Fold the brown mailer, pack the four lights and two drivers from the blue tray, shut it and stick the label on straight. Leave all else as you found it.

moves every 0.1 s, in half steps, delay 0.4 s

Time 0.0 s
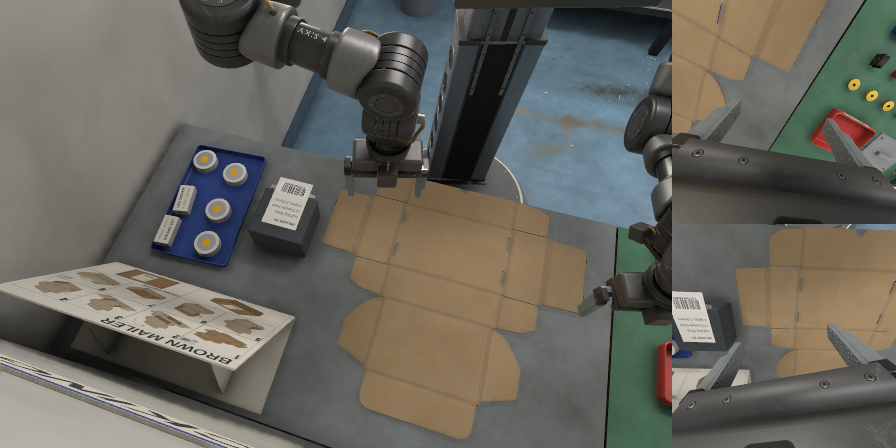C564 R520682355500600500600500496110e465600374 L617694301500600500600500496110e639662372

hold
B500500495
B500500481
R499500502 B500500463
L495498502 B500500448
R494500504 L493498501 B500500439
L495498502 B500500437
B500500440
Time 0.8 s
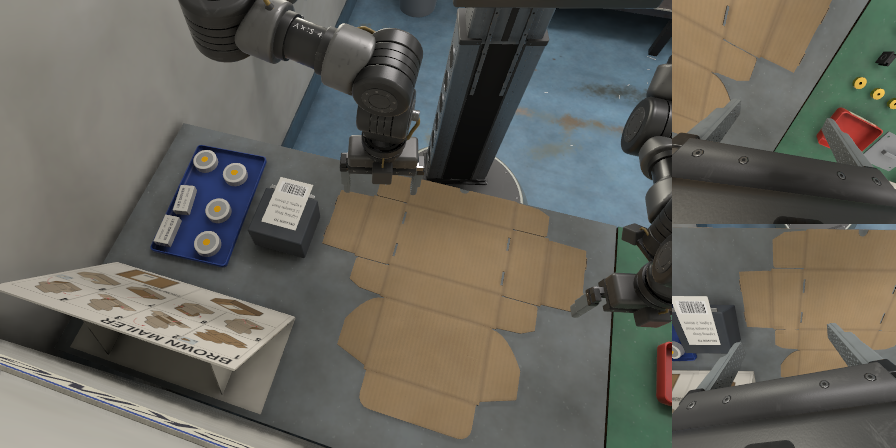C564 R515682359500600500600500491110e461600381 L609694300500600500600500491110e634662370

B500500451
B500500467
B500500485
R504500495 L506500496
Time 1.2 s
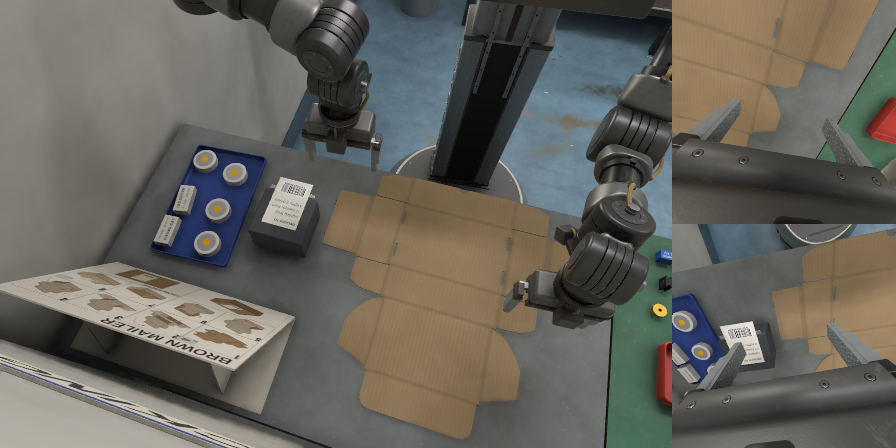C564 R497682376500600500596500473110e449600408 L578694301500600500596500473110e618662364

hold
hold
R499500502 L499500502
hold
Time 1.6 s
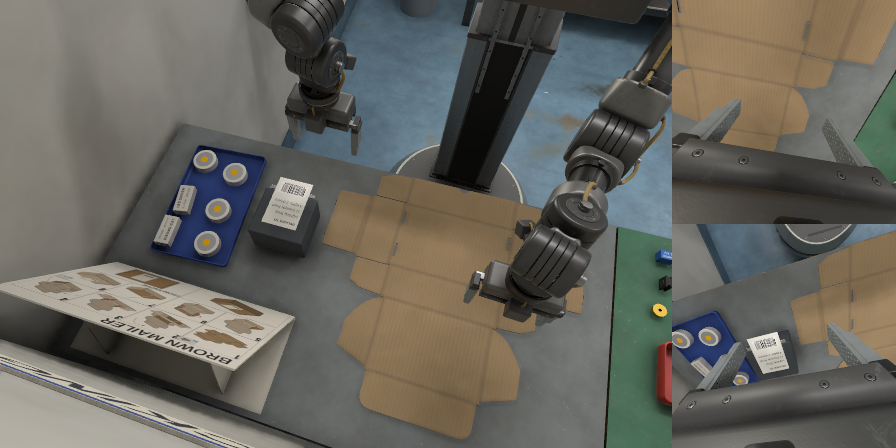C564 R493682382500600500594500467110e446600417 L569694302500600500594500467110e612662363

hold
hold
hold
R500504500 L500504500
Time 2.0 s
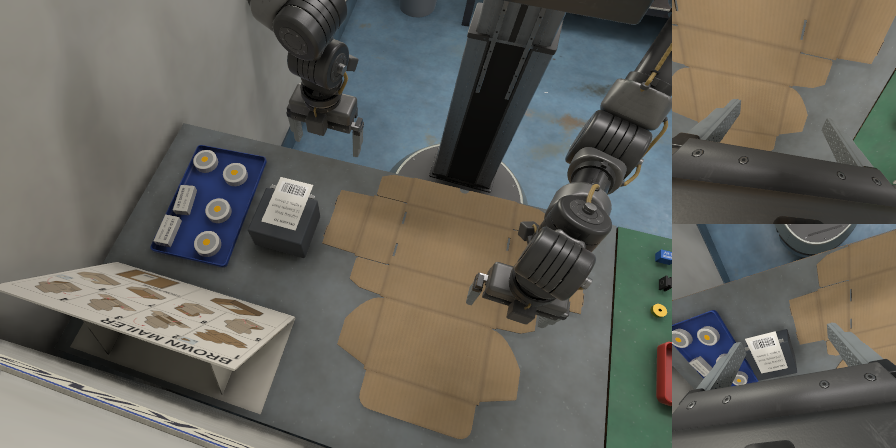C564 R493682382500600500594500467110e446600416 L570694302500600500594500467110e612662363

R500516500e500516500 L500516500e500516500
R500532500e500534500 L500532500e500534500
R500546500e500546500 L500546500e500546500
R500550500e500548500 L500550500e502546501
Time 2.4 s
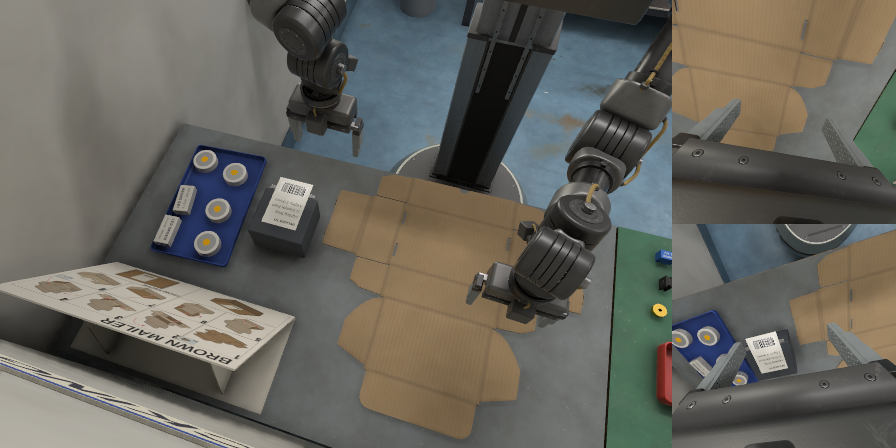C564 R493682382500600500594500467110e446600416 L570694302500600500594500467110e612662363

R500544500e500544500 L500544500e500544500
R500530500e500532500 L502530501e498536499
hold
hold
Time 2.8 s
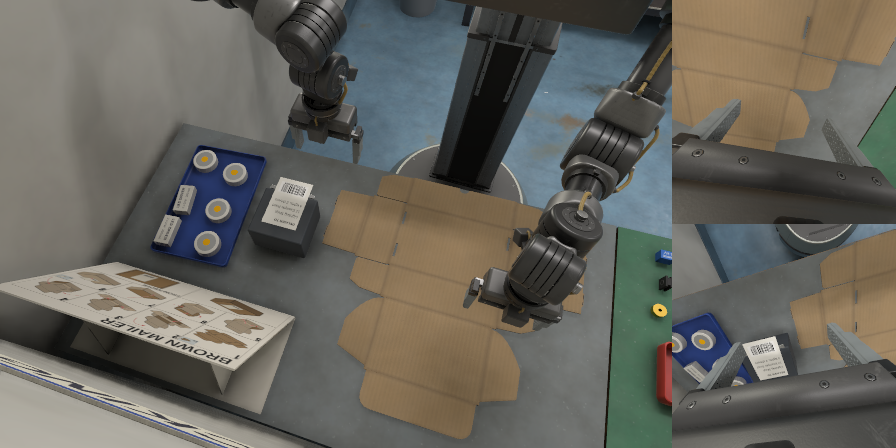C564 R493691382500600500594500467110e446609416 L570703302500600500594500467110e612670363

hold
hold
hold
R505504489500478500496e506486485 L506500485488516493500
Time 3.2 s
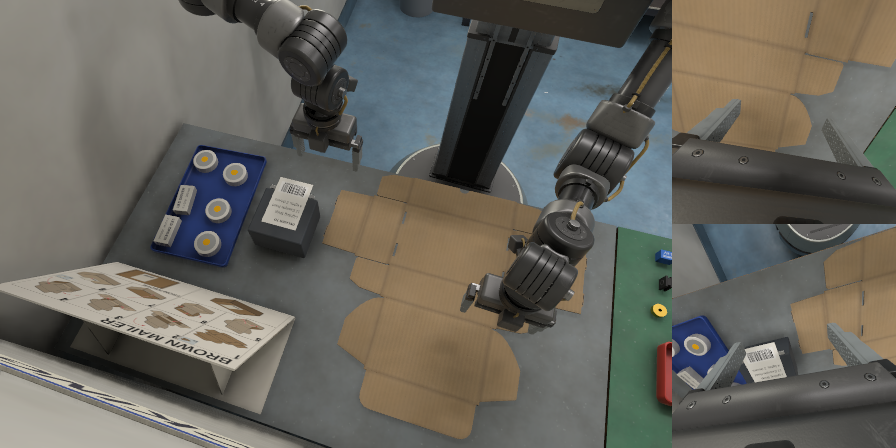C564 R493694382500600500594500467110e446612416 L570706302500600500594500467110e612674363

R510508476500454500491e512470472 L513500471475532483495
R515510465500434500500e524450460 L520498459465548476500
R516510459500424500494e530452456 L522498453462556473494
R515510456500418500500e526472461 L522498455461560470500
R514510458500416500495e527490464 L519496460461562470496
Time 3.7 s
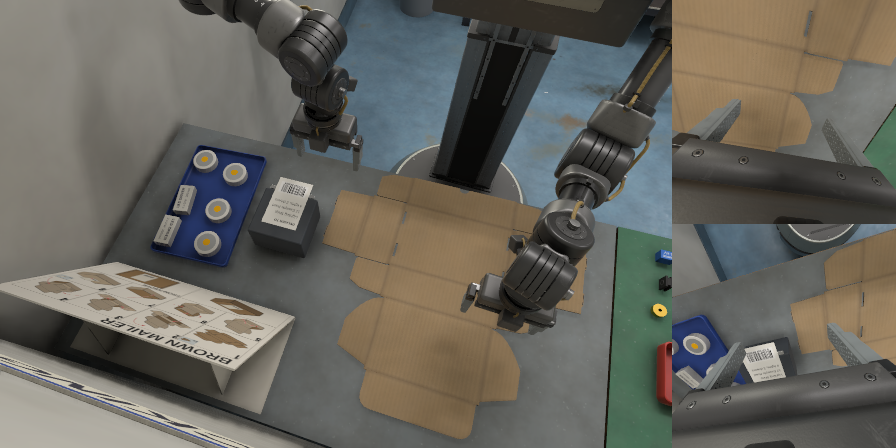C564 R493695381500600500597500476103e448610414 L570706301503600495592495461110e614675362

R516512459500416500500 L515494470462566473500
R516512459500416500494 L511494481463568475495
R516512457498416499500 L508494492465570480500
R516512457498416499495 L504494502467570486496
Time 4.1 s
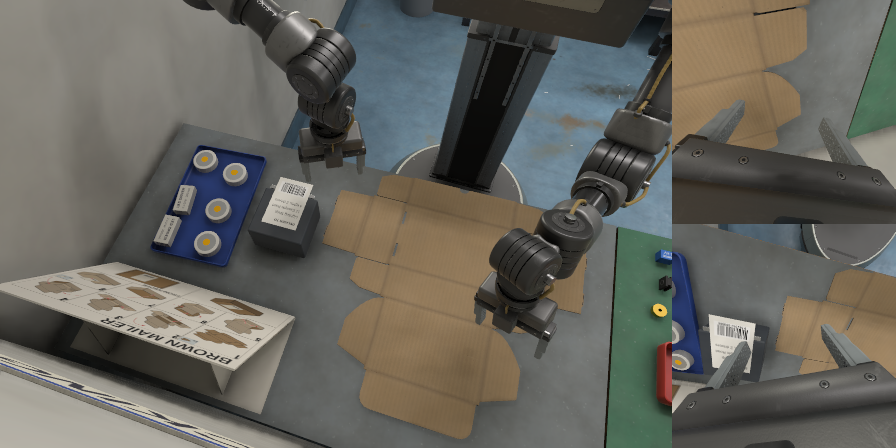C564 R496697372500600500596500529090e453604406 L575706292515592465567464435096e626676357

R516512457500416500500e533496464 L500492515468572488500
R516512457499416502496e530492467 L495492526469574491495
R516512457497416501500e528494471 L493494536471576492500
R516512459496418498497e529498473 L496496544474576491495
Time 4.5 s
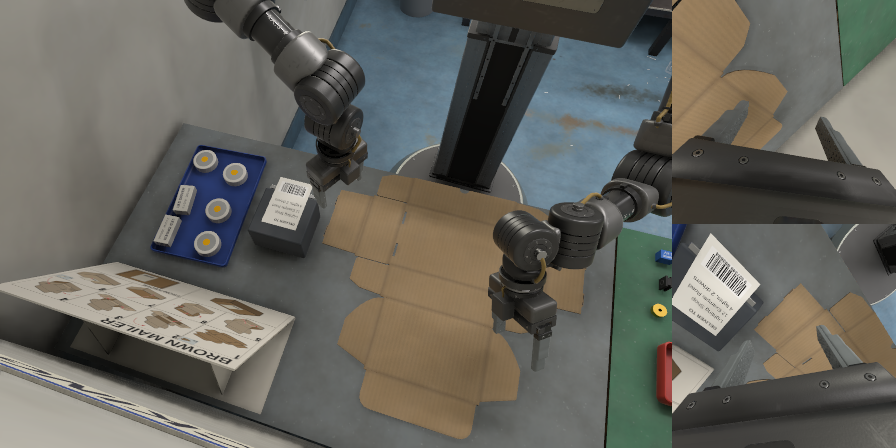C564 R499700364500600500563500577079e459604399 L576704288505577437524438426087e644677353

R515510456496418498500 L501496548478574486500e596404454
R515512456496416498496 L505500550483574479496e575422472
R516510457496416498500 L507500544489572471500e553436479
R516510457496416498496 L511504540494568463496e529440478
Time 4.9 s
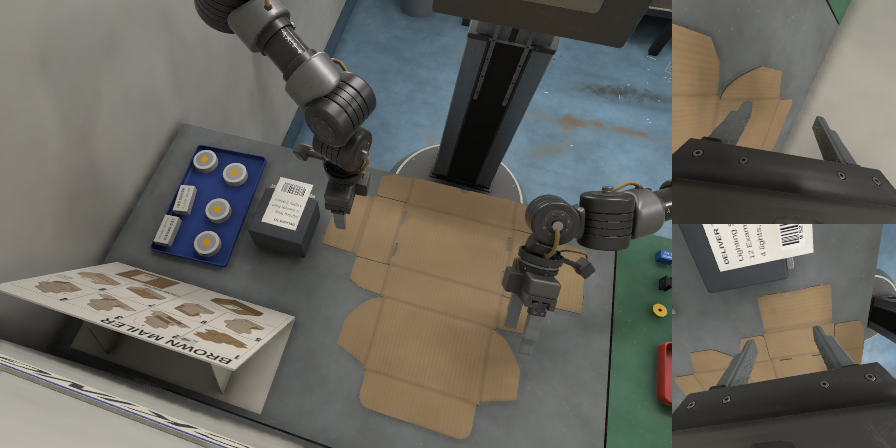C564 R503702355500600500510500600072e465603392 L575703294474563427483422439077e668664343

R516512457496416498500 L515506531502564455500e501432468
R514514458496416498496 L521508522508560447497
R513520460496420498500 L525508513514556443500
R514530462498428499500 L526508509521552442497
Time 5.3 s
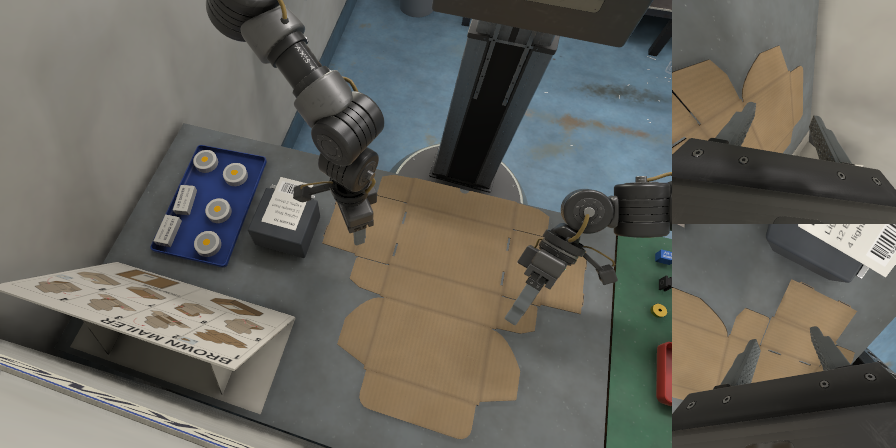C564 R506704346502600499453502588064e472603387 L577704304450562439445423467069e680650338

R510556472498446499500 L530506506525550441500
R505578483498466499500e523564486 L531506505529550443497
R502586494e514576493 L527512503531546448500
R500576500 L521526502528542455500e398452484
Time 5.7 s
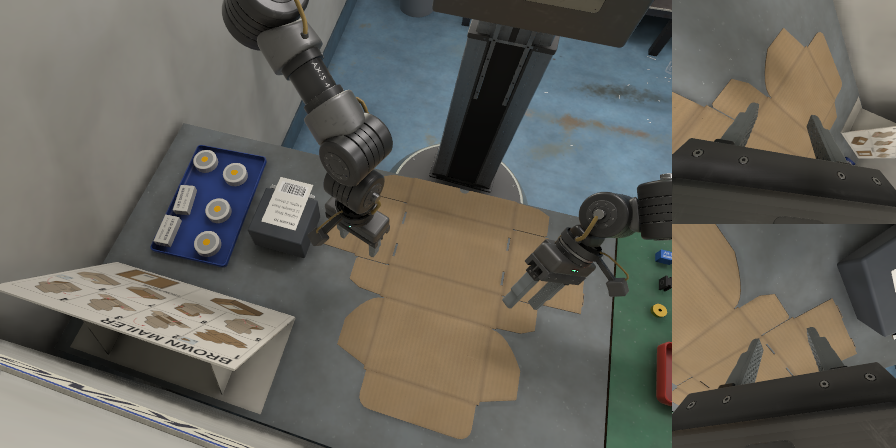C564 R509708338504600498413504549060e480604381 L582706309456582464413451493063e673636330

R500552500497500501500 L514550502521530468500e411480494
R500528500 L509572500512518481500e431516503
R502510501 L506580502506508492500
R502506501500500500500 L502570501
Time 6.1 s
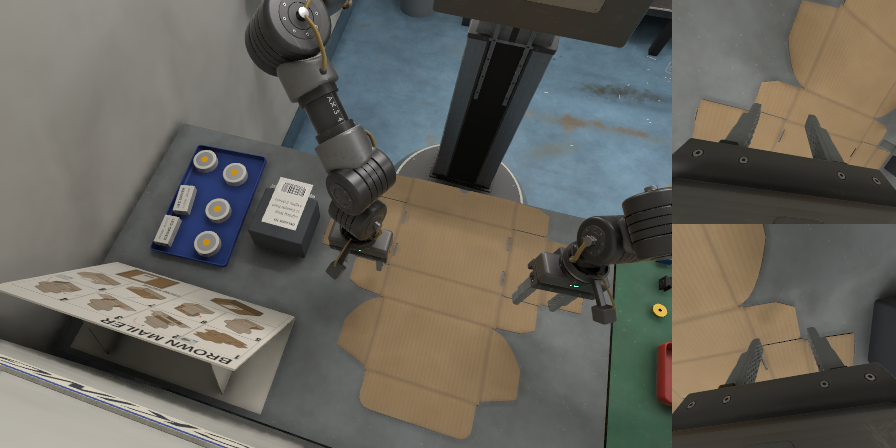C564 R510723335505600499405505530060e484617379 L589709310483598492403485519060e655625326

L498548499
L498528499
L499510497500500500500
hold
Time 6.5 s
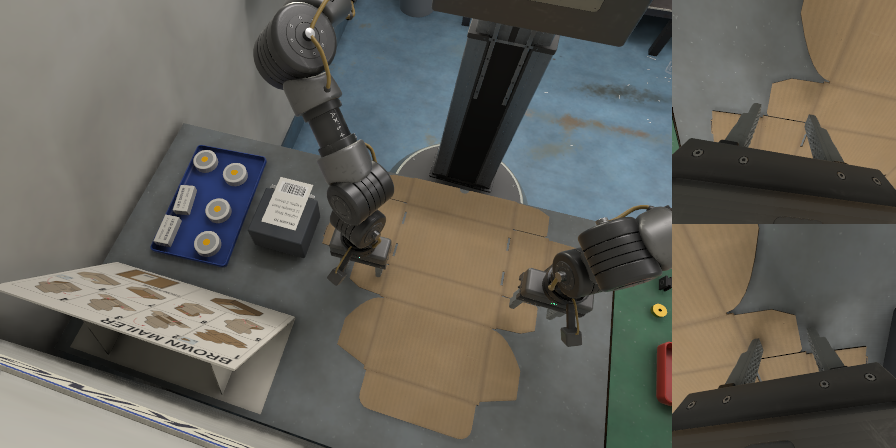C564 R510728335504600498405504530060e485619379 L590721310495600502405495530060e646628326

hold
R512504497 L489506504
R522504494 L482504507500498500500
R522504494501498498500 L482504507
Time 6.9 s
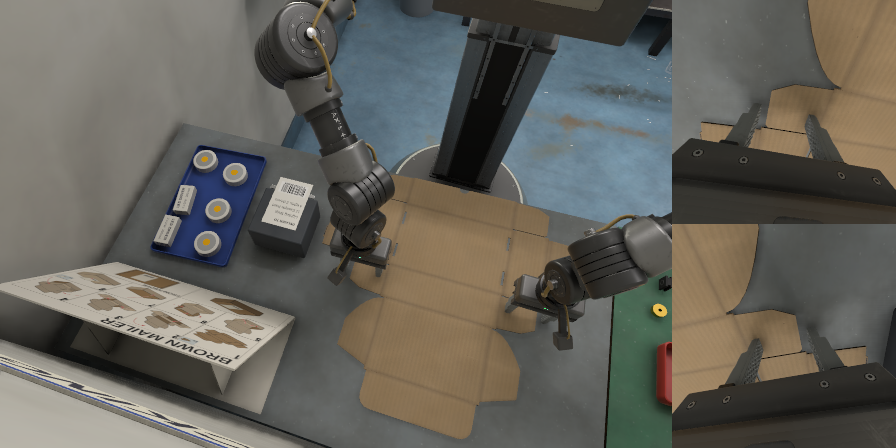C564 R510728335504600498405504529060e485619379 L590728310496600501405495530060e645632328

R510502498 L489502504
R505494498 L495494502
R505484498 L495484502
R507476499 L493476501
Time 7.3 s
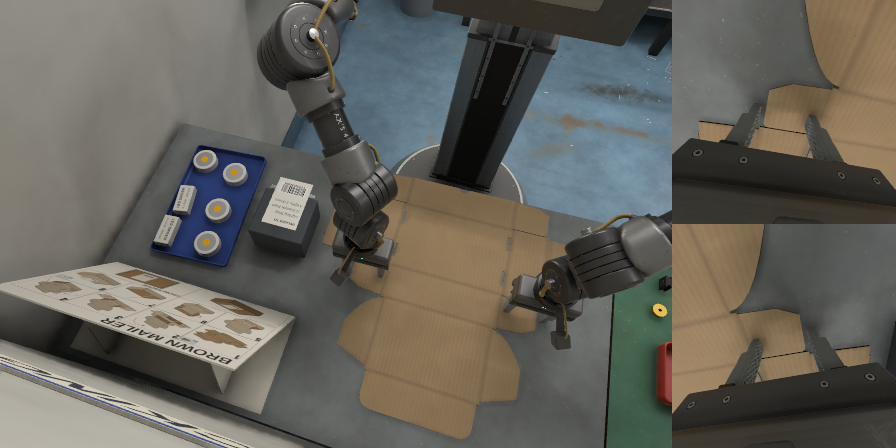C564 R512728334504600498404504529060e487619378 L589728311496600501404496529059e642632328

R509474500 L490474502
R512474498 L488474503
R510478498 L489478504501500503500
R500490500 L500488500
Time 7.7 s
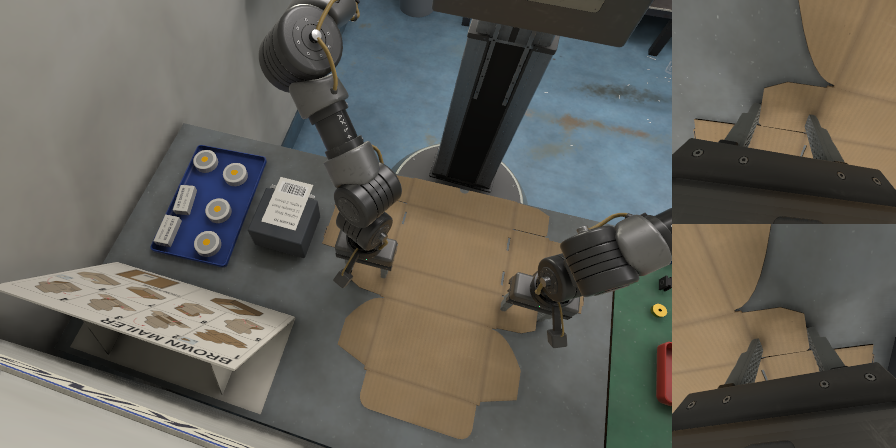C564 R512726334504600499404504529061e487618378 L588726311497600501404496529061e643631327

R488506503 L512504497
R484526506 L515526496
R489540504 L510542498
R502532501 L497532501
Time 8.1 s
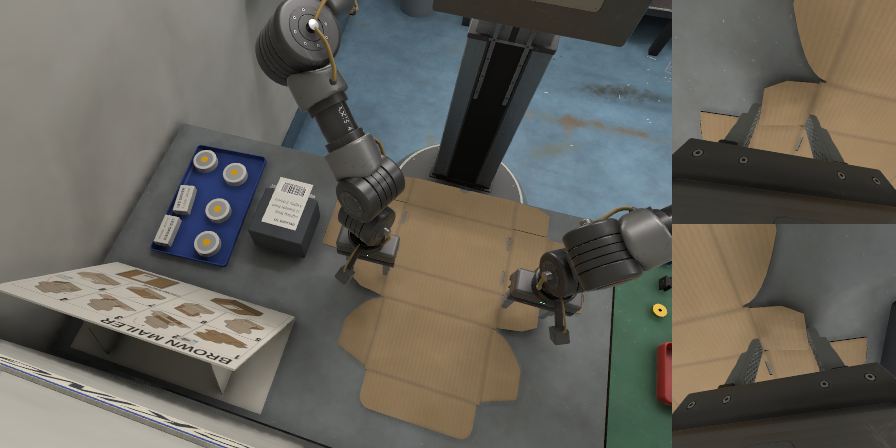C564 R513722334504600499404504529061e486615378 L587722311497600501404496529060e643629327

R513510495 L486510503499500502500
R516488494498500495500 L483488504501500507500
R512474497496500489500 L488474503503500512500
R518458495494500484500 L483458504504500515500
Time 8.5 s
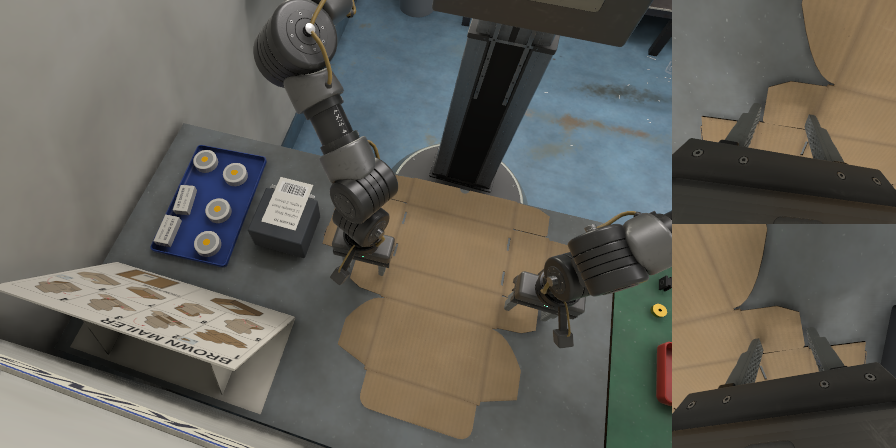C564 R511727334505600499404505529060e486619378 L590727311496600502404495529060e644633328

R525450493495500482500 L477450508504500517500
R533448490495500481500 L467448512505500519500
R542452490494500480500 L460452513506502520500
R549458487494500478500 L452458514506502520500
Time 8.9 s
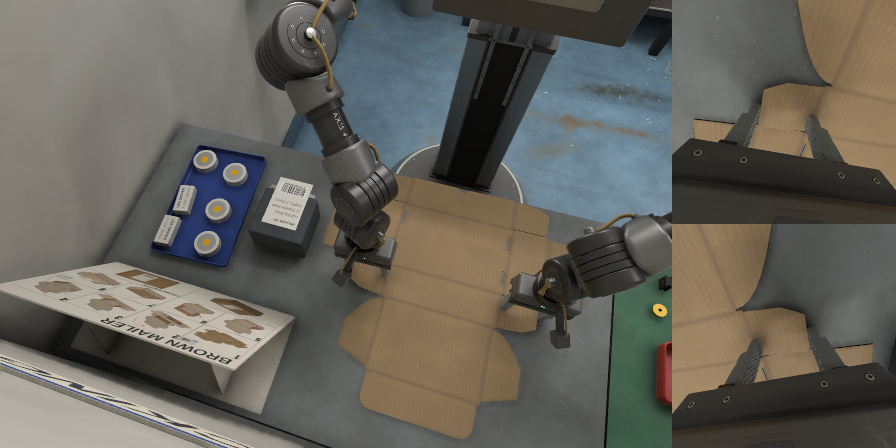C564 R513725334508600497405508529061e483617380 L588725311491600503405491529061e647631327

R548468486494500478500 L451466513506500520500
R548486484491500474500 L448484515509500526500
R550504485491500470500 L450504515511500531500
R549512487490500467500 L452512514510500533500
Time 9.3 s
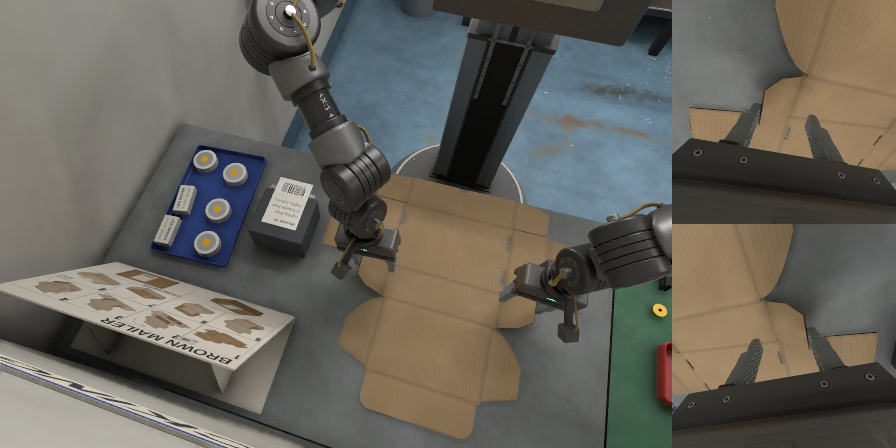C564 R519715332519598494406520529060e478613382 L582715313481598506406480529060e651628326

R550512485490500467500 L451512513510500533500
R548520484492500477500e504536502 L452520514506500522500
R548530486 L454532515e474530509
R542534488 L457534514e462520507
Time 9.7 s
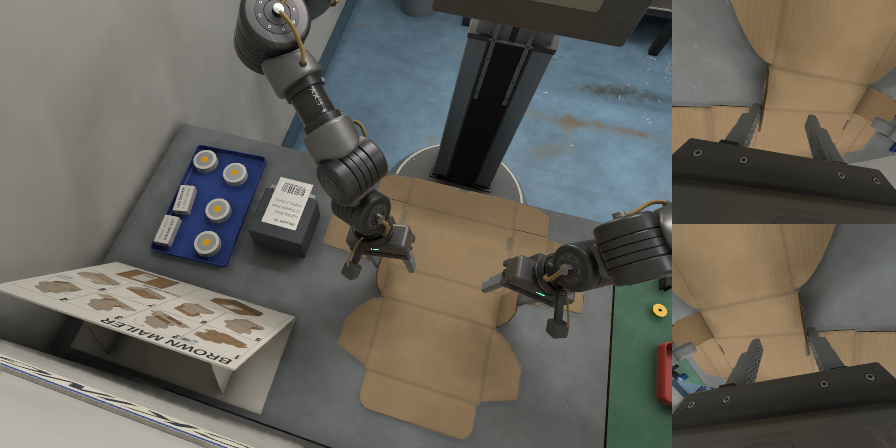C564 R528713329537592489412538527060e475618385 L572712316464592512412462527060e653633327

R535532489 L463530510e464516508
R522524494 L477524508e478512506
R510512498 L492514503
R489490504 L512490497
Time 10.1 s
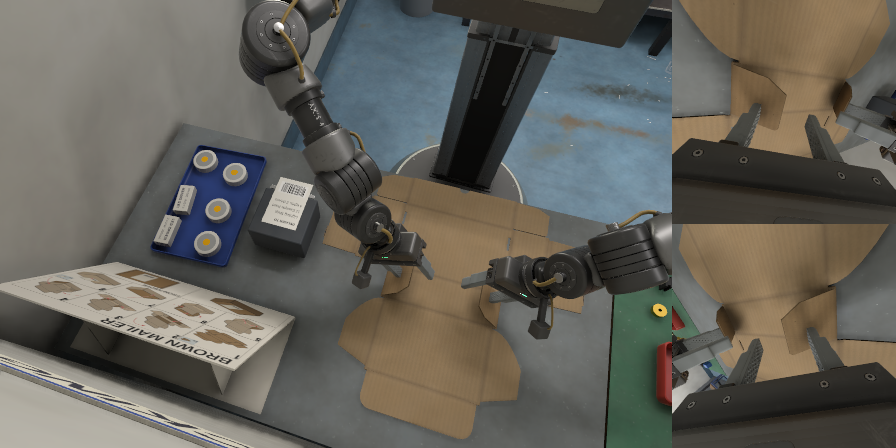C564 R537716326548587486417550525060e477623384 L564716318453587515417450525060e652638329

R472472510500500500500 L530470491
R451458513502500505500 L548458484498498495500
R443458521503500512500 L560458487496500489500
R442474538506500520500 L569474502494500480500
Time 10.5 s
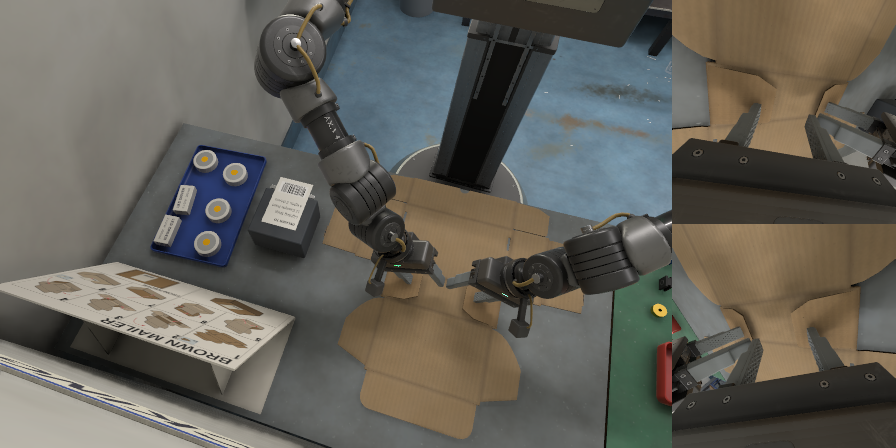C564 R542721325548587485417550525060e482627382 L559721320453587514417451525060e647640330

R446494559510500528500 L576494520493500471500
R459508585510500533500 L580510548492500468500
R469514607510500533500 L583514571490500467500
R486518623510498528500 L581518594493500471500
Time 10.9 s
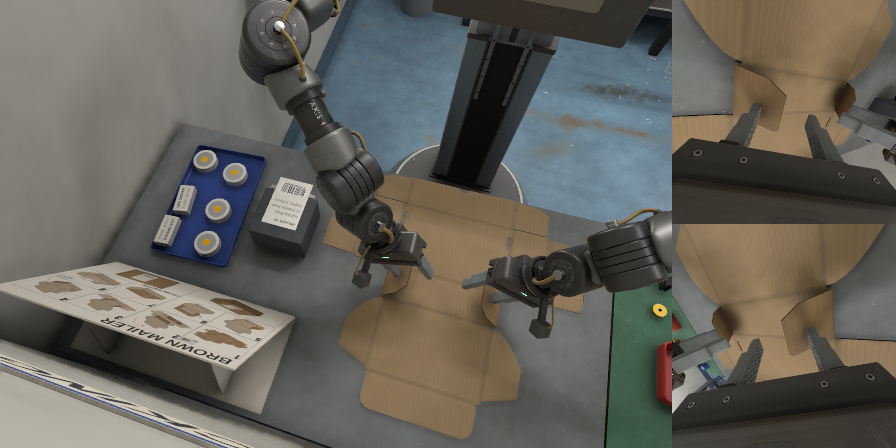C564 R534714328544588486415547526060e476620385 L567714317455589513415454526060e654635328

R496518629508500523500e487492510 L574518606493500475500
R505520631507500518500e494500504 L569522613495502481500e504504502
R505522629505500518500e500510500 L566522614495502482500e488494497
R506528618506500516500e509522495 L558526602496500483500e474494495
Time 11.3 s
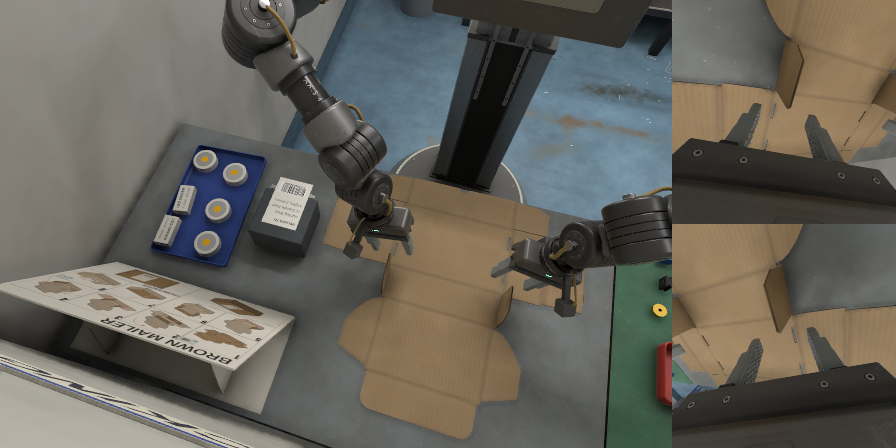C564 R524715346523597492407524528060e470613388 L585715328477597506407476528060e660631327

R505532598505500513500 L550532587497500486500e467500496
R504536565 L534538558500500491500e472514503
R504538537503498503500e506544502 L521538533501500494500
R501530513e500546511 L508530512
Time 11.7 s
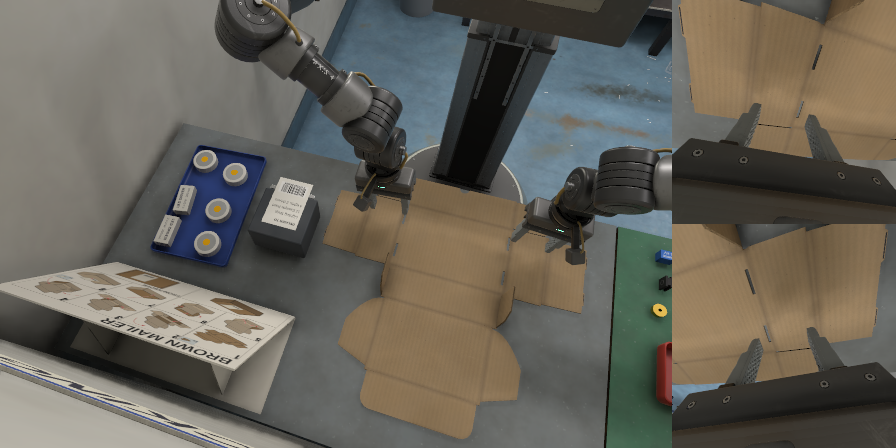C564 R525719372510599496405511529060e470615388 L599719350489599502405489529060e659632327

R500522504e495534511 L503522503
Re497518507
L499506502
R499506502500500500500
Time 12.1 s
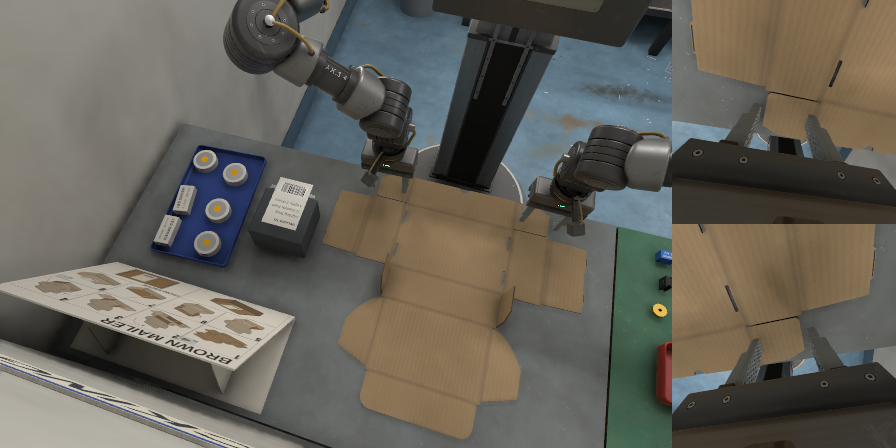C564 R526725384505600498404506529060e471621388 L605725360495600501404495529060e655634328

hold
hold
R510504498 L492504503
R519504497 L487504505
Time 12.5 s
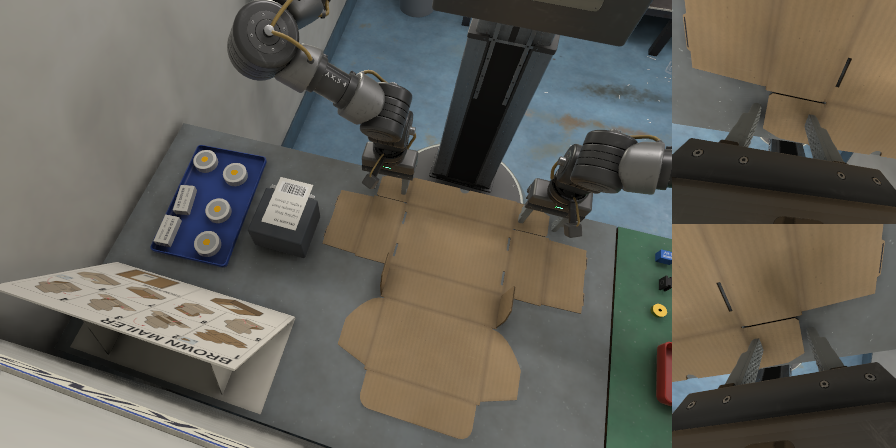C564 R526728384504600498404505529060e471625389 L605728360496600501404496529060e655635328

R519504495 L484504506
R512502497 L489502504
R506494496 L495494502
R506484496 L495484502
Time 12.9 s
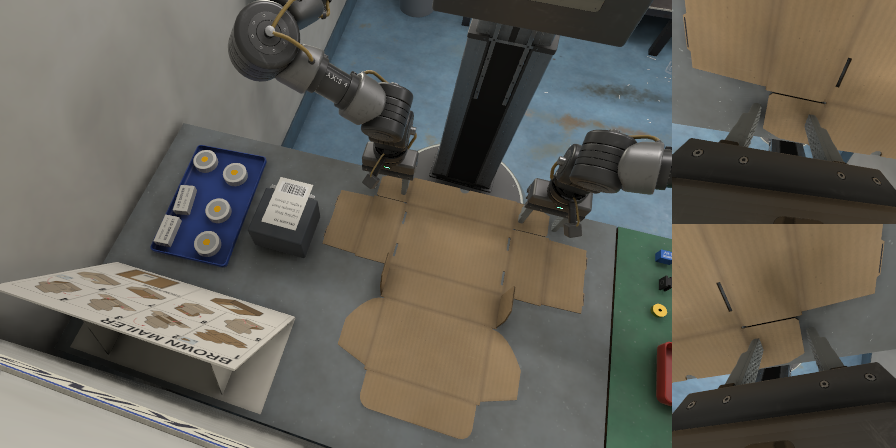C564 R526728384504600498404504529059e471625389 L605728360496600501404496529059e654635328

R508476497 L493476501
R510474498 L492474503
R512476498 L489476504e487478494
R511478496 L490478502e487474494
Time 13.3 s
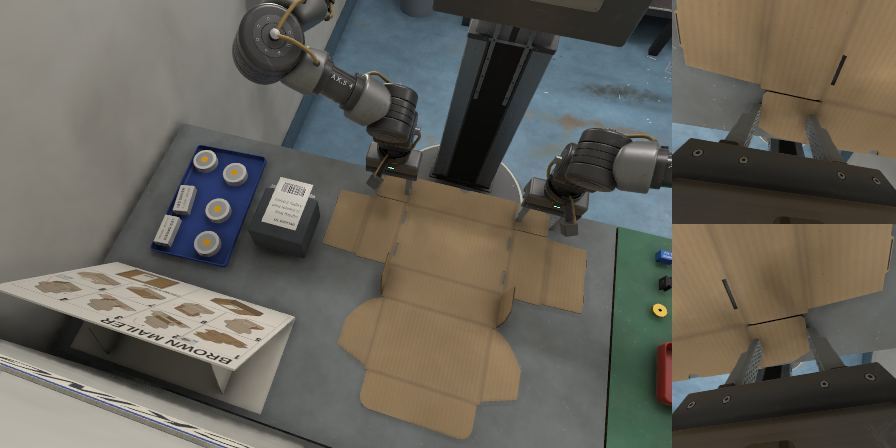C564 R528727384504600499404504529061e473625387 L604727361496600501404496529061e653635328

R500490500 L501490498e502482496
R488506503 L512504497
R484528506 L515528496
R490540502 L510540498
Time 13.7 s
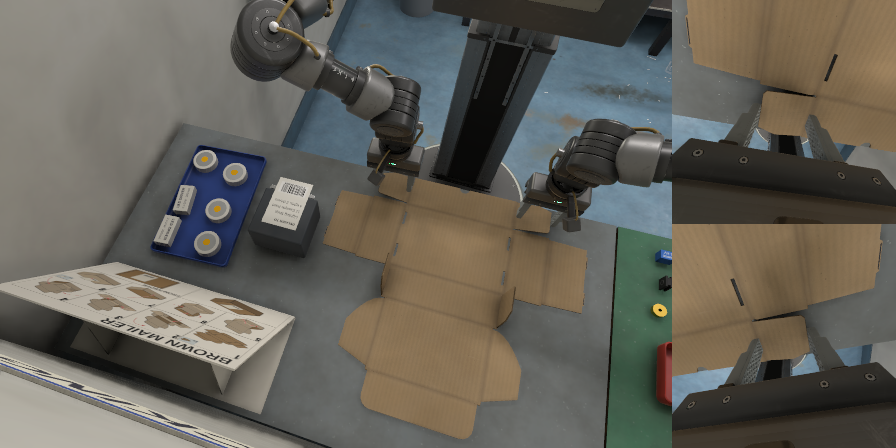C564 R529722384504600499404504529061e474621386 L603722361497600501404496529061e650631327

R503532499 L497532501
R512510497 L488510503499500502500
R515488496498500495500 L485488504501500507500
R513474495497500488500 L488474503503500512500
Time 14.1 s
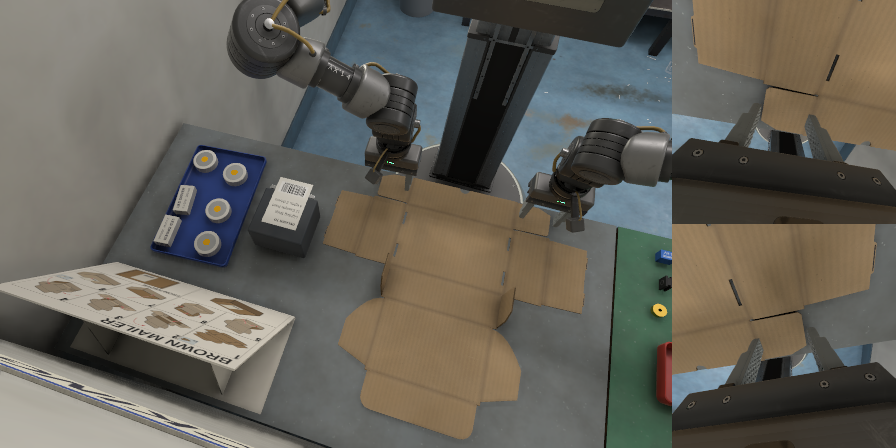C564 R527725385504600499404505529060e471624389 L605725360496600502404496529060e654633327

R518458495494500484500 L483458504504500515500
R523450492495500482500 L477450508504500517500
R533450490495500481500e481472514 L467450510505500519500
R540452487494500480500e483472510 L460452513506500520500
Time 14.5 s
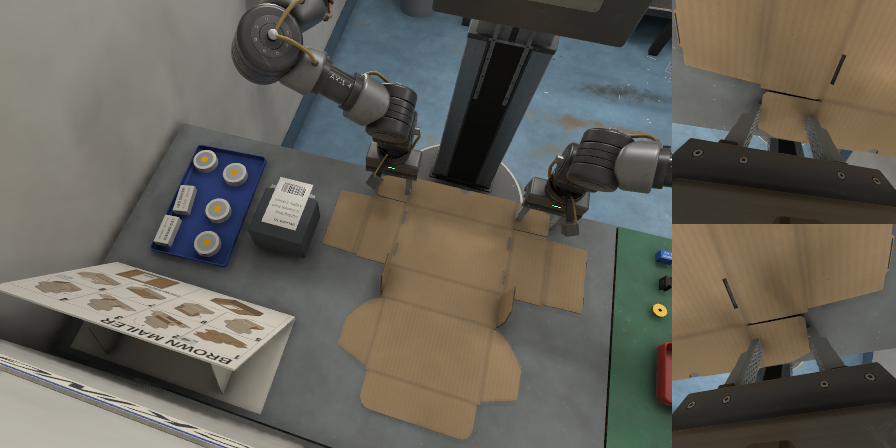C564 R528727384505600498404505529061e472626388 L604727361495600502404494529061e654634328

R548458484494500480500e486484507 L452458514508500521500
R548464484494500478500e491498511 L451464513506500520500
R549484487493500475500e480520520 L450486515507500525500
R549504487491500470500e475544533 L449504517509500530500
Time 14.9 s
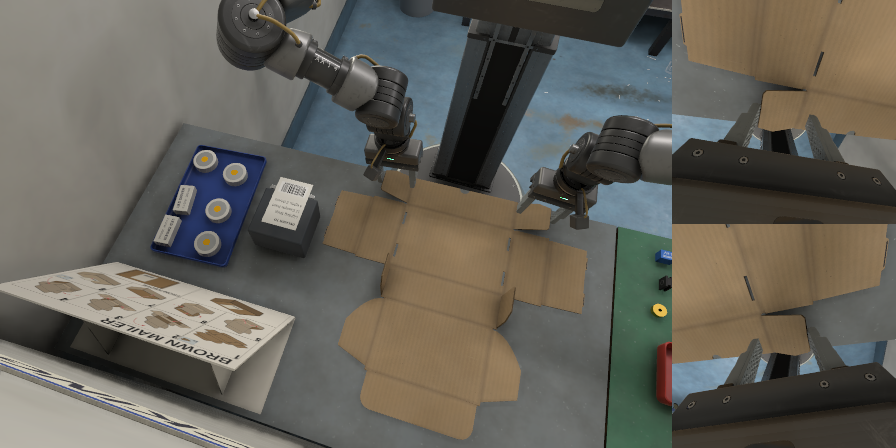C564 R532717383517598495406517529061e466619392 L600717362483598505406483528060e660629327

R549512487490500467500e469554541 L452512516512500533500
R549512487490500467500 L453510512510500533500
R548520484492500477500 L453520512506500522500
R546532485 L452532514
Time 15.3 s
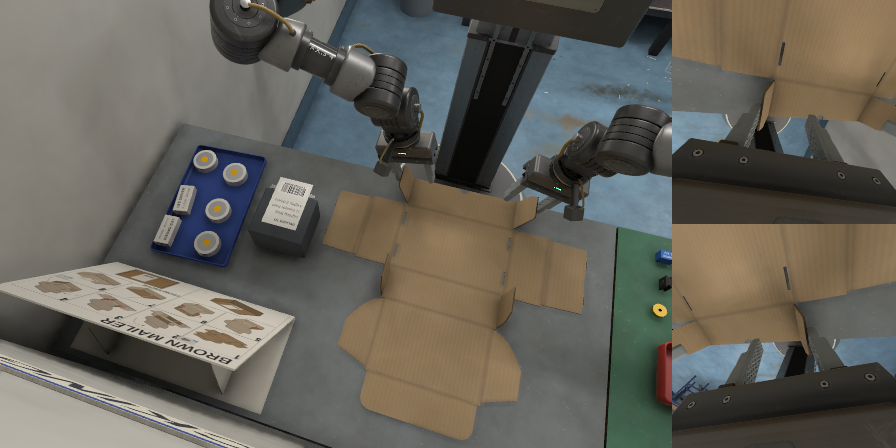C564 R541712380531594490410533528060e463622395 L590712365469595510410467527060e664632328

R543536486 L455536513
R535532489 L465532511
R522522494 L478522506
R509512500 L492512503
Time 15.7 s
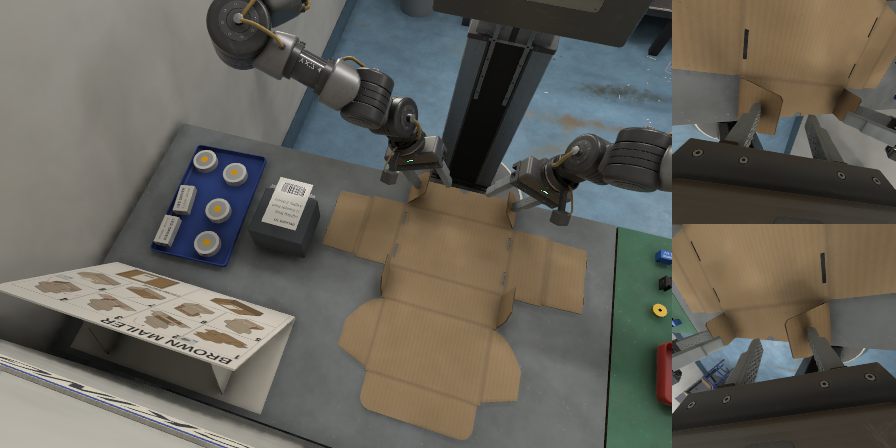C564 R551715377548587486417550525060e462632399 L581715368453587514417451525060e667642331

R489490506 L512490497
R472470510500500500500 L529470493e527470492
R452458514502500505500 L548458486498500495500e532452486
R442460518505502513528 L556458481498498490500e528444486
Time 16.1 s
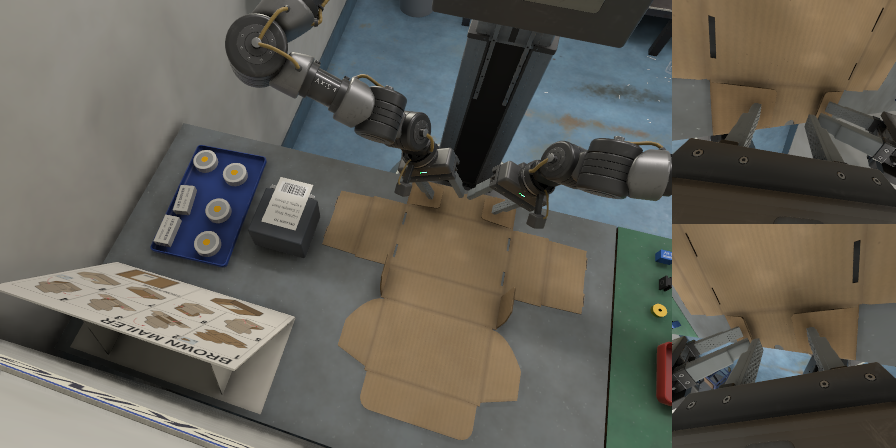C564 R557721375548587486417550525060e467636396 L574721370453587515417450525060e662646332

R445476522509506524500 L549474462500492485500
R452490521514516532500 L529488443503482482506
R462500516517534536500e554450436 L489500430513464484500
R469504511517552531500e567458435 L452506429523446486505
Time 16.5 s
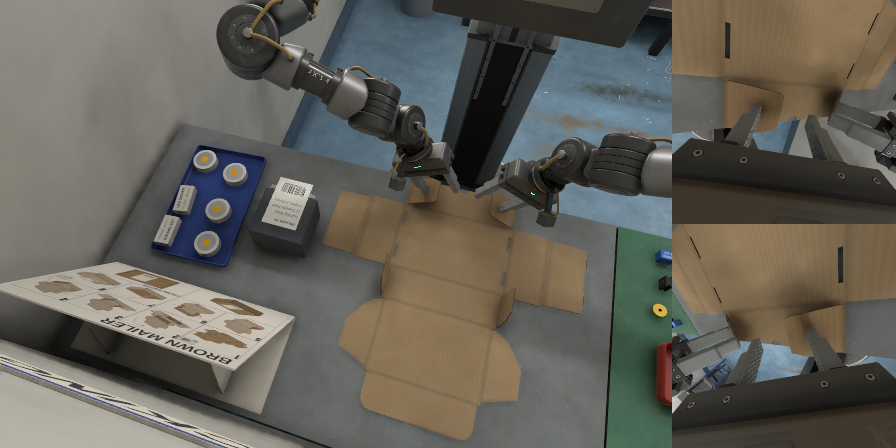C564 R550715377546588486416548525060e461629399 L581715368454588514416452526060e668638330

R477506508515568526500 L426510449529432489500
R482506505513576521500 L412512471530426491500
R489504504509580515500 L409516489532424492500
R492504503504580511500 L409516493534422493504
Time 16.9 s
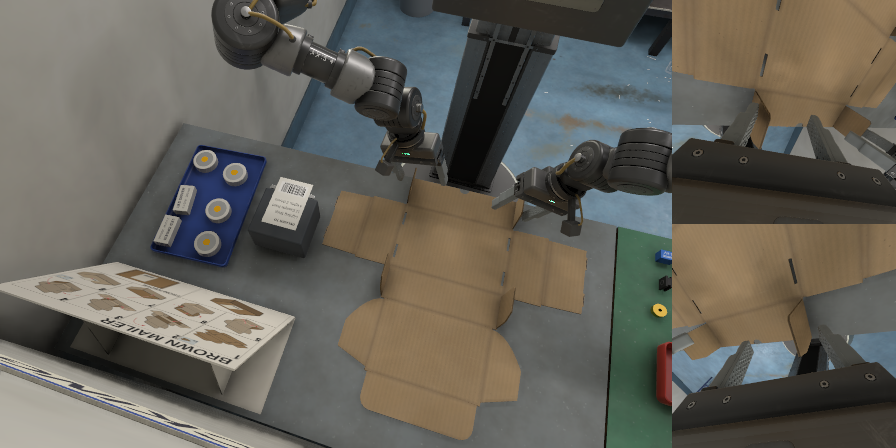C564 R541713381525596489414527543088e469620389 L583713356462592512408461507069e664633328

R496502500498582504500 L410516496534422493500
R498502499494582499500e537498479 L412518497534422491500e420528518
R498502499490582498500 L417520497532426492500
R498500499490578498500 L423524497527432492500
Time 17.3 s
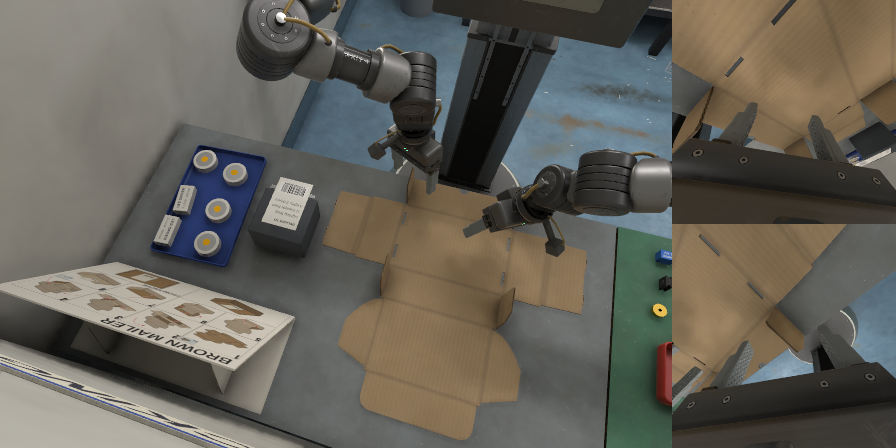C564 R538714382507599489446513583088e480617381 L566716351462592513416472453073e649638329

R500500500492566499500 L444534498519448495500
R501500498494550499500 L466540498512468497503
R501500498496528500500 L486538498504486500500
L496526500
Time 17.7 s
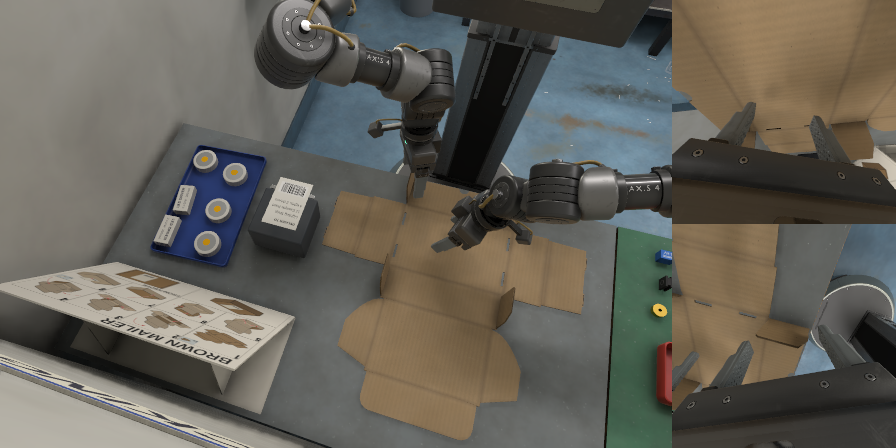C564 R538714382500599484492516598088e486617378 L551719350461591514447489416073e637642332

R497500501500502500500 L502514501
L502514501
R498502499 L502514501501500498500
hold
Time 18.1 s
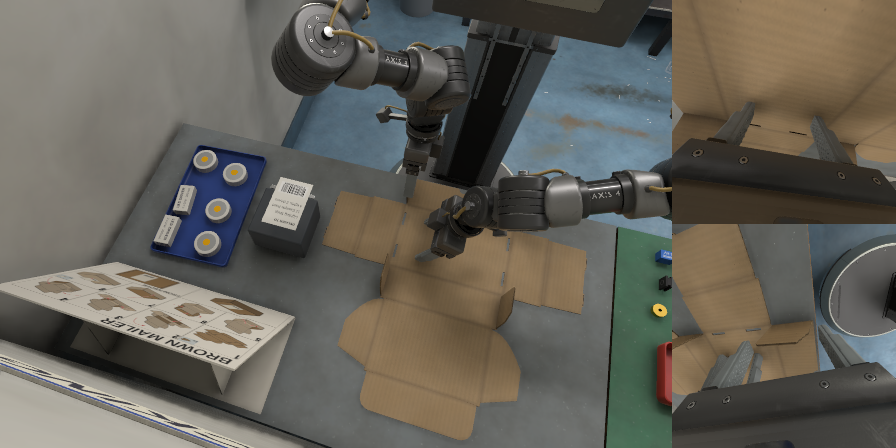C564 R538714382494598480528521594088e493617375 L542726349459591512471500404075e630649336

hold
hold
hold
hold
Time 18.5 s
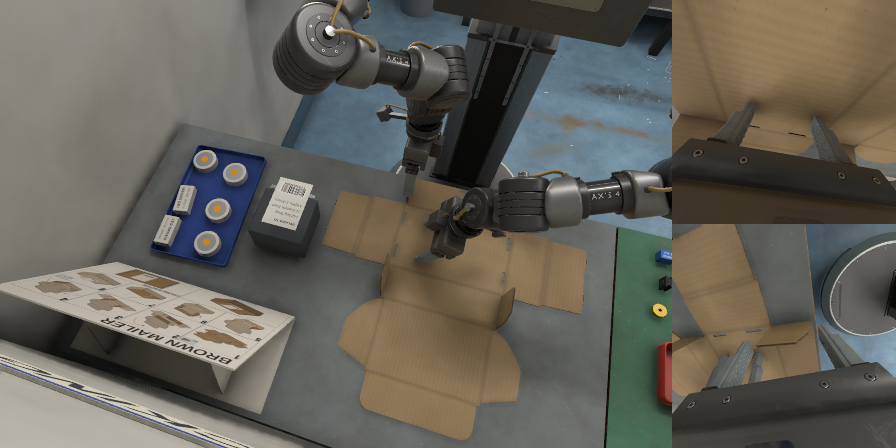C564 R538714382494598480529521594088e492617375 L542726349459590512471500404075e630649336

hold
R497500497
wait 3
R493500482
R485498465500500500496
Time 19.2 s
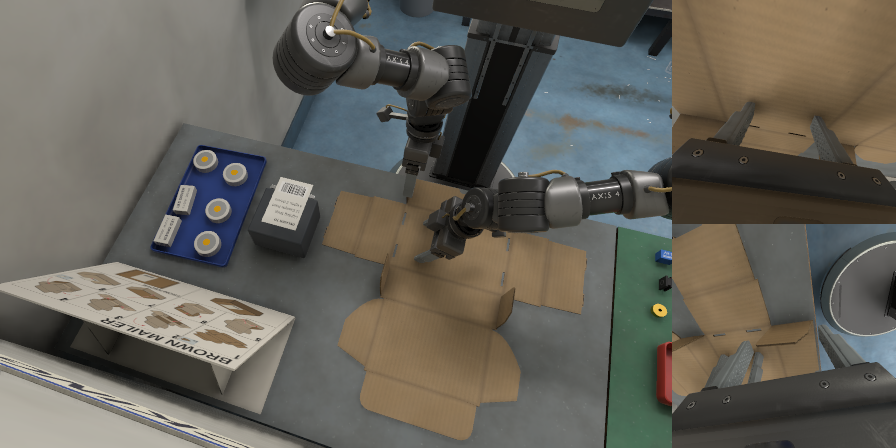C564 R537714382494598480528521594088e492617375 L542726349459590512471500404075e630649336

R483486458
R486472457500500500488
R486468452505500498500
R485474448512500497490e473462512
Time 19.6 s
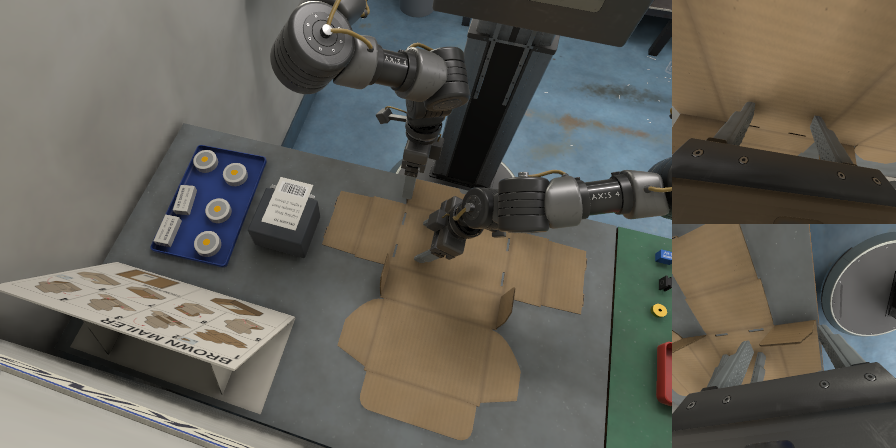C564 R537714379494598480528521594088e491617376 L542726349459590512471500404075e630649336

R485486450515500496500
R484494452515500496500
R485498454513500495500
R485504454511500496500
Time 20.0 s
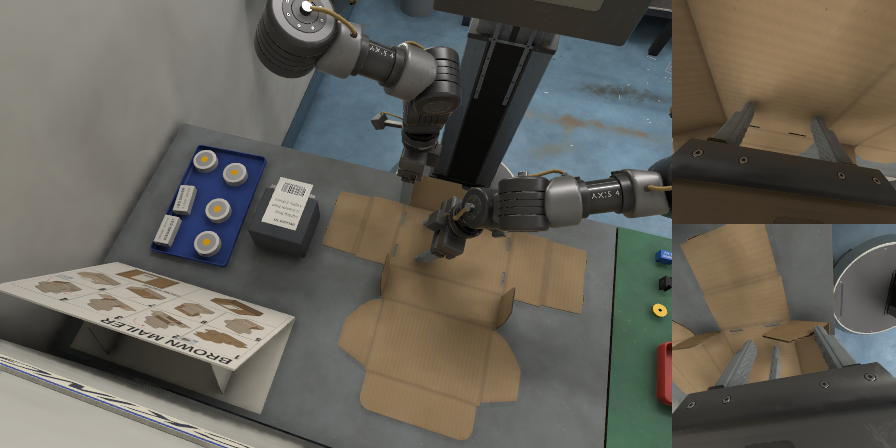C564 R534709373495599485528516595071e486612378 L542726349459590512471500404076e630649336

R487510455508500497500
R488516458505500498497
R489520460503500499500
R490522467
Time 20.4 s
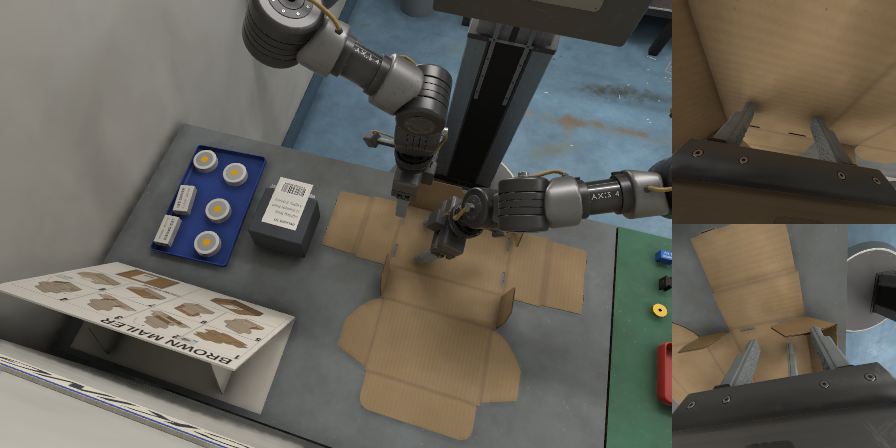C564 R532707364499600496529504596068e482608380 L542726349459590512471500404076e630649336

R494518480500500500500
R499516493
hold
R501510503
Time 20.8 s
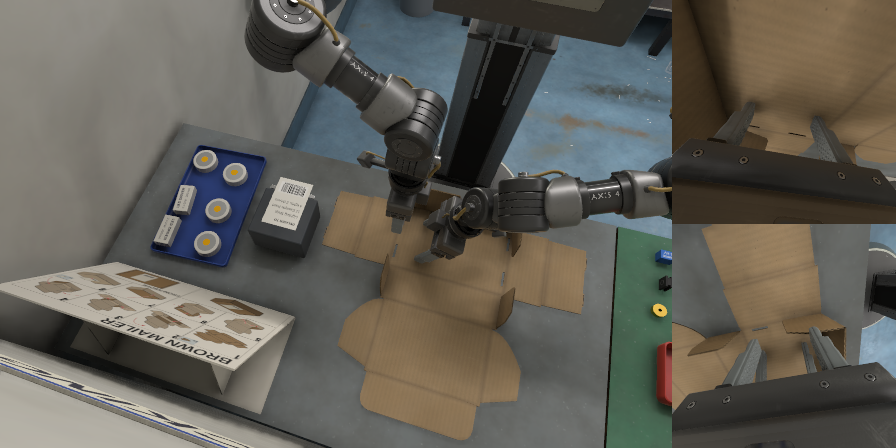C564 R529710355500600500529500596065e483610379 L542726349459590512471500404076e630649336

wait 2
L508490497501500498484
L516462494501500498468
L512422497
L509398508500500500472e509440474
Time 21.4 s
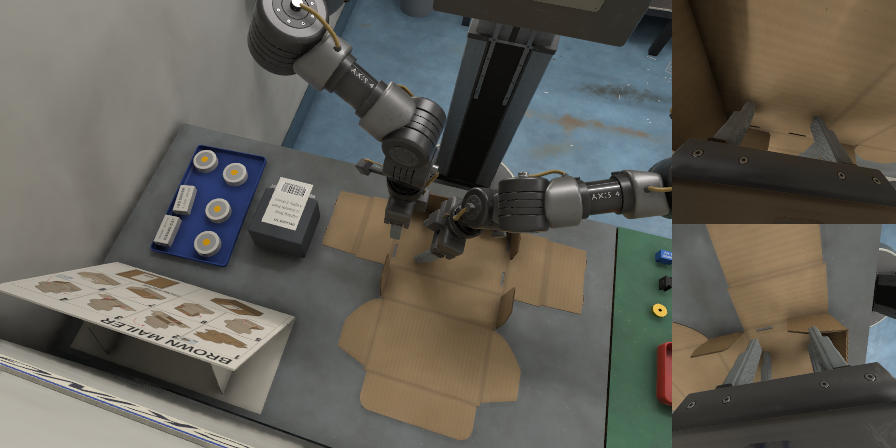C564 R529711354500600501529499596065e483611379 L542726349459590512471500404076e630649336

R502508505 L511398531e503442477
L516414555e503456484
L521448577500500500500e498482495
L524480585e495502502
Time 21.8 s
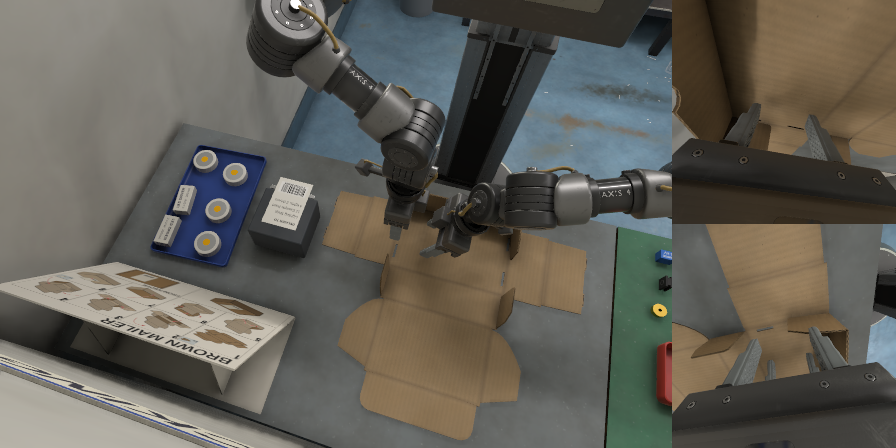C564 R529711354500600501529499596065e483611379 L544716349459591513471500404046e632642333

L523514573
L515540550
L507562525
L501576507500502500472
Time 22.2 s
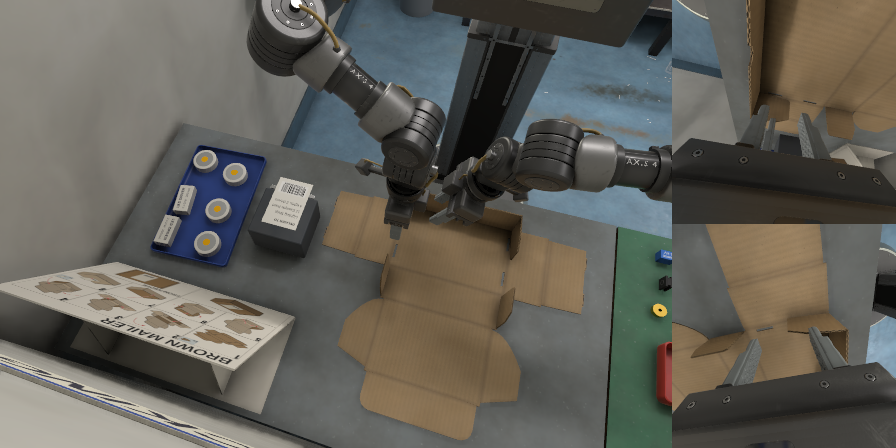C564 R529711354500600501529499596065e483611379 L548702360459591512472500404040e632637331

L501572498
L500558496500500500460
L500534496
hold
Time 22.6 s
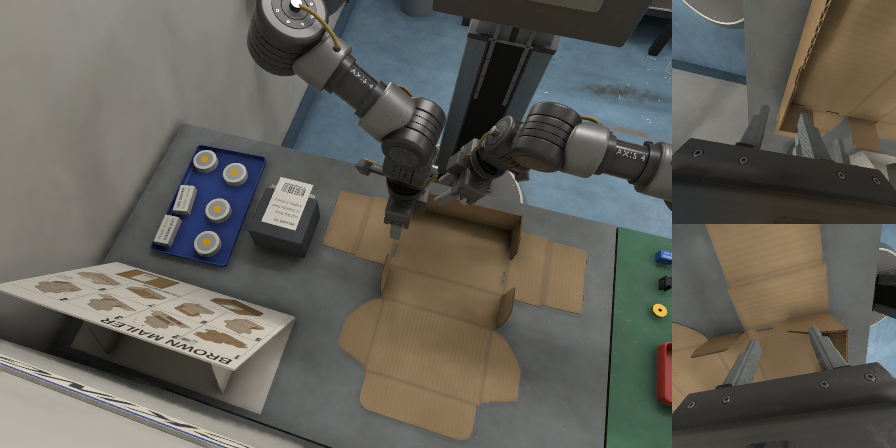C564 R529711354500600501529499596065e483611379 L550709369459591512472500404040e633644333

L500504500
hold
hold
R496494485500500500514
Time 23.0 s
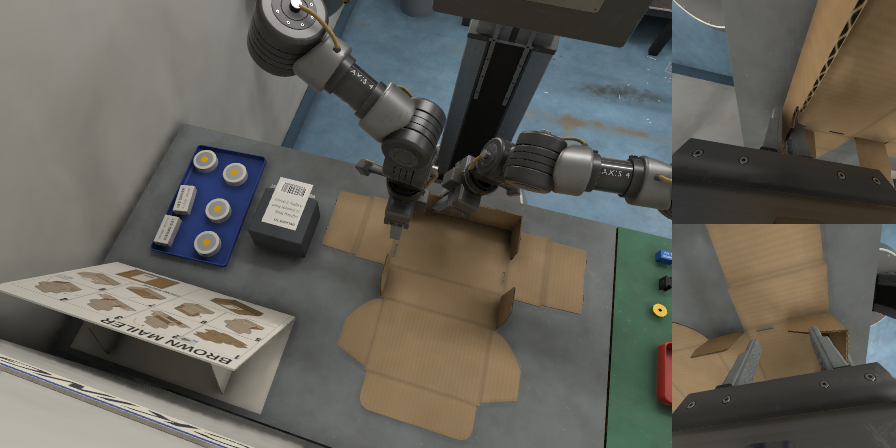C564 R529711354500600501529499596065e483611379 L550720368459591512471500404003e635651336

R489478465503500499518
R481468439508500497500e517470490
R478470425515500496514
R476482415518500495500
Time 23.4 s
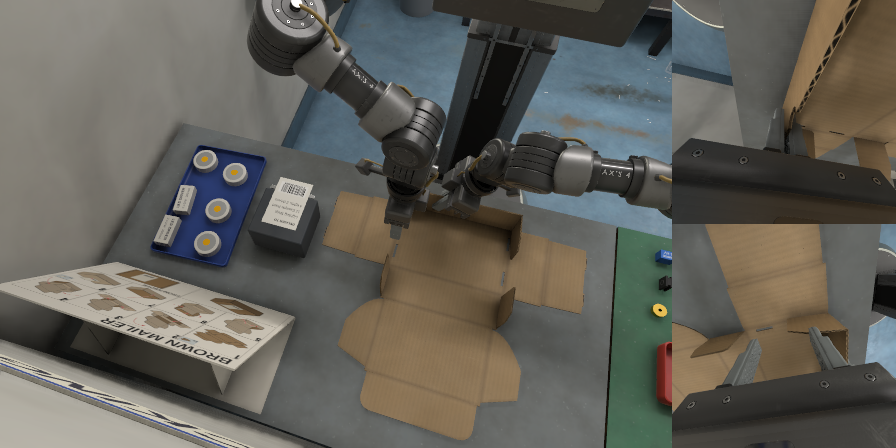C564 R529711354500600502528498596066e483611379 L550720368459590512471500404002e635651336

R475496417519500495500
R478518430518500495500
R484534445512500497500
R491546470
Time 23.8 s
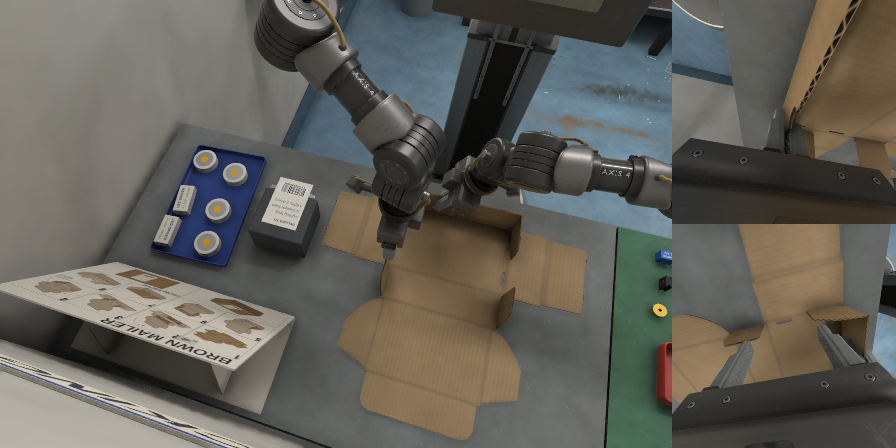C564 R524705340503599510528489595086e490607376 L550720368459590512471500404002e635651336

R498546490502500501500
R501534513
R507512529500500500497
R510488537
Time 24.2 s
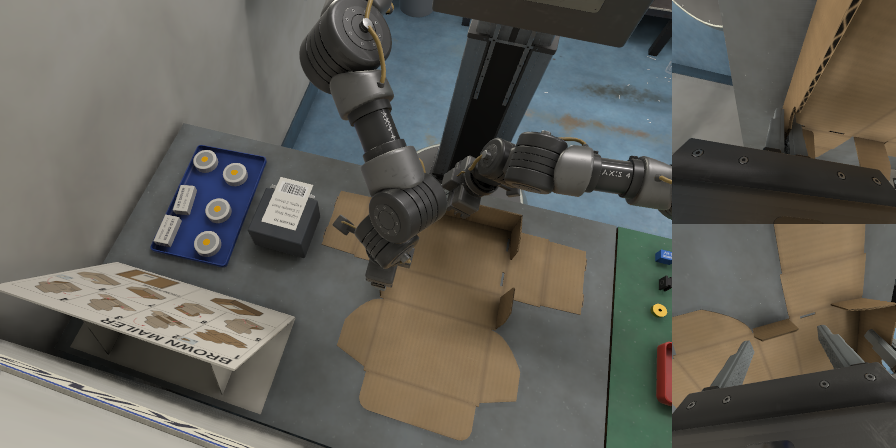C564 R521709329506598520528479594086e503612371 L550720368459590512471500404002e635651336

R512472542498500499500
R512468547495500502500
R513472549490500502483e441466520
R513484549488500503500 Le496498500
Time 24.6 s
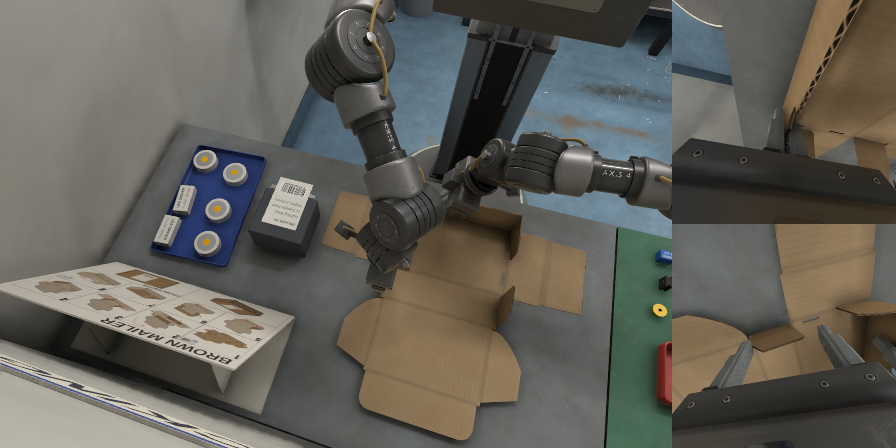C564 R522714332506598520528479594087e505617371 L550720368459590512471500404002e635652336

R514494548488500503496
R512502547488500503500
R513506545490500502500
R513512545493500501500e481502509
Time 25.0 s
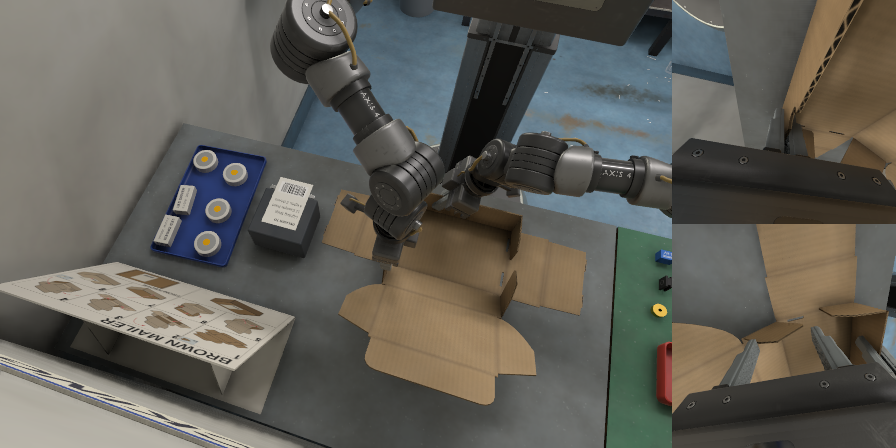C564 R524707339503599512528488595068e492610375 L550720369459590513470500405002e635651336

R514518543495500502500
R511522540
R509524534
R505524519
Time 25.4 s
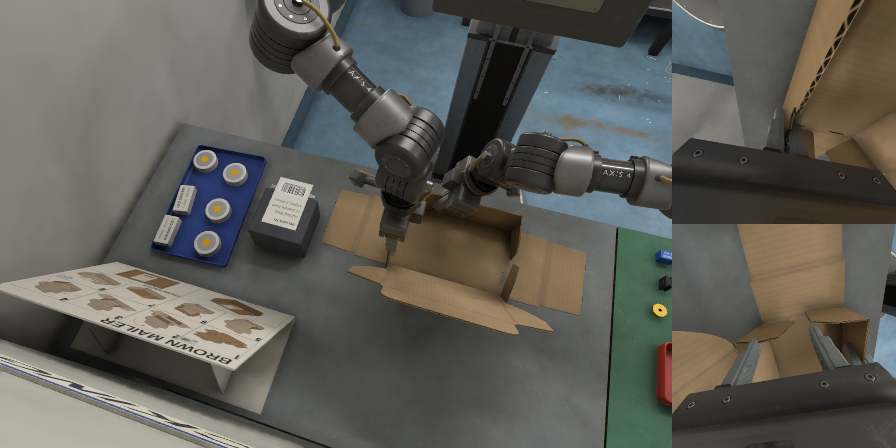C564 R527707349500600501528499596067e484609379 L550720369459590513470500405002e635651336

R501522507
R499520497
hold
hold
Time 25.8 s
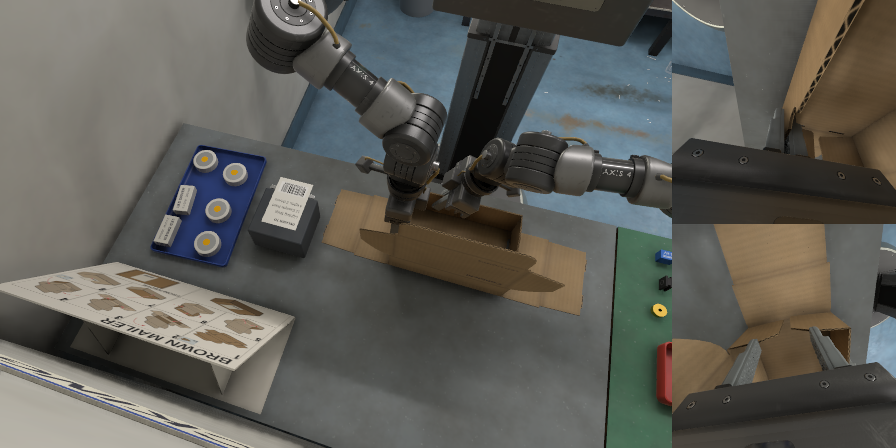C564 R529710355499600499528501596066e483611380 L550720369459590513470500405002e635651336

L499504497501500498517
L503498497501500498519
L517468492
L532434486501502498514
L549418478495514496500
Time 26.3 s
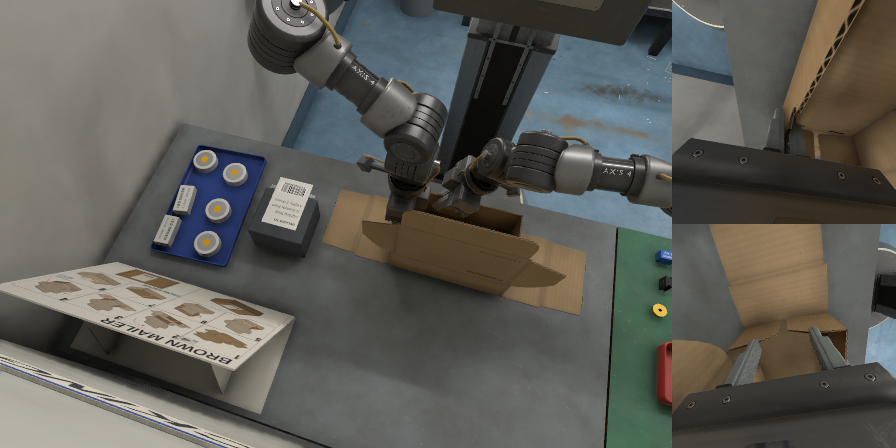C564 R529710355499600499528501596065e483611379 L550720369459590512470499405002e635651336

L563422475491528496503
L574446471483548493500
R500518496 L582472468476564490504e536416472
R504518495503502499500 L585492465472576488500e532418477
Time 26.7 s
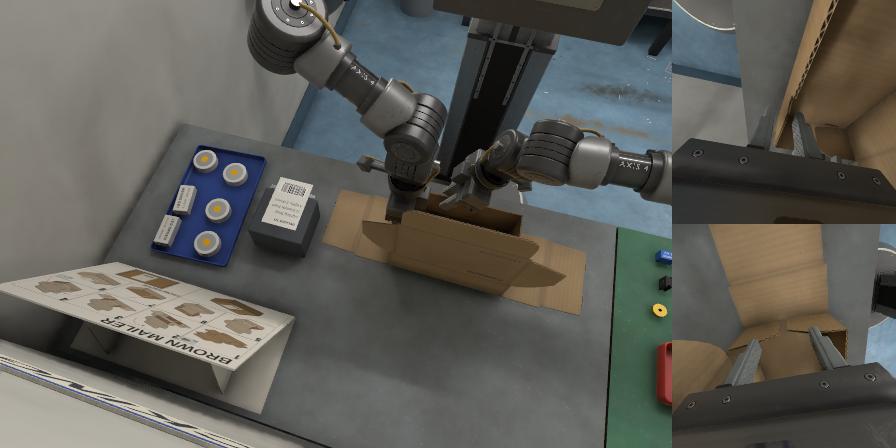C564 R529710355499600499528501596065e483611379 L556709367460591513467498406025e639644332

R511518494503504499500 L585496465472580488503
R514518493 L589500466472580488500e531438489
R517520492 L590502469472580488500e530440491
R516520494 L592512474476580485500e528460495
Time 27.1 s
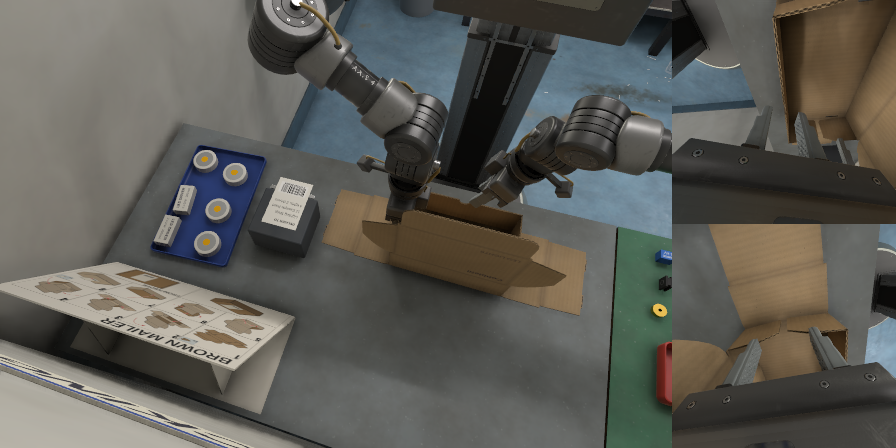C564 R530710355499600499529501596065e483611379 L572702362470595512432488428032e647628326

R514522493 L592526479479580482505e525478498
L590540484485580480500e518490499
L583552490486576481500e509500500
L559570495491562485500e497526503
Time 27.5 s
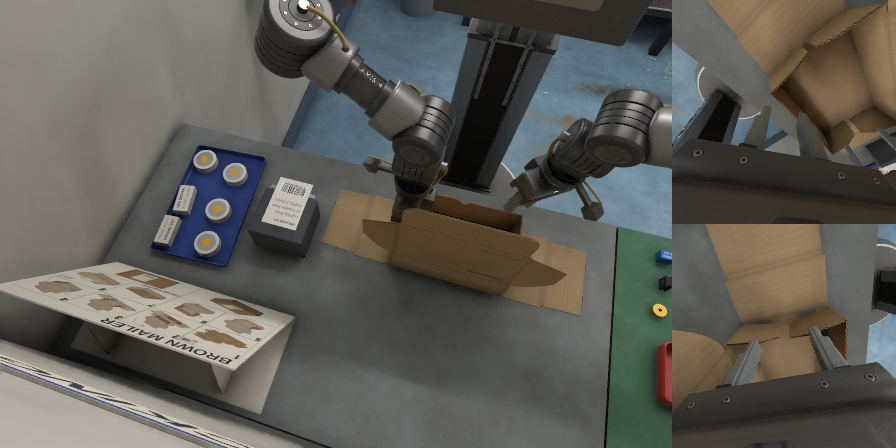C564 R533711354499600499530501595066e486612378 L591702356484598506404485478035e653618325

L532584496493546491500e491548505
L508586497498528495500
R499518497501500498500 L497574497499512497500
L494552498
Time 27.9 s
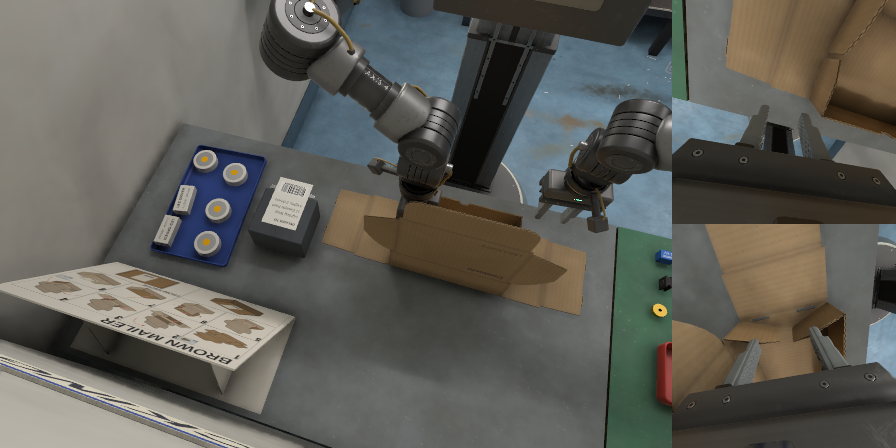C564 R534711354499600500530501595066e487612377 L606710354497600502403496525040e656617325

L496530498
L496514498
hold
hold
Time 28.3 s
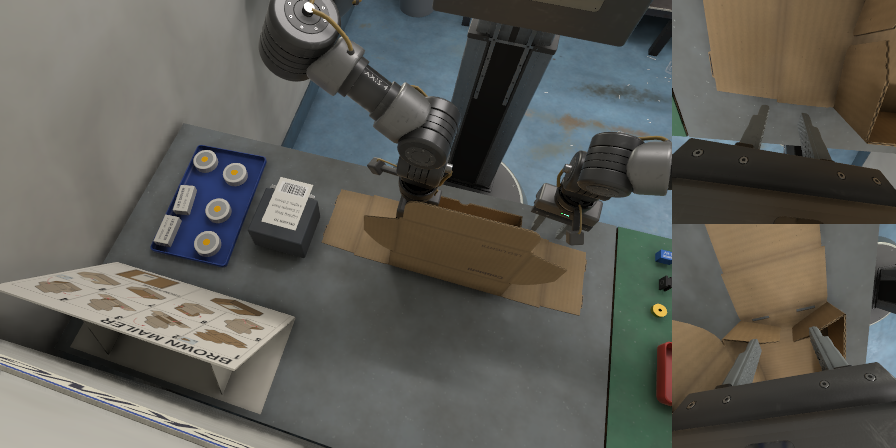C564 R534711354499600499530501596066e487612377 L608727354500600500409500541040e654630326

L494504493
L491504490
L487504490500500500500
L485504494
L486504498
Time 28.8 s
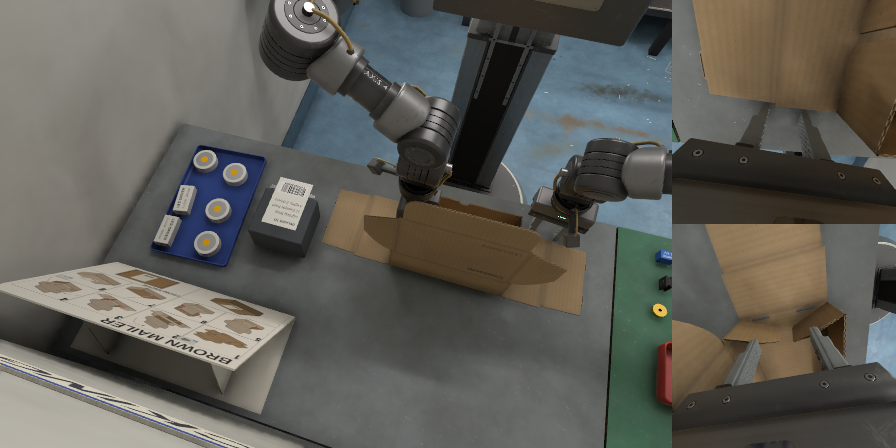C564 R534711354499600499530501596066e487612377 L608728354500600500409500541040e654630327

L485504500
hold
L487502501
L487494501499498502500
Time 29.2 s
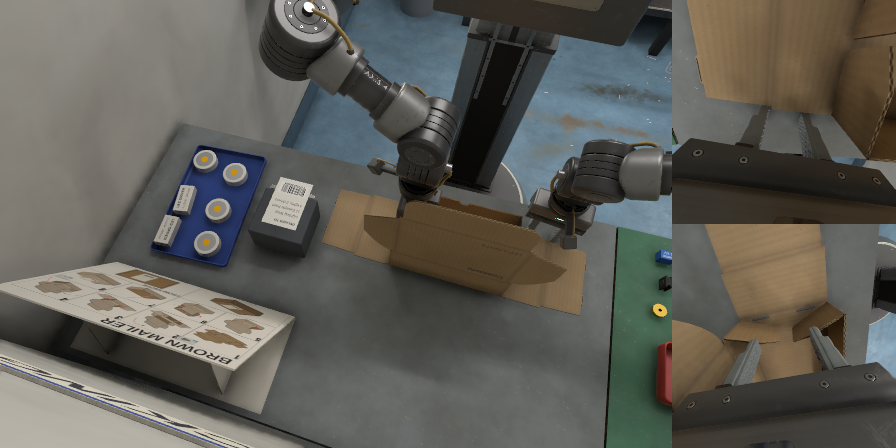C564 R534711354499600500530501596066e487612377 L606728354500600500409500541039e652630327

L487486501498496504500
L483474499496490514500
L479468498492484529495
L474462500495480548500
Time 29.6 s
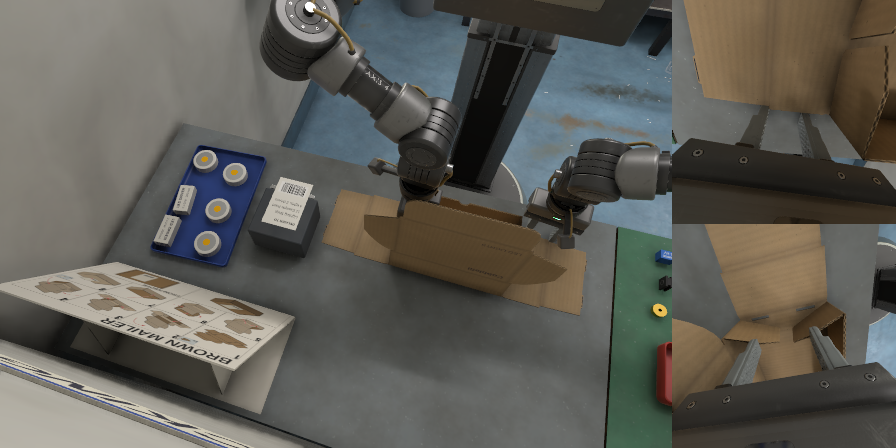C564 R534711354499600500529500596066e487612377 L605728354501600500409501541041e651630327

L471456503501480564492
L466454503507484570500
L478458501507488569500e687544577
L478462499509492560500
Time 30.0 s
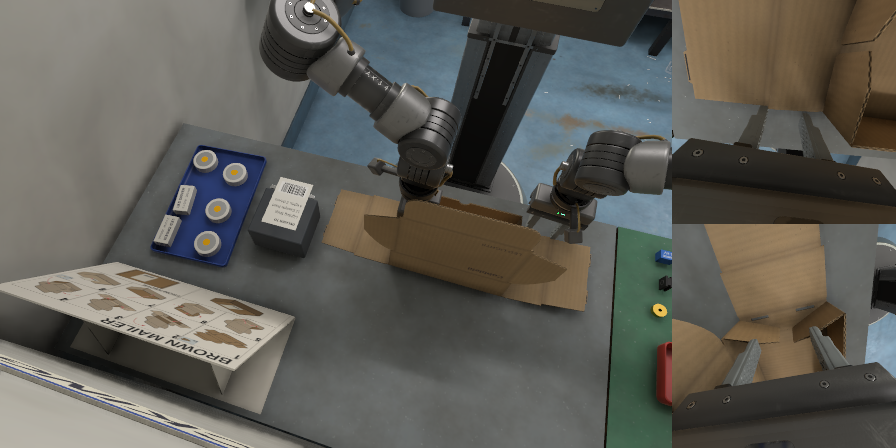C564 R534711354499600500529500596067e487612377 L604723354490599495406492534041e661629327

L475464498509496550500
L473470493501500527500
L470476485496504505508
L462476473495506482500
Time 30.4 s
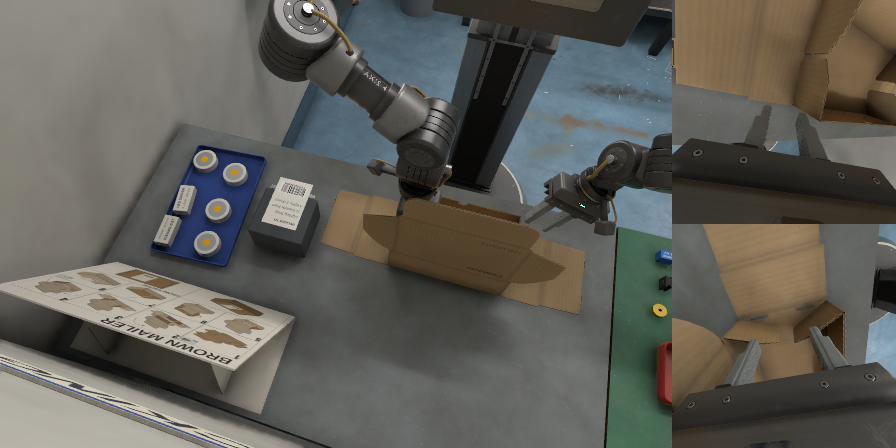C564 R534711354499600500529500596066e487612377 L599716355453588495414455524034e688635335

L454474460495506465516
L442472447492504453500
L434472441488502447522
L431476464485500448500e275400461
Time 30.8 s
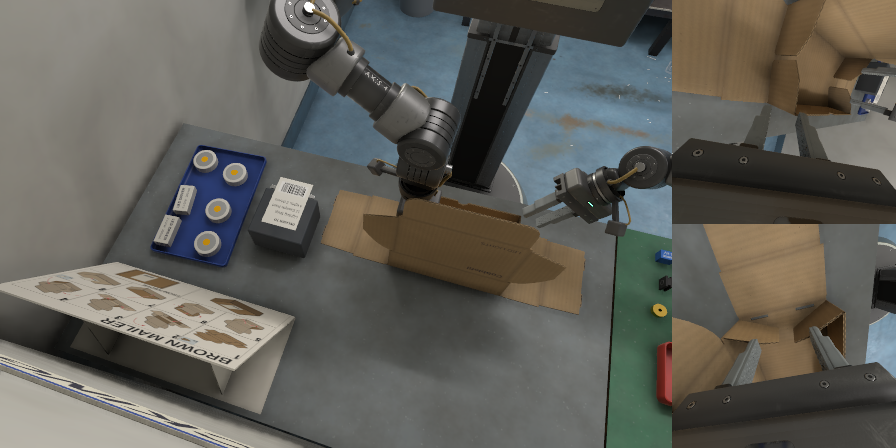C564 R534711354499600500529500596066e487612377 L593709353437578497424440523034e693636338

L433482493484498452492
L445506511483500453500e292444517
L456528511485500454476e306460540
L471548507487500460500e338480547
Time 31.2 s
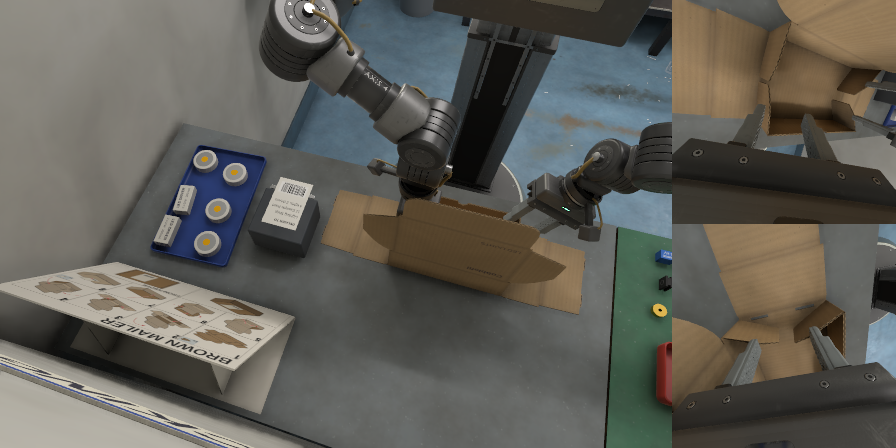C564 R534711354499600500530500596066e487612377 L582703344463593493410467528056e656618325

L482556501487498464478e367496551
L495562496490500474500e407522545
L503564488488500482495e440538533
L507558473480502496500e470542520
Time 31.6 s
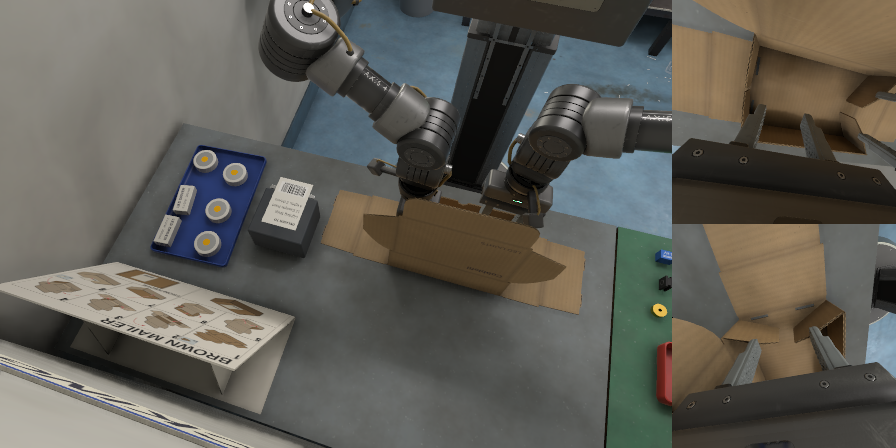C564 R534711354500600500530500596066e487612377 L572705346490598484405495530040e626610328

L508544457469506506500e484536513
L504530450463508510500e484526513
L499518452462508507500
L494512458465508506500
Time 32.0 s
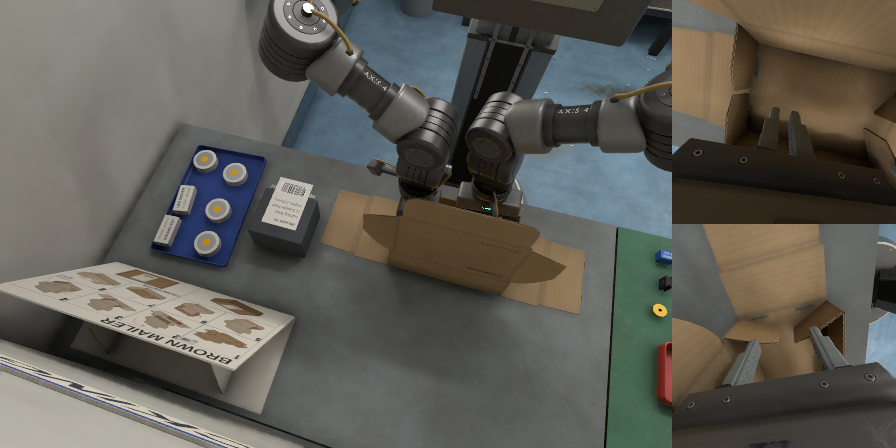C564 R534711354500600500530500596066e487612377 L570716345509597476406516529013e605613337

L494512469470506504500
L495516481481504503500
L498520490
L500520496
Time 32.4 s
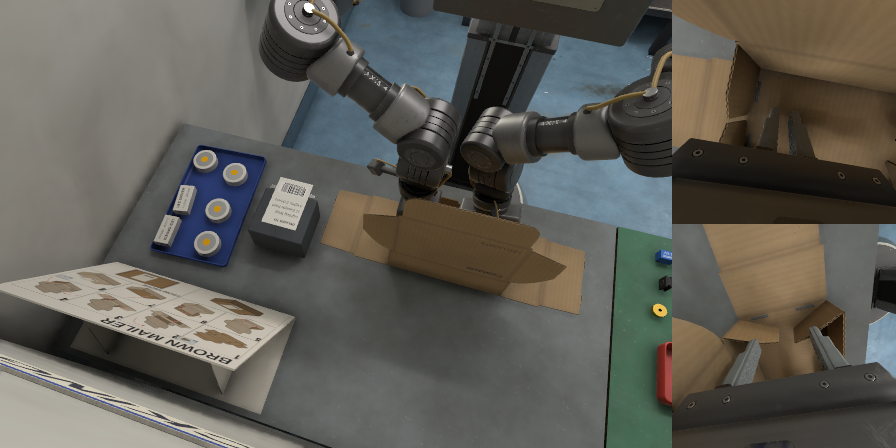C564 R534711354499600500530500596066e487612377 L571723336503587451406520529013e600620341

L500520496500500500509e511522496
L504518495
L507518494503500499520
L511518494
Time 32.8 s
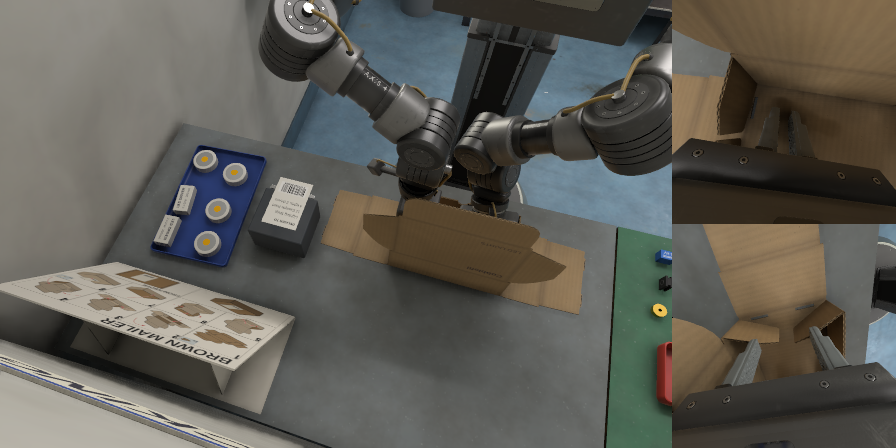C564 R534711354500600500530500596066e487612377 L571725333500581441407521529013e597624343

L504520495504500502516
L507518494
R496518498 L502520496504500500514
L504518495
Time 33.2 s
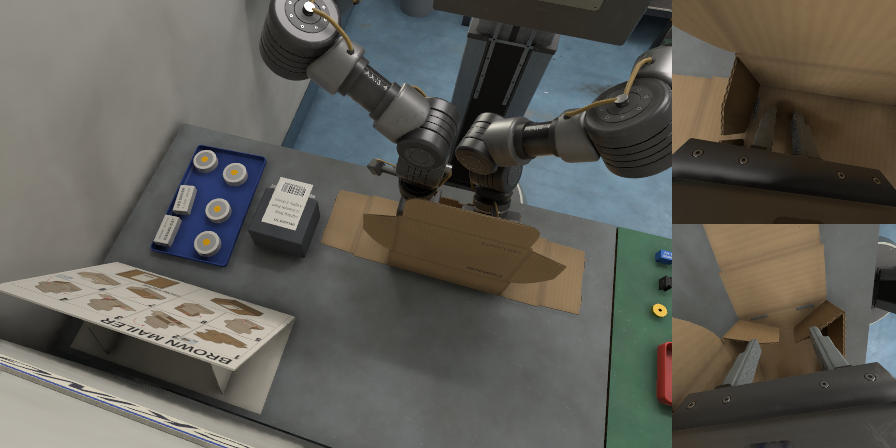C564 R534711354499600500530500596066e487612377 L573725332500580440407521529030e600625342

R496516498 L500518496
R496514498 L494508498504500500500
R496512498 L488500502505498504500
R496510498 L484498502507498514500
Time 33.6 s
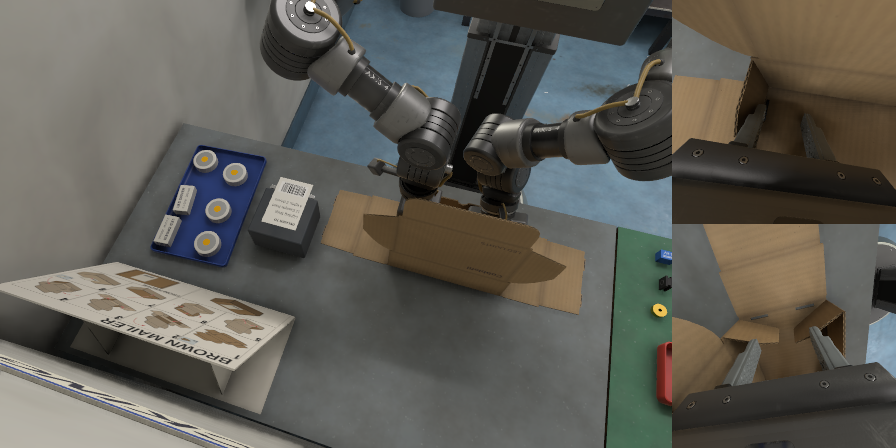C564 R534711354499600500530500596066e487612377 L575724331499580440407521529052e601624341

L486498503509500524500
L494504499508500523500
L500512500506500516500e544512478
L500518500503500508500e537528485
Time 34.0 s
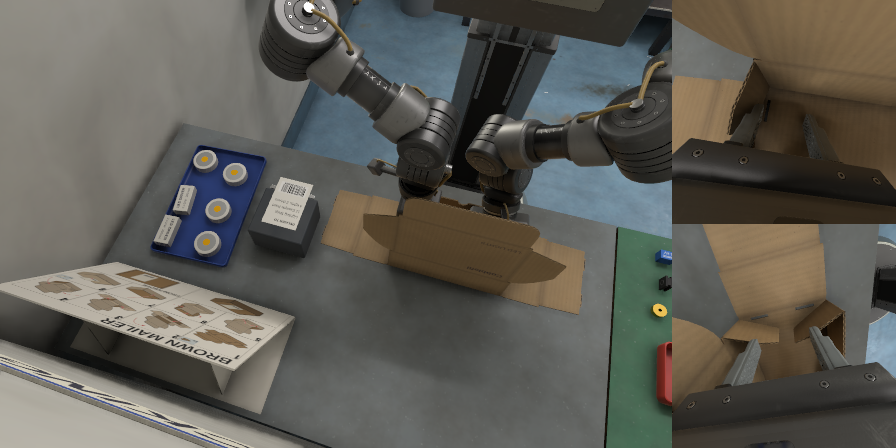C564 R534711354500600500530500596066e487612377 L575724331498581441406519529055e602624340

L501518498502500505500e532530492
L498520499502500505500e527528494
L501524498e524528495
L501524498
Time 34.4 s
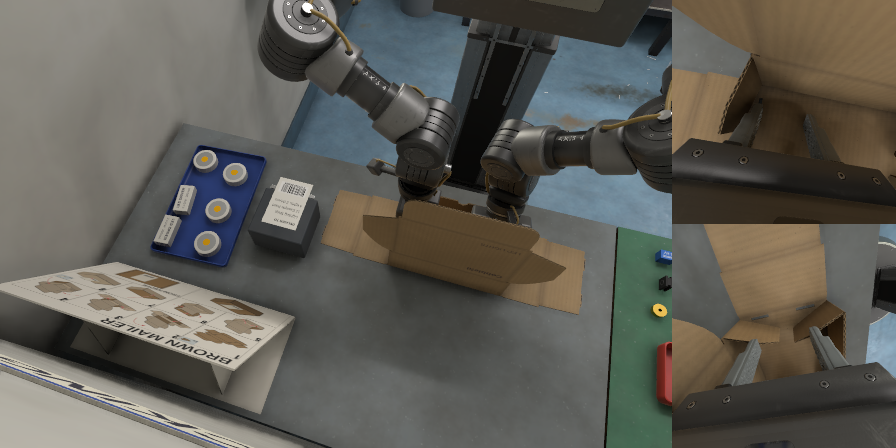C564 R534711354499600500530500596066e487612377 L573725332487583446405504530055e612625335

L501524498
hold
hold
R498514499 L499512497498502499495
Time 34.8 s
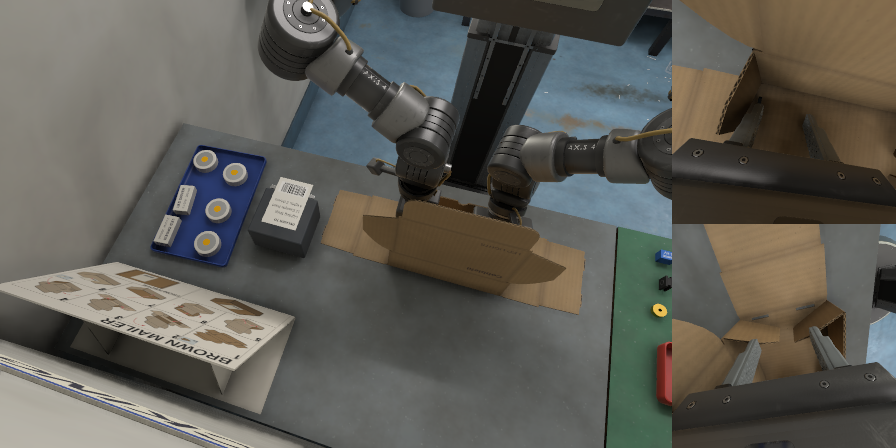C564 R534711354500600499530501596066e487612377 L573726332485583446404502529054e615628334

R496518498 L497496501502502496491
L499472522515502496500
R496518498 L505444539528500495496
L517422555541500491500
L532416562546500489500
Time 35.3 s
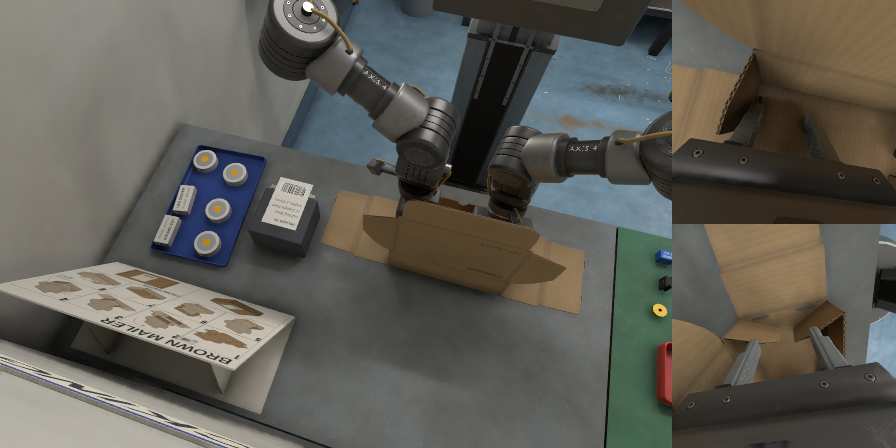C564 R534711354500600500530501596066e487612377 L573726332486583446404503530048e615628334

L558422558544502489500
L582442547538502488500
L604474536532504488500
L614504530526506490500e604496482
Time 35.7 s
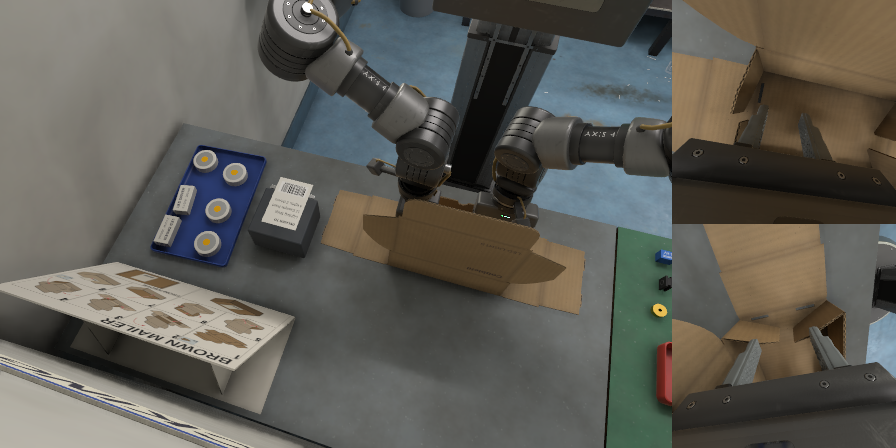C564 R534711354500600500530500596066e487612377 L575714341490593465405501530041e621615330

L608536523523508492500
L588560518518510493500
L554580512513510495500
L525586507508510497500
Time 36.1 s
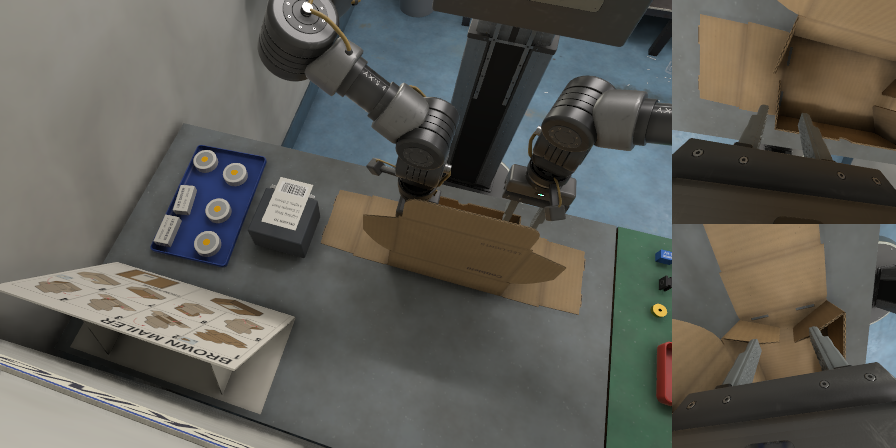C564 R534711354500600500530500596066e487612377 L589704349495599486405500532041e635609326

L504576502503508499500
L496562500
L494540499500502500500
L496524498
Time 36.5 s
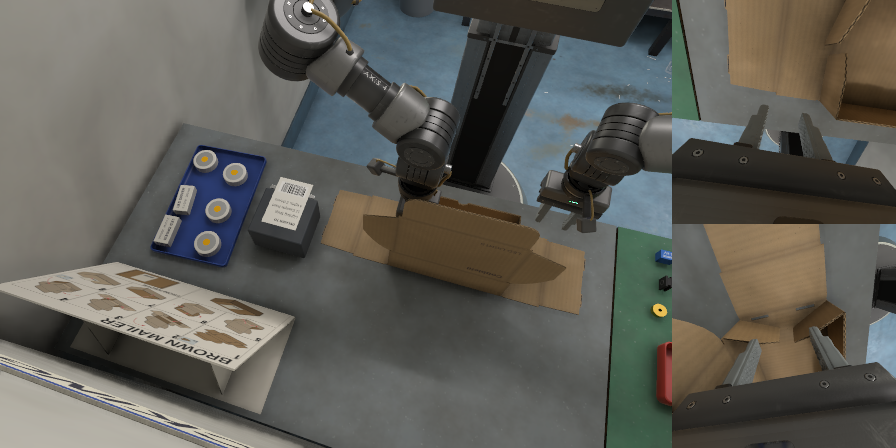C564 R534711354499600500530500596066e487612377 L607715354499600498407500538041e651617325

hold
hold
L493506497
L489504495500498500500
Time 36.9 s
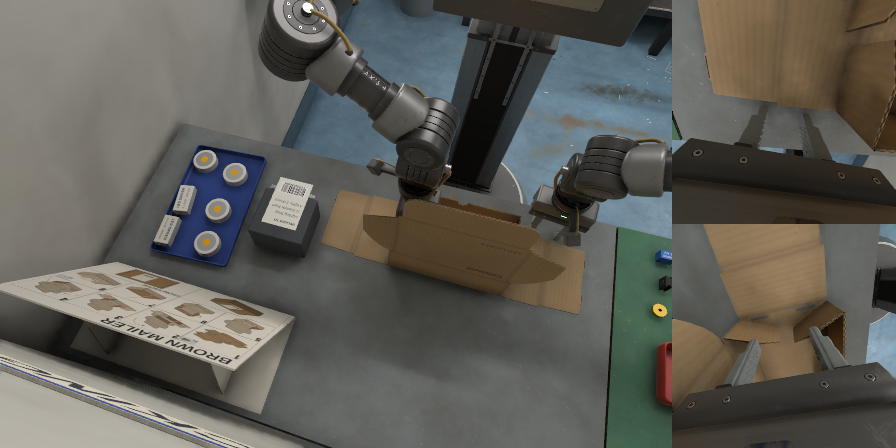C564 R534711354500600500530500596066e487612377 L607728354500600500409500541041e652628326

L485504495
L483504495
L482504497
L486506498
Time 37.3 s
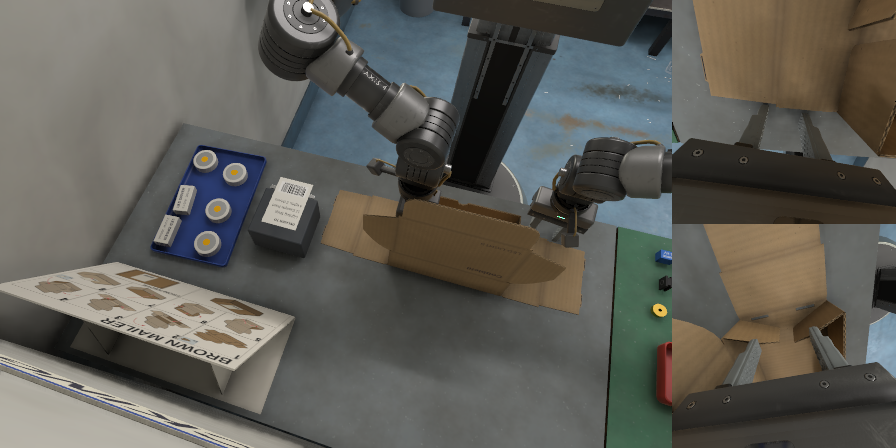C564 R534711354499600500530500596066e487612377 L607728354500600500409500541041e651628326

L489504500
L489504500500500500497
Le489496500
hold
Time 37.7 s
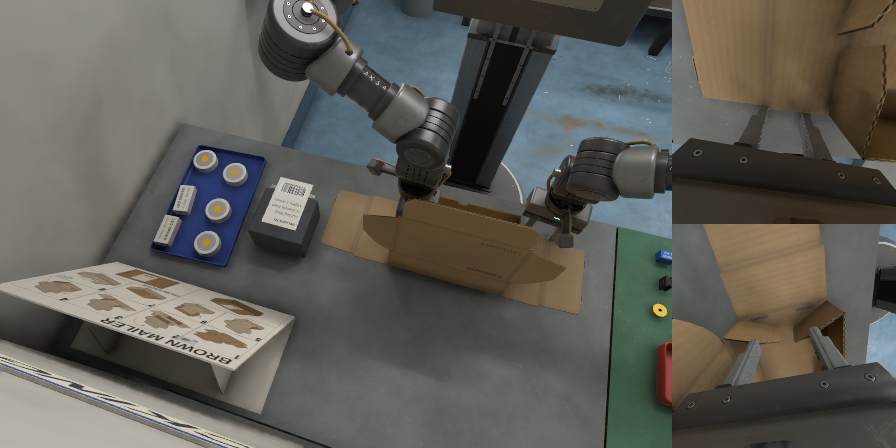C564 R534711354500600500530500596066e487612377 L605728354500600500409500541042e649628326

hold
hold
hold
hold
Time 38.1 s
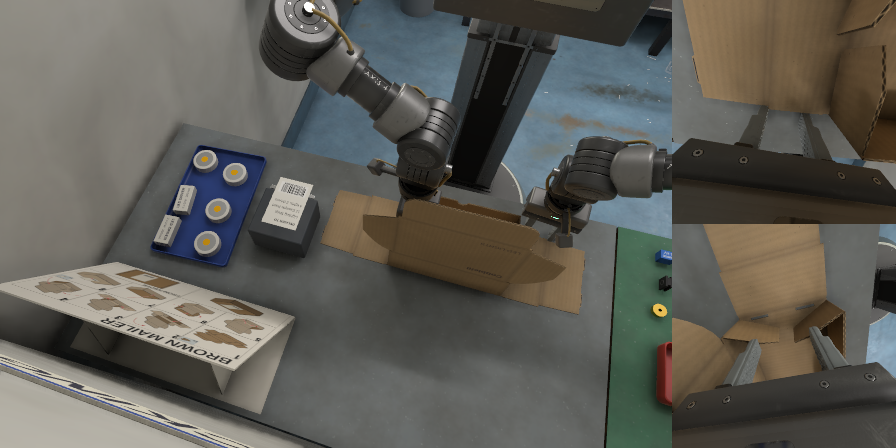C564 R534711354499600500530500596066e487612377 L604728354501600500409501540041e648628326

L489500500
L489496500
L487490499501498503500
L487482499500496504500
L483476499494490515500
L481474498490486524500
L481480498493490521500
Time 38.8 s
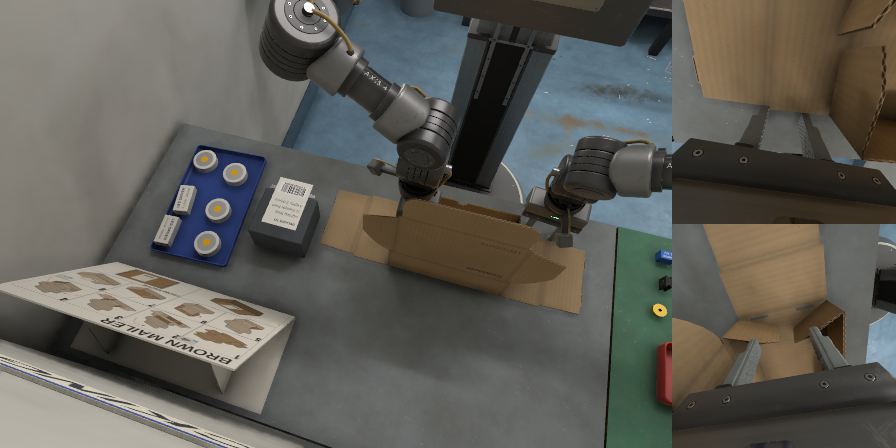C564 R534711354499600500530500596066e487612377 L604727354501600500408501540040e648627326

L486488498497496512500
hold
hold
hold
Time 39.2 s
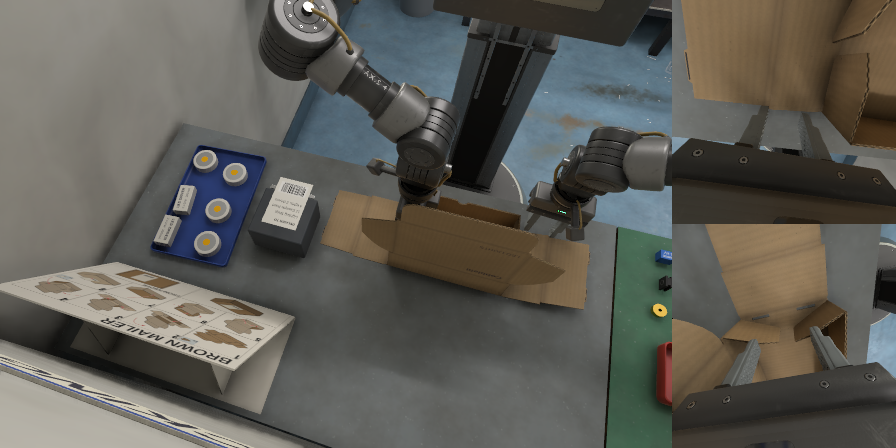C564 R534711353499600499529501596068e487612377 L604723354491599495406493533040e653626326

L498502499
L499502493499500502500
R496520500503500499500 L497500471493496512500
R493522501503498499500 L498500445484492521500
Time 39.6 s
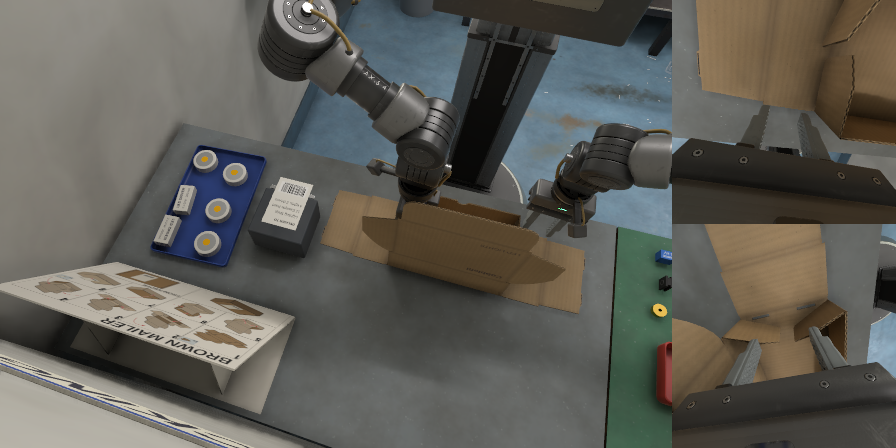C564 R534711353500600499529501596065e487612377 L602722354489599494406492533039e653626326

L492502423480490526500
L484502417480490526500
L477504427485492520500e552516511
L472504449491496511500e518506503
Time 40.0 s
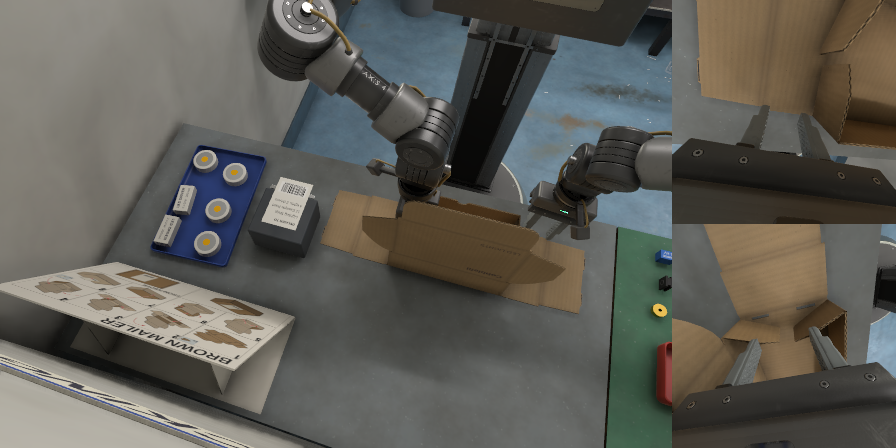C564 R534711353500600499529501596065e487612377 L602722349482598489406486531039e661627326

L466502477
L464502498498500504500
L467502505
R494522499 L471502503
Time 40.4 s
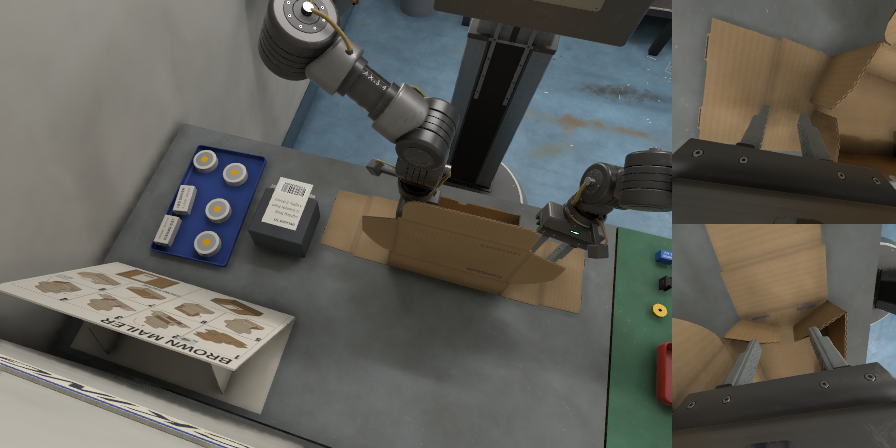C564 R534711353500600499529501596065e486612378 L598723336470593477407477528039e670630328

L481502498
hold
L508502492
L521500496502500496500
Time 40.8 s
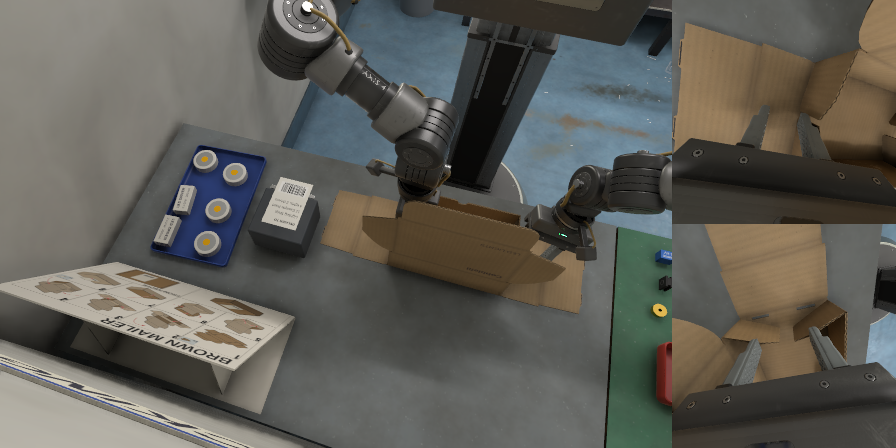C564 R534711353500600499529501596065e486612378 L592723337469592477407476528039e665631328

L536498522507504488500
L542498553515510476500
L549504573521516466500e442472488
L548512575524518460500
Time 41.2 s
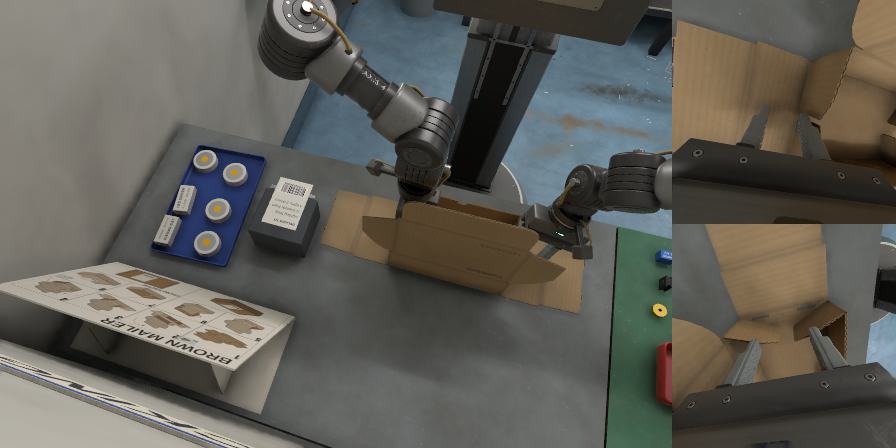C564 R534711353500600499529501596065e486612378 L593723337469592477407476528039e666630328

L540524559522516464500
L525530537519512471500
L514530519512508483500
L504522506506504492500
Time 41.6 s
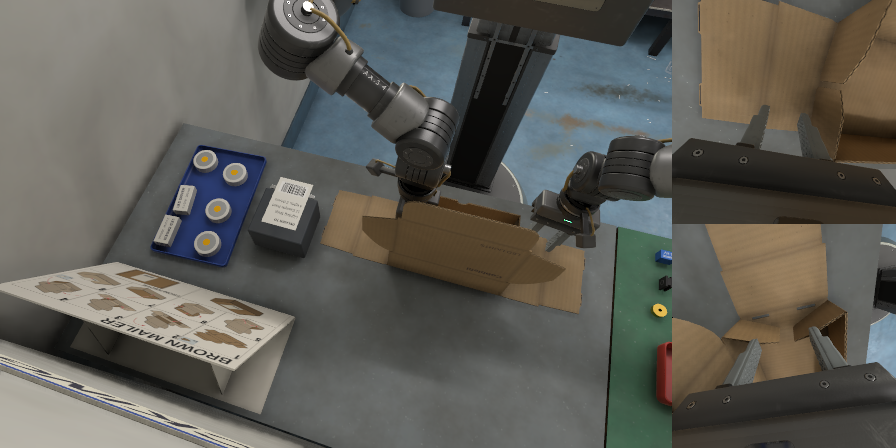C564 R534711353500600499529501596065e486612378 L603723350487599491407491535039e658626326

hold
hold
L494506493
L492504492
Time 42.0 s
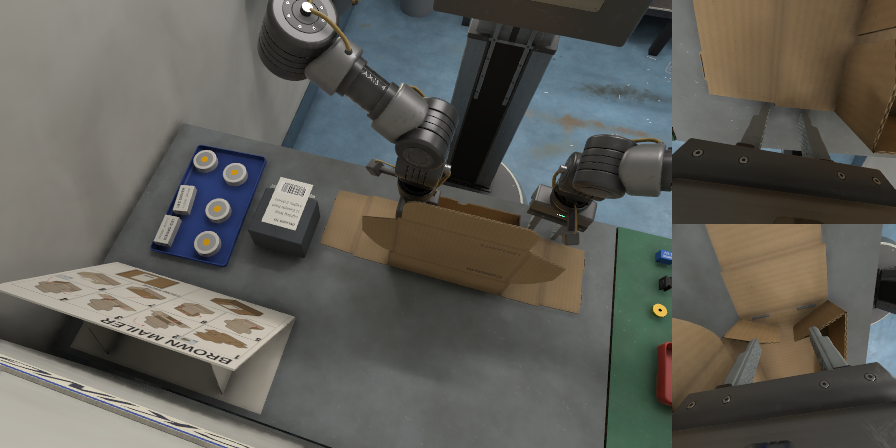C564 R534711353500600499529501596065e486612378 L607728355499600499409500540039e652628326

L486504492
L483504493
L486504496501500503500
L487502499
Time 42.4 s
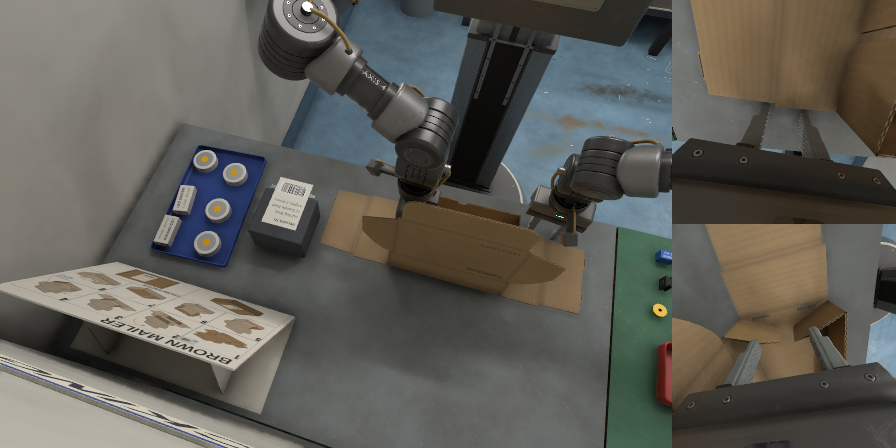C564 R534711353500600499529501596065e486612378 L607728355500600500409500541038e651628326

L490502498502500505500
L490502498502500505500
hold
hold
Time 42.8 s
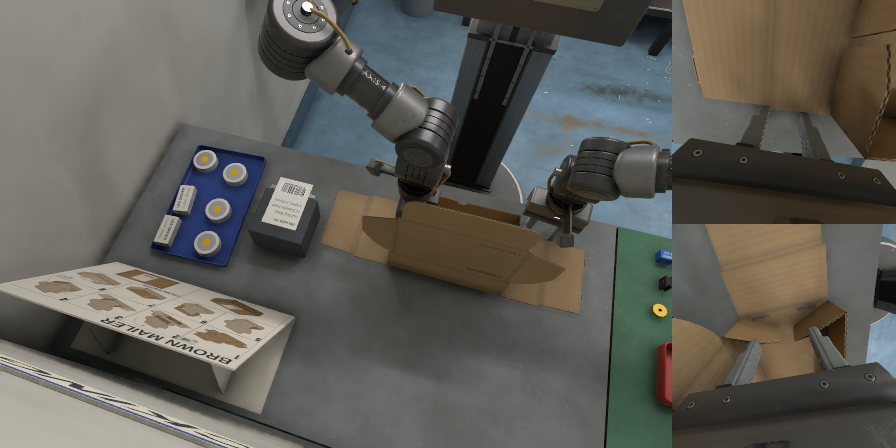C564 R534711353500600499529501596065e486612377 L605728355499600500409499541039e650629326

L490498498504498515500
L490494498508498527500
L490490498508496536500
L490488498505494539500
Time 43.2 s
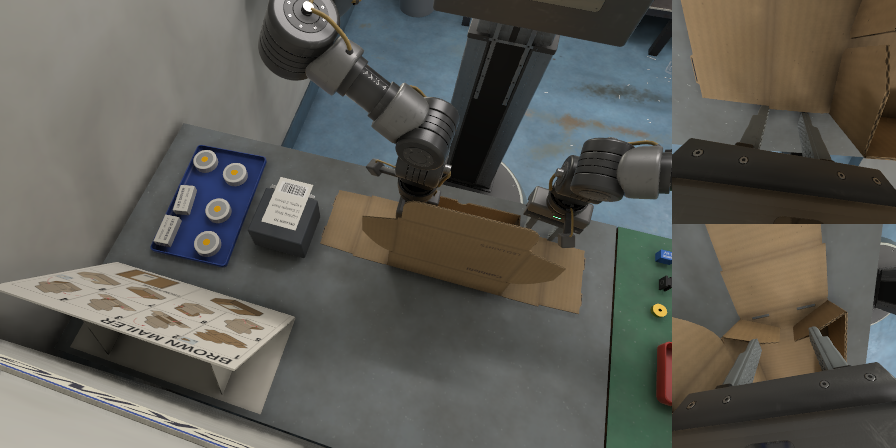C564 R534711353500600499529501596065e486612377 L605728355498600501409498540040e651629326

L488490497503494528500
hold
hold
hold
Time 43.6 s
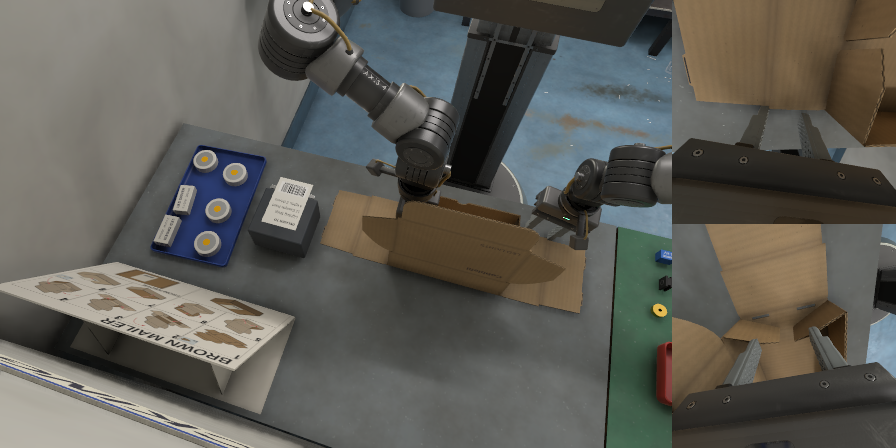C564 R534711353499600499529501596065e486612378 L605726354478598504410478537040e670631328

L487492499503496519500
L487482499505490535500e590514533
L486474496503486543500e607516544
L485472495502486540500
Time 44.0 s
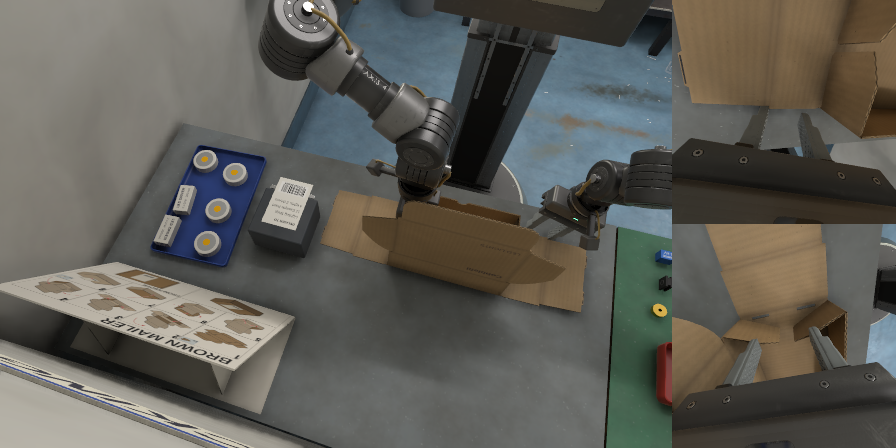C564 R534711353500600499529501596065e486612378 L604726354474596505410474536040e674631329

L485480495501492527500
hold
hold
hold
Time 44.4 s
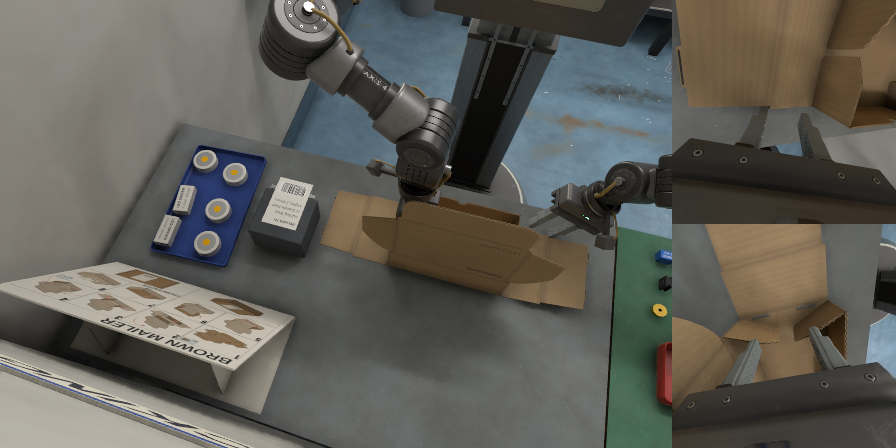C564 R534711353499600500528501596065e486612378 L604722354455589503415456529040e687633334

L490498498
L487490499501496507497
L480478500500490515500
L473468501499488522500
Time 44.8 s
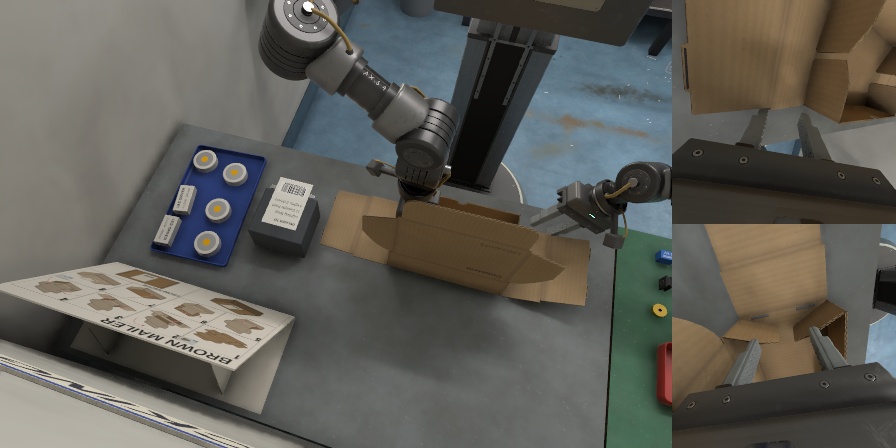C564 R534711353500600500528500596066e486612377 L603721354448586503418450527040e695635338

L469464502500488526496
L467466501499490522500
L468472504501494513500
L468476499499500506500
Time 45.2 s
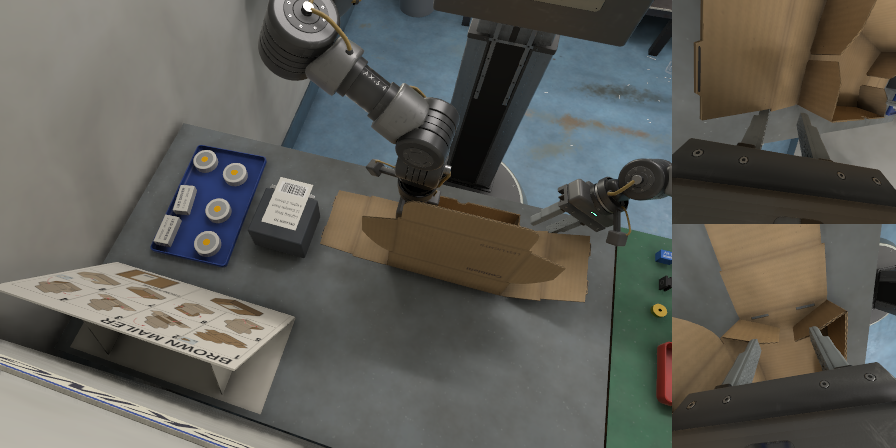C564 R534711353500600500528500596067e486612377 L602718354444583500420445523037e697635339

L470478489494504498500
L466478479494506484508
L457474468496508470500
L460478465496504468500
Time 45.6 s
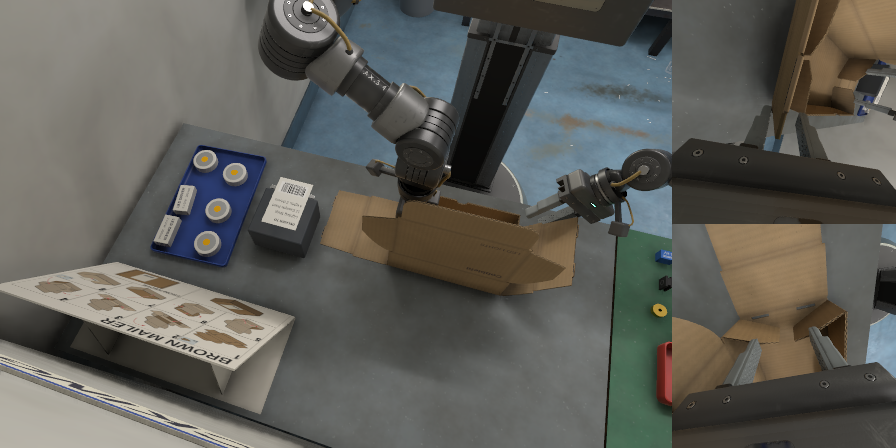C564 R534711353500600499528501596065e486612378 L596711355434575496426436519034e699637342

L476486474
L494498489500500491500
L501500494
hold
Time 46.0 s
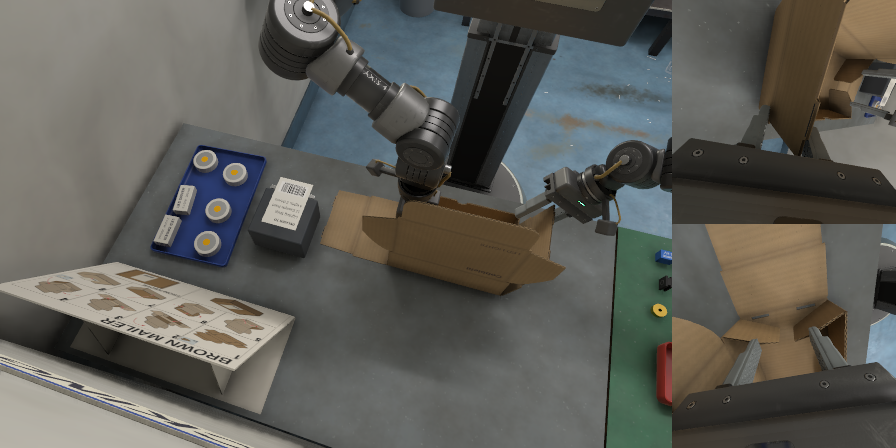C564 R534711353499600499528501596065e486612378 L590707351444583496419446525042e688632334

L497502497500500500500
hold
L496502498
hold
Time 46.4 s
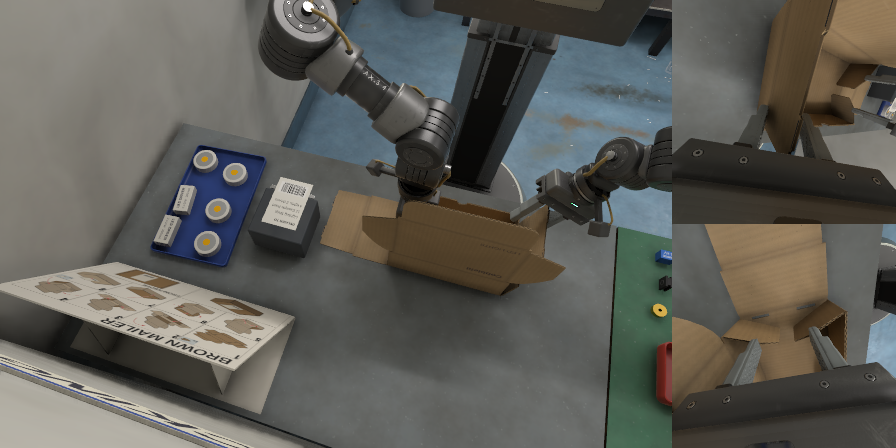C564 R534711353499600499528501596065e486612377 L589706350449586495416452525042e679626330

hold
hold
hold
hold
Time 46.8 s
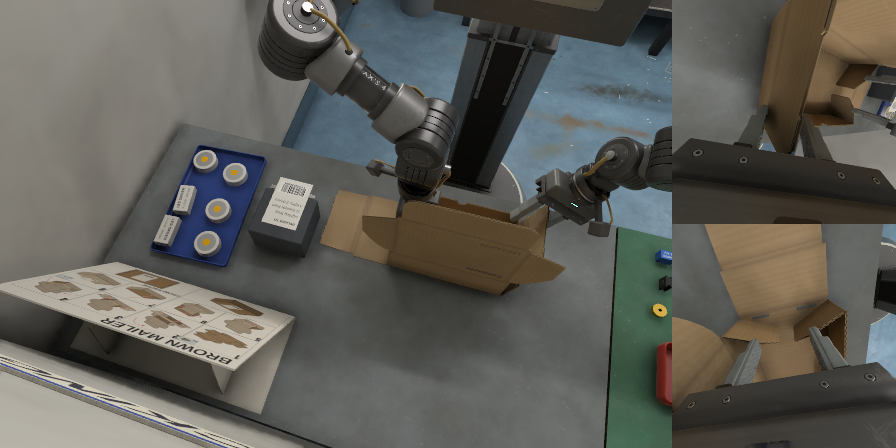C564 R534711353500600499528501596065e486612377 L588706350449586495416452525042e679626330

L493504495
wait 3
L469492471496502479508e412452473
L442482449491502459514e329414461
L423476460487500451500e285404472
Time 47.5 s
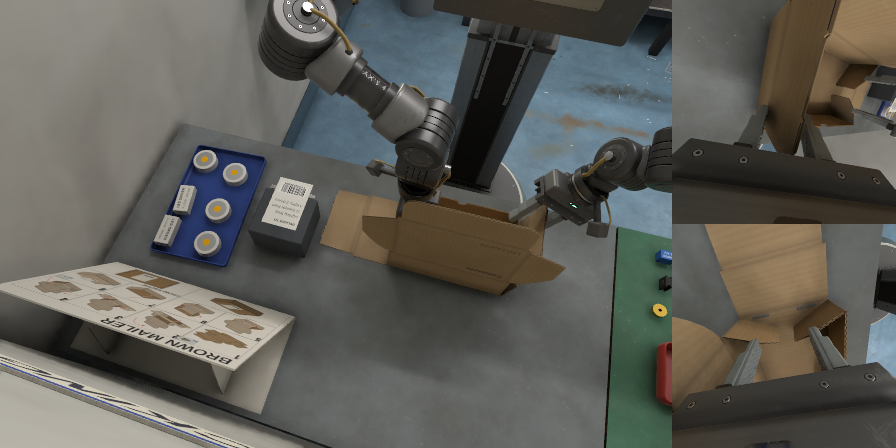C564 R534711353500600499528501596065e486612377 L588706350449586495416452525042e678626329

L427484492484498452503e285428503
Re500512500 L438504508482498455500e297456526
L447528512485500459475
L462548507488500462500
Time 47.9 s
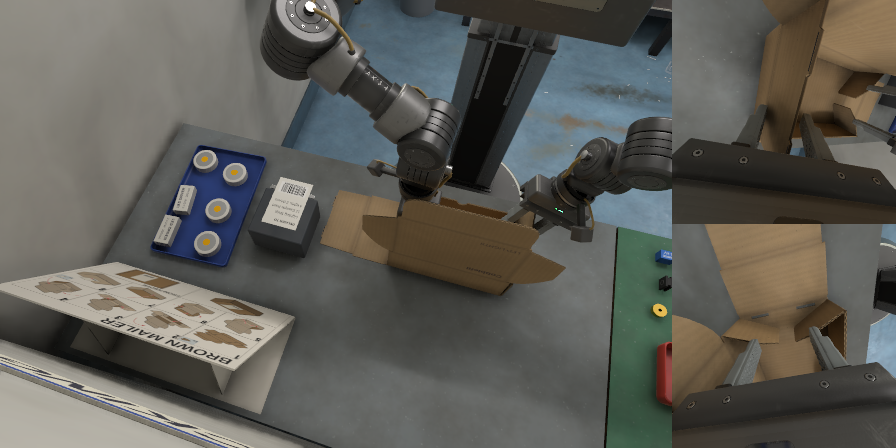C564 R534711353500600500528500596065e486612377 L580703344468594492408472528057e652614324

L477558503488500467481e377524552
L491568496490500474500e412532542
L498568488487500484495e443538532
L504562471480502496500
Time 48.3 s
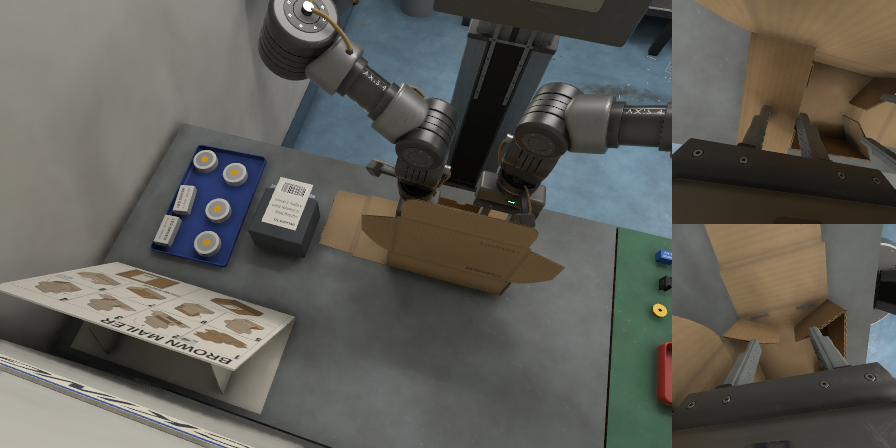C564 R534711353500600499528501596066e486612377 L570707346497598482404502529032e617609331

L506550455469506506500
L505534448464508508500
L503520449462508507500
L497514457465508506500
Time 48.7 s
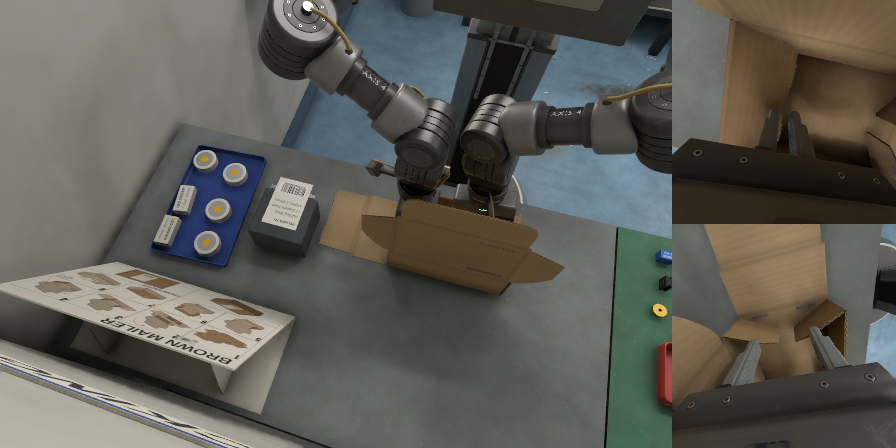C564 R534711353500600500528500596066e487612377 L570717345510596474406517528014e605614337

L493512466470506504500
L494516480481504503500
L496522489491502500500
L498522495
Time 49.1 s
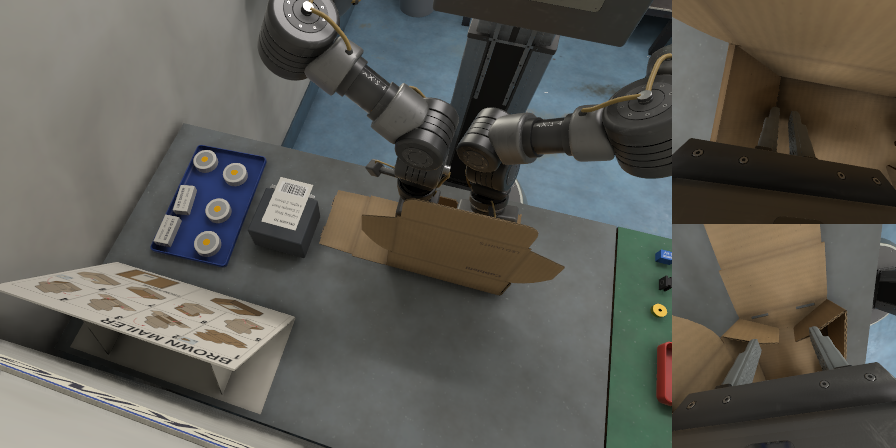C564 R534711353500600500528500596066e486612377 L570724335502586449406519528014e600622341

L500522496500500500508
L504522495
L505520493504500500518
L507520494
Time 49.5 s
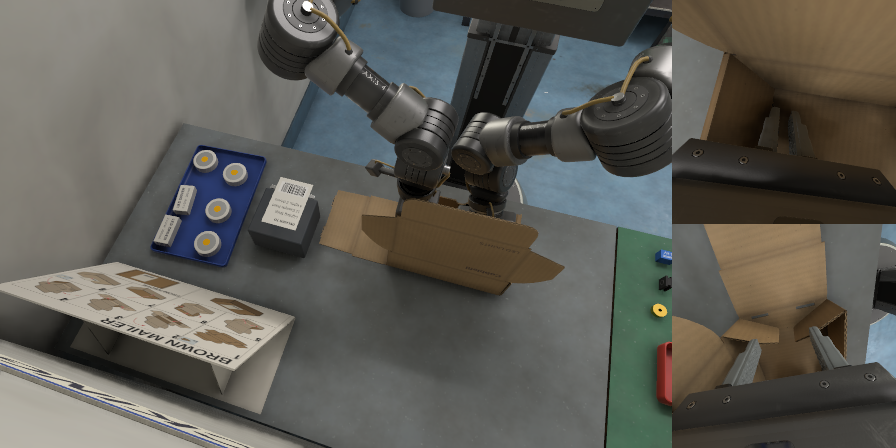C564 R534711353500600500528500596066e487612377 L569725333500580441406521528013e597625344

L504522495504500500515
L509520495
L504522495504502502514
L509520495
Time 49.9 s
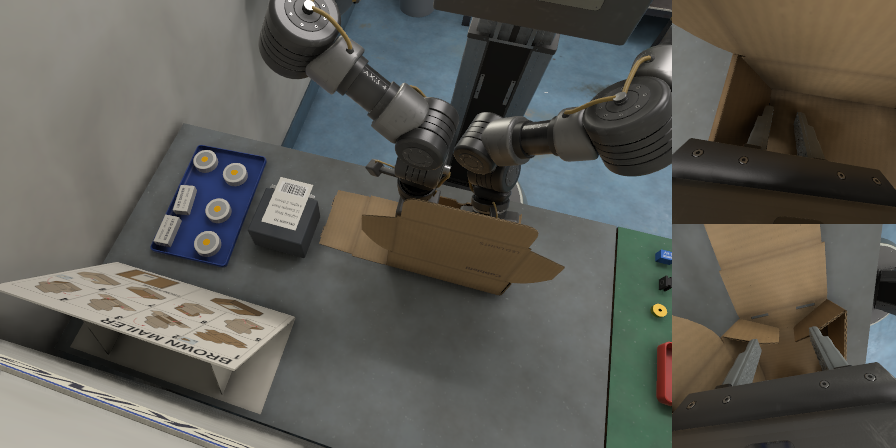C564 R534711353500600500528500596066e487612377 L571725332501580440406521527030e598625343

L509520493
R496516500 L504510495503502499500
R494512499 L499500497504502502500
L496498498508502512500
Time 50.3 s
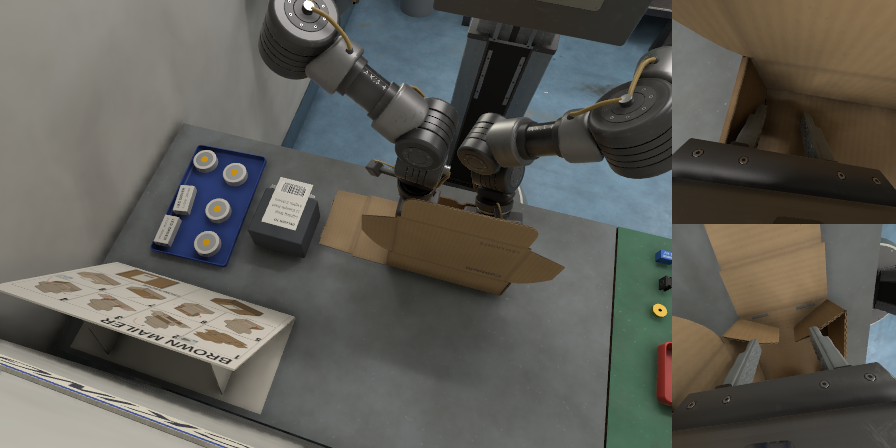C564 R534711353500600500528500596066e487612377 L573725332500580440406520527047e600624342

L496498498508500521500
R496512500 L502506496506500520500e557510470
L504516495504502515500e554524476
L507526494504502511500e546532485
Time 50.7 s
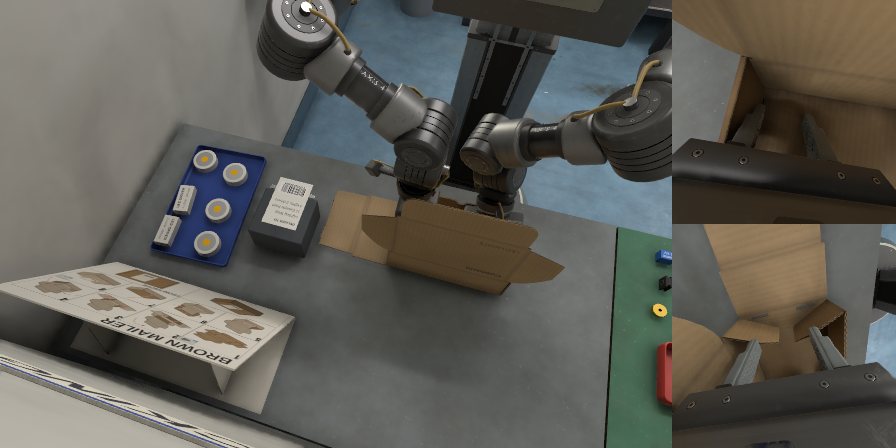C564 R533711353500600500528500596065e486612378 L571724332496582443405515529054e602623340

L509530493e540534487
L509532493501502507500e539538491
L508536492500502509500e539538491
Le534532491
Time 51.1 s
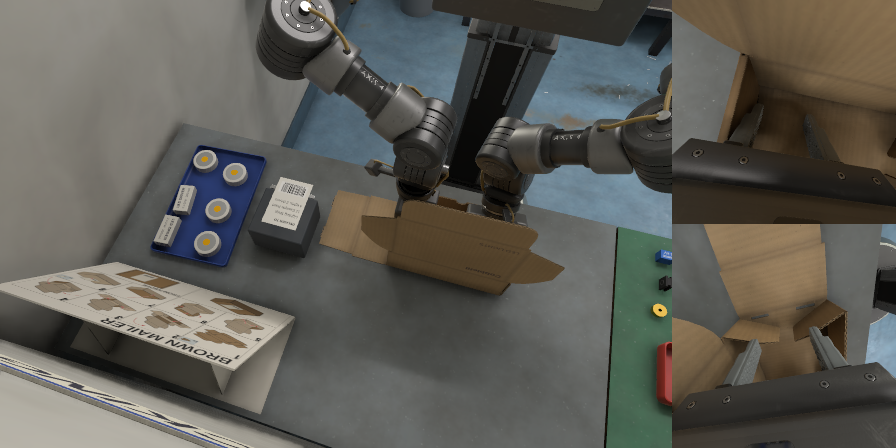C564 R533711353500600499529500596066e486612378 L571724332488583445404505528054e610625336

hold
L506532492
hold
hold
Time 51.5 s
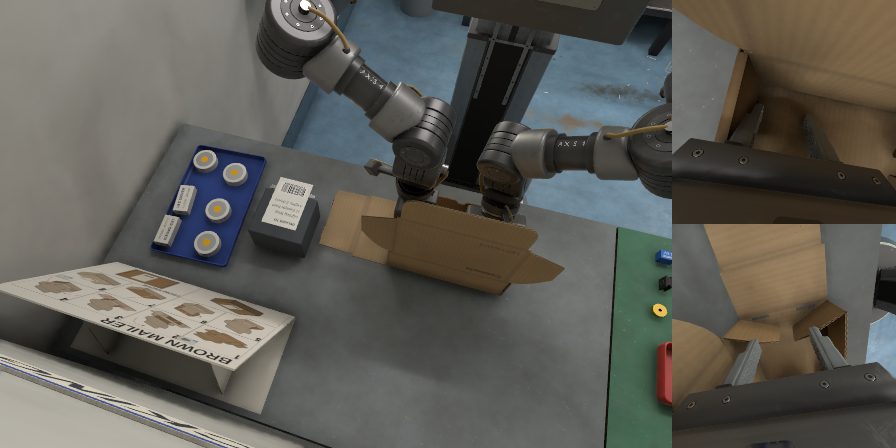C564 R533711353500600499529501596065e486612378 L571725333490584447404506528054e613628335

R490508502 L501518492496502514500
R481506503 L496506494495502511496
R476502505 L494496493
R478500506 L495488496496502509460
R483496504 L509490508512500503500
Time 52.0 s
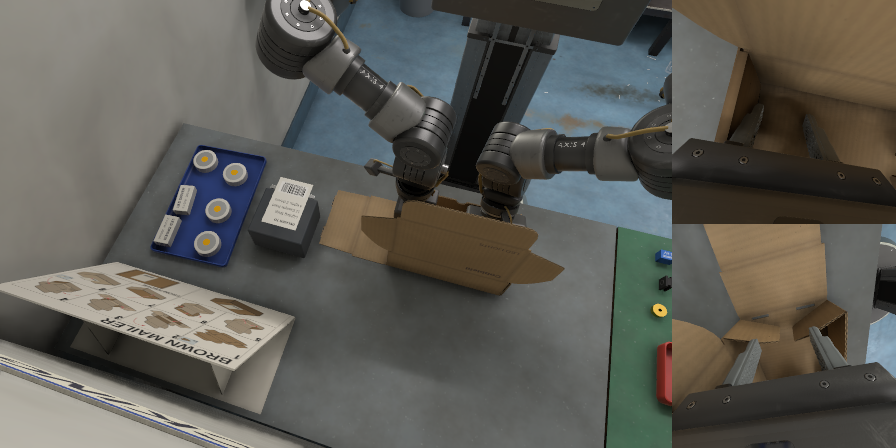C564 R533711353500600499529500596065e486612378 L571725333491585447404507528054e612628335

R488488503500498500497 L521496527532498496500
R482476512500488500500 L520502539545500498500
R473470523500472500492 L511504546549500502500
R466476533500452500500e466466522 L507506544547502503500
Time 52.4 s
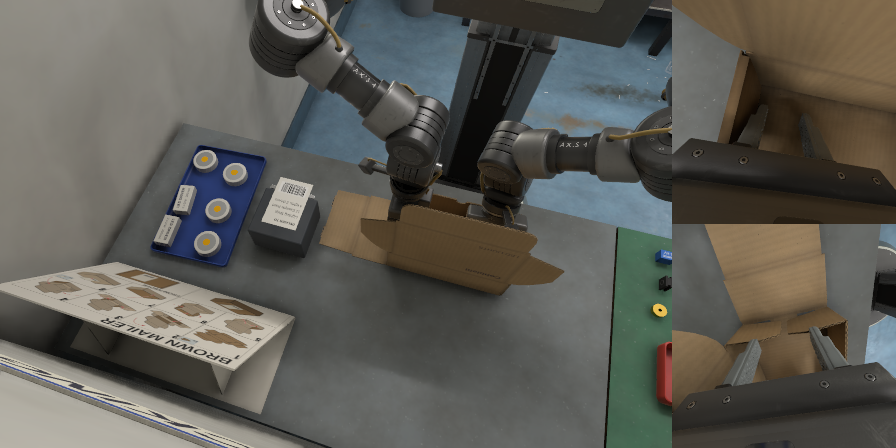C564 R530710354500600500528500596066e483611379 L571724332489584447404505528036e613628335

R463486541500434500494 L506506537540502502500
R467496547500422500500 L503510523525502502500
R470500548502416501496 L500512509
R477506549500416500500 L499514502
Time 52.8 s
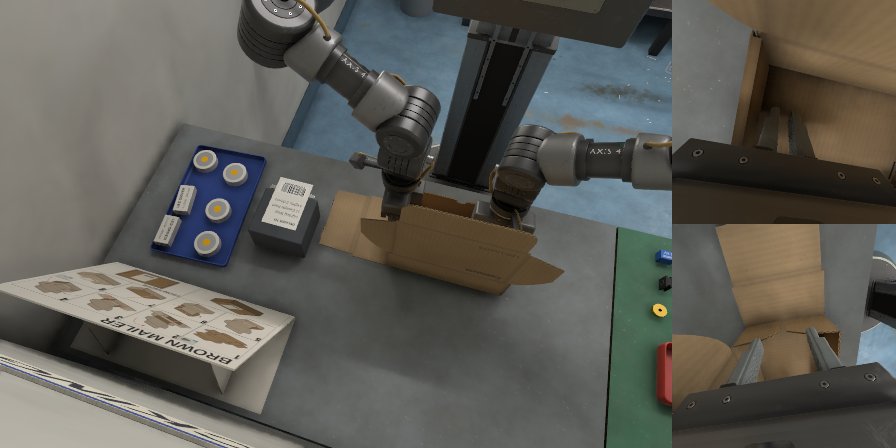C564 R526706357500600500520500598058e479607382 L574724339491595470404499528014e623625330

R481510549500416500496e479496517 L500516500
R490516548500416500500 L499518502
R495520546502416501496 L500520500
R499530543502418501500
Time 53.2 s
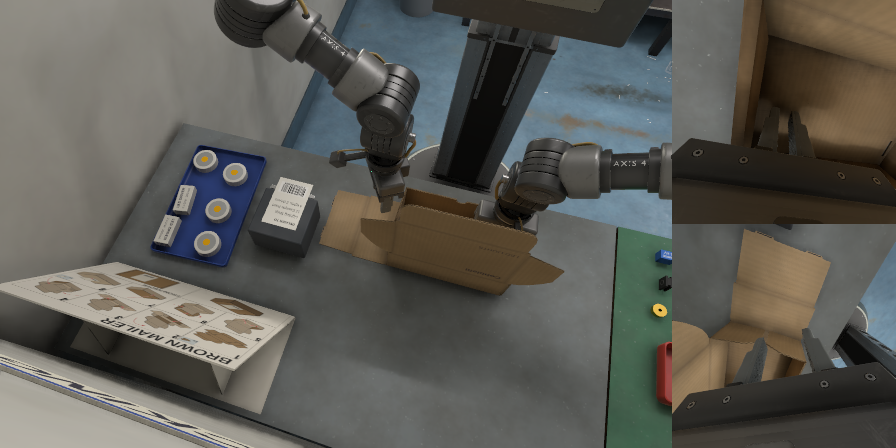C564 R518704367500600500462500592048e470603388 L575726344489599489405493529014e630627329

R499538537500422500500
R504558526500438500500
R510574513500456500500
R512580503500474500500e507580499
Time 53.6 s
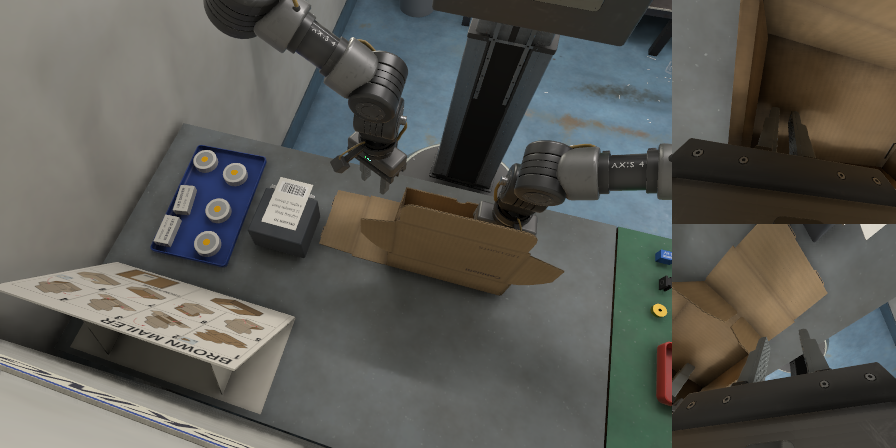C564 R517707375500600500422500562040e468603390 L575727344489599488405493529014e630628329

R508570497500488500500e505572504
R504548495
R502528496
R501514498
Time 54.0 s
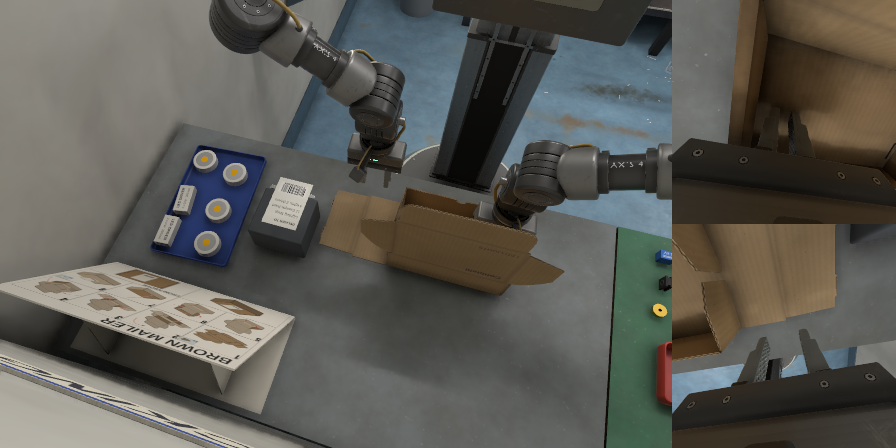C564 R518720381500600500402500520040e469617389 L575727344490599488404493529014e630628329

hold
L500520500
hold
hold
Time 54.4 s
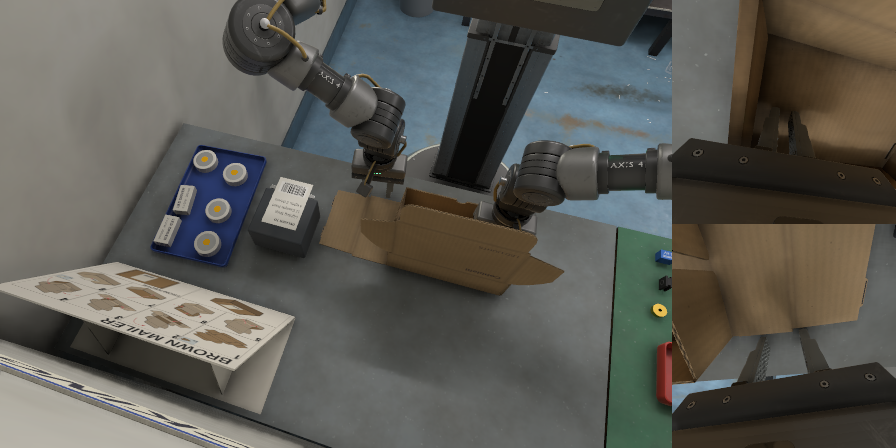C564 R519728381500600500401500517040e470623390 L575727344490599488404493529014e630628329

R501504494
R504504491
R507504488
R510504487
R511504490501500498500
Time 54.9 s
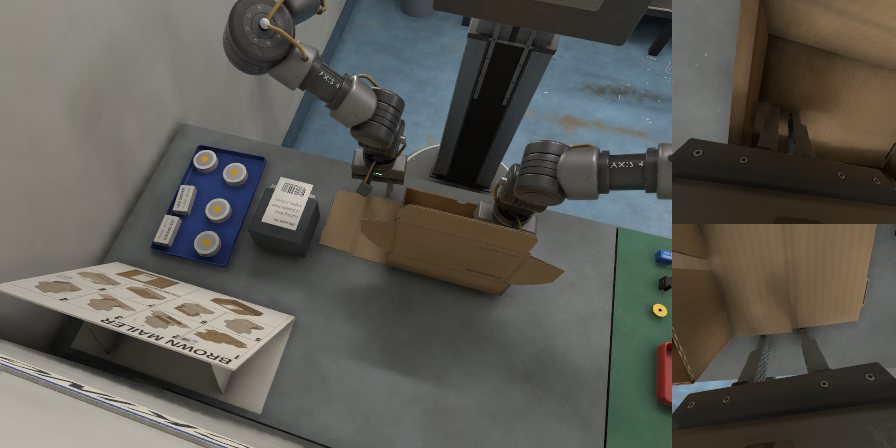C564 R519728381500600500401500517040e469623390 L575727344490599488404493529014e630628329

R509502493500500496500
R508502492498500495500
R507502494497500492500
R507498494496502485500
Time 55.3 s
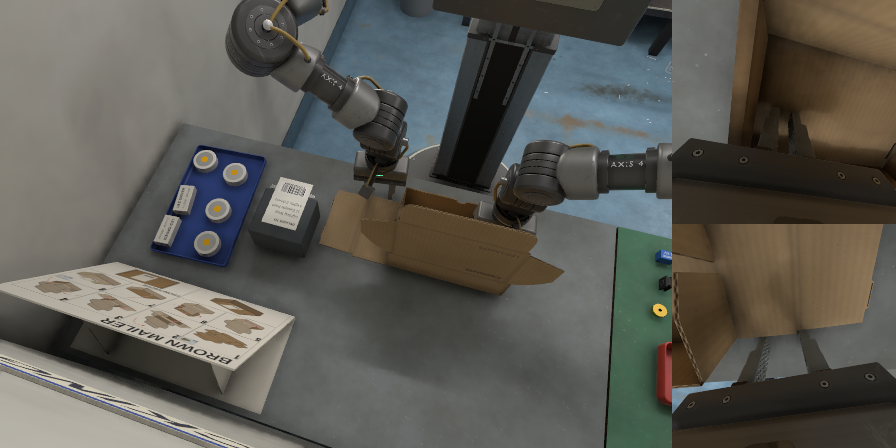C564 R520728380500600500401500517040e471623389 L575727344490599488405493529014e630628329

R505494493491502474500
R507490494486504466500
R508486492482508462500
R508482492482510462500
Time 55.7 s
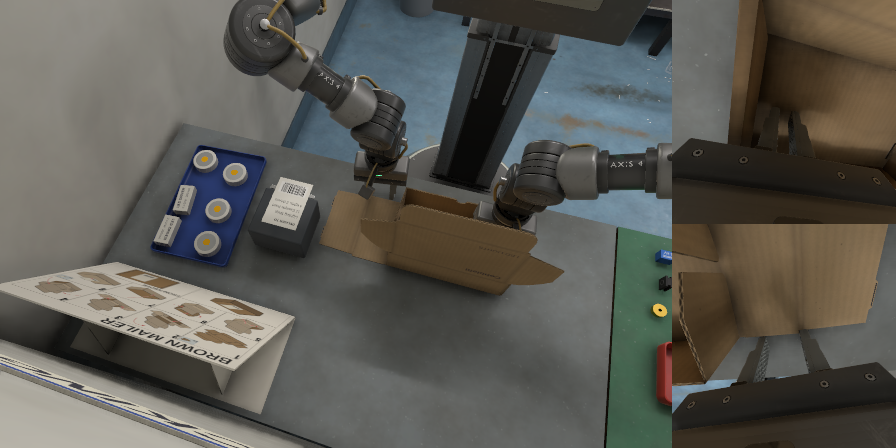C564 R521728380504600499402505517041e468624391 L575727344490599488404493529014e630628329

R508478491483512460500
R511474490482514462500
R512470488481516463495
R516464487480516470500e469510572
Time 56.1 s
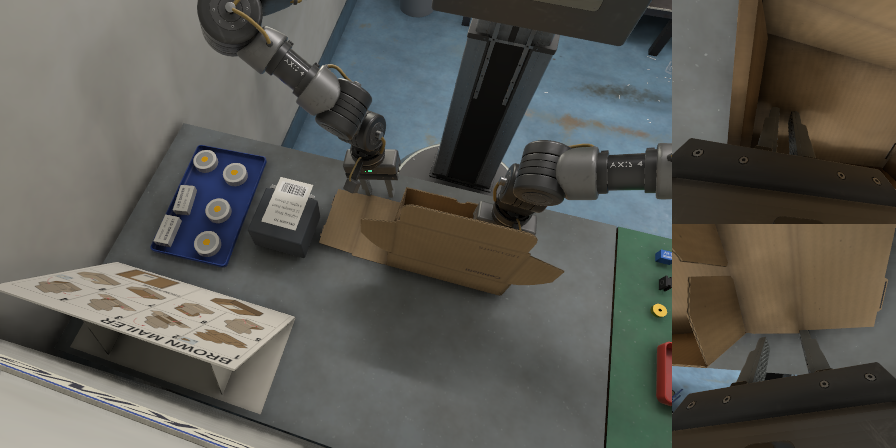C564 R521725380526596488406528520041e453626408 L575727344490599488404494529014e630628329

R521462487482516475493
R526462485485514478500
R528466486486512481500
R528468486489508484500
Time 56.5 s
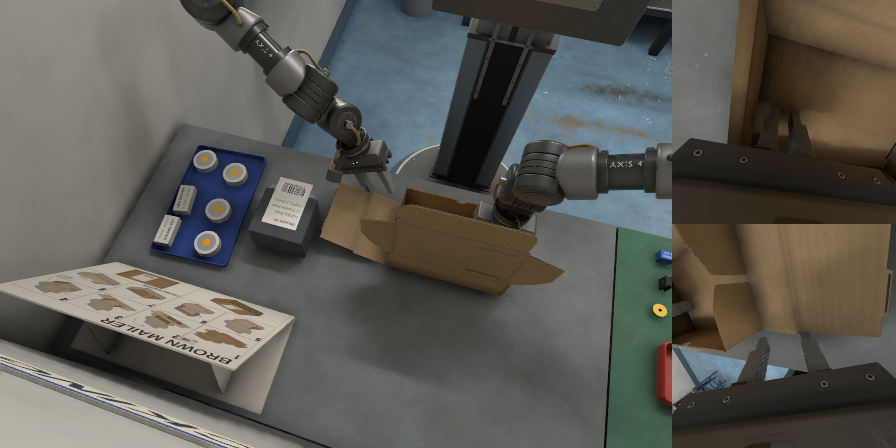C564 R521720379545585472418551524038e444629426 L575727344490599488404494529014e630628329

R528474486
R522476479498496499500
R519478471500494509508
R517476455508492521500
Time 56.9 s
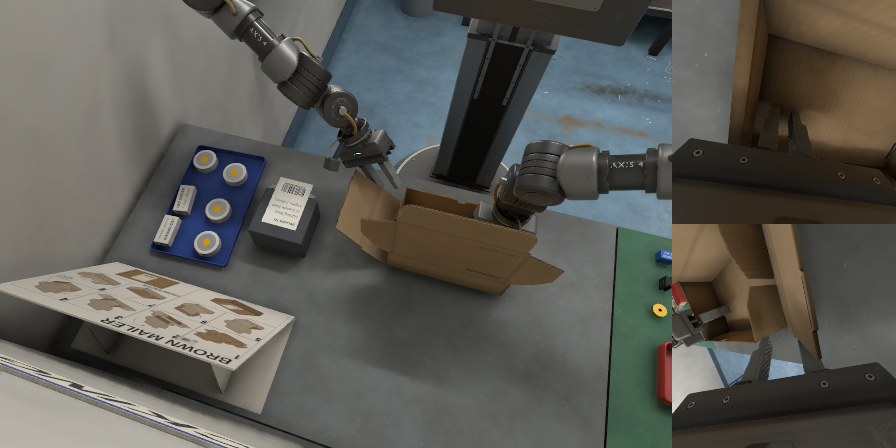C564 R526713377552576461426563525034e442631432 L575727344490599488405493529014e630628329

R517474446513494530500
R510480456511496524500
hold
hold
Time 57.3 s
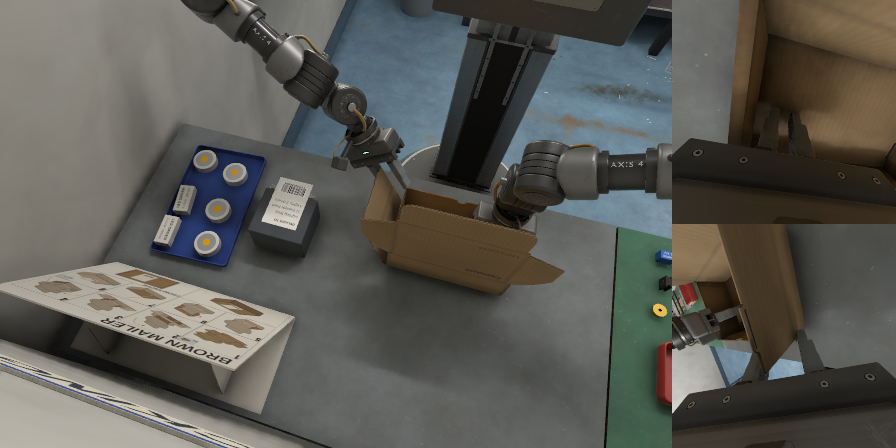C564 R530708372549579463422559524037e445627423 L575727344490599488404494529014e630628329

hold
hold
hold
hold
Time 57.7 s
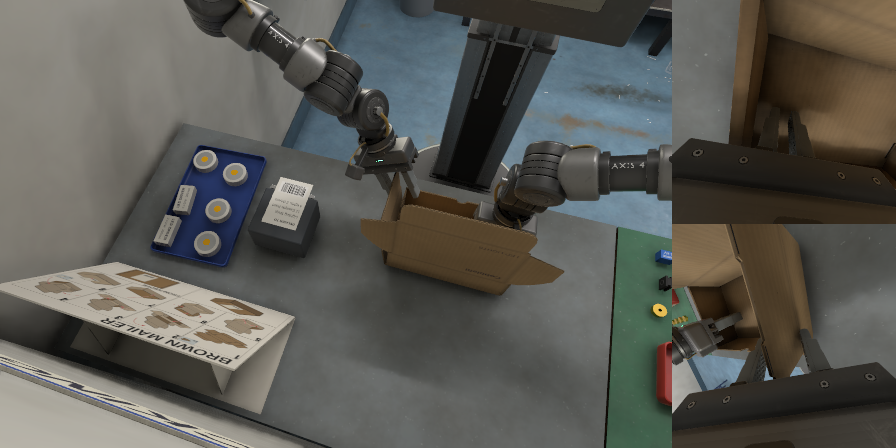C564 R532706367540586468416549525042e450621411 L575727344489599488405493529014e630628329

hold
hold
hold
hold
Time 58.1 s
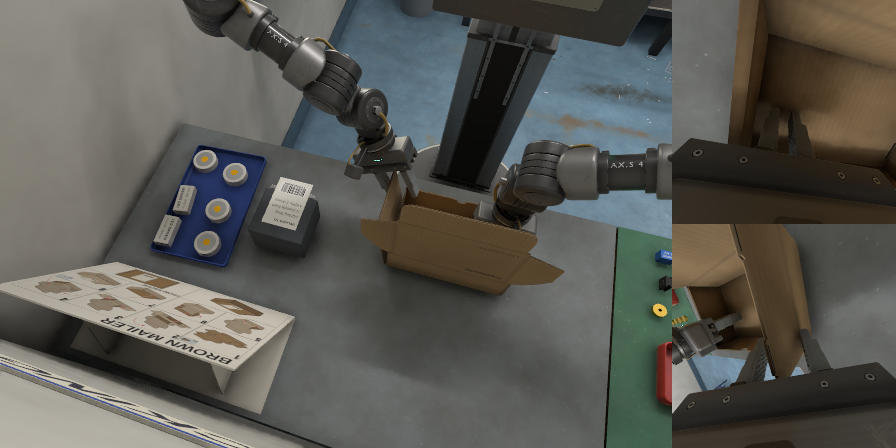C564 R532706367540586468416549525042e450621411 L575727344490599488405493529013e630628329

R500502496
R501504494
hold
R502502496
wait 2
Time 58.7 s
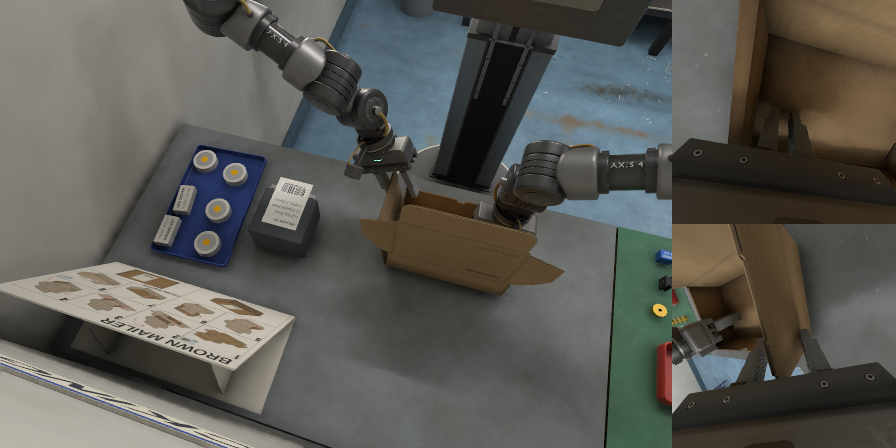C564 R532706367540586468416549525042e450621411 L575727344490599488405493529014e630628329

R509492460508500521508e551456422
R520482428516498539514e609420360
R541474424516500548500e649410342 Le497508503
R556482452512502549496e665430366 L502520501
R555502474508502547500e676458386
R549528482510500543479
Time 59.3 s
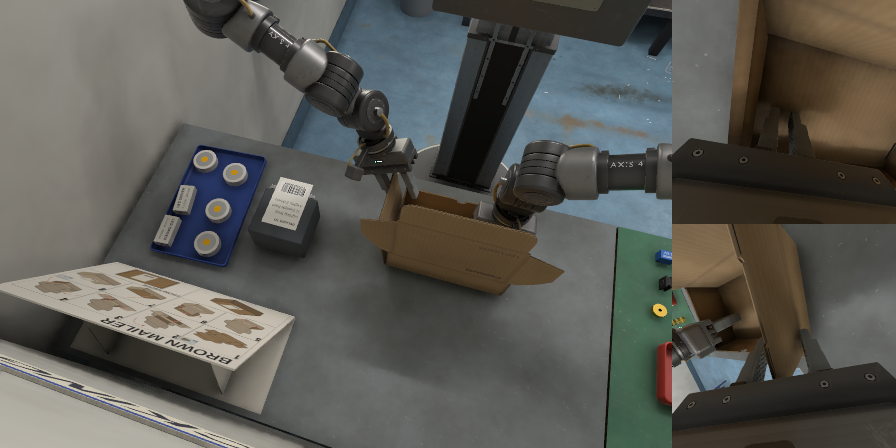C564 R532706365537588470414545526042e453619406 L575727344490599488404494529014e630628329

R534548486511500540500
R519558491511500535484
R503564493506500527500
R493566491498500519495
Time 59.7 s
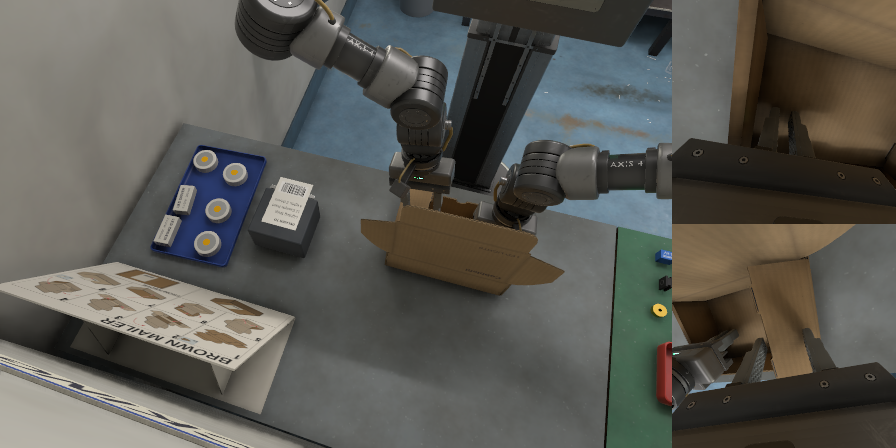C564 R542703355502598479405508529042e492605375 L575727344490599488404494529014e629627329

R478560480485498515500
R470546468470494513500
R465532459464492513500
R470520459463492515500
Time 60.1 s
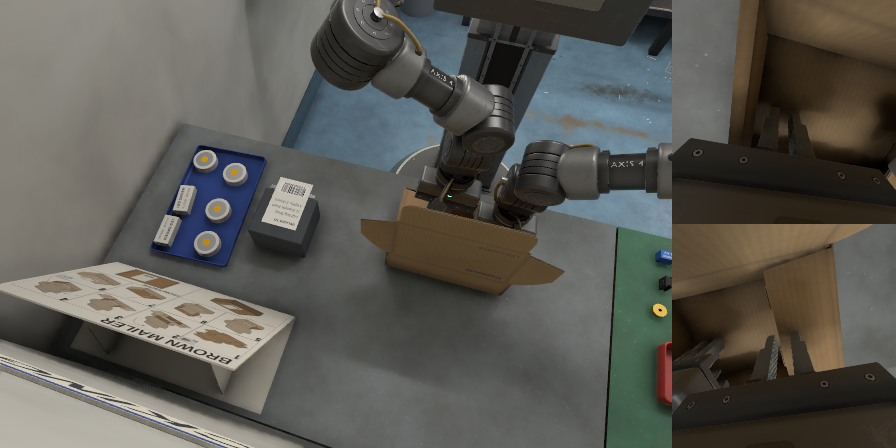C564 R545715353481597485405485528014e511613369 L575727344489599488404493529014e629627329

R477514462468492514500e536520498
R488512468473494512500e536522498
R494516480482496507500e519528502
R498520490e500530504
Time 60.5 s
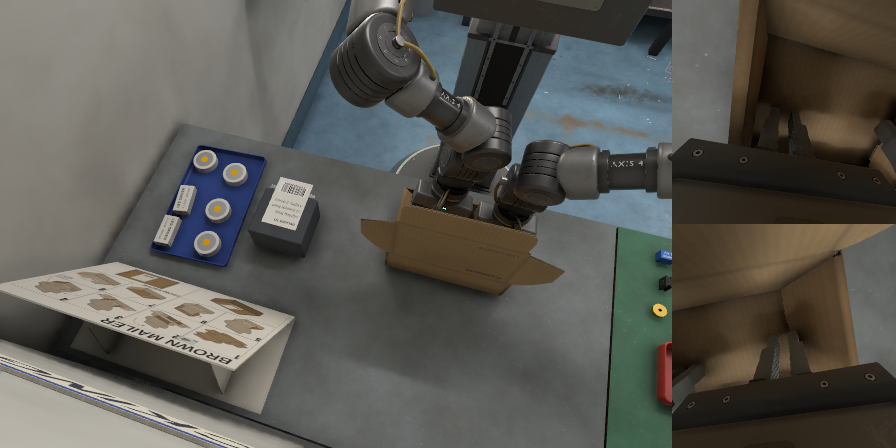C564 R540723347472590466406482528014e515620369 L575727344489599488404493529014e629627329

R497522497e491530507
R496520498502500501508e491528507
R494520499
R491520500503500499519
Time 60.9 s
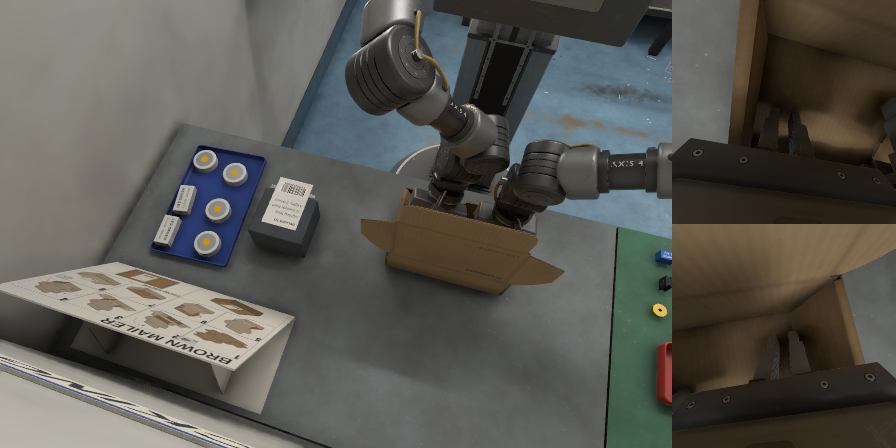C564 R538725342467581451406479528014e519624369 L575727344489599488404493529013e629627329

R491520500
R488522502503500497517
R486520503
R483524504504500500515
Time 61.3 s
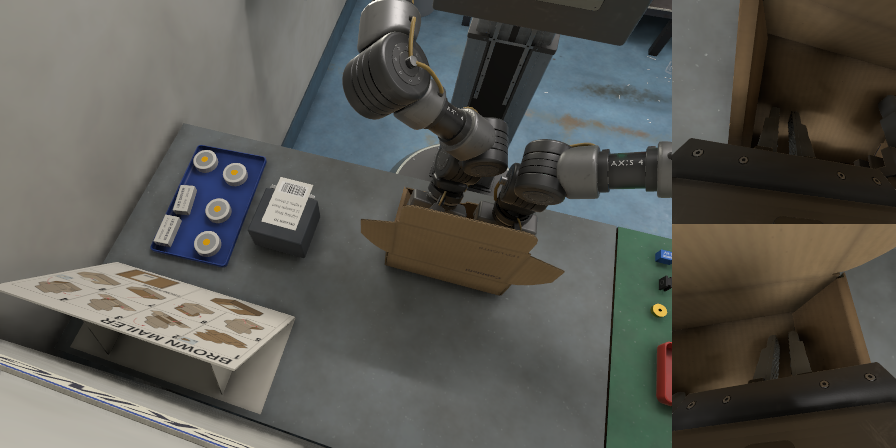C564 R537725343467580450406478528024e517626370 L575727344489599488405493529014e629627329

R479520504504502500500
R479520504
R484510502505502498500
R491502500505502493500
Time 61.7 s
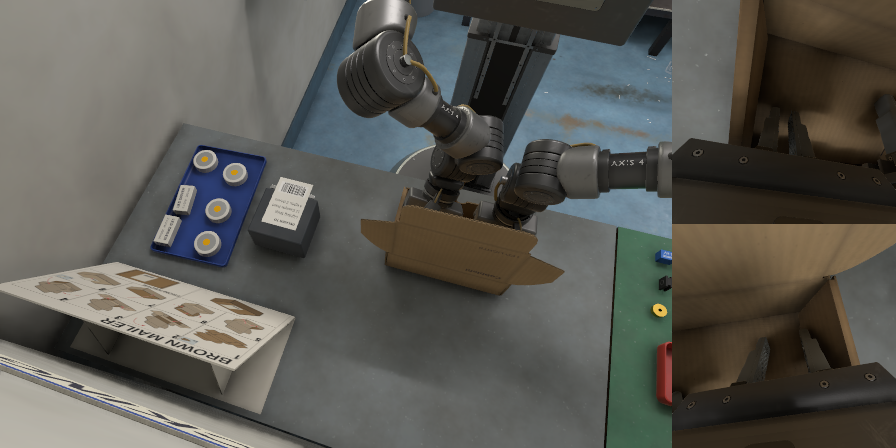C564 R536725343468580449406480528045e515626370 L575727344489599488405493529013e629627329

R494500499501502483500 L499520502
R496500500496500474500e427500518
R496508500495500476500e425512522
R494518499498500484500e442526523 L502520501
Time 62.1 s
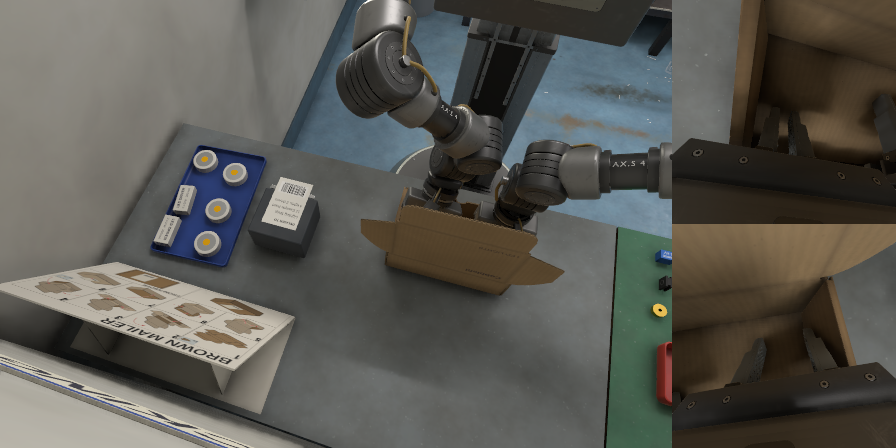C564 R536724343468580449406480528052e514625370 L575727344489599488405492529013e630627329

R491526500500500491500e456532520
R489530500499500493500e458536521
R489534500497500492500e458536521
R489538500e463538521 L499520502
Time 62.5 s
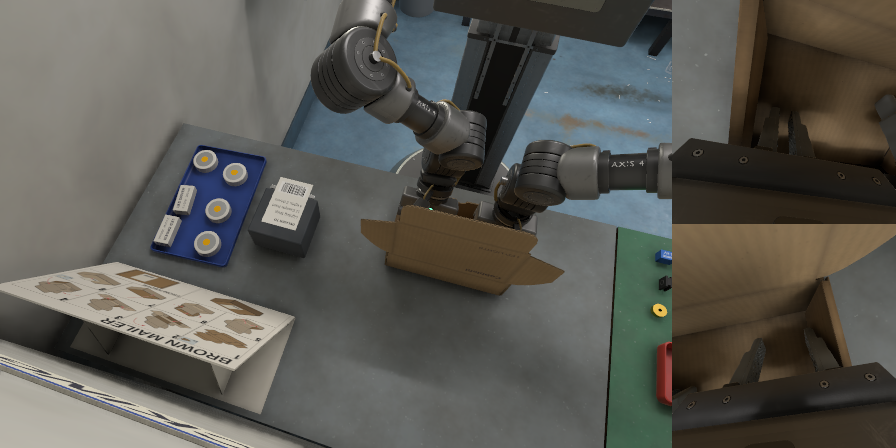C564 R536724343479582447404494528054e503626372 L575727344489599488404493529014e629627329

R489536500495500491500
hold
R490534498
hold
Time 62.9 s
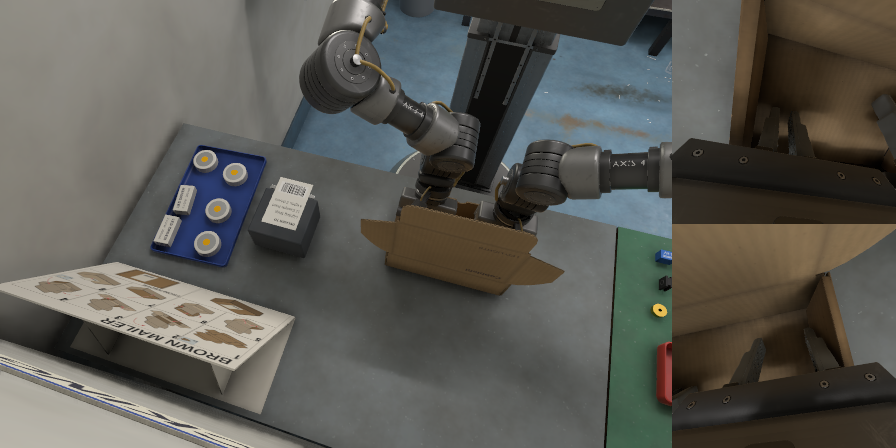C564 R536725343480583449404495529053e499630374 L575727344488599488405492529013e630627329

hold
R490532498493498491507
R490530498492498492509
R487532499493498495500
R487532499493498495500
hold
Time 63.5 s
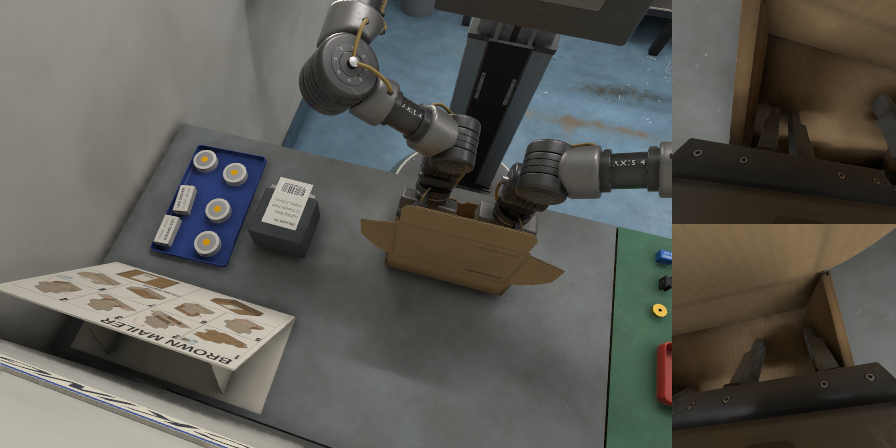C564 R536725343479584450405494529053e499630375 L575727344488599487405492529013e629627329

R484532497
hold
hold
hold
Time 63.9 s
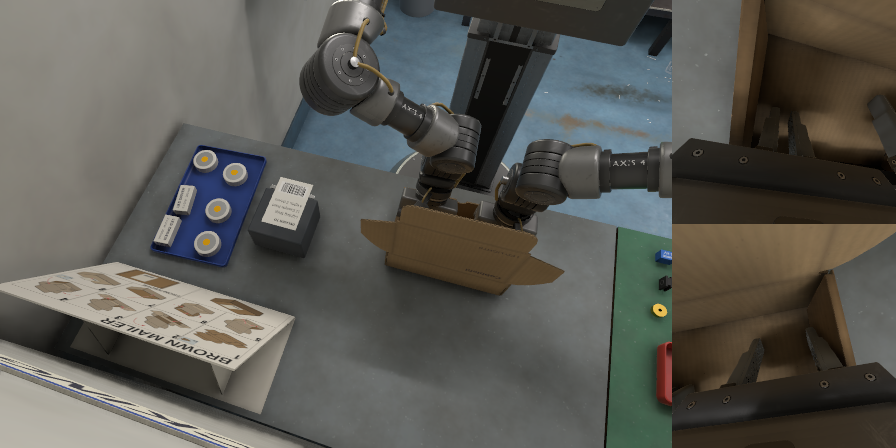C564 R537725343479584450404493527058e499630374 L575727344488599487405492529013e629627329

hold
R486526496 L499510502
R489518495 L500502500501500498500
R491510496 L497492488487498499500
R492504494 L493486471470498500500
R495500496 L490486457454498500500
R500496496494502499497 L491488450448500499500
R499496497 L495494452451500498500
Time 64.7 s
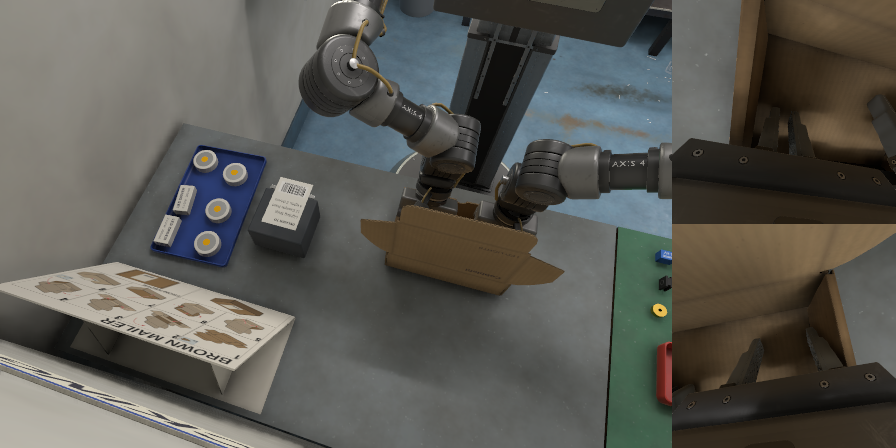C564 R537725343480584450404493527059e500630374 L575727344489598487405493529013e629627329

L500498461460500498500
L508500475473502493500
R500500500 L516500487485502489500
R492502503500498500500 L521502492494500489500
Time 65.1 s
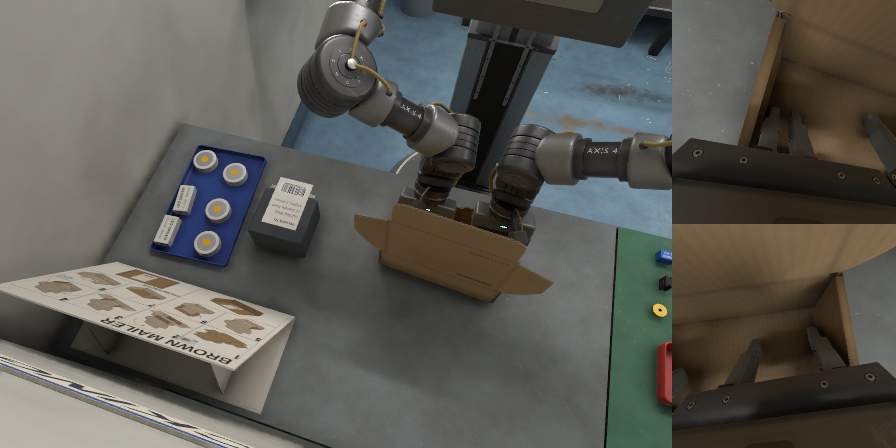C564 R536724343479583449405493529061e500630374 L573724334489588454404503529014e618626332

R485504504501498503500 L521502492497498492500
R478504506500500504500 L523504492
R475504507499500506500 L526504491
R478506506
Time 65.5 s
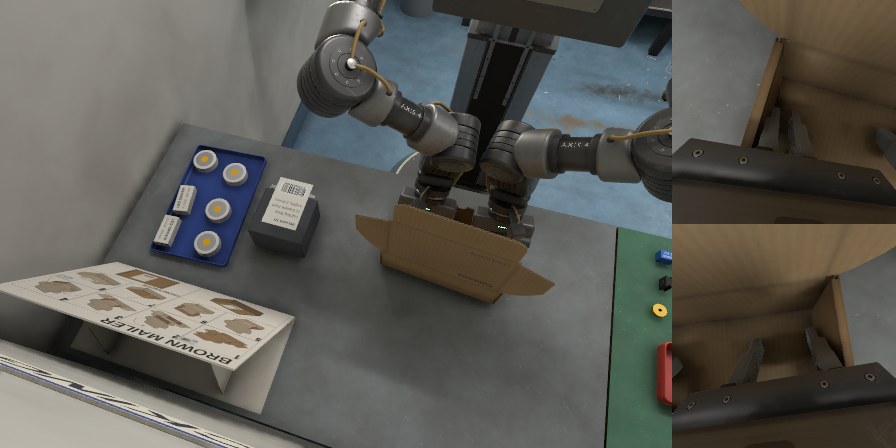C564 R536723343479583448404494529057e500629374 L575723331492582444405511529012e613628335

R480510506
R483516504500500500500 L518504488
R486520503 L516504489
R488528503499500497500 L514504488
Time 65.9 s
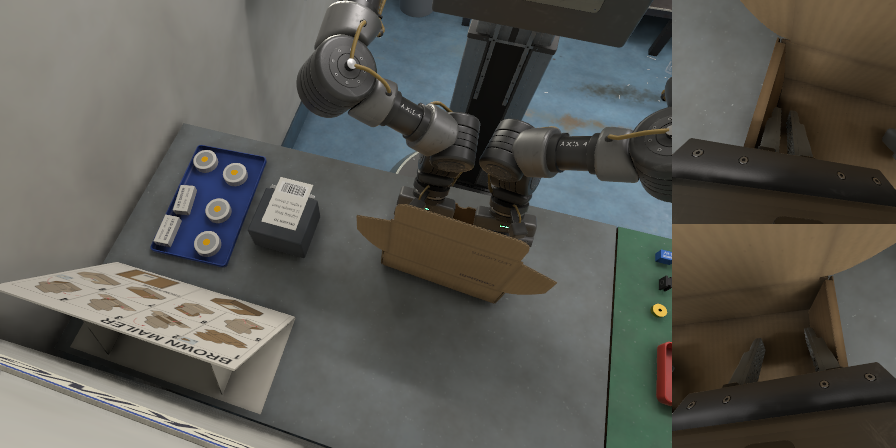C564 R535724343478583448404493529054e500629374 L576723331493582443405512529009e612628335

R490532502498498495500 L511506490
R492536503497500492500
R493536501496500489500
R491536500
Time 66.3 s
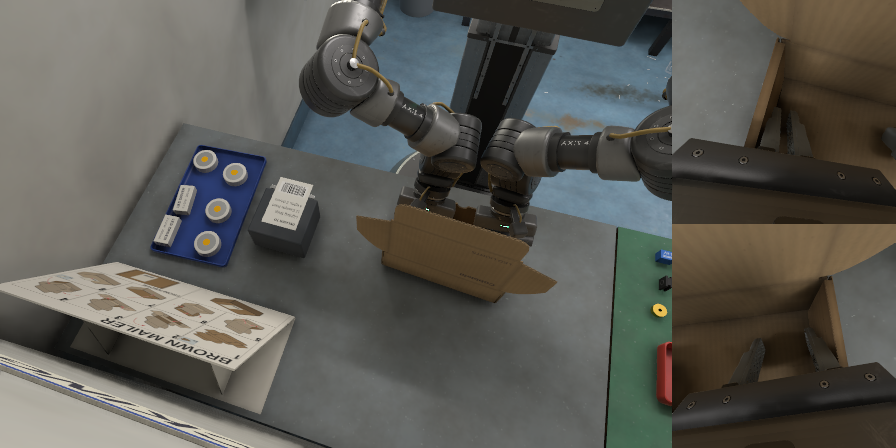C564 R535724343477583448405492529055e500630374 L576723331493582444405512529010e613628335

hold
hold
hold
R491534500e459544528
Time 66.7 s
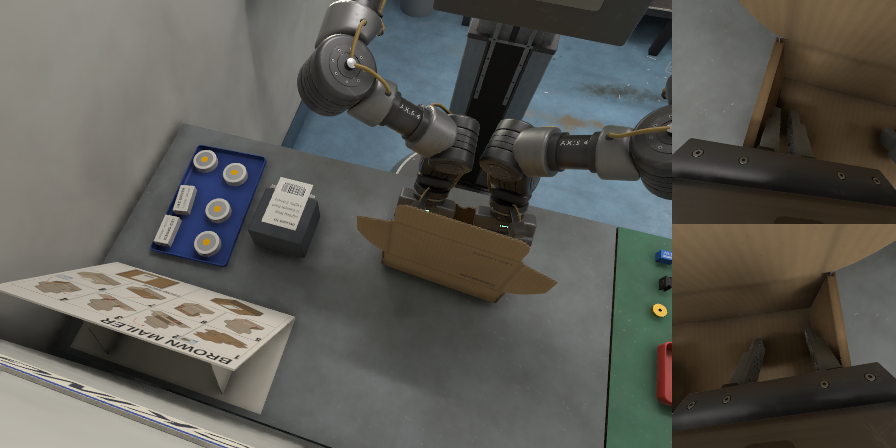C564 R535725343479584449404493528056e499631375 L576723331494582443405512529011e612628335

Re441572546
Re435590559
R492532499e439594565
Re446596570
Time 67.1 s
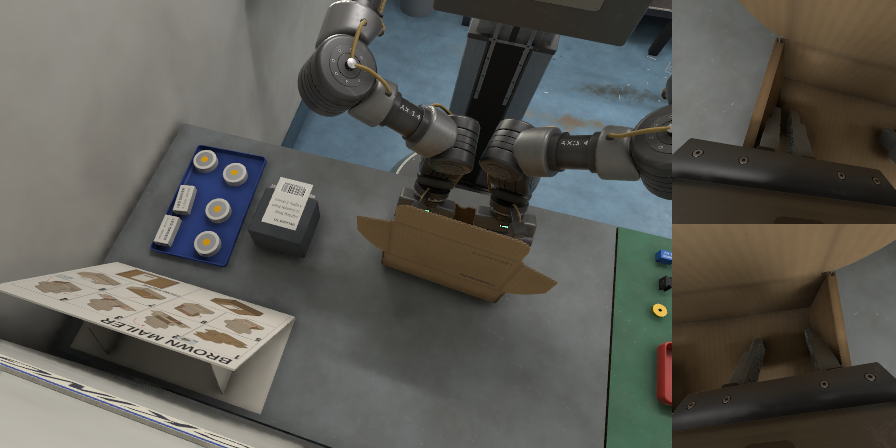C564 R535725343478584450405492529055e499631375 L576724331493582443405512529011e612628335

Re453594573
Re463592576
Re469590576
Re477588579
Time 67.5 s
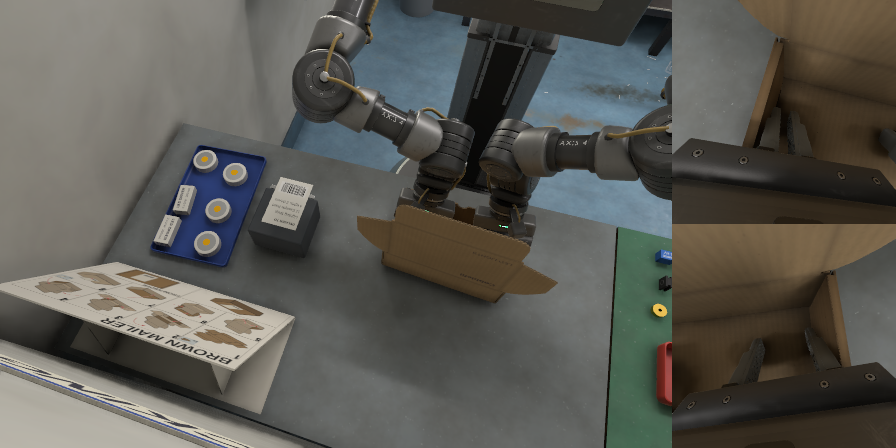C564 R535725343479585451404494529055e493643381 L576724331494582443405512529011e612628335

R501504494502500501500e499500497 L501504494502500501500 B500500500
R497506497504496506500e497476481 L499506493502500501500
hold
hold
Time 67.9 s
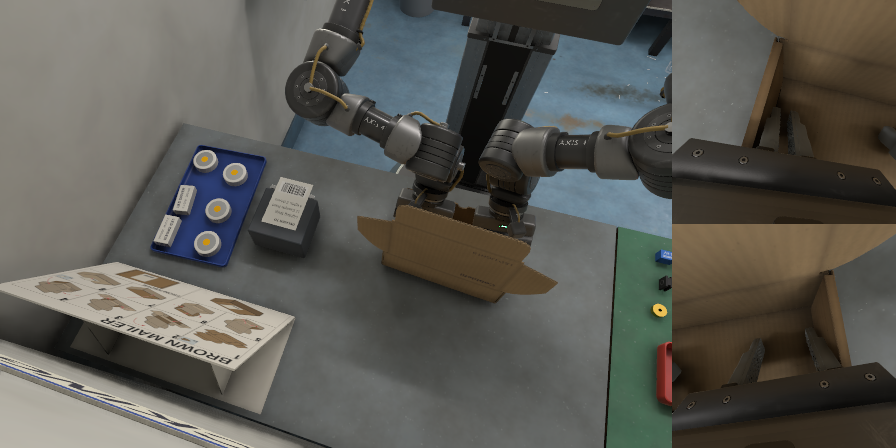C564 R536724342483585450406501533056e490662394 L576724331494582443405513529012e613629335

R487506510
Re485486495 L500500500
R491504507490502502500e489472484 L496498498500506504500
R489500506486506503489e496458474 L491494496502514510500
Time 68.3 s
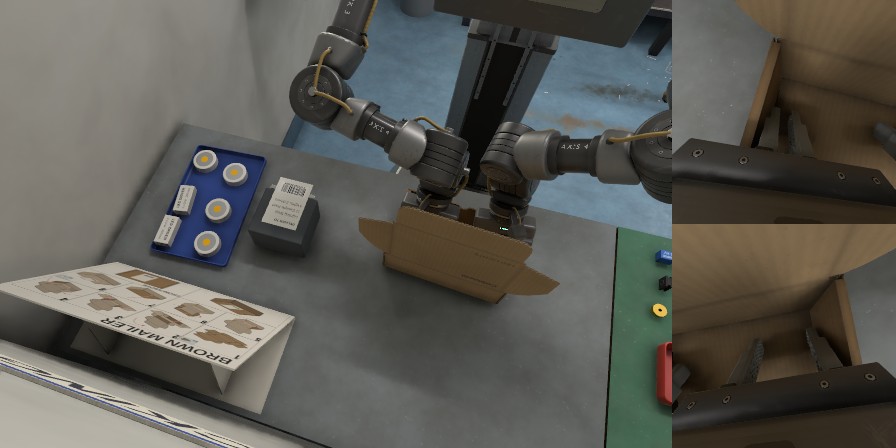C564 R538725341482586453405498532058e492658390 L576724330494583444405512529013e612628335

R486498507487506501500e498460480 L488492493503512512500
R483500510492504503479e498468484 L486496487505506513500
R487502510e498478490 L485498480502502510500
R487502505497500501489e496482494 L487500475
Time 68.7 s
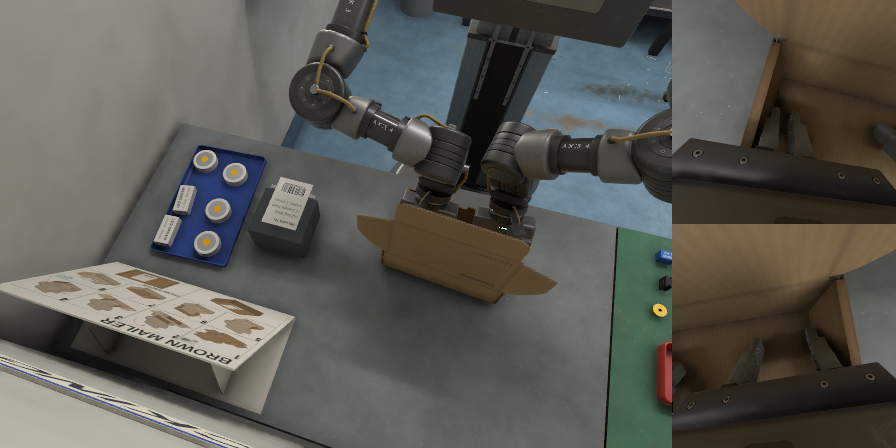C564 R536724341480584450406497533057e492654388 L575724330491583444406510531013e613628335

R488502503499500502500e495488496 L494500480
R485502504498500504490e498486495
R487502505498500504500e499484493 L504500495
R489502506497500503500e502480490
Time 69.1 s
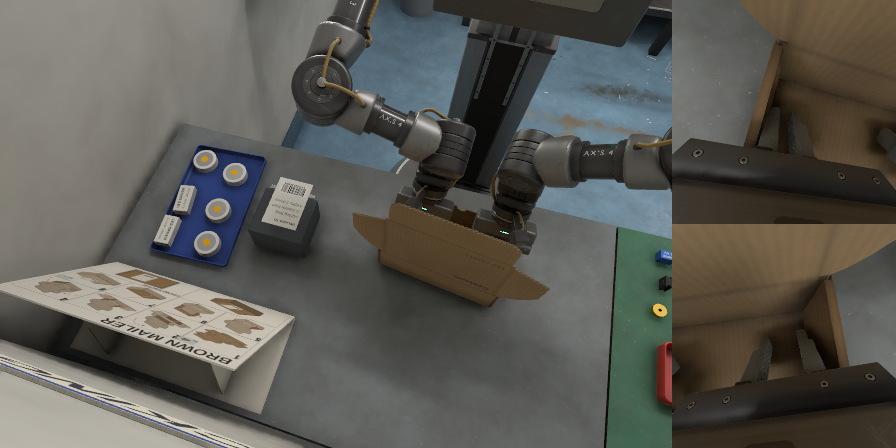C564 R533723343476582448406495535028e493647383 L572723328482583447407503536013e620626332

R491504507498498506500e517470481 L506502496
R489506506498498510500e536460472 L507500494
R483508508500500515500e547460468 L514500493
R478506510504502517500e549464471 L521500492
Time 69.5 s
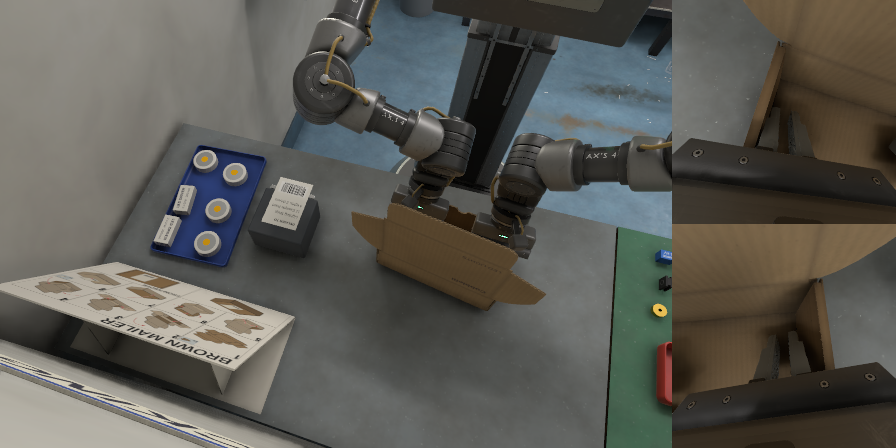C564 R530723344473581448407491535014e494643381 L571723326482583447407503536013e621626331

R474506510504502515500e539474480 L524502489500498500500
R472510510503502512500e524486489 L525500487
R473510506e508494497
Re499502502 L521502487
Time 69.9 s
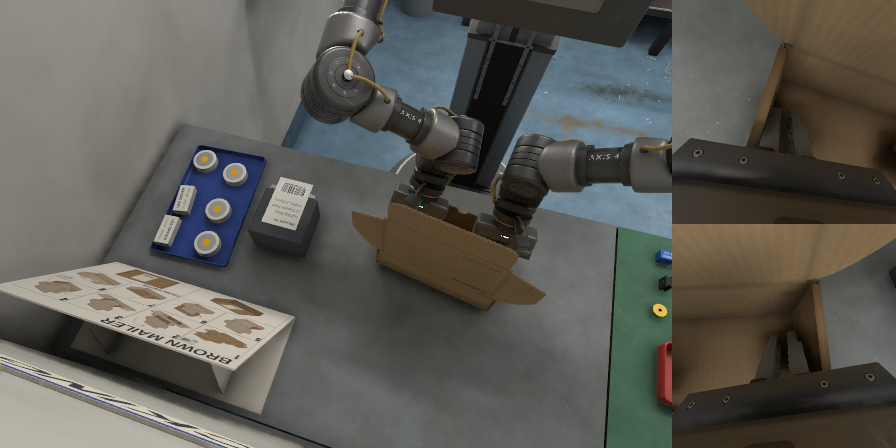C564 R529723344468579448407485533011e500636376 L572723326481583447407502536011e622626331

R479510504500502504500
hold
hold
R481514505 L518502488
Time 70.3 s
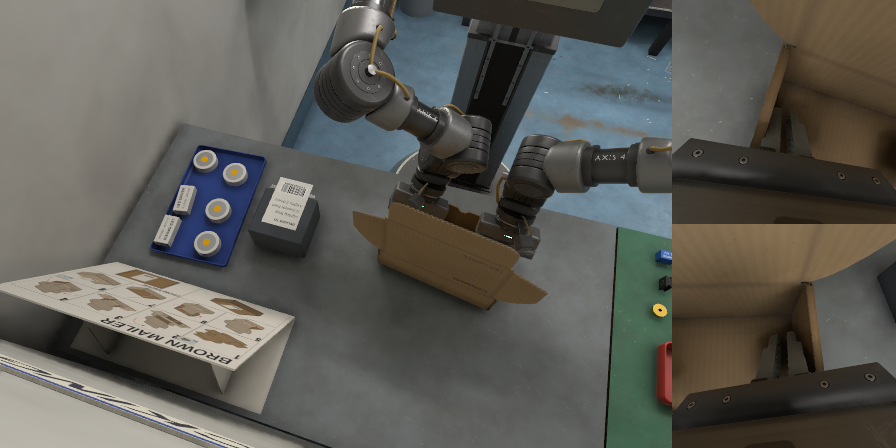C564 R528723345464578450408479533011e506631373 L573723326480583447407501536009e624625330

R481520505e497502501 L516506487
R481524505e503500499 L516508489
R479528504e504502500 L513510490
R481532505 L513510490
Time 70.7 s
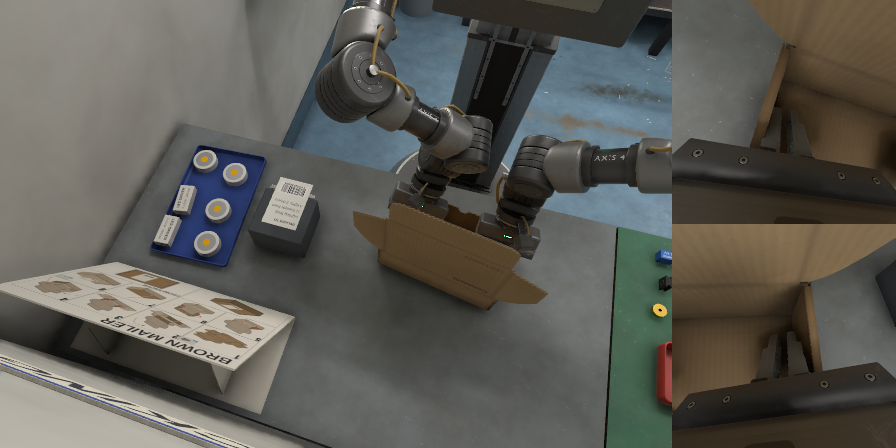C564 R528723345463578450408479533011e507632373 L573723326480583447407501536009e624626330

R481532505 L513512490
R479530504
hold
hold
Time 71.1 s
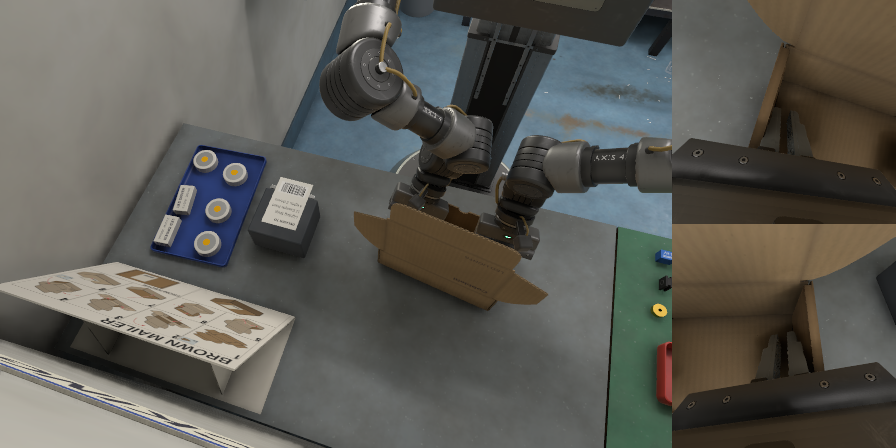C564 R528724345463578450408478533011e509630372 L573723326480582447407501536010e623626330

R483526504497512492500e495506502 L510510491
R485522504493520486500e503496499 L505508493501500498500
R490516502494518484500e494492499 L494504498501508498500
R493510501496510485500 L485500500501516498500
R494506499497506486500 L483500493499514497500
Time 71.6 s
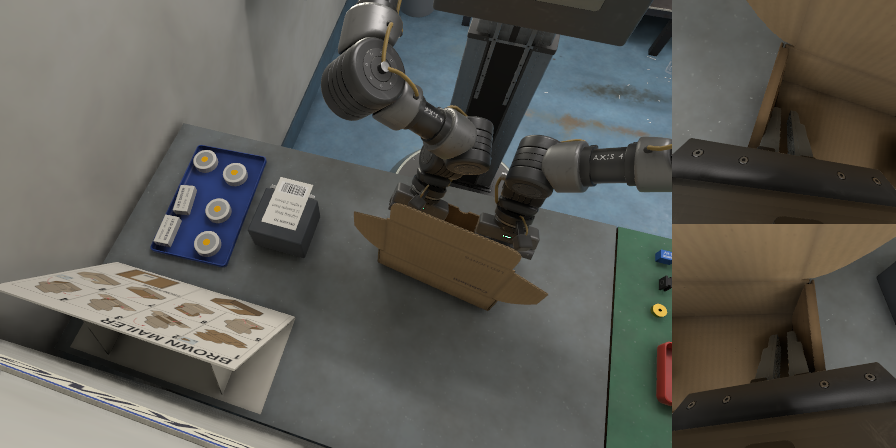C564 R528724345462578450409478535011e509629372 L573723326481582447407501536011e623626331

R494502499498504488500 L486500487498506495500
L495500487496502489500
R496502500 L502502486494500489500
R489502504499500502500 L513502486496500489500
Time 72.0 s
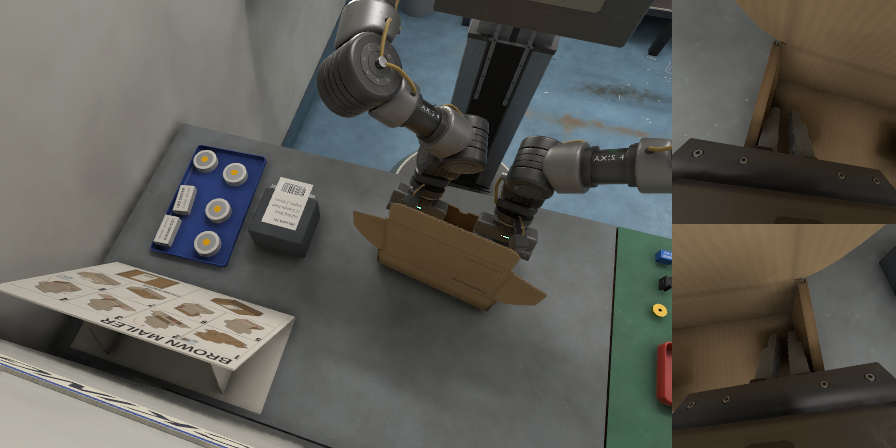C564 R528724345467581452410488542013e506626372 L571723326478583448410503543013e623625330

R482502505502500505500 L517504486497500492500
R471504501 L505502483
R457504494e455502513 L486502477497498497500
R435502485 L463502471
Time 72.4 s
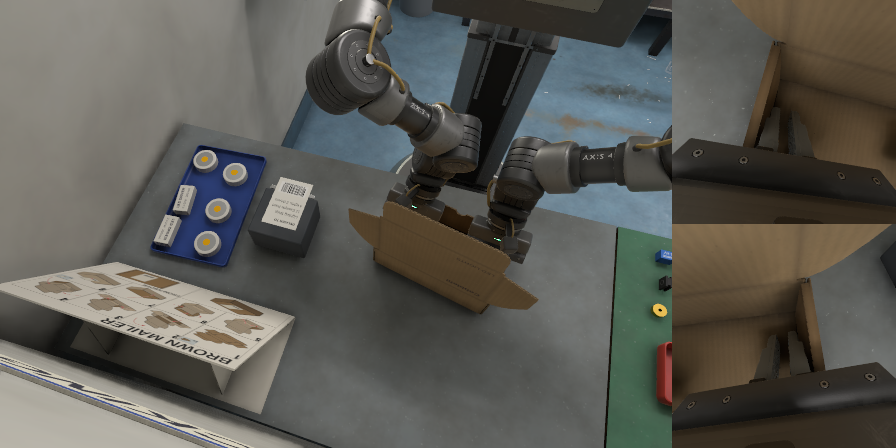C564 R527724345468582452410490543013e504626372 L569723325482582446411509544012e620625331

R418504478e412500532 L445504465
R405504472499498502500e395508546 L434502461499498497500
R403504471e398506550 L431500459
R401504472 L429500458
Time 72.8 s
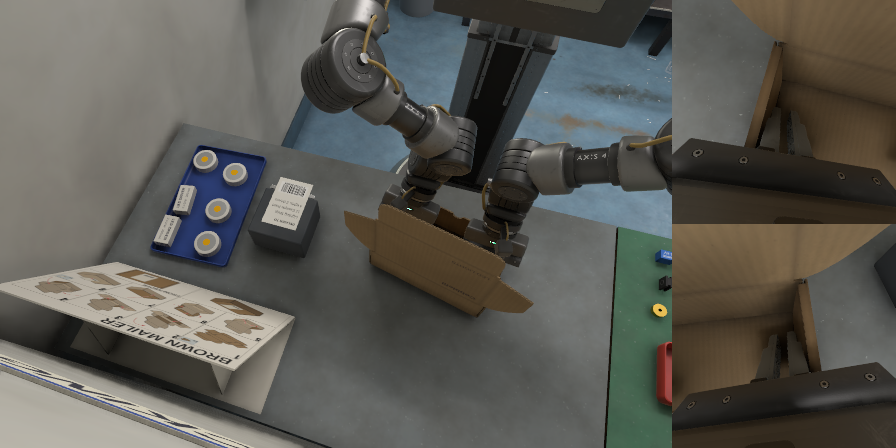C564 R523724344467581453410488543011e502625373 L567723322484582445411511544011e617625332

R402504471500498500500e420494548 L431502457496498498500e459526528
R407504473e427500549 L437500460e463528530
R414504476e442500543 L444502463e465528531
R431504483e461496529 L458500466e474524526
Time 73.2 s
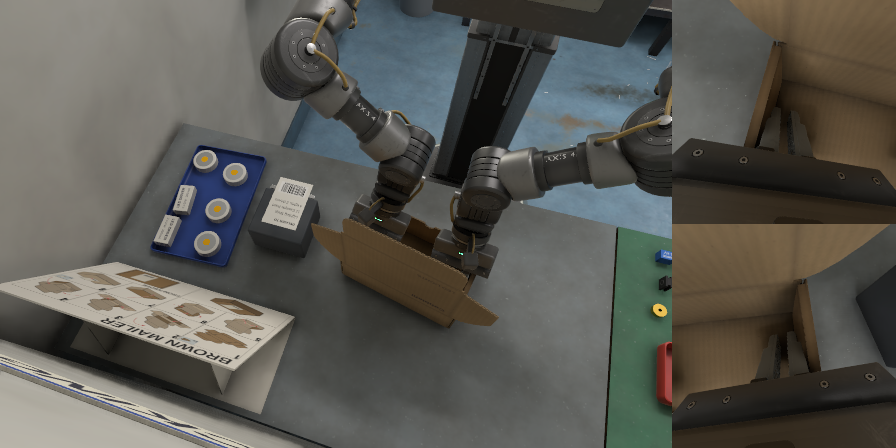C564 R507724338467581452410488542011e485626380 L551723317484583446411511543011e608626337

R448504489e473496521 L475502472498496499500e483520519
R467504496 L494502478
hold
L512502488496500498500
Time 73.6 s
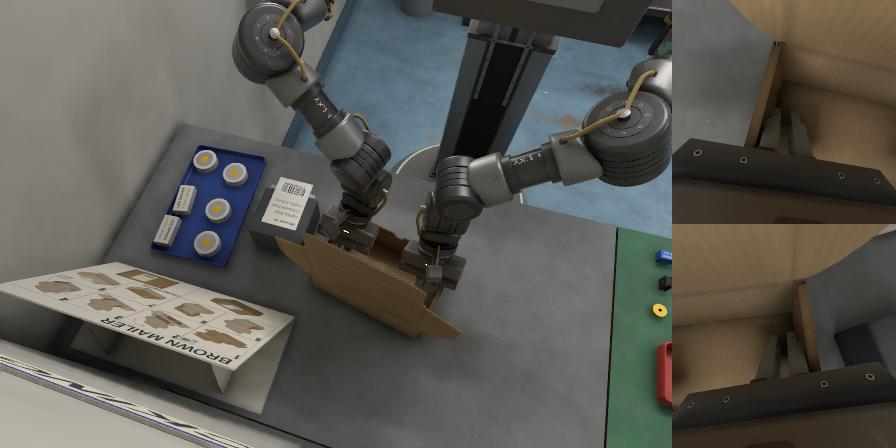C564 R492724332468582452410489542011e473625388 L536723311485583446411512543011e599630343

hold
hold
L513506486
R486504503 L513512486
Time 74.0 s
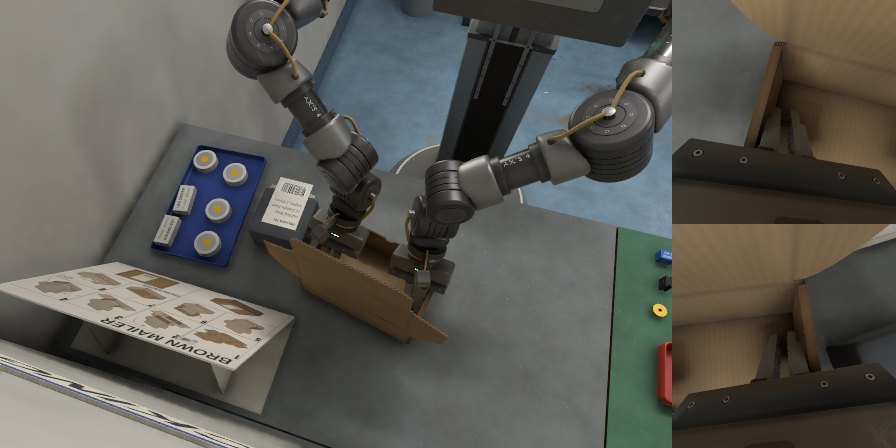C564 R489724330468582452410489542011e470625390 L533723310485583446410511542011e596633347

L513518486
L513524484
L513528484
L513532484
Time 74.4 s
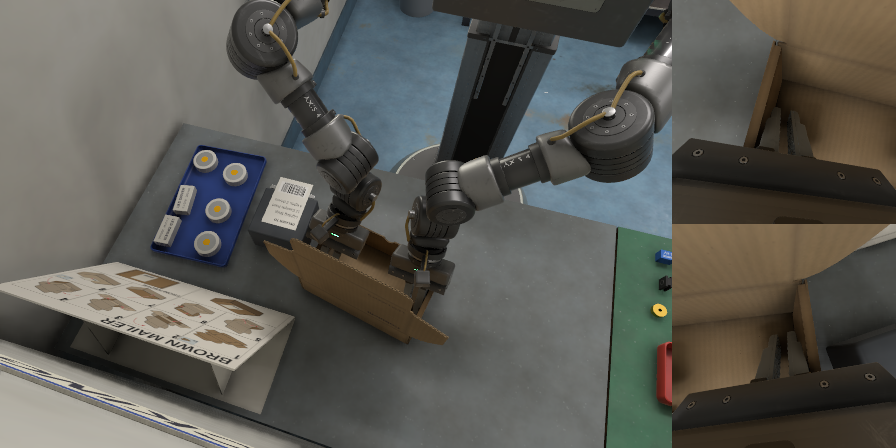C564 R489724330468582452410489542011e470625389 L533724310485582445410512543011e596633347

hold
hold
R496500498 L502508490
R506494492 L492488494501498503500
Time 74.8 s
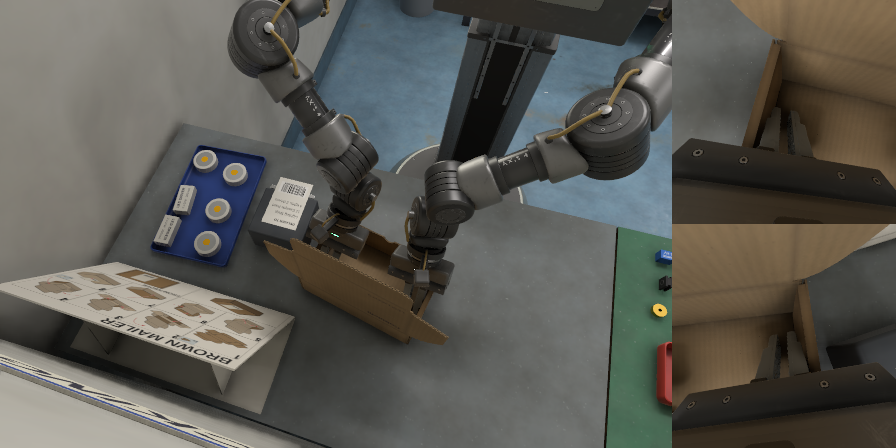C564 R489724330468581452410489542011e471625389 L532725310485582445410512543011e595634348

R513478486496506494500 L477468492504504511500
R519456486493512486500 L473450493507510514500
R522434499501510483500 L482432505513510510500
R521422511512506481500 L499422517520504500500
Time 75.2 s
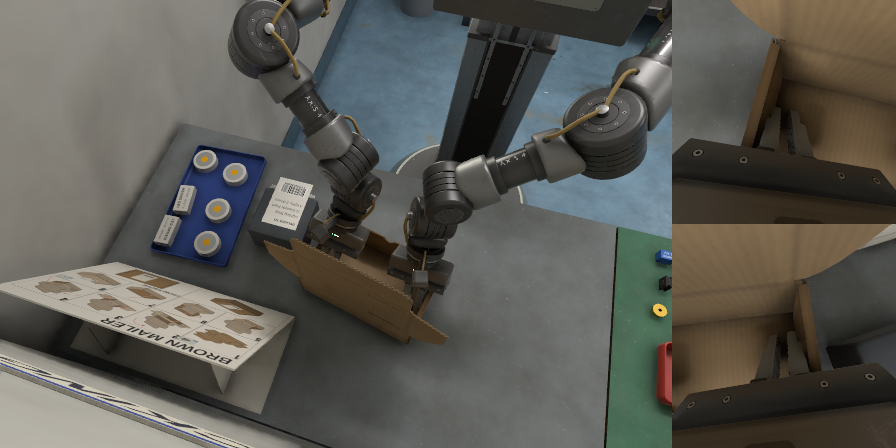C564 R489724330467582452410488541013e471625389 L532725310486583445411513543012e595634348

R513416521520502480500 L510416522527500494500
R507418525520500480500e477428518 L516420522529500493500
R504442517514500487500 L516444522
R504470506 L515472520
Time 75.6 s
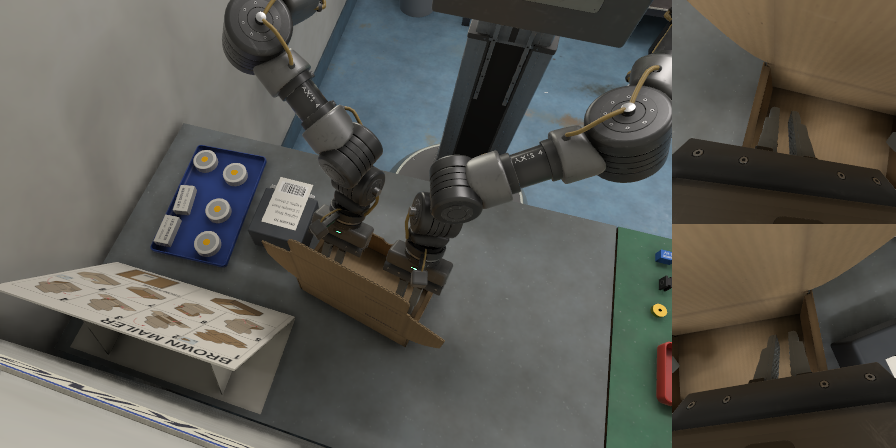C564 R493712329473585455412497547014e469618390 L529712310479586453412504548014e599625342

L510492513503500499500
L503498503
R500500500
hold
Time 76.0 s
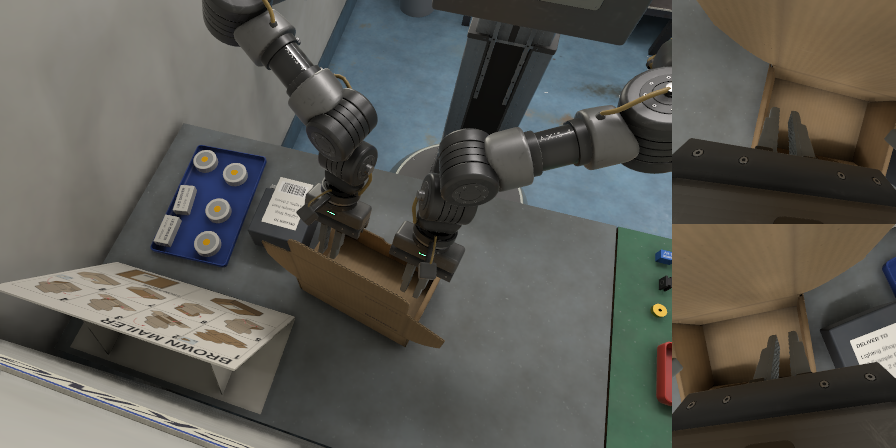C564 R493701333481591463412500547014e465608392 L531700314481592465412501548014e601616340

L501500503
hold
hold
R501500503
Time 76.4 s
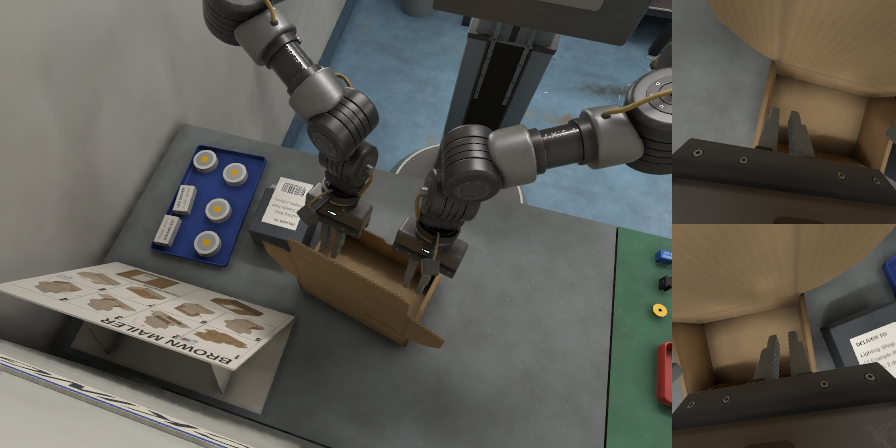C564 R494700333481591464412500547014e465607392 L532700315481592465412500548014e602615339

R501498503
hold
hold
hold
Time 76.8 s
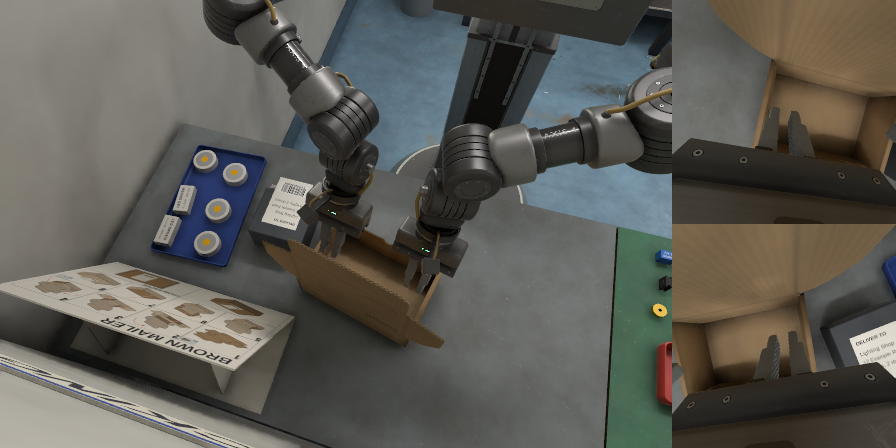C564 R494700333481591464412500547014e465607392 L532700315481592465412500548014e602615339

B501500499
B505500489
B512500471
R496502500 L496502500 B518499455
R491504500 B521499449
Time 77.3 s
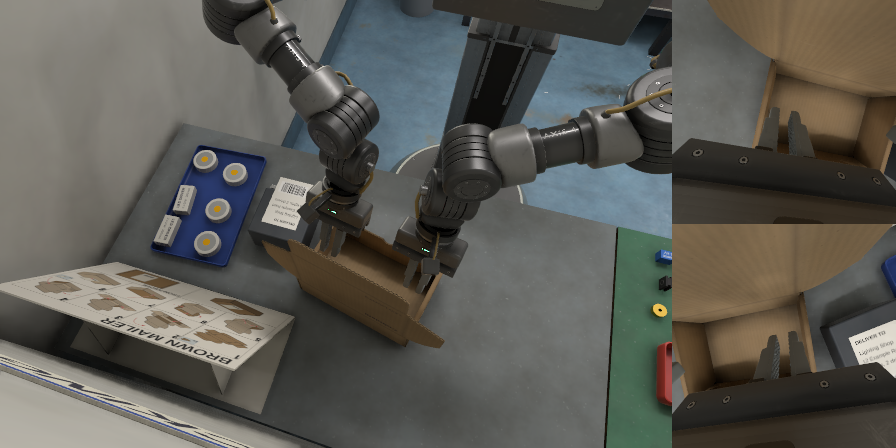C564 R494700333481591464412500547014e465607392 L532700315481592465412500548014e602615339

R493504501 L493502501 B520499453
B515499466
L506496501 B507500483
R511494500 L511496500
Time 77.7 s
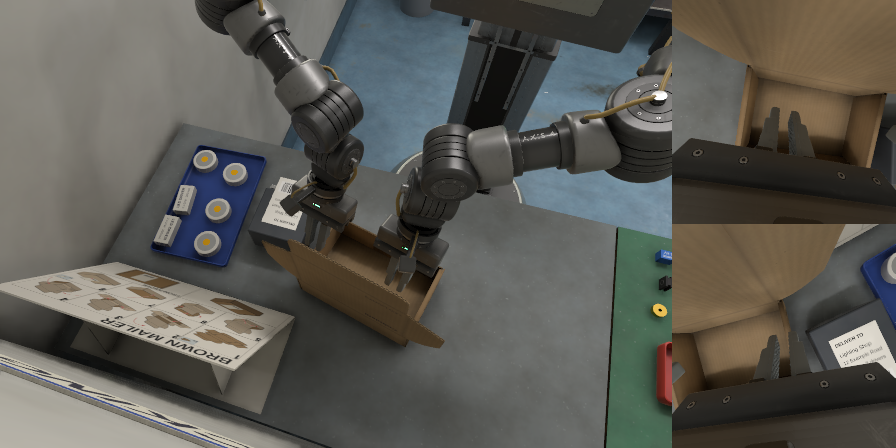C564 R483699337478591466416500554014e459607398 L520699316478592467416500555014e591615335

L509496500
R503498499
hold
hold
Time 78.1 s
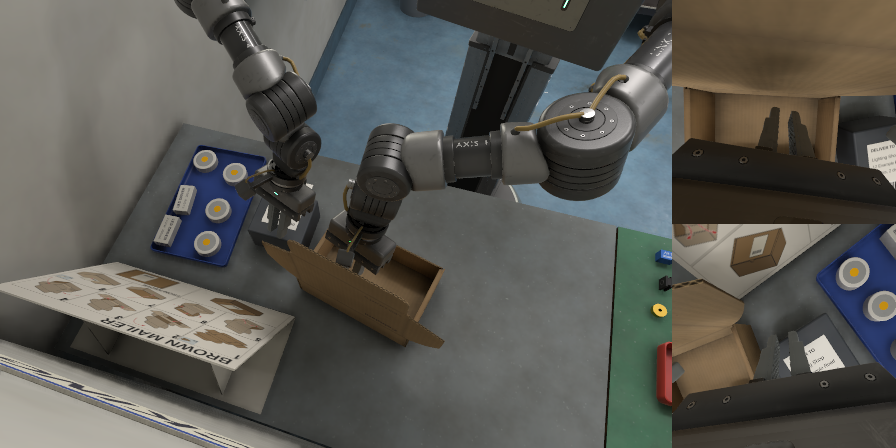C564 R468700344475591468422501562014e451607407 L502700319476592469422501563014e576615330

hold
hold
hold
hold
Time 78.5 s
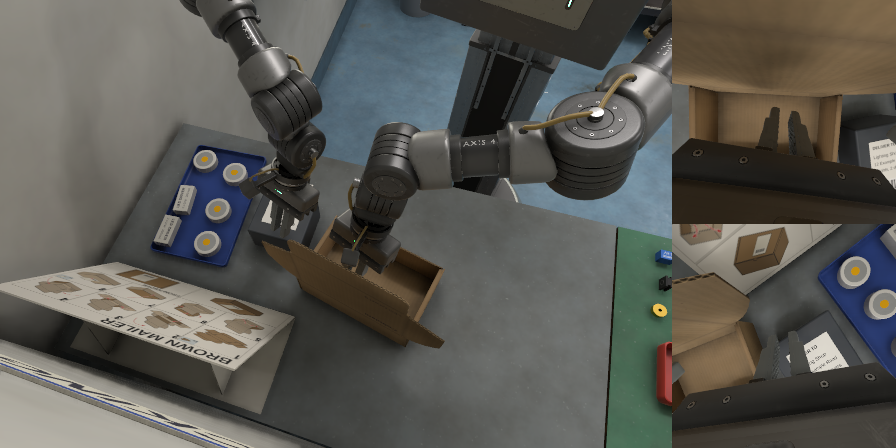C564 R469700344475591468422500562014e451607407 L503700319475592469422500563014e576615330

hold
R474508515500502500509 L533490495502502496503
R447518532499506502524 L571478487506504492508
R423526547497508503500 L605466480509504489500
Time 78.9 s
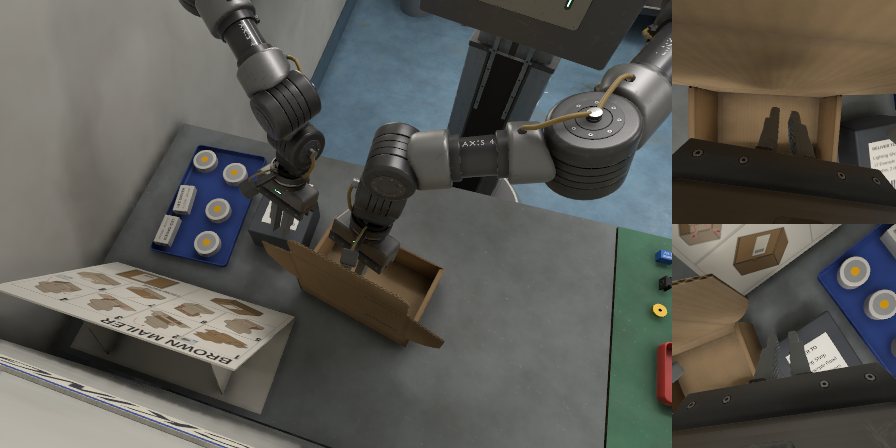C564 R469700344475591468422500562014e451607407 L503700319475592469422500563014e576615330

R412530553497508503537 L619460477510506487512e585454439
R399532561497510503500 L629458475511506485500e589434445
R399532561497510501523 L626458476511508485503e589426456
R402532560497510503500 L611460474509516484500e588440464
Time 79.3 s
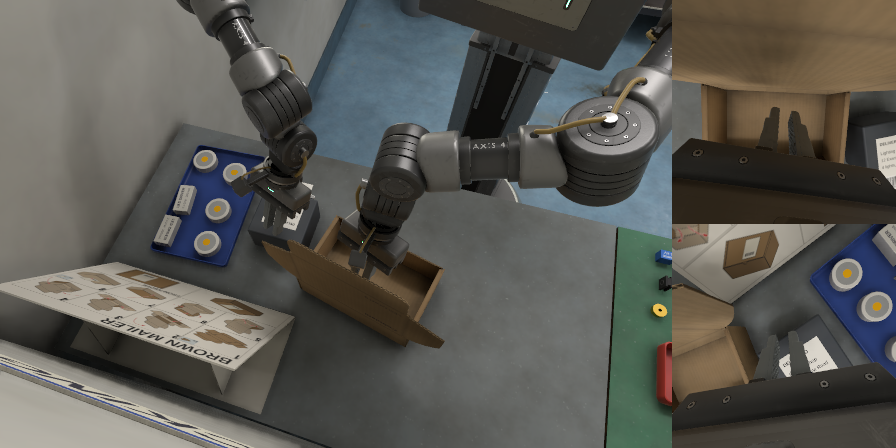C564 R462702347473591468423500564024e447609414 L512697317478593472423502564021e585612323

R408532556497510503507 L591462470508528486500
R497504497502502501500 L474514504498494504500
hold
R496502500500500500500
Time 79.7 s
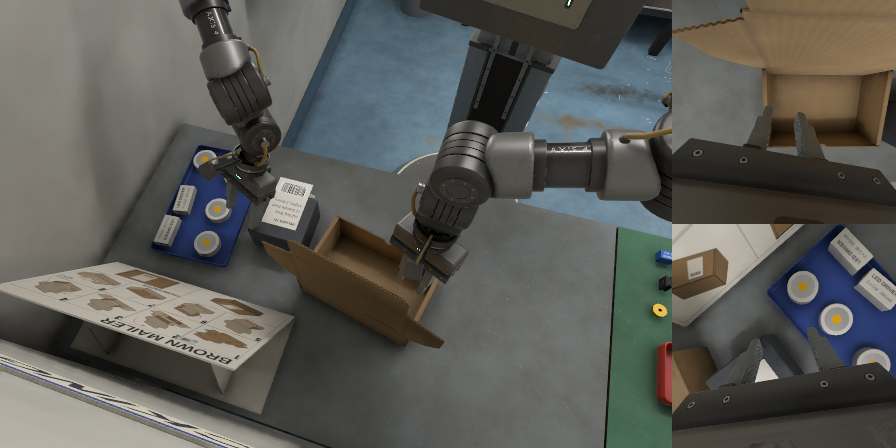C564 R443708359471590468427501569069e440612428 L536689312486597479427504568029e603599313

hold
R502500501499500502495
R504494500 L517496496500502500500
R500484500 L541484491504506495500
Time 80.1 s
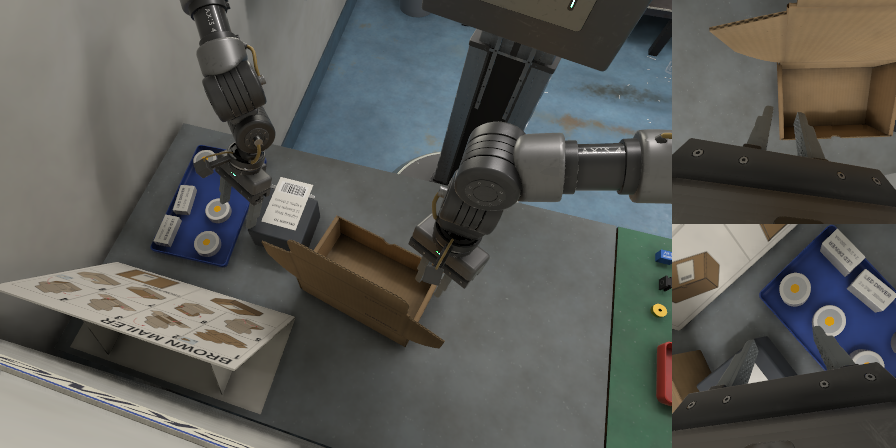C564 R444708358471590469427500569075e440612428 L536689312485597479427504568029e600601314

R486482507500502500505 L557470483506518492500
R467492521500504500500 L558460473507538490500
R453508532499506502500 L542458464507556490500
R443522536498506504500 L522460455506572492500
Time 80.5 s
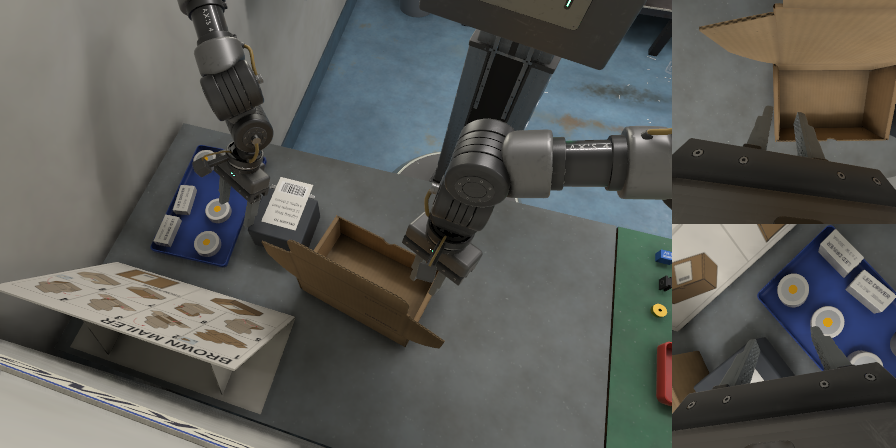C564 R444708359470590468427500569070e439612428 L537689312486597479427504569029e603600313

R443534536498506504500 L505464452506582492500
R450536531499506502500 L500466450505586493500
R465530520499504502500 L497466451505586493500
R484514511 L500466450505586493500
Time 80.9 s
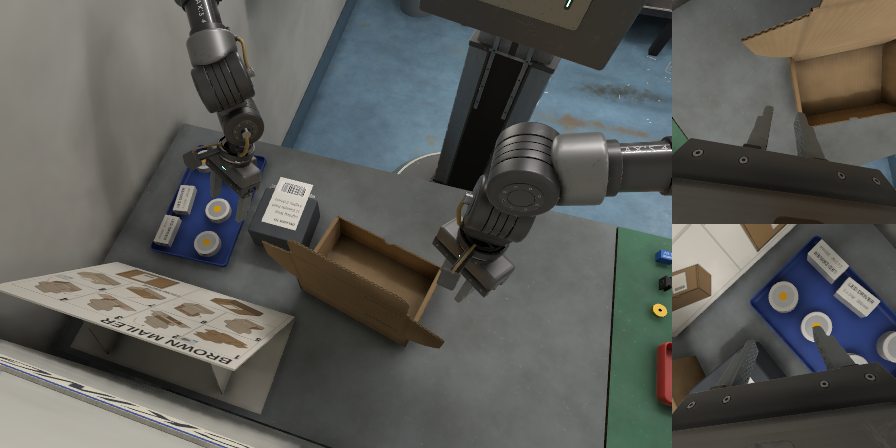C564 R438706362469590469429500570075e438611432 L547682307487598485445505584029e612594310

R497504503 L500466454503580493500
L501472463502566494500
L500480474502548496500
L499490487
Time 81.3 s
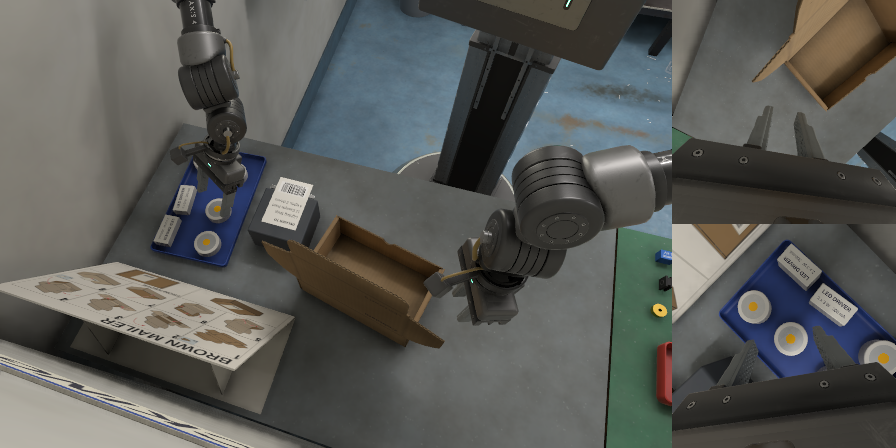C564 R428713368467589469432500573075e436615439 L547675298487599497500503600029e614589311

L500496496500508500500
hold
hold
hold
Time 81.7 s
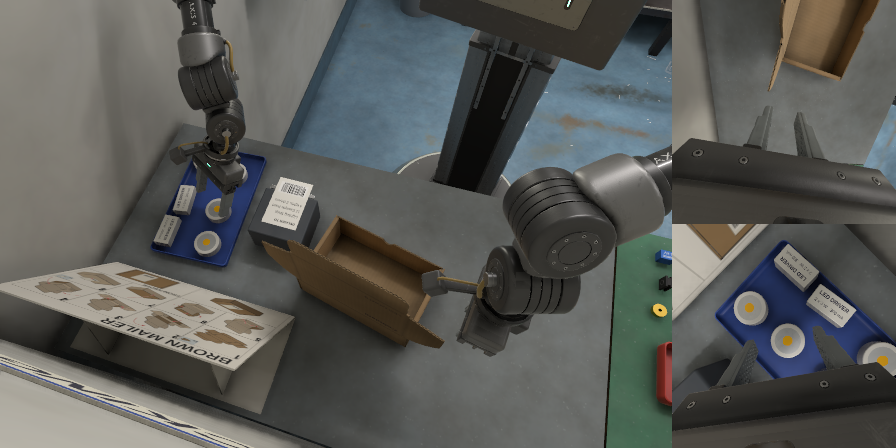C564 R427714368466589469432500573075e436616439 L547669289492600505547500588029e606583315

hold
L502500501
L504500502
hold
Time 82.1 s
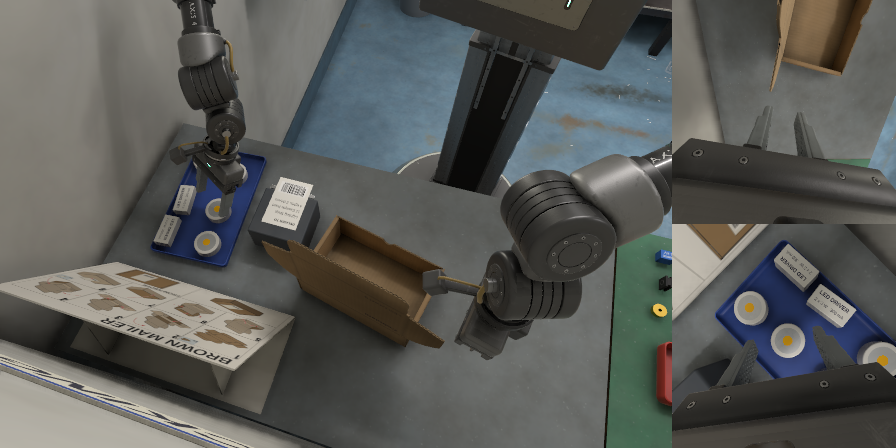C564 R428714368466589469432499573075e436616439 L547669289492600505549500587029e606583315

hold
hold
R501516503
R503534503e504514491
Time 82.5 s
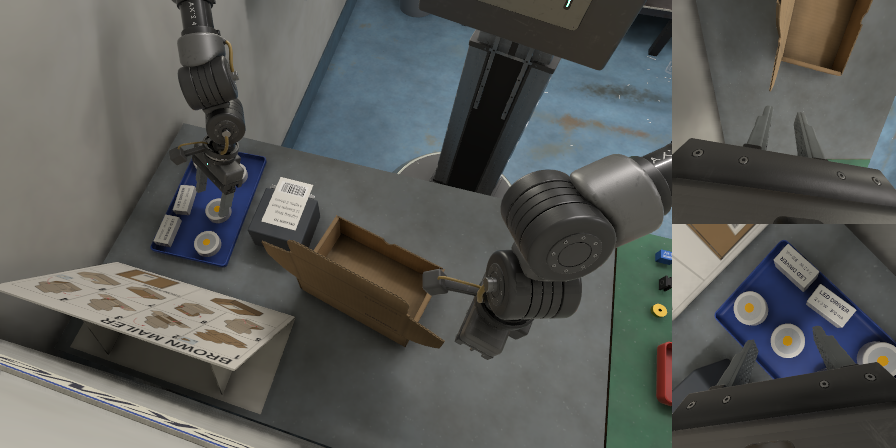C564 R428714368466589469432500573075e436616439 L547669289492600505548500587029e607583315

R505544504
R504544502
R501538503 L502500501
R500526500
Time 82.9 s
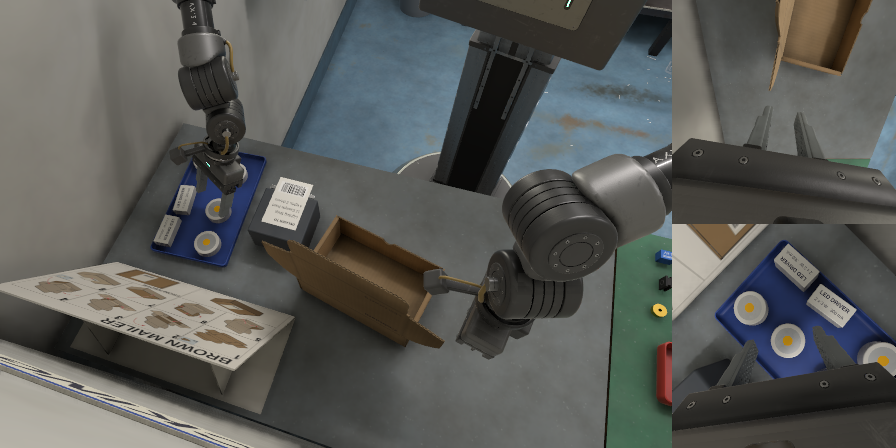C564 R428716369466589469432499573075e436617439 L548669289492600505548500588029e607583315

R500512500
R502504501
hold
R502500501500500500474
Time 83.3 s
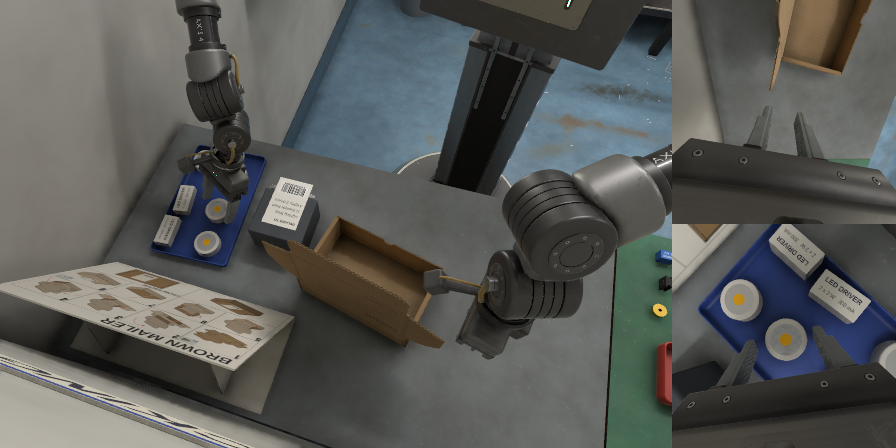C564 R428723369466589469432499573075e437621437 L548669289492600505548500588029e607583315

hold
hold
hold
hold
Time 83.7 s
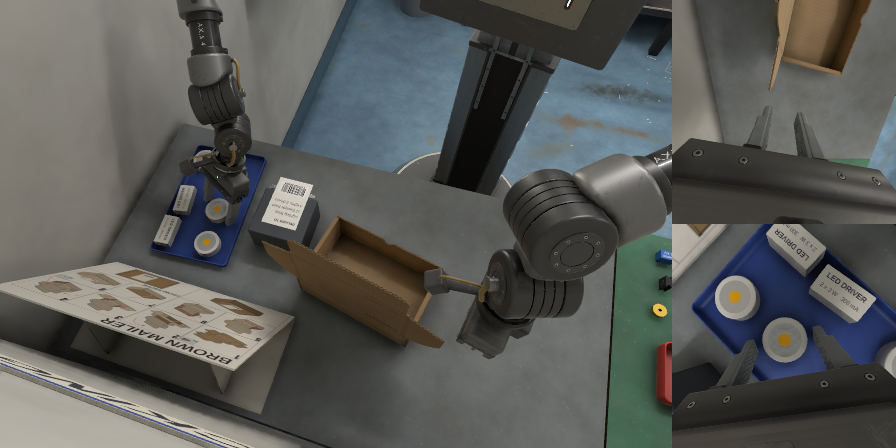C564 R428725369466589469432499573075e437622437 L548669289492600505548500588029e607583314

hold
R500494500500500500492
R500464500
R500438500
R500446500
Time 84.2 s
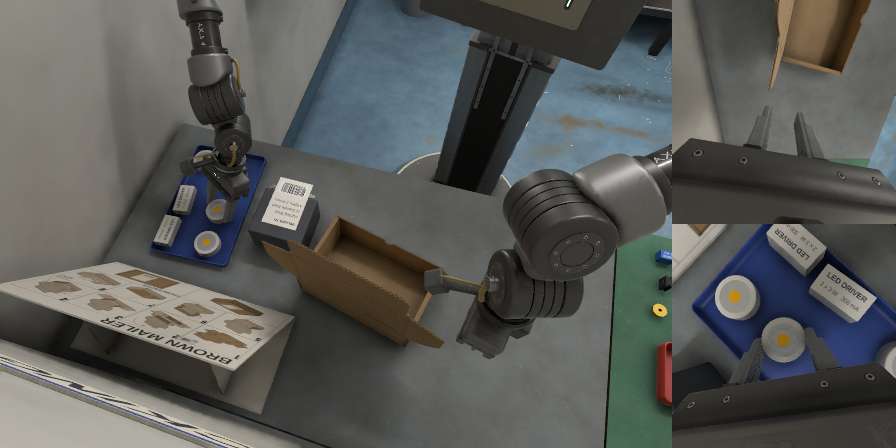C564 R428725369466589469432499573054e437622437 L548669289492600505548500588029e607583315

hold
R500496500
hold
hold
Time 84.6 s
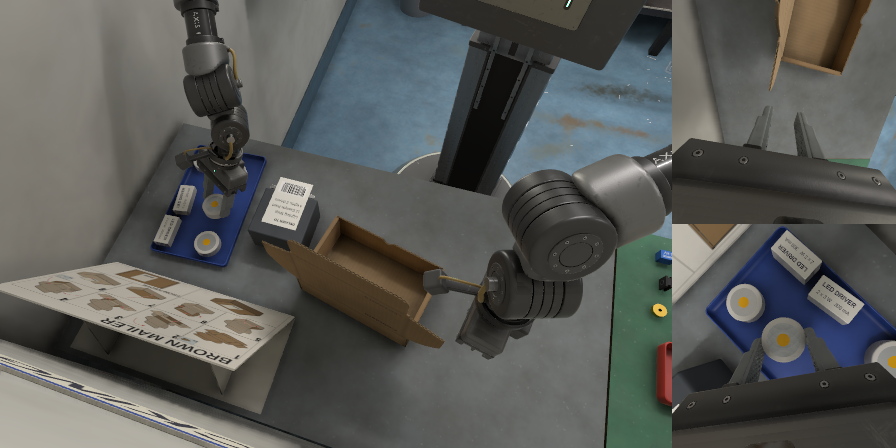C564 R428717369466589469432500573054e436619438 L548669289492600505548500588029e607583315

hold
R524466489500496500500
R552436475500490500500
R582424457500486500500e509454458
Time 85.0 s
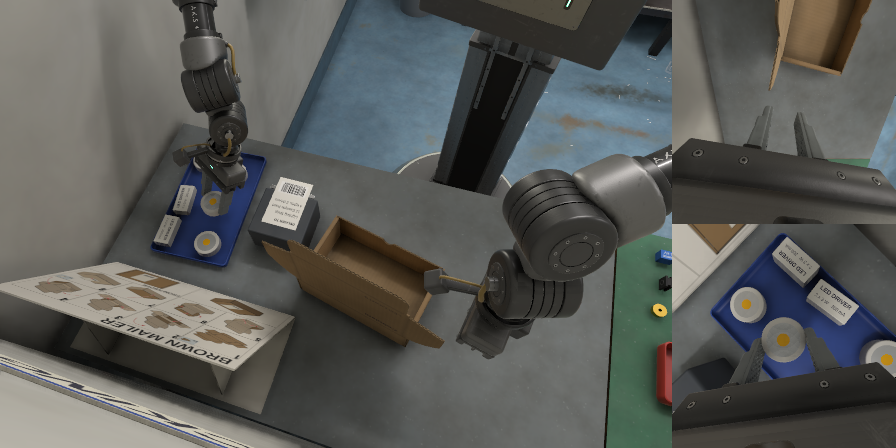C564 R428716369466589469432499573054e436617439 L548669289492600505548500588029e607583315

R600438450500482500500e517458440
R614460443500478500500
R620484439500474500500
R623498438500474500500
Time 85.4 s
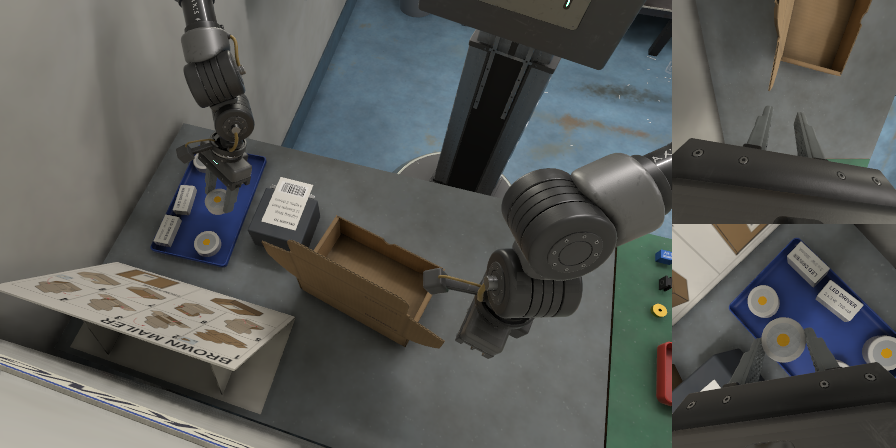C564 R435708366468589467429500570054e436614438 L548669290492600505548500588029e607583315

R621498437500476500500
R619496432500482500500e560500402
R618496425500488500500e574496395
R612498418500494500500
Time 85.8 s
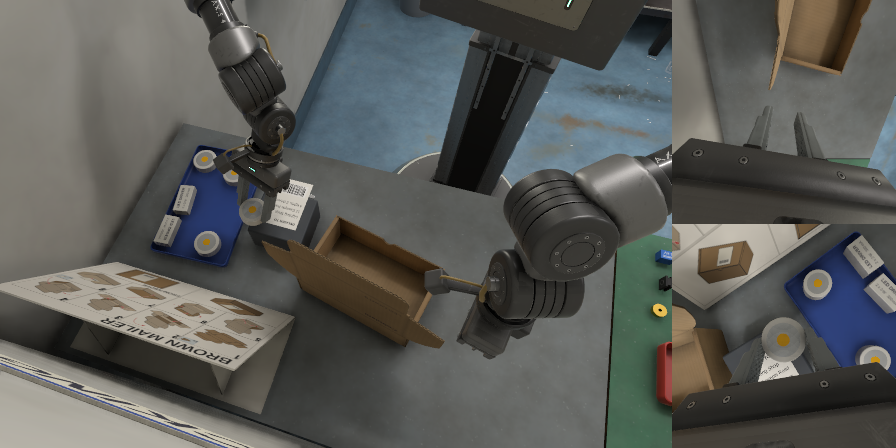C564 R461702353474589462417500556054e443609420 L548669289492600505548500588029e607583315

R610504417500496500500
R609516419500490500500
R609528425500482500500
R609542429498472499500
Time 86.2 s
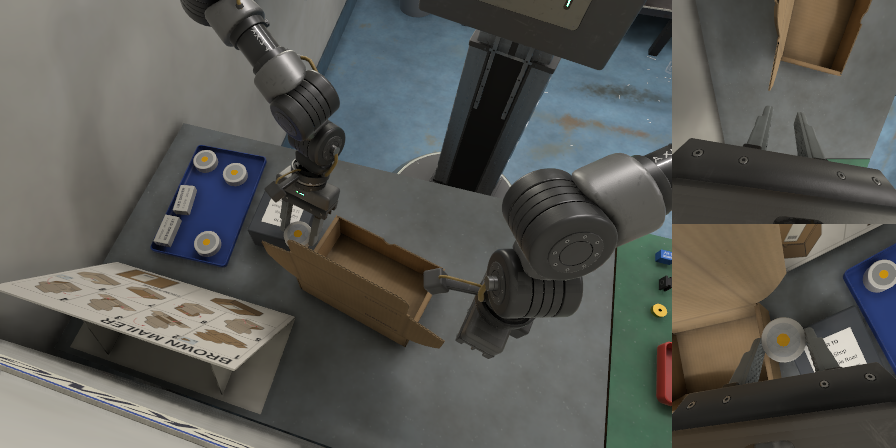C564 R484701338478589460412500548054e458609400 L548669289492600505548500588029e607583314

R605552434498464499500e576542456
R592562444498464499500e567540466
R578564455498468499500e561544474 Le497492503
R552562470498478499500
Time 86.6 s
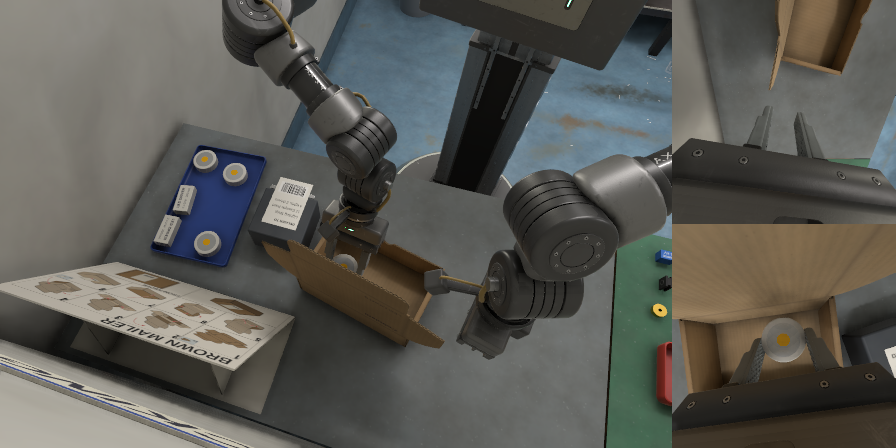C564 R503705324481589459409499540054e471613387 L548669289492600505548500588029e607583314

R527554483498488499500 L499498502
R509540495
R500524500500498500510
R498510499499498502509
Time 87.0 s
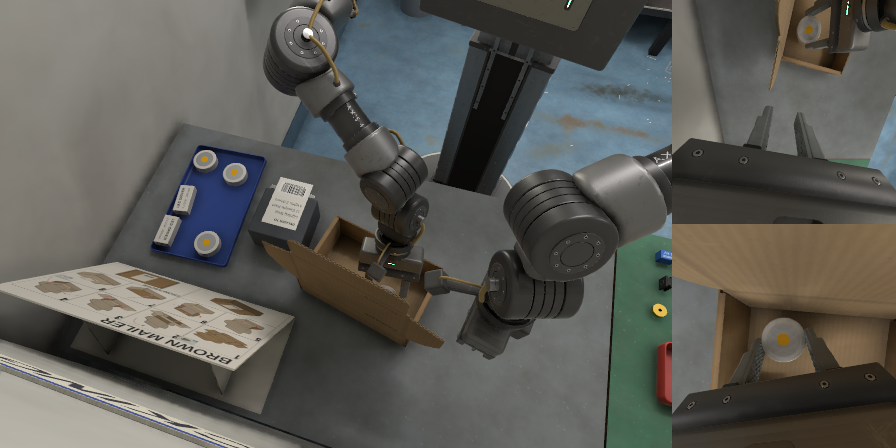C564 R522719312492589455402500517054e489624379 L548669289492600505548500588029e607582315

R500504500
R501502503500500500500
R497494503
R486468507500504500500
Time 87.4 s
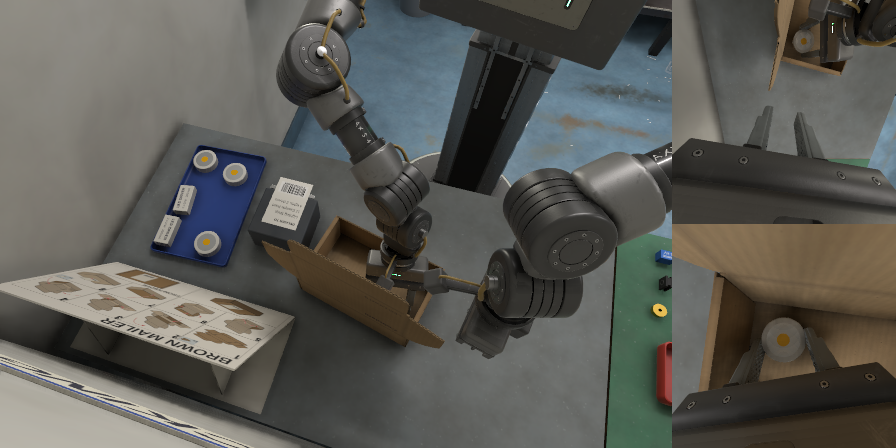C564 R523725311493589455401500515064e491629379 L548669290492600505548500588029e607582315

R473440517500510500500
R447424532500520500500
R421422546500532500500
R400430559500538500500
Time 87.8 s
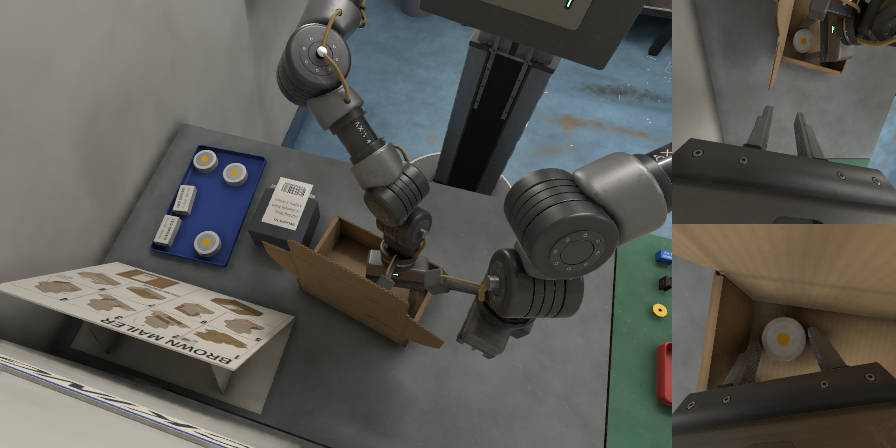C564 R523723312492589455401500516063e489627379 L548669289492600505548500588029e607582315

R393440567503540499504e425452542
R388456573505536498500e424458550
R386470582507532494508e418466565
R386486588509526493500e413478576
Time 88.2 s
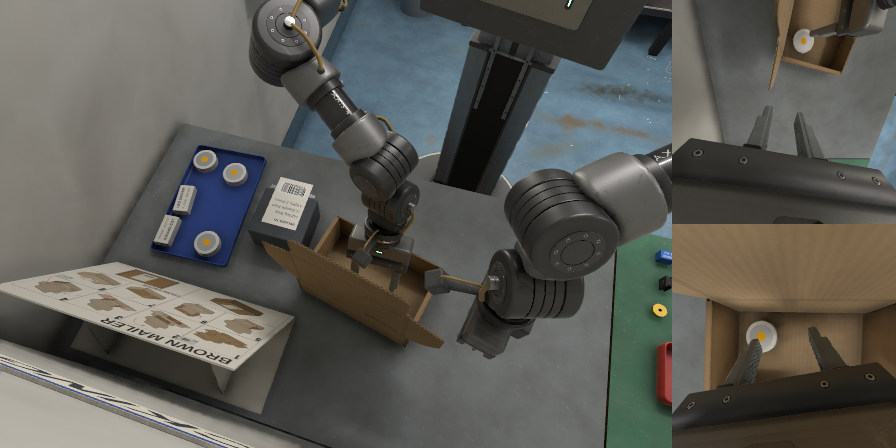C564 R509708320484589457406500534063e477617384 L548669289492600505548500588029e607582315

R387494590510522491503e413482585
R391506597513522490500
R398510600514524488500
R405510605514524488500
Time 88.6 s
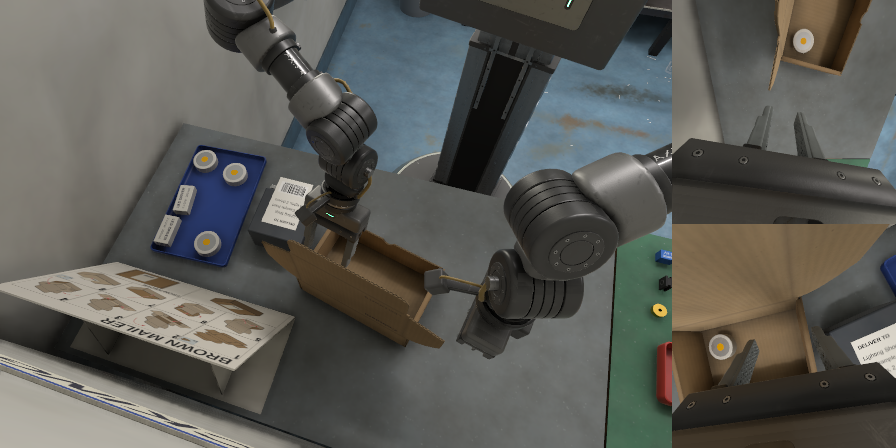C564 R486701336478591464416501554072e460610397 L548669289492600505548500588029e607582315

R410506607514524488500
R411504610514524487500
R412506608514526487500e458492597
R412518608514526488500e465500596
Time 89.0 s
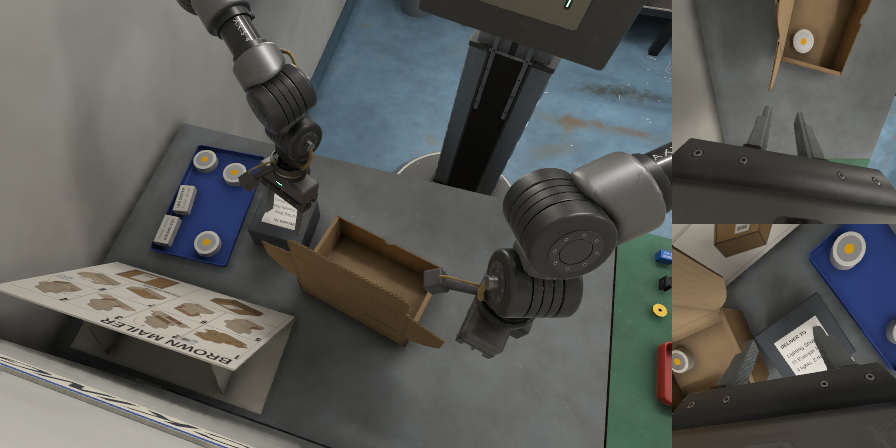C564 R468702353480595474424502565075e449609411 L548669290492600505548500588029e607582315

R417532601512524488500e473506588
R432548586511520490500e484520567 Le498502499
R448552565509514493500
R471538537506508496500
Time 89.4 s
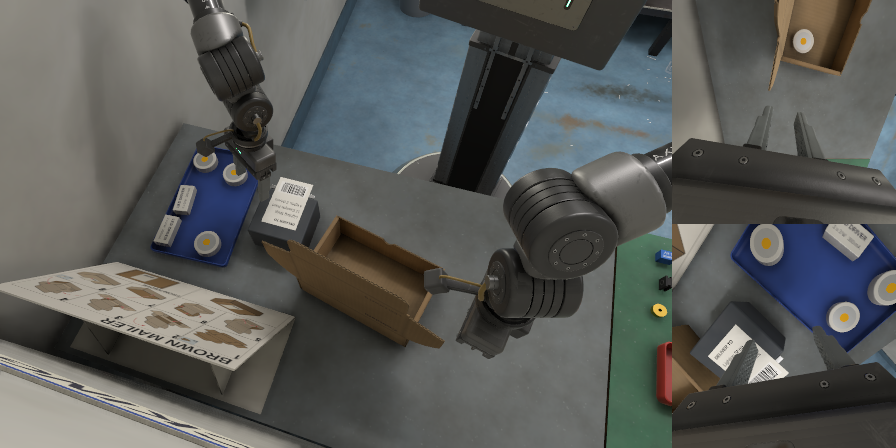C564 R447704378486598487439501579075e436609436 L548669290492600505548500588029e607582315

hold
R500500500
R503498499499500502500
hold
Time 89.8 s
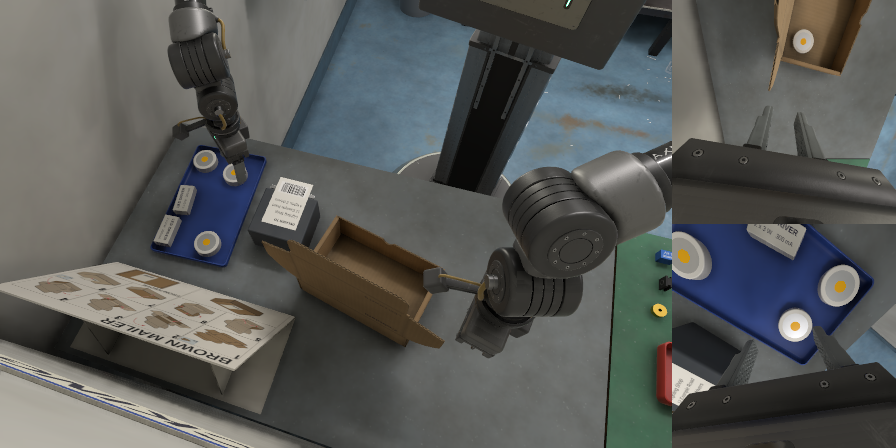C564 R436714392491599495448500585075e434613447 L548669290492600505548500588029e607582315

R500500500
R499510502
R497526507
R496540509
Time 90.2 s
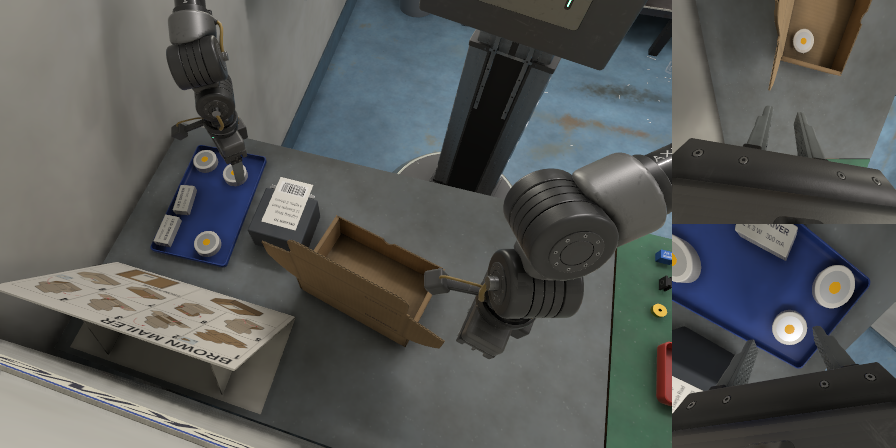C564 R436714392490599495448500585075e434613447 L548669290492600505548500588029e607582315

R497544507
R498540504
R499532502
R500520500
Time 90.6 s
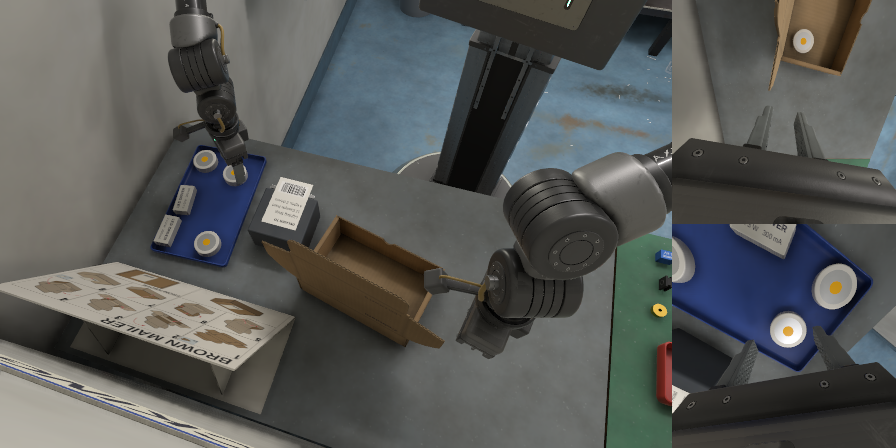C564 R436717393490599495448499585075e434614447 L548669289492600505548500588029e607582315

hold
hold
hold
R500500500500500500474
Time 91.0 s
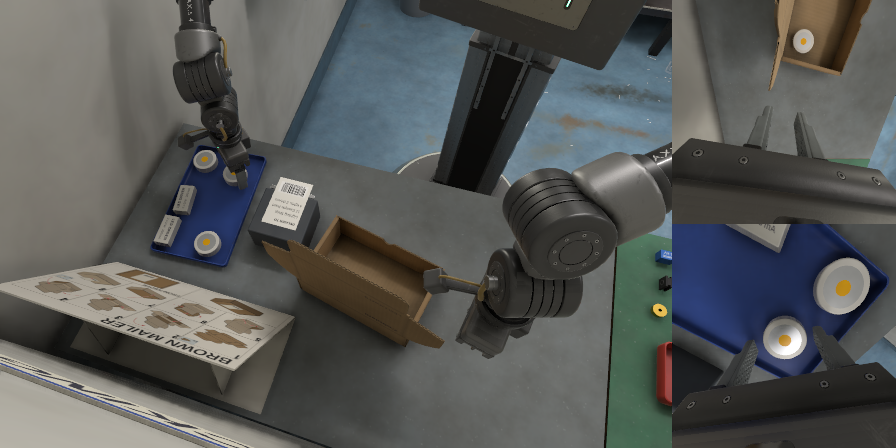C564 R435725393490599495448499585075e435619446 L548669290492600505548500588029e607582315

R500500500
hold
hold
hold
hold
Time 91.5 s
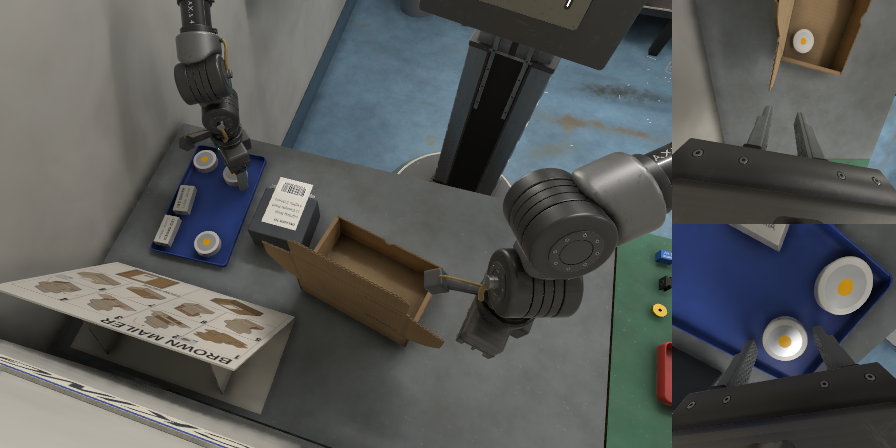C564 R436725393490599495448499585062e435620446 L548669290492600505548500588029e607582315

R500480500500500500492
R500446500
R500438500
R502462501
hold
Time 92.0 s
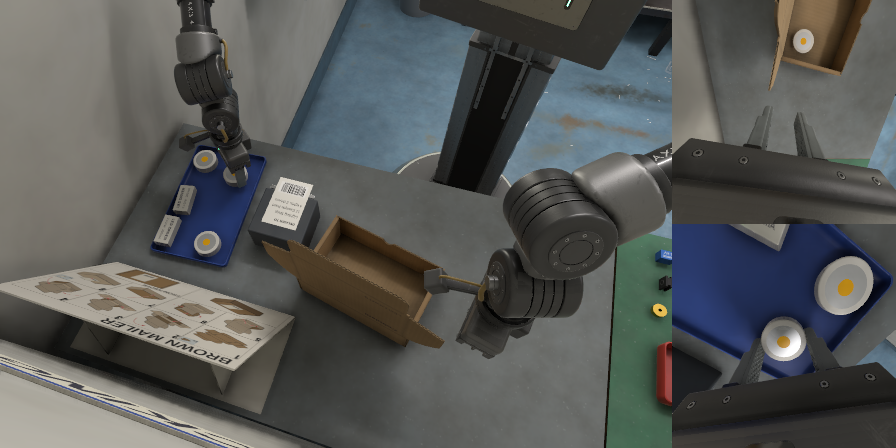C564 R436725393490599495448499585054e435620446 L548669290492600505548500588029e607582315

hold
hold
hold
R521466481500494500500e502476481
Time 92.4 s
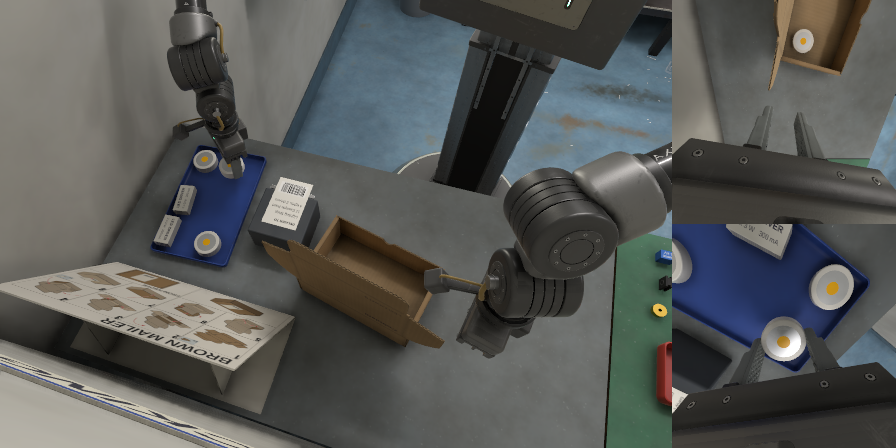C564 R436716393490599495448500585054e434615448 L548669290492600505548500588029e607582315

R547436457500488500500
R573422431500478500500
R588436418500470500500
R599460408500464500500
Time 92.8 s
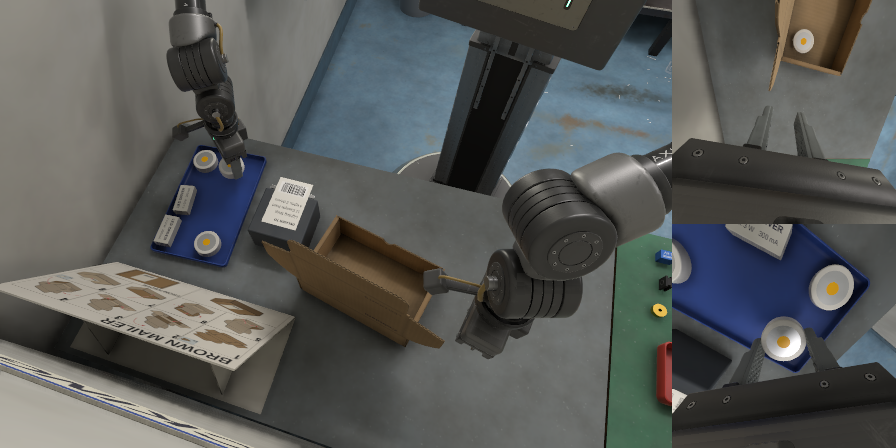C564 R437715392491599495447500585054e434614447 L548669290492600505548500588029e607583315

R604484406500462500500
R605498404500460500500
R607500405500462500500e559496388
R611496409500468500500
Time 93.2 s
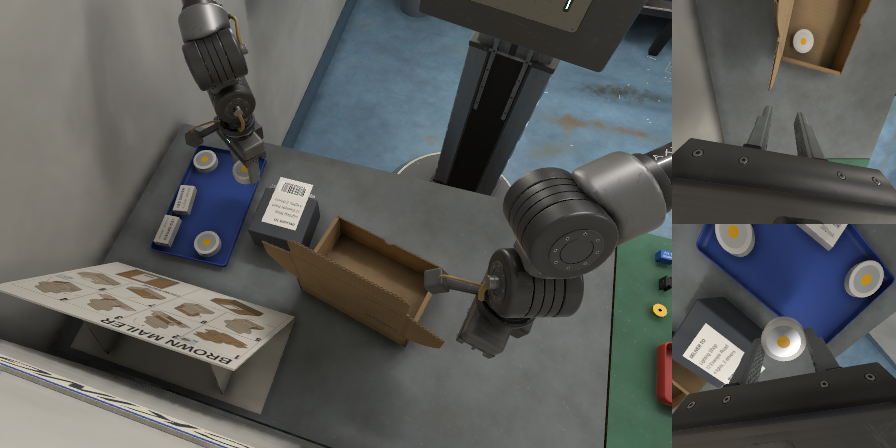C564 R453702377492599493432500573054e438607433 L548669289492600505548500588029e607583315

R615494415500476500500
R620498423
R623502427498494499500
R623512431
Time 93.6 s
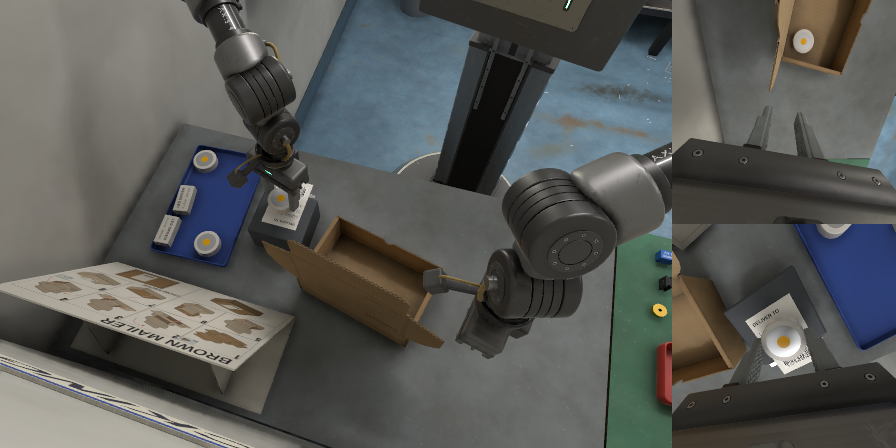C564 R474701358494599491415499553054e449606410 L547669289492600505548500588029e607582315

R622522435
R619538436e611530424
R614552438
R603562444
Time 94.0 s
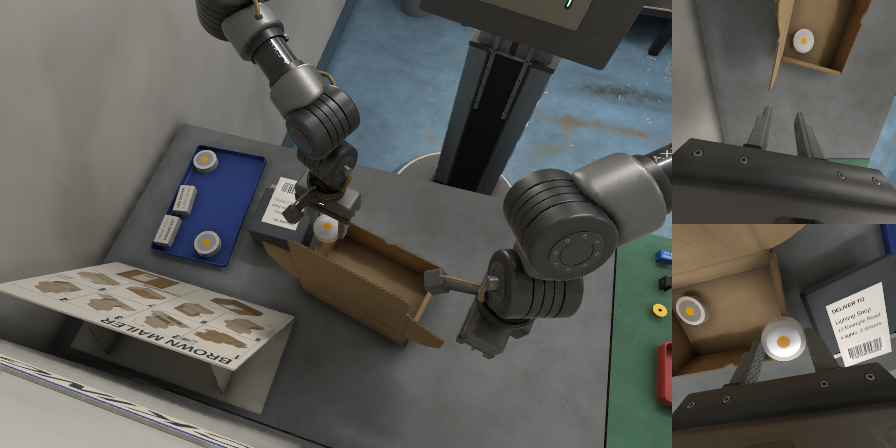C564 R499702343494599491412500548054e467609391 L548669289492600505548500588029e607582315

R588568453
R557564468
R531558483
R509542493
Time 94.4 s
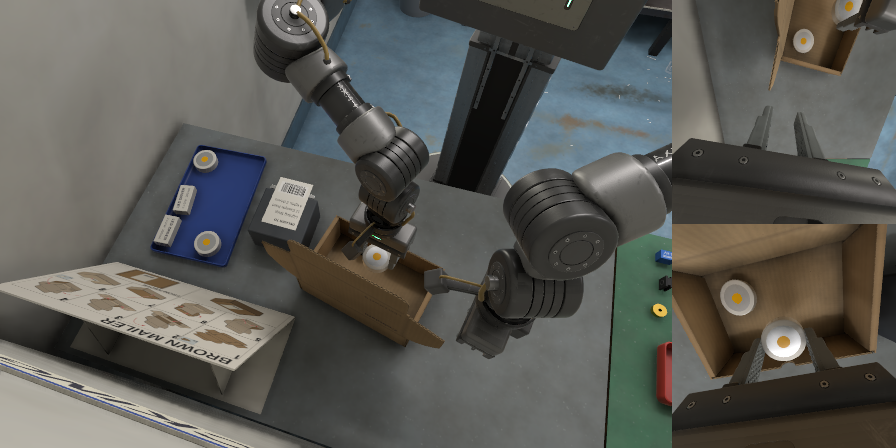C564 R520710331495599491412499548054e484614380 L548669289492600505548500588029e607582315

R501526498500500500510
R498512499500500500509
hold
hold
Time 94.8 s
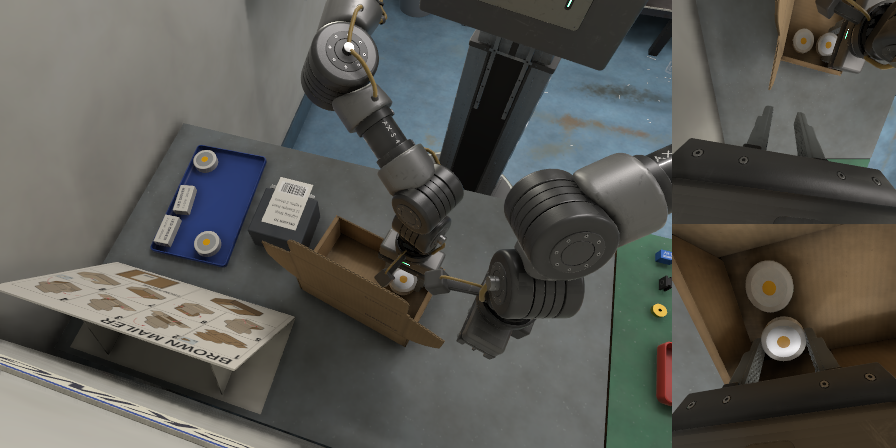C564 R531724326495599491412500548054e502626375 L548669289492600505548500588029e607582315

R497496501
R489470506
R474442515
R449424528
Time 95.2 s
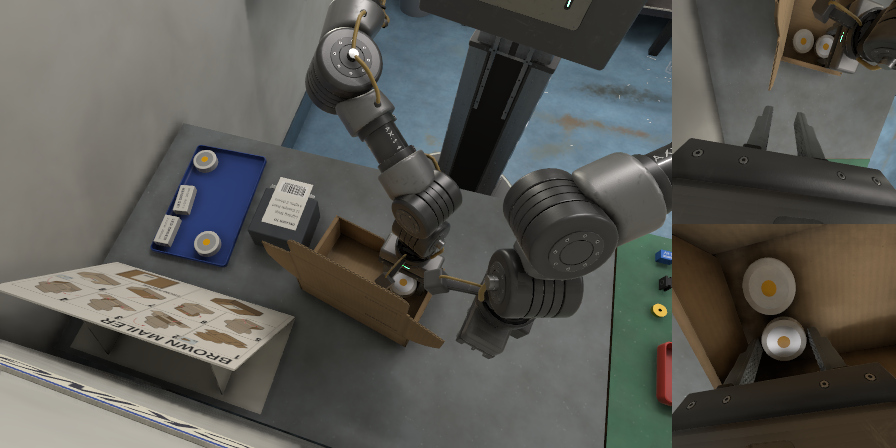C564 R531725325495599491412500548063e502627375 L548669289492600505548500588029e607582315

R425424542
R405430553
R394440559500500500503e392448553
R388456563502496501500e396452564
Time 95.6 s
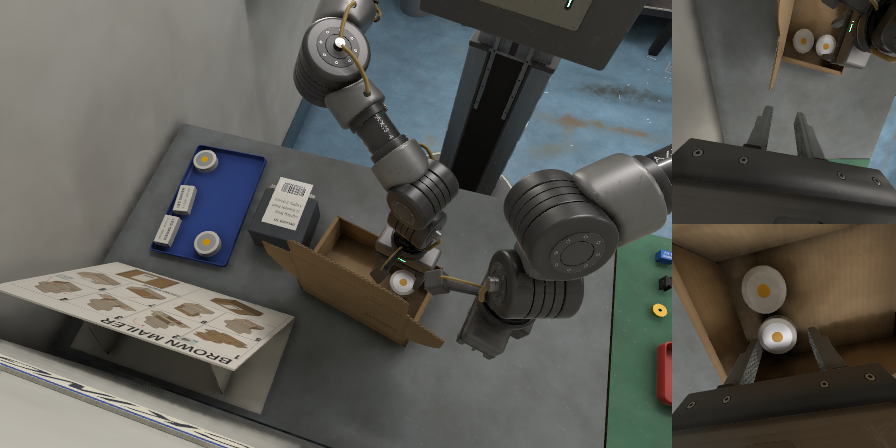C564 R526716328494599490412500548063e494620376 L548669289492600505548500588029e607582315

R385468564503494499506
R383482565503492499500
R379492563500490500504
R377502552500488500500
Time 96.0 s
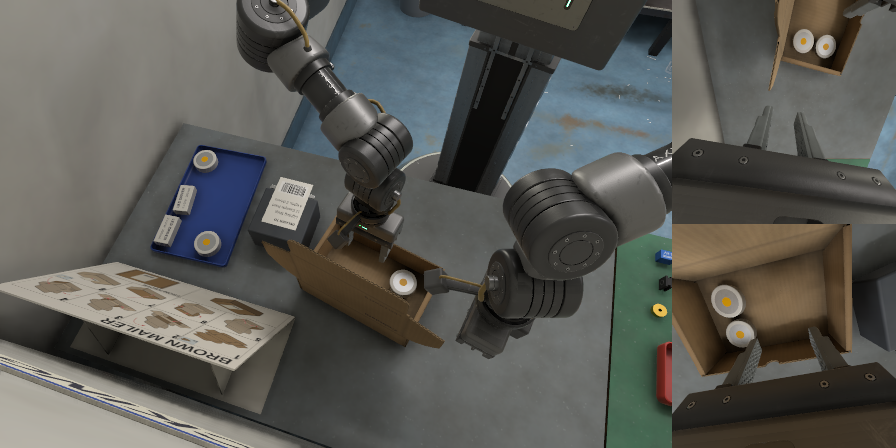C564 R508704337494599490412500548066e477612383 L548669290492600505548500588029e607583315

R375508537500486500500
R372512514502486501500
R370512498502486501500
R370508487500484500500e483496523
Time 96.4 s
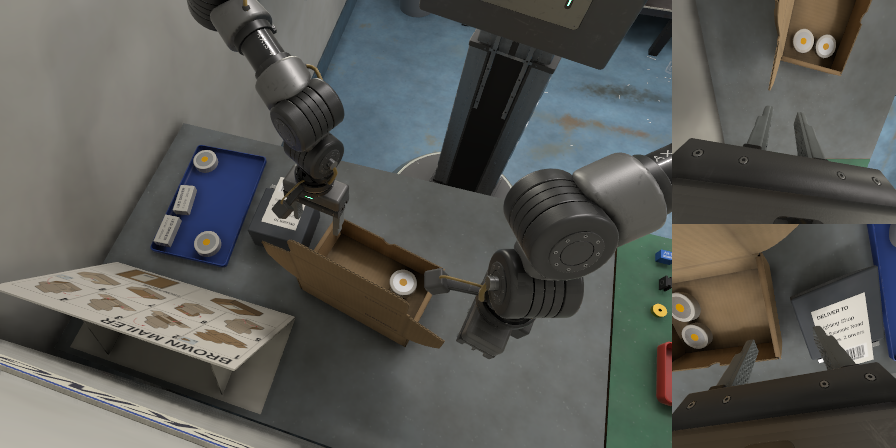C564 R481701351495599490409500541075e454607404 L548669290492600505548500588029e607582315

R370502487500484500500
R368500487499484502500
R376508485499484502500
R398540489500488500500
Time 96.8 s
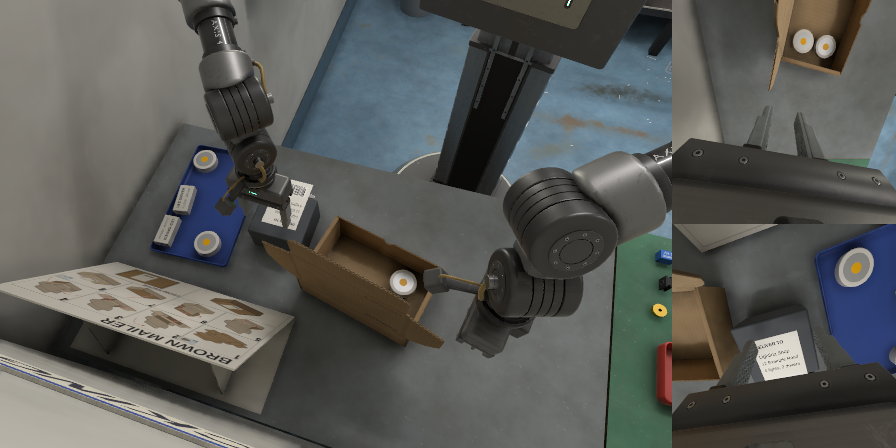C564 R455704352497599490405500531075e447607413 L548669289492600505548500588029e607582315

R422566490500490500500
R457558494499494502500
hold
hold
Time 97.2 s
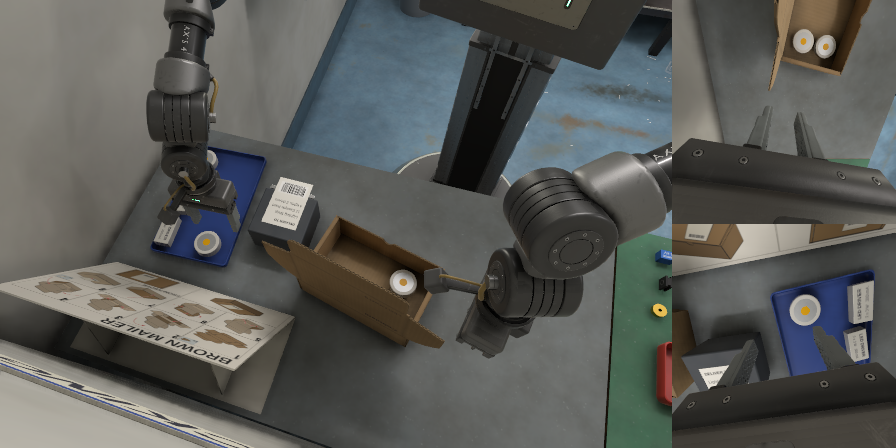C564 R433705350498599490402500522075e448608412 L548669290492600505548500588029e607582315

hold
hold
R501520498
R500538496
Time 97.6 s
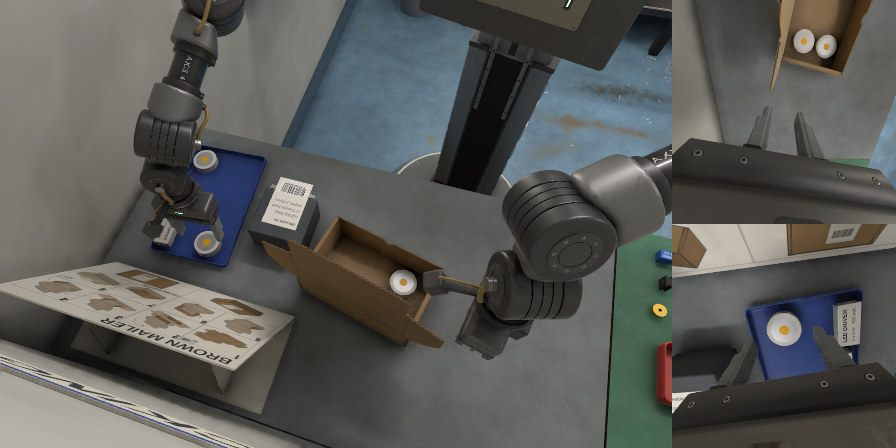C564 R425714349498599489402500518075e452617407 L548669289492600505548500588029e607582315

R501548498
R498542499
R500536500
R500526500
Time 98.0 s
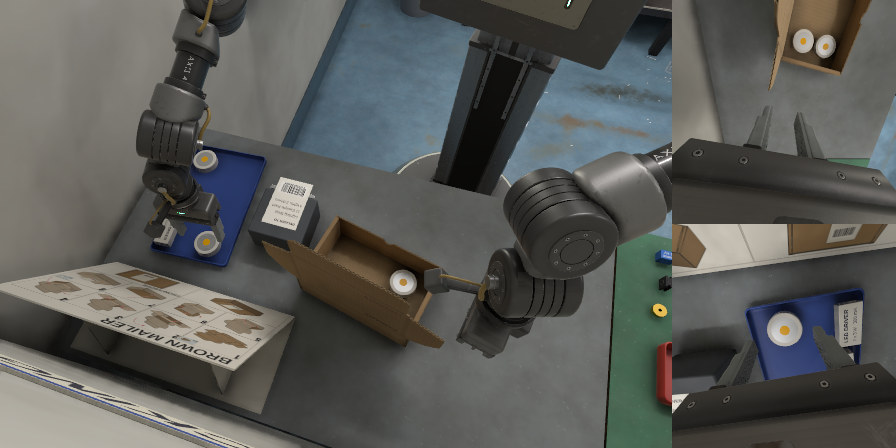C564 R425717349498599489402500518075e453619406 L548669290492600505548500588029e607582315

hold
R502504501
hold
R500500500500500500474
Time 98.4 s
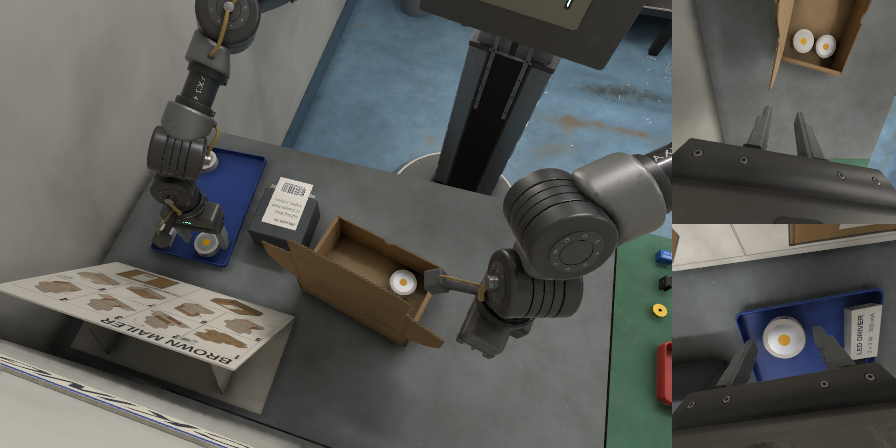C564 R425725349498599489402500518075e456626404 L548669290492600505548500588029e607582315

hold
hold
hold
hold
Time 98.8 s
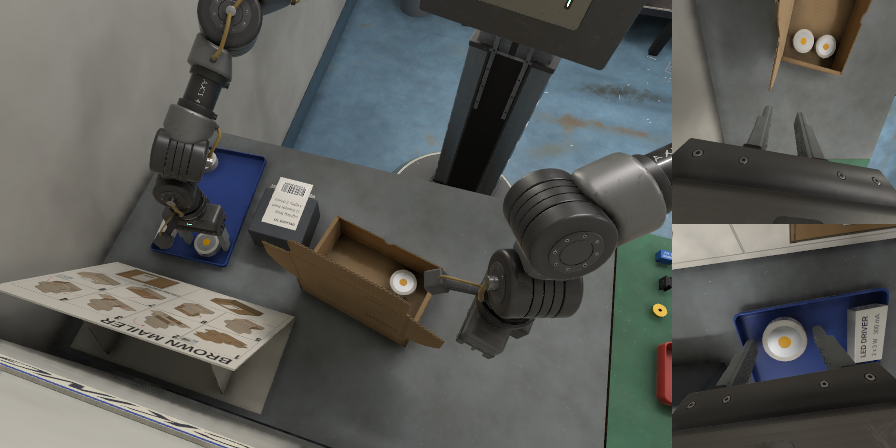C564 R425725349497599489402499518075e456626404 L548669290492600505548500588029e607582315

hold
R502480501
R500448500500500500492
R500438500
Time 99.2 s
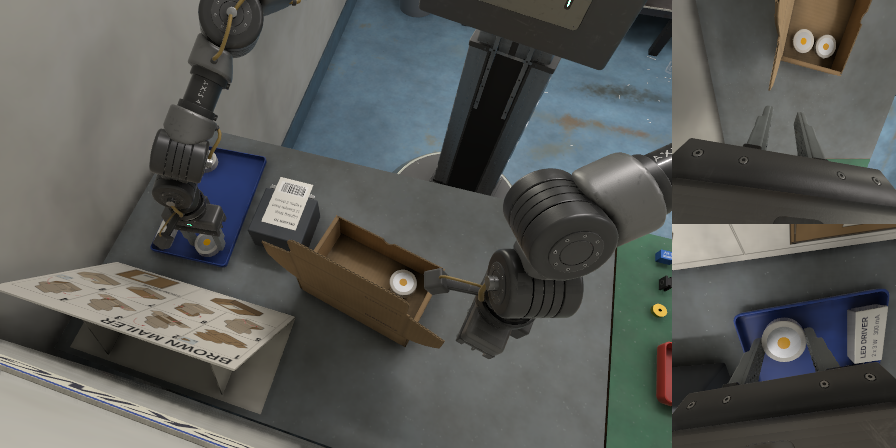C564 R425725348497599489402499518054e457626403 L548669289492600505548500588029e607582315

R499460502
hold
R500498500
hold
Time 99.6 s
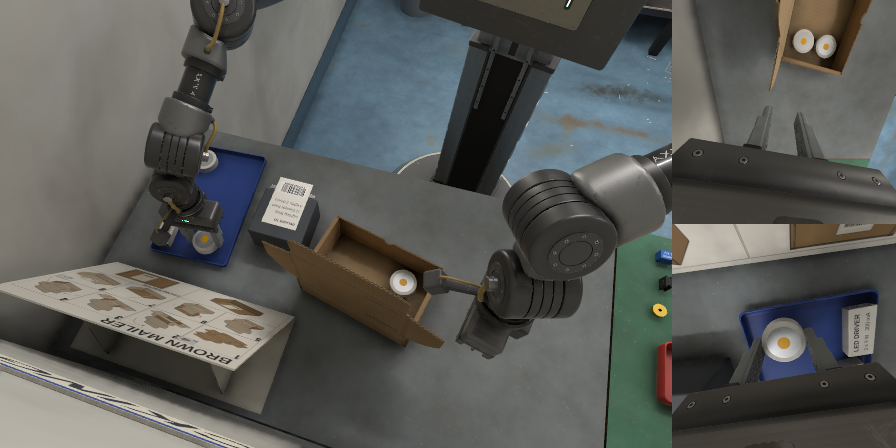C564 R425719348497599489402499518054e455623405 L548669289492600505548500588029e607582315

hold
hold
R529458504500504500500
R560420508500508500500
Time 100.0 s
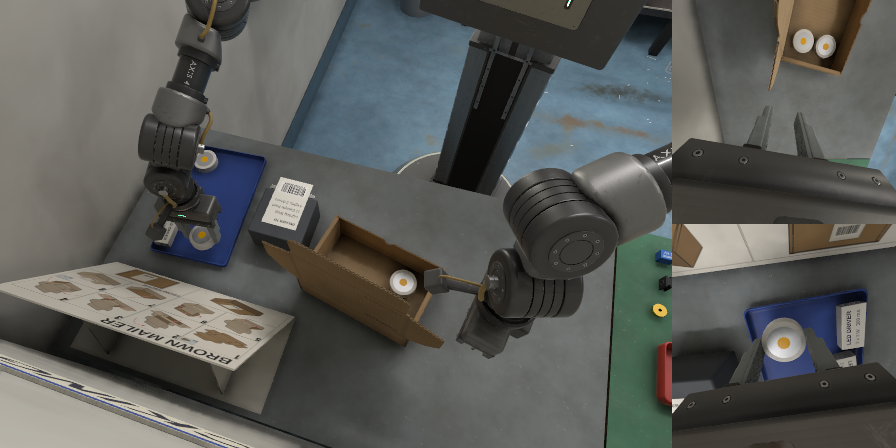C564 R425716349498599489402499518054e453619406 L548669289492600505548500588029e607582315

R591416511500514500500
R615446517501518498500e479454528
R630474517501522498500e493476512
R637492516501524498500e502492496
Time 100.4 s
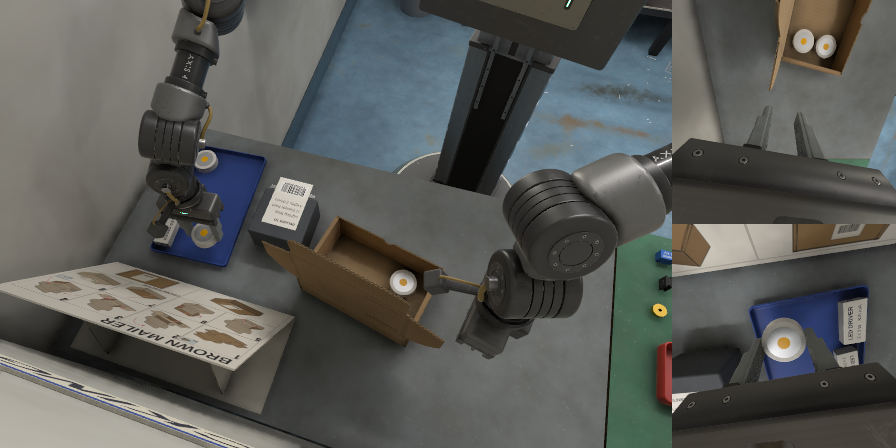C564 R428711349497599489402499520054e452617407 L548669289492600505548500588029e607582315

R642500514501524498500e513502480
R641500511500522500500
R635496495500518500500
R637496476501514498500
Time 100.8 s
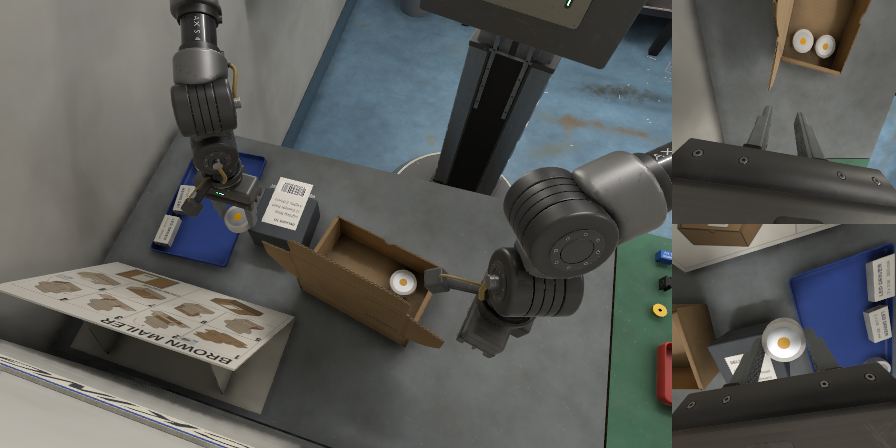C564 R454702352496599489406499535054e447606413 L548669290492600505548500588029e607582315

R630500456
R625506443
R614524438
R603544442e592532429
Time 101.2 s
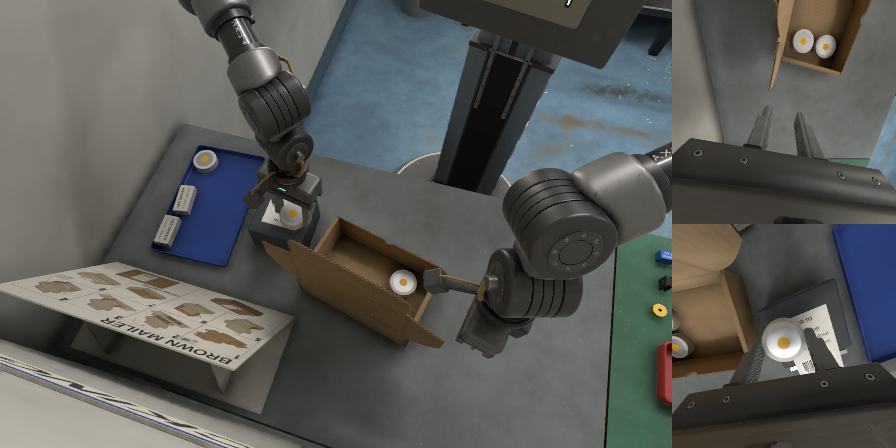C564 R482701352494599490412500547054e454608403 L548669290492600505548500588029e607582315

R584570456
R564584467
R540584478
R521568487
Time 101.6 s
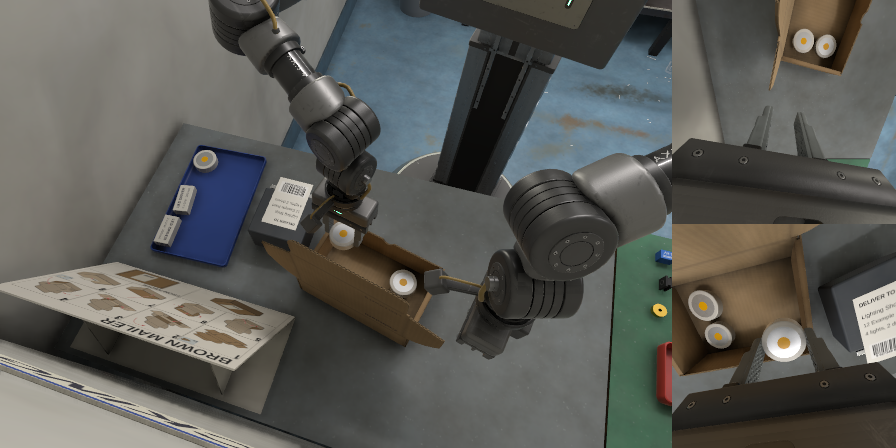C564 R505706340495599491412500548054e472612387 L548669289492600505548500588029e607582315

R506546496
R500528500499500502510
R499512502499500502509
hold
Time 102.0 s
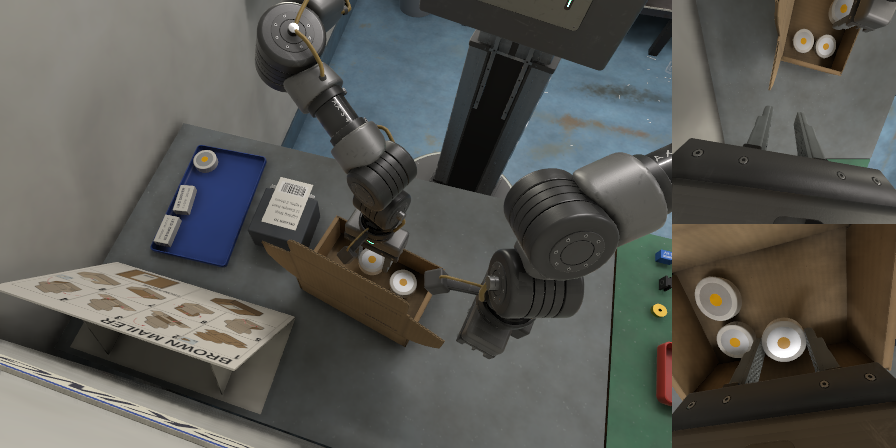C564 R515720335495599491412500548054e482622382 L548669289492600505548500588029e607582315

hold
R497494501
R491462505
R480428511
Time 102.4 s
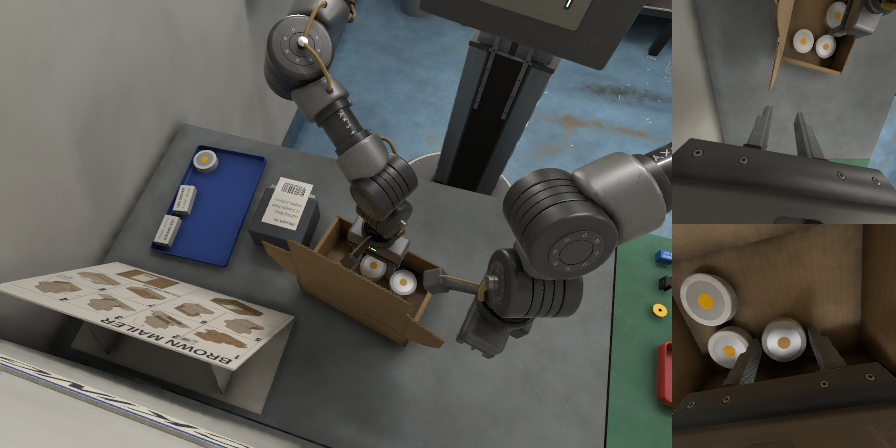C564 R515725335494599491412499548064e485626381 L548669290492600505548500588029e607582315

R458404521
R437402536498498499492
R411422549496496500500e406434562
R392448558492494503490
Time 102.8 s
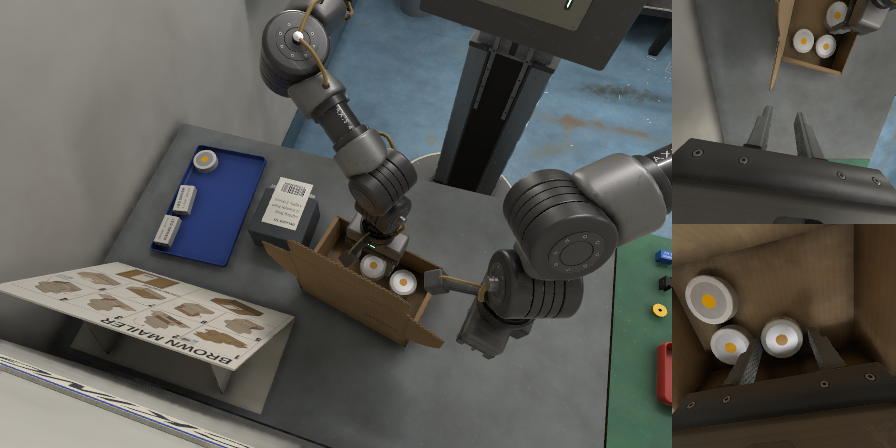C564 R514718335494599490412499548063e481622382 L548669289492600505548500588029e607583315

R381476564489492504500
R373490563487490505500
R366504553487488505500
R362508536487488505500
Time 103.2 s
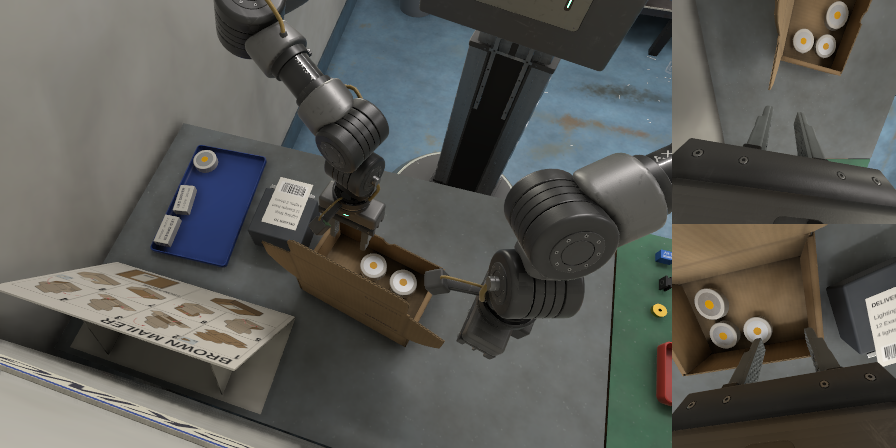C564 R497703344493599487411500546045e464609393 L548669290492600505548500588029e607583315

R359510519487490505500e439502600
R356508510487490505497
R355506503487490505500
R357510503487490505500
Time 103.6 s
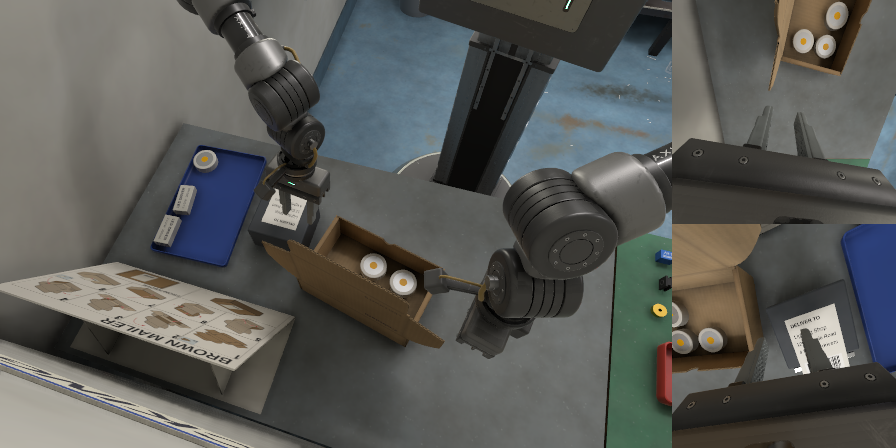C564 R475702354492597478408501540045e449608410 L548669290492600505548500588029e607583315

R355526503485490504500
R354546504484490506500
R355546503486490507500
R360534501486490507500
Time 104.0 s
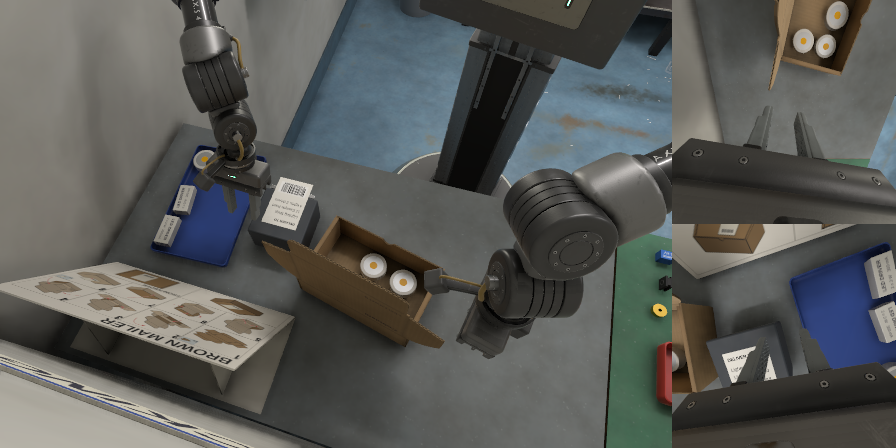C564 R442704356490594468405501532042e438610432 L548669290492600505548500588029e607582315

R383520499487492505500
R414514502489494504500
R452506499
R483502499497498501500
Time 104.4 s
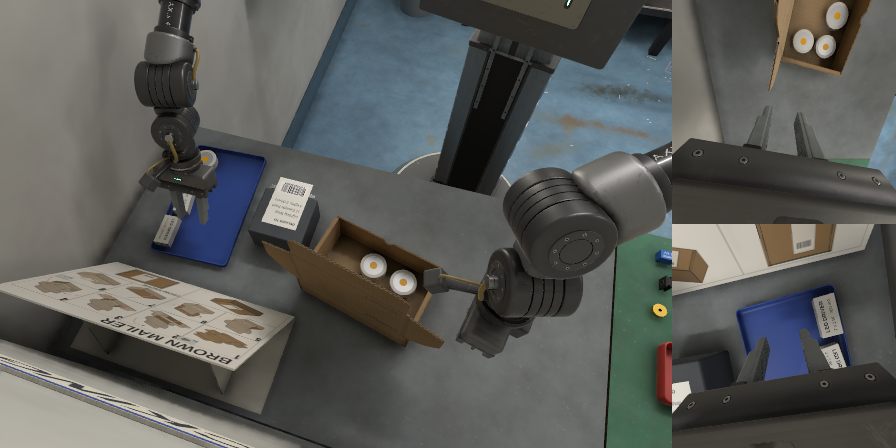C564 R416711356490591460403500526042e437616437 L548669290492600505548500588029e607582315

hold
R503500499
hold
hold
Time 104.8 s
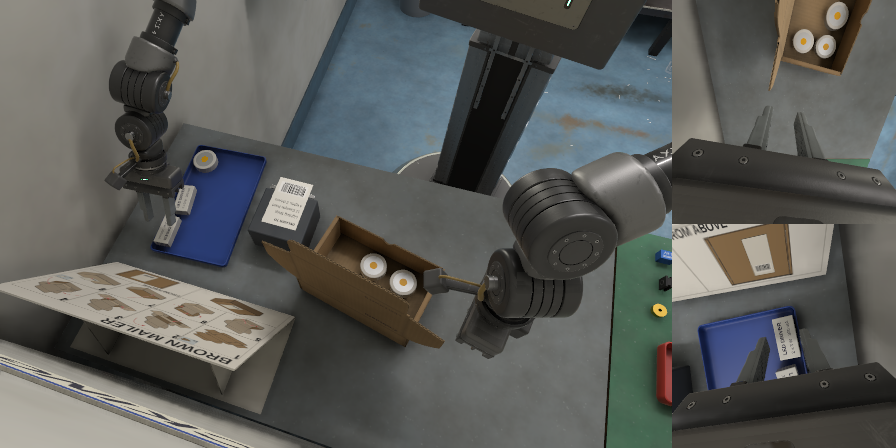C564 R401714357489588454402500522042e437621436 L548669290492600505548500588029e607582315

R503520497
R503540497
R503544497
R501534498
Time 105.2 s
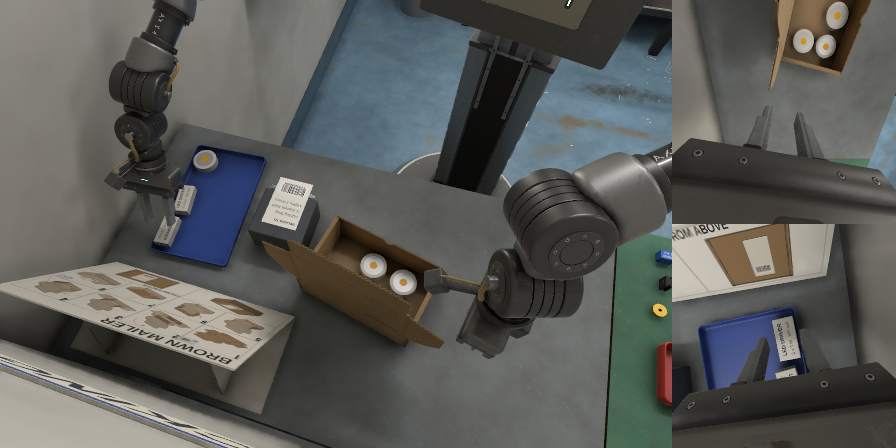C564 R401714357489588454402500522042e438621436 L548669290492600505548500588029e607582315

R503520499
R506510501
R519500497
R524498495
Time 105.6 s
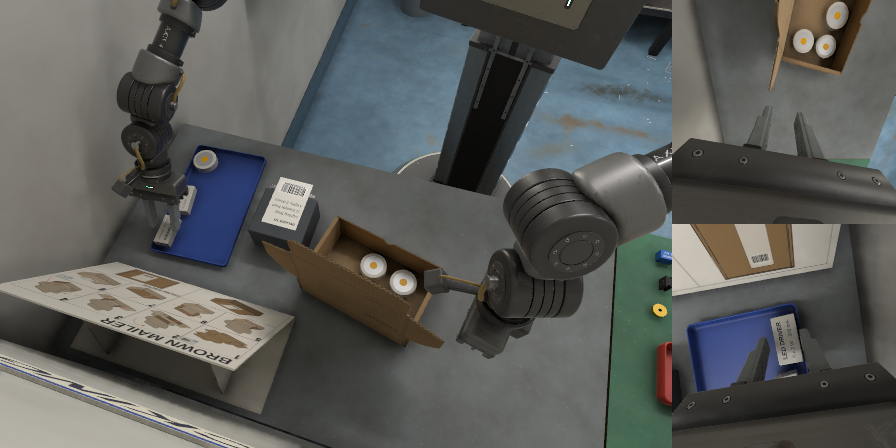C564 R402721356490588454402500522042e439627433 L548669289492600505548500588029e607582315

R519498495
R507502499
R502512501
R500518500
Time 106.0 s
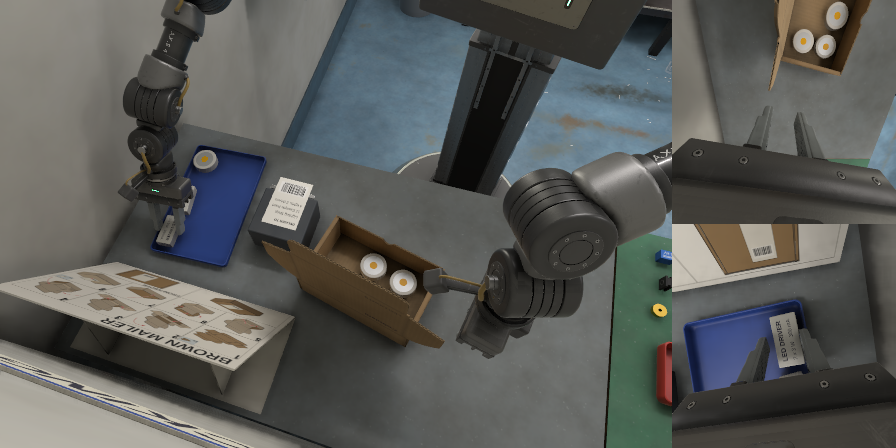C564 R405722356489588454402500522042e439627434 L548669290492600505548500588029e607582315

R500514500
R500504500
hold
R502500501500500500487
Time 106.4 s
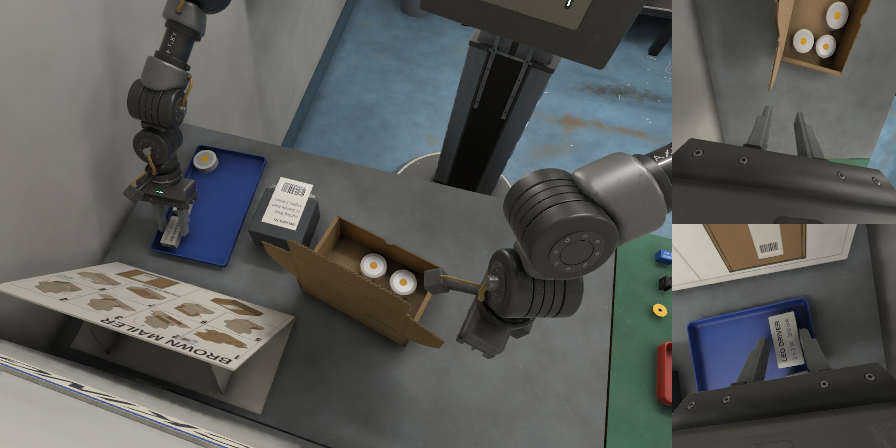C564 R405724356489588454402500522042e439627434 L548669290492600505548500588029e607582315

hold
R500500500
hold
R500494500500500500492
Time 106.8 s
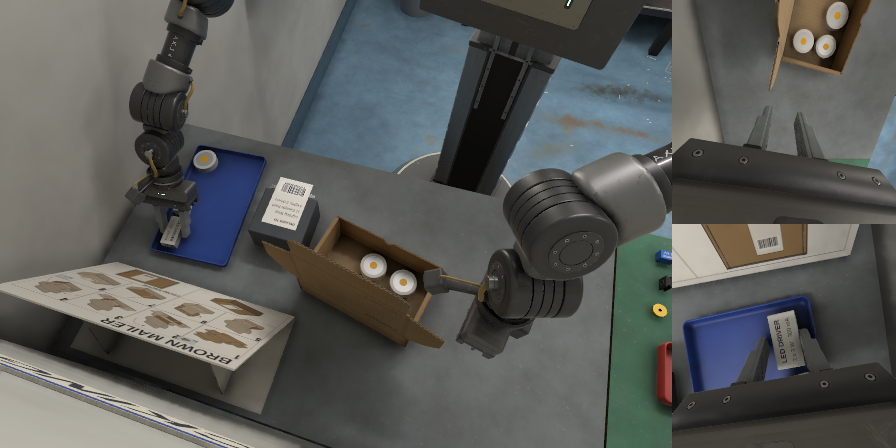C564 R405725355489588454402500522042e440629433 L548669290492600505548500588029e607582315

R500464500
R500438500
R500446500
R502476501
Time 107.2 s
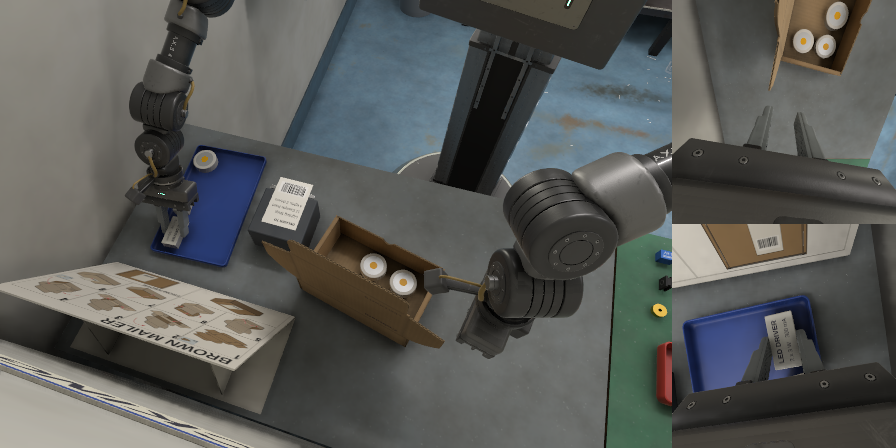C564 R405725355490588454402500522033e440629433 L548669290492600505548500588029e607582315

R502496501500500500504
hold
hold
hold
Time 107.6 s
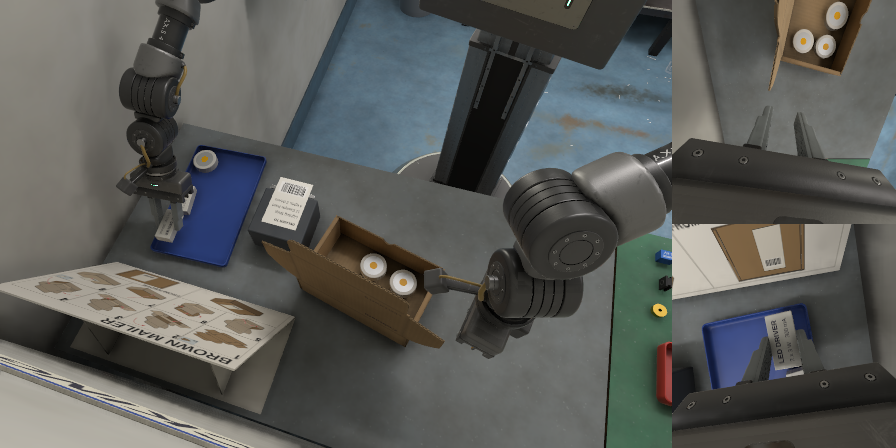C564 R406716356489588454402500522033e438623436 L548669290492600505548500588029e607582315

hold
R530478496500502500500
R565458491500506500500
R598446486500510500500
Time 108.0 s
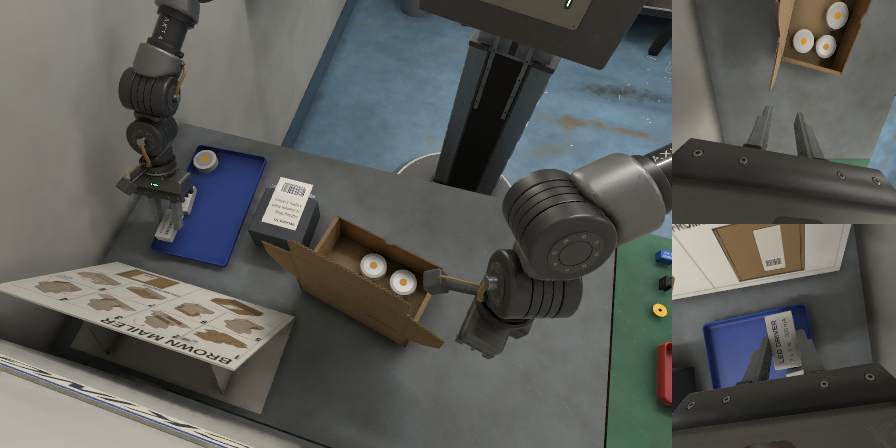C564 R405716355489588454402500522033e438623436 L548669290492600505548500588029e607582315

R617448485500512500500
R632454483500514500500
R636460483501516498500
R641478482501518498500e518488444
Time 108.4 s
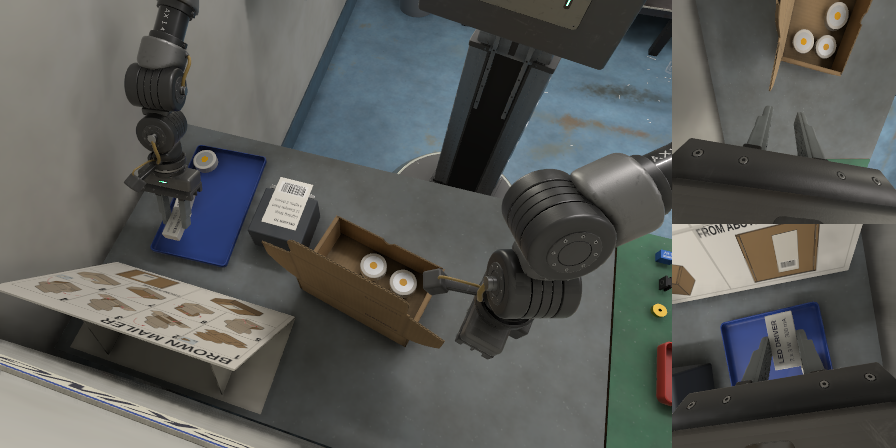C564 R416710354487588454403500526033e436618440 L547669289492600505548500588029e607582315

R641490481501518498500e526492424
R640498480502518501500
R640496473502516501500
R635498460502512501500
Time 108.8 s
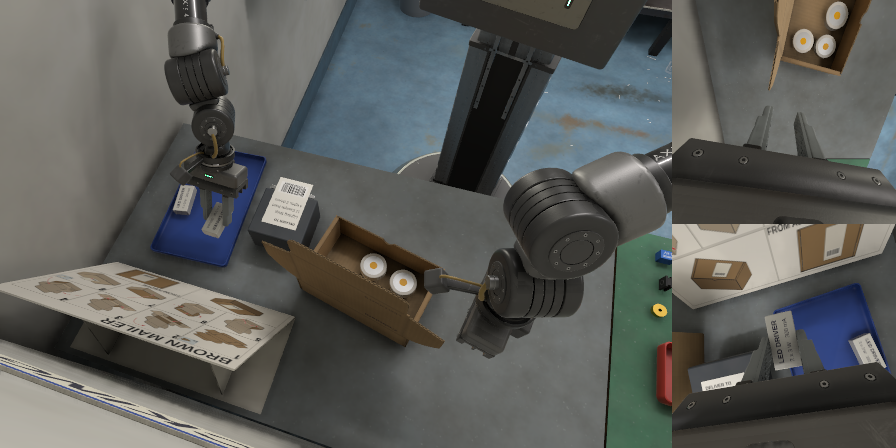C564 R443702350483588455407500536033e437614435 L548669290492600505548500588029e607582315

R625500443500508500500
R619502427e592502383
R615508417500502500500
R608524416
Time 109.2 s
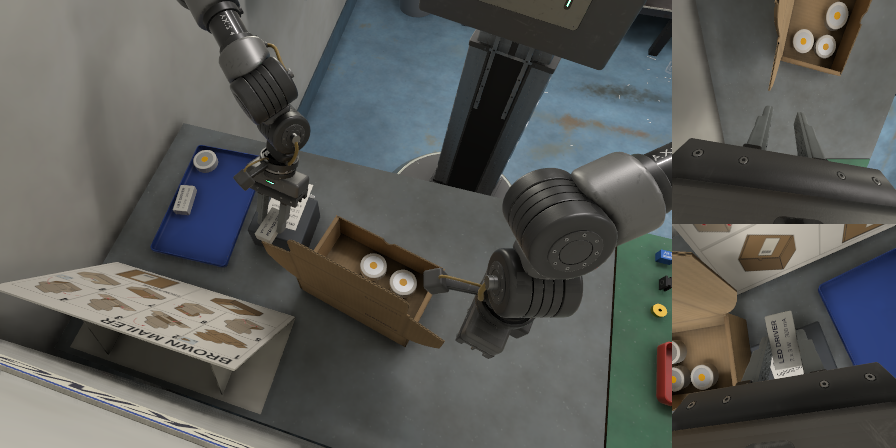C564 R471701345478588458411499546033e447615415 L548669290492600505548500588029e607582315

R598544425
R583568440
R566584454
R543584471
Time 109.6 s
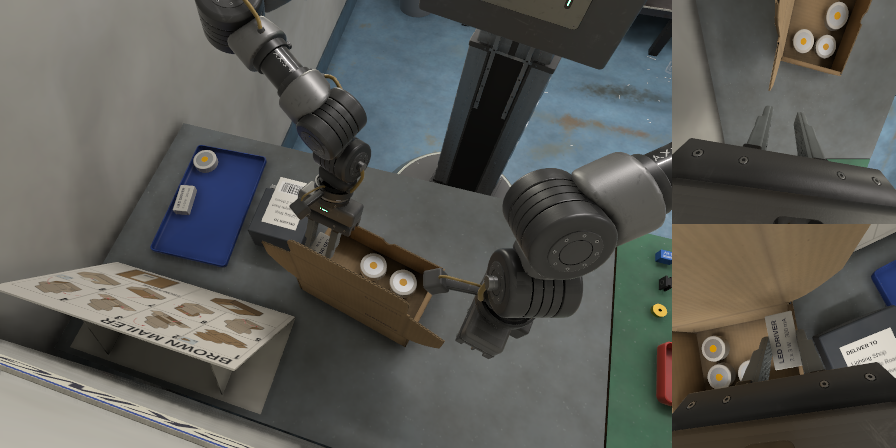C564 R494703329477588459412499548033e466617392 L548669289492600505548500588029e607582315

R524568484
R509546495
R500528500500500500510
R497512501500500500509
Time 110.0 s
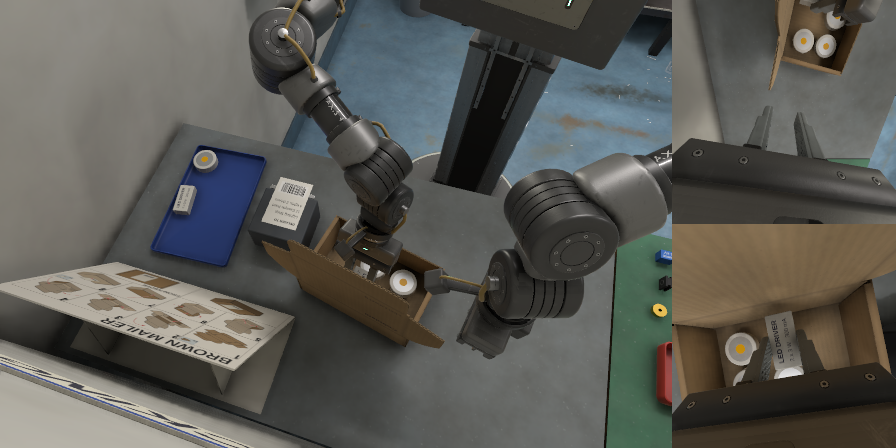C564 R507716320477588459412499548033e479626384 L548669289492600505548500588029e607582315

hold
hold
R497496501
R491468505
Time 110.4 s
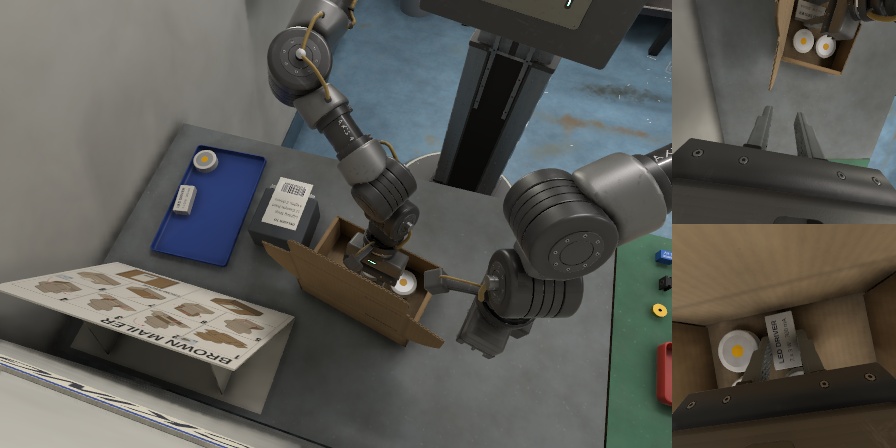C564 R509725318477588459412499548040e485633383 L548669290492600505548500588029e607582315

R481434514
R461410525e445436516
R444406539500502500505e432428527
R424420554500508500500
R412442568501514498514
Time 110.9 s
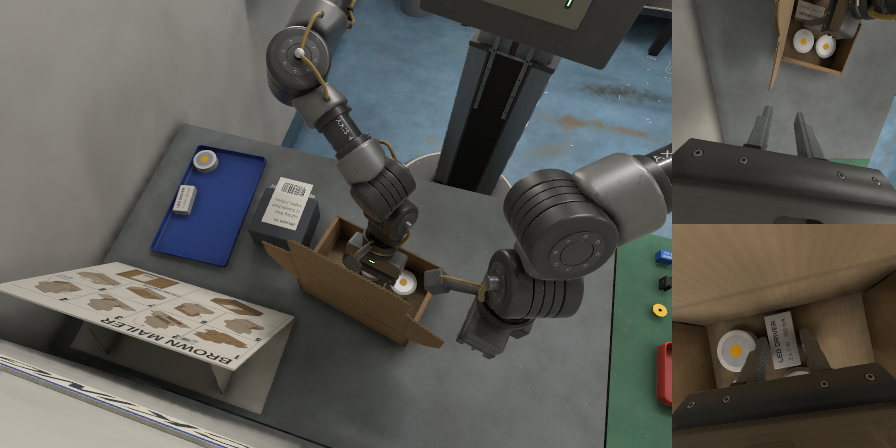C564 R508721319477588459412499548042e481630384 L548669289492600505548500588029e607582315

R400468579503520499500
R395486586503524499506
R393498591503526499500
R395502592501526498500e434492582
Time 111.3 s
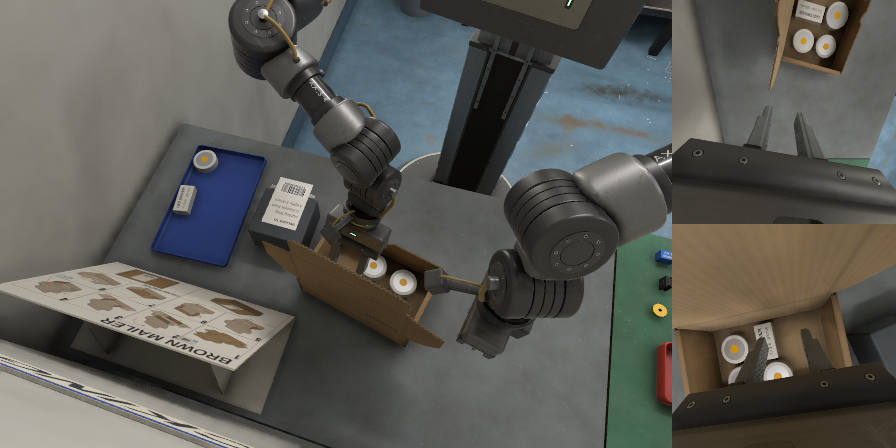C564 R496704328475588459414500551054e466618392 L548669290492600505548500588029e607582315

R397506593503526499500e437492584
R399508593502526501500e440494588
R401508597502526501500
R404508596501526498500
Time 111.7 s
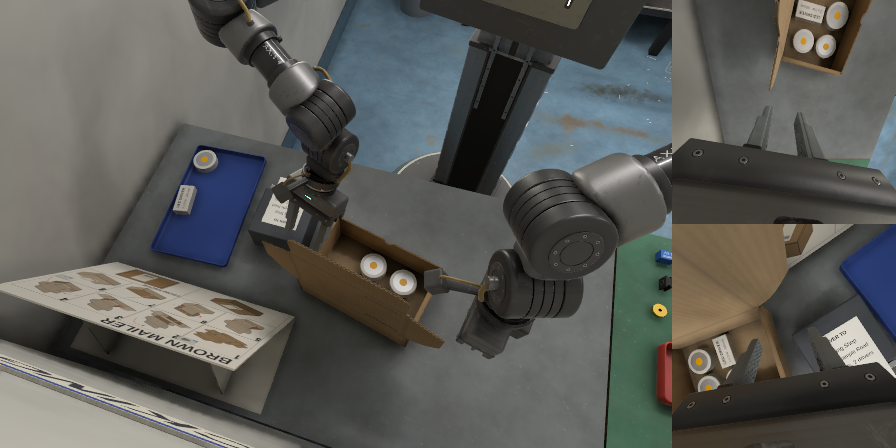C564 R475701345470589464423500564062e451616408 L548669289492600505548500588029e607582315

R401516597501526498500
R401530597503524499500
R403536598502524501500e472510601
R404536596500526500500e479508600
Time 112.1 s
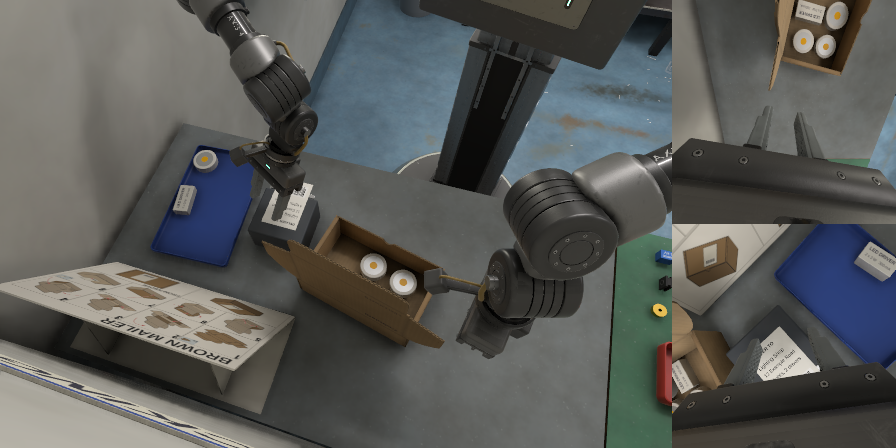C564 R455703364465589471436500577062e440615427 L548669290492600505548500588029e607582315

R405530594500526500500e485506596
R408524591501524498500e490500589
R424516576501520498500e494502574
R440512557500516500500e497500553
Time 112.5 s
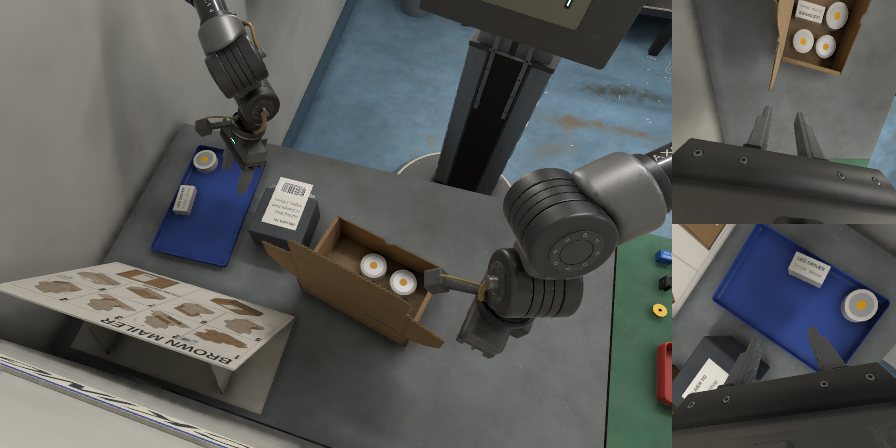C564 R438708381461589477448500586062e435617443 L548669290492600505548500588029e607582315

R467506531
hold
hold
hold
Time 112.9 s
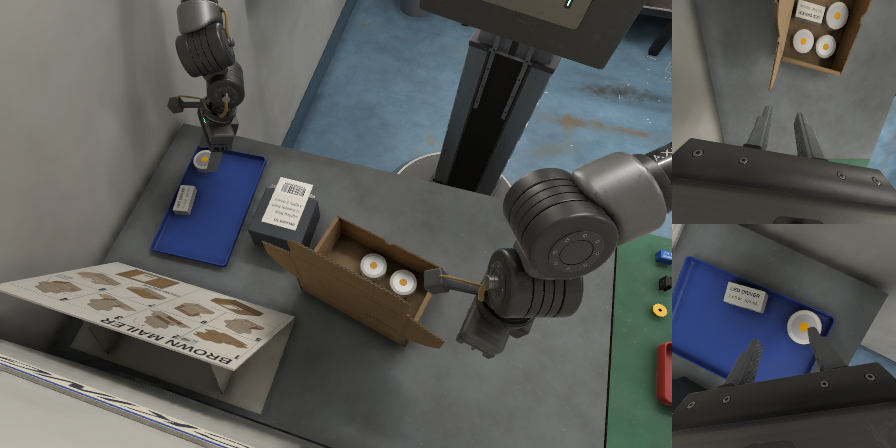C564 R418713400459590485465500594062e433618463 L548669290492600505548500588029e607582315

hold
R502520501500488500500
R501540503500480500500
R500544504500482500500
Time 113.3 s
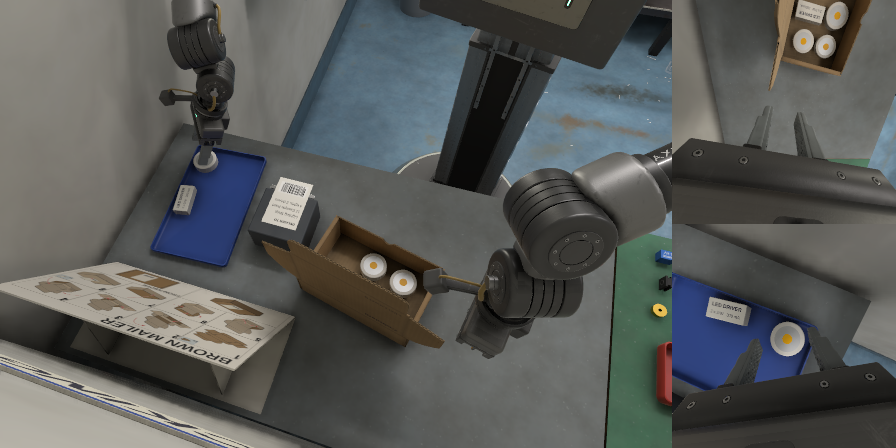C564 R416714403458590486467500594062e433618464 L548669289492600505548500588029e607582315

R502534501
R503520499
R504510495
R506502487
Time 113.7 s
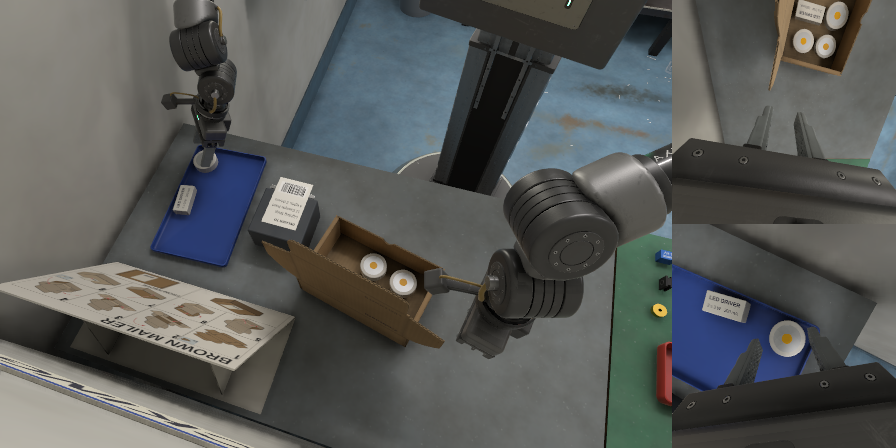C564 R416719403459590482459499591062e433620466 L548669290492600505548500588029e607582315

R509500484
R507500488
R502502494
R501510498
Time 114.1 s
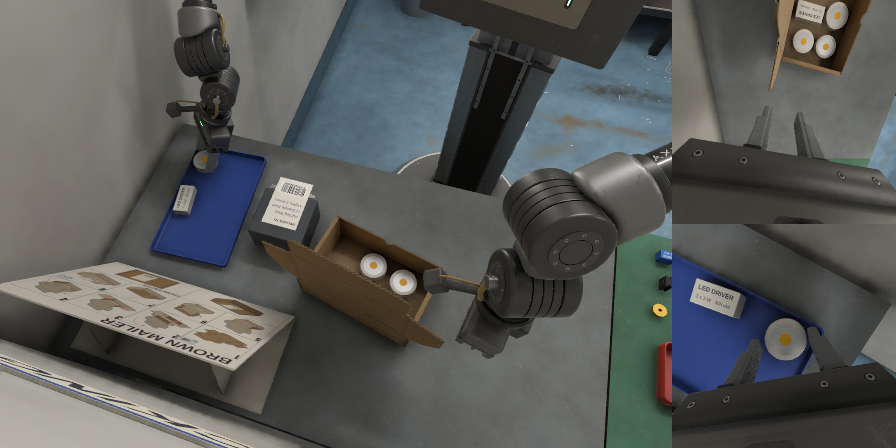C564 R416723402460590481457500590062e433622464 L548669290492600505548500588029e607582315

R500516500
R499514502
hold
hold
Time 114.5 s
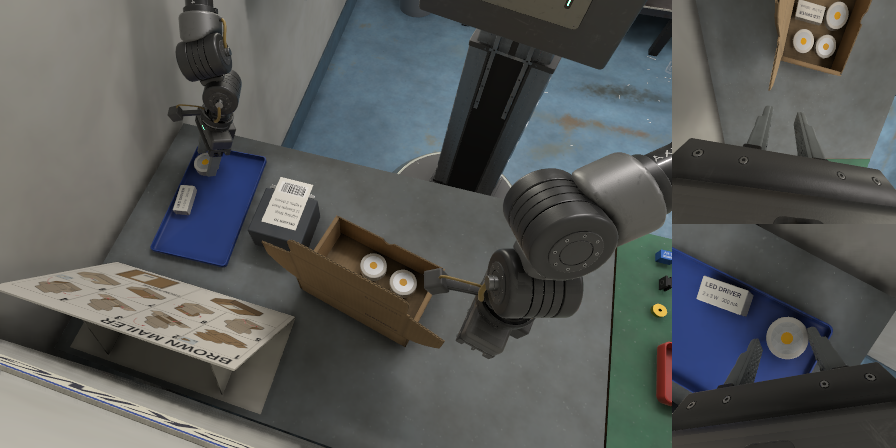C564 R417723400460590481457500590062e433622463 L548669289492600505548500588029e607582315

R502498501500500500486
hold
hold
hold
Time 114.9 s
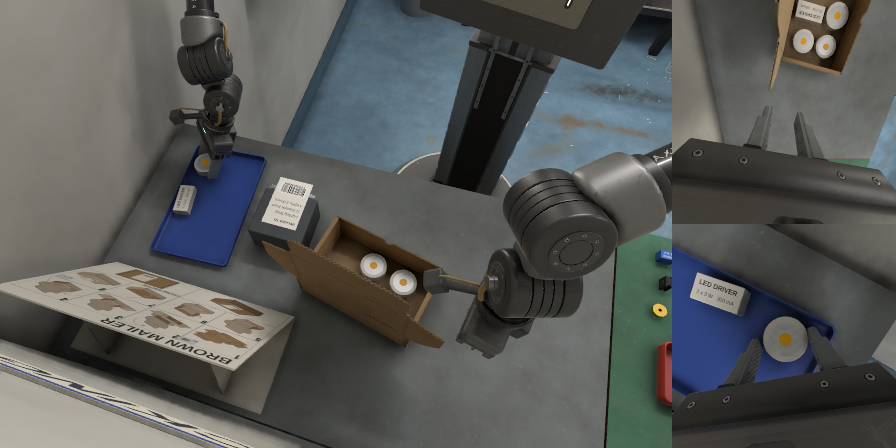C564 R417725400460590481457500590062e434623462 L548669290492600505548500588029e607582315

R500494500
R500464500500500500492
R500438500
R500446500
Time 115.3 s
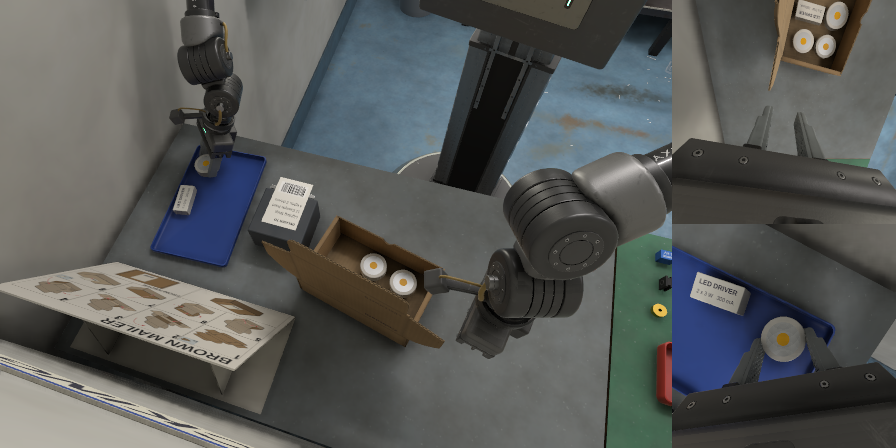C564 R417725400460590481457500590054e434623462 L548669290492600505548500588029e607582315

hold
hold
hold
hold
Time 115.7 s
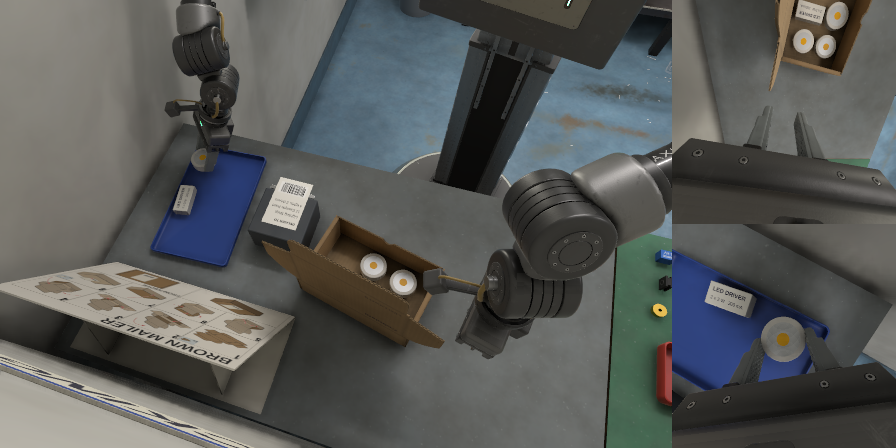C564 R417716401460590481457500590054e433619465 L548669290492600505548500588029e607582315

hold
R524478480500494500500
R548460455500488500500
R570450430500482500500
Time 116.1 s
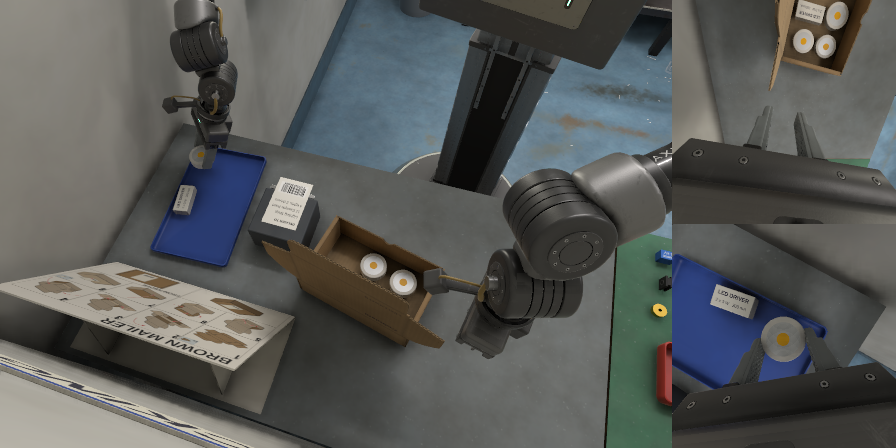C564 R417716400460590481457500590054e433619465 L548669289492600505548500588029e607582315

R583452418500478500500
R594456410502472501500e506482411
R598460405502468501500e515482400
R598472405500466500500e520488404
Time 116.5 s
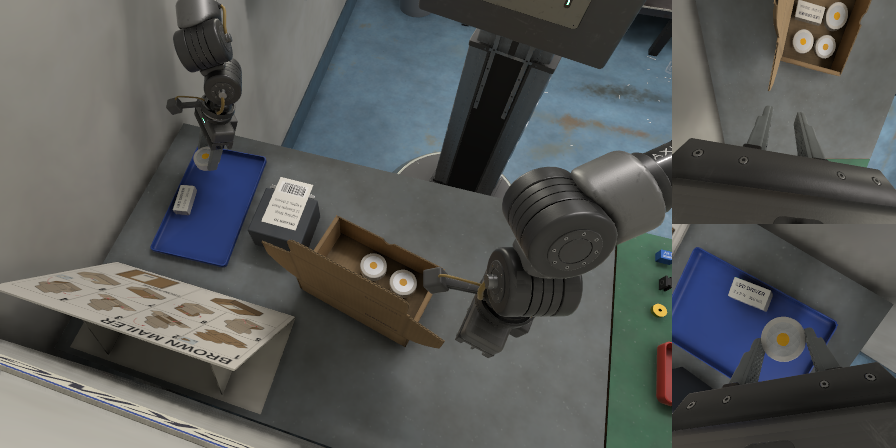C564 R423711395461590479452500588054e433618462 L548669290492600505548500588029e607582315

R600484404500466500500e524498404
R600494406500466500500e533504403
R600498406500466500500e539504404
R600498406498468499500
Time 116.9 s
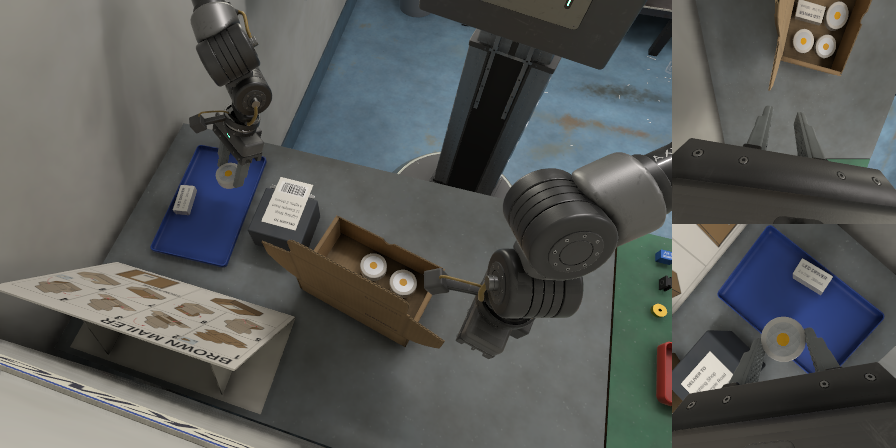C564 R442703377466590472436499577054e434615445 L548669289492600505548500588029e607582315

R602494405498472499500
R601494407500480500500
R601494407500488500500
R600500410500494500500
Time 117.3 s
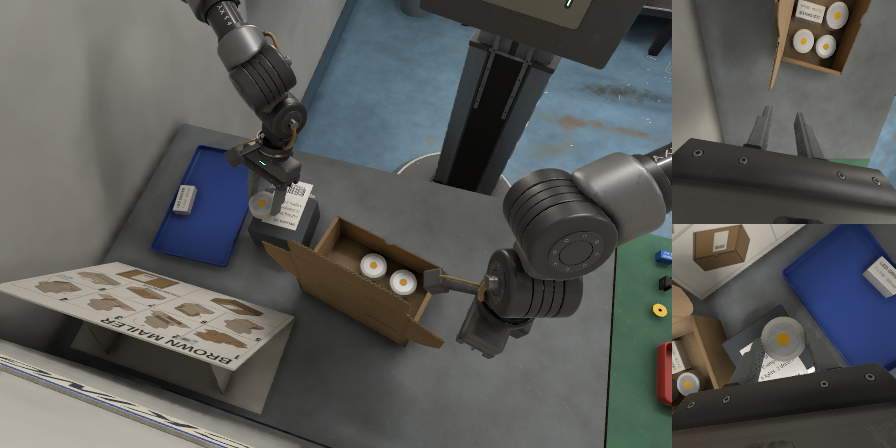C564 R464702355474590464418499557054e443615421 L548669289492600505548500588029e607582315

R596508415e585504408
R575528432e573518431
R552548455
R524574480
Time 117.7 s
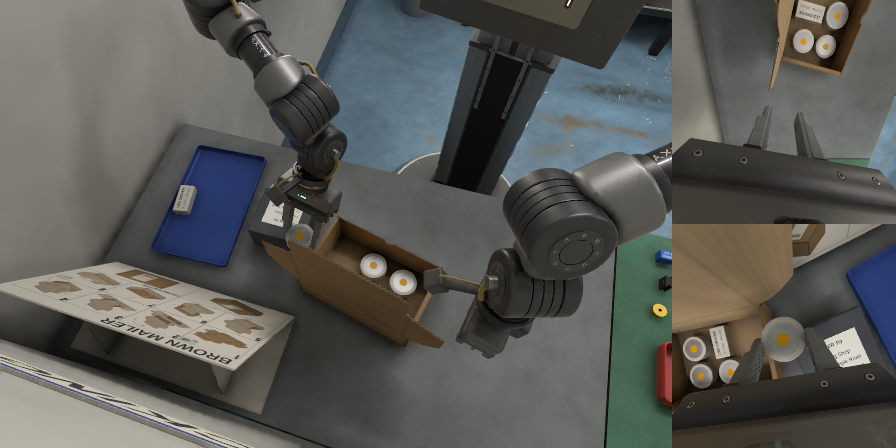C564 R482701338478590462413499549054e453616406 L548669290492600505548500588029e607582315

R505586493
R497582501
R497564503
R497544503
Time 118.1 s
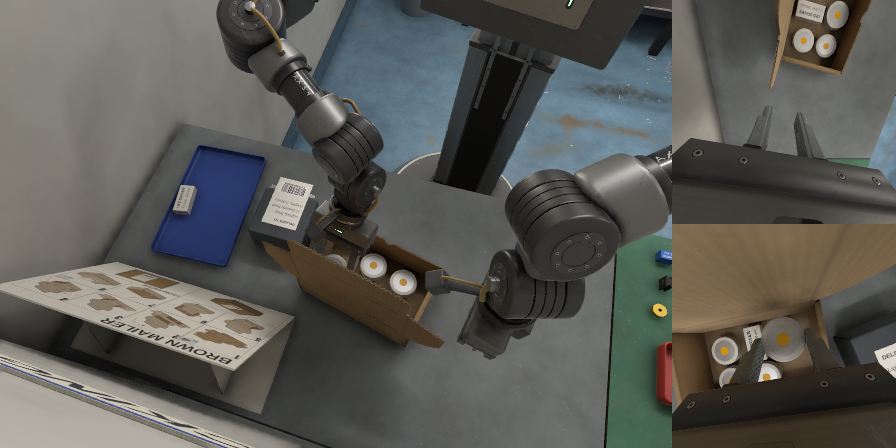C564 R496710325478590462412499548054e470623390 L548669289492600505548500588029e607582315

R499526502498500499510
R499512502500500500508
R498504504500500500500
R499500502
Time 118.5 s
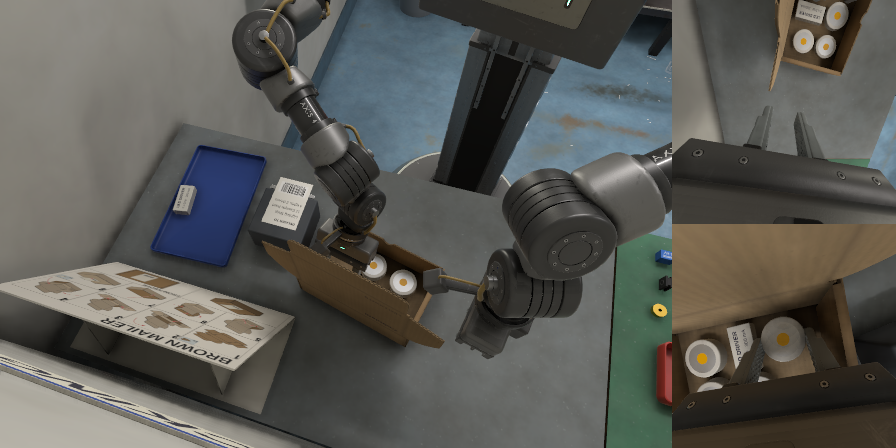C564 R496724325478590462412499548054e472632391 L548669289492600505548500588029e607582315

R500494500
R500462500
R502426501
R496400505e479434498
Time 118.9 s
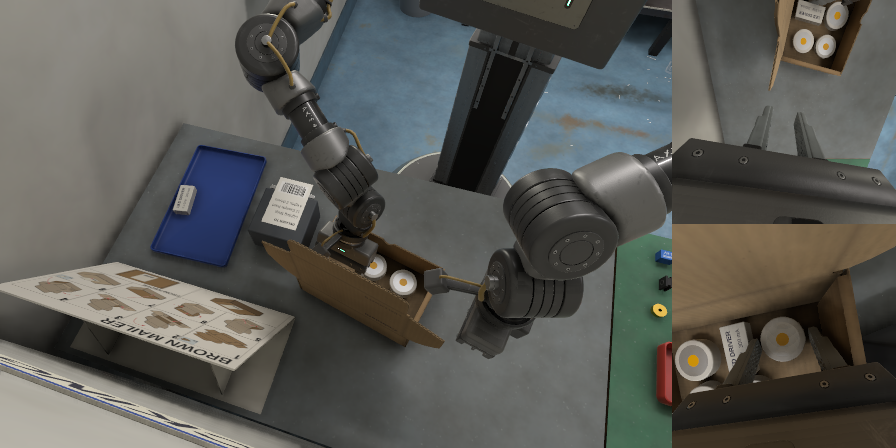C564 R496725325478590461412500548062e472633391 L548669290492600505548500588029e607582315

R487396514503498499492e469424506
R461416535505494498500
R436446557510490498491
R412478577512488498500
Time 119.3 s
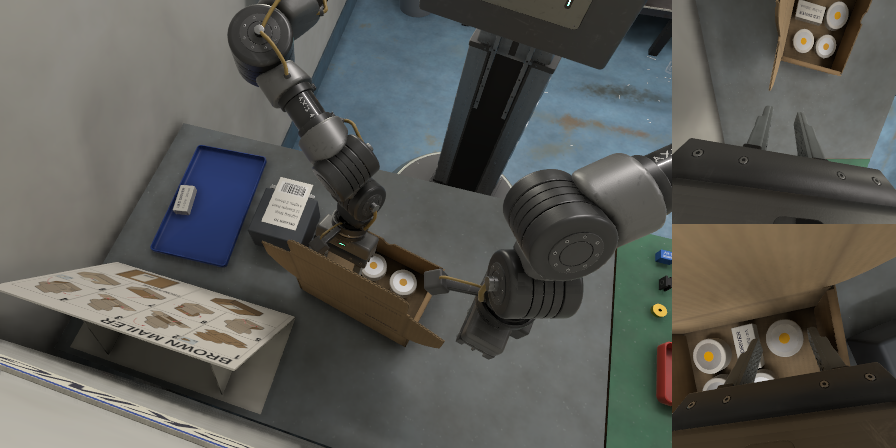C564 R496713326479590461412500548062e469626391 L548669289492600505548500588029e607582315

R399494587512486497497
R389506585512486497500
R387510575513486495500
R382510567513486495500
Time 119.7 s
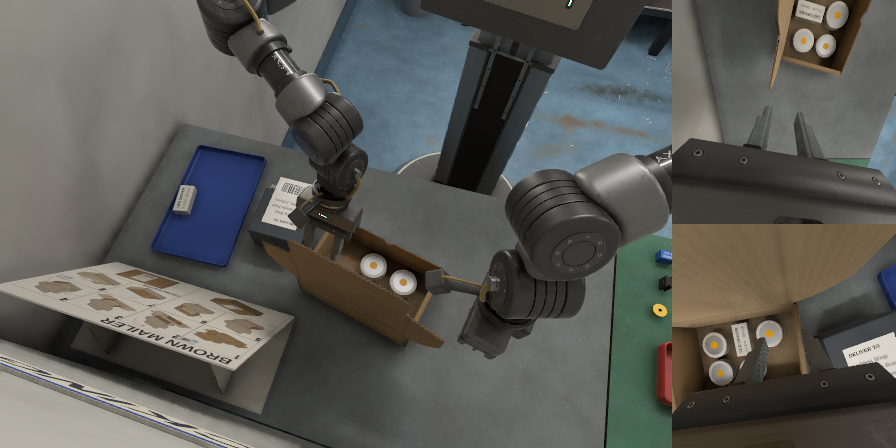C564 R487701334481591464410499544045e461617397 L548669289492600505548500588029e607582315

R378508560512486497500e457488584
R377508558512484497500e466482573
R377512558512484497500
R375528557512486497500
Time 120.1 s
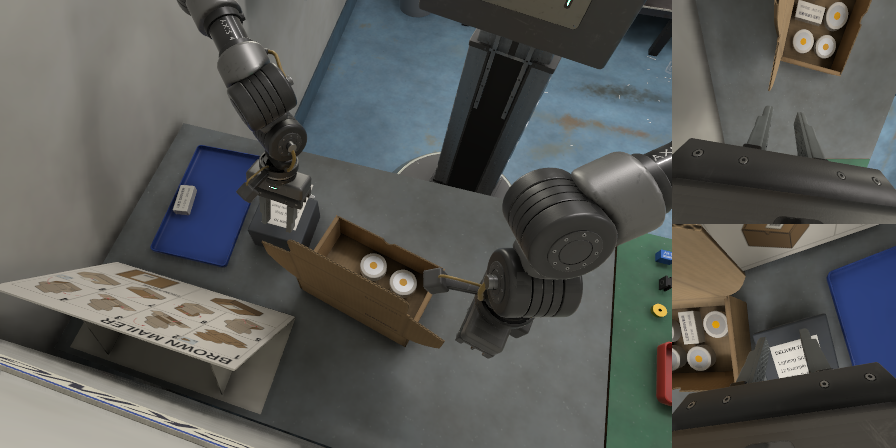C564 R462702352488595471406498533042e443615421 L548669290492600505548500588029e607582315

R376544555512486497500
R378546556512486497500
R382532551511486496500
R402520545510488498500
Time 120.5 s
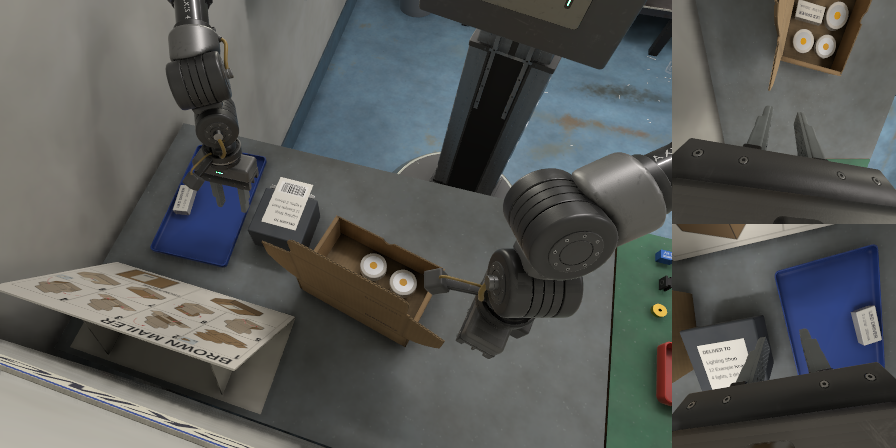C564 R440704362492597477403498524042e438612432 L548669290492600505548500588029e607582315

R427512534507490499500
R460506517
R484502506
hold
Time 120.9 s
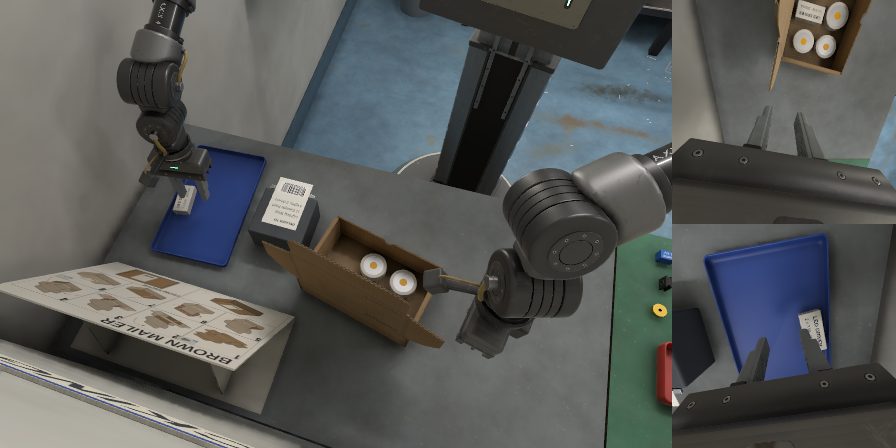C564 R416713373498599485401500514042e437616435 L548669290492600505548500588029e607582315

hold
hold
R501522503
R502544505500502500500
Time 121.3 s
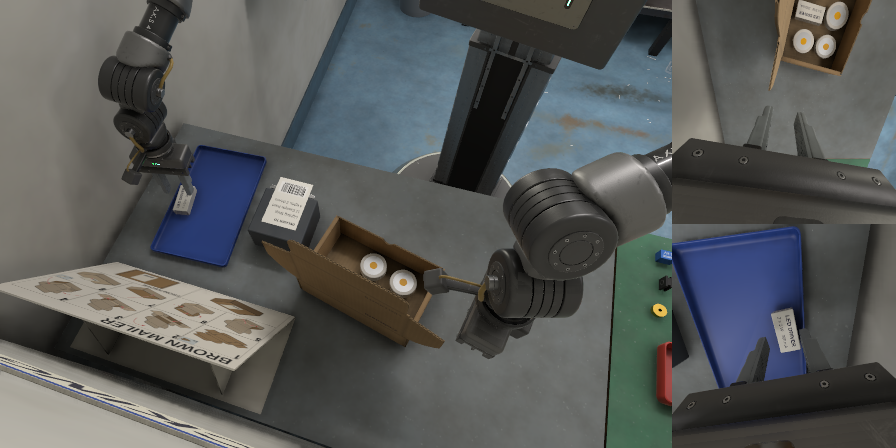C564 R408714376498599487401500511042e438617432 L548669290492600505548500588029e607582315

R502550505
R499536502500502500500
R501520498
R507508499
R514500497
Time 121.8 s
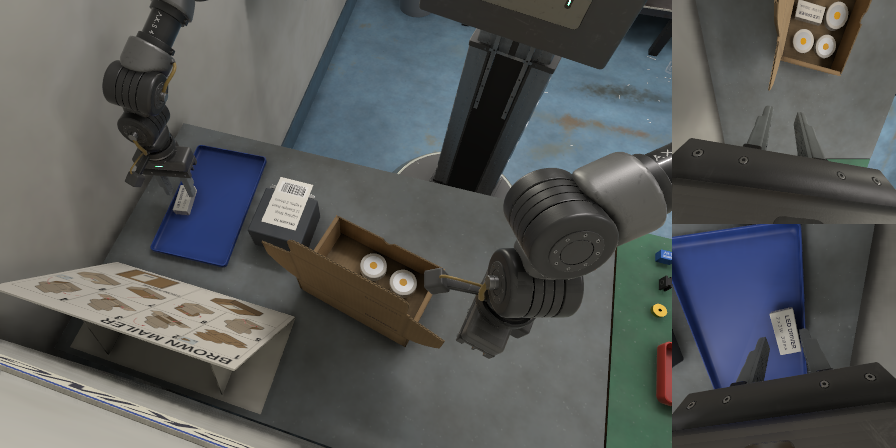C564 R408719377498599487401500512042e439621431 L548669290492600505548500588029e607582315

R518498499
R513500499
R506504501
R502508501
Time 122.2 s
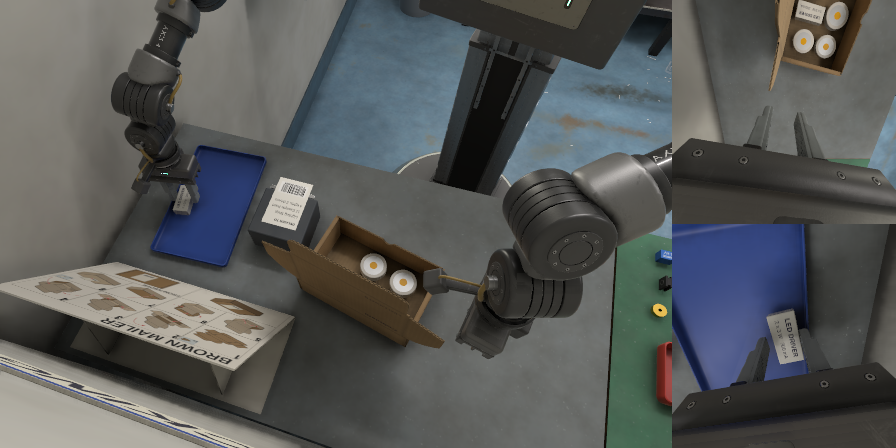C564 R409723377498599487401500512042e440623431 L548669289492600505548500588029e607582315

R500512500
R500508500
hold
hold
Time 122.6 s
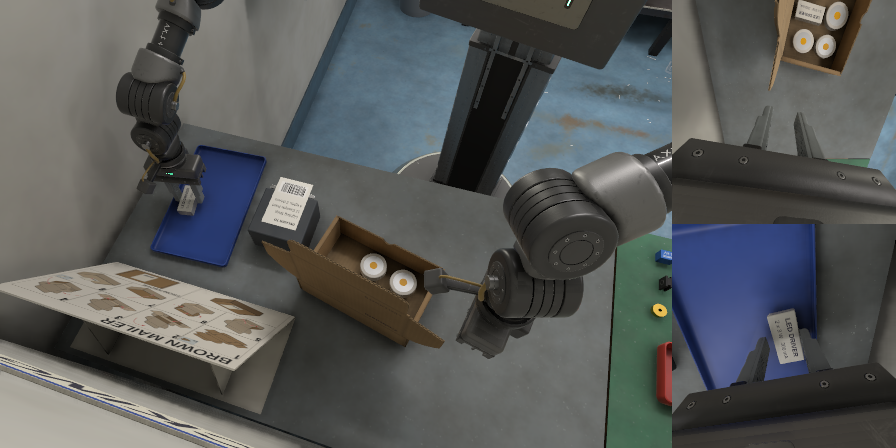C564 R411723376498599487401500512042e439623432 L548669290492600505548500588029e607582315

R500500500500500500486
hold
hold
hold
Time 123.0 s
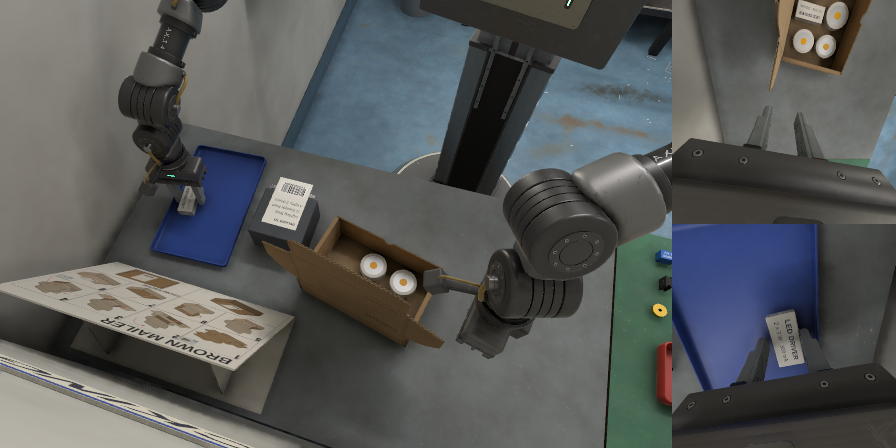C564 R411725376498599487401500512042e440624431 L548669290492600505548500588029e607582315

R500496500
R500466500500500500493
R500438500
R502444501
hold
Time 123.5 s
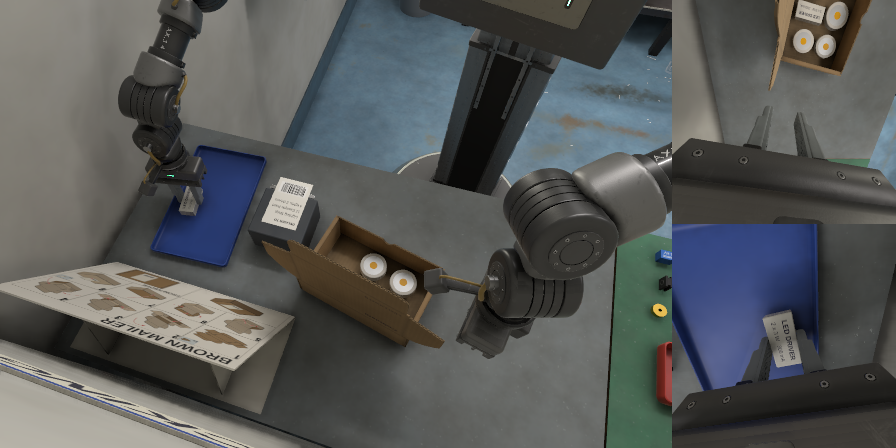C564 R411725376498599487401500512033e440624431 L548669290492600505548500588029e607582315

hold
hold
hold
hold
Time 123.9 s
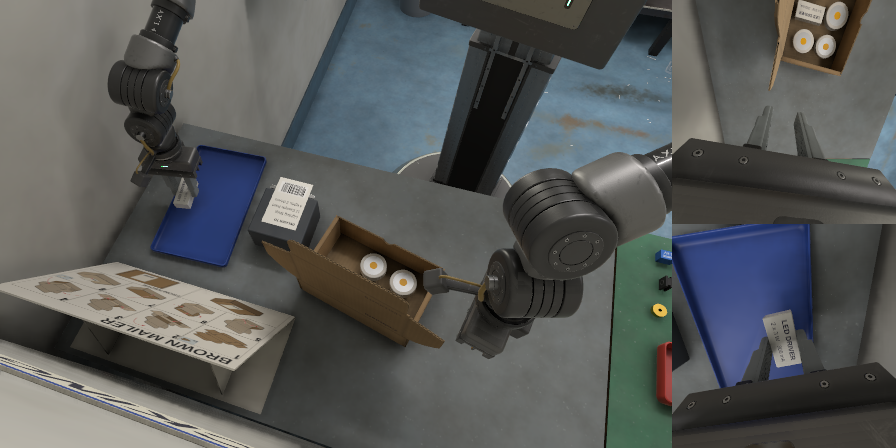C564 R412716377498599487401500512033e438618434 L548669290492600505548500588029e607582315

R530476491500504500500
R561456481500508500500
R591446470500512500500
R611450465502516501500
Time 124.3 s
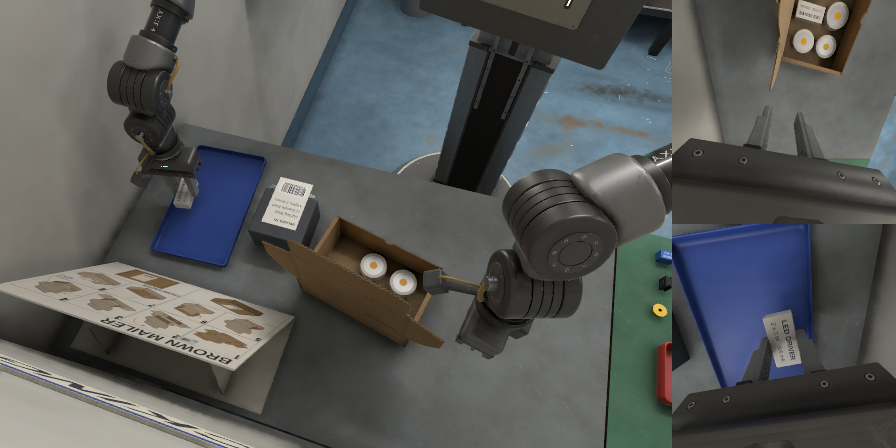C564 R411716376498599487401500512033e438618434 L548669289492600505548500588029e607582315

R624454460502520501500
R631460459501522498500
R634474458501522498500
R634490458501522498500e529500434
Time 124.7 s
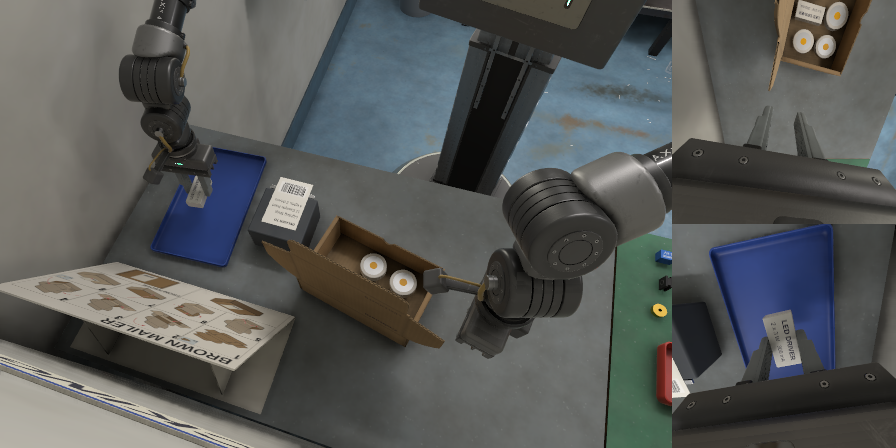C564 R424708372497599487402500519033e437615436 L548669290492600505548500588029e607582315

R635498456500522500500e539504421
R633498455500522500500e545498415
R633496451500518500500e560488402
R629496449501514498500e567484400
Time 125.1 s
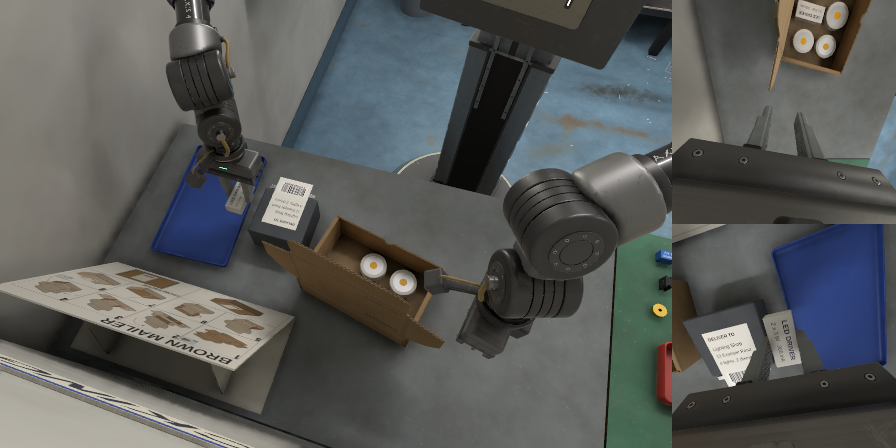C564 R454702363495599488406499535033e441612425 L548669290492600505548500588029e607582315

R626494441e579474399
R619504442e584490406
R597516446e576506426
R573544462500500500500
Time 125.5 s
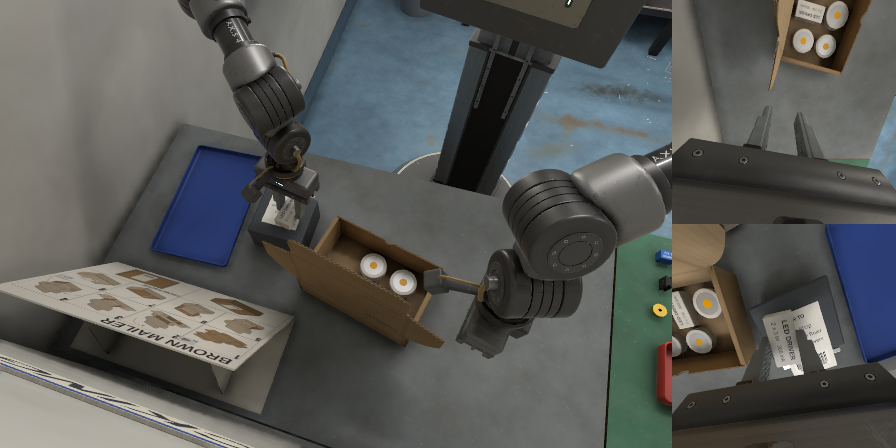C564 R477701354493599489411499546033e448612411 L548669290492600505548500588029e607582315

R539570480
R515584491
R502584501
R497570503
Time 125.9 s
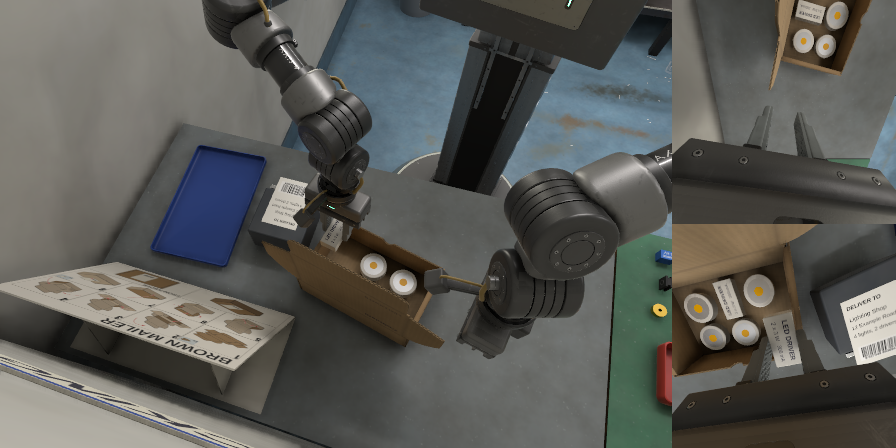C564 R499704343494599490412499548033e464610393 L548669289492600505548500588029e607582315

R496548498
R496530494
R495514491
R495506491500500500510
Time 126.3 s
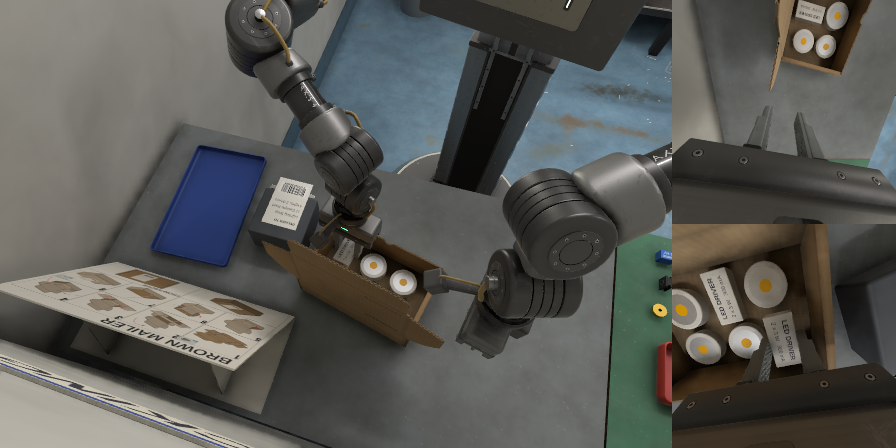C564 R502721341494599490412500548033e471623389 L548669290492600505548500588029e607583315

R496500494500500500509
hold
R500500500
R502494501
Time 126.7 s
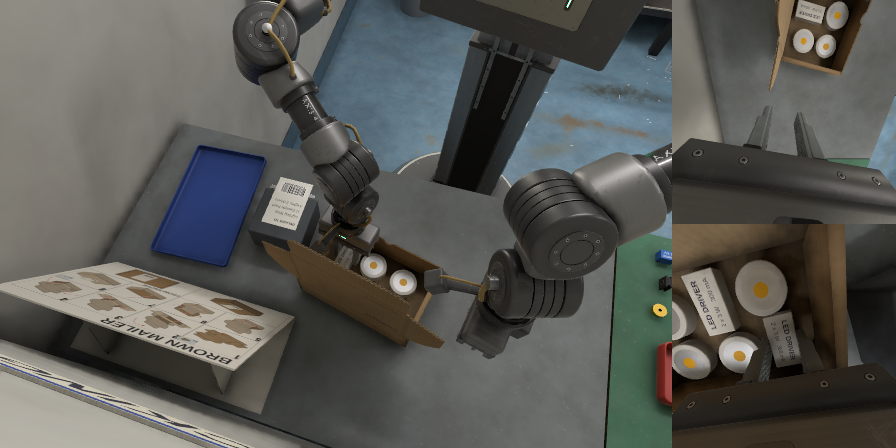C564 R501725340494599489412500548033e472626389 L548669289492600505548500588029e607583315

R502464501
R497426501
R494394504499492502500
R488380508501482503495
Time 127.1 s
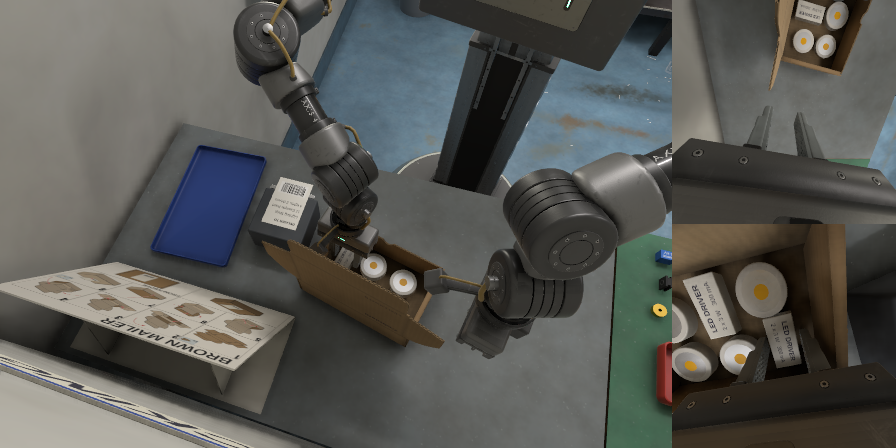C564 R501725340494599490412499548042e473626388 L548669289492600505548500588029e607583315

R474378515502462505500
R462386523503444508491e465396531
R452392530505430509500e462390542
R448398530505422509497e463400550
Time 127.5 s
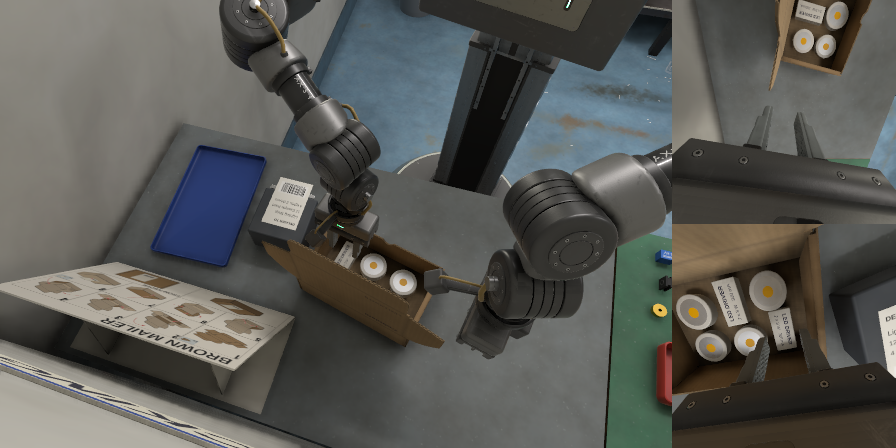C564 R500710340493599489410499545042e470618389 L548669289492600505548500588029e607583315

R446412518506420507500e471424546
R446428498505420504500e479442539 L497498501
R447452471506420501500 L487504501
R449474447506420496500 L474508504
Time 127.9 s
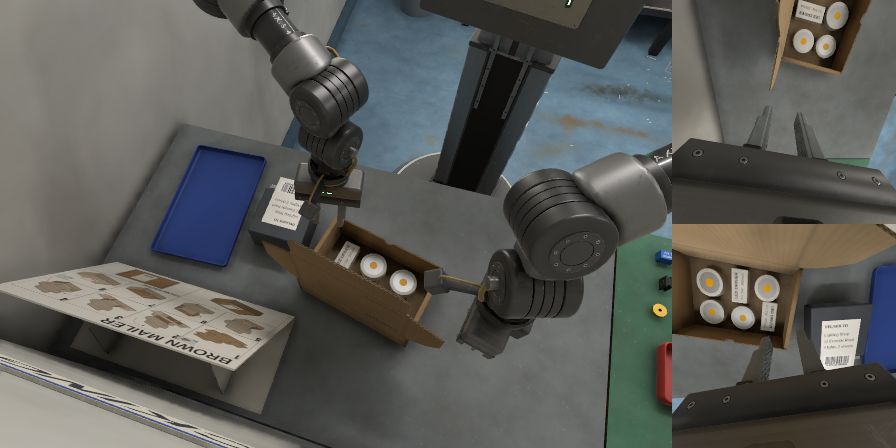C564 R492687344493599488400494506030e463597395 L548669289492600505548500588029e607582315

R449486432507422494500 L463512506499500497500
R451492431508424492500 L458512506
R458492441507434494500 L462512507
R469494456503450497500 L473508506
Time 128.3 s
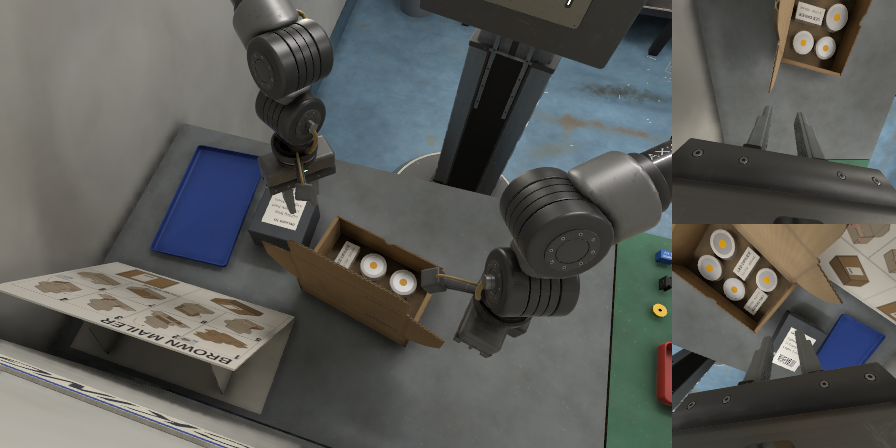C564 R481673341499599489416493446030e459585402 L545669290492600505548500588029e604583315

R484496476501472498500 L487504505
R497498492500490500500
hold
R499500502
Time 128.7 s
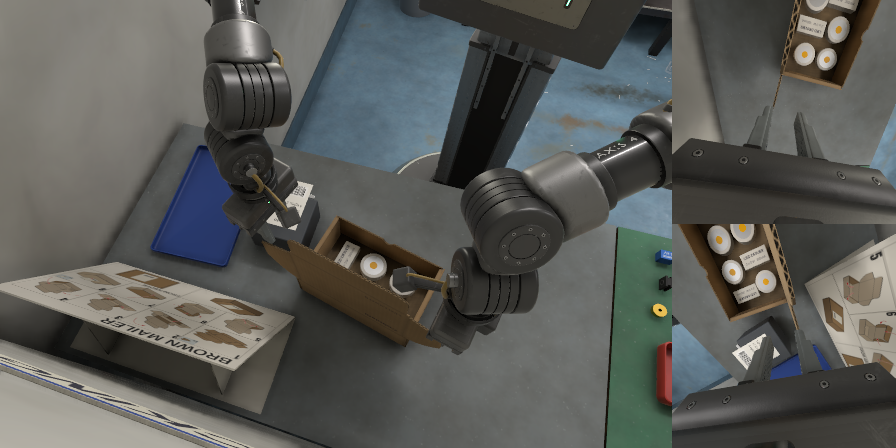C564 R473672330507600495445500416030e466585395 L538672291493600504548499588029e597585318

hold
hold
hold
L501498498
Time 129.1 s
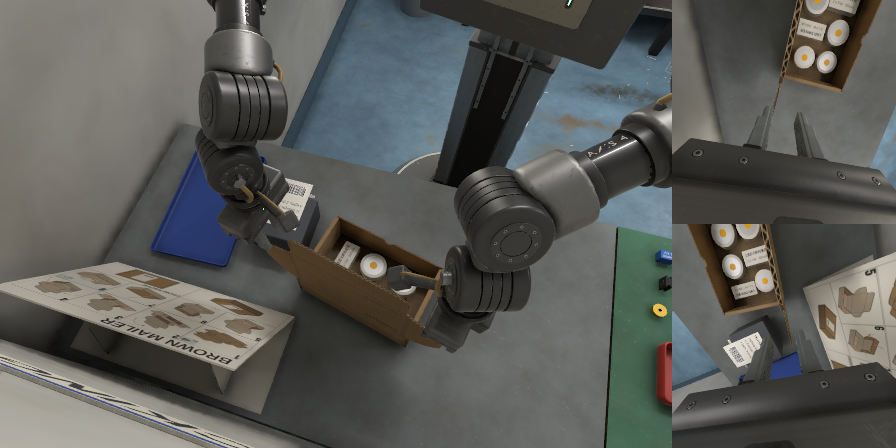C564 R471672328508600495452500412030e470585392 L537672292493600504548500588029e595586319

L501498498
hold
hold
R497522501500504500500 L494522493500502500500
R495542502500506500496 L490542489500506500496
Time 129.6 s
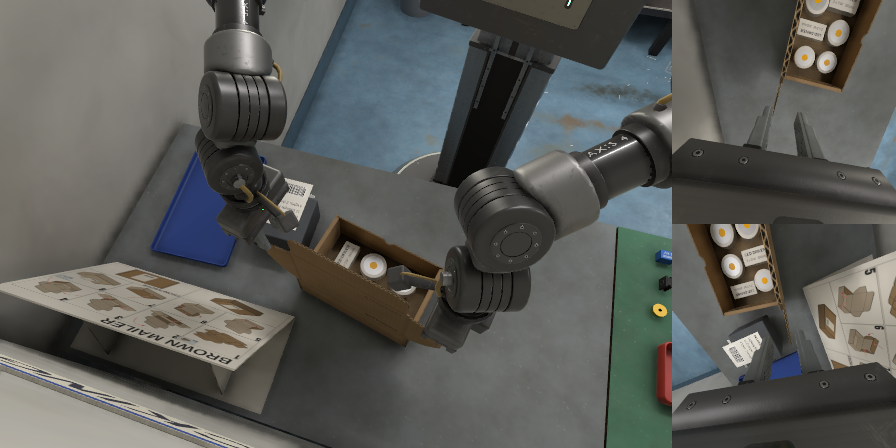C564 R471672328508600495452500412030e470585392 L537672292493600504548500588029e595586319

R495554502 L489554491
R496548498500502500488 L493548495500502500488
R500534500 L498534499
R504516502 L502518501
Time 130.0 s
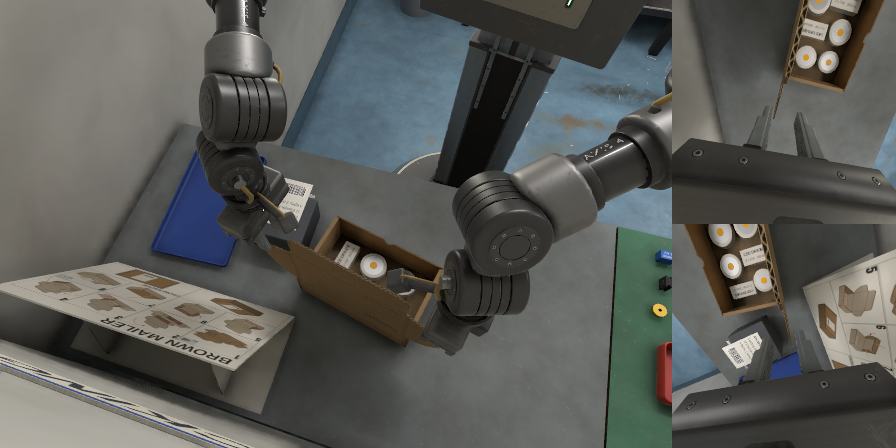C564 R471674328508600495451500413030e470586392 L537674291493600504549500587029e595587319

R504504502
hold
L500500500
R498500499500500500482 L500500500500500500482
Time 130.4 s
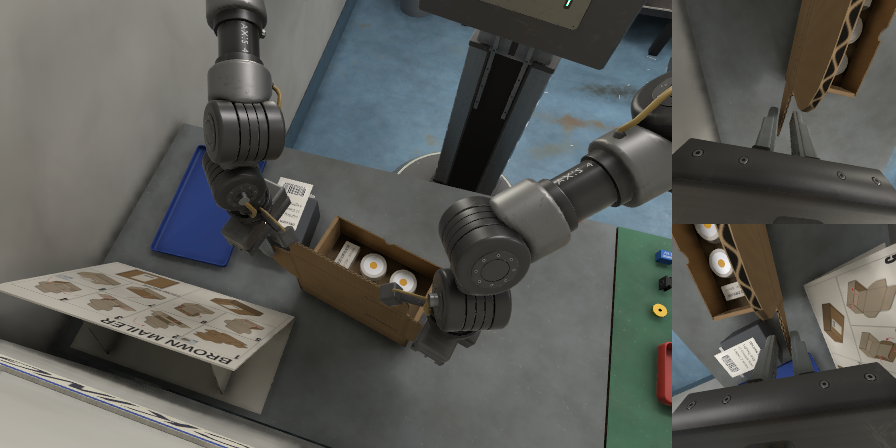C564 R471683328508600496449500414018e469592391 L536683290493600505551499586017e591594320

hold
hold
hold
hold
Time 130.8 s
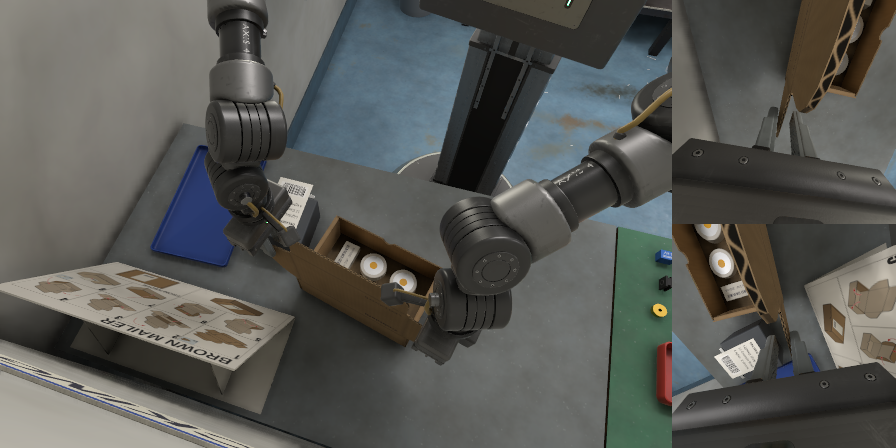C564 R471684328508600495449500414018e469593391 L536683290493600505551500586015e591594320

hold
hold
hold
R506498507498522499500 L504500506500476500500
R512498514497546501500 L506500516500454500500
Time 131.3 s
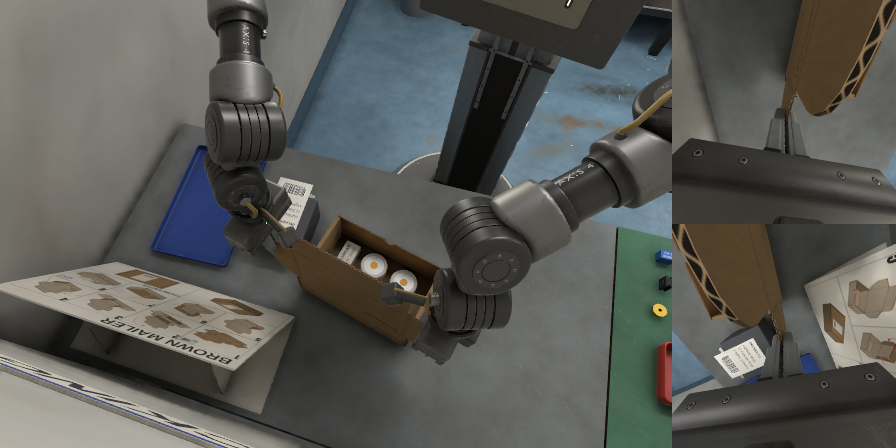C564 R470683328508600496449500414002e469593391 L536683290493600504551500586002e592594319

R519500517497564501500 L508500523500436500500
R521500518498570499500 L506500527502430501500
R522500514501572498500 L503500528502426501500
R524500510501574498500 L499500528502426501500
R526498509500576500500 L496500529502426501500
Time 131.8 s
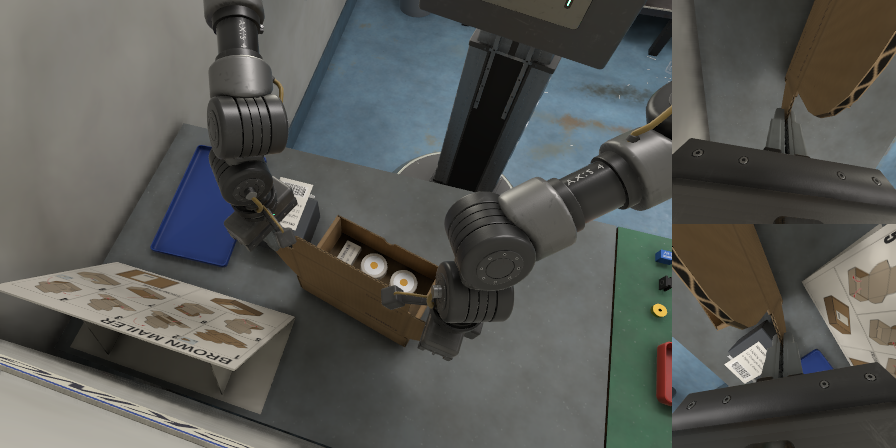C564 R472683330506600493429499430002e465593394 L537683292492600501527501596002e596595317

R527498507500576500500 L492498529502426501500e495502502
R527500503500574500500e511496490 L488500528502426501500e488494508
R526500500502574501500e521488483 L486500527503426499500e477488514
R526498496502574501500e527484479 L483498525502426501500e474492515
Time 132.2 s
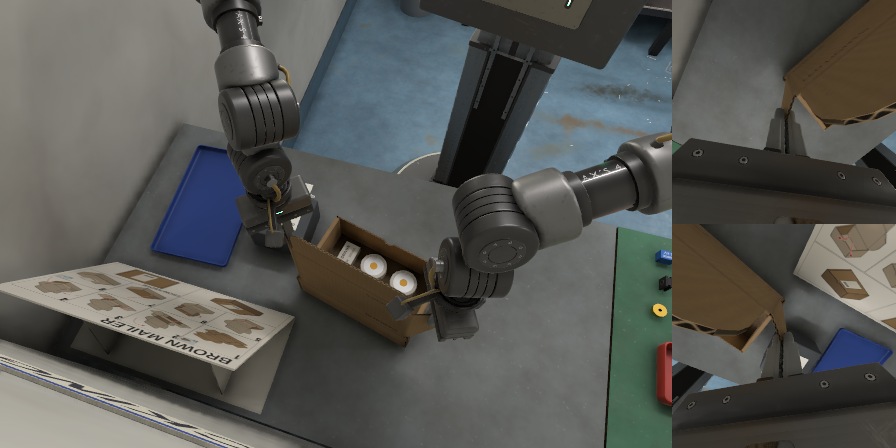C564 R477683333502600491403500474002e462596396 L537683297492600497476501597002e599597315

R526500496499572502500e527492479 L482500523502428501500e471492516
R525502498494562504500 L484502521496438505500e485496509
R522506505488548508500 L492506523490452509500
R520512515479528513500 L501512527478472515500
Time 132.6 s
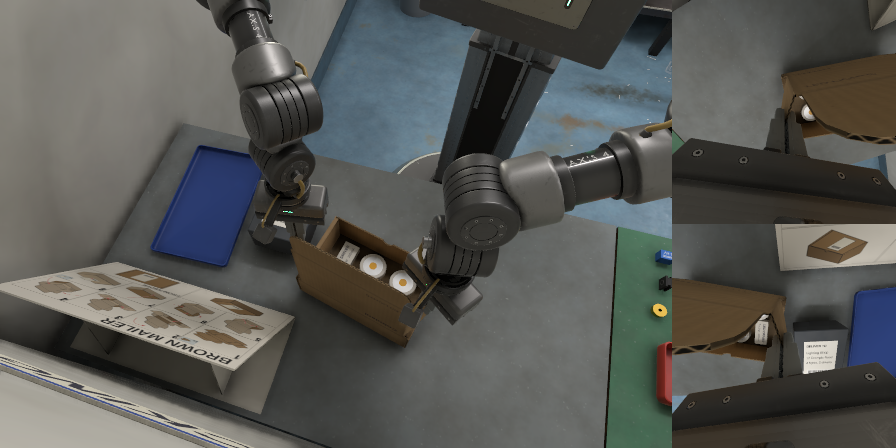C564 R482683333498600491403500526002e465595394 L534683302494600494430500572002e596595317

R518518525471512518500 L513518530470490520500
R517522531467502521500 L517524531467500521500
R515524531466498522500 L518526529465502520500
R514528528468498523500 L519530528465502520500
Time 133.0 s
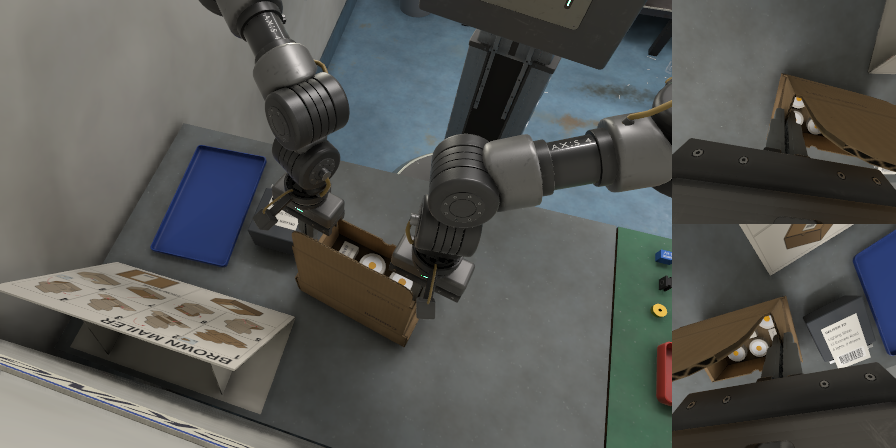C564 R487685333490598484418501557002e465596394 L532685306492598483410500544002e595596317

R513530525469498521500 L519532528466502518500
R513534525469498521500 L518536525466504518500
R512534523468496523500 L516538522464504517500
R509530519473498521500e555532454 L514534519469504515500e445534531
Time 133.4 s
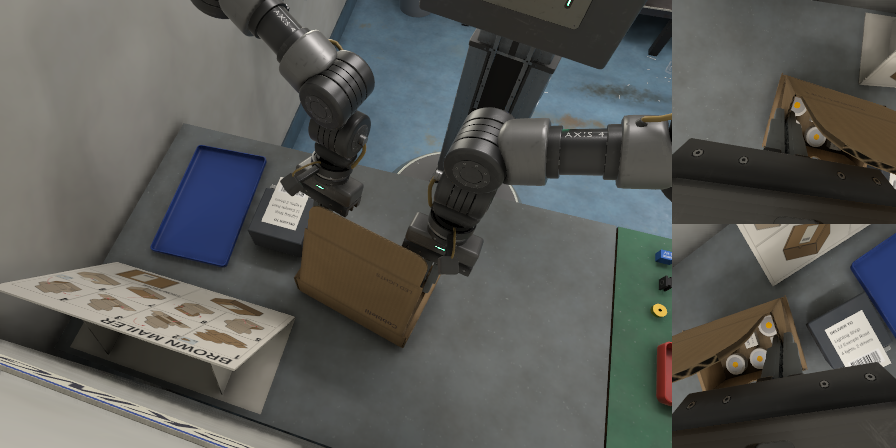C564 R490689339475588459417503556002e461600396 L535689312477589459410498545002e599599315

R508524512478498516500e565518452 L513530516475504513500e437522540
R506514507489498510500e547506466 L509518510486502507500e456510531
Re519500486 Le481506514
R502500501503500499500 L503504503
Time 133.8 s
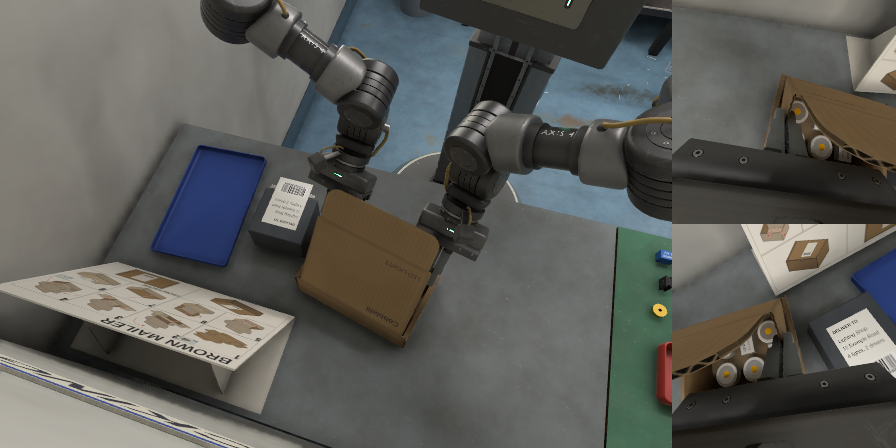C564 R492696344464571440416503554002e468609390 L538695316465572440412497547002e590607319

hold
hold
L500500500500500500500
hold
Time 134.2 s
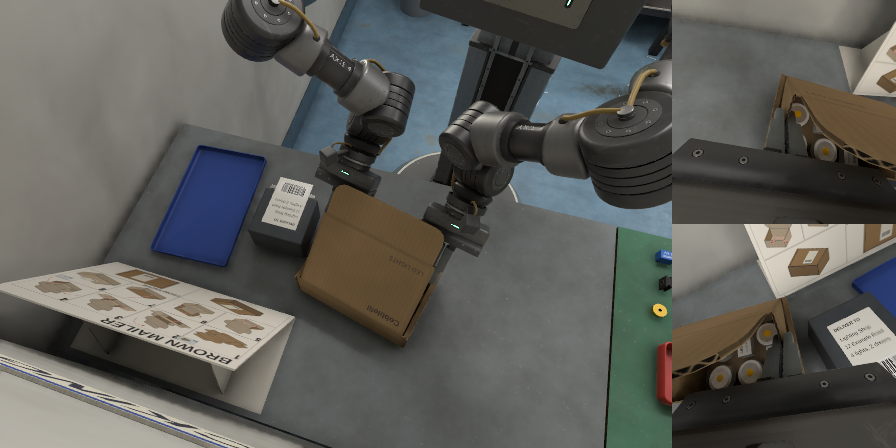C564 R493698345462566435415502553002e474610385 L539697317463567435412497548002e585608323

hold
hold
L500500500500500500500
hold
hold
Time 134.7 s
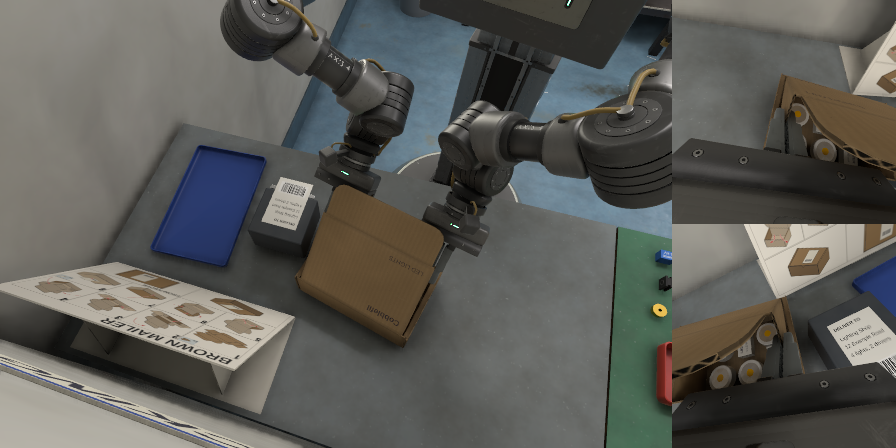C564 R493698345462566435415503553002e474610386 L539697317463567435412497548002e585607323

hold
L502500501500500500520
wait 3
L503496503
L512486514502502501500e488476508
L520474524507502503500e492454508
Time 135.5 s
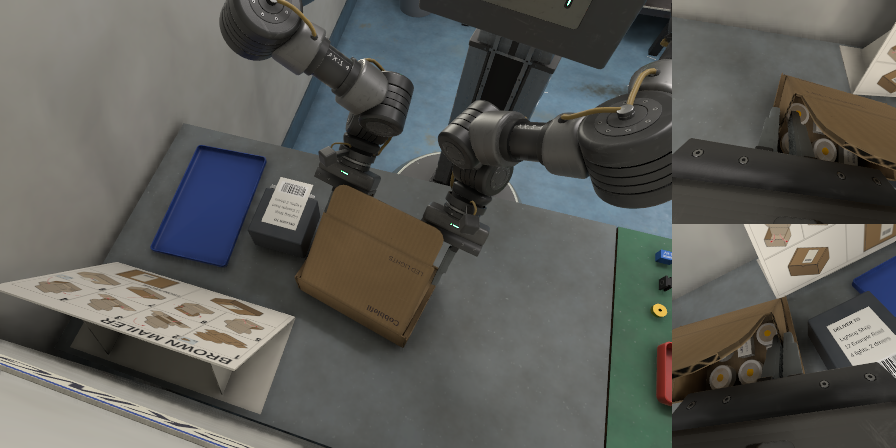C564 R493698345462566436415502553002e474610386 L539697317463567436412497547020e585607323

L526466525520502509500e538444477
L530468517536500513503
R501500498 L531474505550500520500
L527478494557502525500
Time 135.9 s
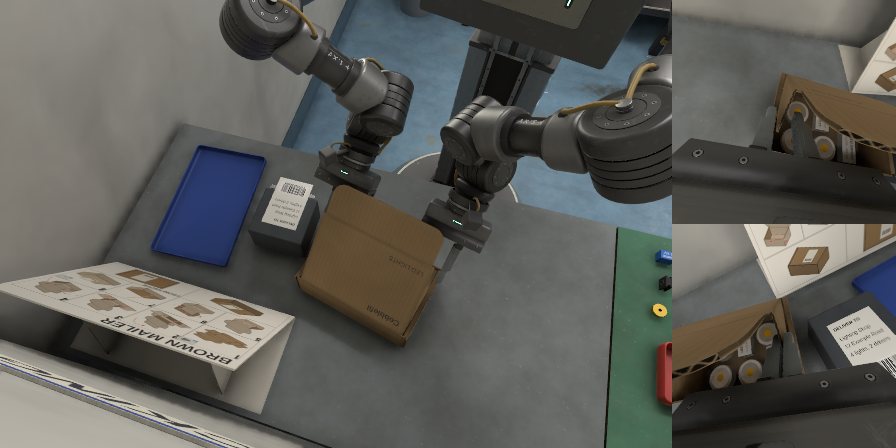C564 R493698345462567436415502553002e474610386 L540695319462567436412496548022e584606324

L521478487563502530500
L514476488569502532503
L506474492572504535500
L501474494574504536500e645548502
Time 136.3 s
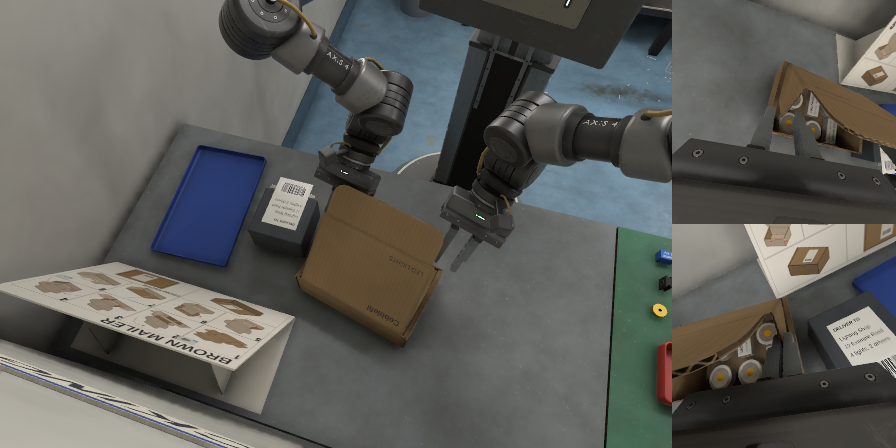C564 R493698345462567436415502553002e474610386 L546690322455577455414476544025e601597314

L500476496574502536500e609546510
L497476497574502536503
L497478497574502536500
L497478497574502534500
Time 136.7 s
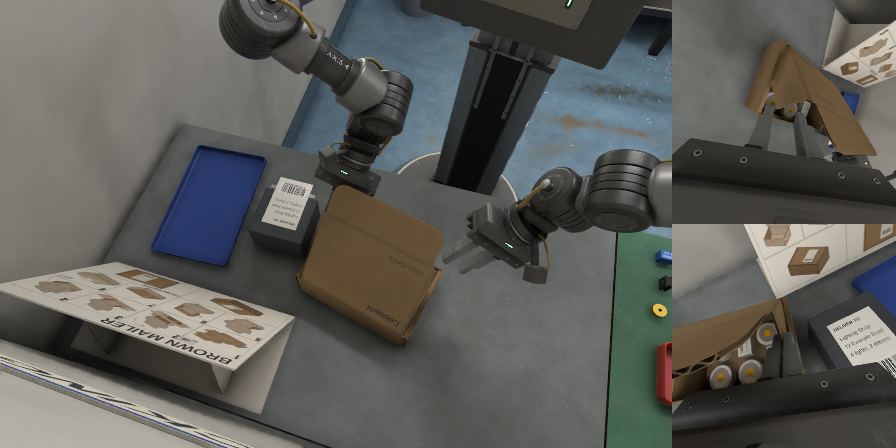C564 R493698345462567436415502553002e473610386 L548685320436577498425438521028e648607305

L497480497573502534500
L497480497573502534503
L496482500569502532500
L490484502563502530495
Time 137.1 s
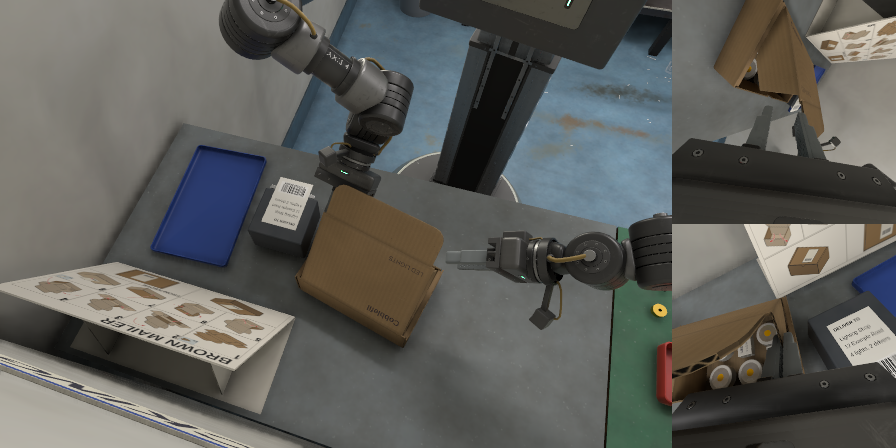C564 R493698345462567436415502553002e473610386 L547680320421551533442420485031e660619308

L478488510549500523500
L463494519532500516492
L457496525518500510500
L459498524507500503474
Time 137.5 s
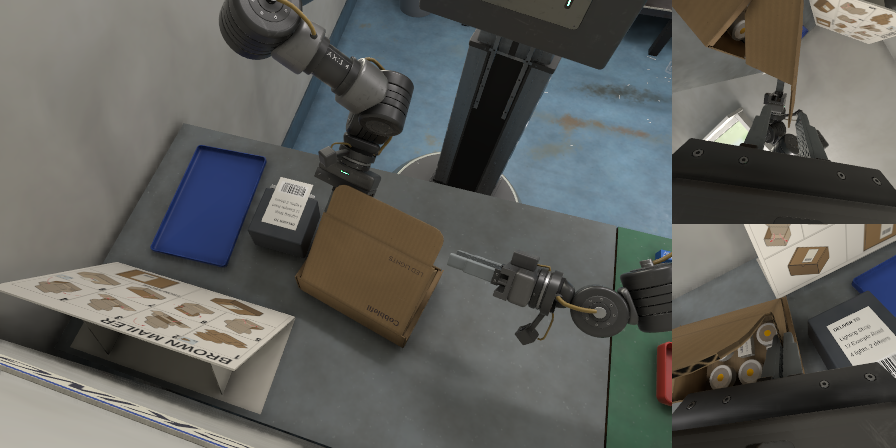C564 R493698345462567436415502553002e473610386 L546676320414514550458426448034e661636312

L474500515
hold
hold
hold
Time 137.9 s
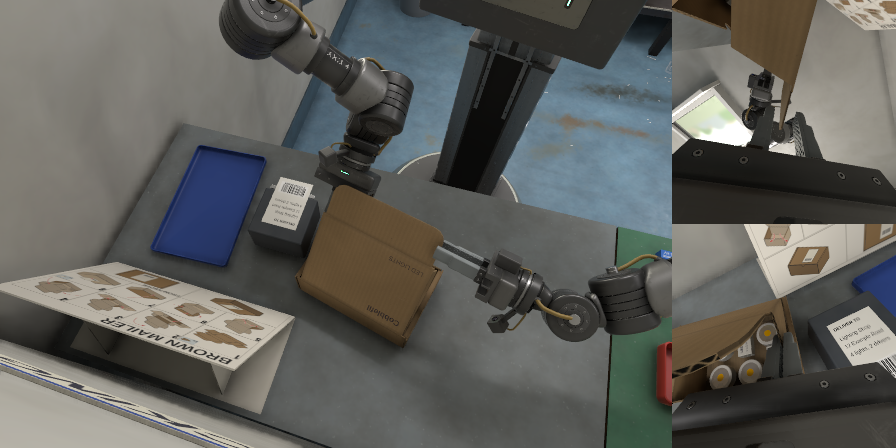C564 R493698345462567436415502553002e473610386 L538675325414500551463432437012e655645314

hold
R501500498500500500520
hold
hold
hold
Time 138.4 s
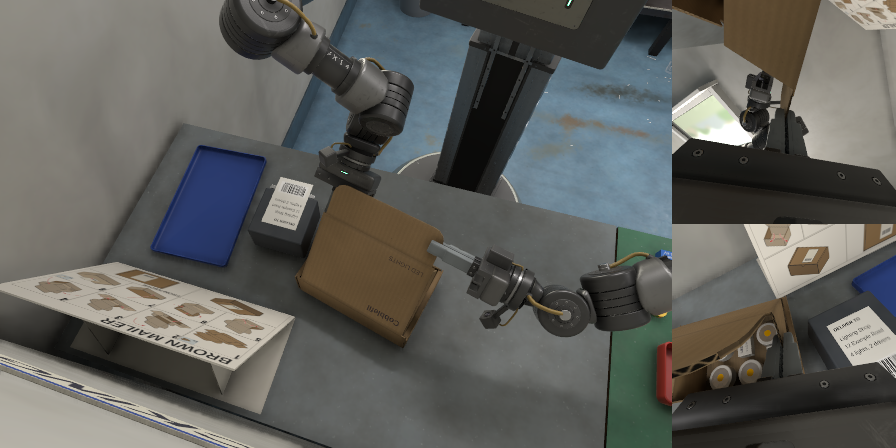C564 R493698345462567436415502553002e473610386 L537675325414499551463432437002e654646314

R501496507
R512486523e545470472
R515476541503500499504e568444460
R502470555508502492500e532422486
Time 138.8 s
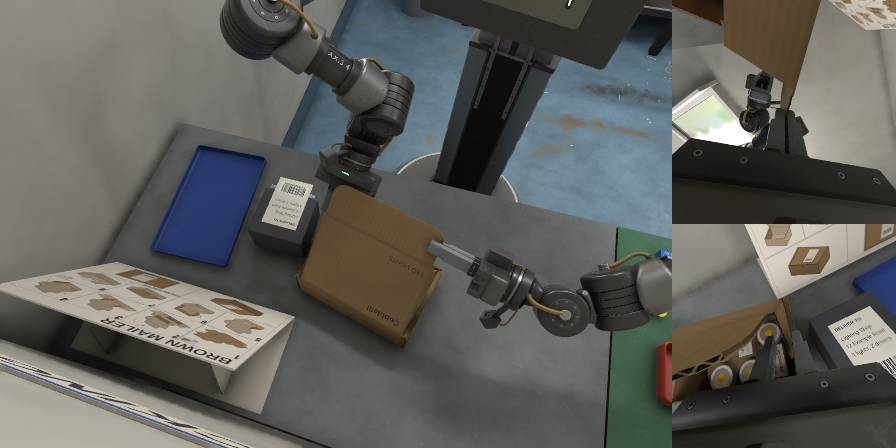C564 R493698344462567436415502553022e473610386 L537675325414499551463432437002e654645314

R477476564515504485515e454428535
R450488561522506475500e371444597
R433500554524506469500e329470648
R435500539522514464508e344494659
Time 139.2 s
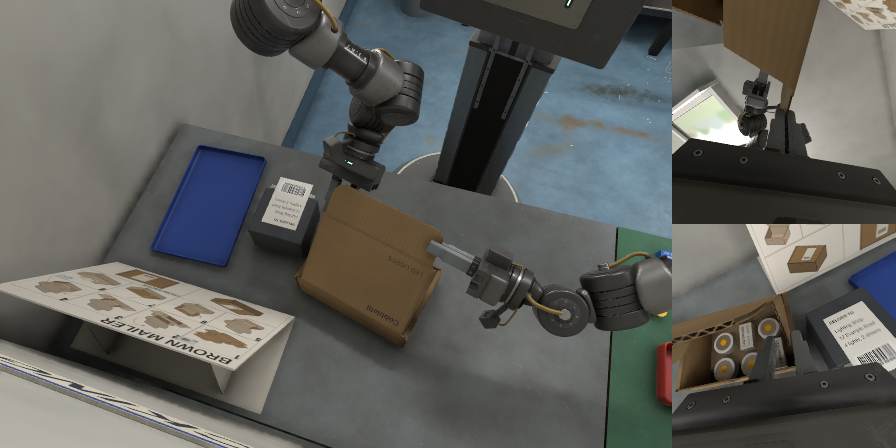C564 R495694351463569437415503553026e481601381 L537675325414499551463432437002e654645314

R449496528519528460500e392510630 Le496498498
R468492512512546462507e447502571 L501504503491500505500
R491490496506562466500e496486509 L503512508473500517500
R506490485503572468506 L506518511457500525500
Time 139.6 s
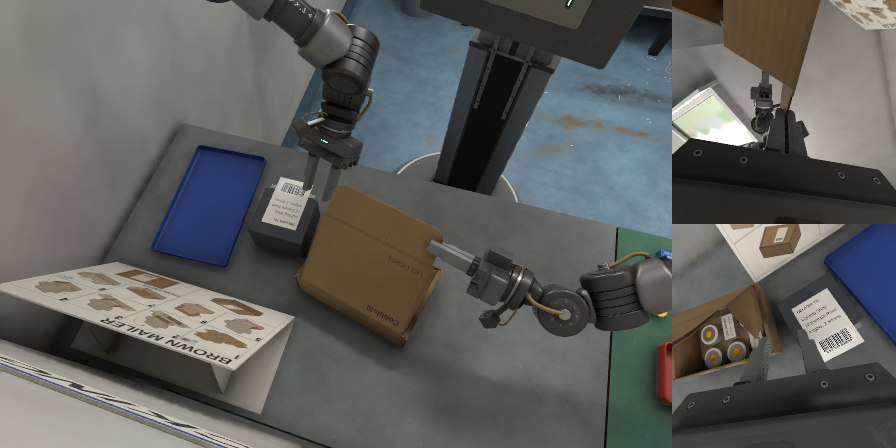C564 R485693361472581449419509557044e462593397 L537675325414500551463432437002e654645314

R512488483502576470500 L507524514445500531500
R511490485501576472507 L506526511439500535500
R512488483501576472500 L504528511437500536500
R512488483501576472507 L503528508438500537500e488498497
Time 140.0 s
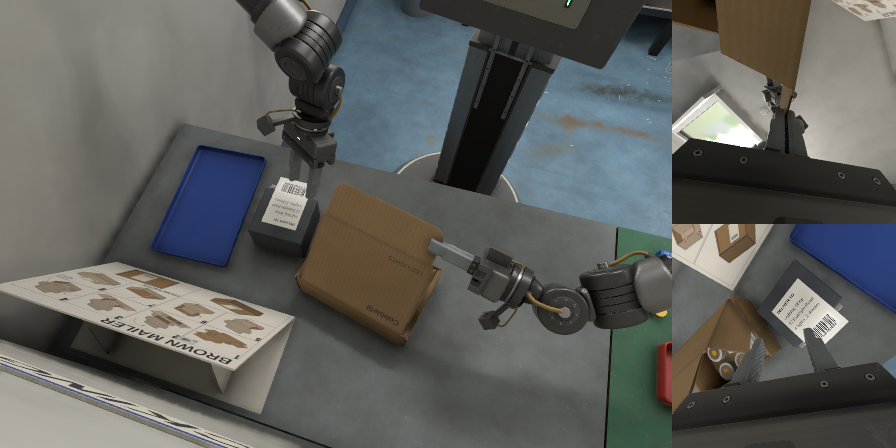C564 R480691363480591463447522582058e449593413 L538676326414499551468423445002e654645314

R513488484501576472500 L502530505438500537500
R511490485500566474503e504496495 L501530503438500537500
R507492488501554478500e500496500 L499530502437500536500
R523496482500536485500 L498528499439500535500
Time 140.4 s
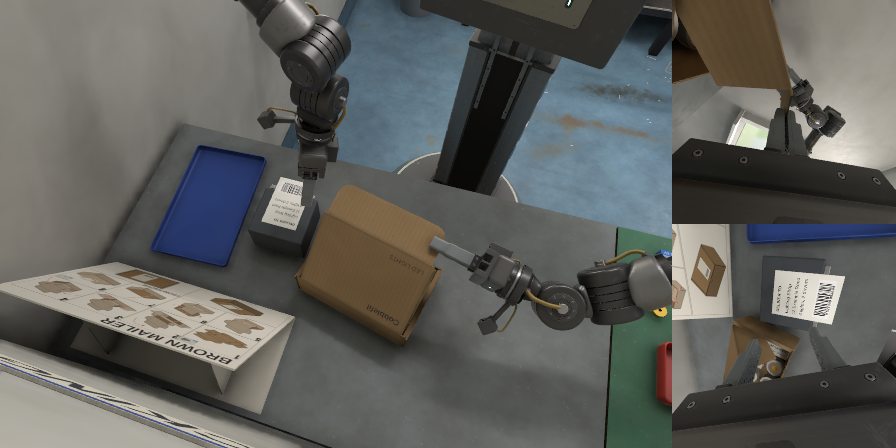C564 R483689360482595474501527596071e453591408 L539681329414500551489402481002e654645314

R551500468 L497526497439500535500
R582502451 L496524494442500534500
R606502437 L496522494449500528500
R616504433e601502413 L497516497465500520500
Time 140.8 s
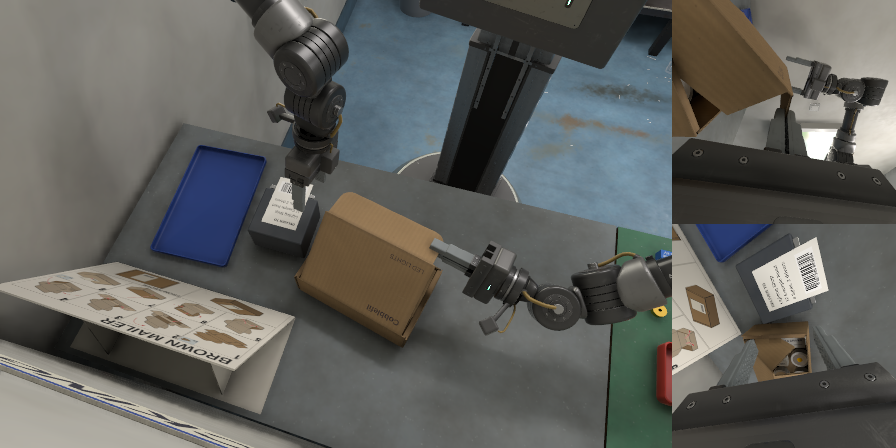C564 R486687356489598481548522585075e454591405 L539687330414500551517405528002e650646314

R613506436 L499508497483500510500
R591512446
R561520459500500500500 L498500499
R529526473
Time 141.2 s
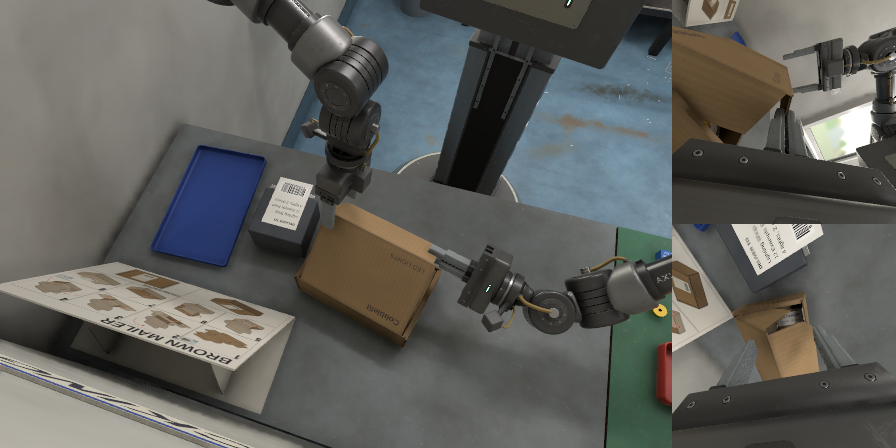C564 R502687347489598482549521584075e464592395 L539691329414500551532423555002e648647314

R507524483
R498518495
R496508498
hold
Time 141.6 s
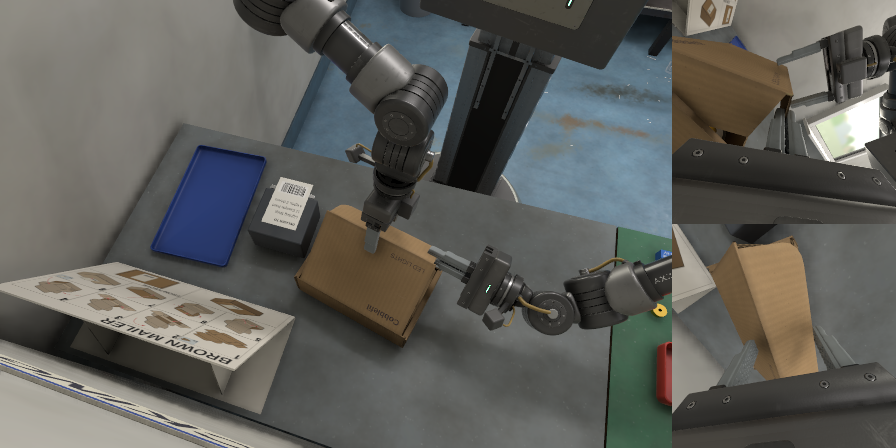C564 R519690337489598482549521584075e482594382 L539692329414500551534426558002e647647314

hold
L497500503500500500510
L499500502503500499508
L517498490
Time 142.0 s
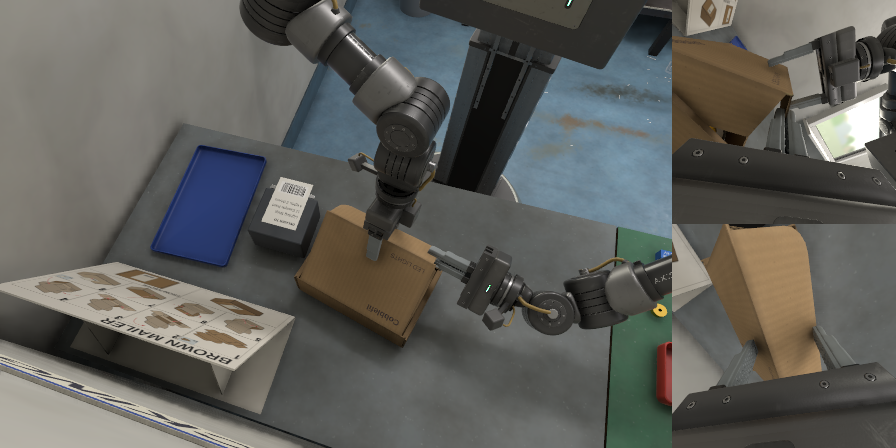C564 R519693335489598482549521584075e484597380 L539692329414500551534426558002e647647314

R500502500 L541500476
L562500463501498498500
R498504499 L566500459504494495500
R493514495497500501500 L549498462513486486500
R487526490495500502500 L523498471518478477500
R485532485 L503496477523470471503
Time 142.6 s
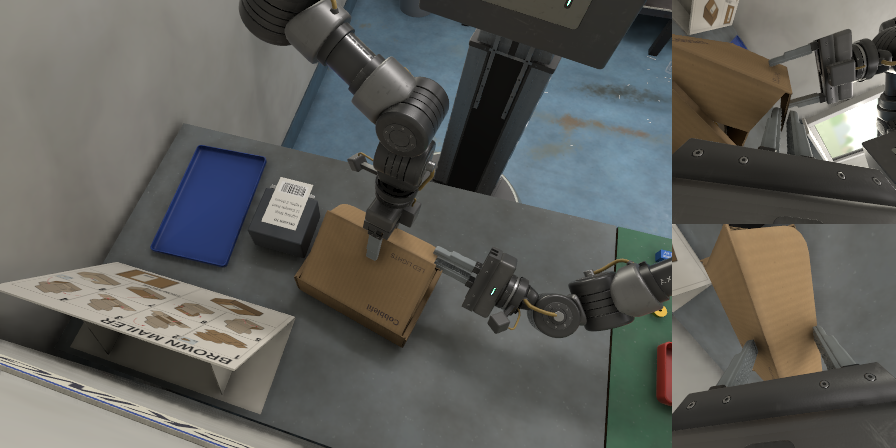C564 R519693335489598482549521584075e484597380 L544692326414500551534425558009e652646314

R483532484500500500500 L494496480527466468503e533464495
R486528483503500499500 L491496481528466466496
R489526484504500500500 L489498480528466464500
R491526490502500501500 L491498481528464464500
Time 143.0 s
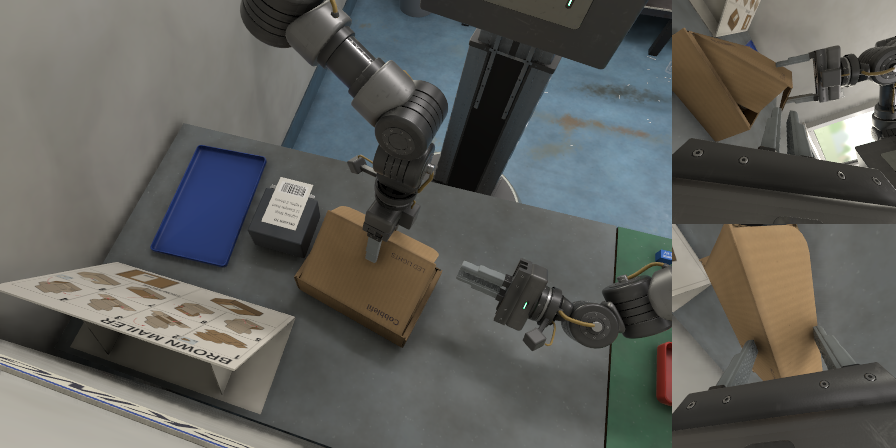C564 R518695334489597480549523584076e483599380 L552691320410505543522419554009e660643314

R494526493497500501500 L492498479528464464500
R496524498 L492498479528464464500
R500524504 L487496479528466464500
R502520510505500498500 L487496479528466464500
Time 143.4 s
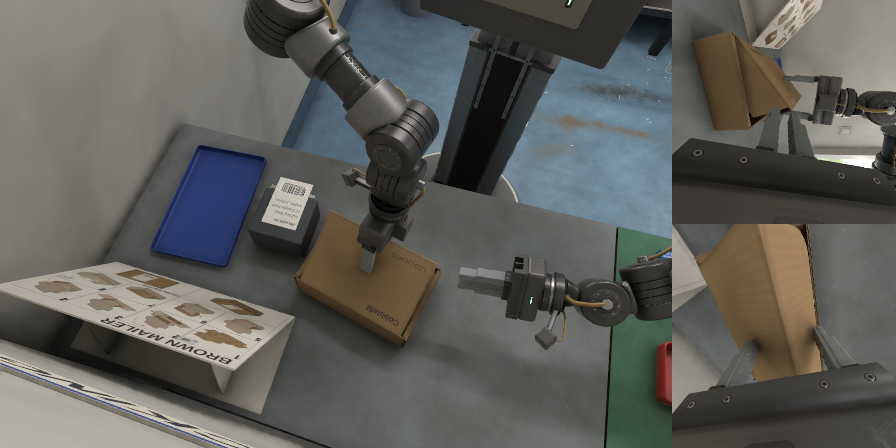C564 R516701332489598482549521585076e484604380 L551691315405523521486408536007e667635313

R507518514513500495500 L489498480528466464500
R510514517520500489500 L488498482528464464503e459450480
R511512520523500486500 L490496483528464464503e446444479
R510512517521500487500 L490496483528466464503e439442480
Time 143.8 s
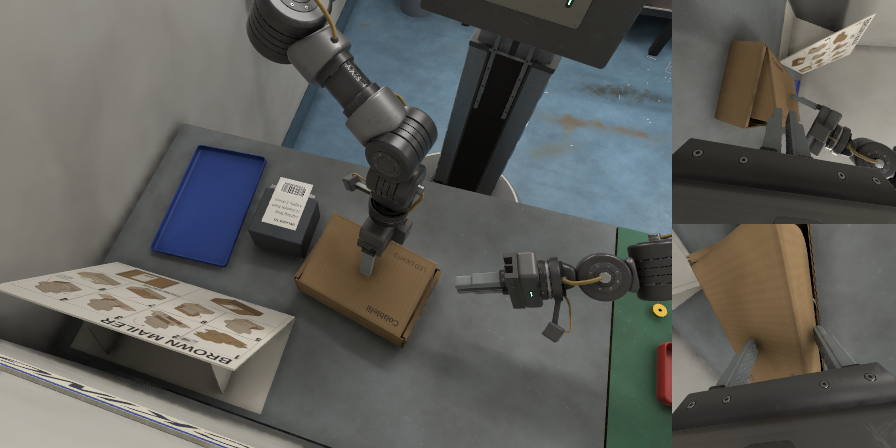C564 R516704332489597480549523584076e484606380 L549690311410543504457410510007e666627311

R505514513517500490500 L491496481528466464496e431444483
R503512508512500492500 L491496481528464464500e420444487
R500512504509500495500 L490496483528464464490
R500518504508500497500 L489496480528464464500
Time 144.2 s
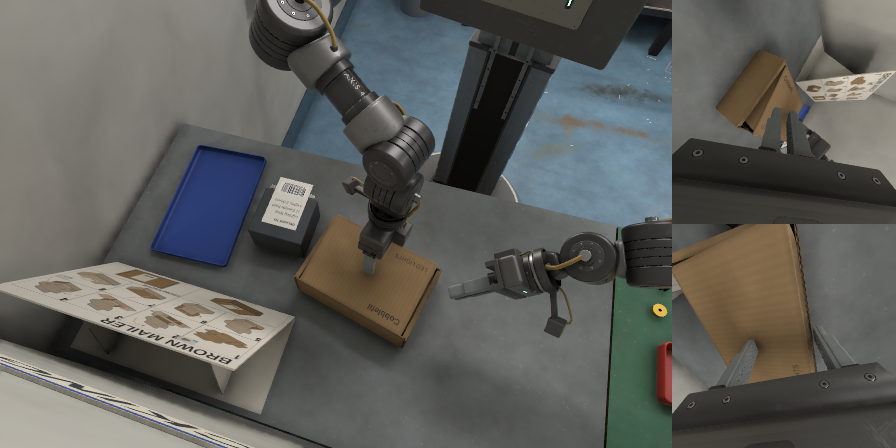C564 R518707334494599491550511586075e485608379 L547690308421561495440422484010e659620308

R500520504 L489498480529464463500
L489500480529464463500
L489500480529464463500
L487498479528466464500
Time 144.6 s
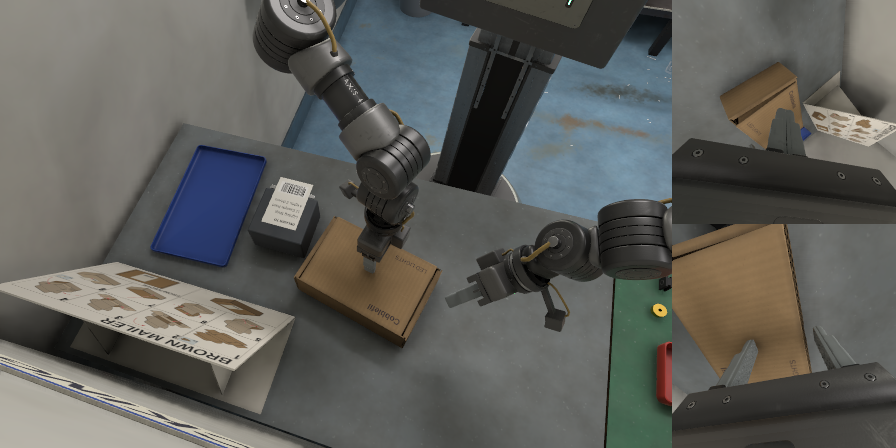C564 R518707335499600498550502586075e486609379 L545689304443582492431447451000e640607305

L489498480528466466500
L490498483523472471500
L493500486518478477500
L495500491510488487500
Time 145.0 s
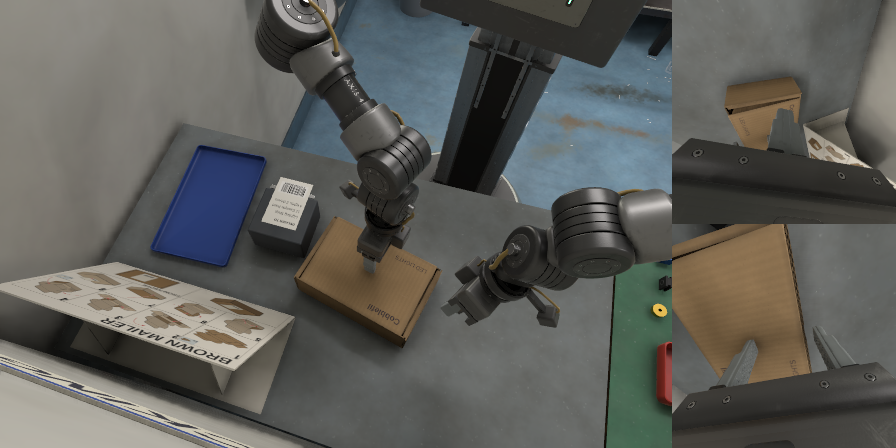C564 R518708335499600498550502586075e486609379 L544688300467594498437476427000e622602307

hold
hold
hold
hold
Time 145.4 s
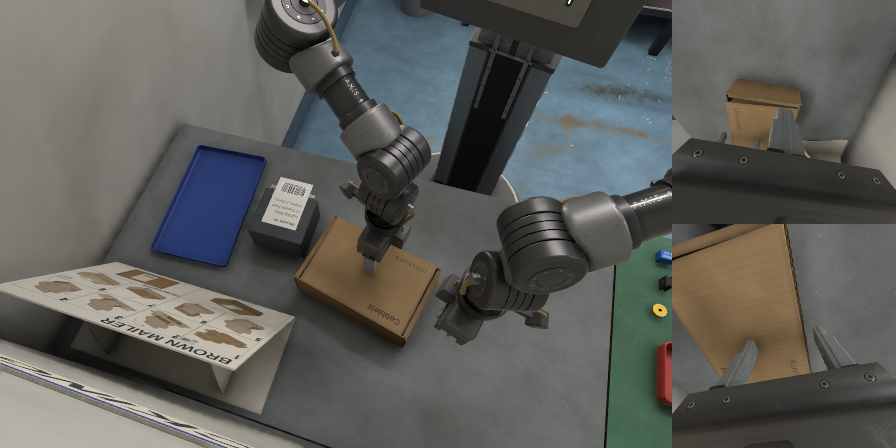C564 R518708335499600498550503586075e486609379 L542687297484598508449499414000e608601311

hold
L495504496
hold
L495504496
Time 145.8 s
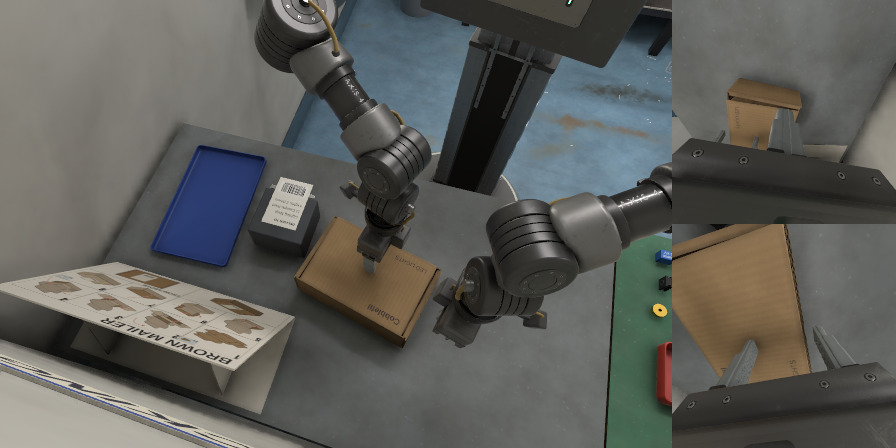C564 R518708335498600498550503586075e486609379 L542687297485598509449500414000e608600311

hold
hold
hold
R499494508503492499500 L498504510489516504511
R493468510499482502506e489462506 L496506524479536508527
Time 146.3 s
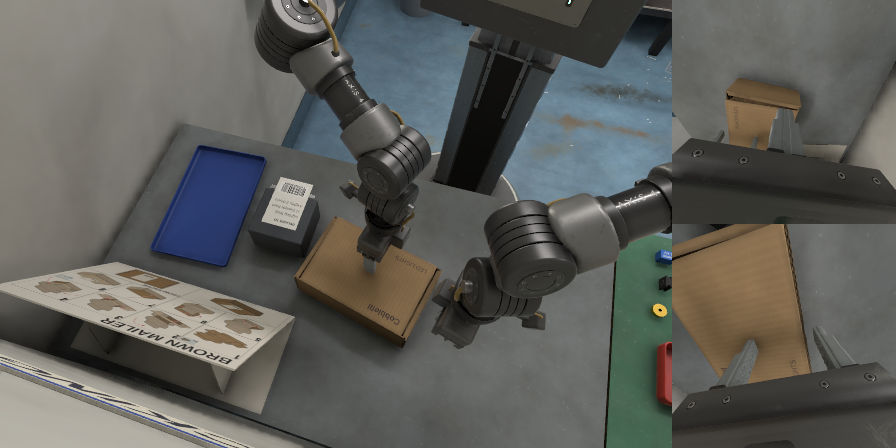C564 R518708335499600498550502586075e486609379 L542688297484598509449500414000e607601311

R487454514491464507500 L497504538471552511500e532478492
R480454520479448513511 L499500548466562514533
R477468527473434517500 L497500551463566515500
R474478526471428518506 L495504552462566516521
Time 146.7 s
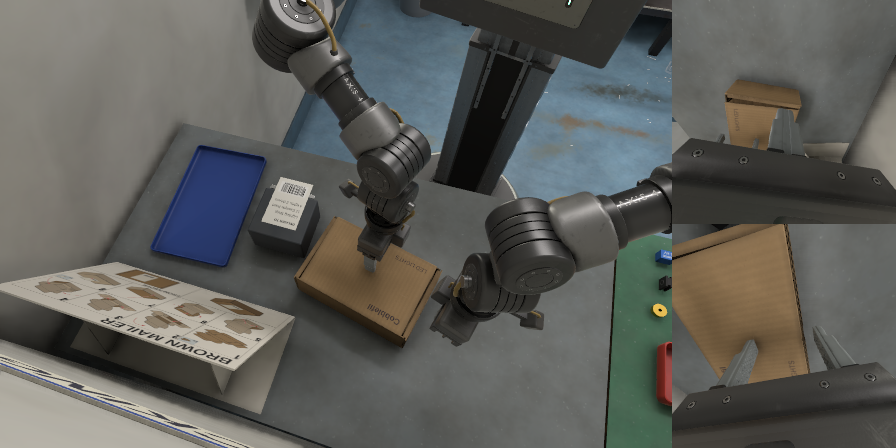C564 R518706336498600497545503589075e485606379 L541689299483598504440493420010e610600310

R473484523471424518500 L495508548462566516500
R471484522468424519505e435480548 L496508549461568516519
R472484525468424519500e430492555 L496506549461568514500
R474484526468424519506e420504568 L496504550463566515519
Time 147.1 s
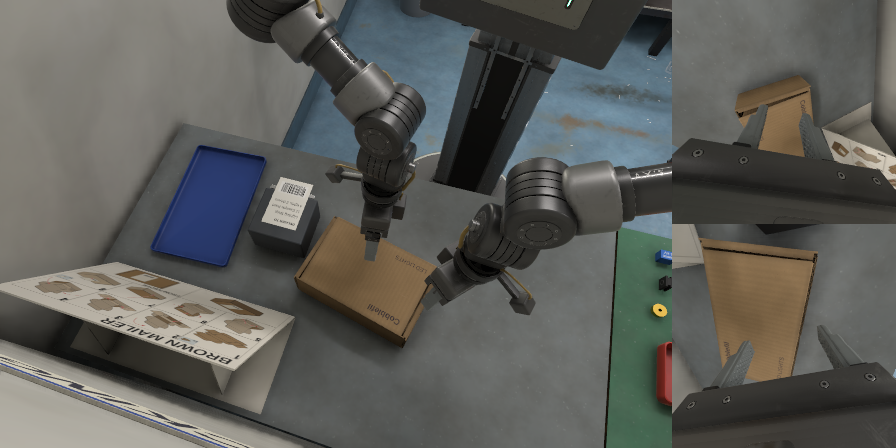C564 R514698341492597478503522597092e476597385 L540689309471595489414469458057e616597309

R473484527468424519500 L496506550462566516500
R472486525468426519505 L496508549462566516517
R475496522471430518500e401570623 L496520544466562514500
R479512519474436515500 L495536537471552511500
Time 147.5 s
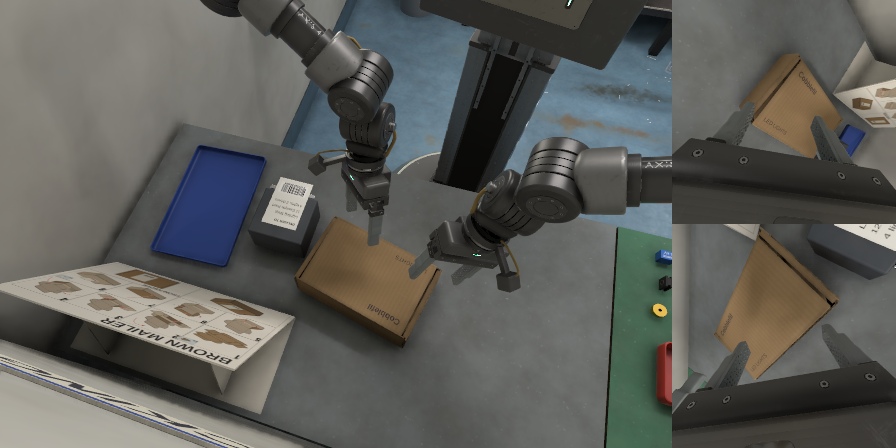C564 R508695345498589454450539578103e462595396 L540690318454587482411456512091e620598308

R486542512480454511500 L494558528481534509500e515568500
R496566505487472505500 L494574519489520506500
R504570500495488502500 L494566508
R506552496 L495548502
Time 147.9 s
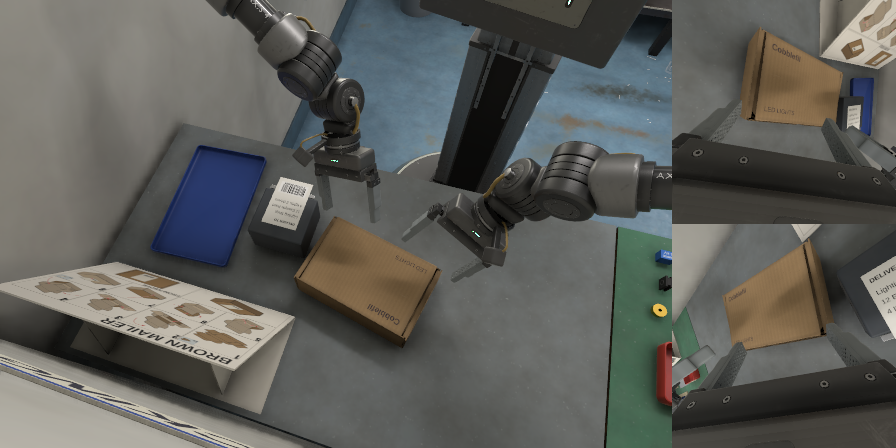C564 R503694350514579440417542537108e444606418 L539694327439578485430456556108e627607306

R511528494 L491526505
R514510493 L489508510
R514500493 L487500510
R509498493 L487498505
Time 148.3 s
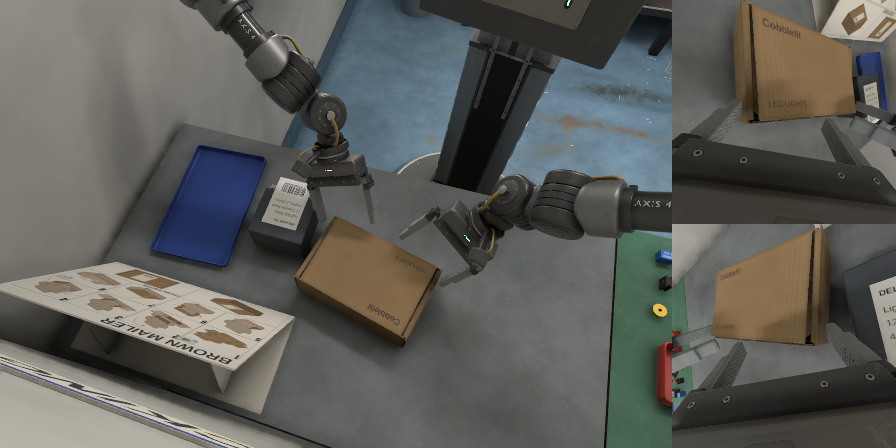C564 R503706350519576438412541523108e442619423 L537706330436576486436458565108e627619307

R507490490506498496500 L485490500508502497500
R503480484513498490500 L483480495516502494500
R499470478517498486500 L479470489521502492500
R498466475521498483500 L480464485524502491500
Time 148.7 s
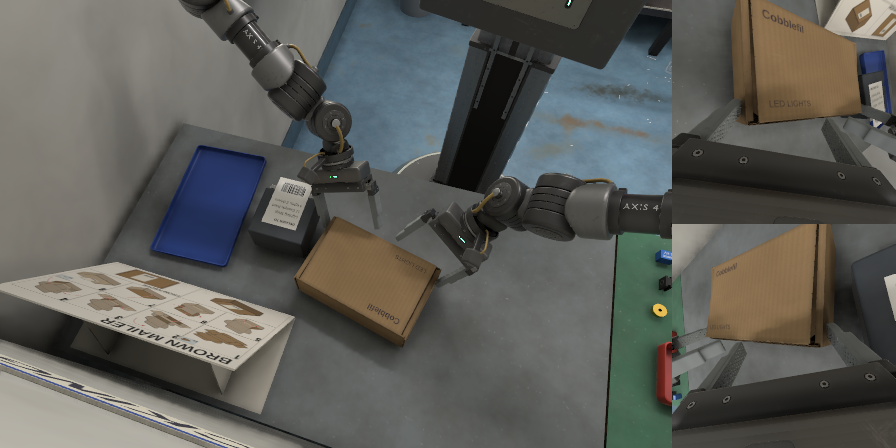C564 R505707350519576438412541524109e443621421 L536708331437576486436459564109e625621307

R497464472523498482500 L479462484526502490500
R496464470523498482500 L477462482528502490500
R494466469523498482500 L476464479528502490500
R492466468523498482500e519466471 L475466478529502489500e478468506
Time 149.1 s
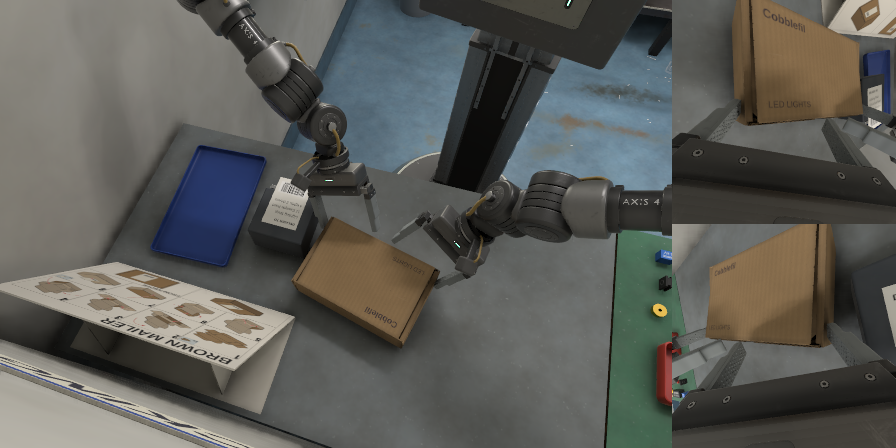C564 R503703347523582447415543529109e445613417 L534703328443582495432457559109e622613307

R493468466523498482500 L473466477529502489500
R492470464523498482500 L474468475526502490500
R492474464522498484500 L474472475526500490500
R492476464521500483500 L474474475526500491500
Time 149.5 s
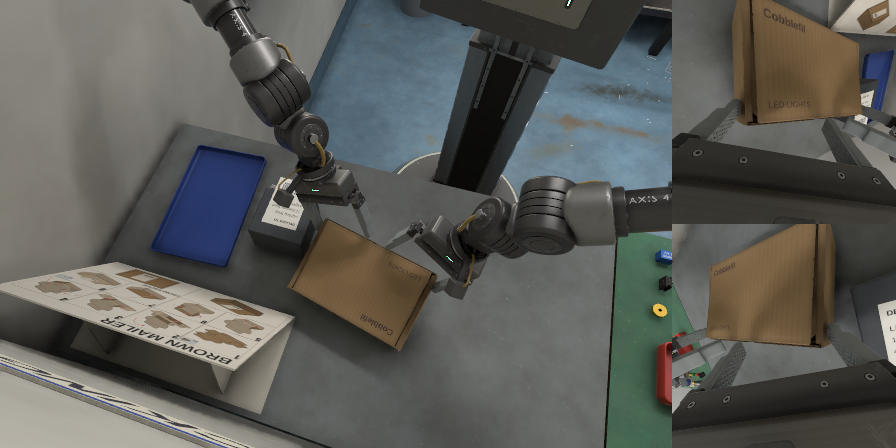C564 R500697342532587463419546537109e448605413 L531697323452587510428454551109e619606307

R494482469515500485500 L476480479522500494500
R498486475512500488500 L480484485517500496500
R503492484 L485490494
R508496492 L490494502
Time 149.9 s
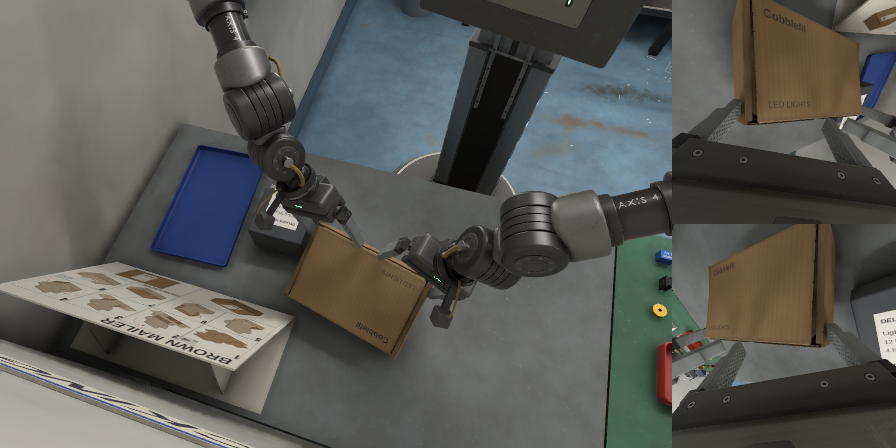C564 R497692336540589477423546545109e451601407 L528693318460589524423453544109e614603309

R514504504489498500500 L496502514494502508500
R520510515481498505500 L502510525486502513500
R525518524474498509500 L507516534479500517500
R526522526472500510500 L508520536477500518500
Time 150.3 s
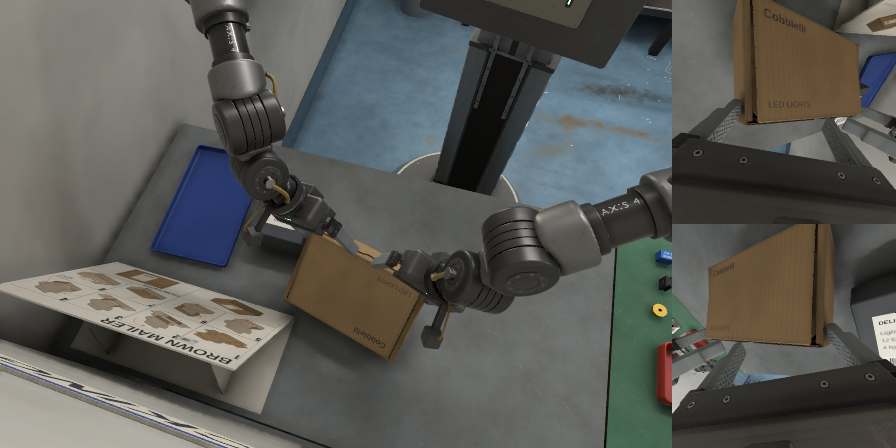C564 R495690333544588485426546549109e456600402 L526690314464588532421453539109e607603311

R527526527469500511500 L510524537476500520500
R527528527469500511500 L510526537476500520500
R527528527471498511500e479530528 L510528537476500520500
R526528525471498511500e483532525 L508526536476502520500
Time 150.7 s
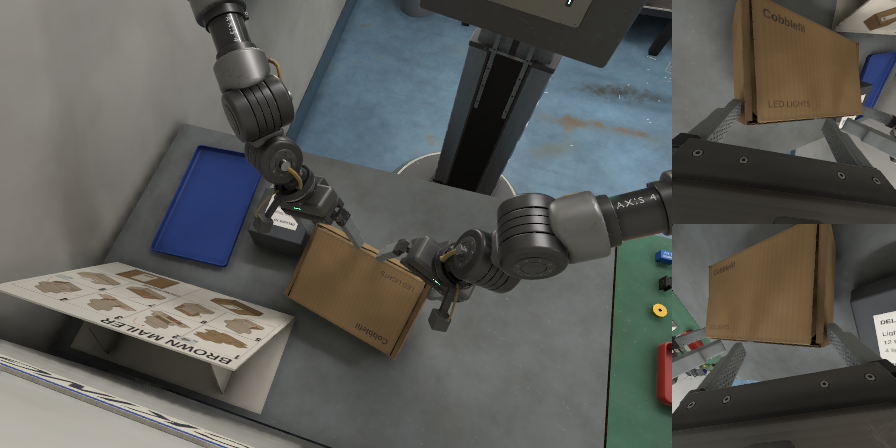C564 R498694338537589473422546542109e451602408 L529694319457588519425454547109e615604309

R525526522474500510500 L508526532479502519500
R523522518477500508500 L505522528482500516500e512532498
R520520513481498505500 L502520525485500515500
R518516510481498503500 L499516522488502512500
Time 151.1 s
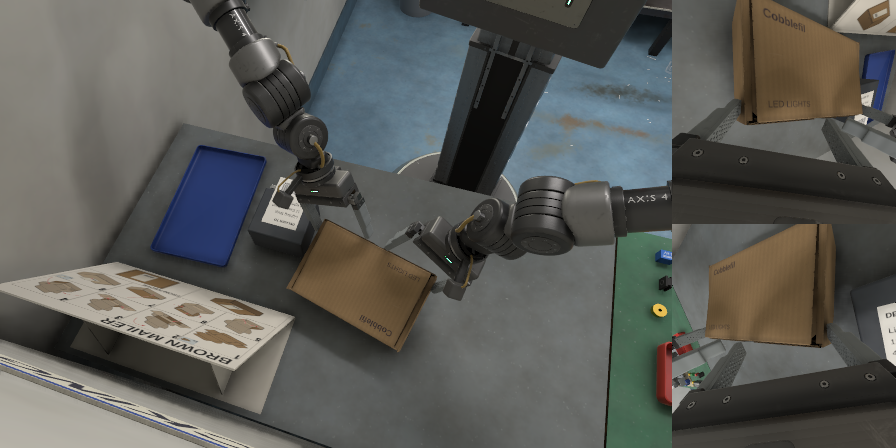C564 R501699343529586458417544534109e447606413 L532699325449586505429455554109e619607307

R517514507483498504500 L498514519489502510500
R517514507486498503500 L499514517491502511500
R515512506488498502500 L497512516493502510500
R513508506491498500500 L499508513496502509500
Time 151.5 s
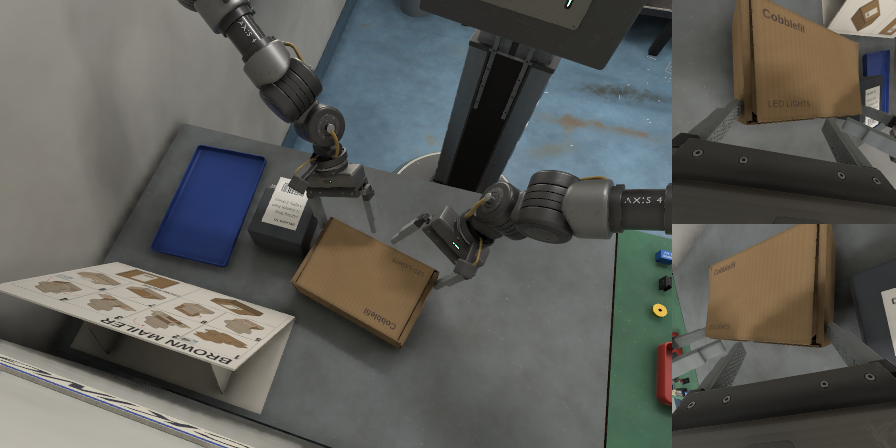C564 R503705347521580445413542527110e445615418 L535705329441580492433458561109e622615307

R502502505494498499500 L504502506
R493494510 L512494498
R486466512e483470523 L518466495
R482434512e484442521 L519434491
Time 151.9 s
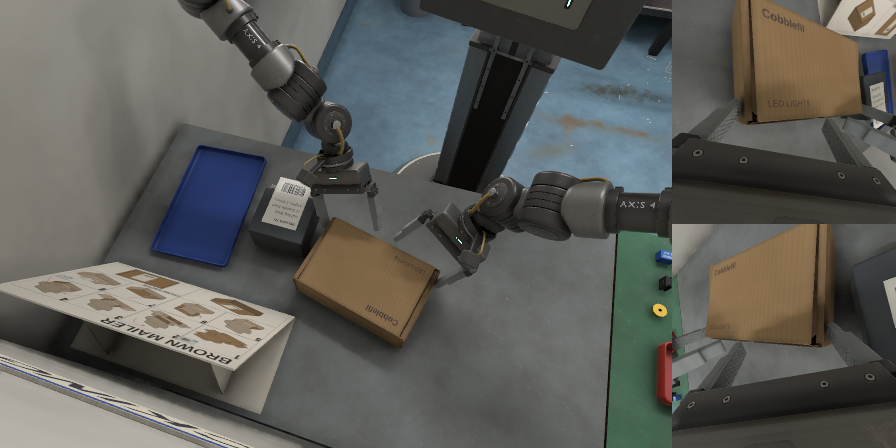C564 R504707349518577439412540525109e444620420 L536707330438577486435459564109e624620307

R485420509 L517420492
R488428508 L514428493500500500500
R493456506 L507454494
R495484502
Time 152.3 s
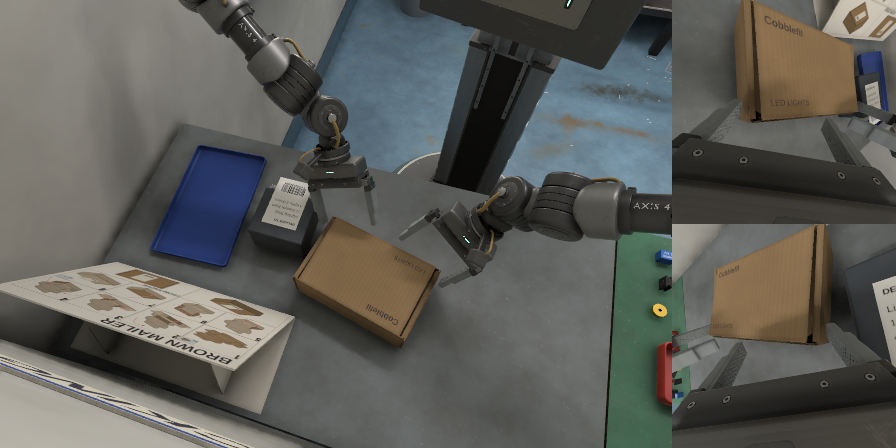C564 R502703351519576438412541523108e442619423 L538703330436576487436458565108e627619307

hold
hold
hold
hold
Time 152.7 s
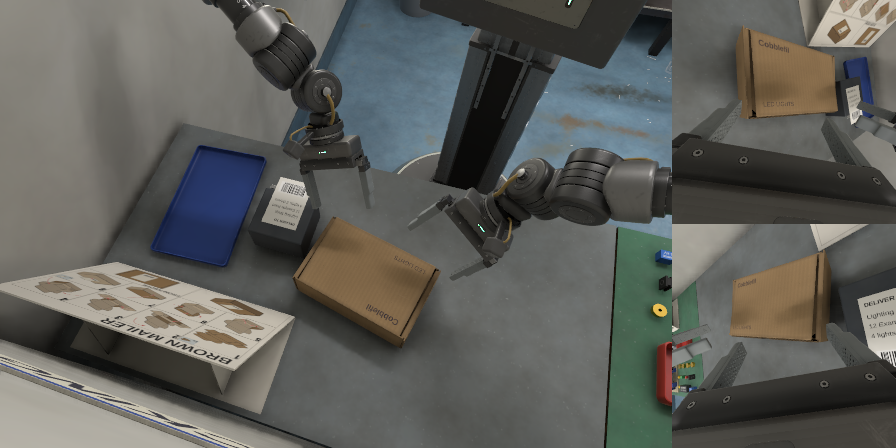C564 R500691352519576438412541523108e440607427 L540691329436576487437458565108e631607305

L501500503
L503498503
L503498503e496492498
L501498503
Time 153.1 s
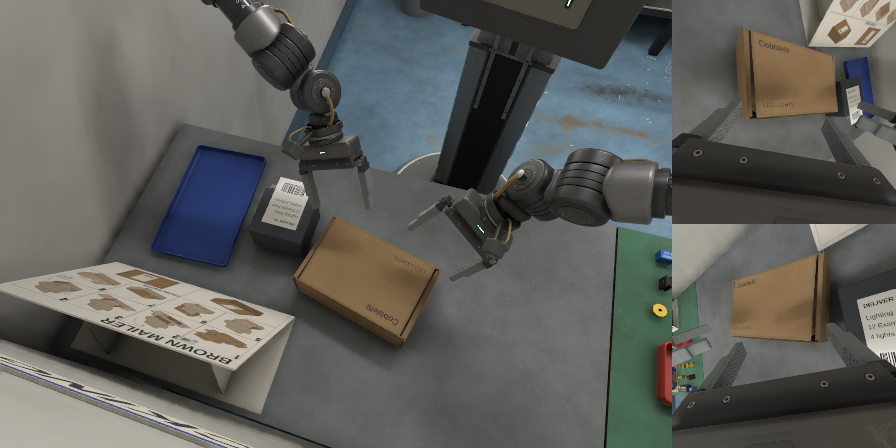C564 R500691352519576438412541523108e440607427 L540691328436576487437458565108e631607305

hold
hold
hold
R491492516494512489481 L490502502509480495497
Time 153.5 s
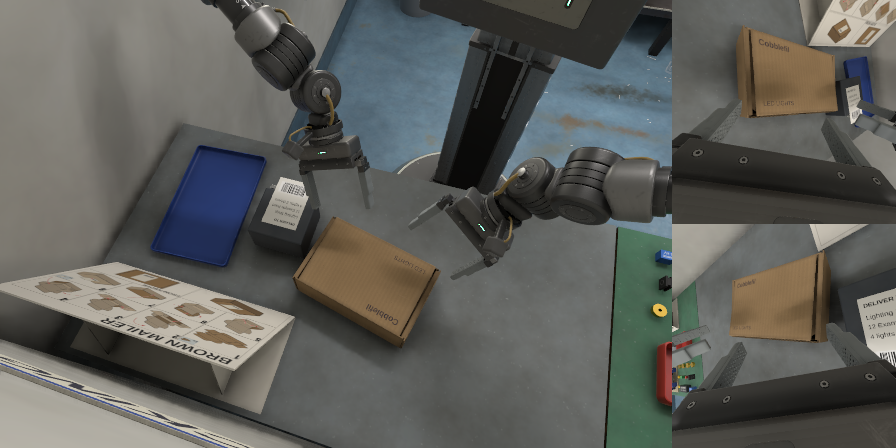C564 R500691352519576438412541523108e440607427 L541691329436576487437458565108e631606305

R479488532487526475460 L481504505517460490500
R466486553481540463460 L469504511523442486500
R457486564477548457460 L463506515527432483489
R455492568476554455460e485572646 L461506514529428482500e369464546
R455500568475556452460e502578636 L467508512530426480495
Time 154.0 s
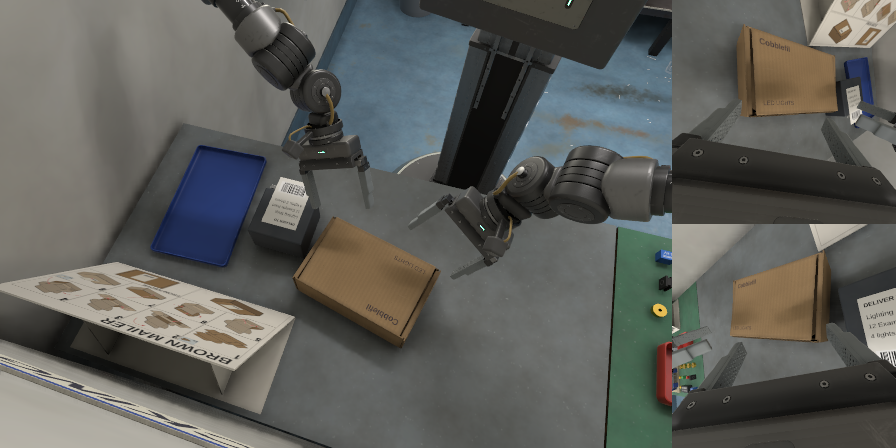C564 R500691353519575437413543525108e439608429 L540691329437577486434457561108e629606306

R456516566475556452469 L468508508532426481500
R454530567474554454500 L467508510532426481495
R453544564476554455500 L465508511532426481500
R453554563477552457500 L464508513532426481495
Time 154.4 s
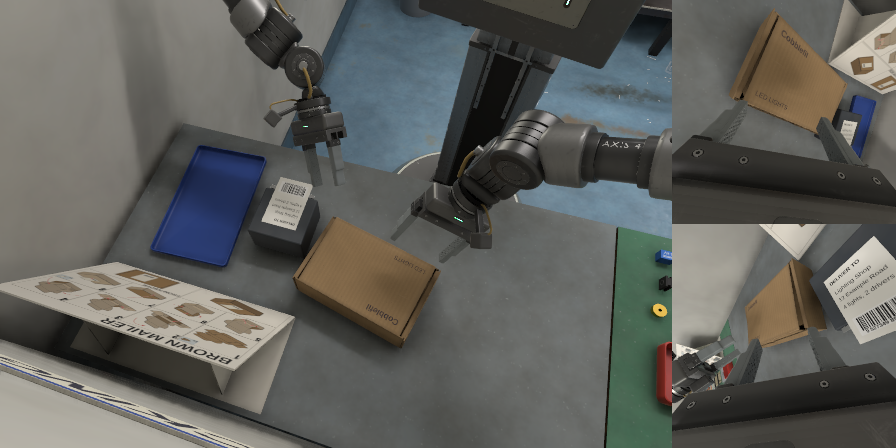C564 R491689366514558420445572542048e434624462 L532693332457587477410458511089e600598314

R461560549480544465500 L465510511529426482500
R471562531485534474500 L467512512529428482496
R483556510489520484500e522552485 L472522510526438485500
R492546499 L478534506522452490500
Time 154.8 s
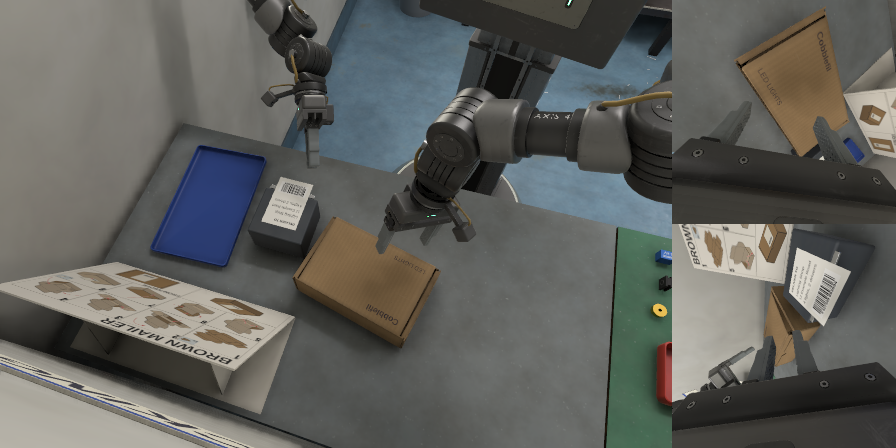C564 R483695379498542409487590542024e439640477 L526694334480596482414474456079e586601322

R498528495 L486546503513470495500
L493550501505486498500
L499544502
L500534500
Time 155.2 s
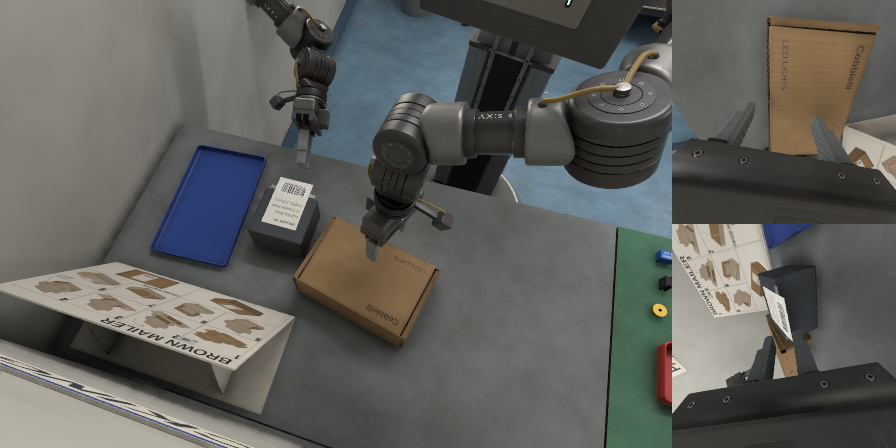C564 R477707385486534407510594533024e443650476 L519698336497600496442495419075e576608330

L500522500
L500516500500500500500
hold
hold
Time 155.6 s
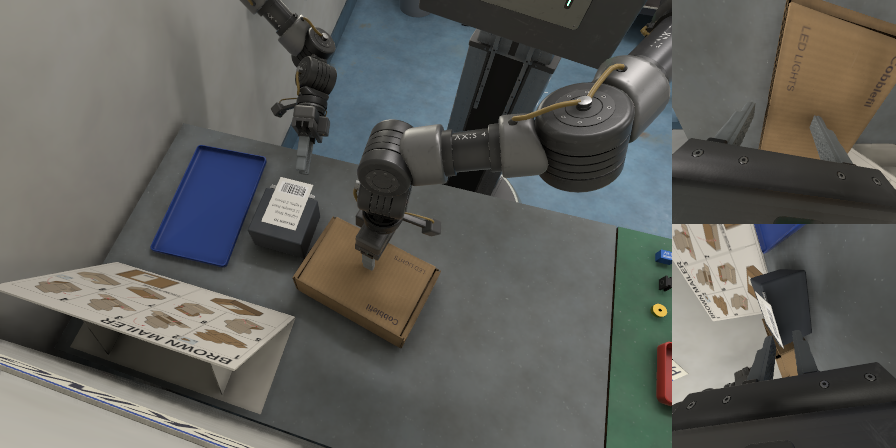C564 R477709384486534407510594533024e444651476 L518706336499600500450500413075e574614332

hold
R492498483 L499474482503500503491
R484498467 L500448459504500506460e524460475
R484498456 L499436421508500512460e537450464
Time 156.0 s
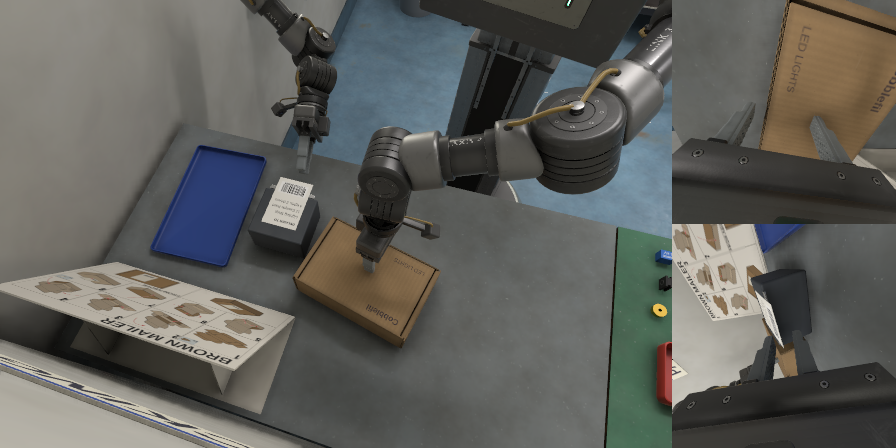C564 R477709384486534407510594533024e444651476 L518710336499600500451499413074e574616333

R488498458500502500494 L501444396512500518460
R493492471 L500456393511500520460
R496488485500500500478 L501472413508500517467
R498490495 L499484452
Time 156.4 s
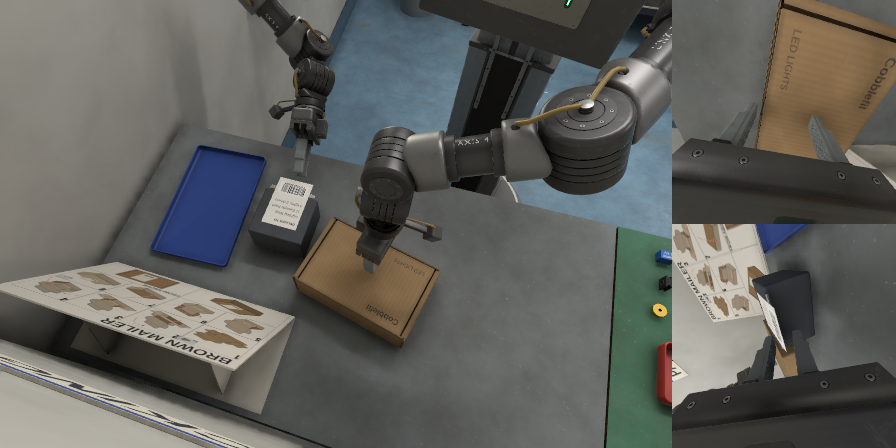C564 R475709381486534407510594533024e443651474 L518705333497600501451499413062e576613330

L499492482501500503500
hold
R499498502
R499486502
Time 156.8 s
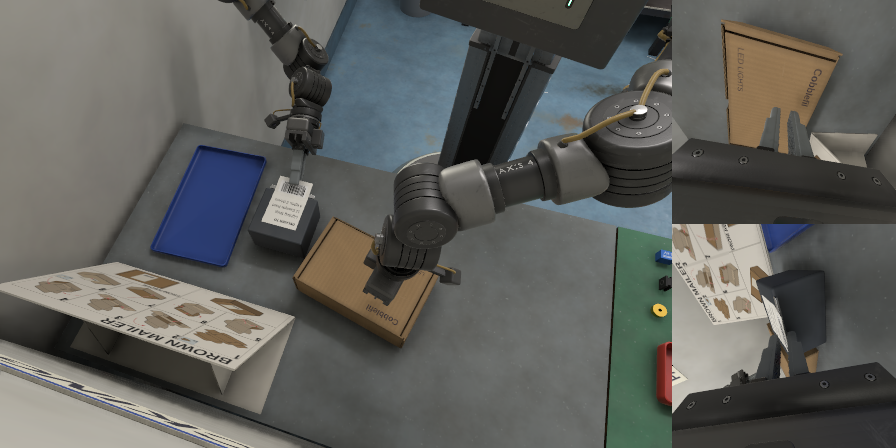C564 R474707375485534407510594533000e442650471 L518695312485598508451500413000e584607323

R498470499
R499448497 L499500502
R504430491
R518426473500504500500e491486481
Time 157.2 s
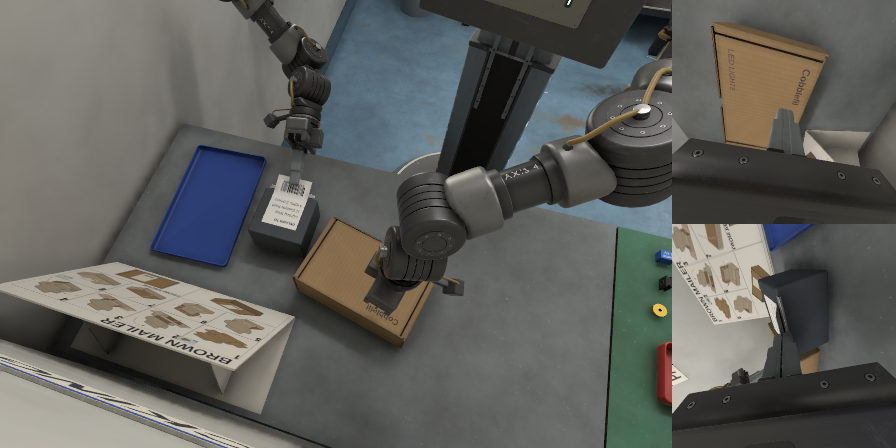C564 R474707375486534407510594533000e442650471 L517695311485598509450500413000e584607323

R539436451500506500500e503516447
R562460427500510500500e530564406
R580482410500514500500
R595496402500516500500e609646384
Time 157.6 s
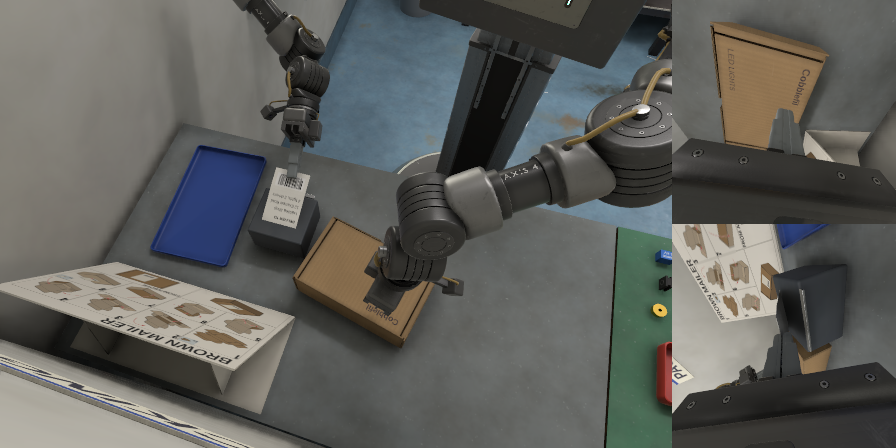C564 R474698374485534407510594533000e440645473 L517695311485598508450500413000e584607323

R596504400500516500500e648664409
R594512403500518500500e681660430
R587520409500518500500e691636446
R571526426499514502500e668594464
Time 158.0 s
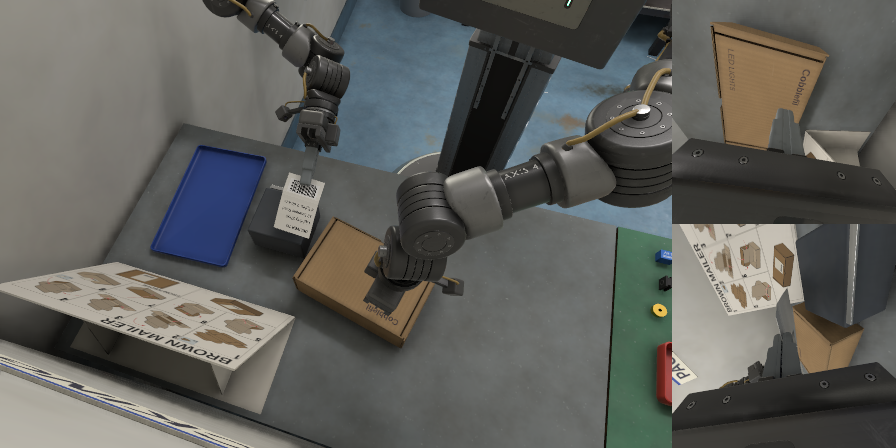C564 R484688361480534408512594532000e445655456 L517695311485598508451500413000e584608323

R552528444499510502500e631562478
R528518471e578532490
R511508490500504500500e534512497
R500502500
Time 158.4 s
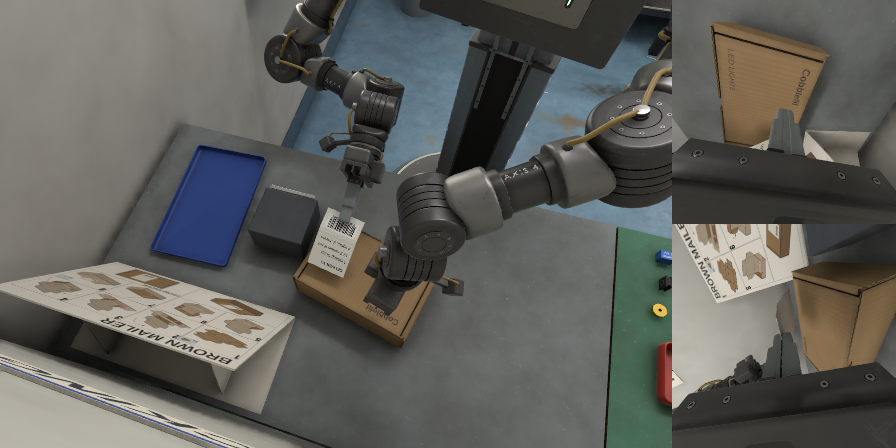C564 R505691339469534411516594531000e485689438 L517695311485598508450500413000e584607323

hold
hold
hold
hold
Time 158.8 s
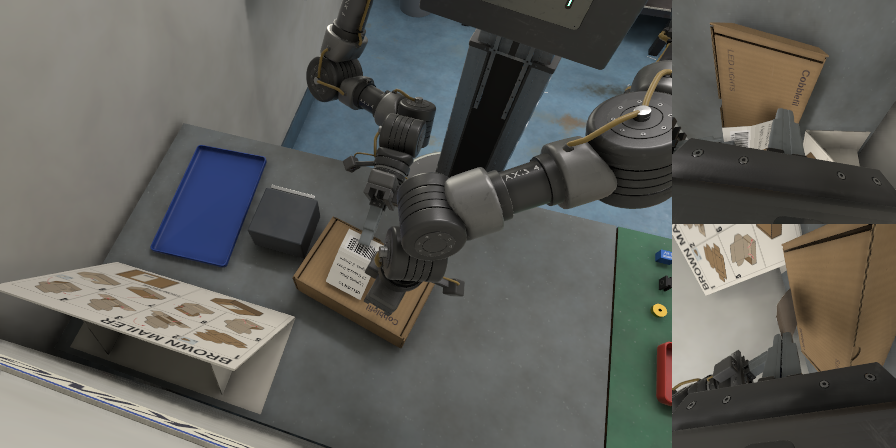C564 R510694333465534413517594530000e496693437 L517695311485598508450500413000e584607323

hold
R497502501
hold
R500500500
hold
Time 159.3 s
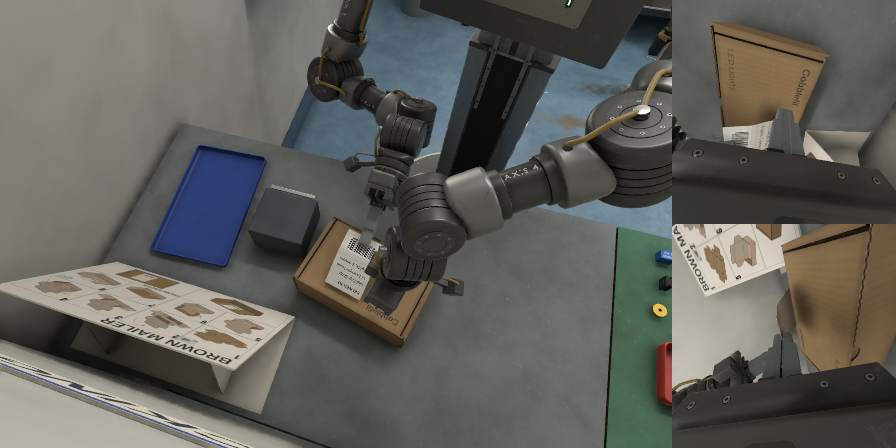C564 R510694333465534413517594530000e495693437 L517695311485598508450500413000e584607323

hold
R504514506 L467512521
R509530510 L437526540
R509542515 L417542556500502500500
R504544515498500499500 L421548551
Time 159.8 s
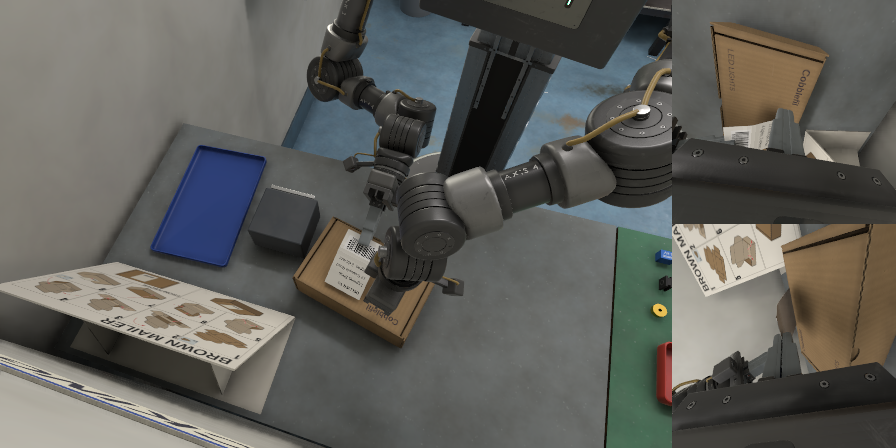C564 R510694333465534413517594530000e495693437 L517695311485598508451500413000e584607323

R506542511 L446548533
R506534507 L475542513
R506522502 L495532502
R503508499500500500510 L500522500
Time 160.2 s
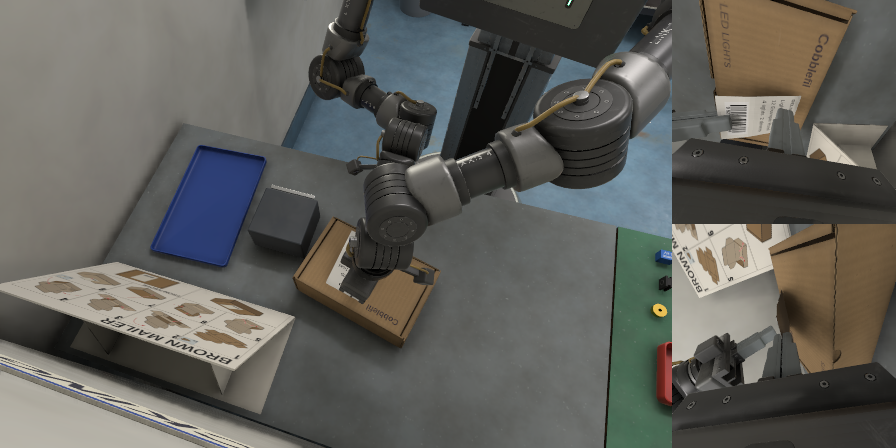C564 R511701336465534413517594530000e496694441 L503702320485598509450500413000e569615338

R503498499500500500509
R504494502
R507492514
R508488532
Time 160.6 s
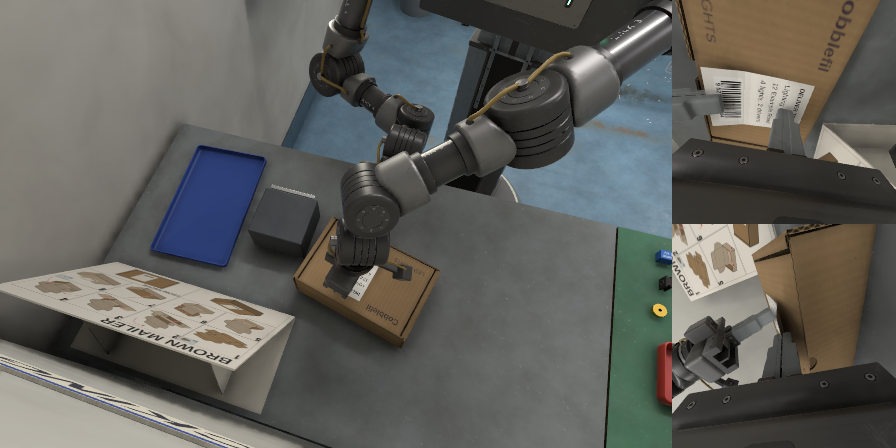C564 R512706337465534413517594529000e496695443 L500708322485598509450500413000e564621345

R497482551e508514547
R480476566500500500519e508516571
R453470573 L502496501
R430468572500500500540 L505486509
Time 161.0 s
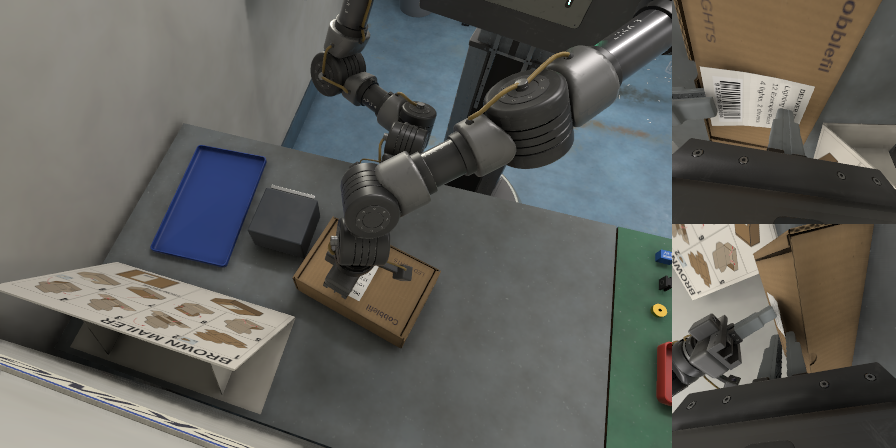C564 R513704340465534413517594529008e497695445 L500709322484598509450500413000e564621345

R411468564500500500526 L518486529
R406470555500500500522 L528494547
R420476544 L523508538
R439482530 L511520520
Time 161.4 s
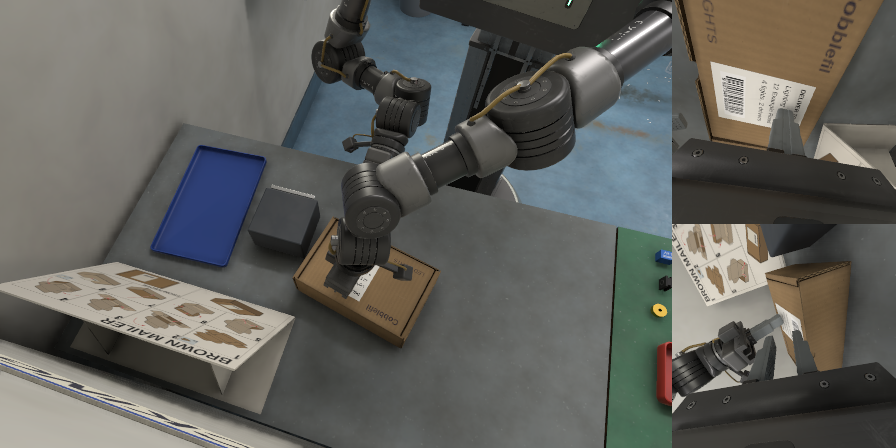C564 R505699354465534413517594530038e493696460 L501708323485598509450500413000e565620343

R464490517 L503520508
Re483488504
L502494505
L507482514
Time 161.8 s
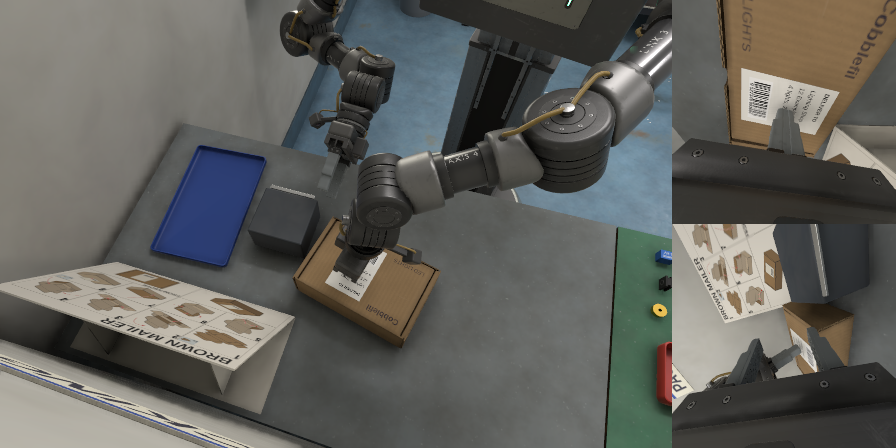C564 R489694363465534413517594530060e475687471 L505709330484598508450499413000e572620335

L519480532e523482473
L530492548e532490470
L524514541
L511528520
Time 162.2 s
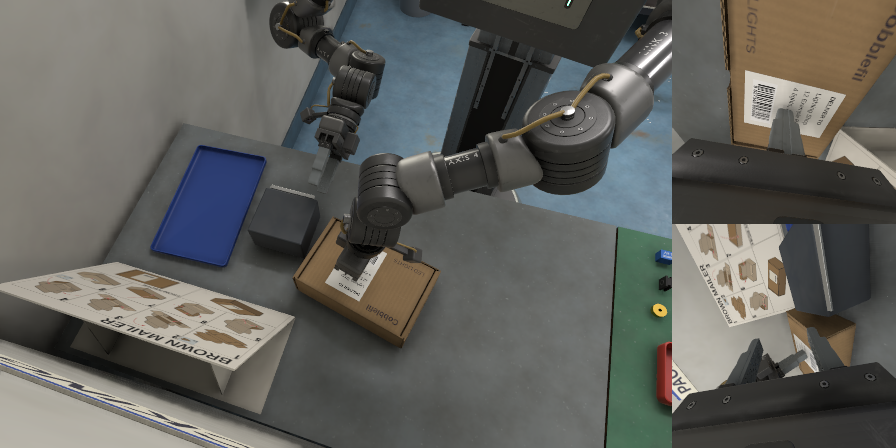C564 R487694364465534413517594530060e473685472 L505708331484598508450500413000e573619333

L504526506
L501506498500500500510
L507478494
L520448485500500500524
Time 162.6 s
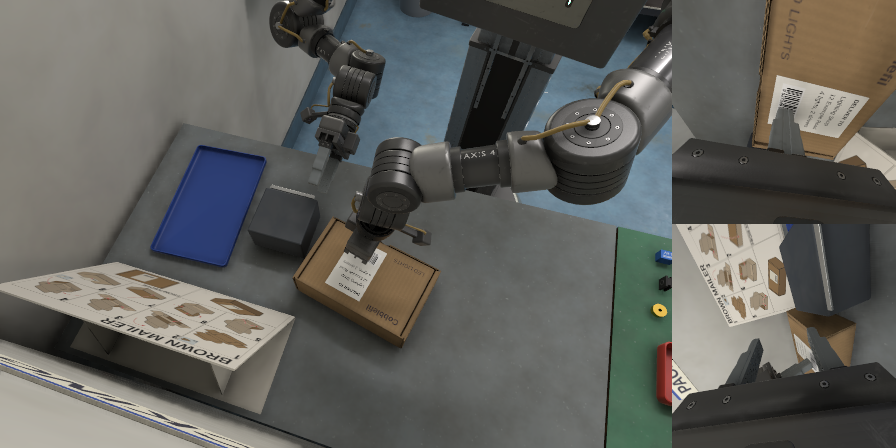C564 R488693364465534413517594530060e473684472 L510709338484598508450499413000e577619330

L547428462
L576434441502500501515
L599444423
L609454414501500498515e605458439
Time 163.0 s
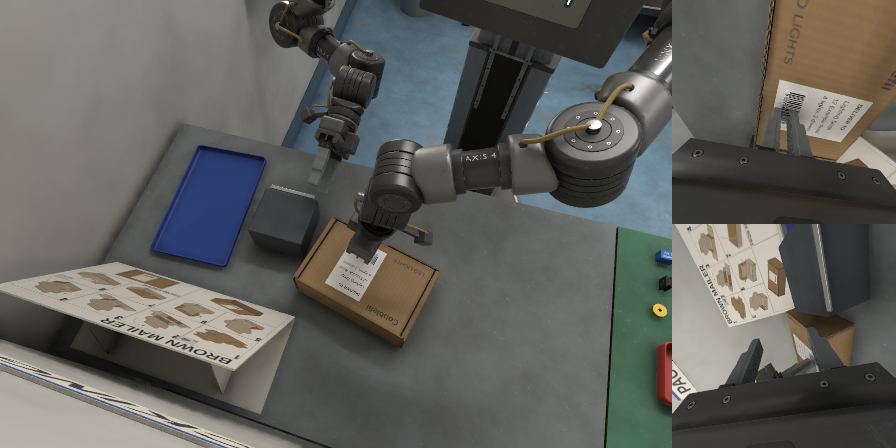C564 R487694364465534413518594530060e473685472 L511705337484598508450499413023e580616327

L614462412501500498500e611458446
Re503504499 L607464418501500498508e607466459
L592468429
L571476448
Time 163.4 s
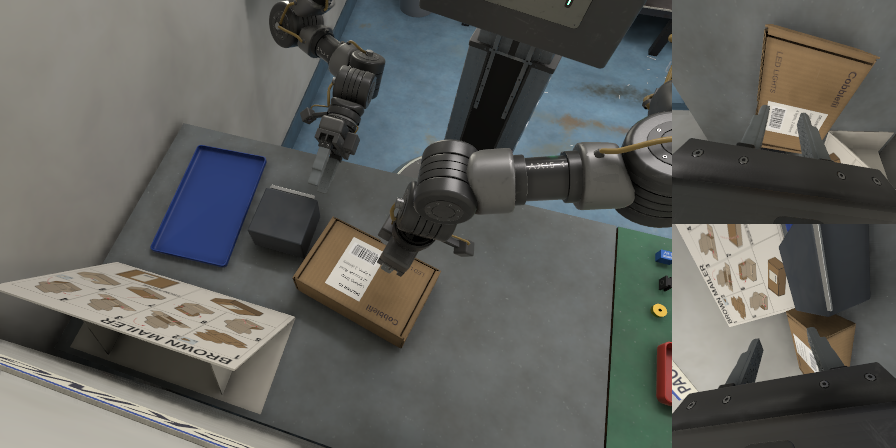C564 R487693364465534413517594530060e473684472 L526694325484598508450499413045e593610318

L537484470
L514496488
L500500500
L500500500500500500500
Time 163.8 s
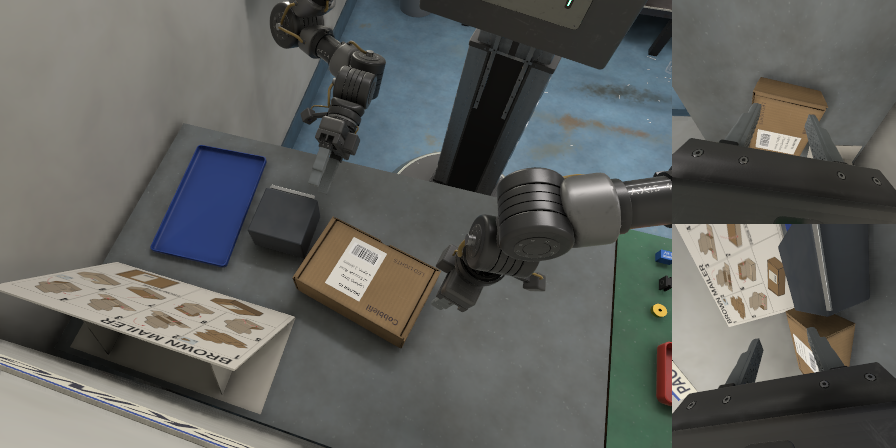C564 R488693364465534413517594530060e473685472 L548687308484598508450499413060e617603308

hold
hold
hold
hold
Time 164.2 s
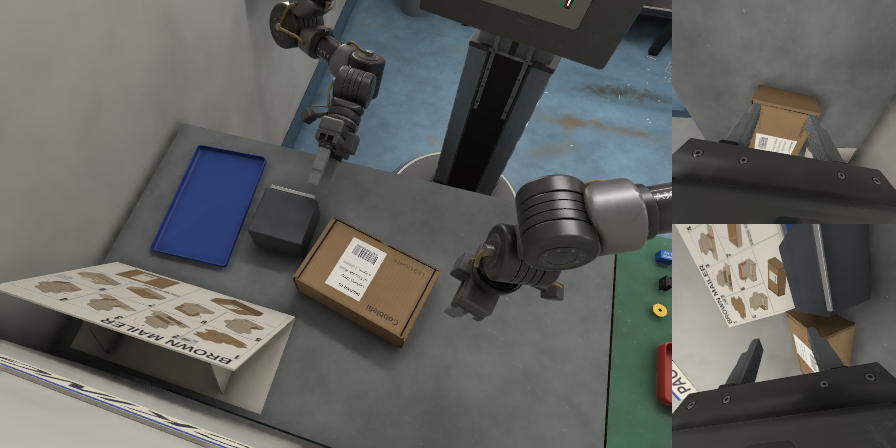C564 R487693364465534413518594530060e473685472 L549686307485598509450500413060e618602308

hold
hold
hold
hold
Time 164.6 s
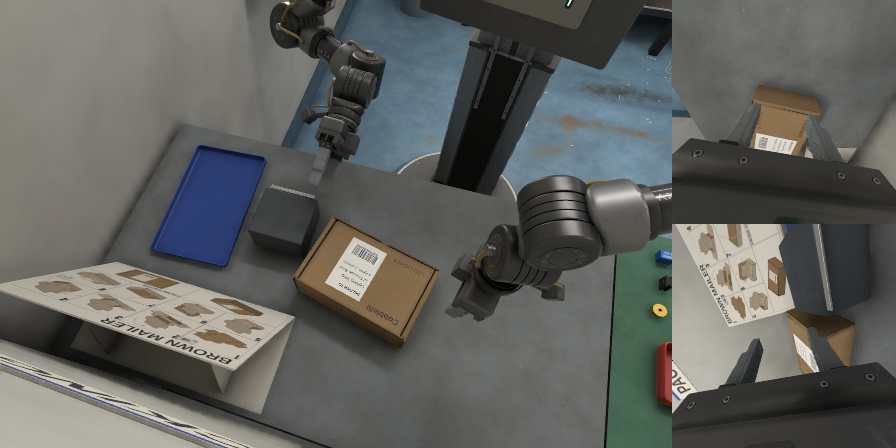C564 R487693364465534413517594530060e473685472 L549686307485598509450500413060e619602308

hold
hold
hold
hold
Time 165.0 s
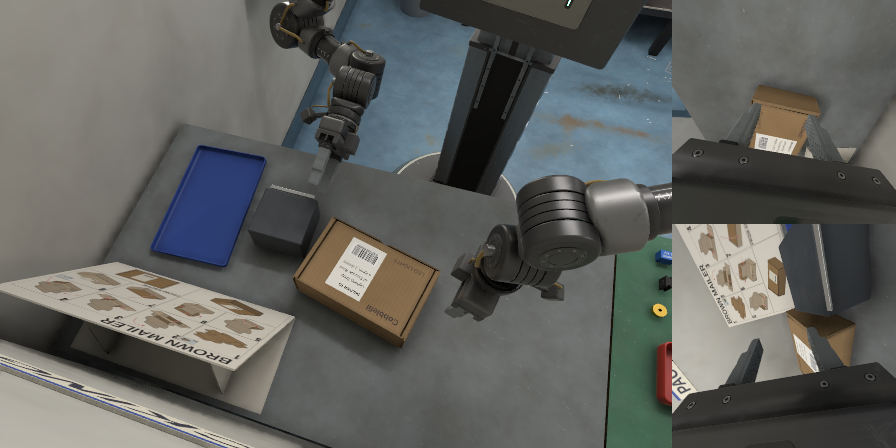C564 R487693364465534413517594530060e473685472 L549686307485598509450500413060e619602308

hold
hold
hold
hold
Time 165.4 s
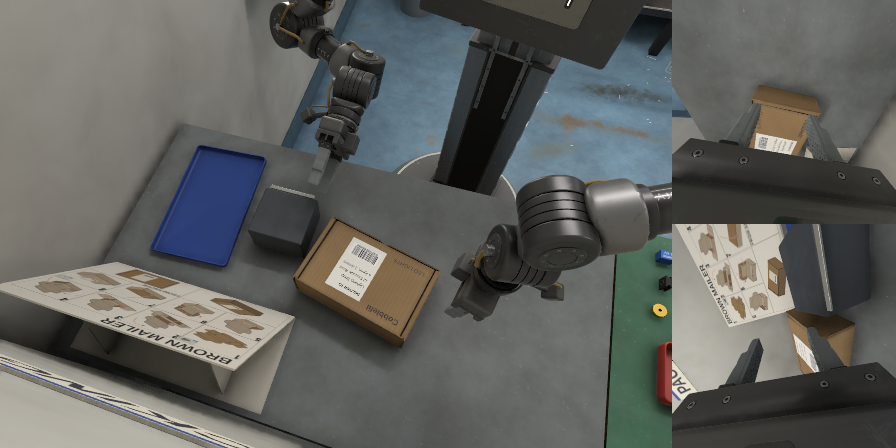C564 R487693364465534413517594530060e473685472 L549686307485598509450500413060e619602308

done
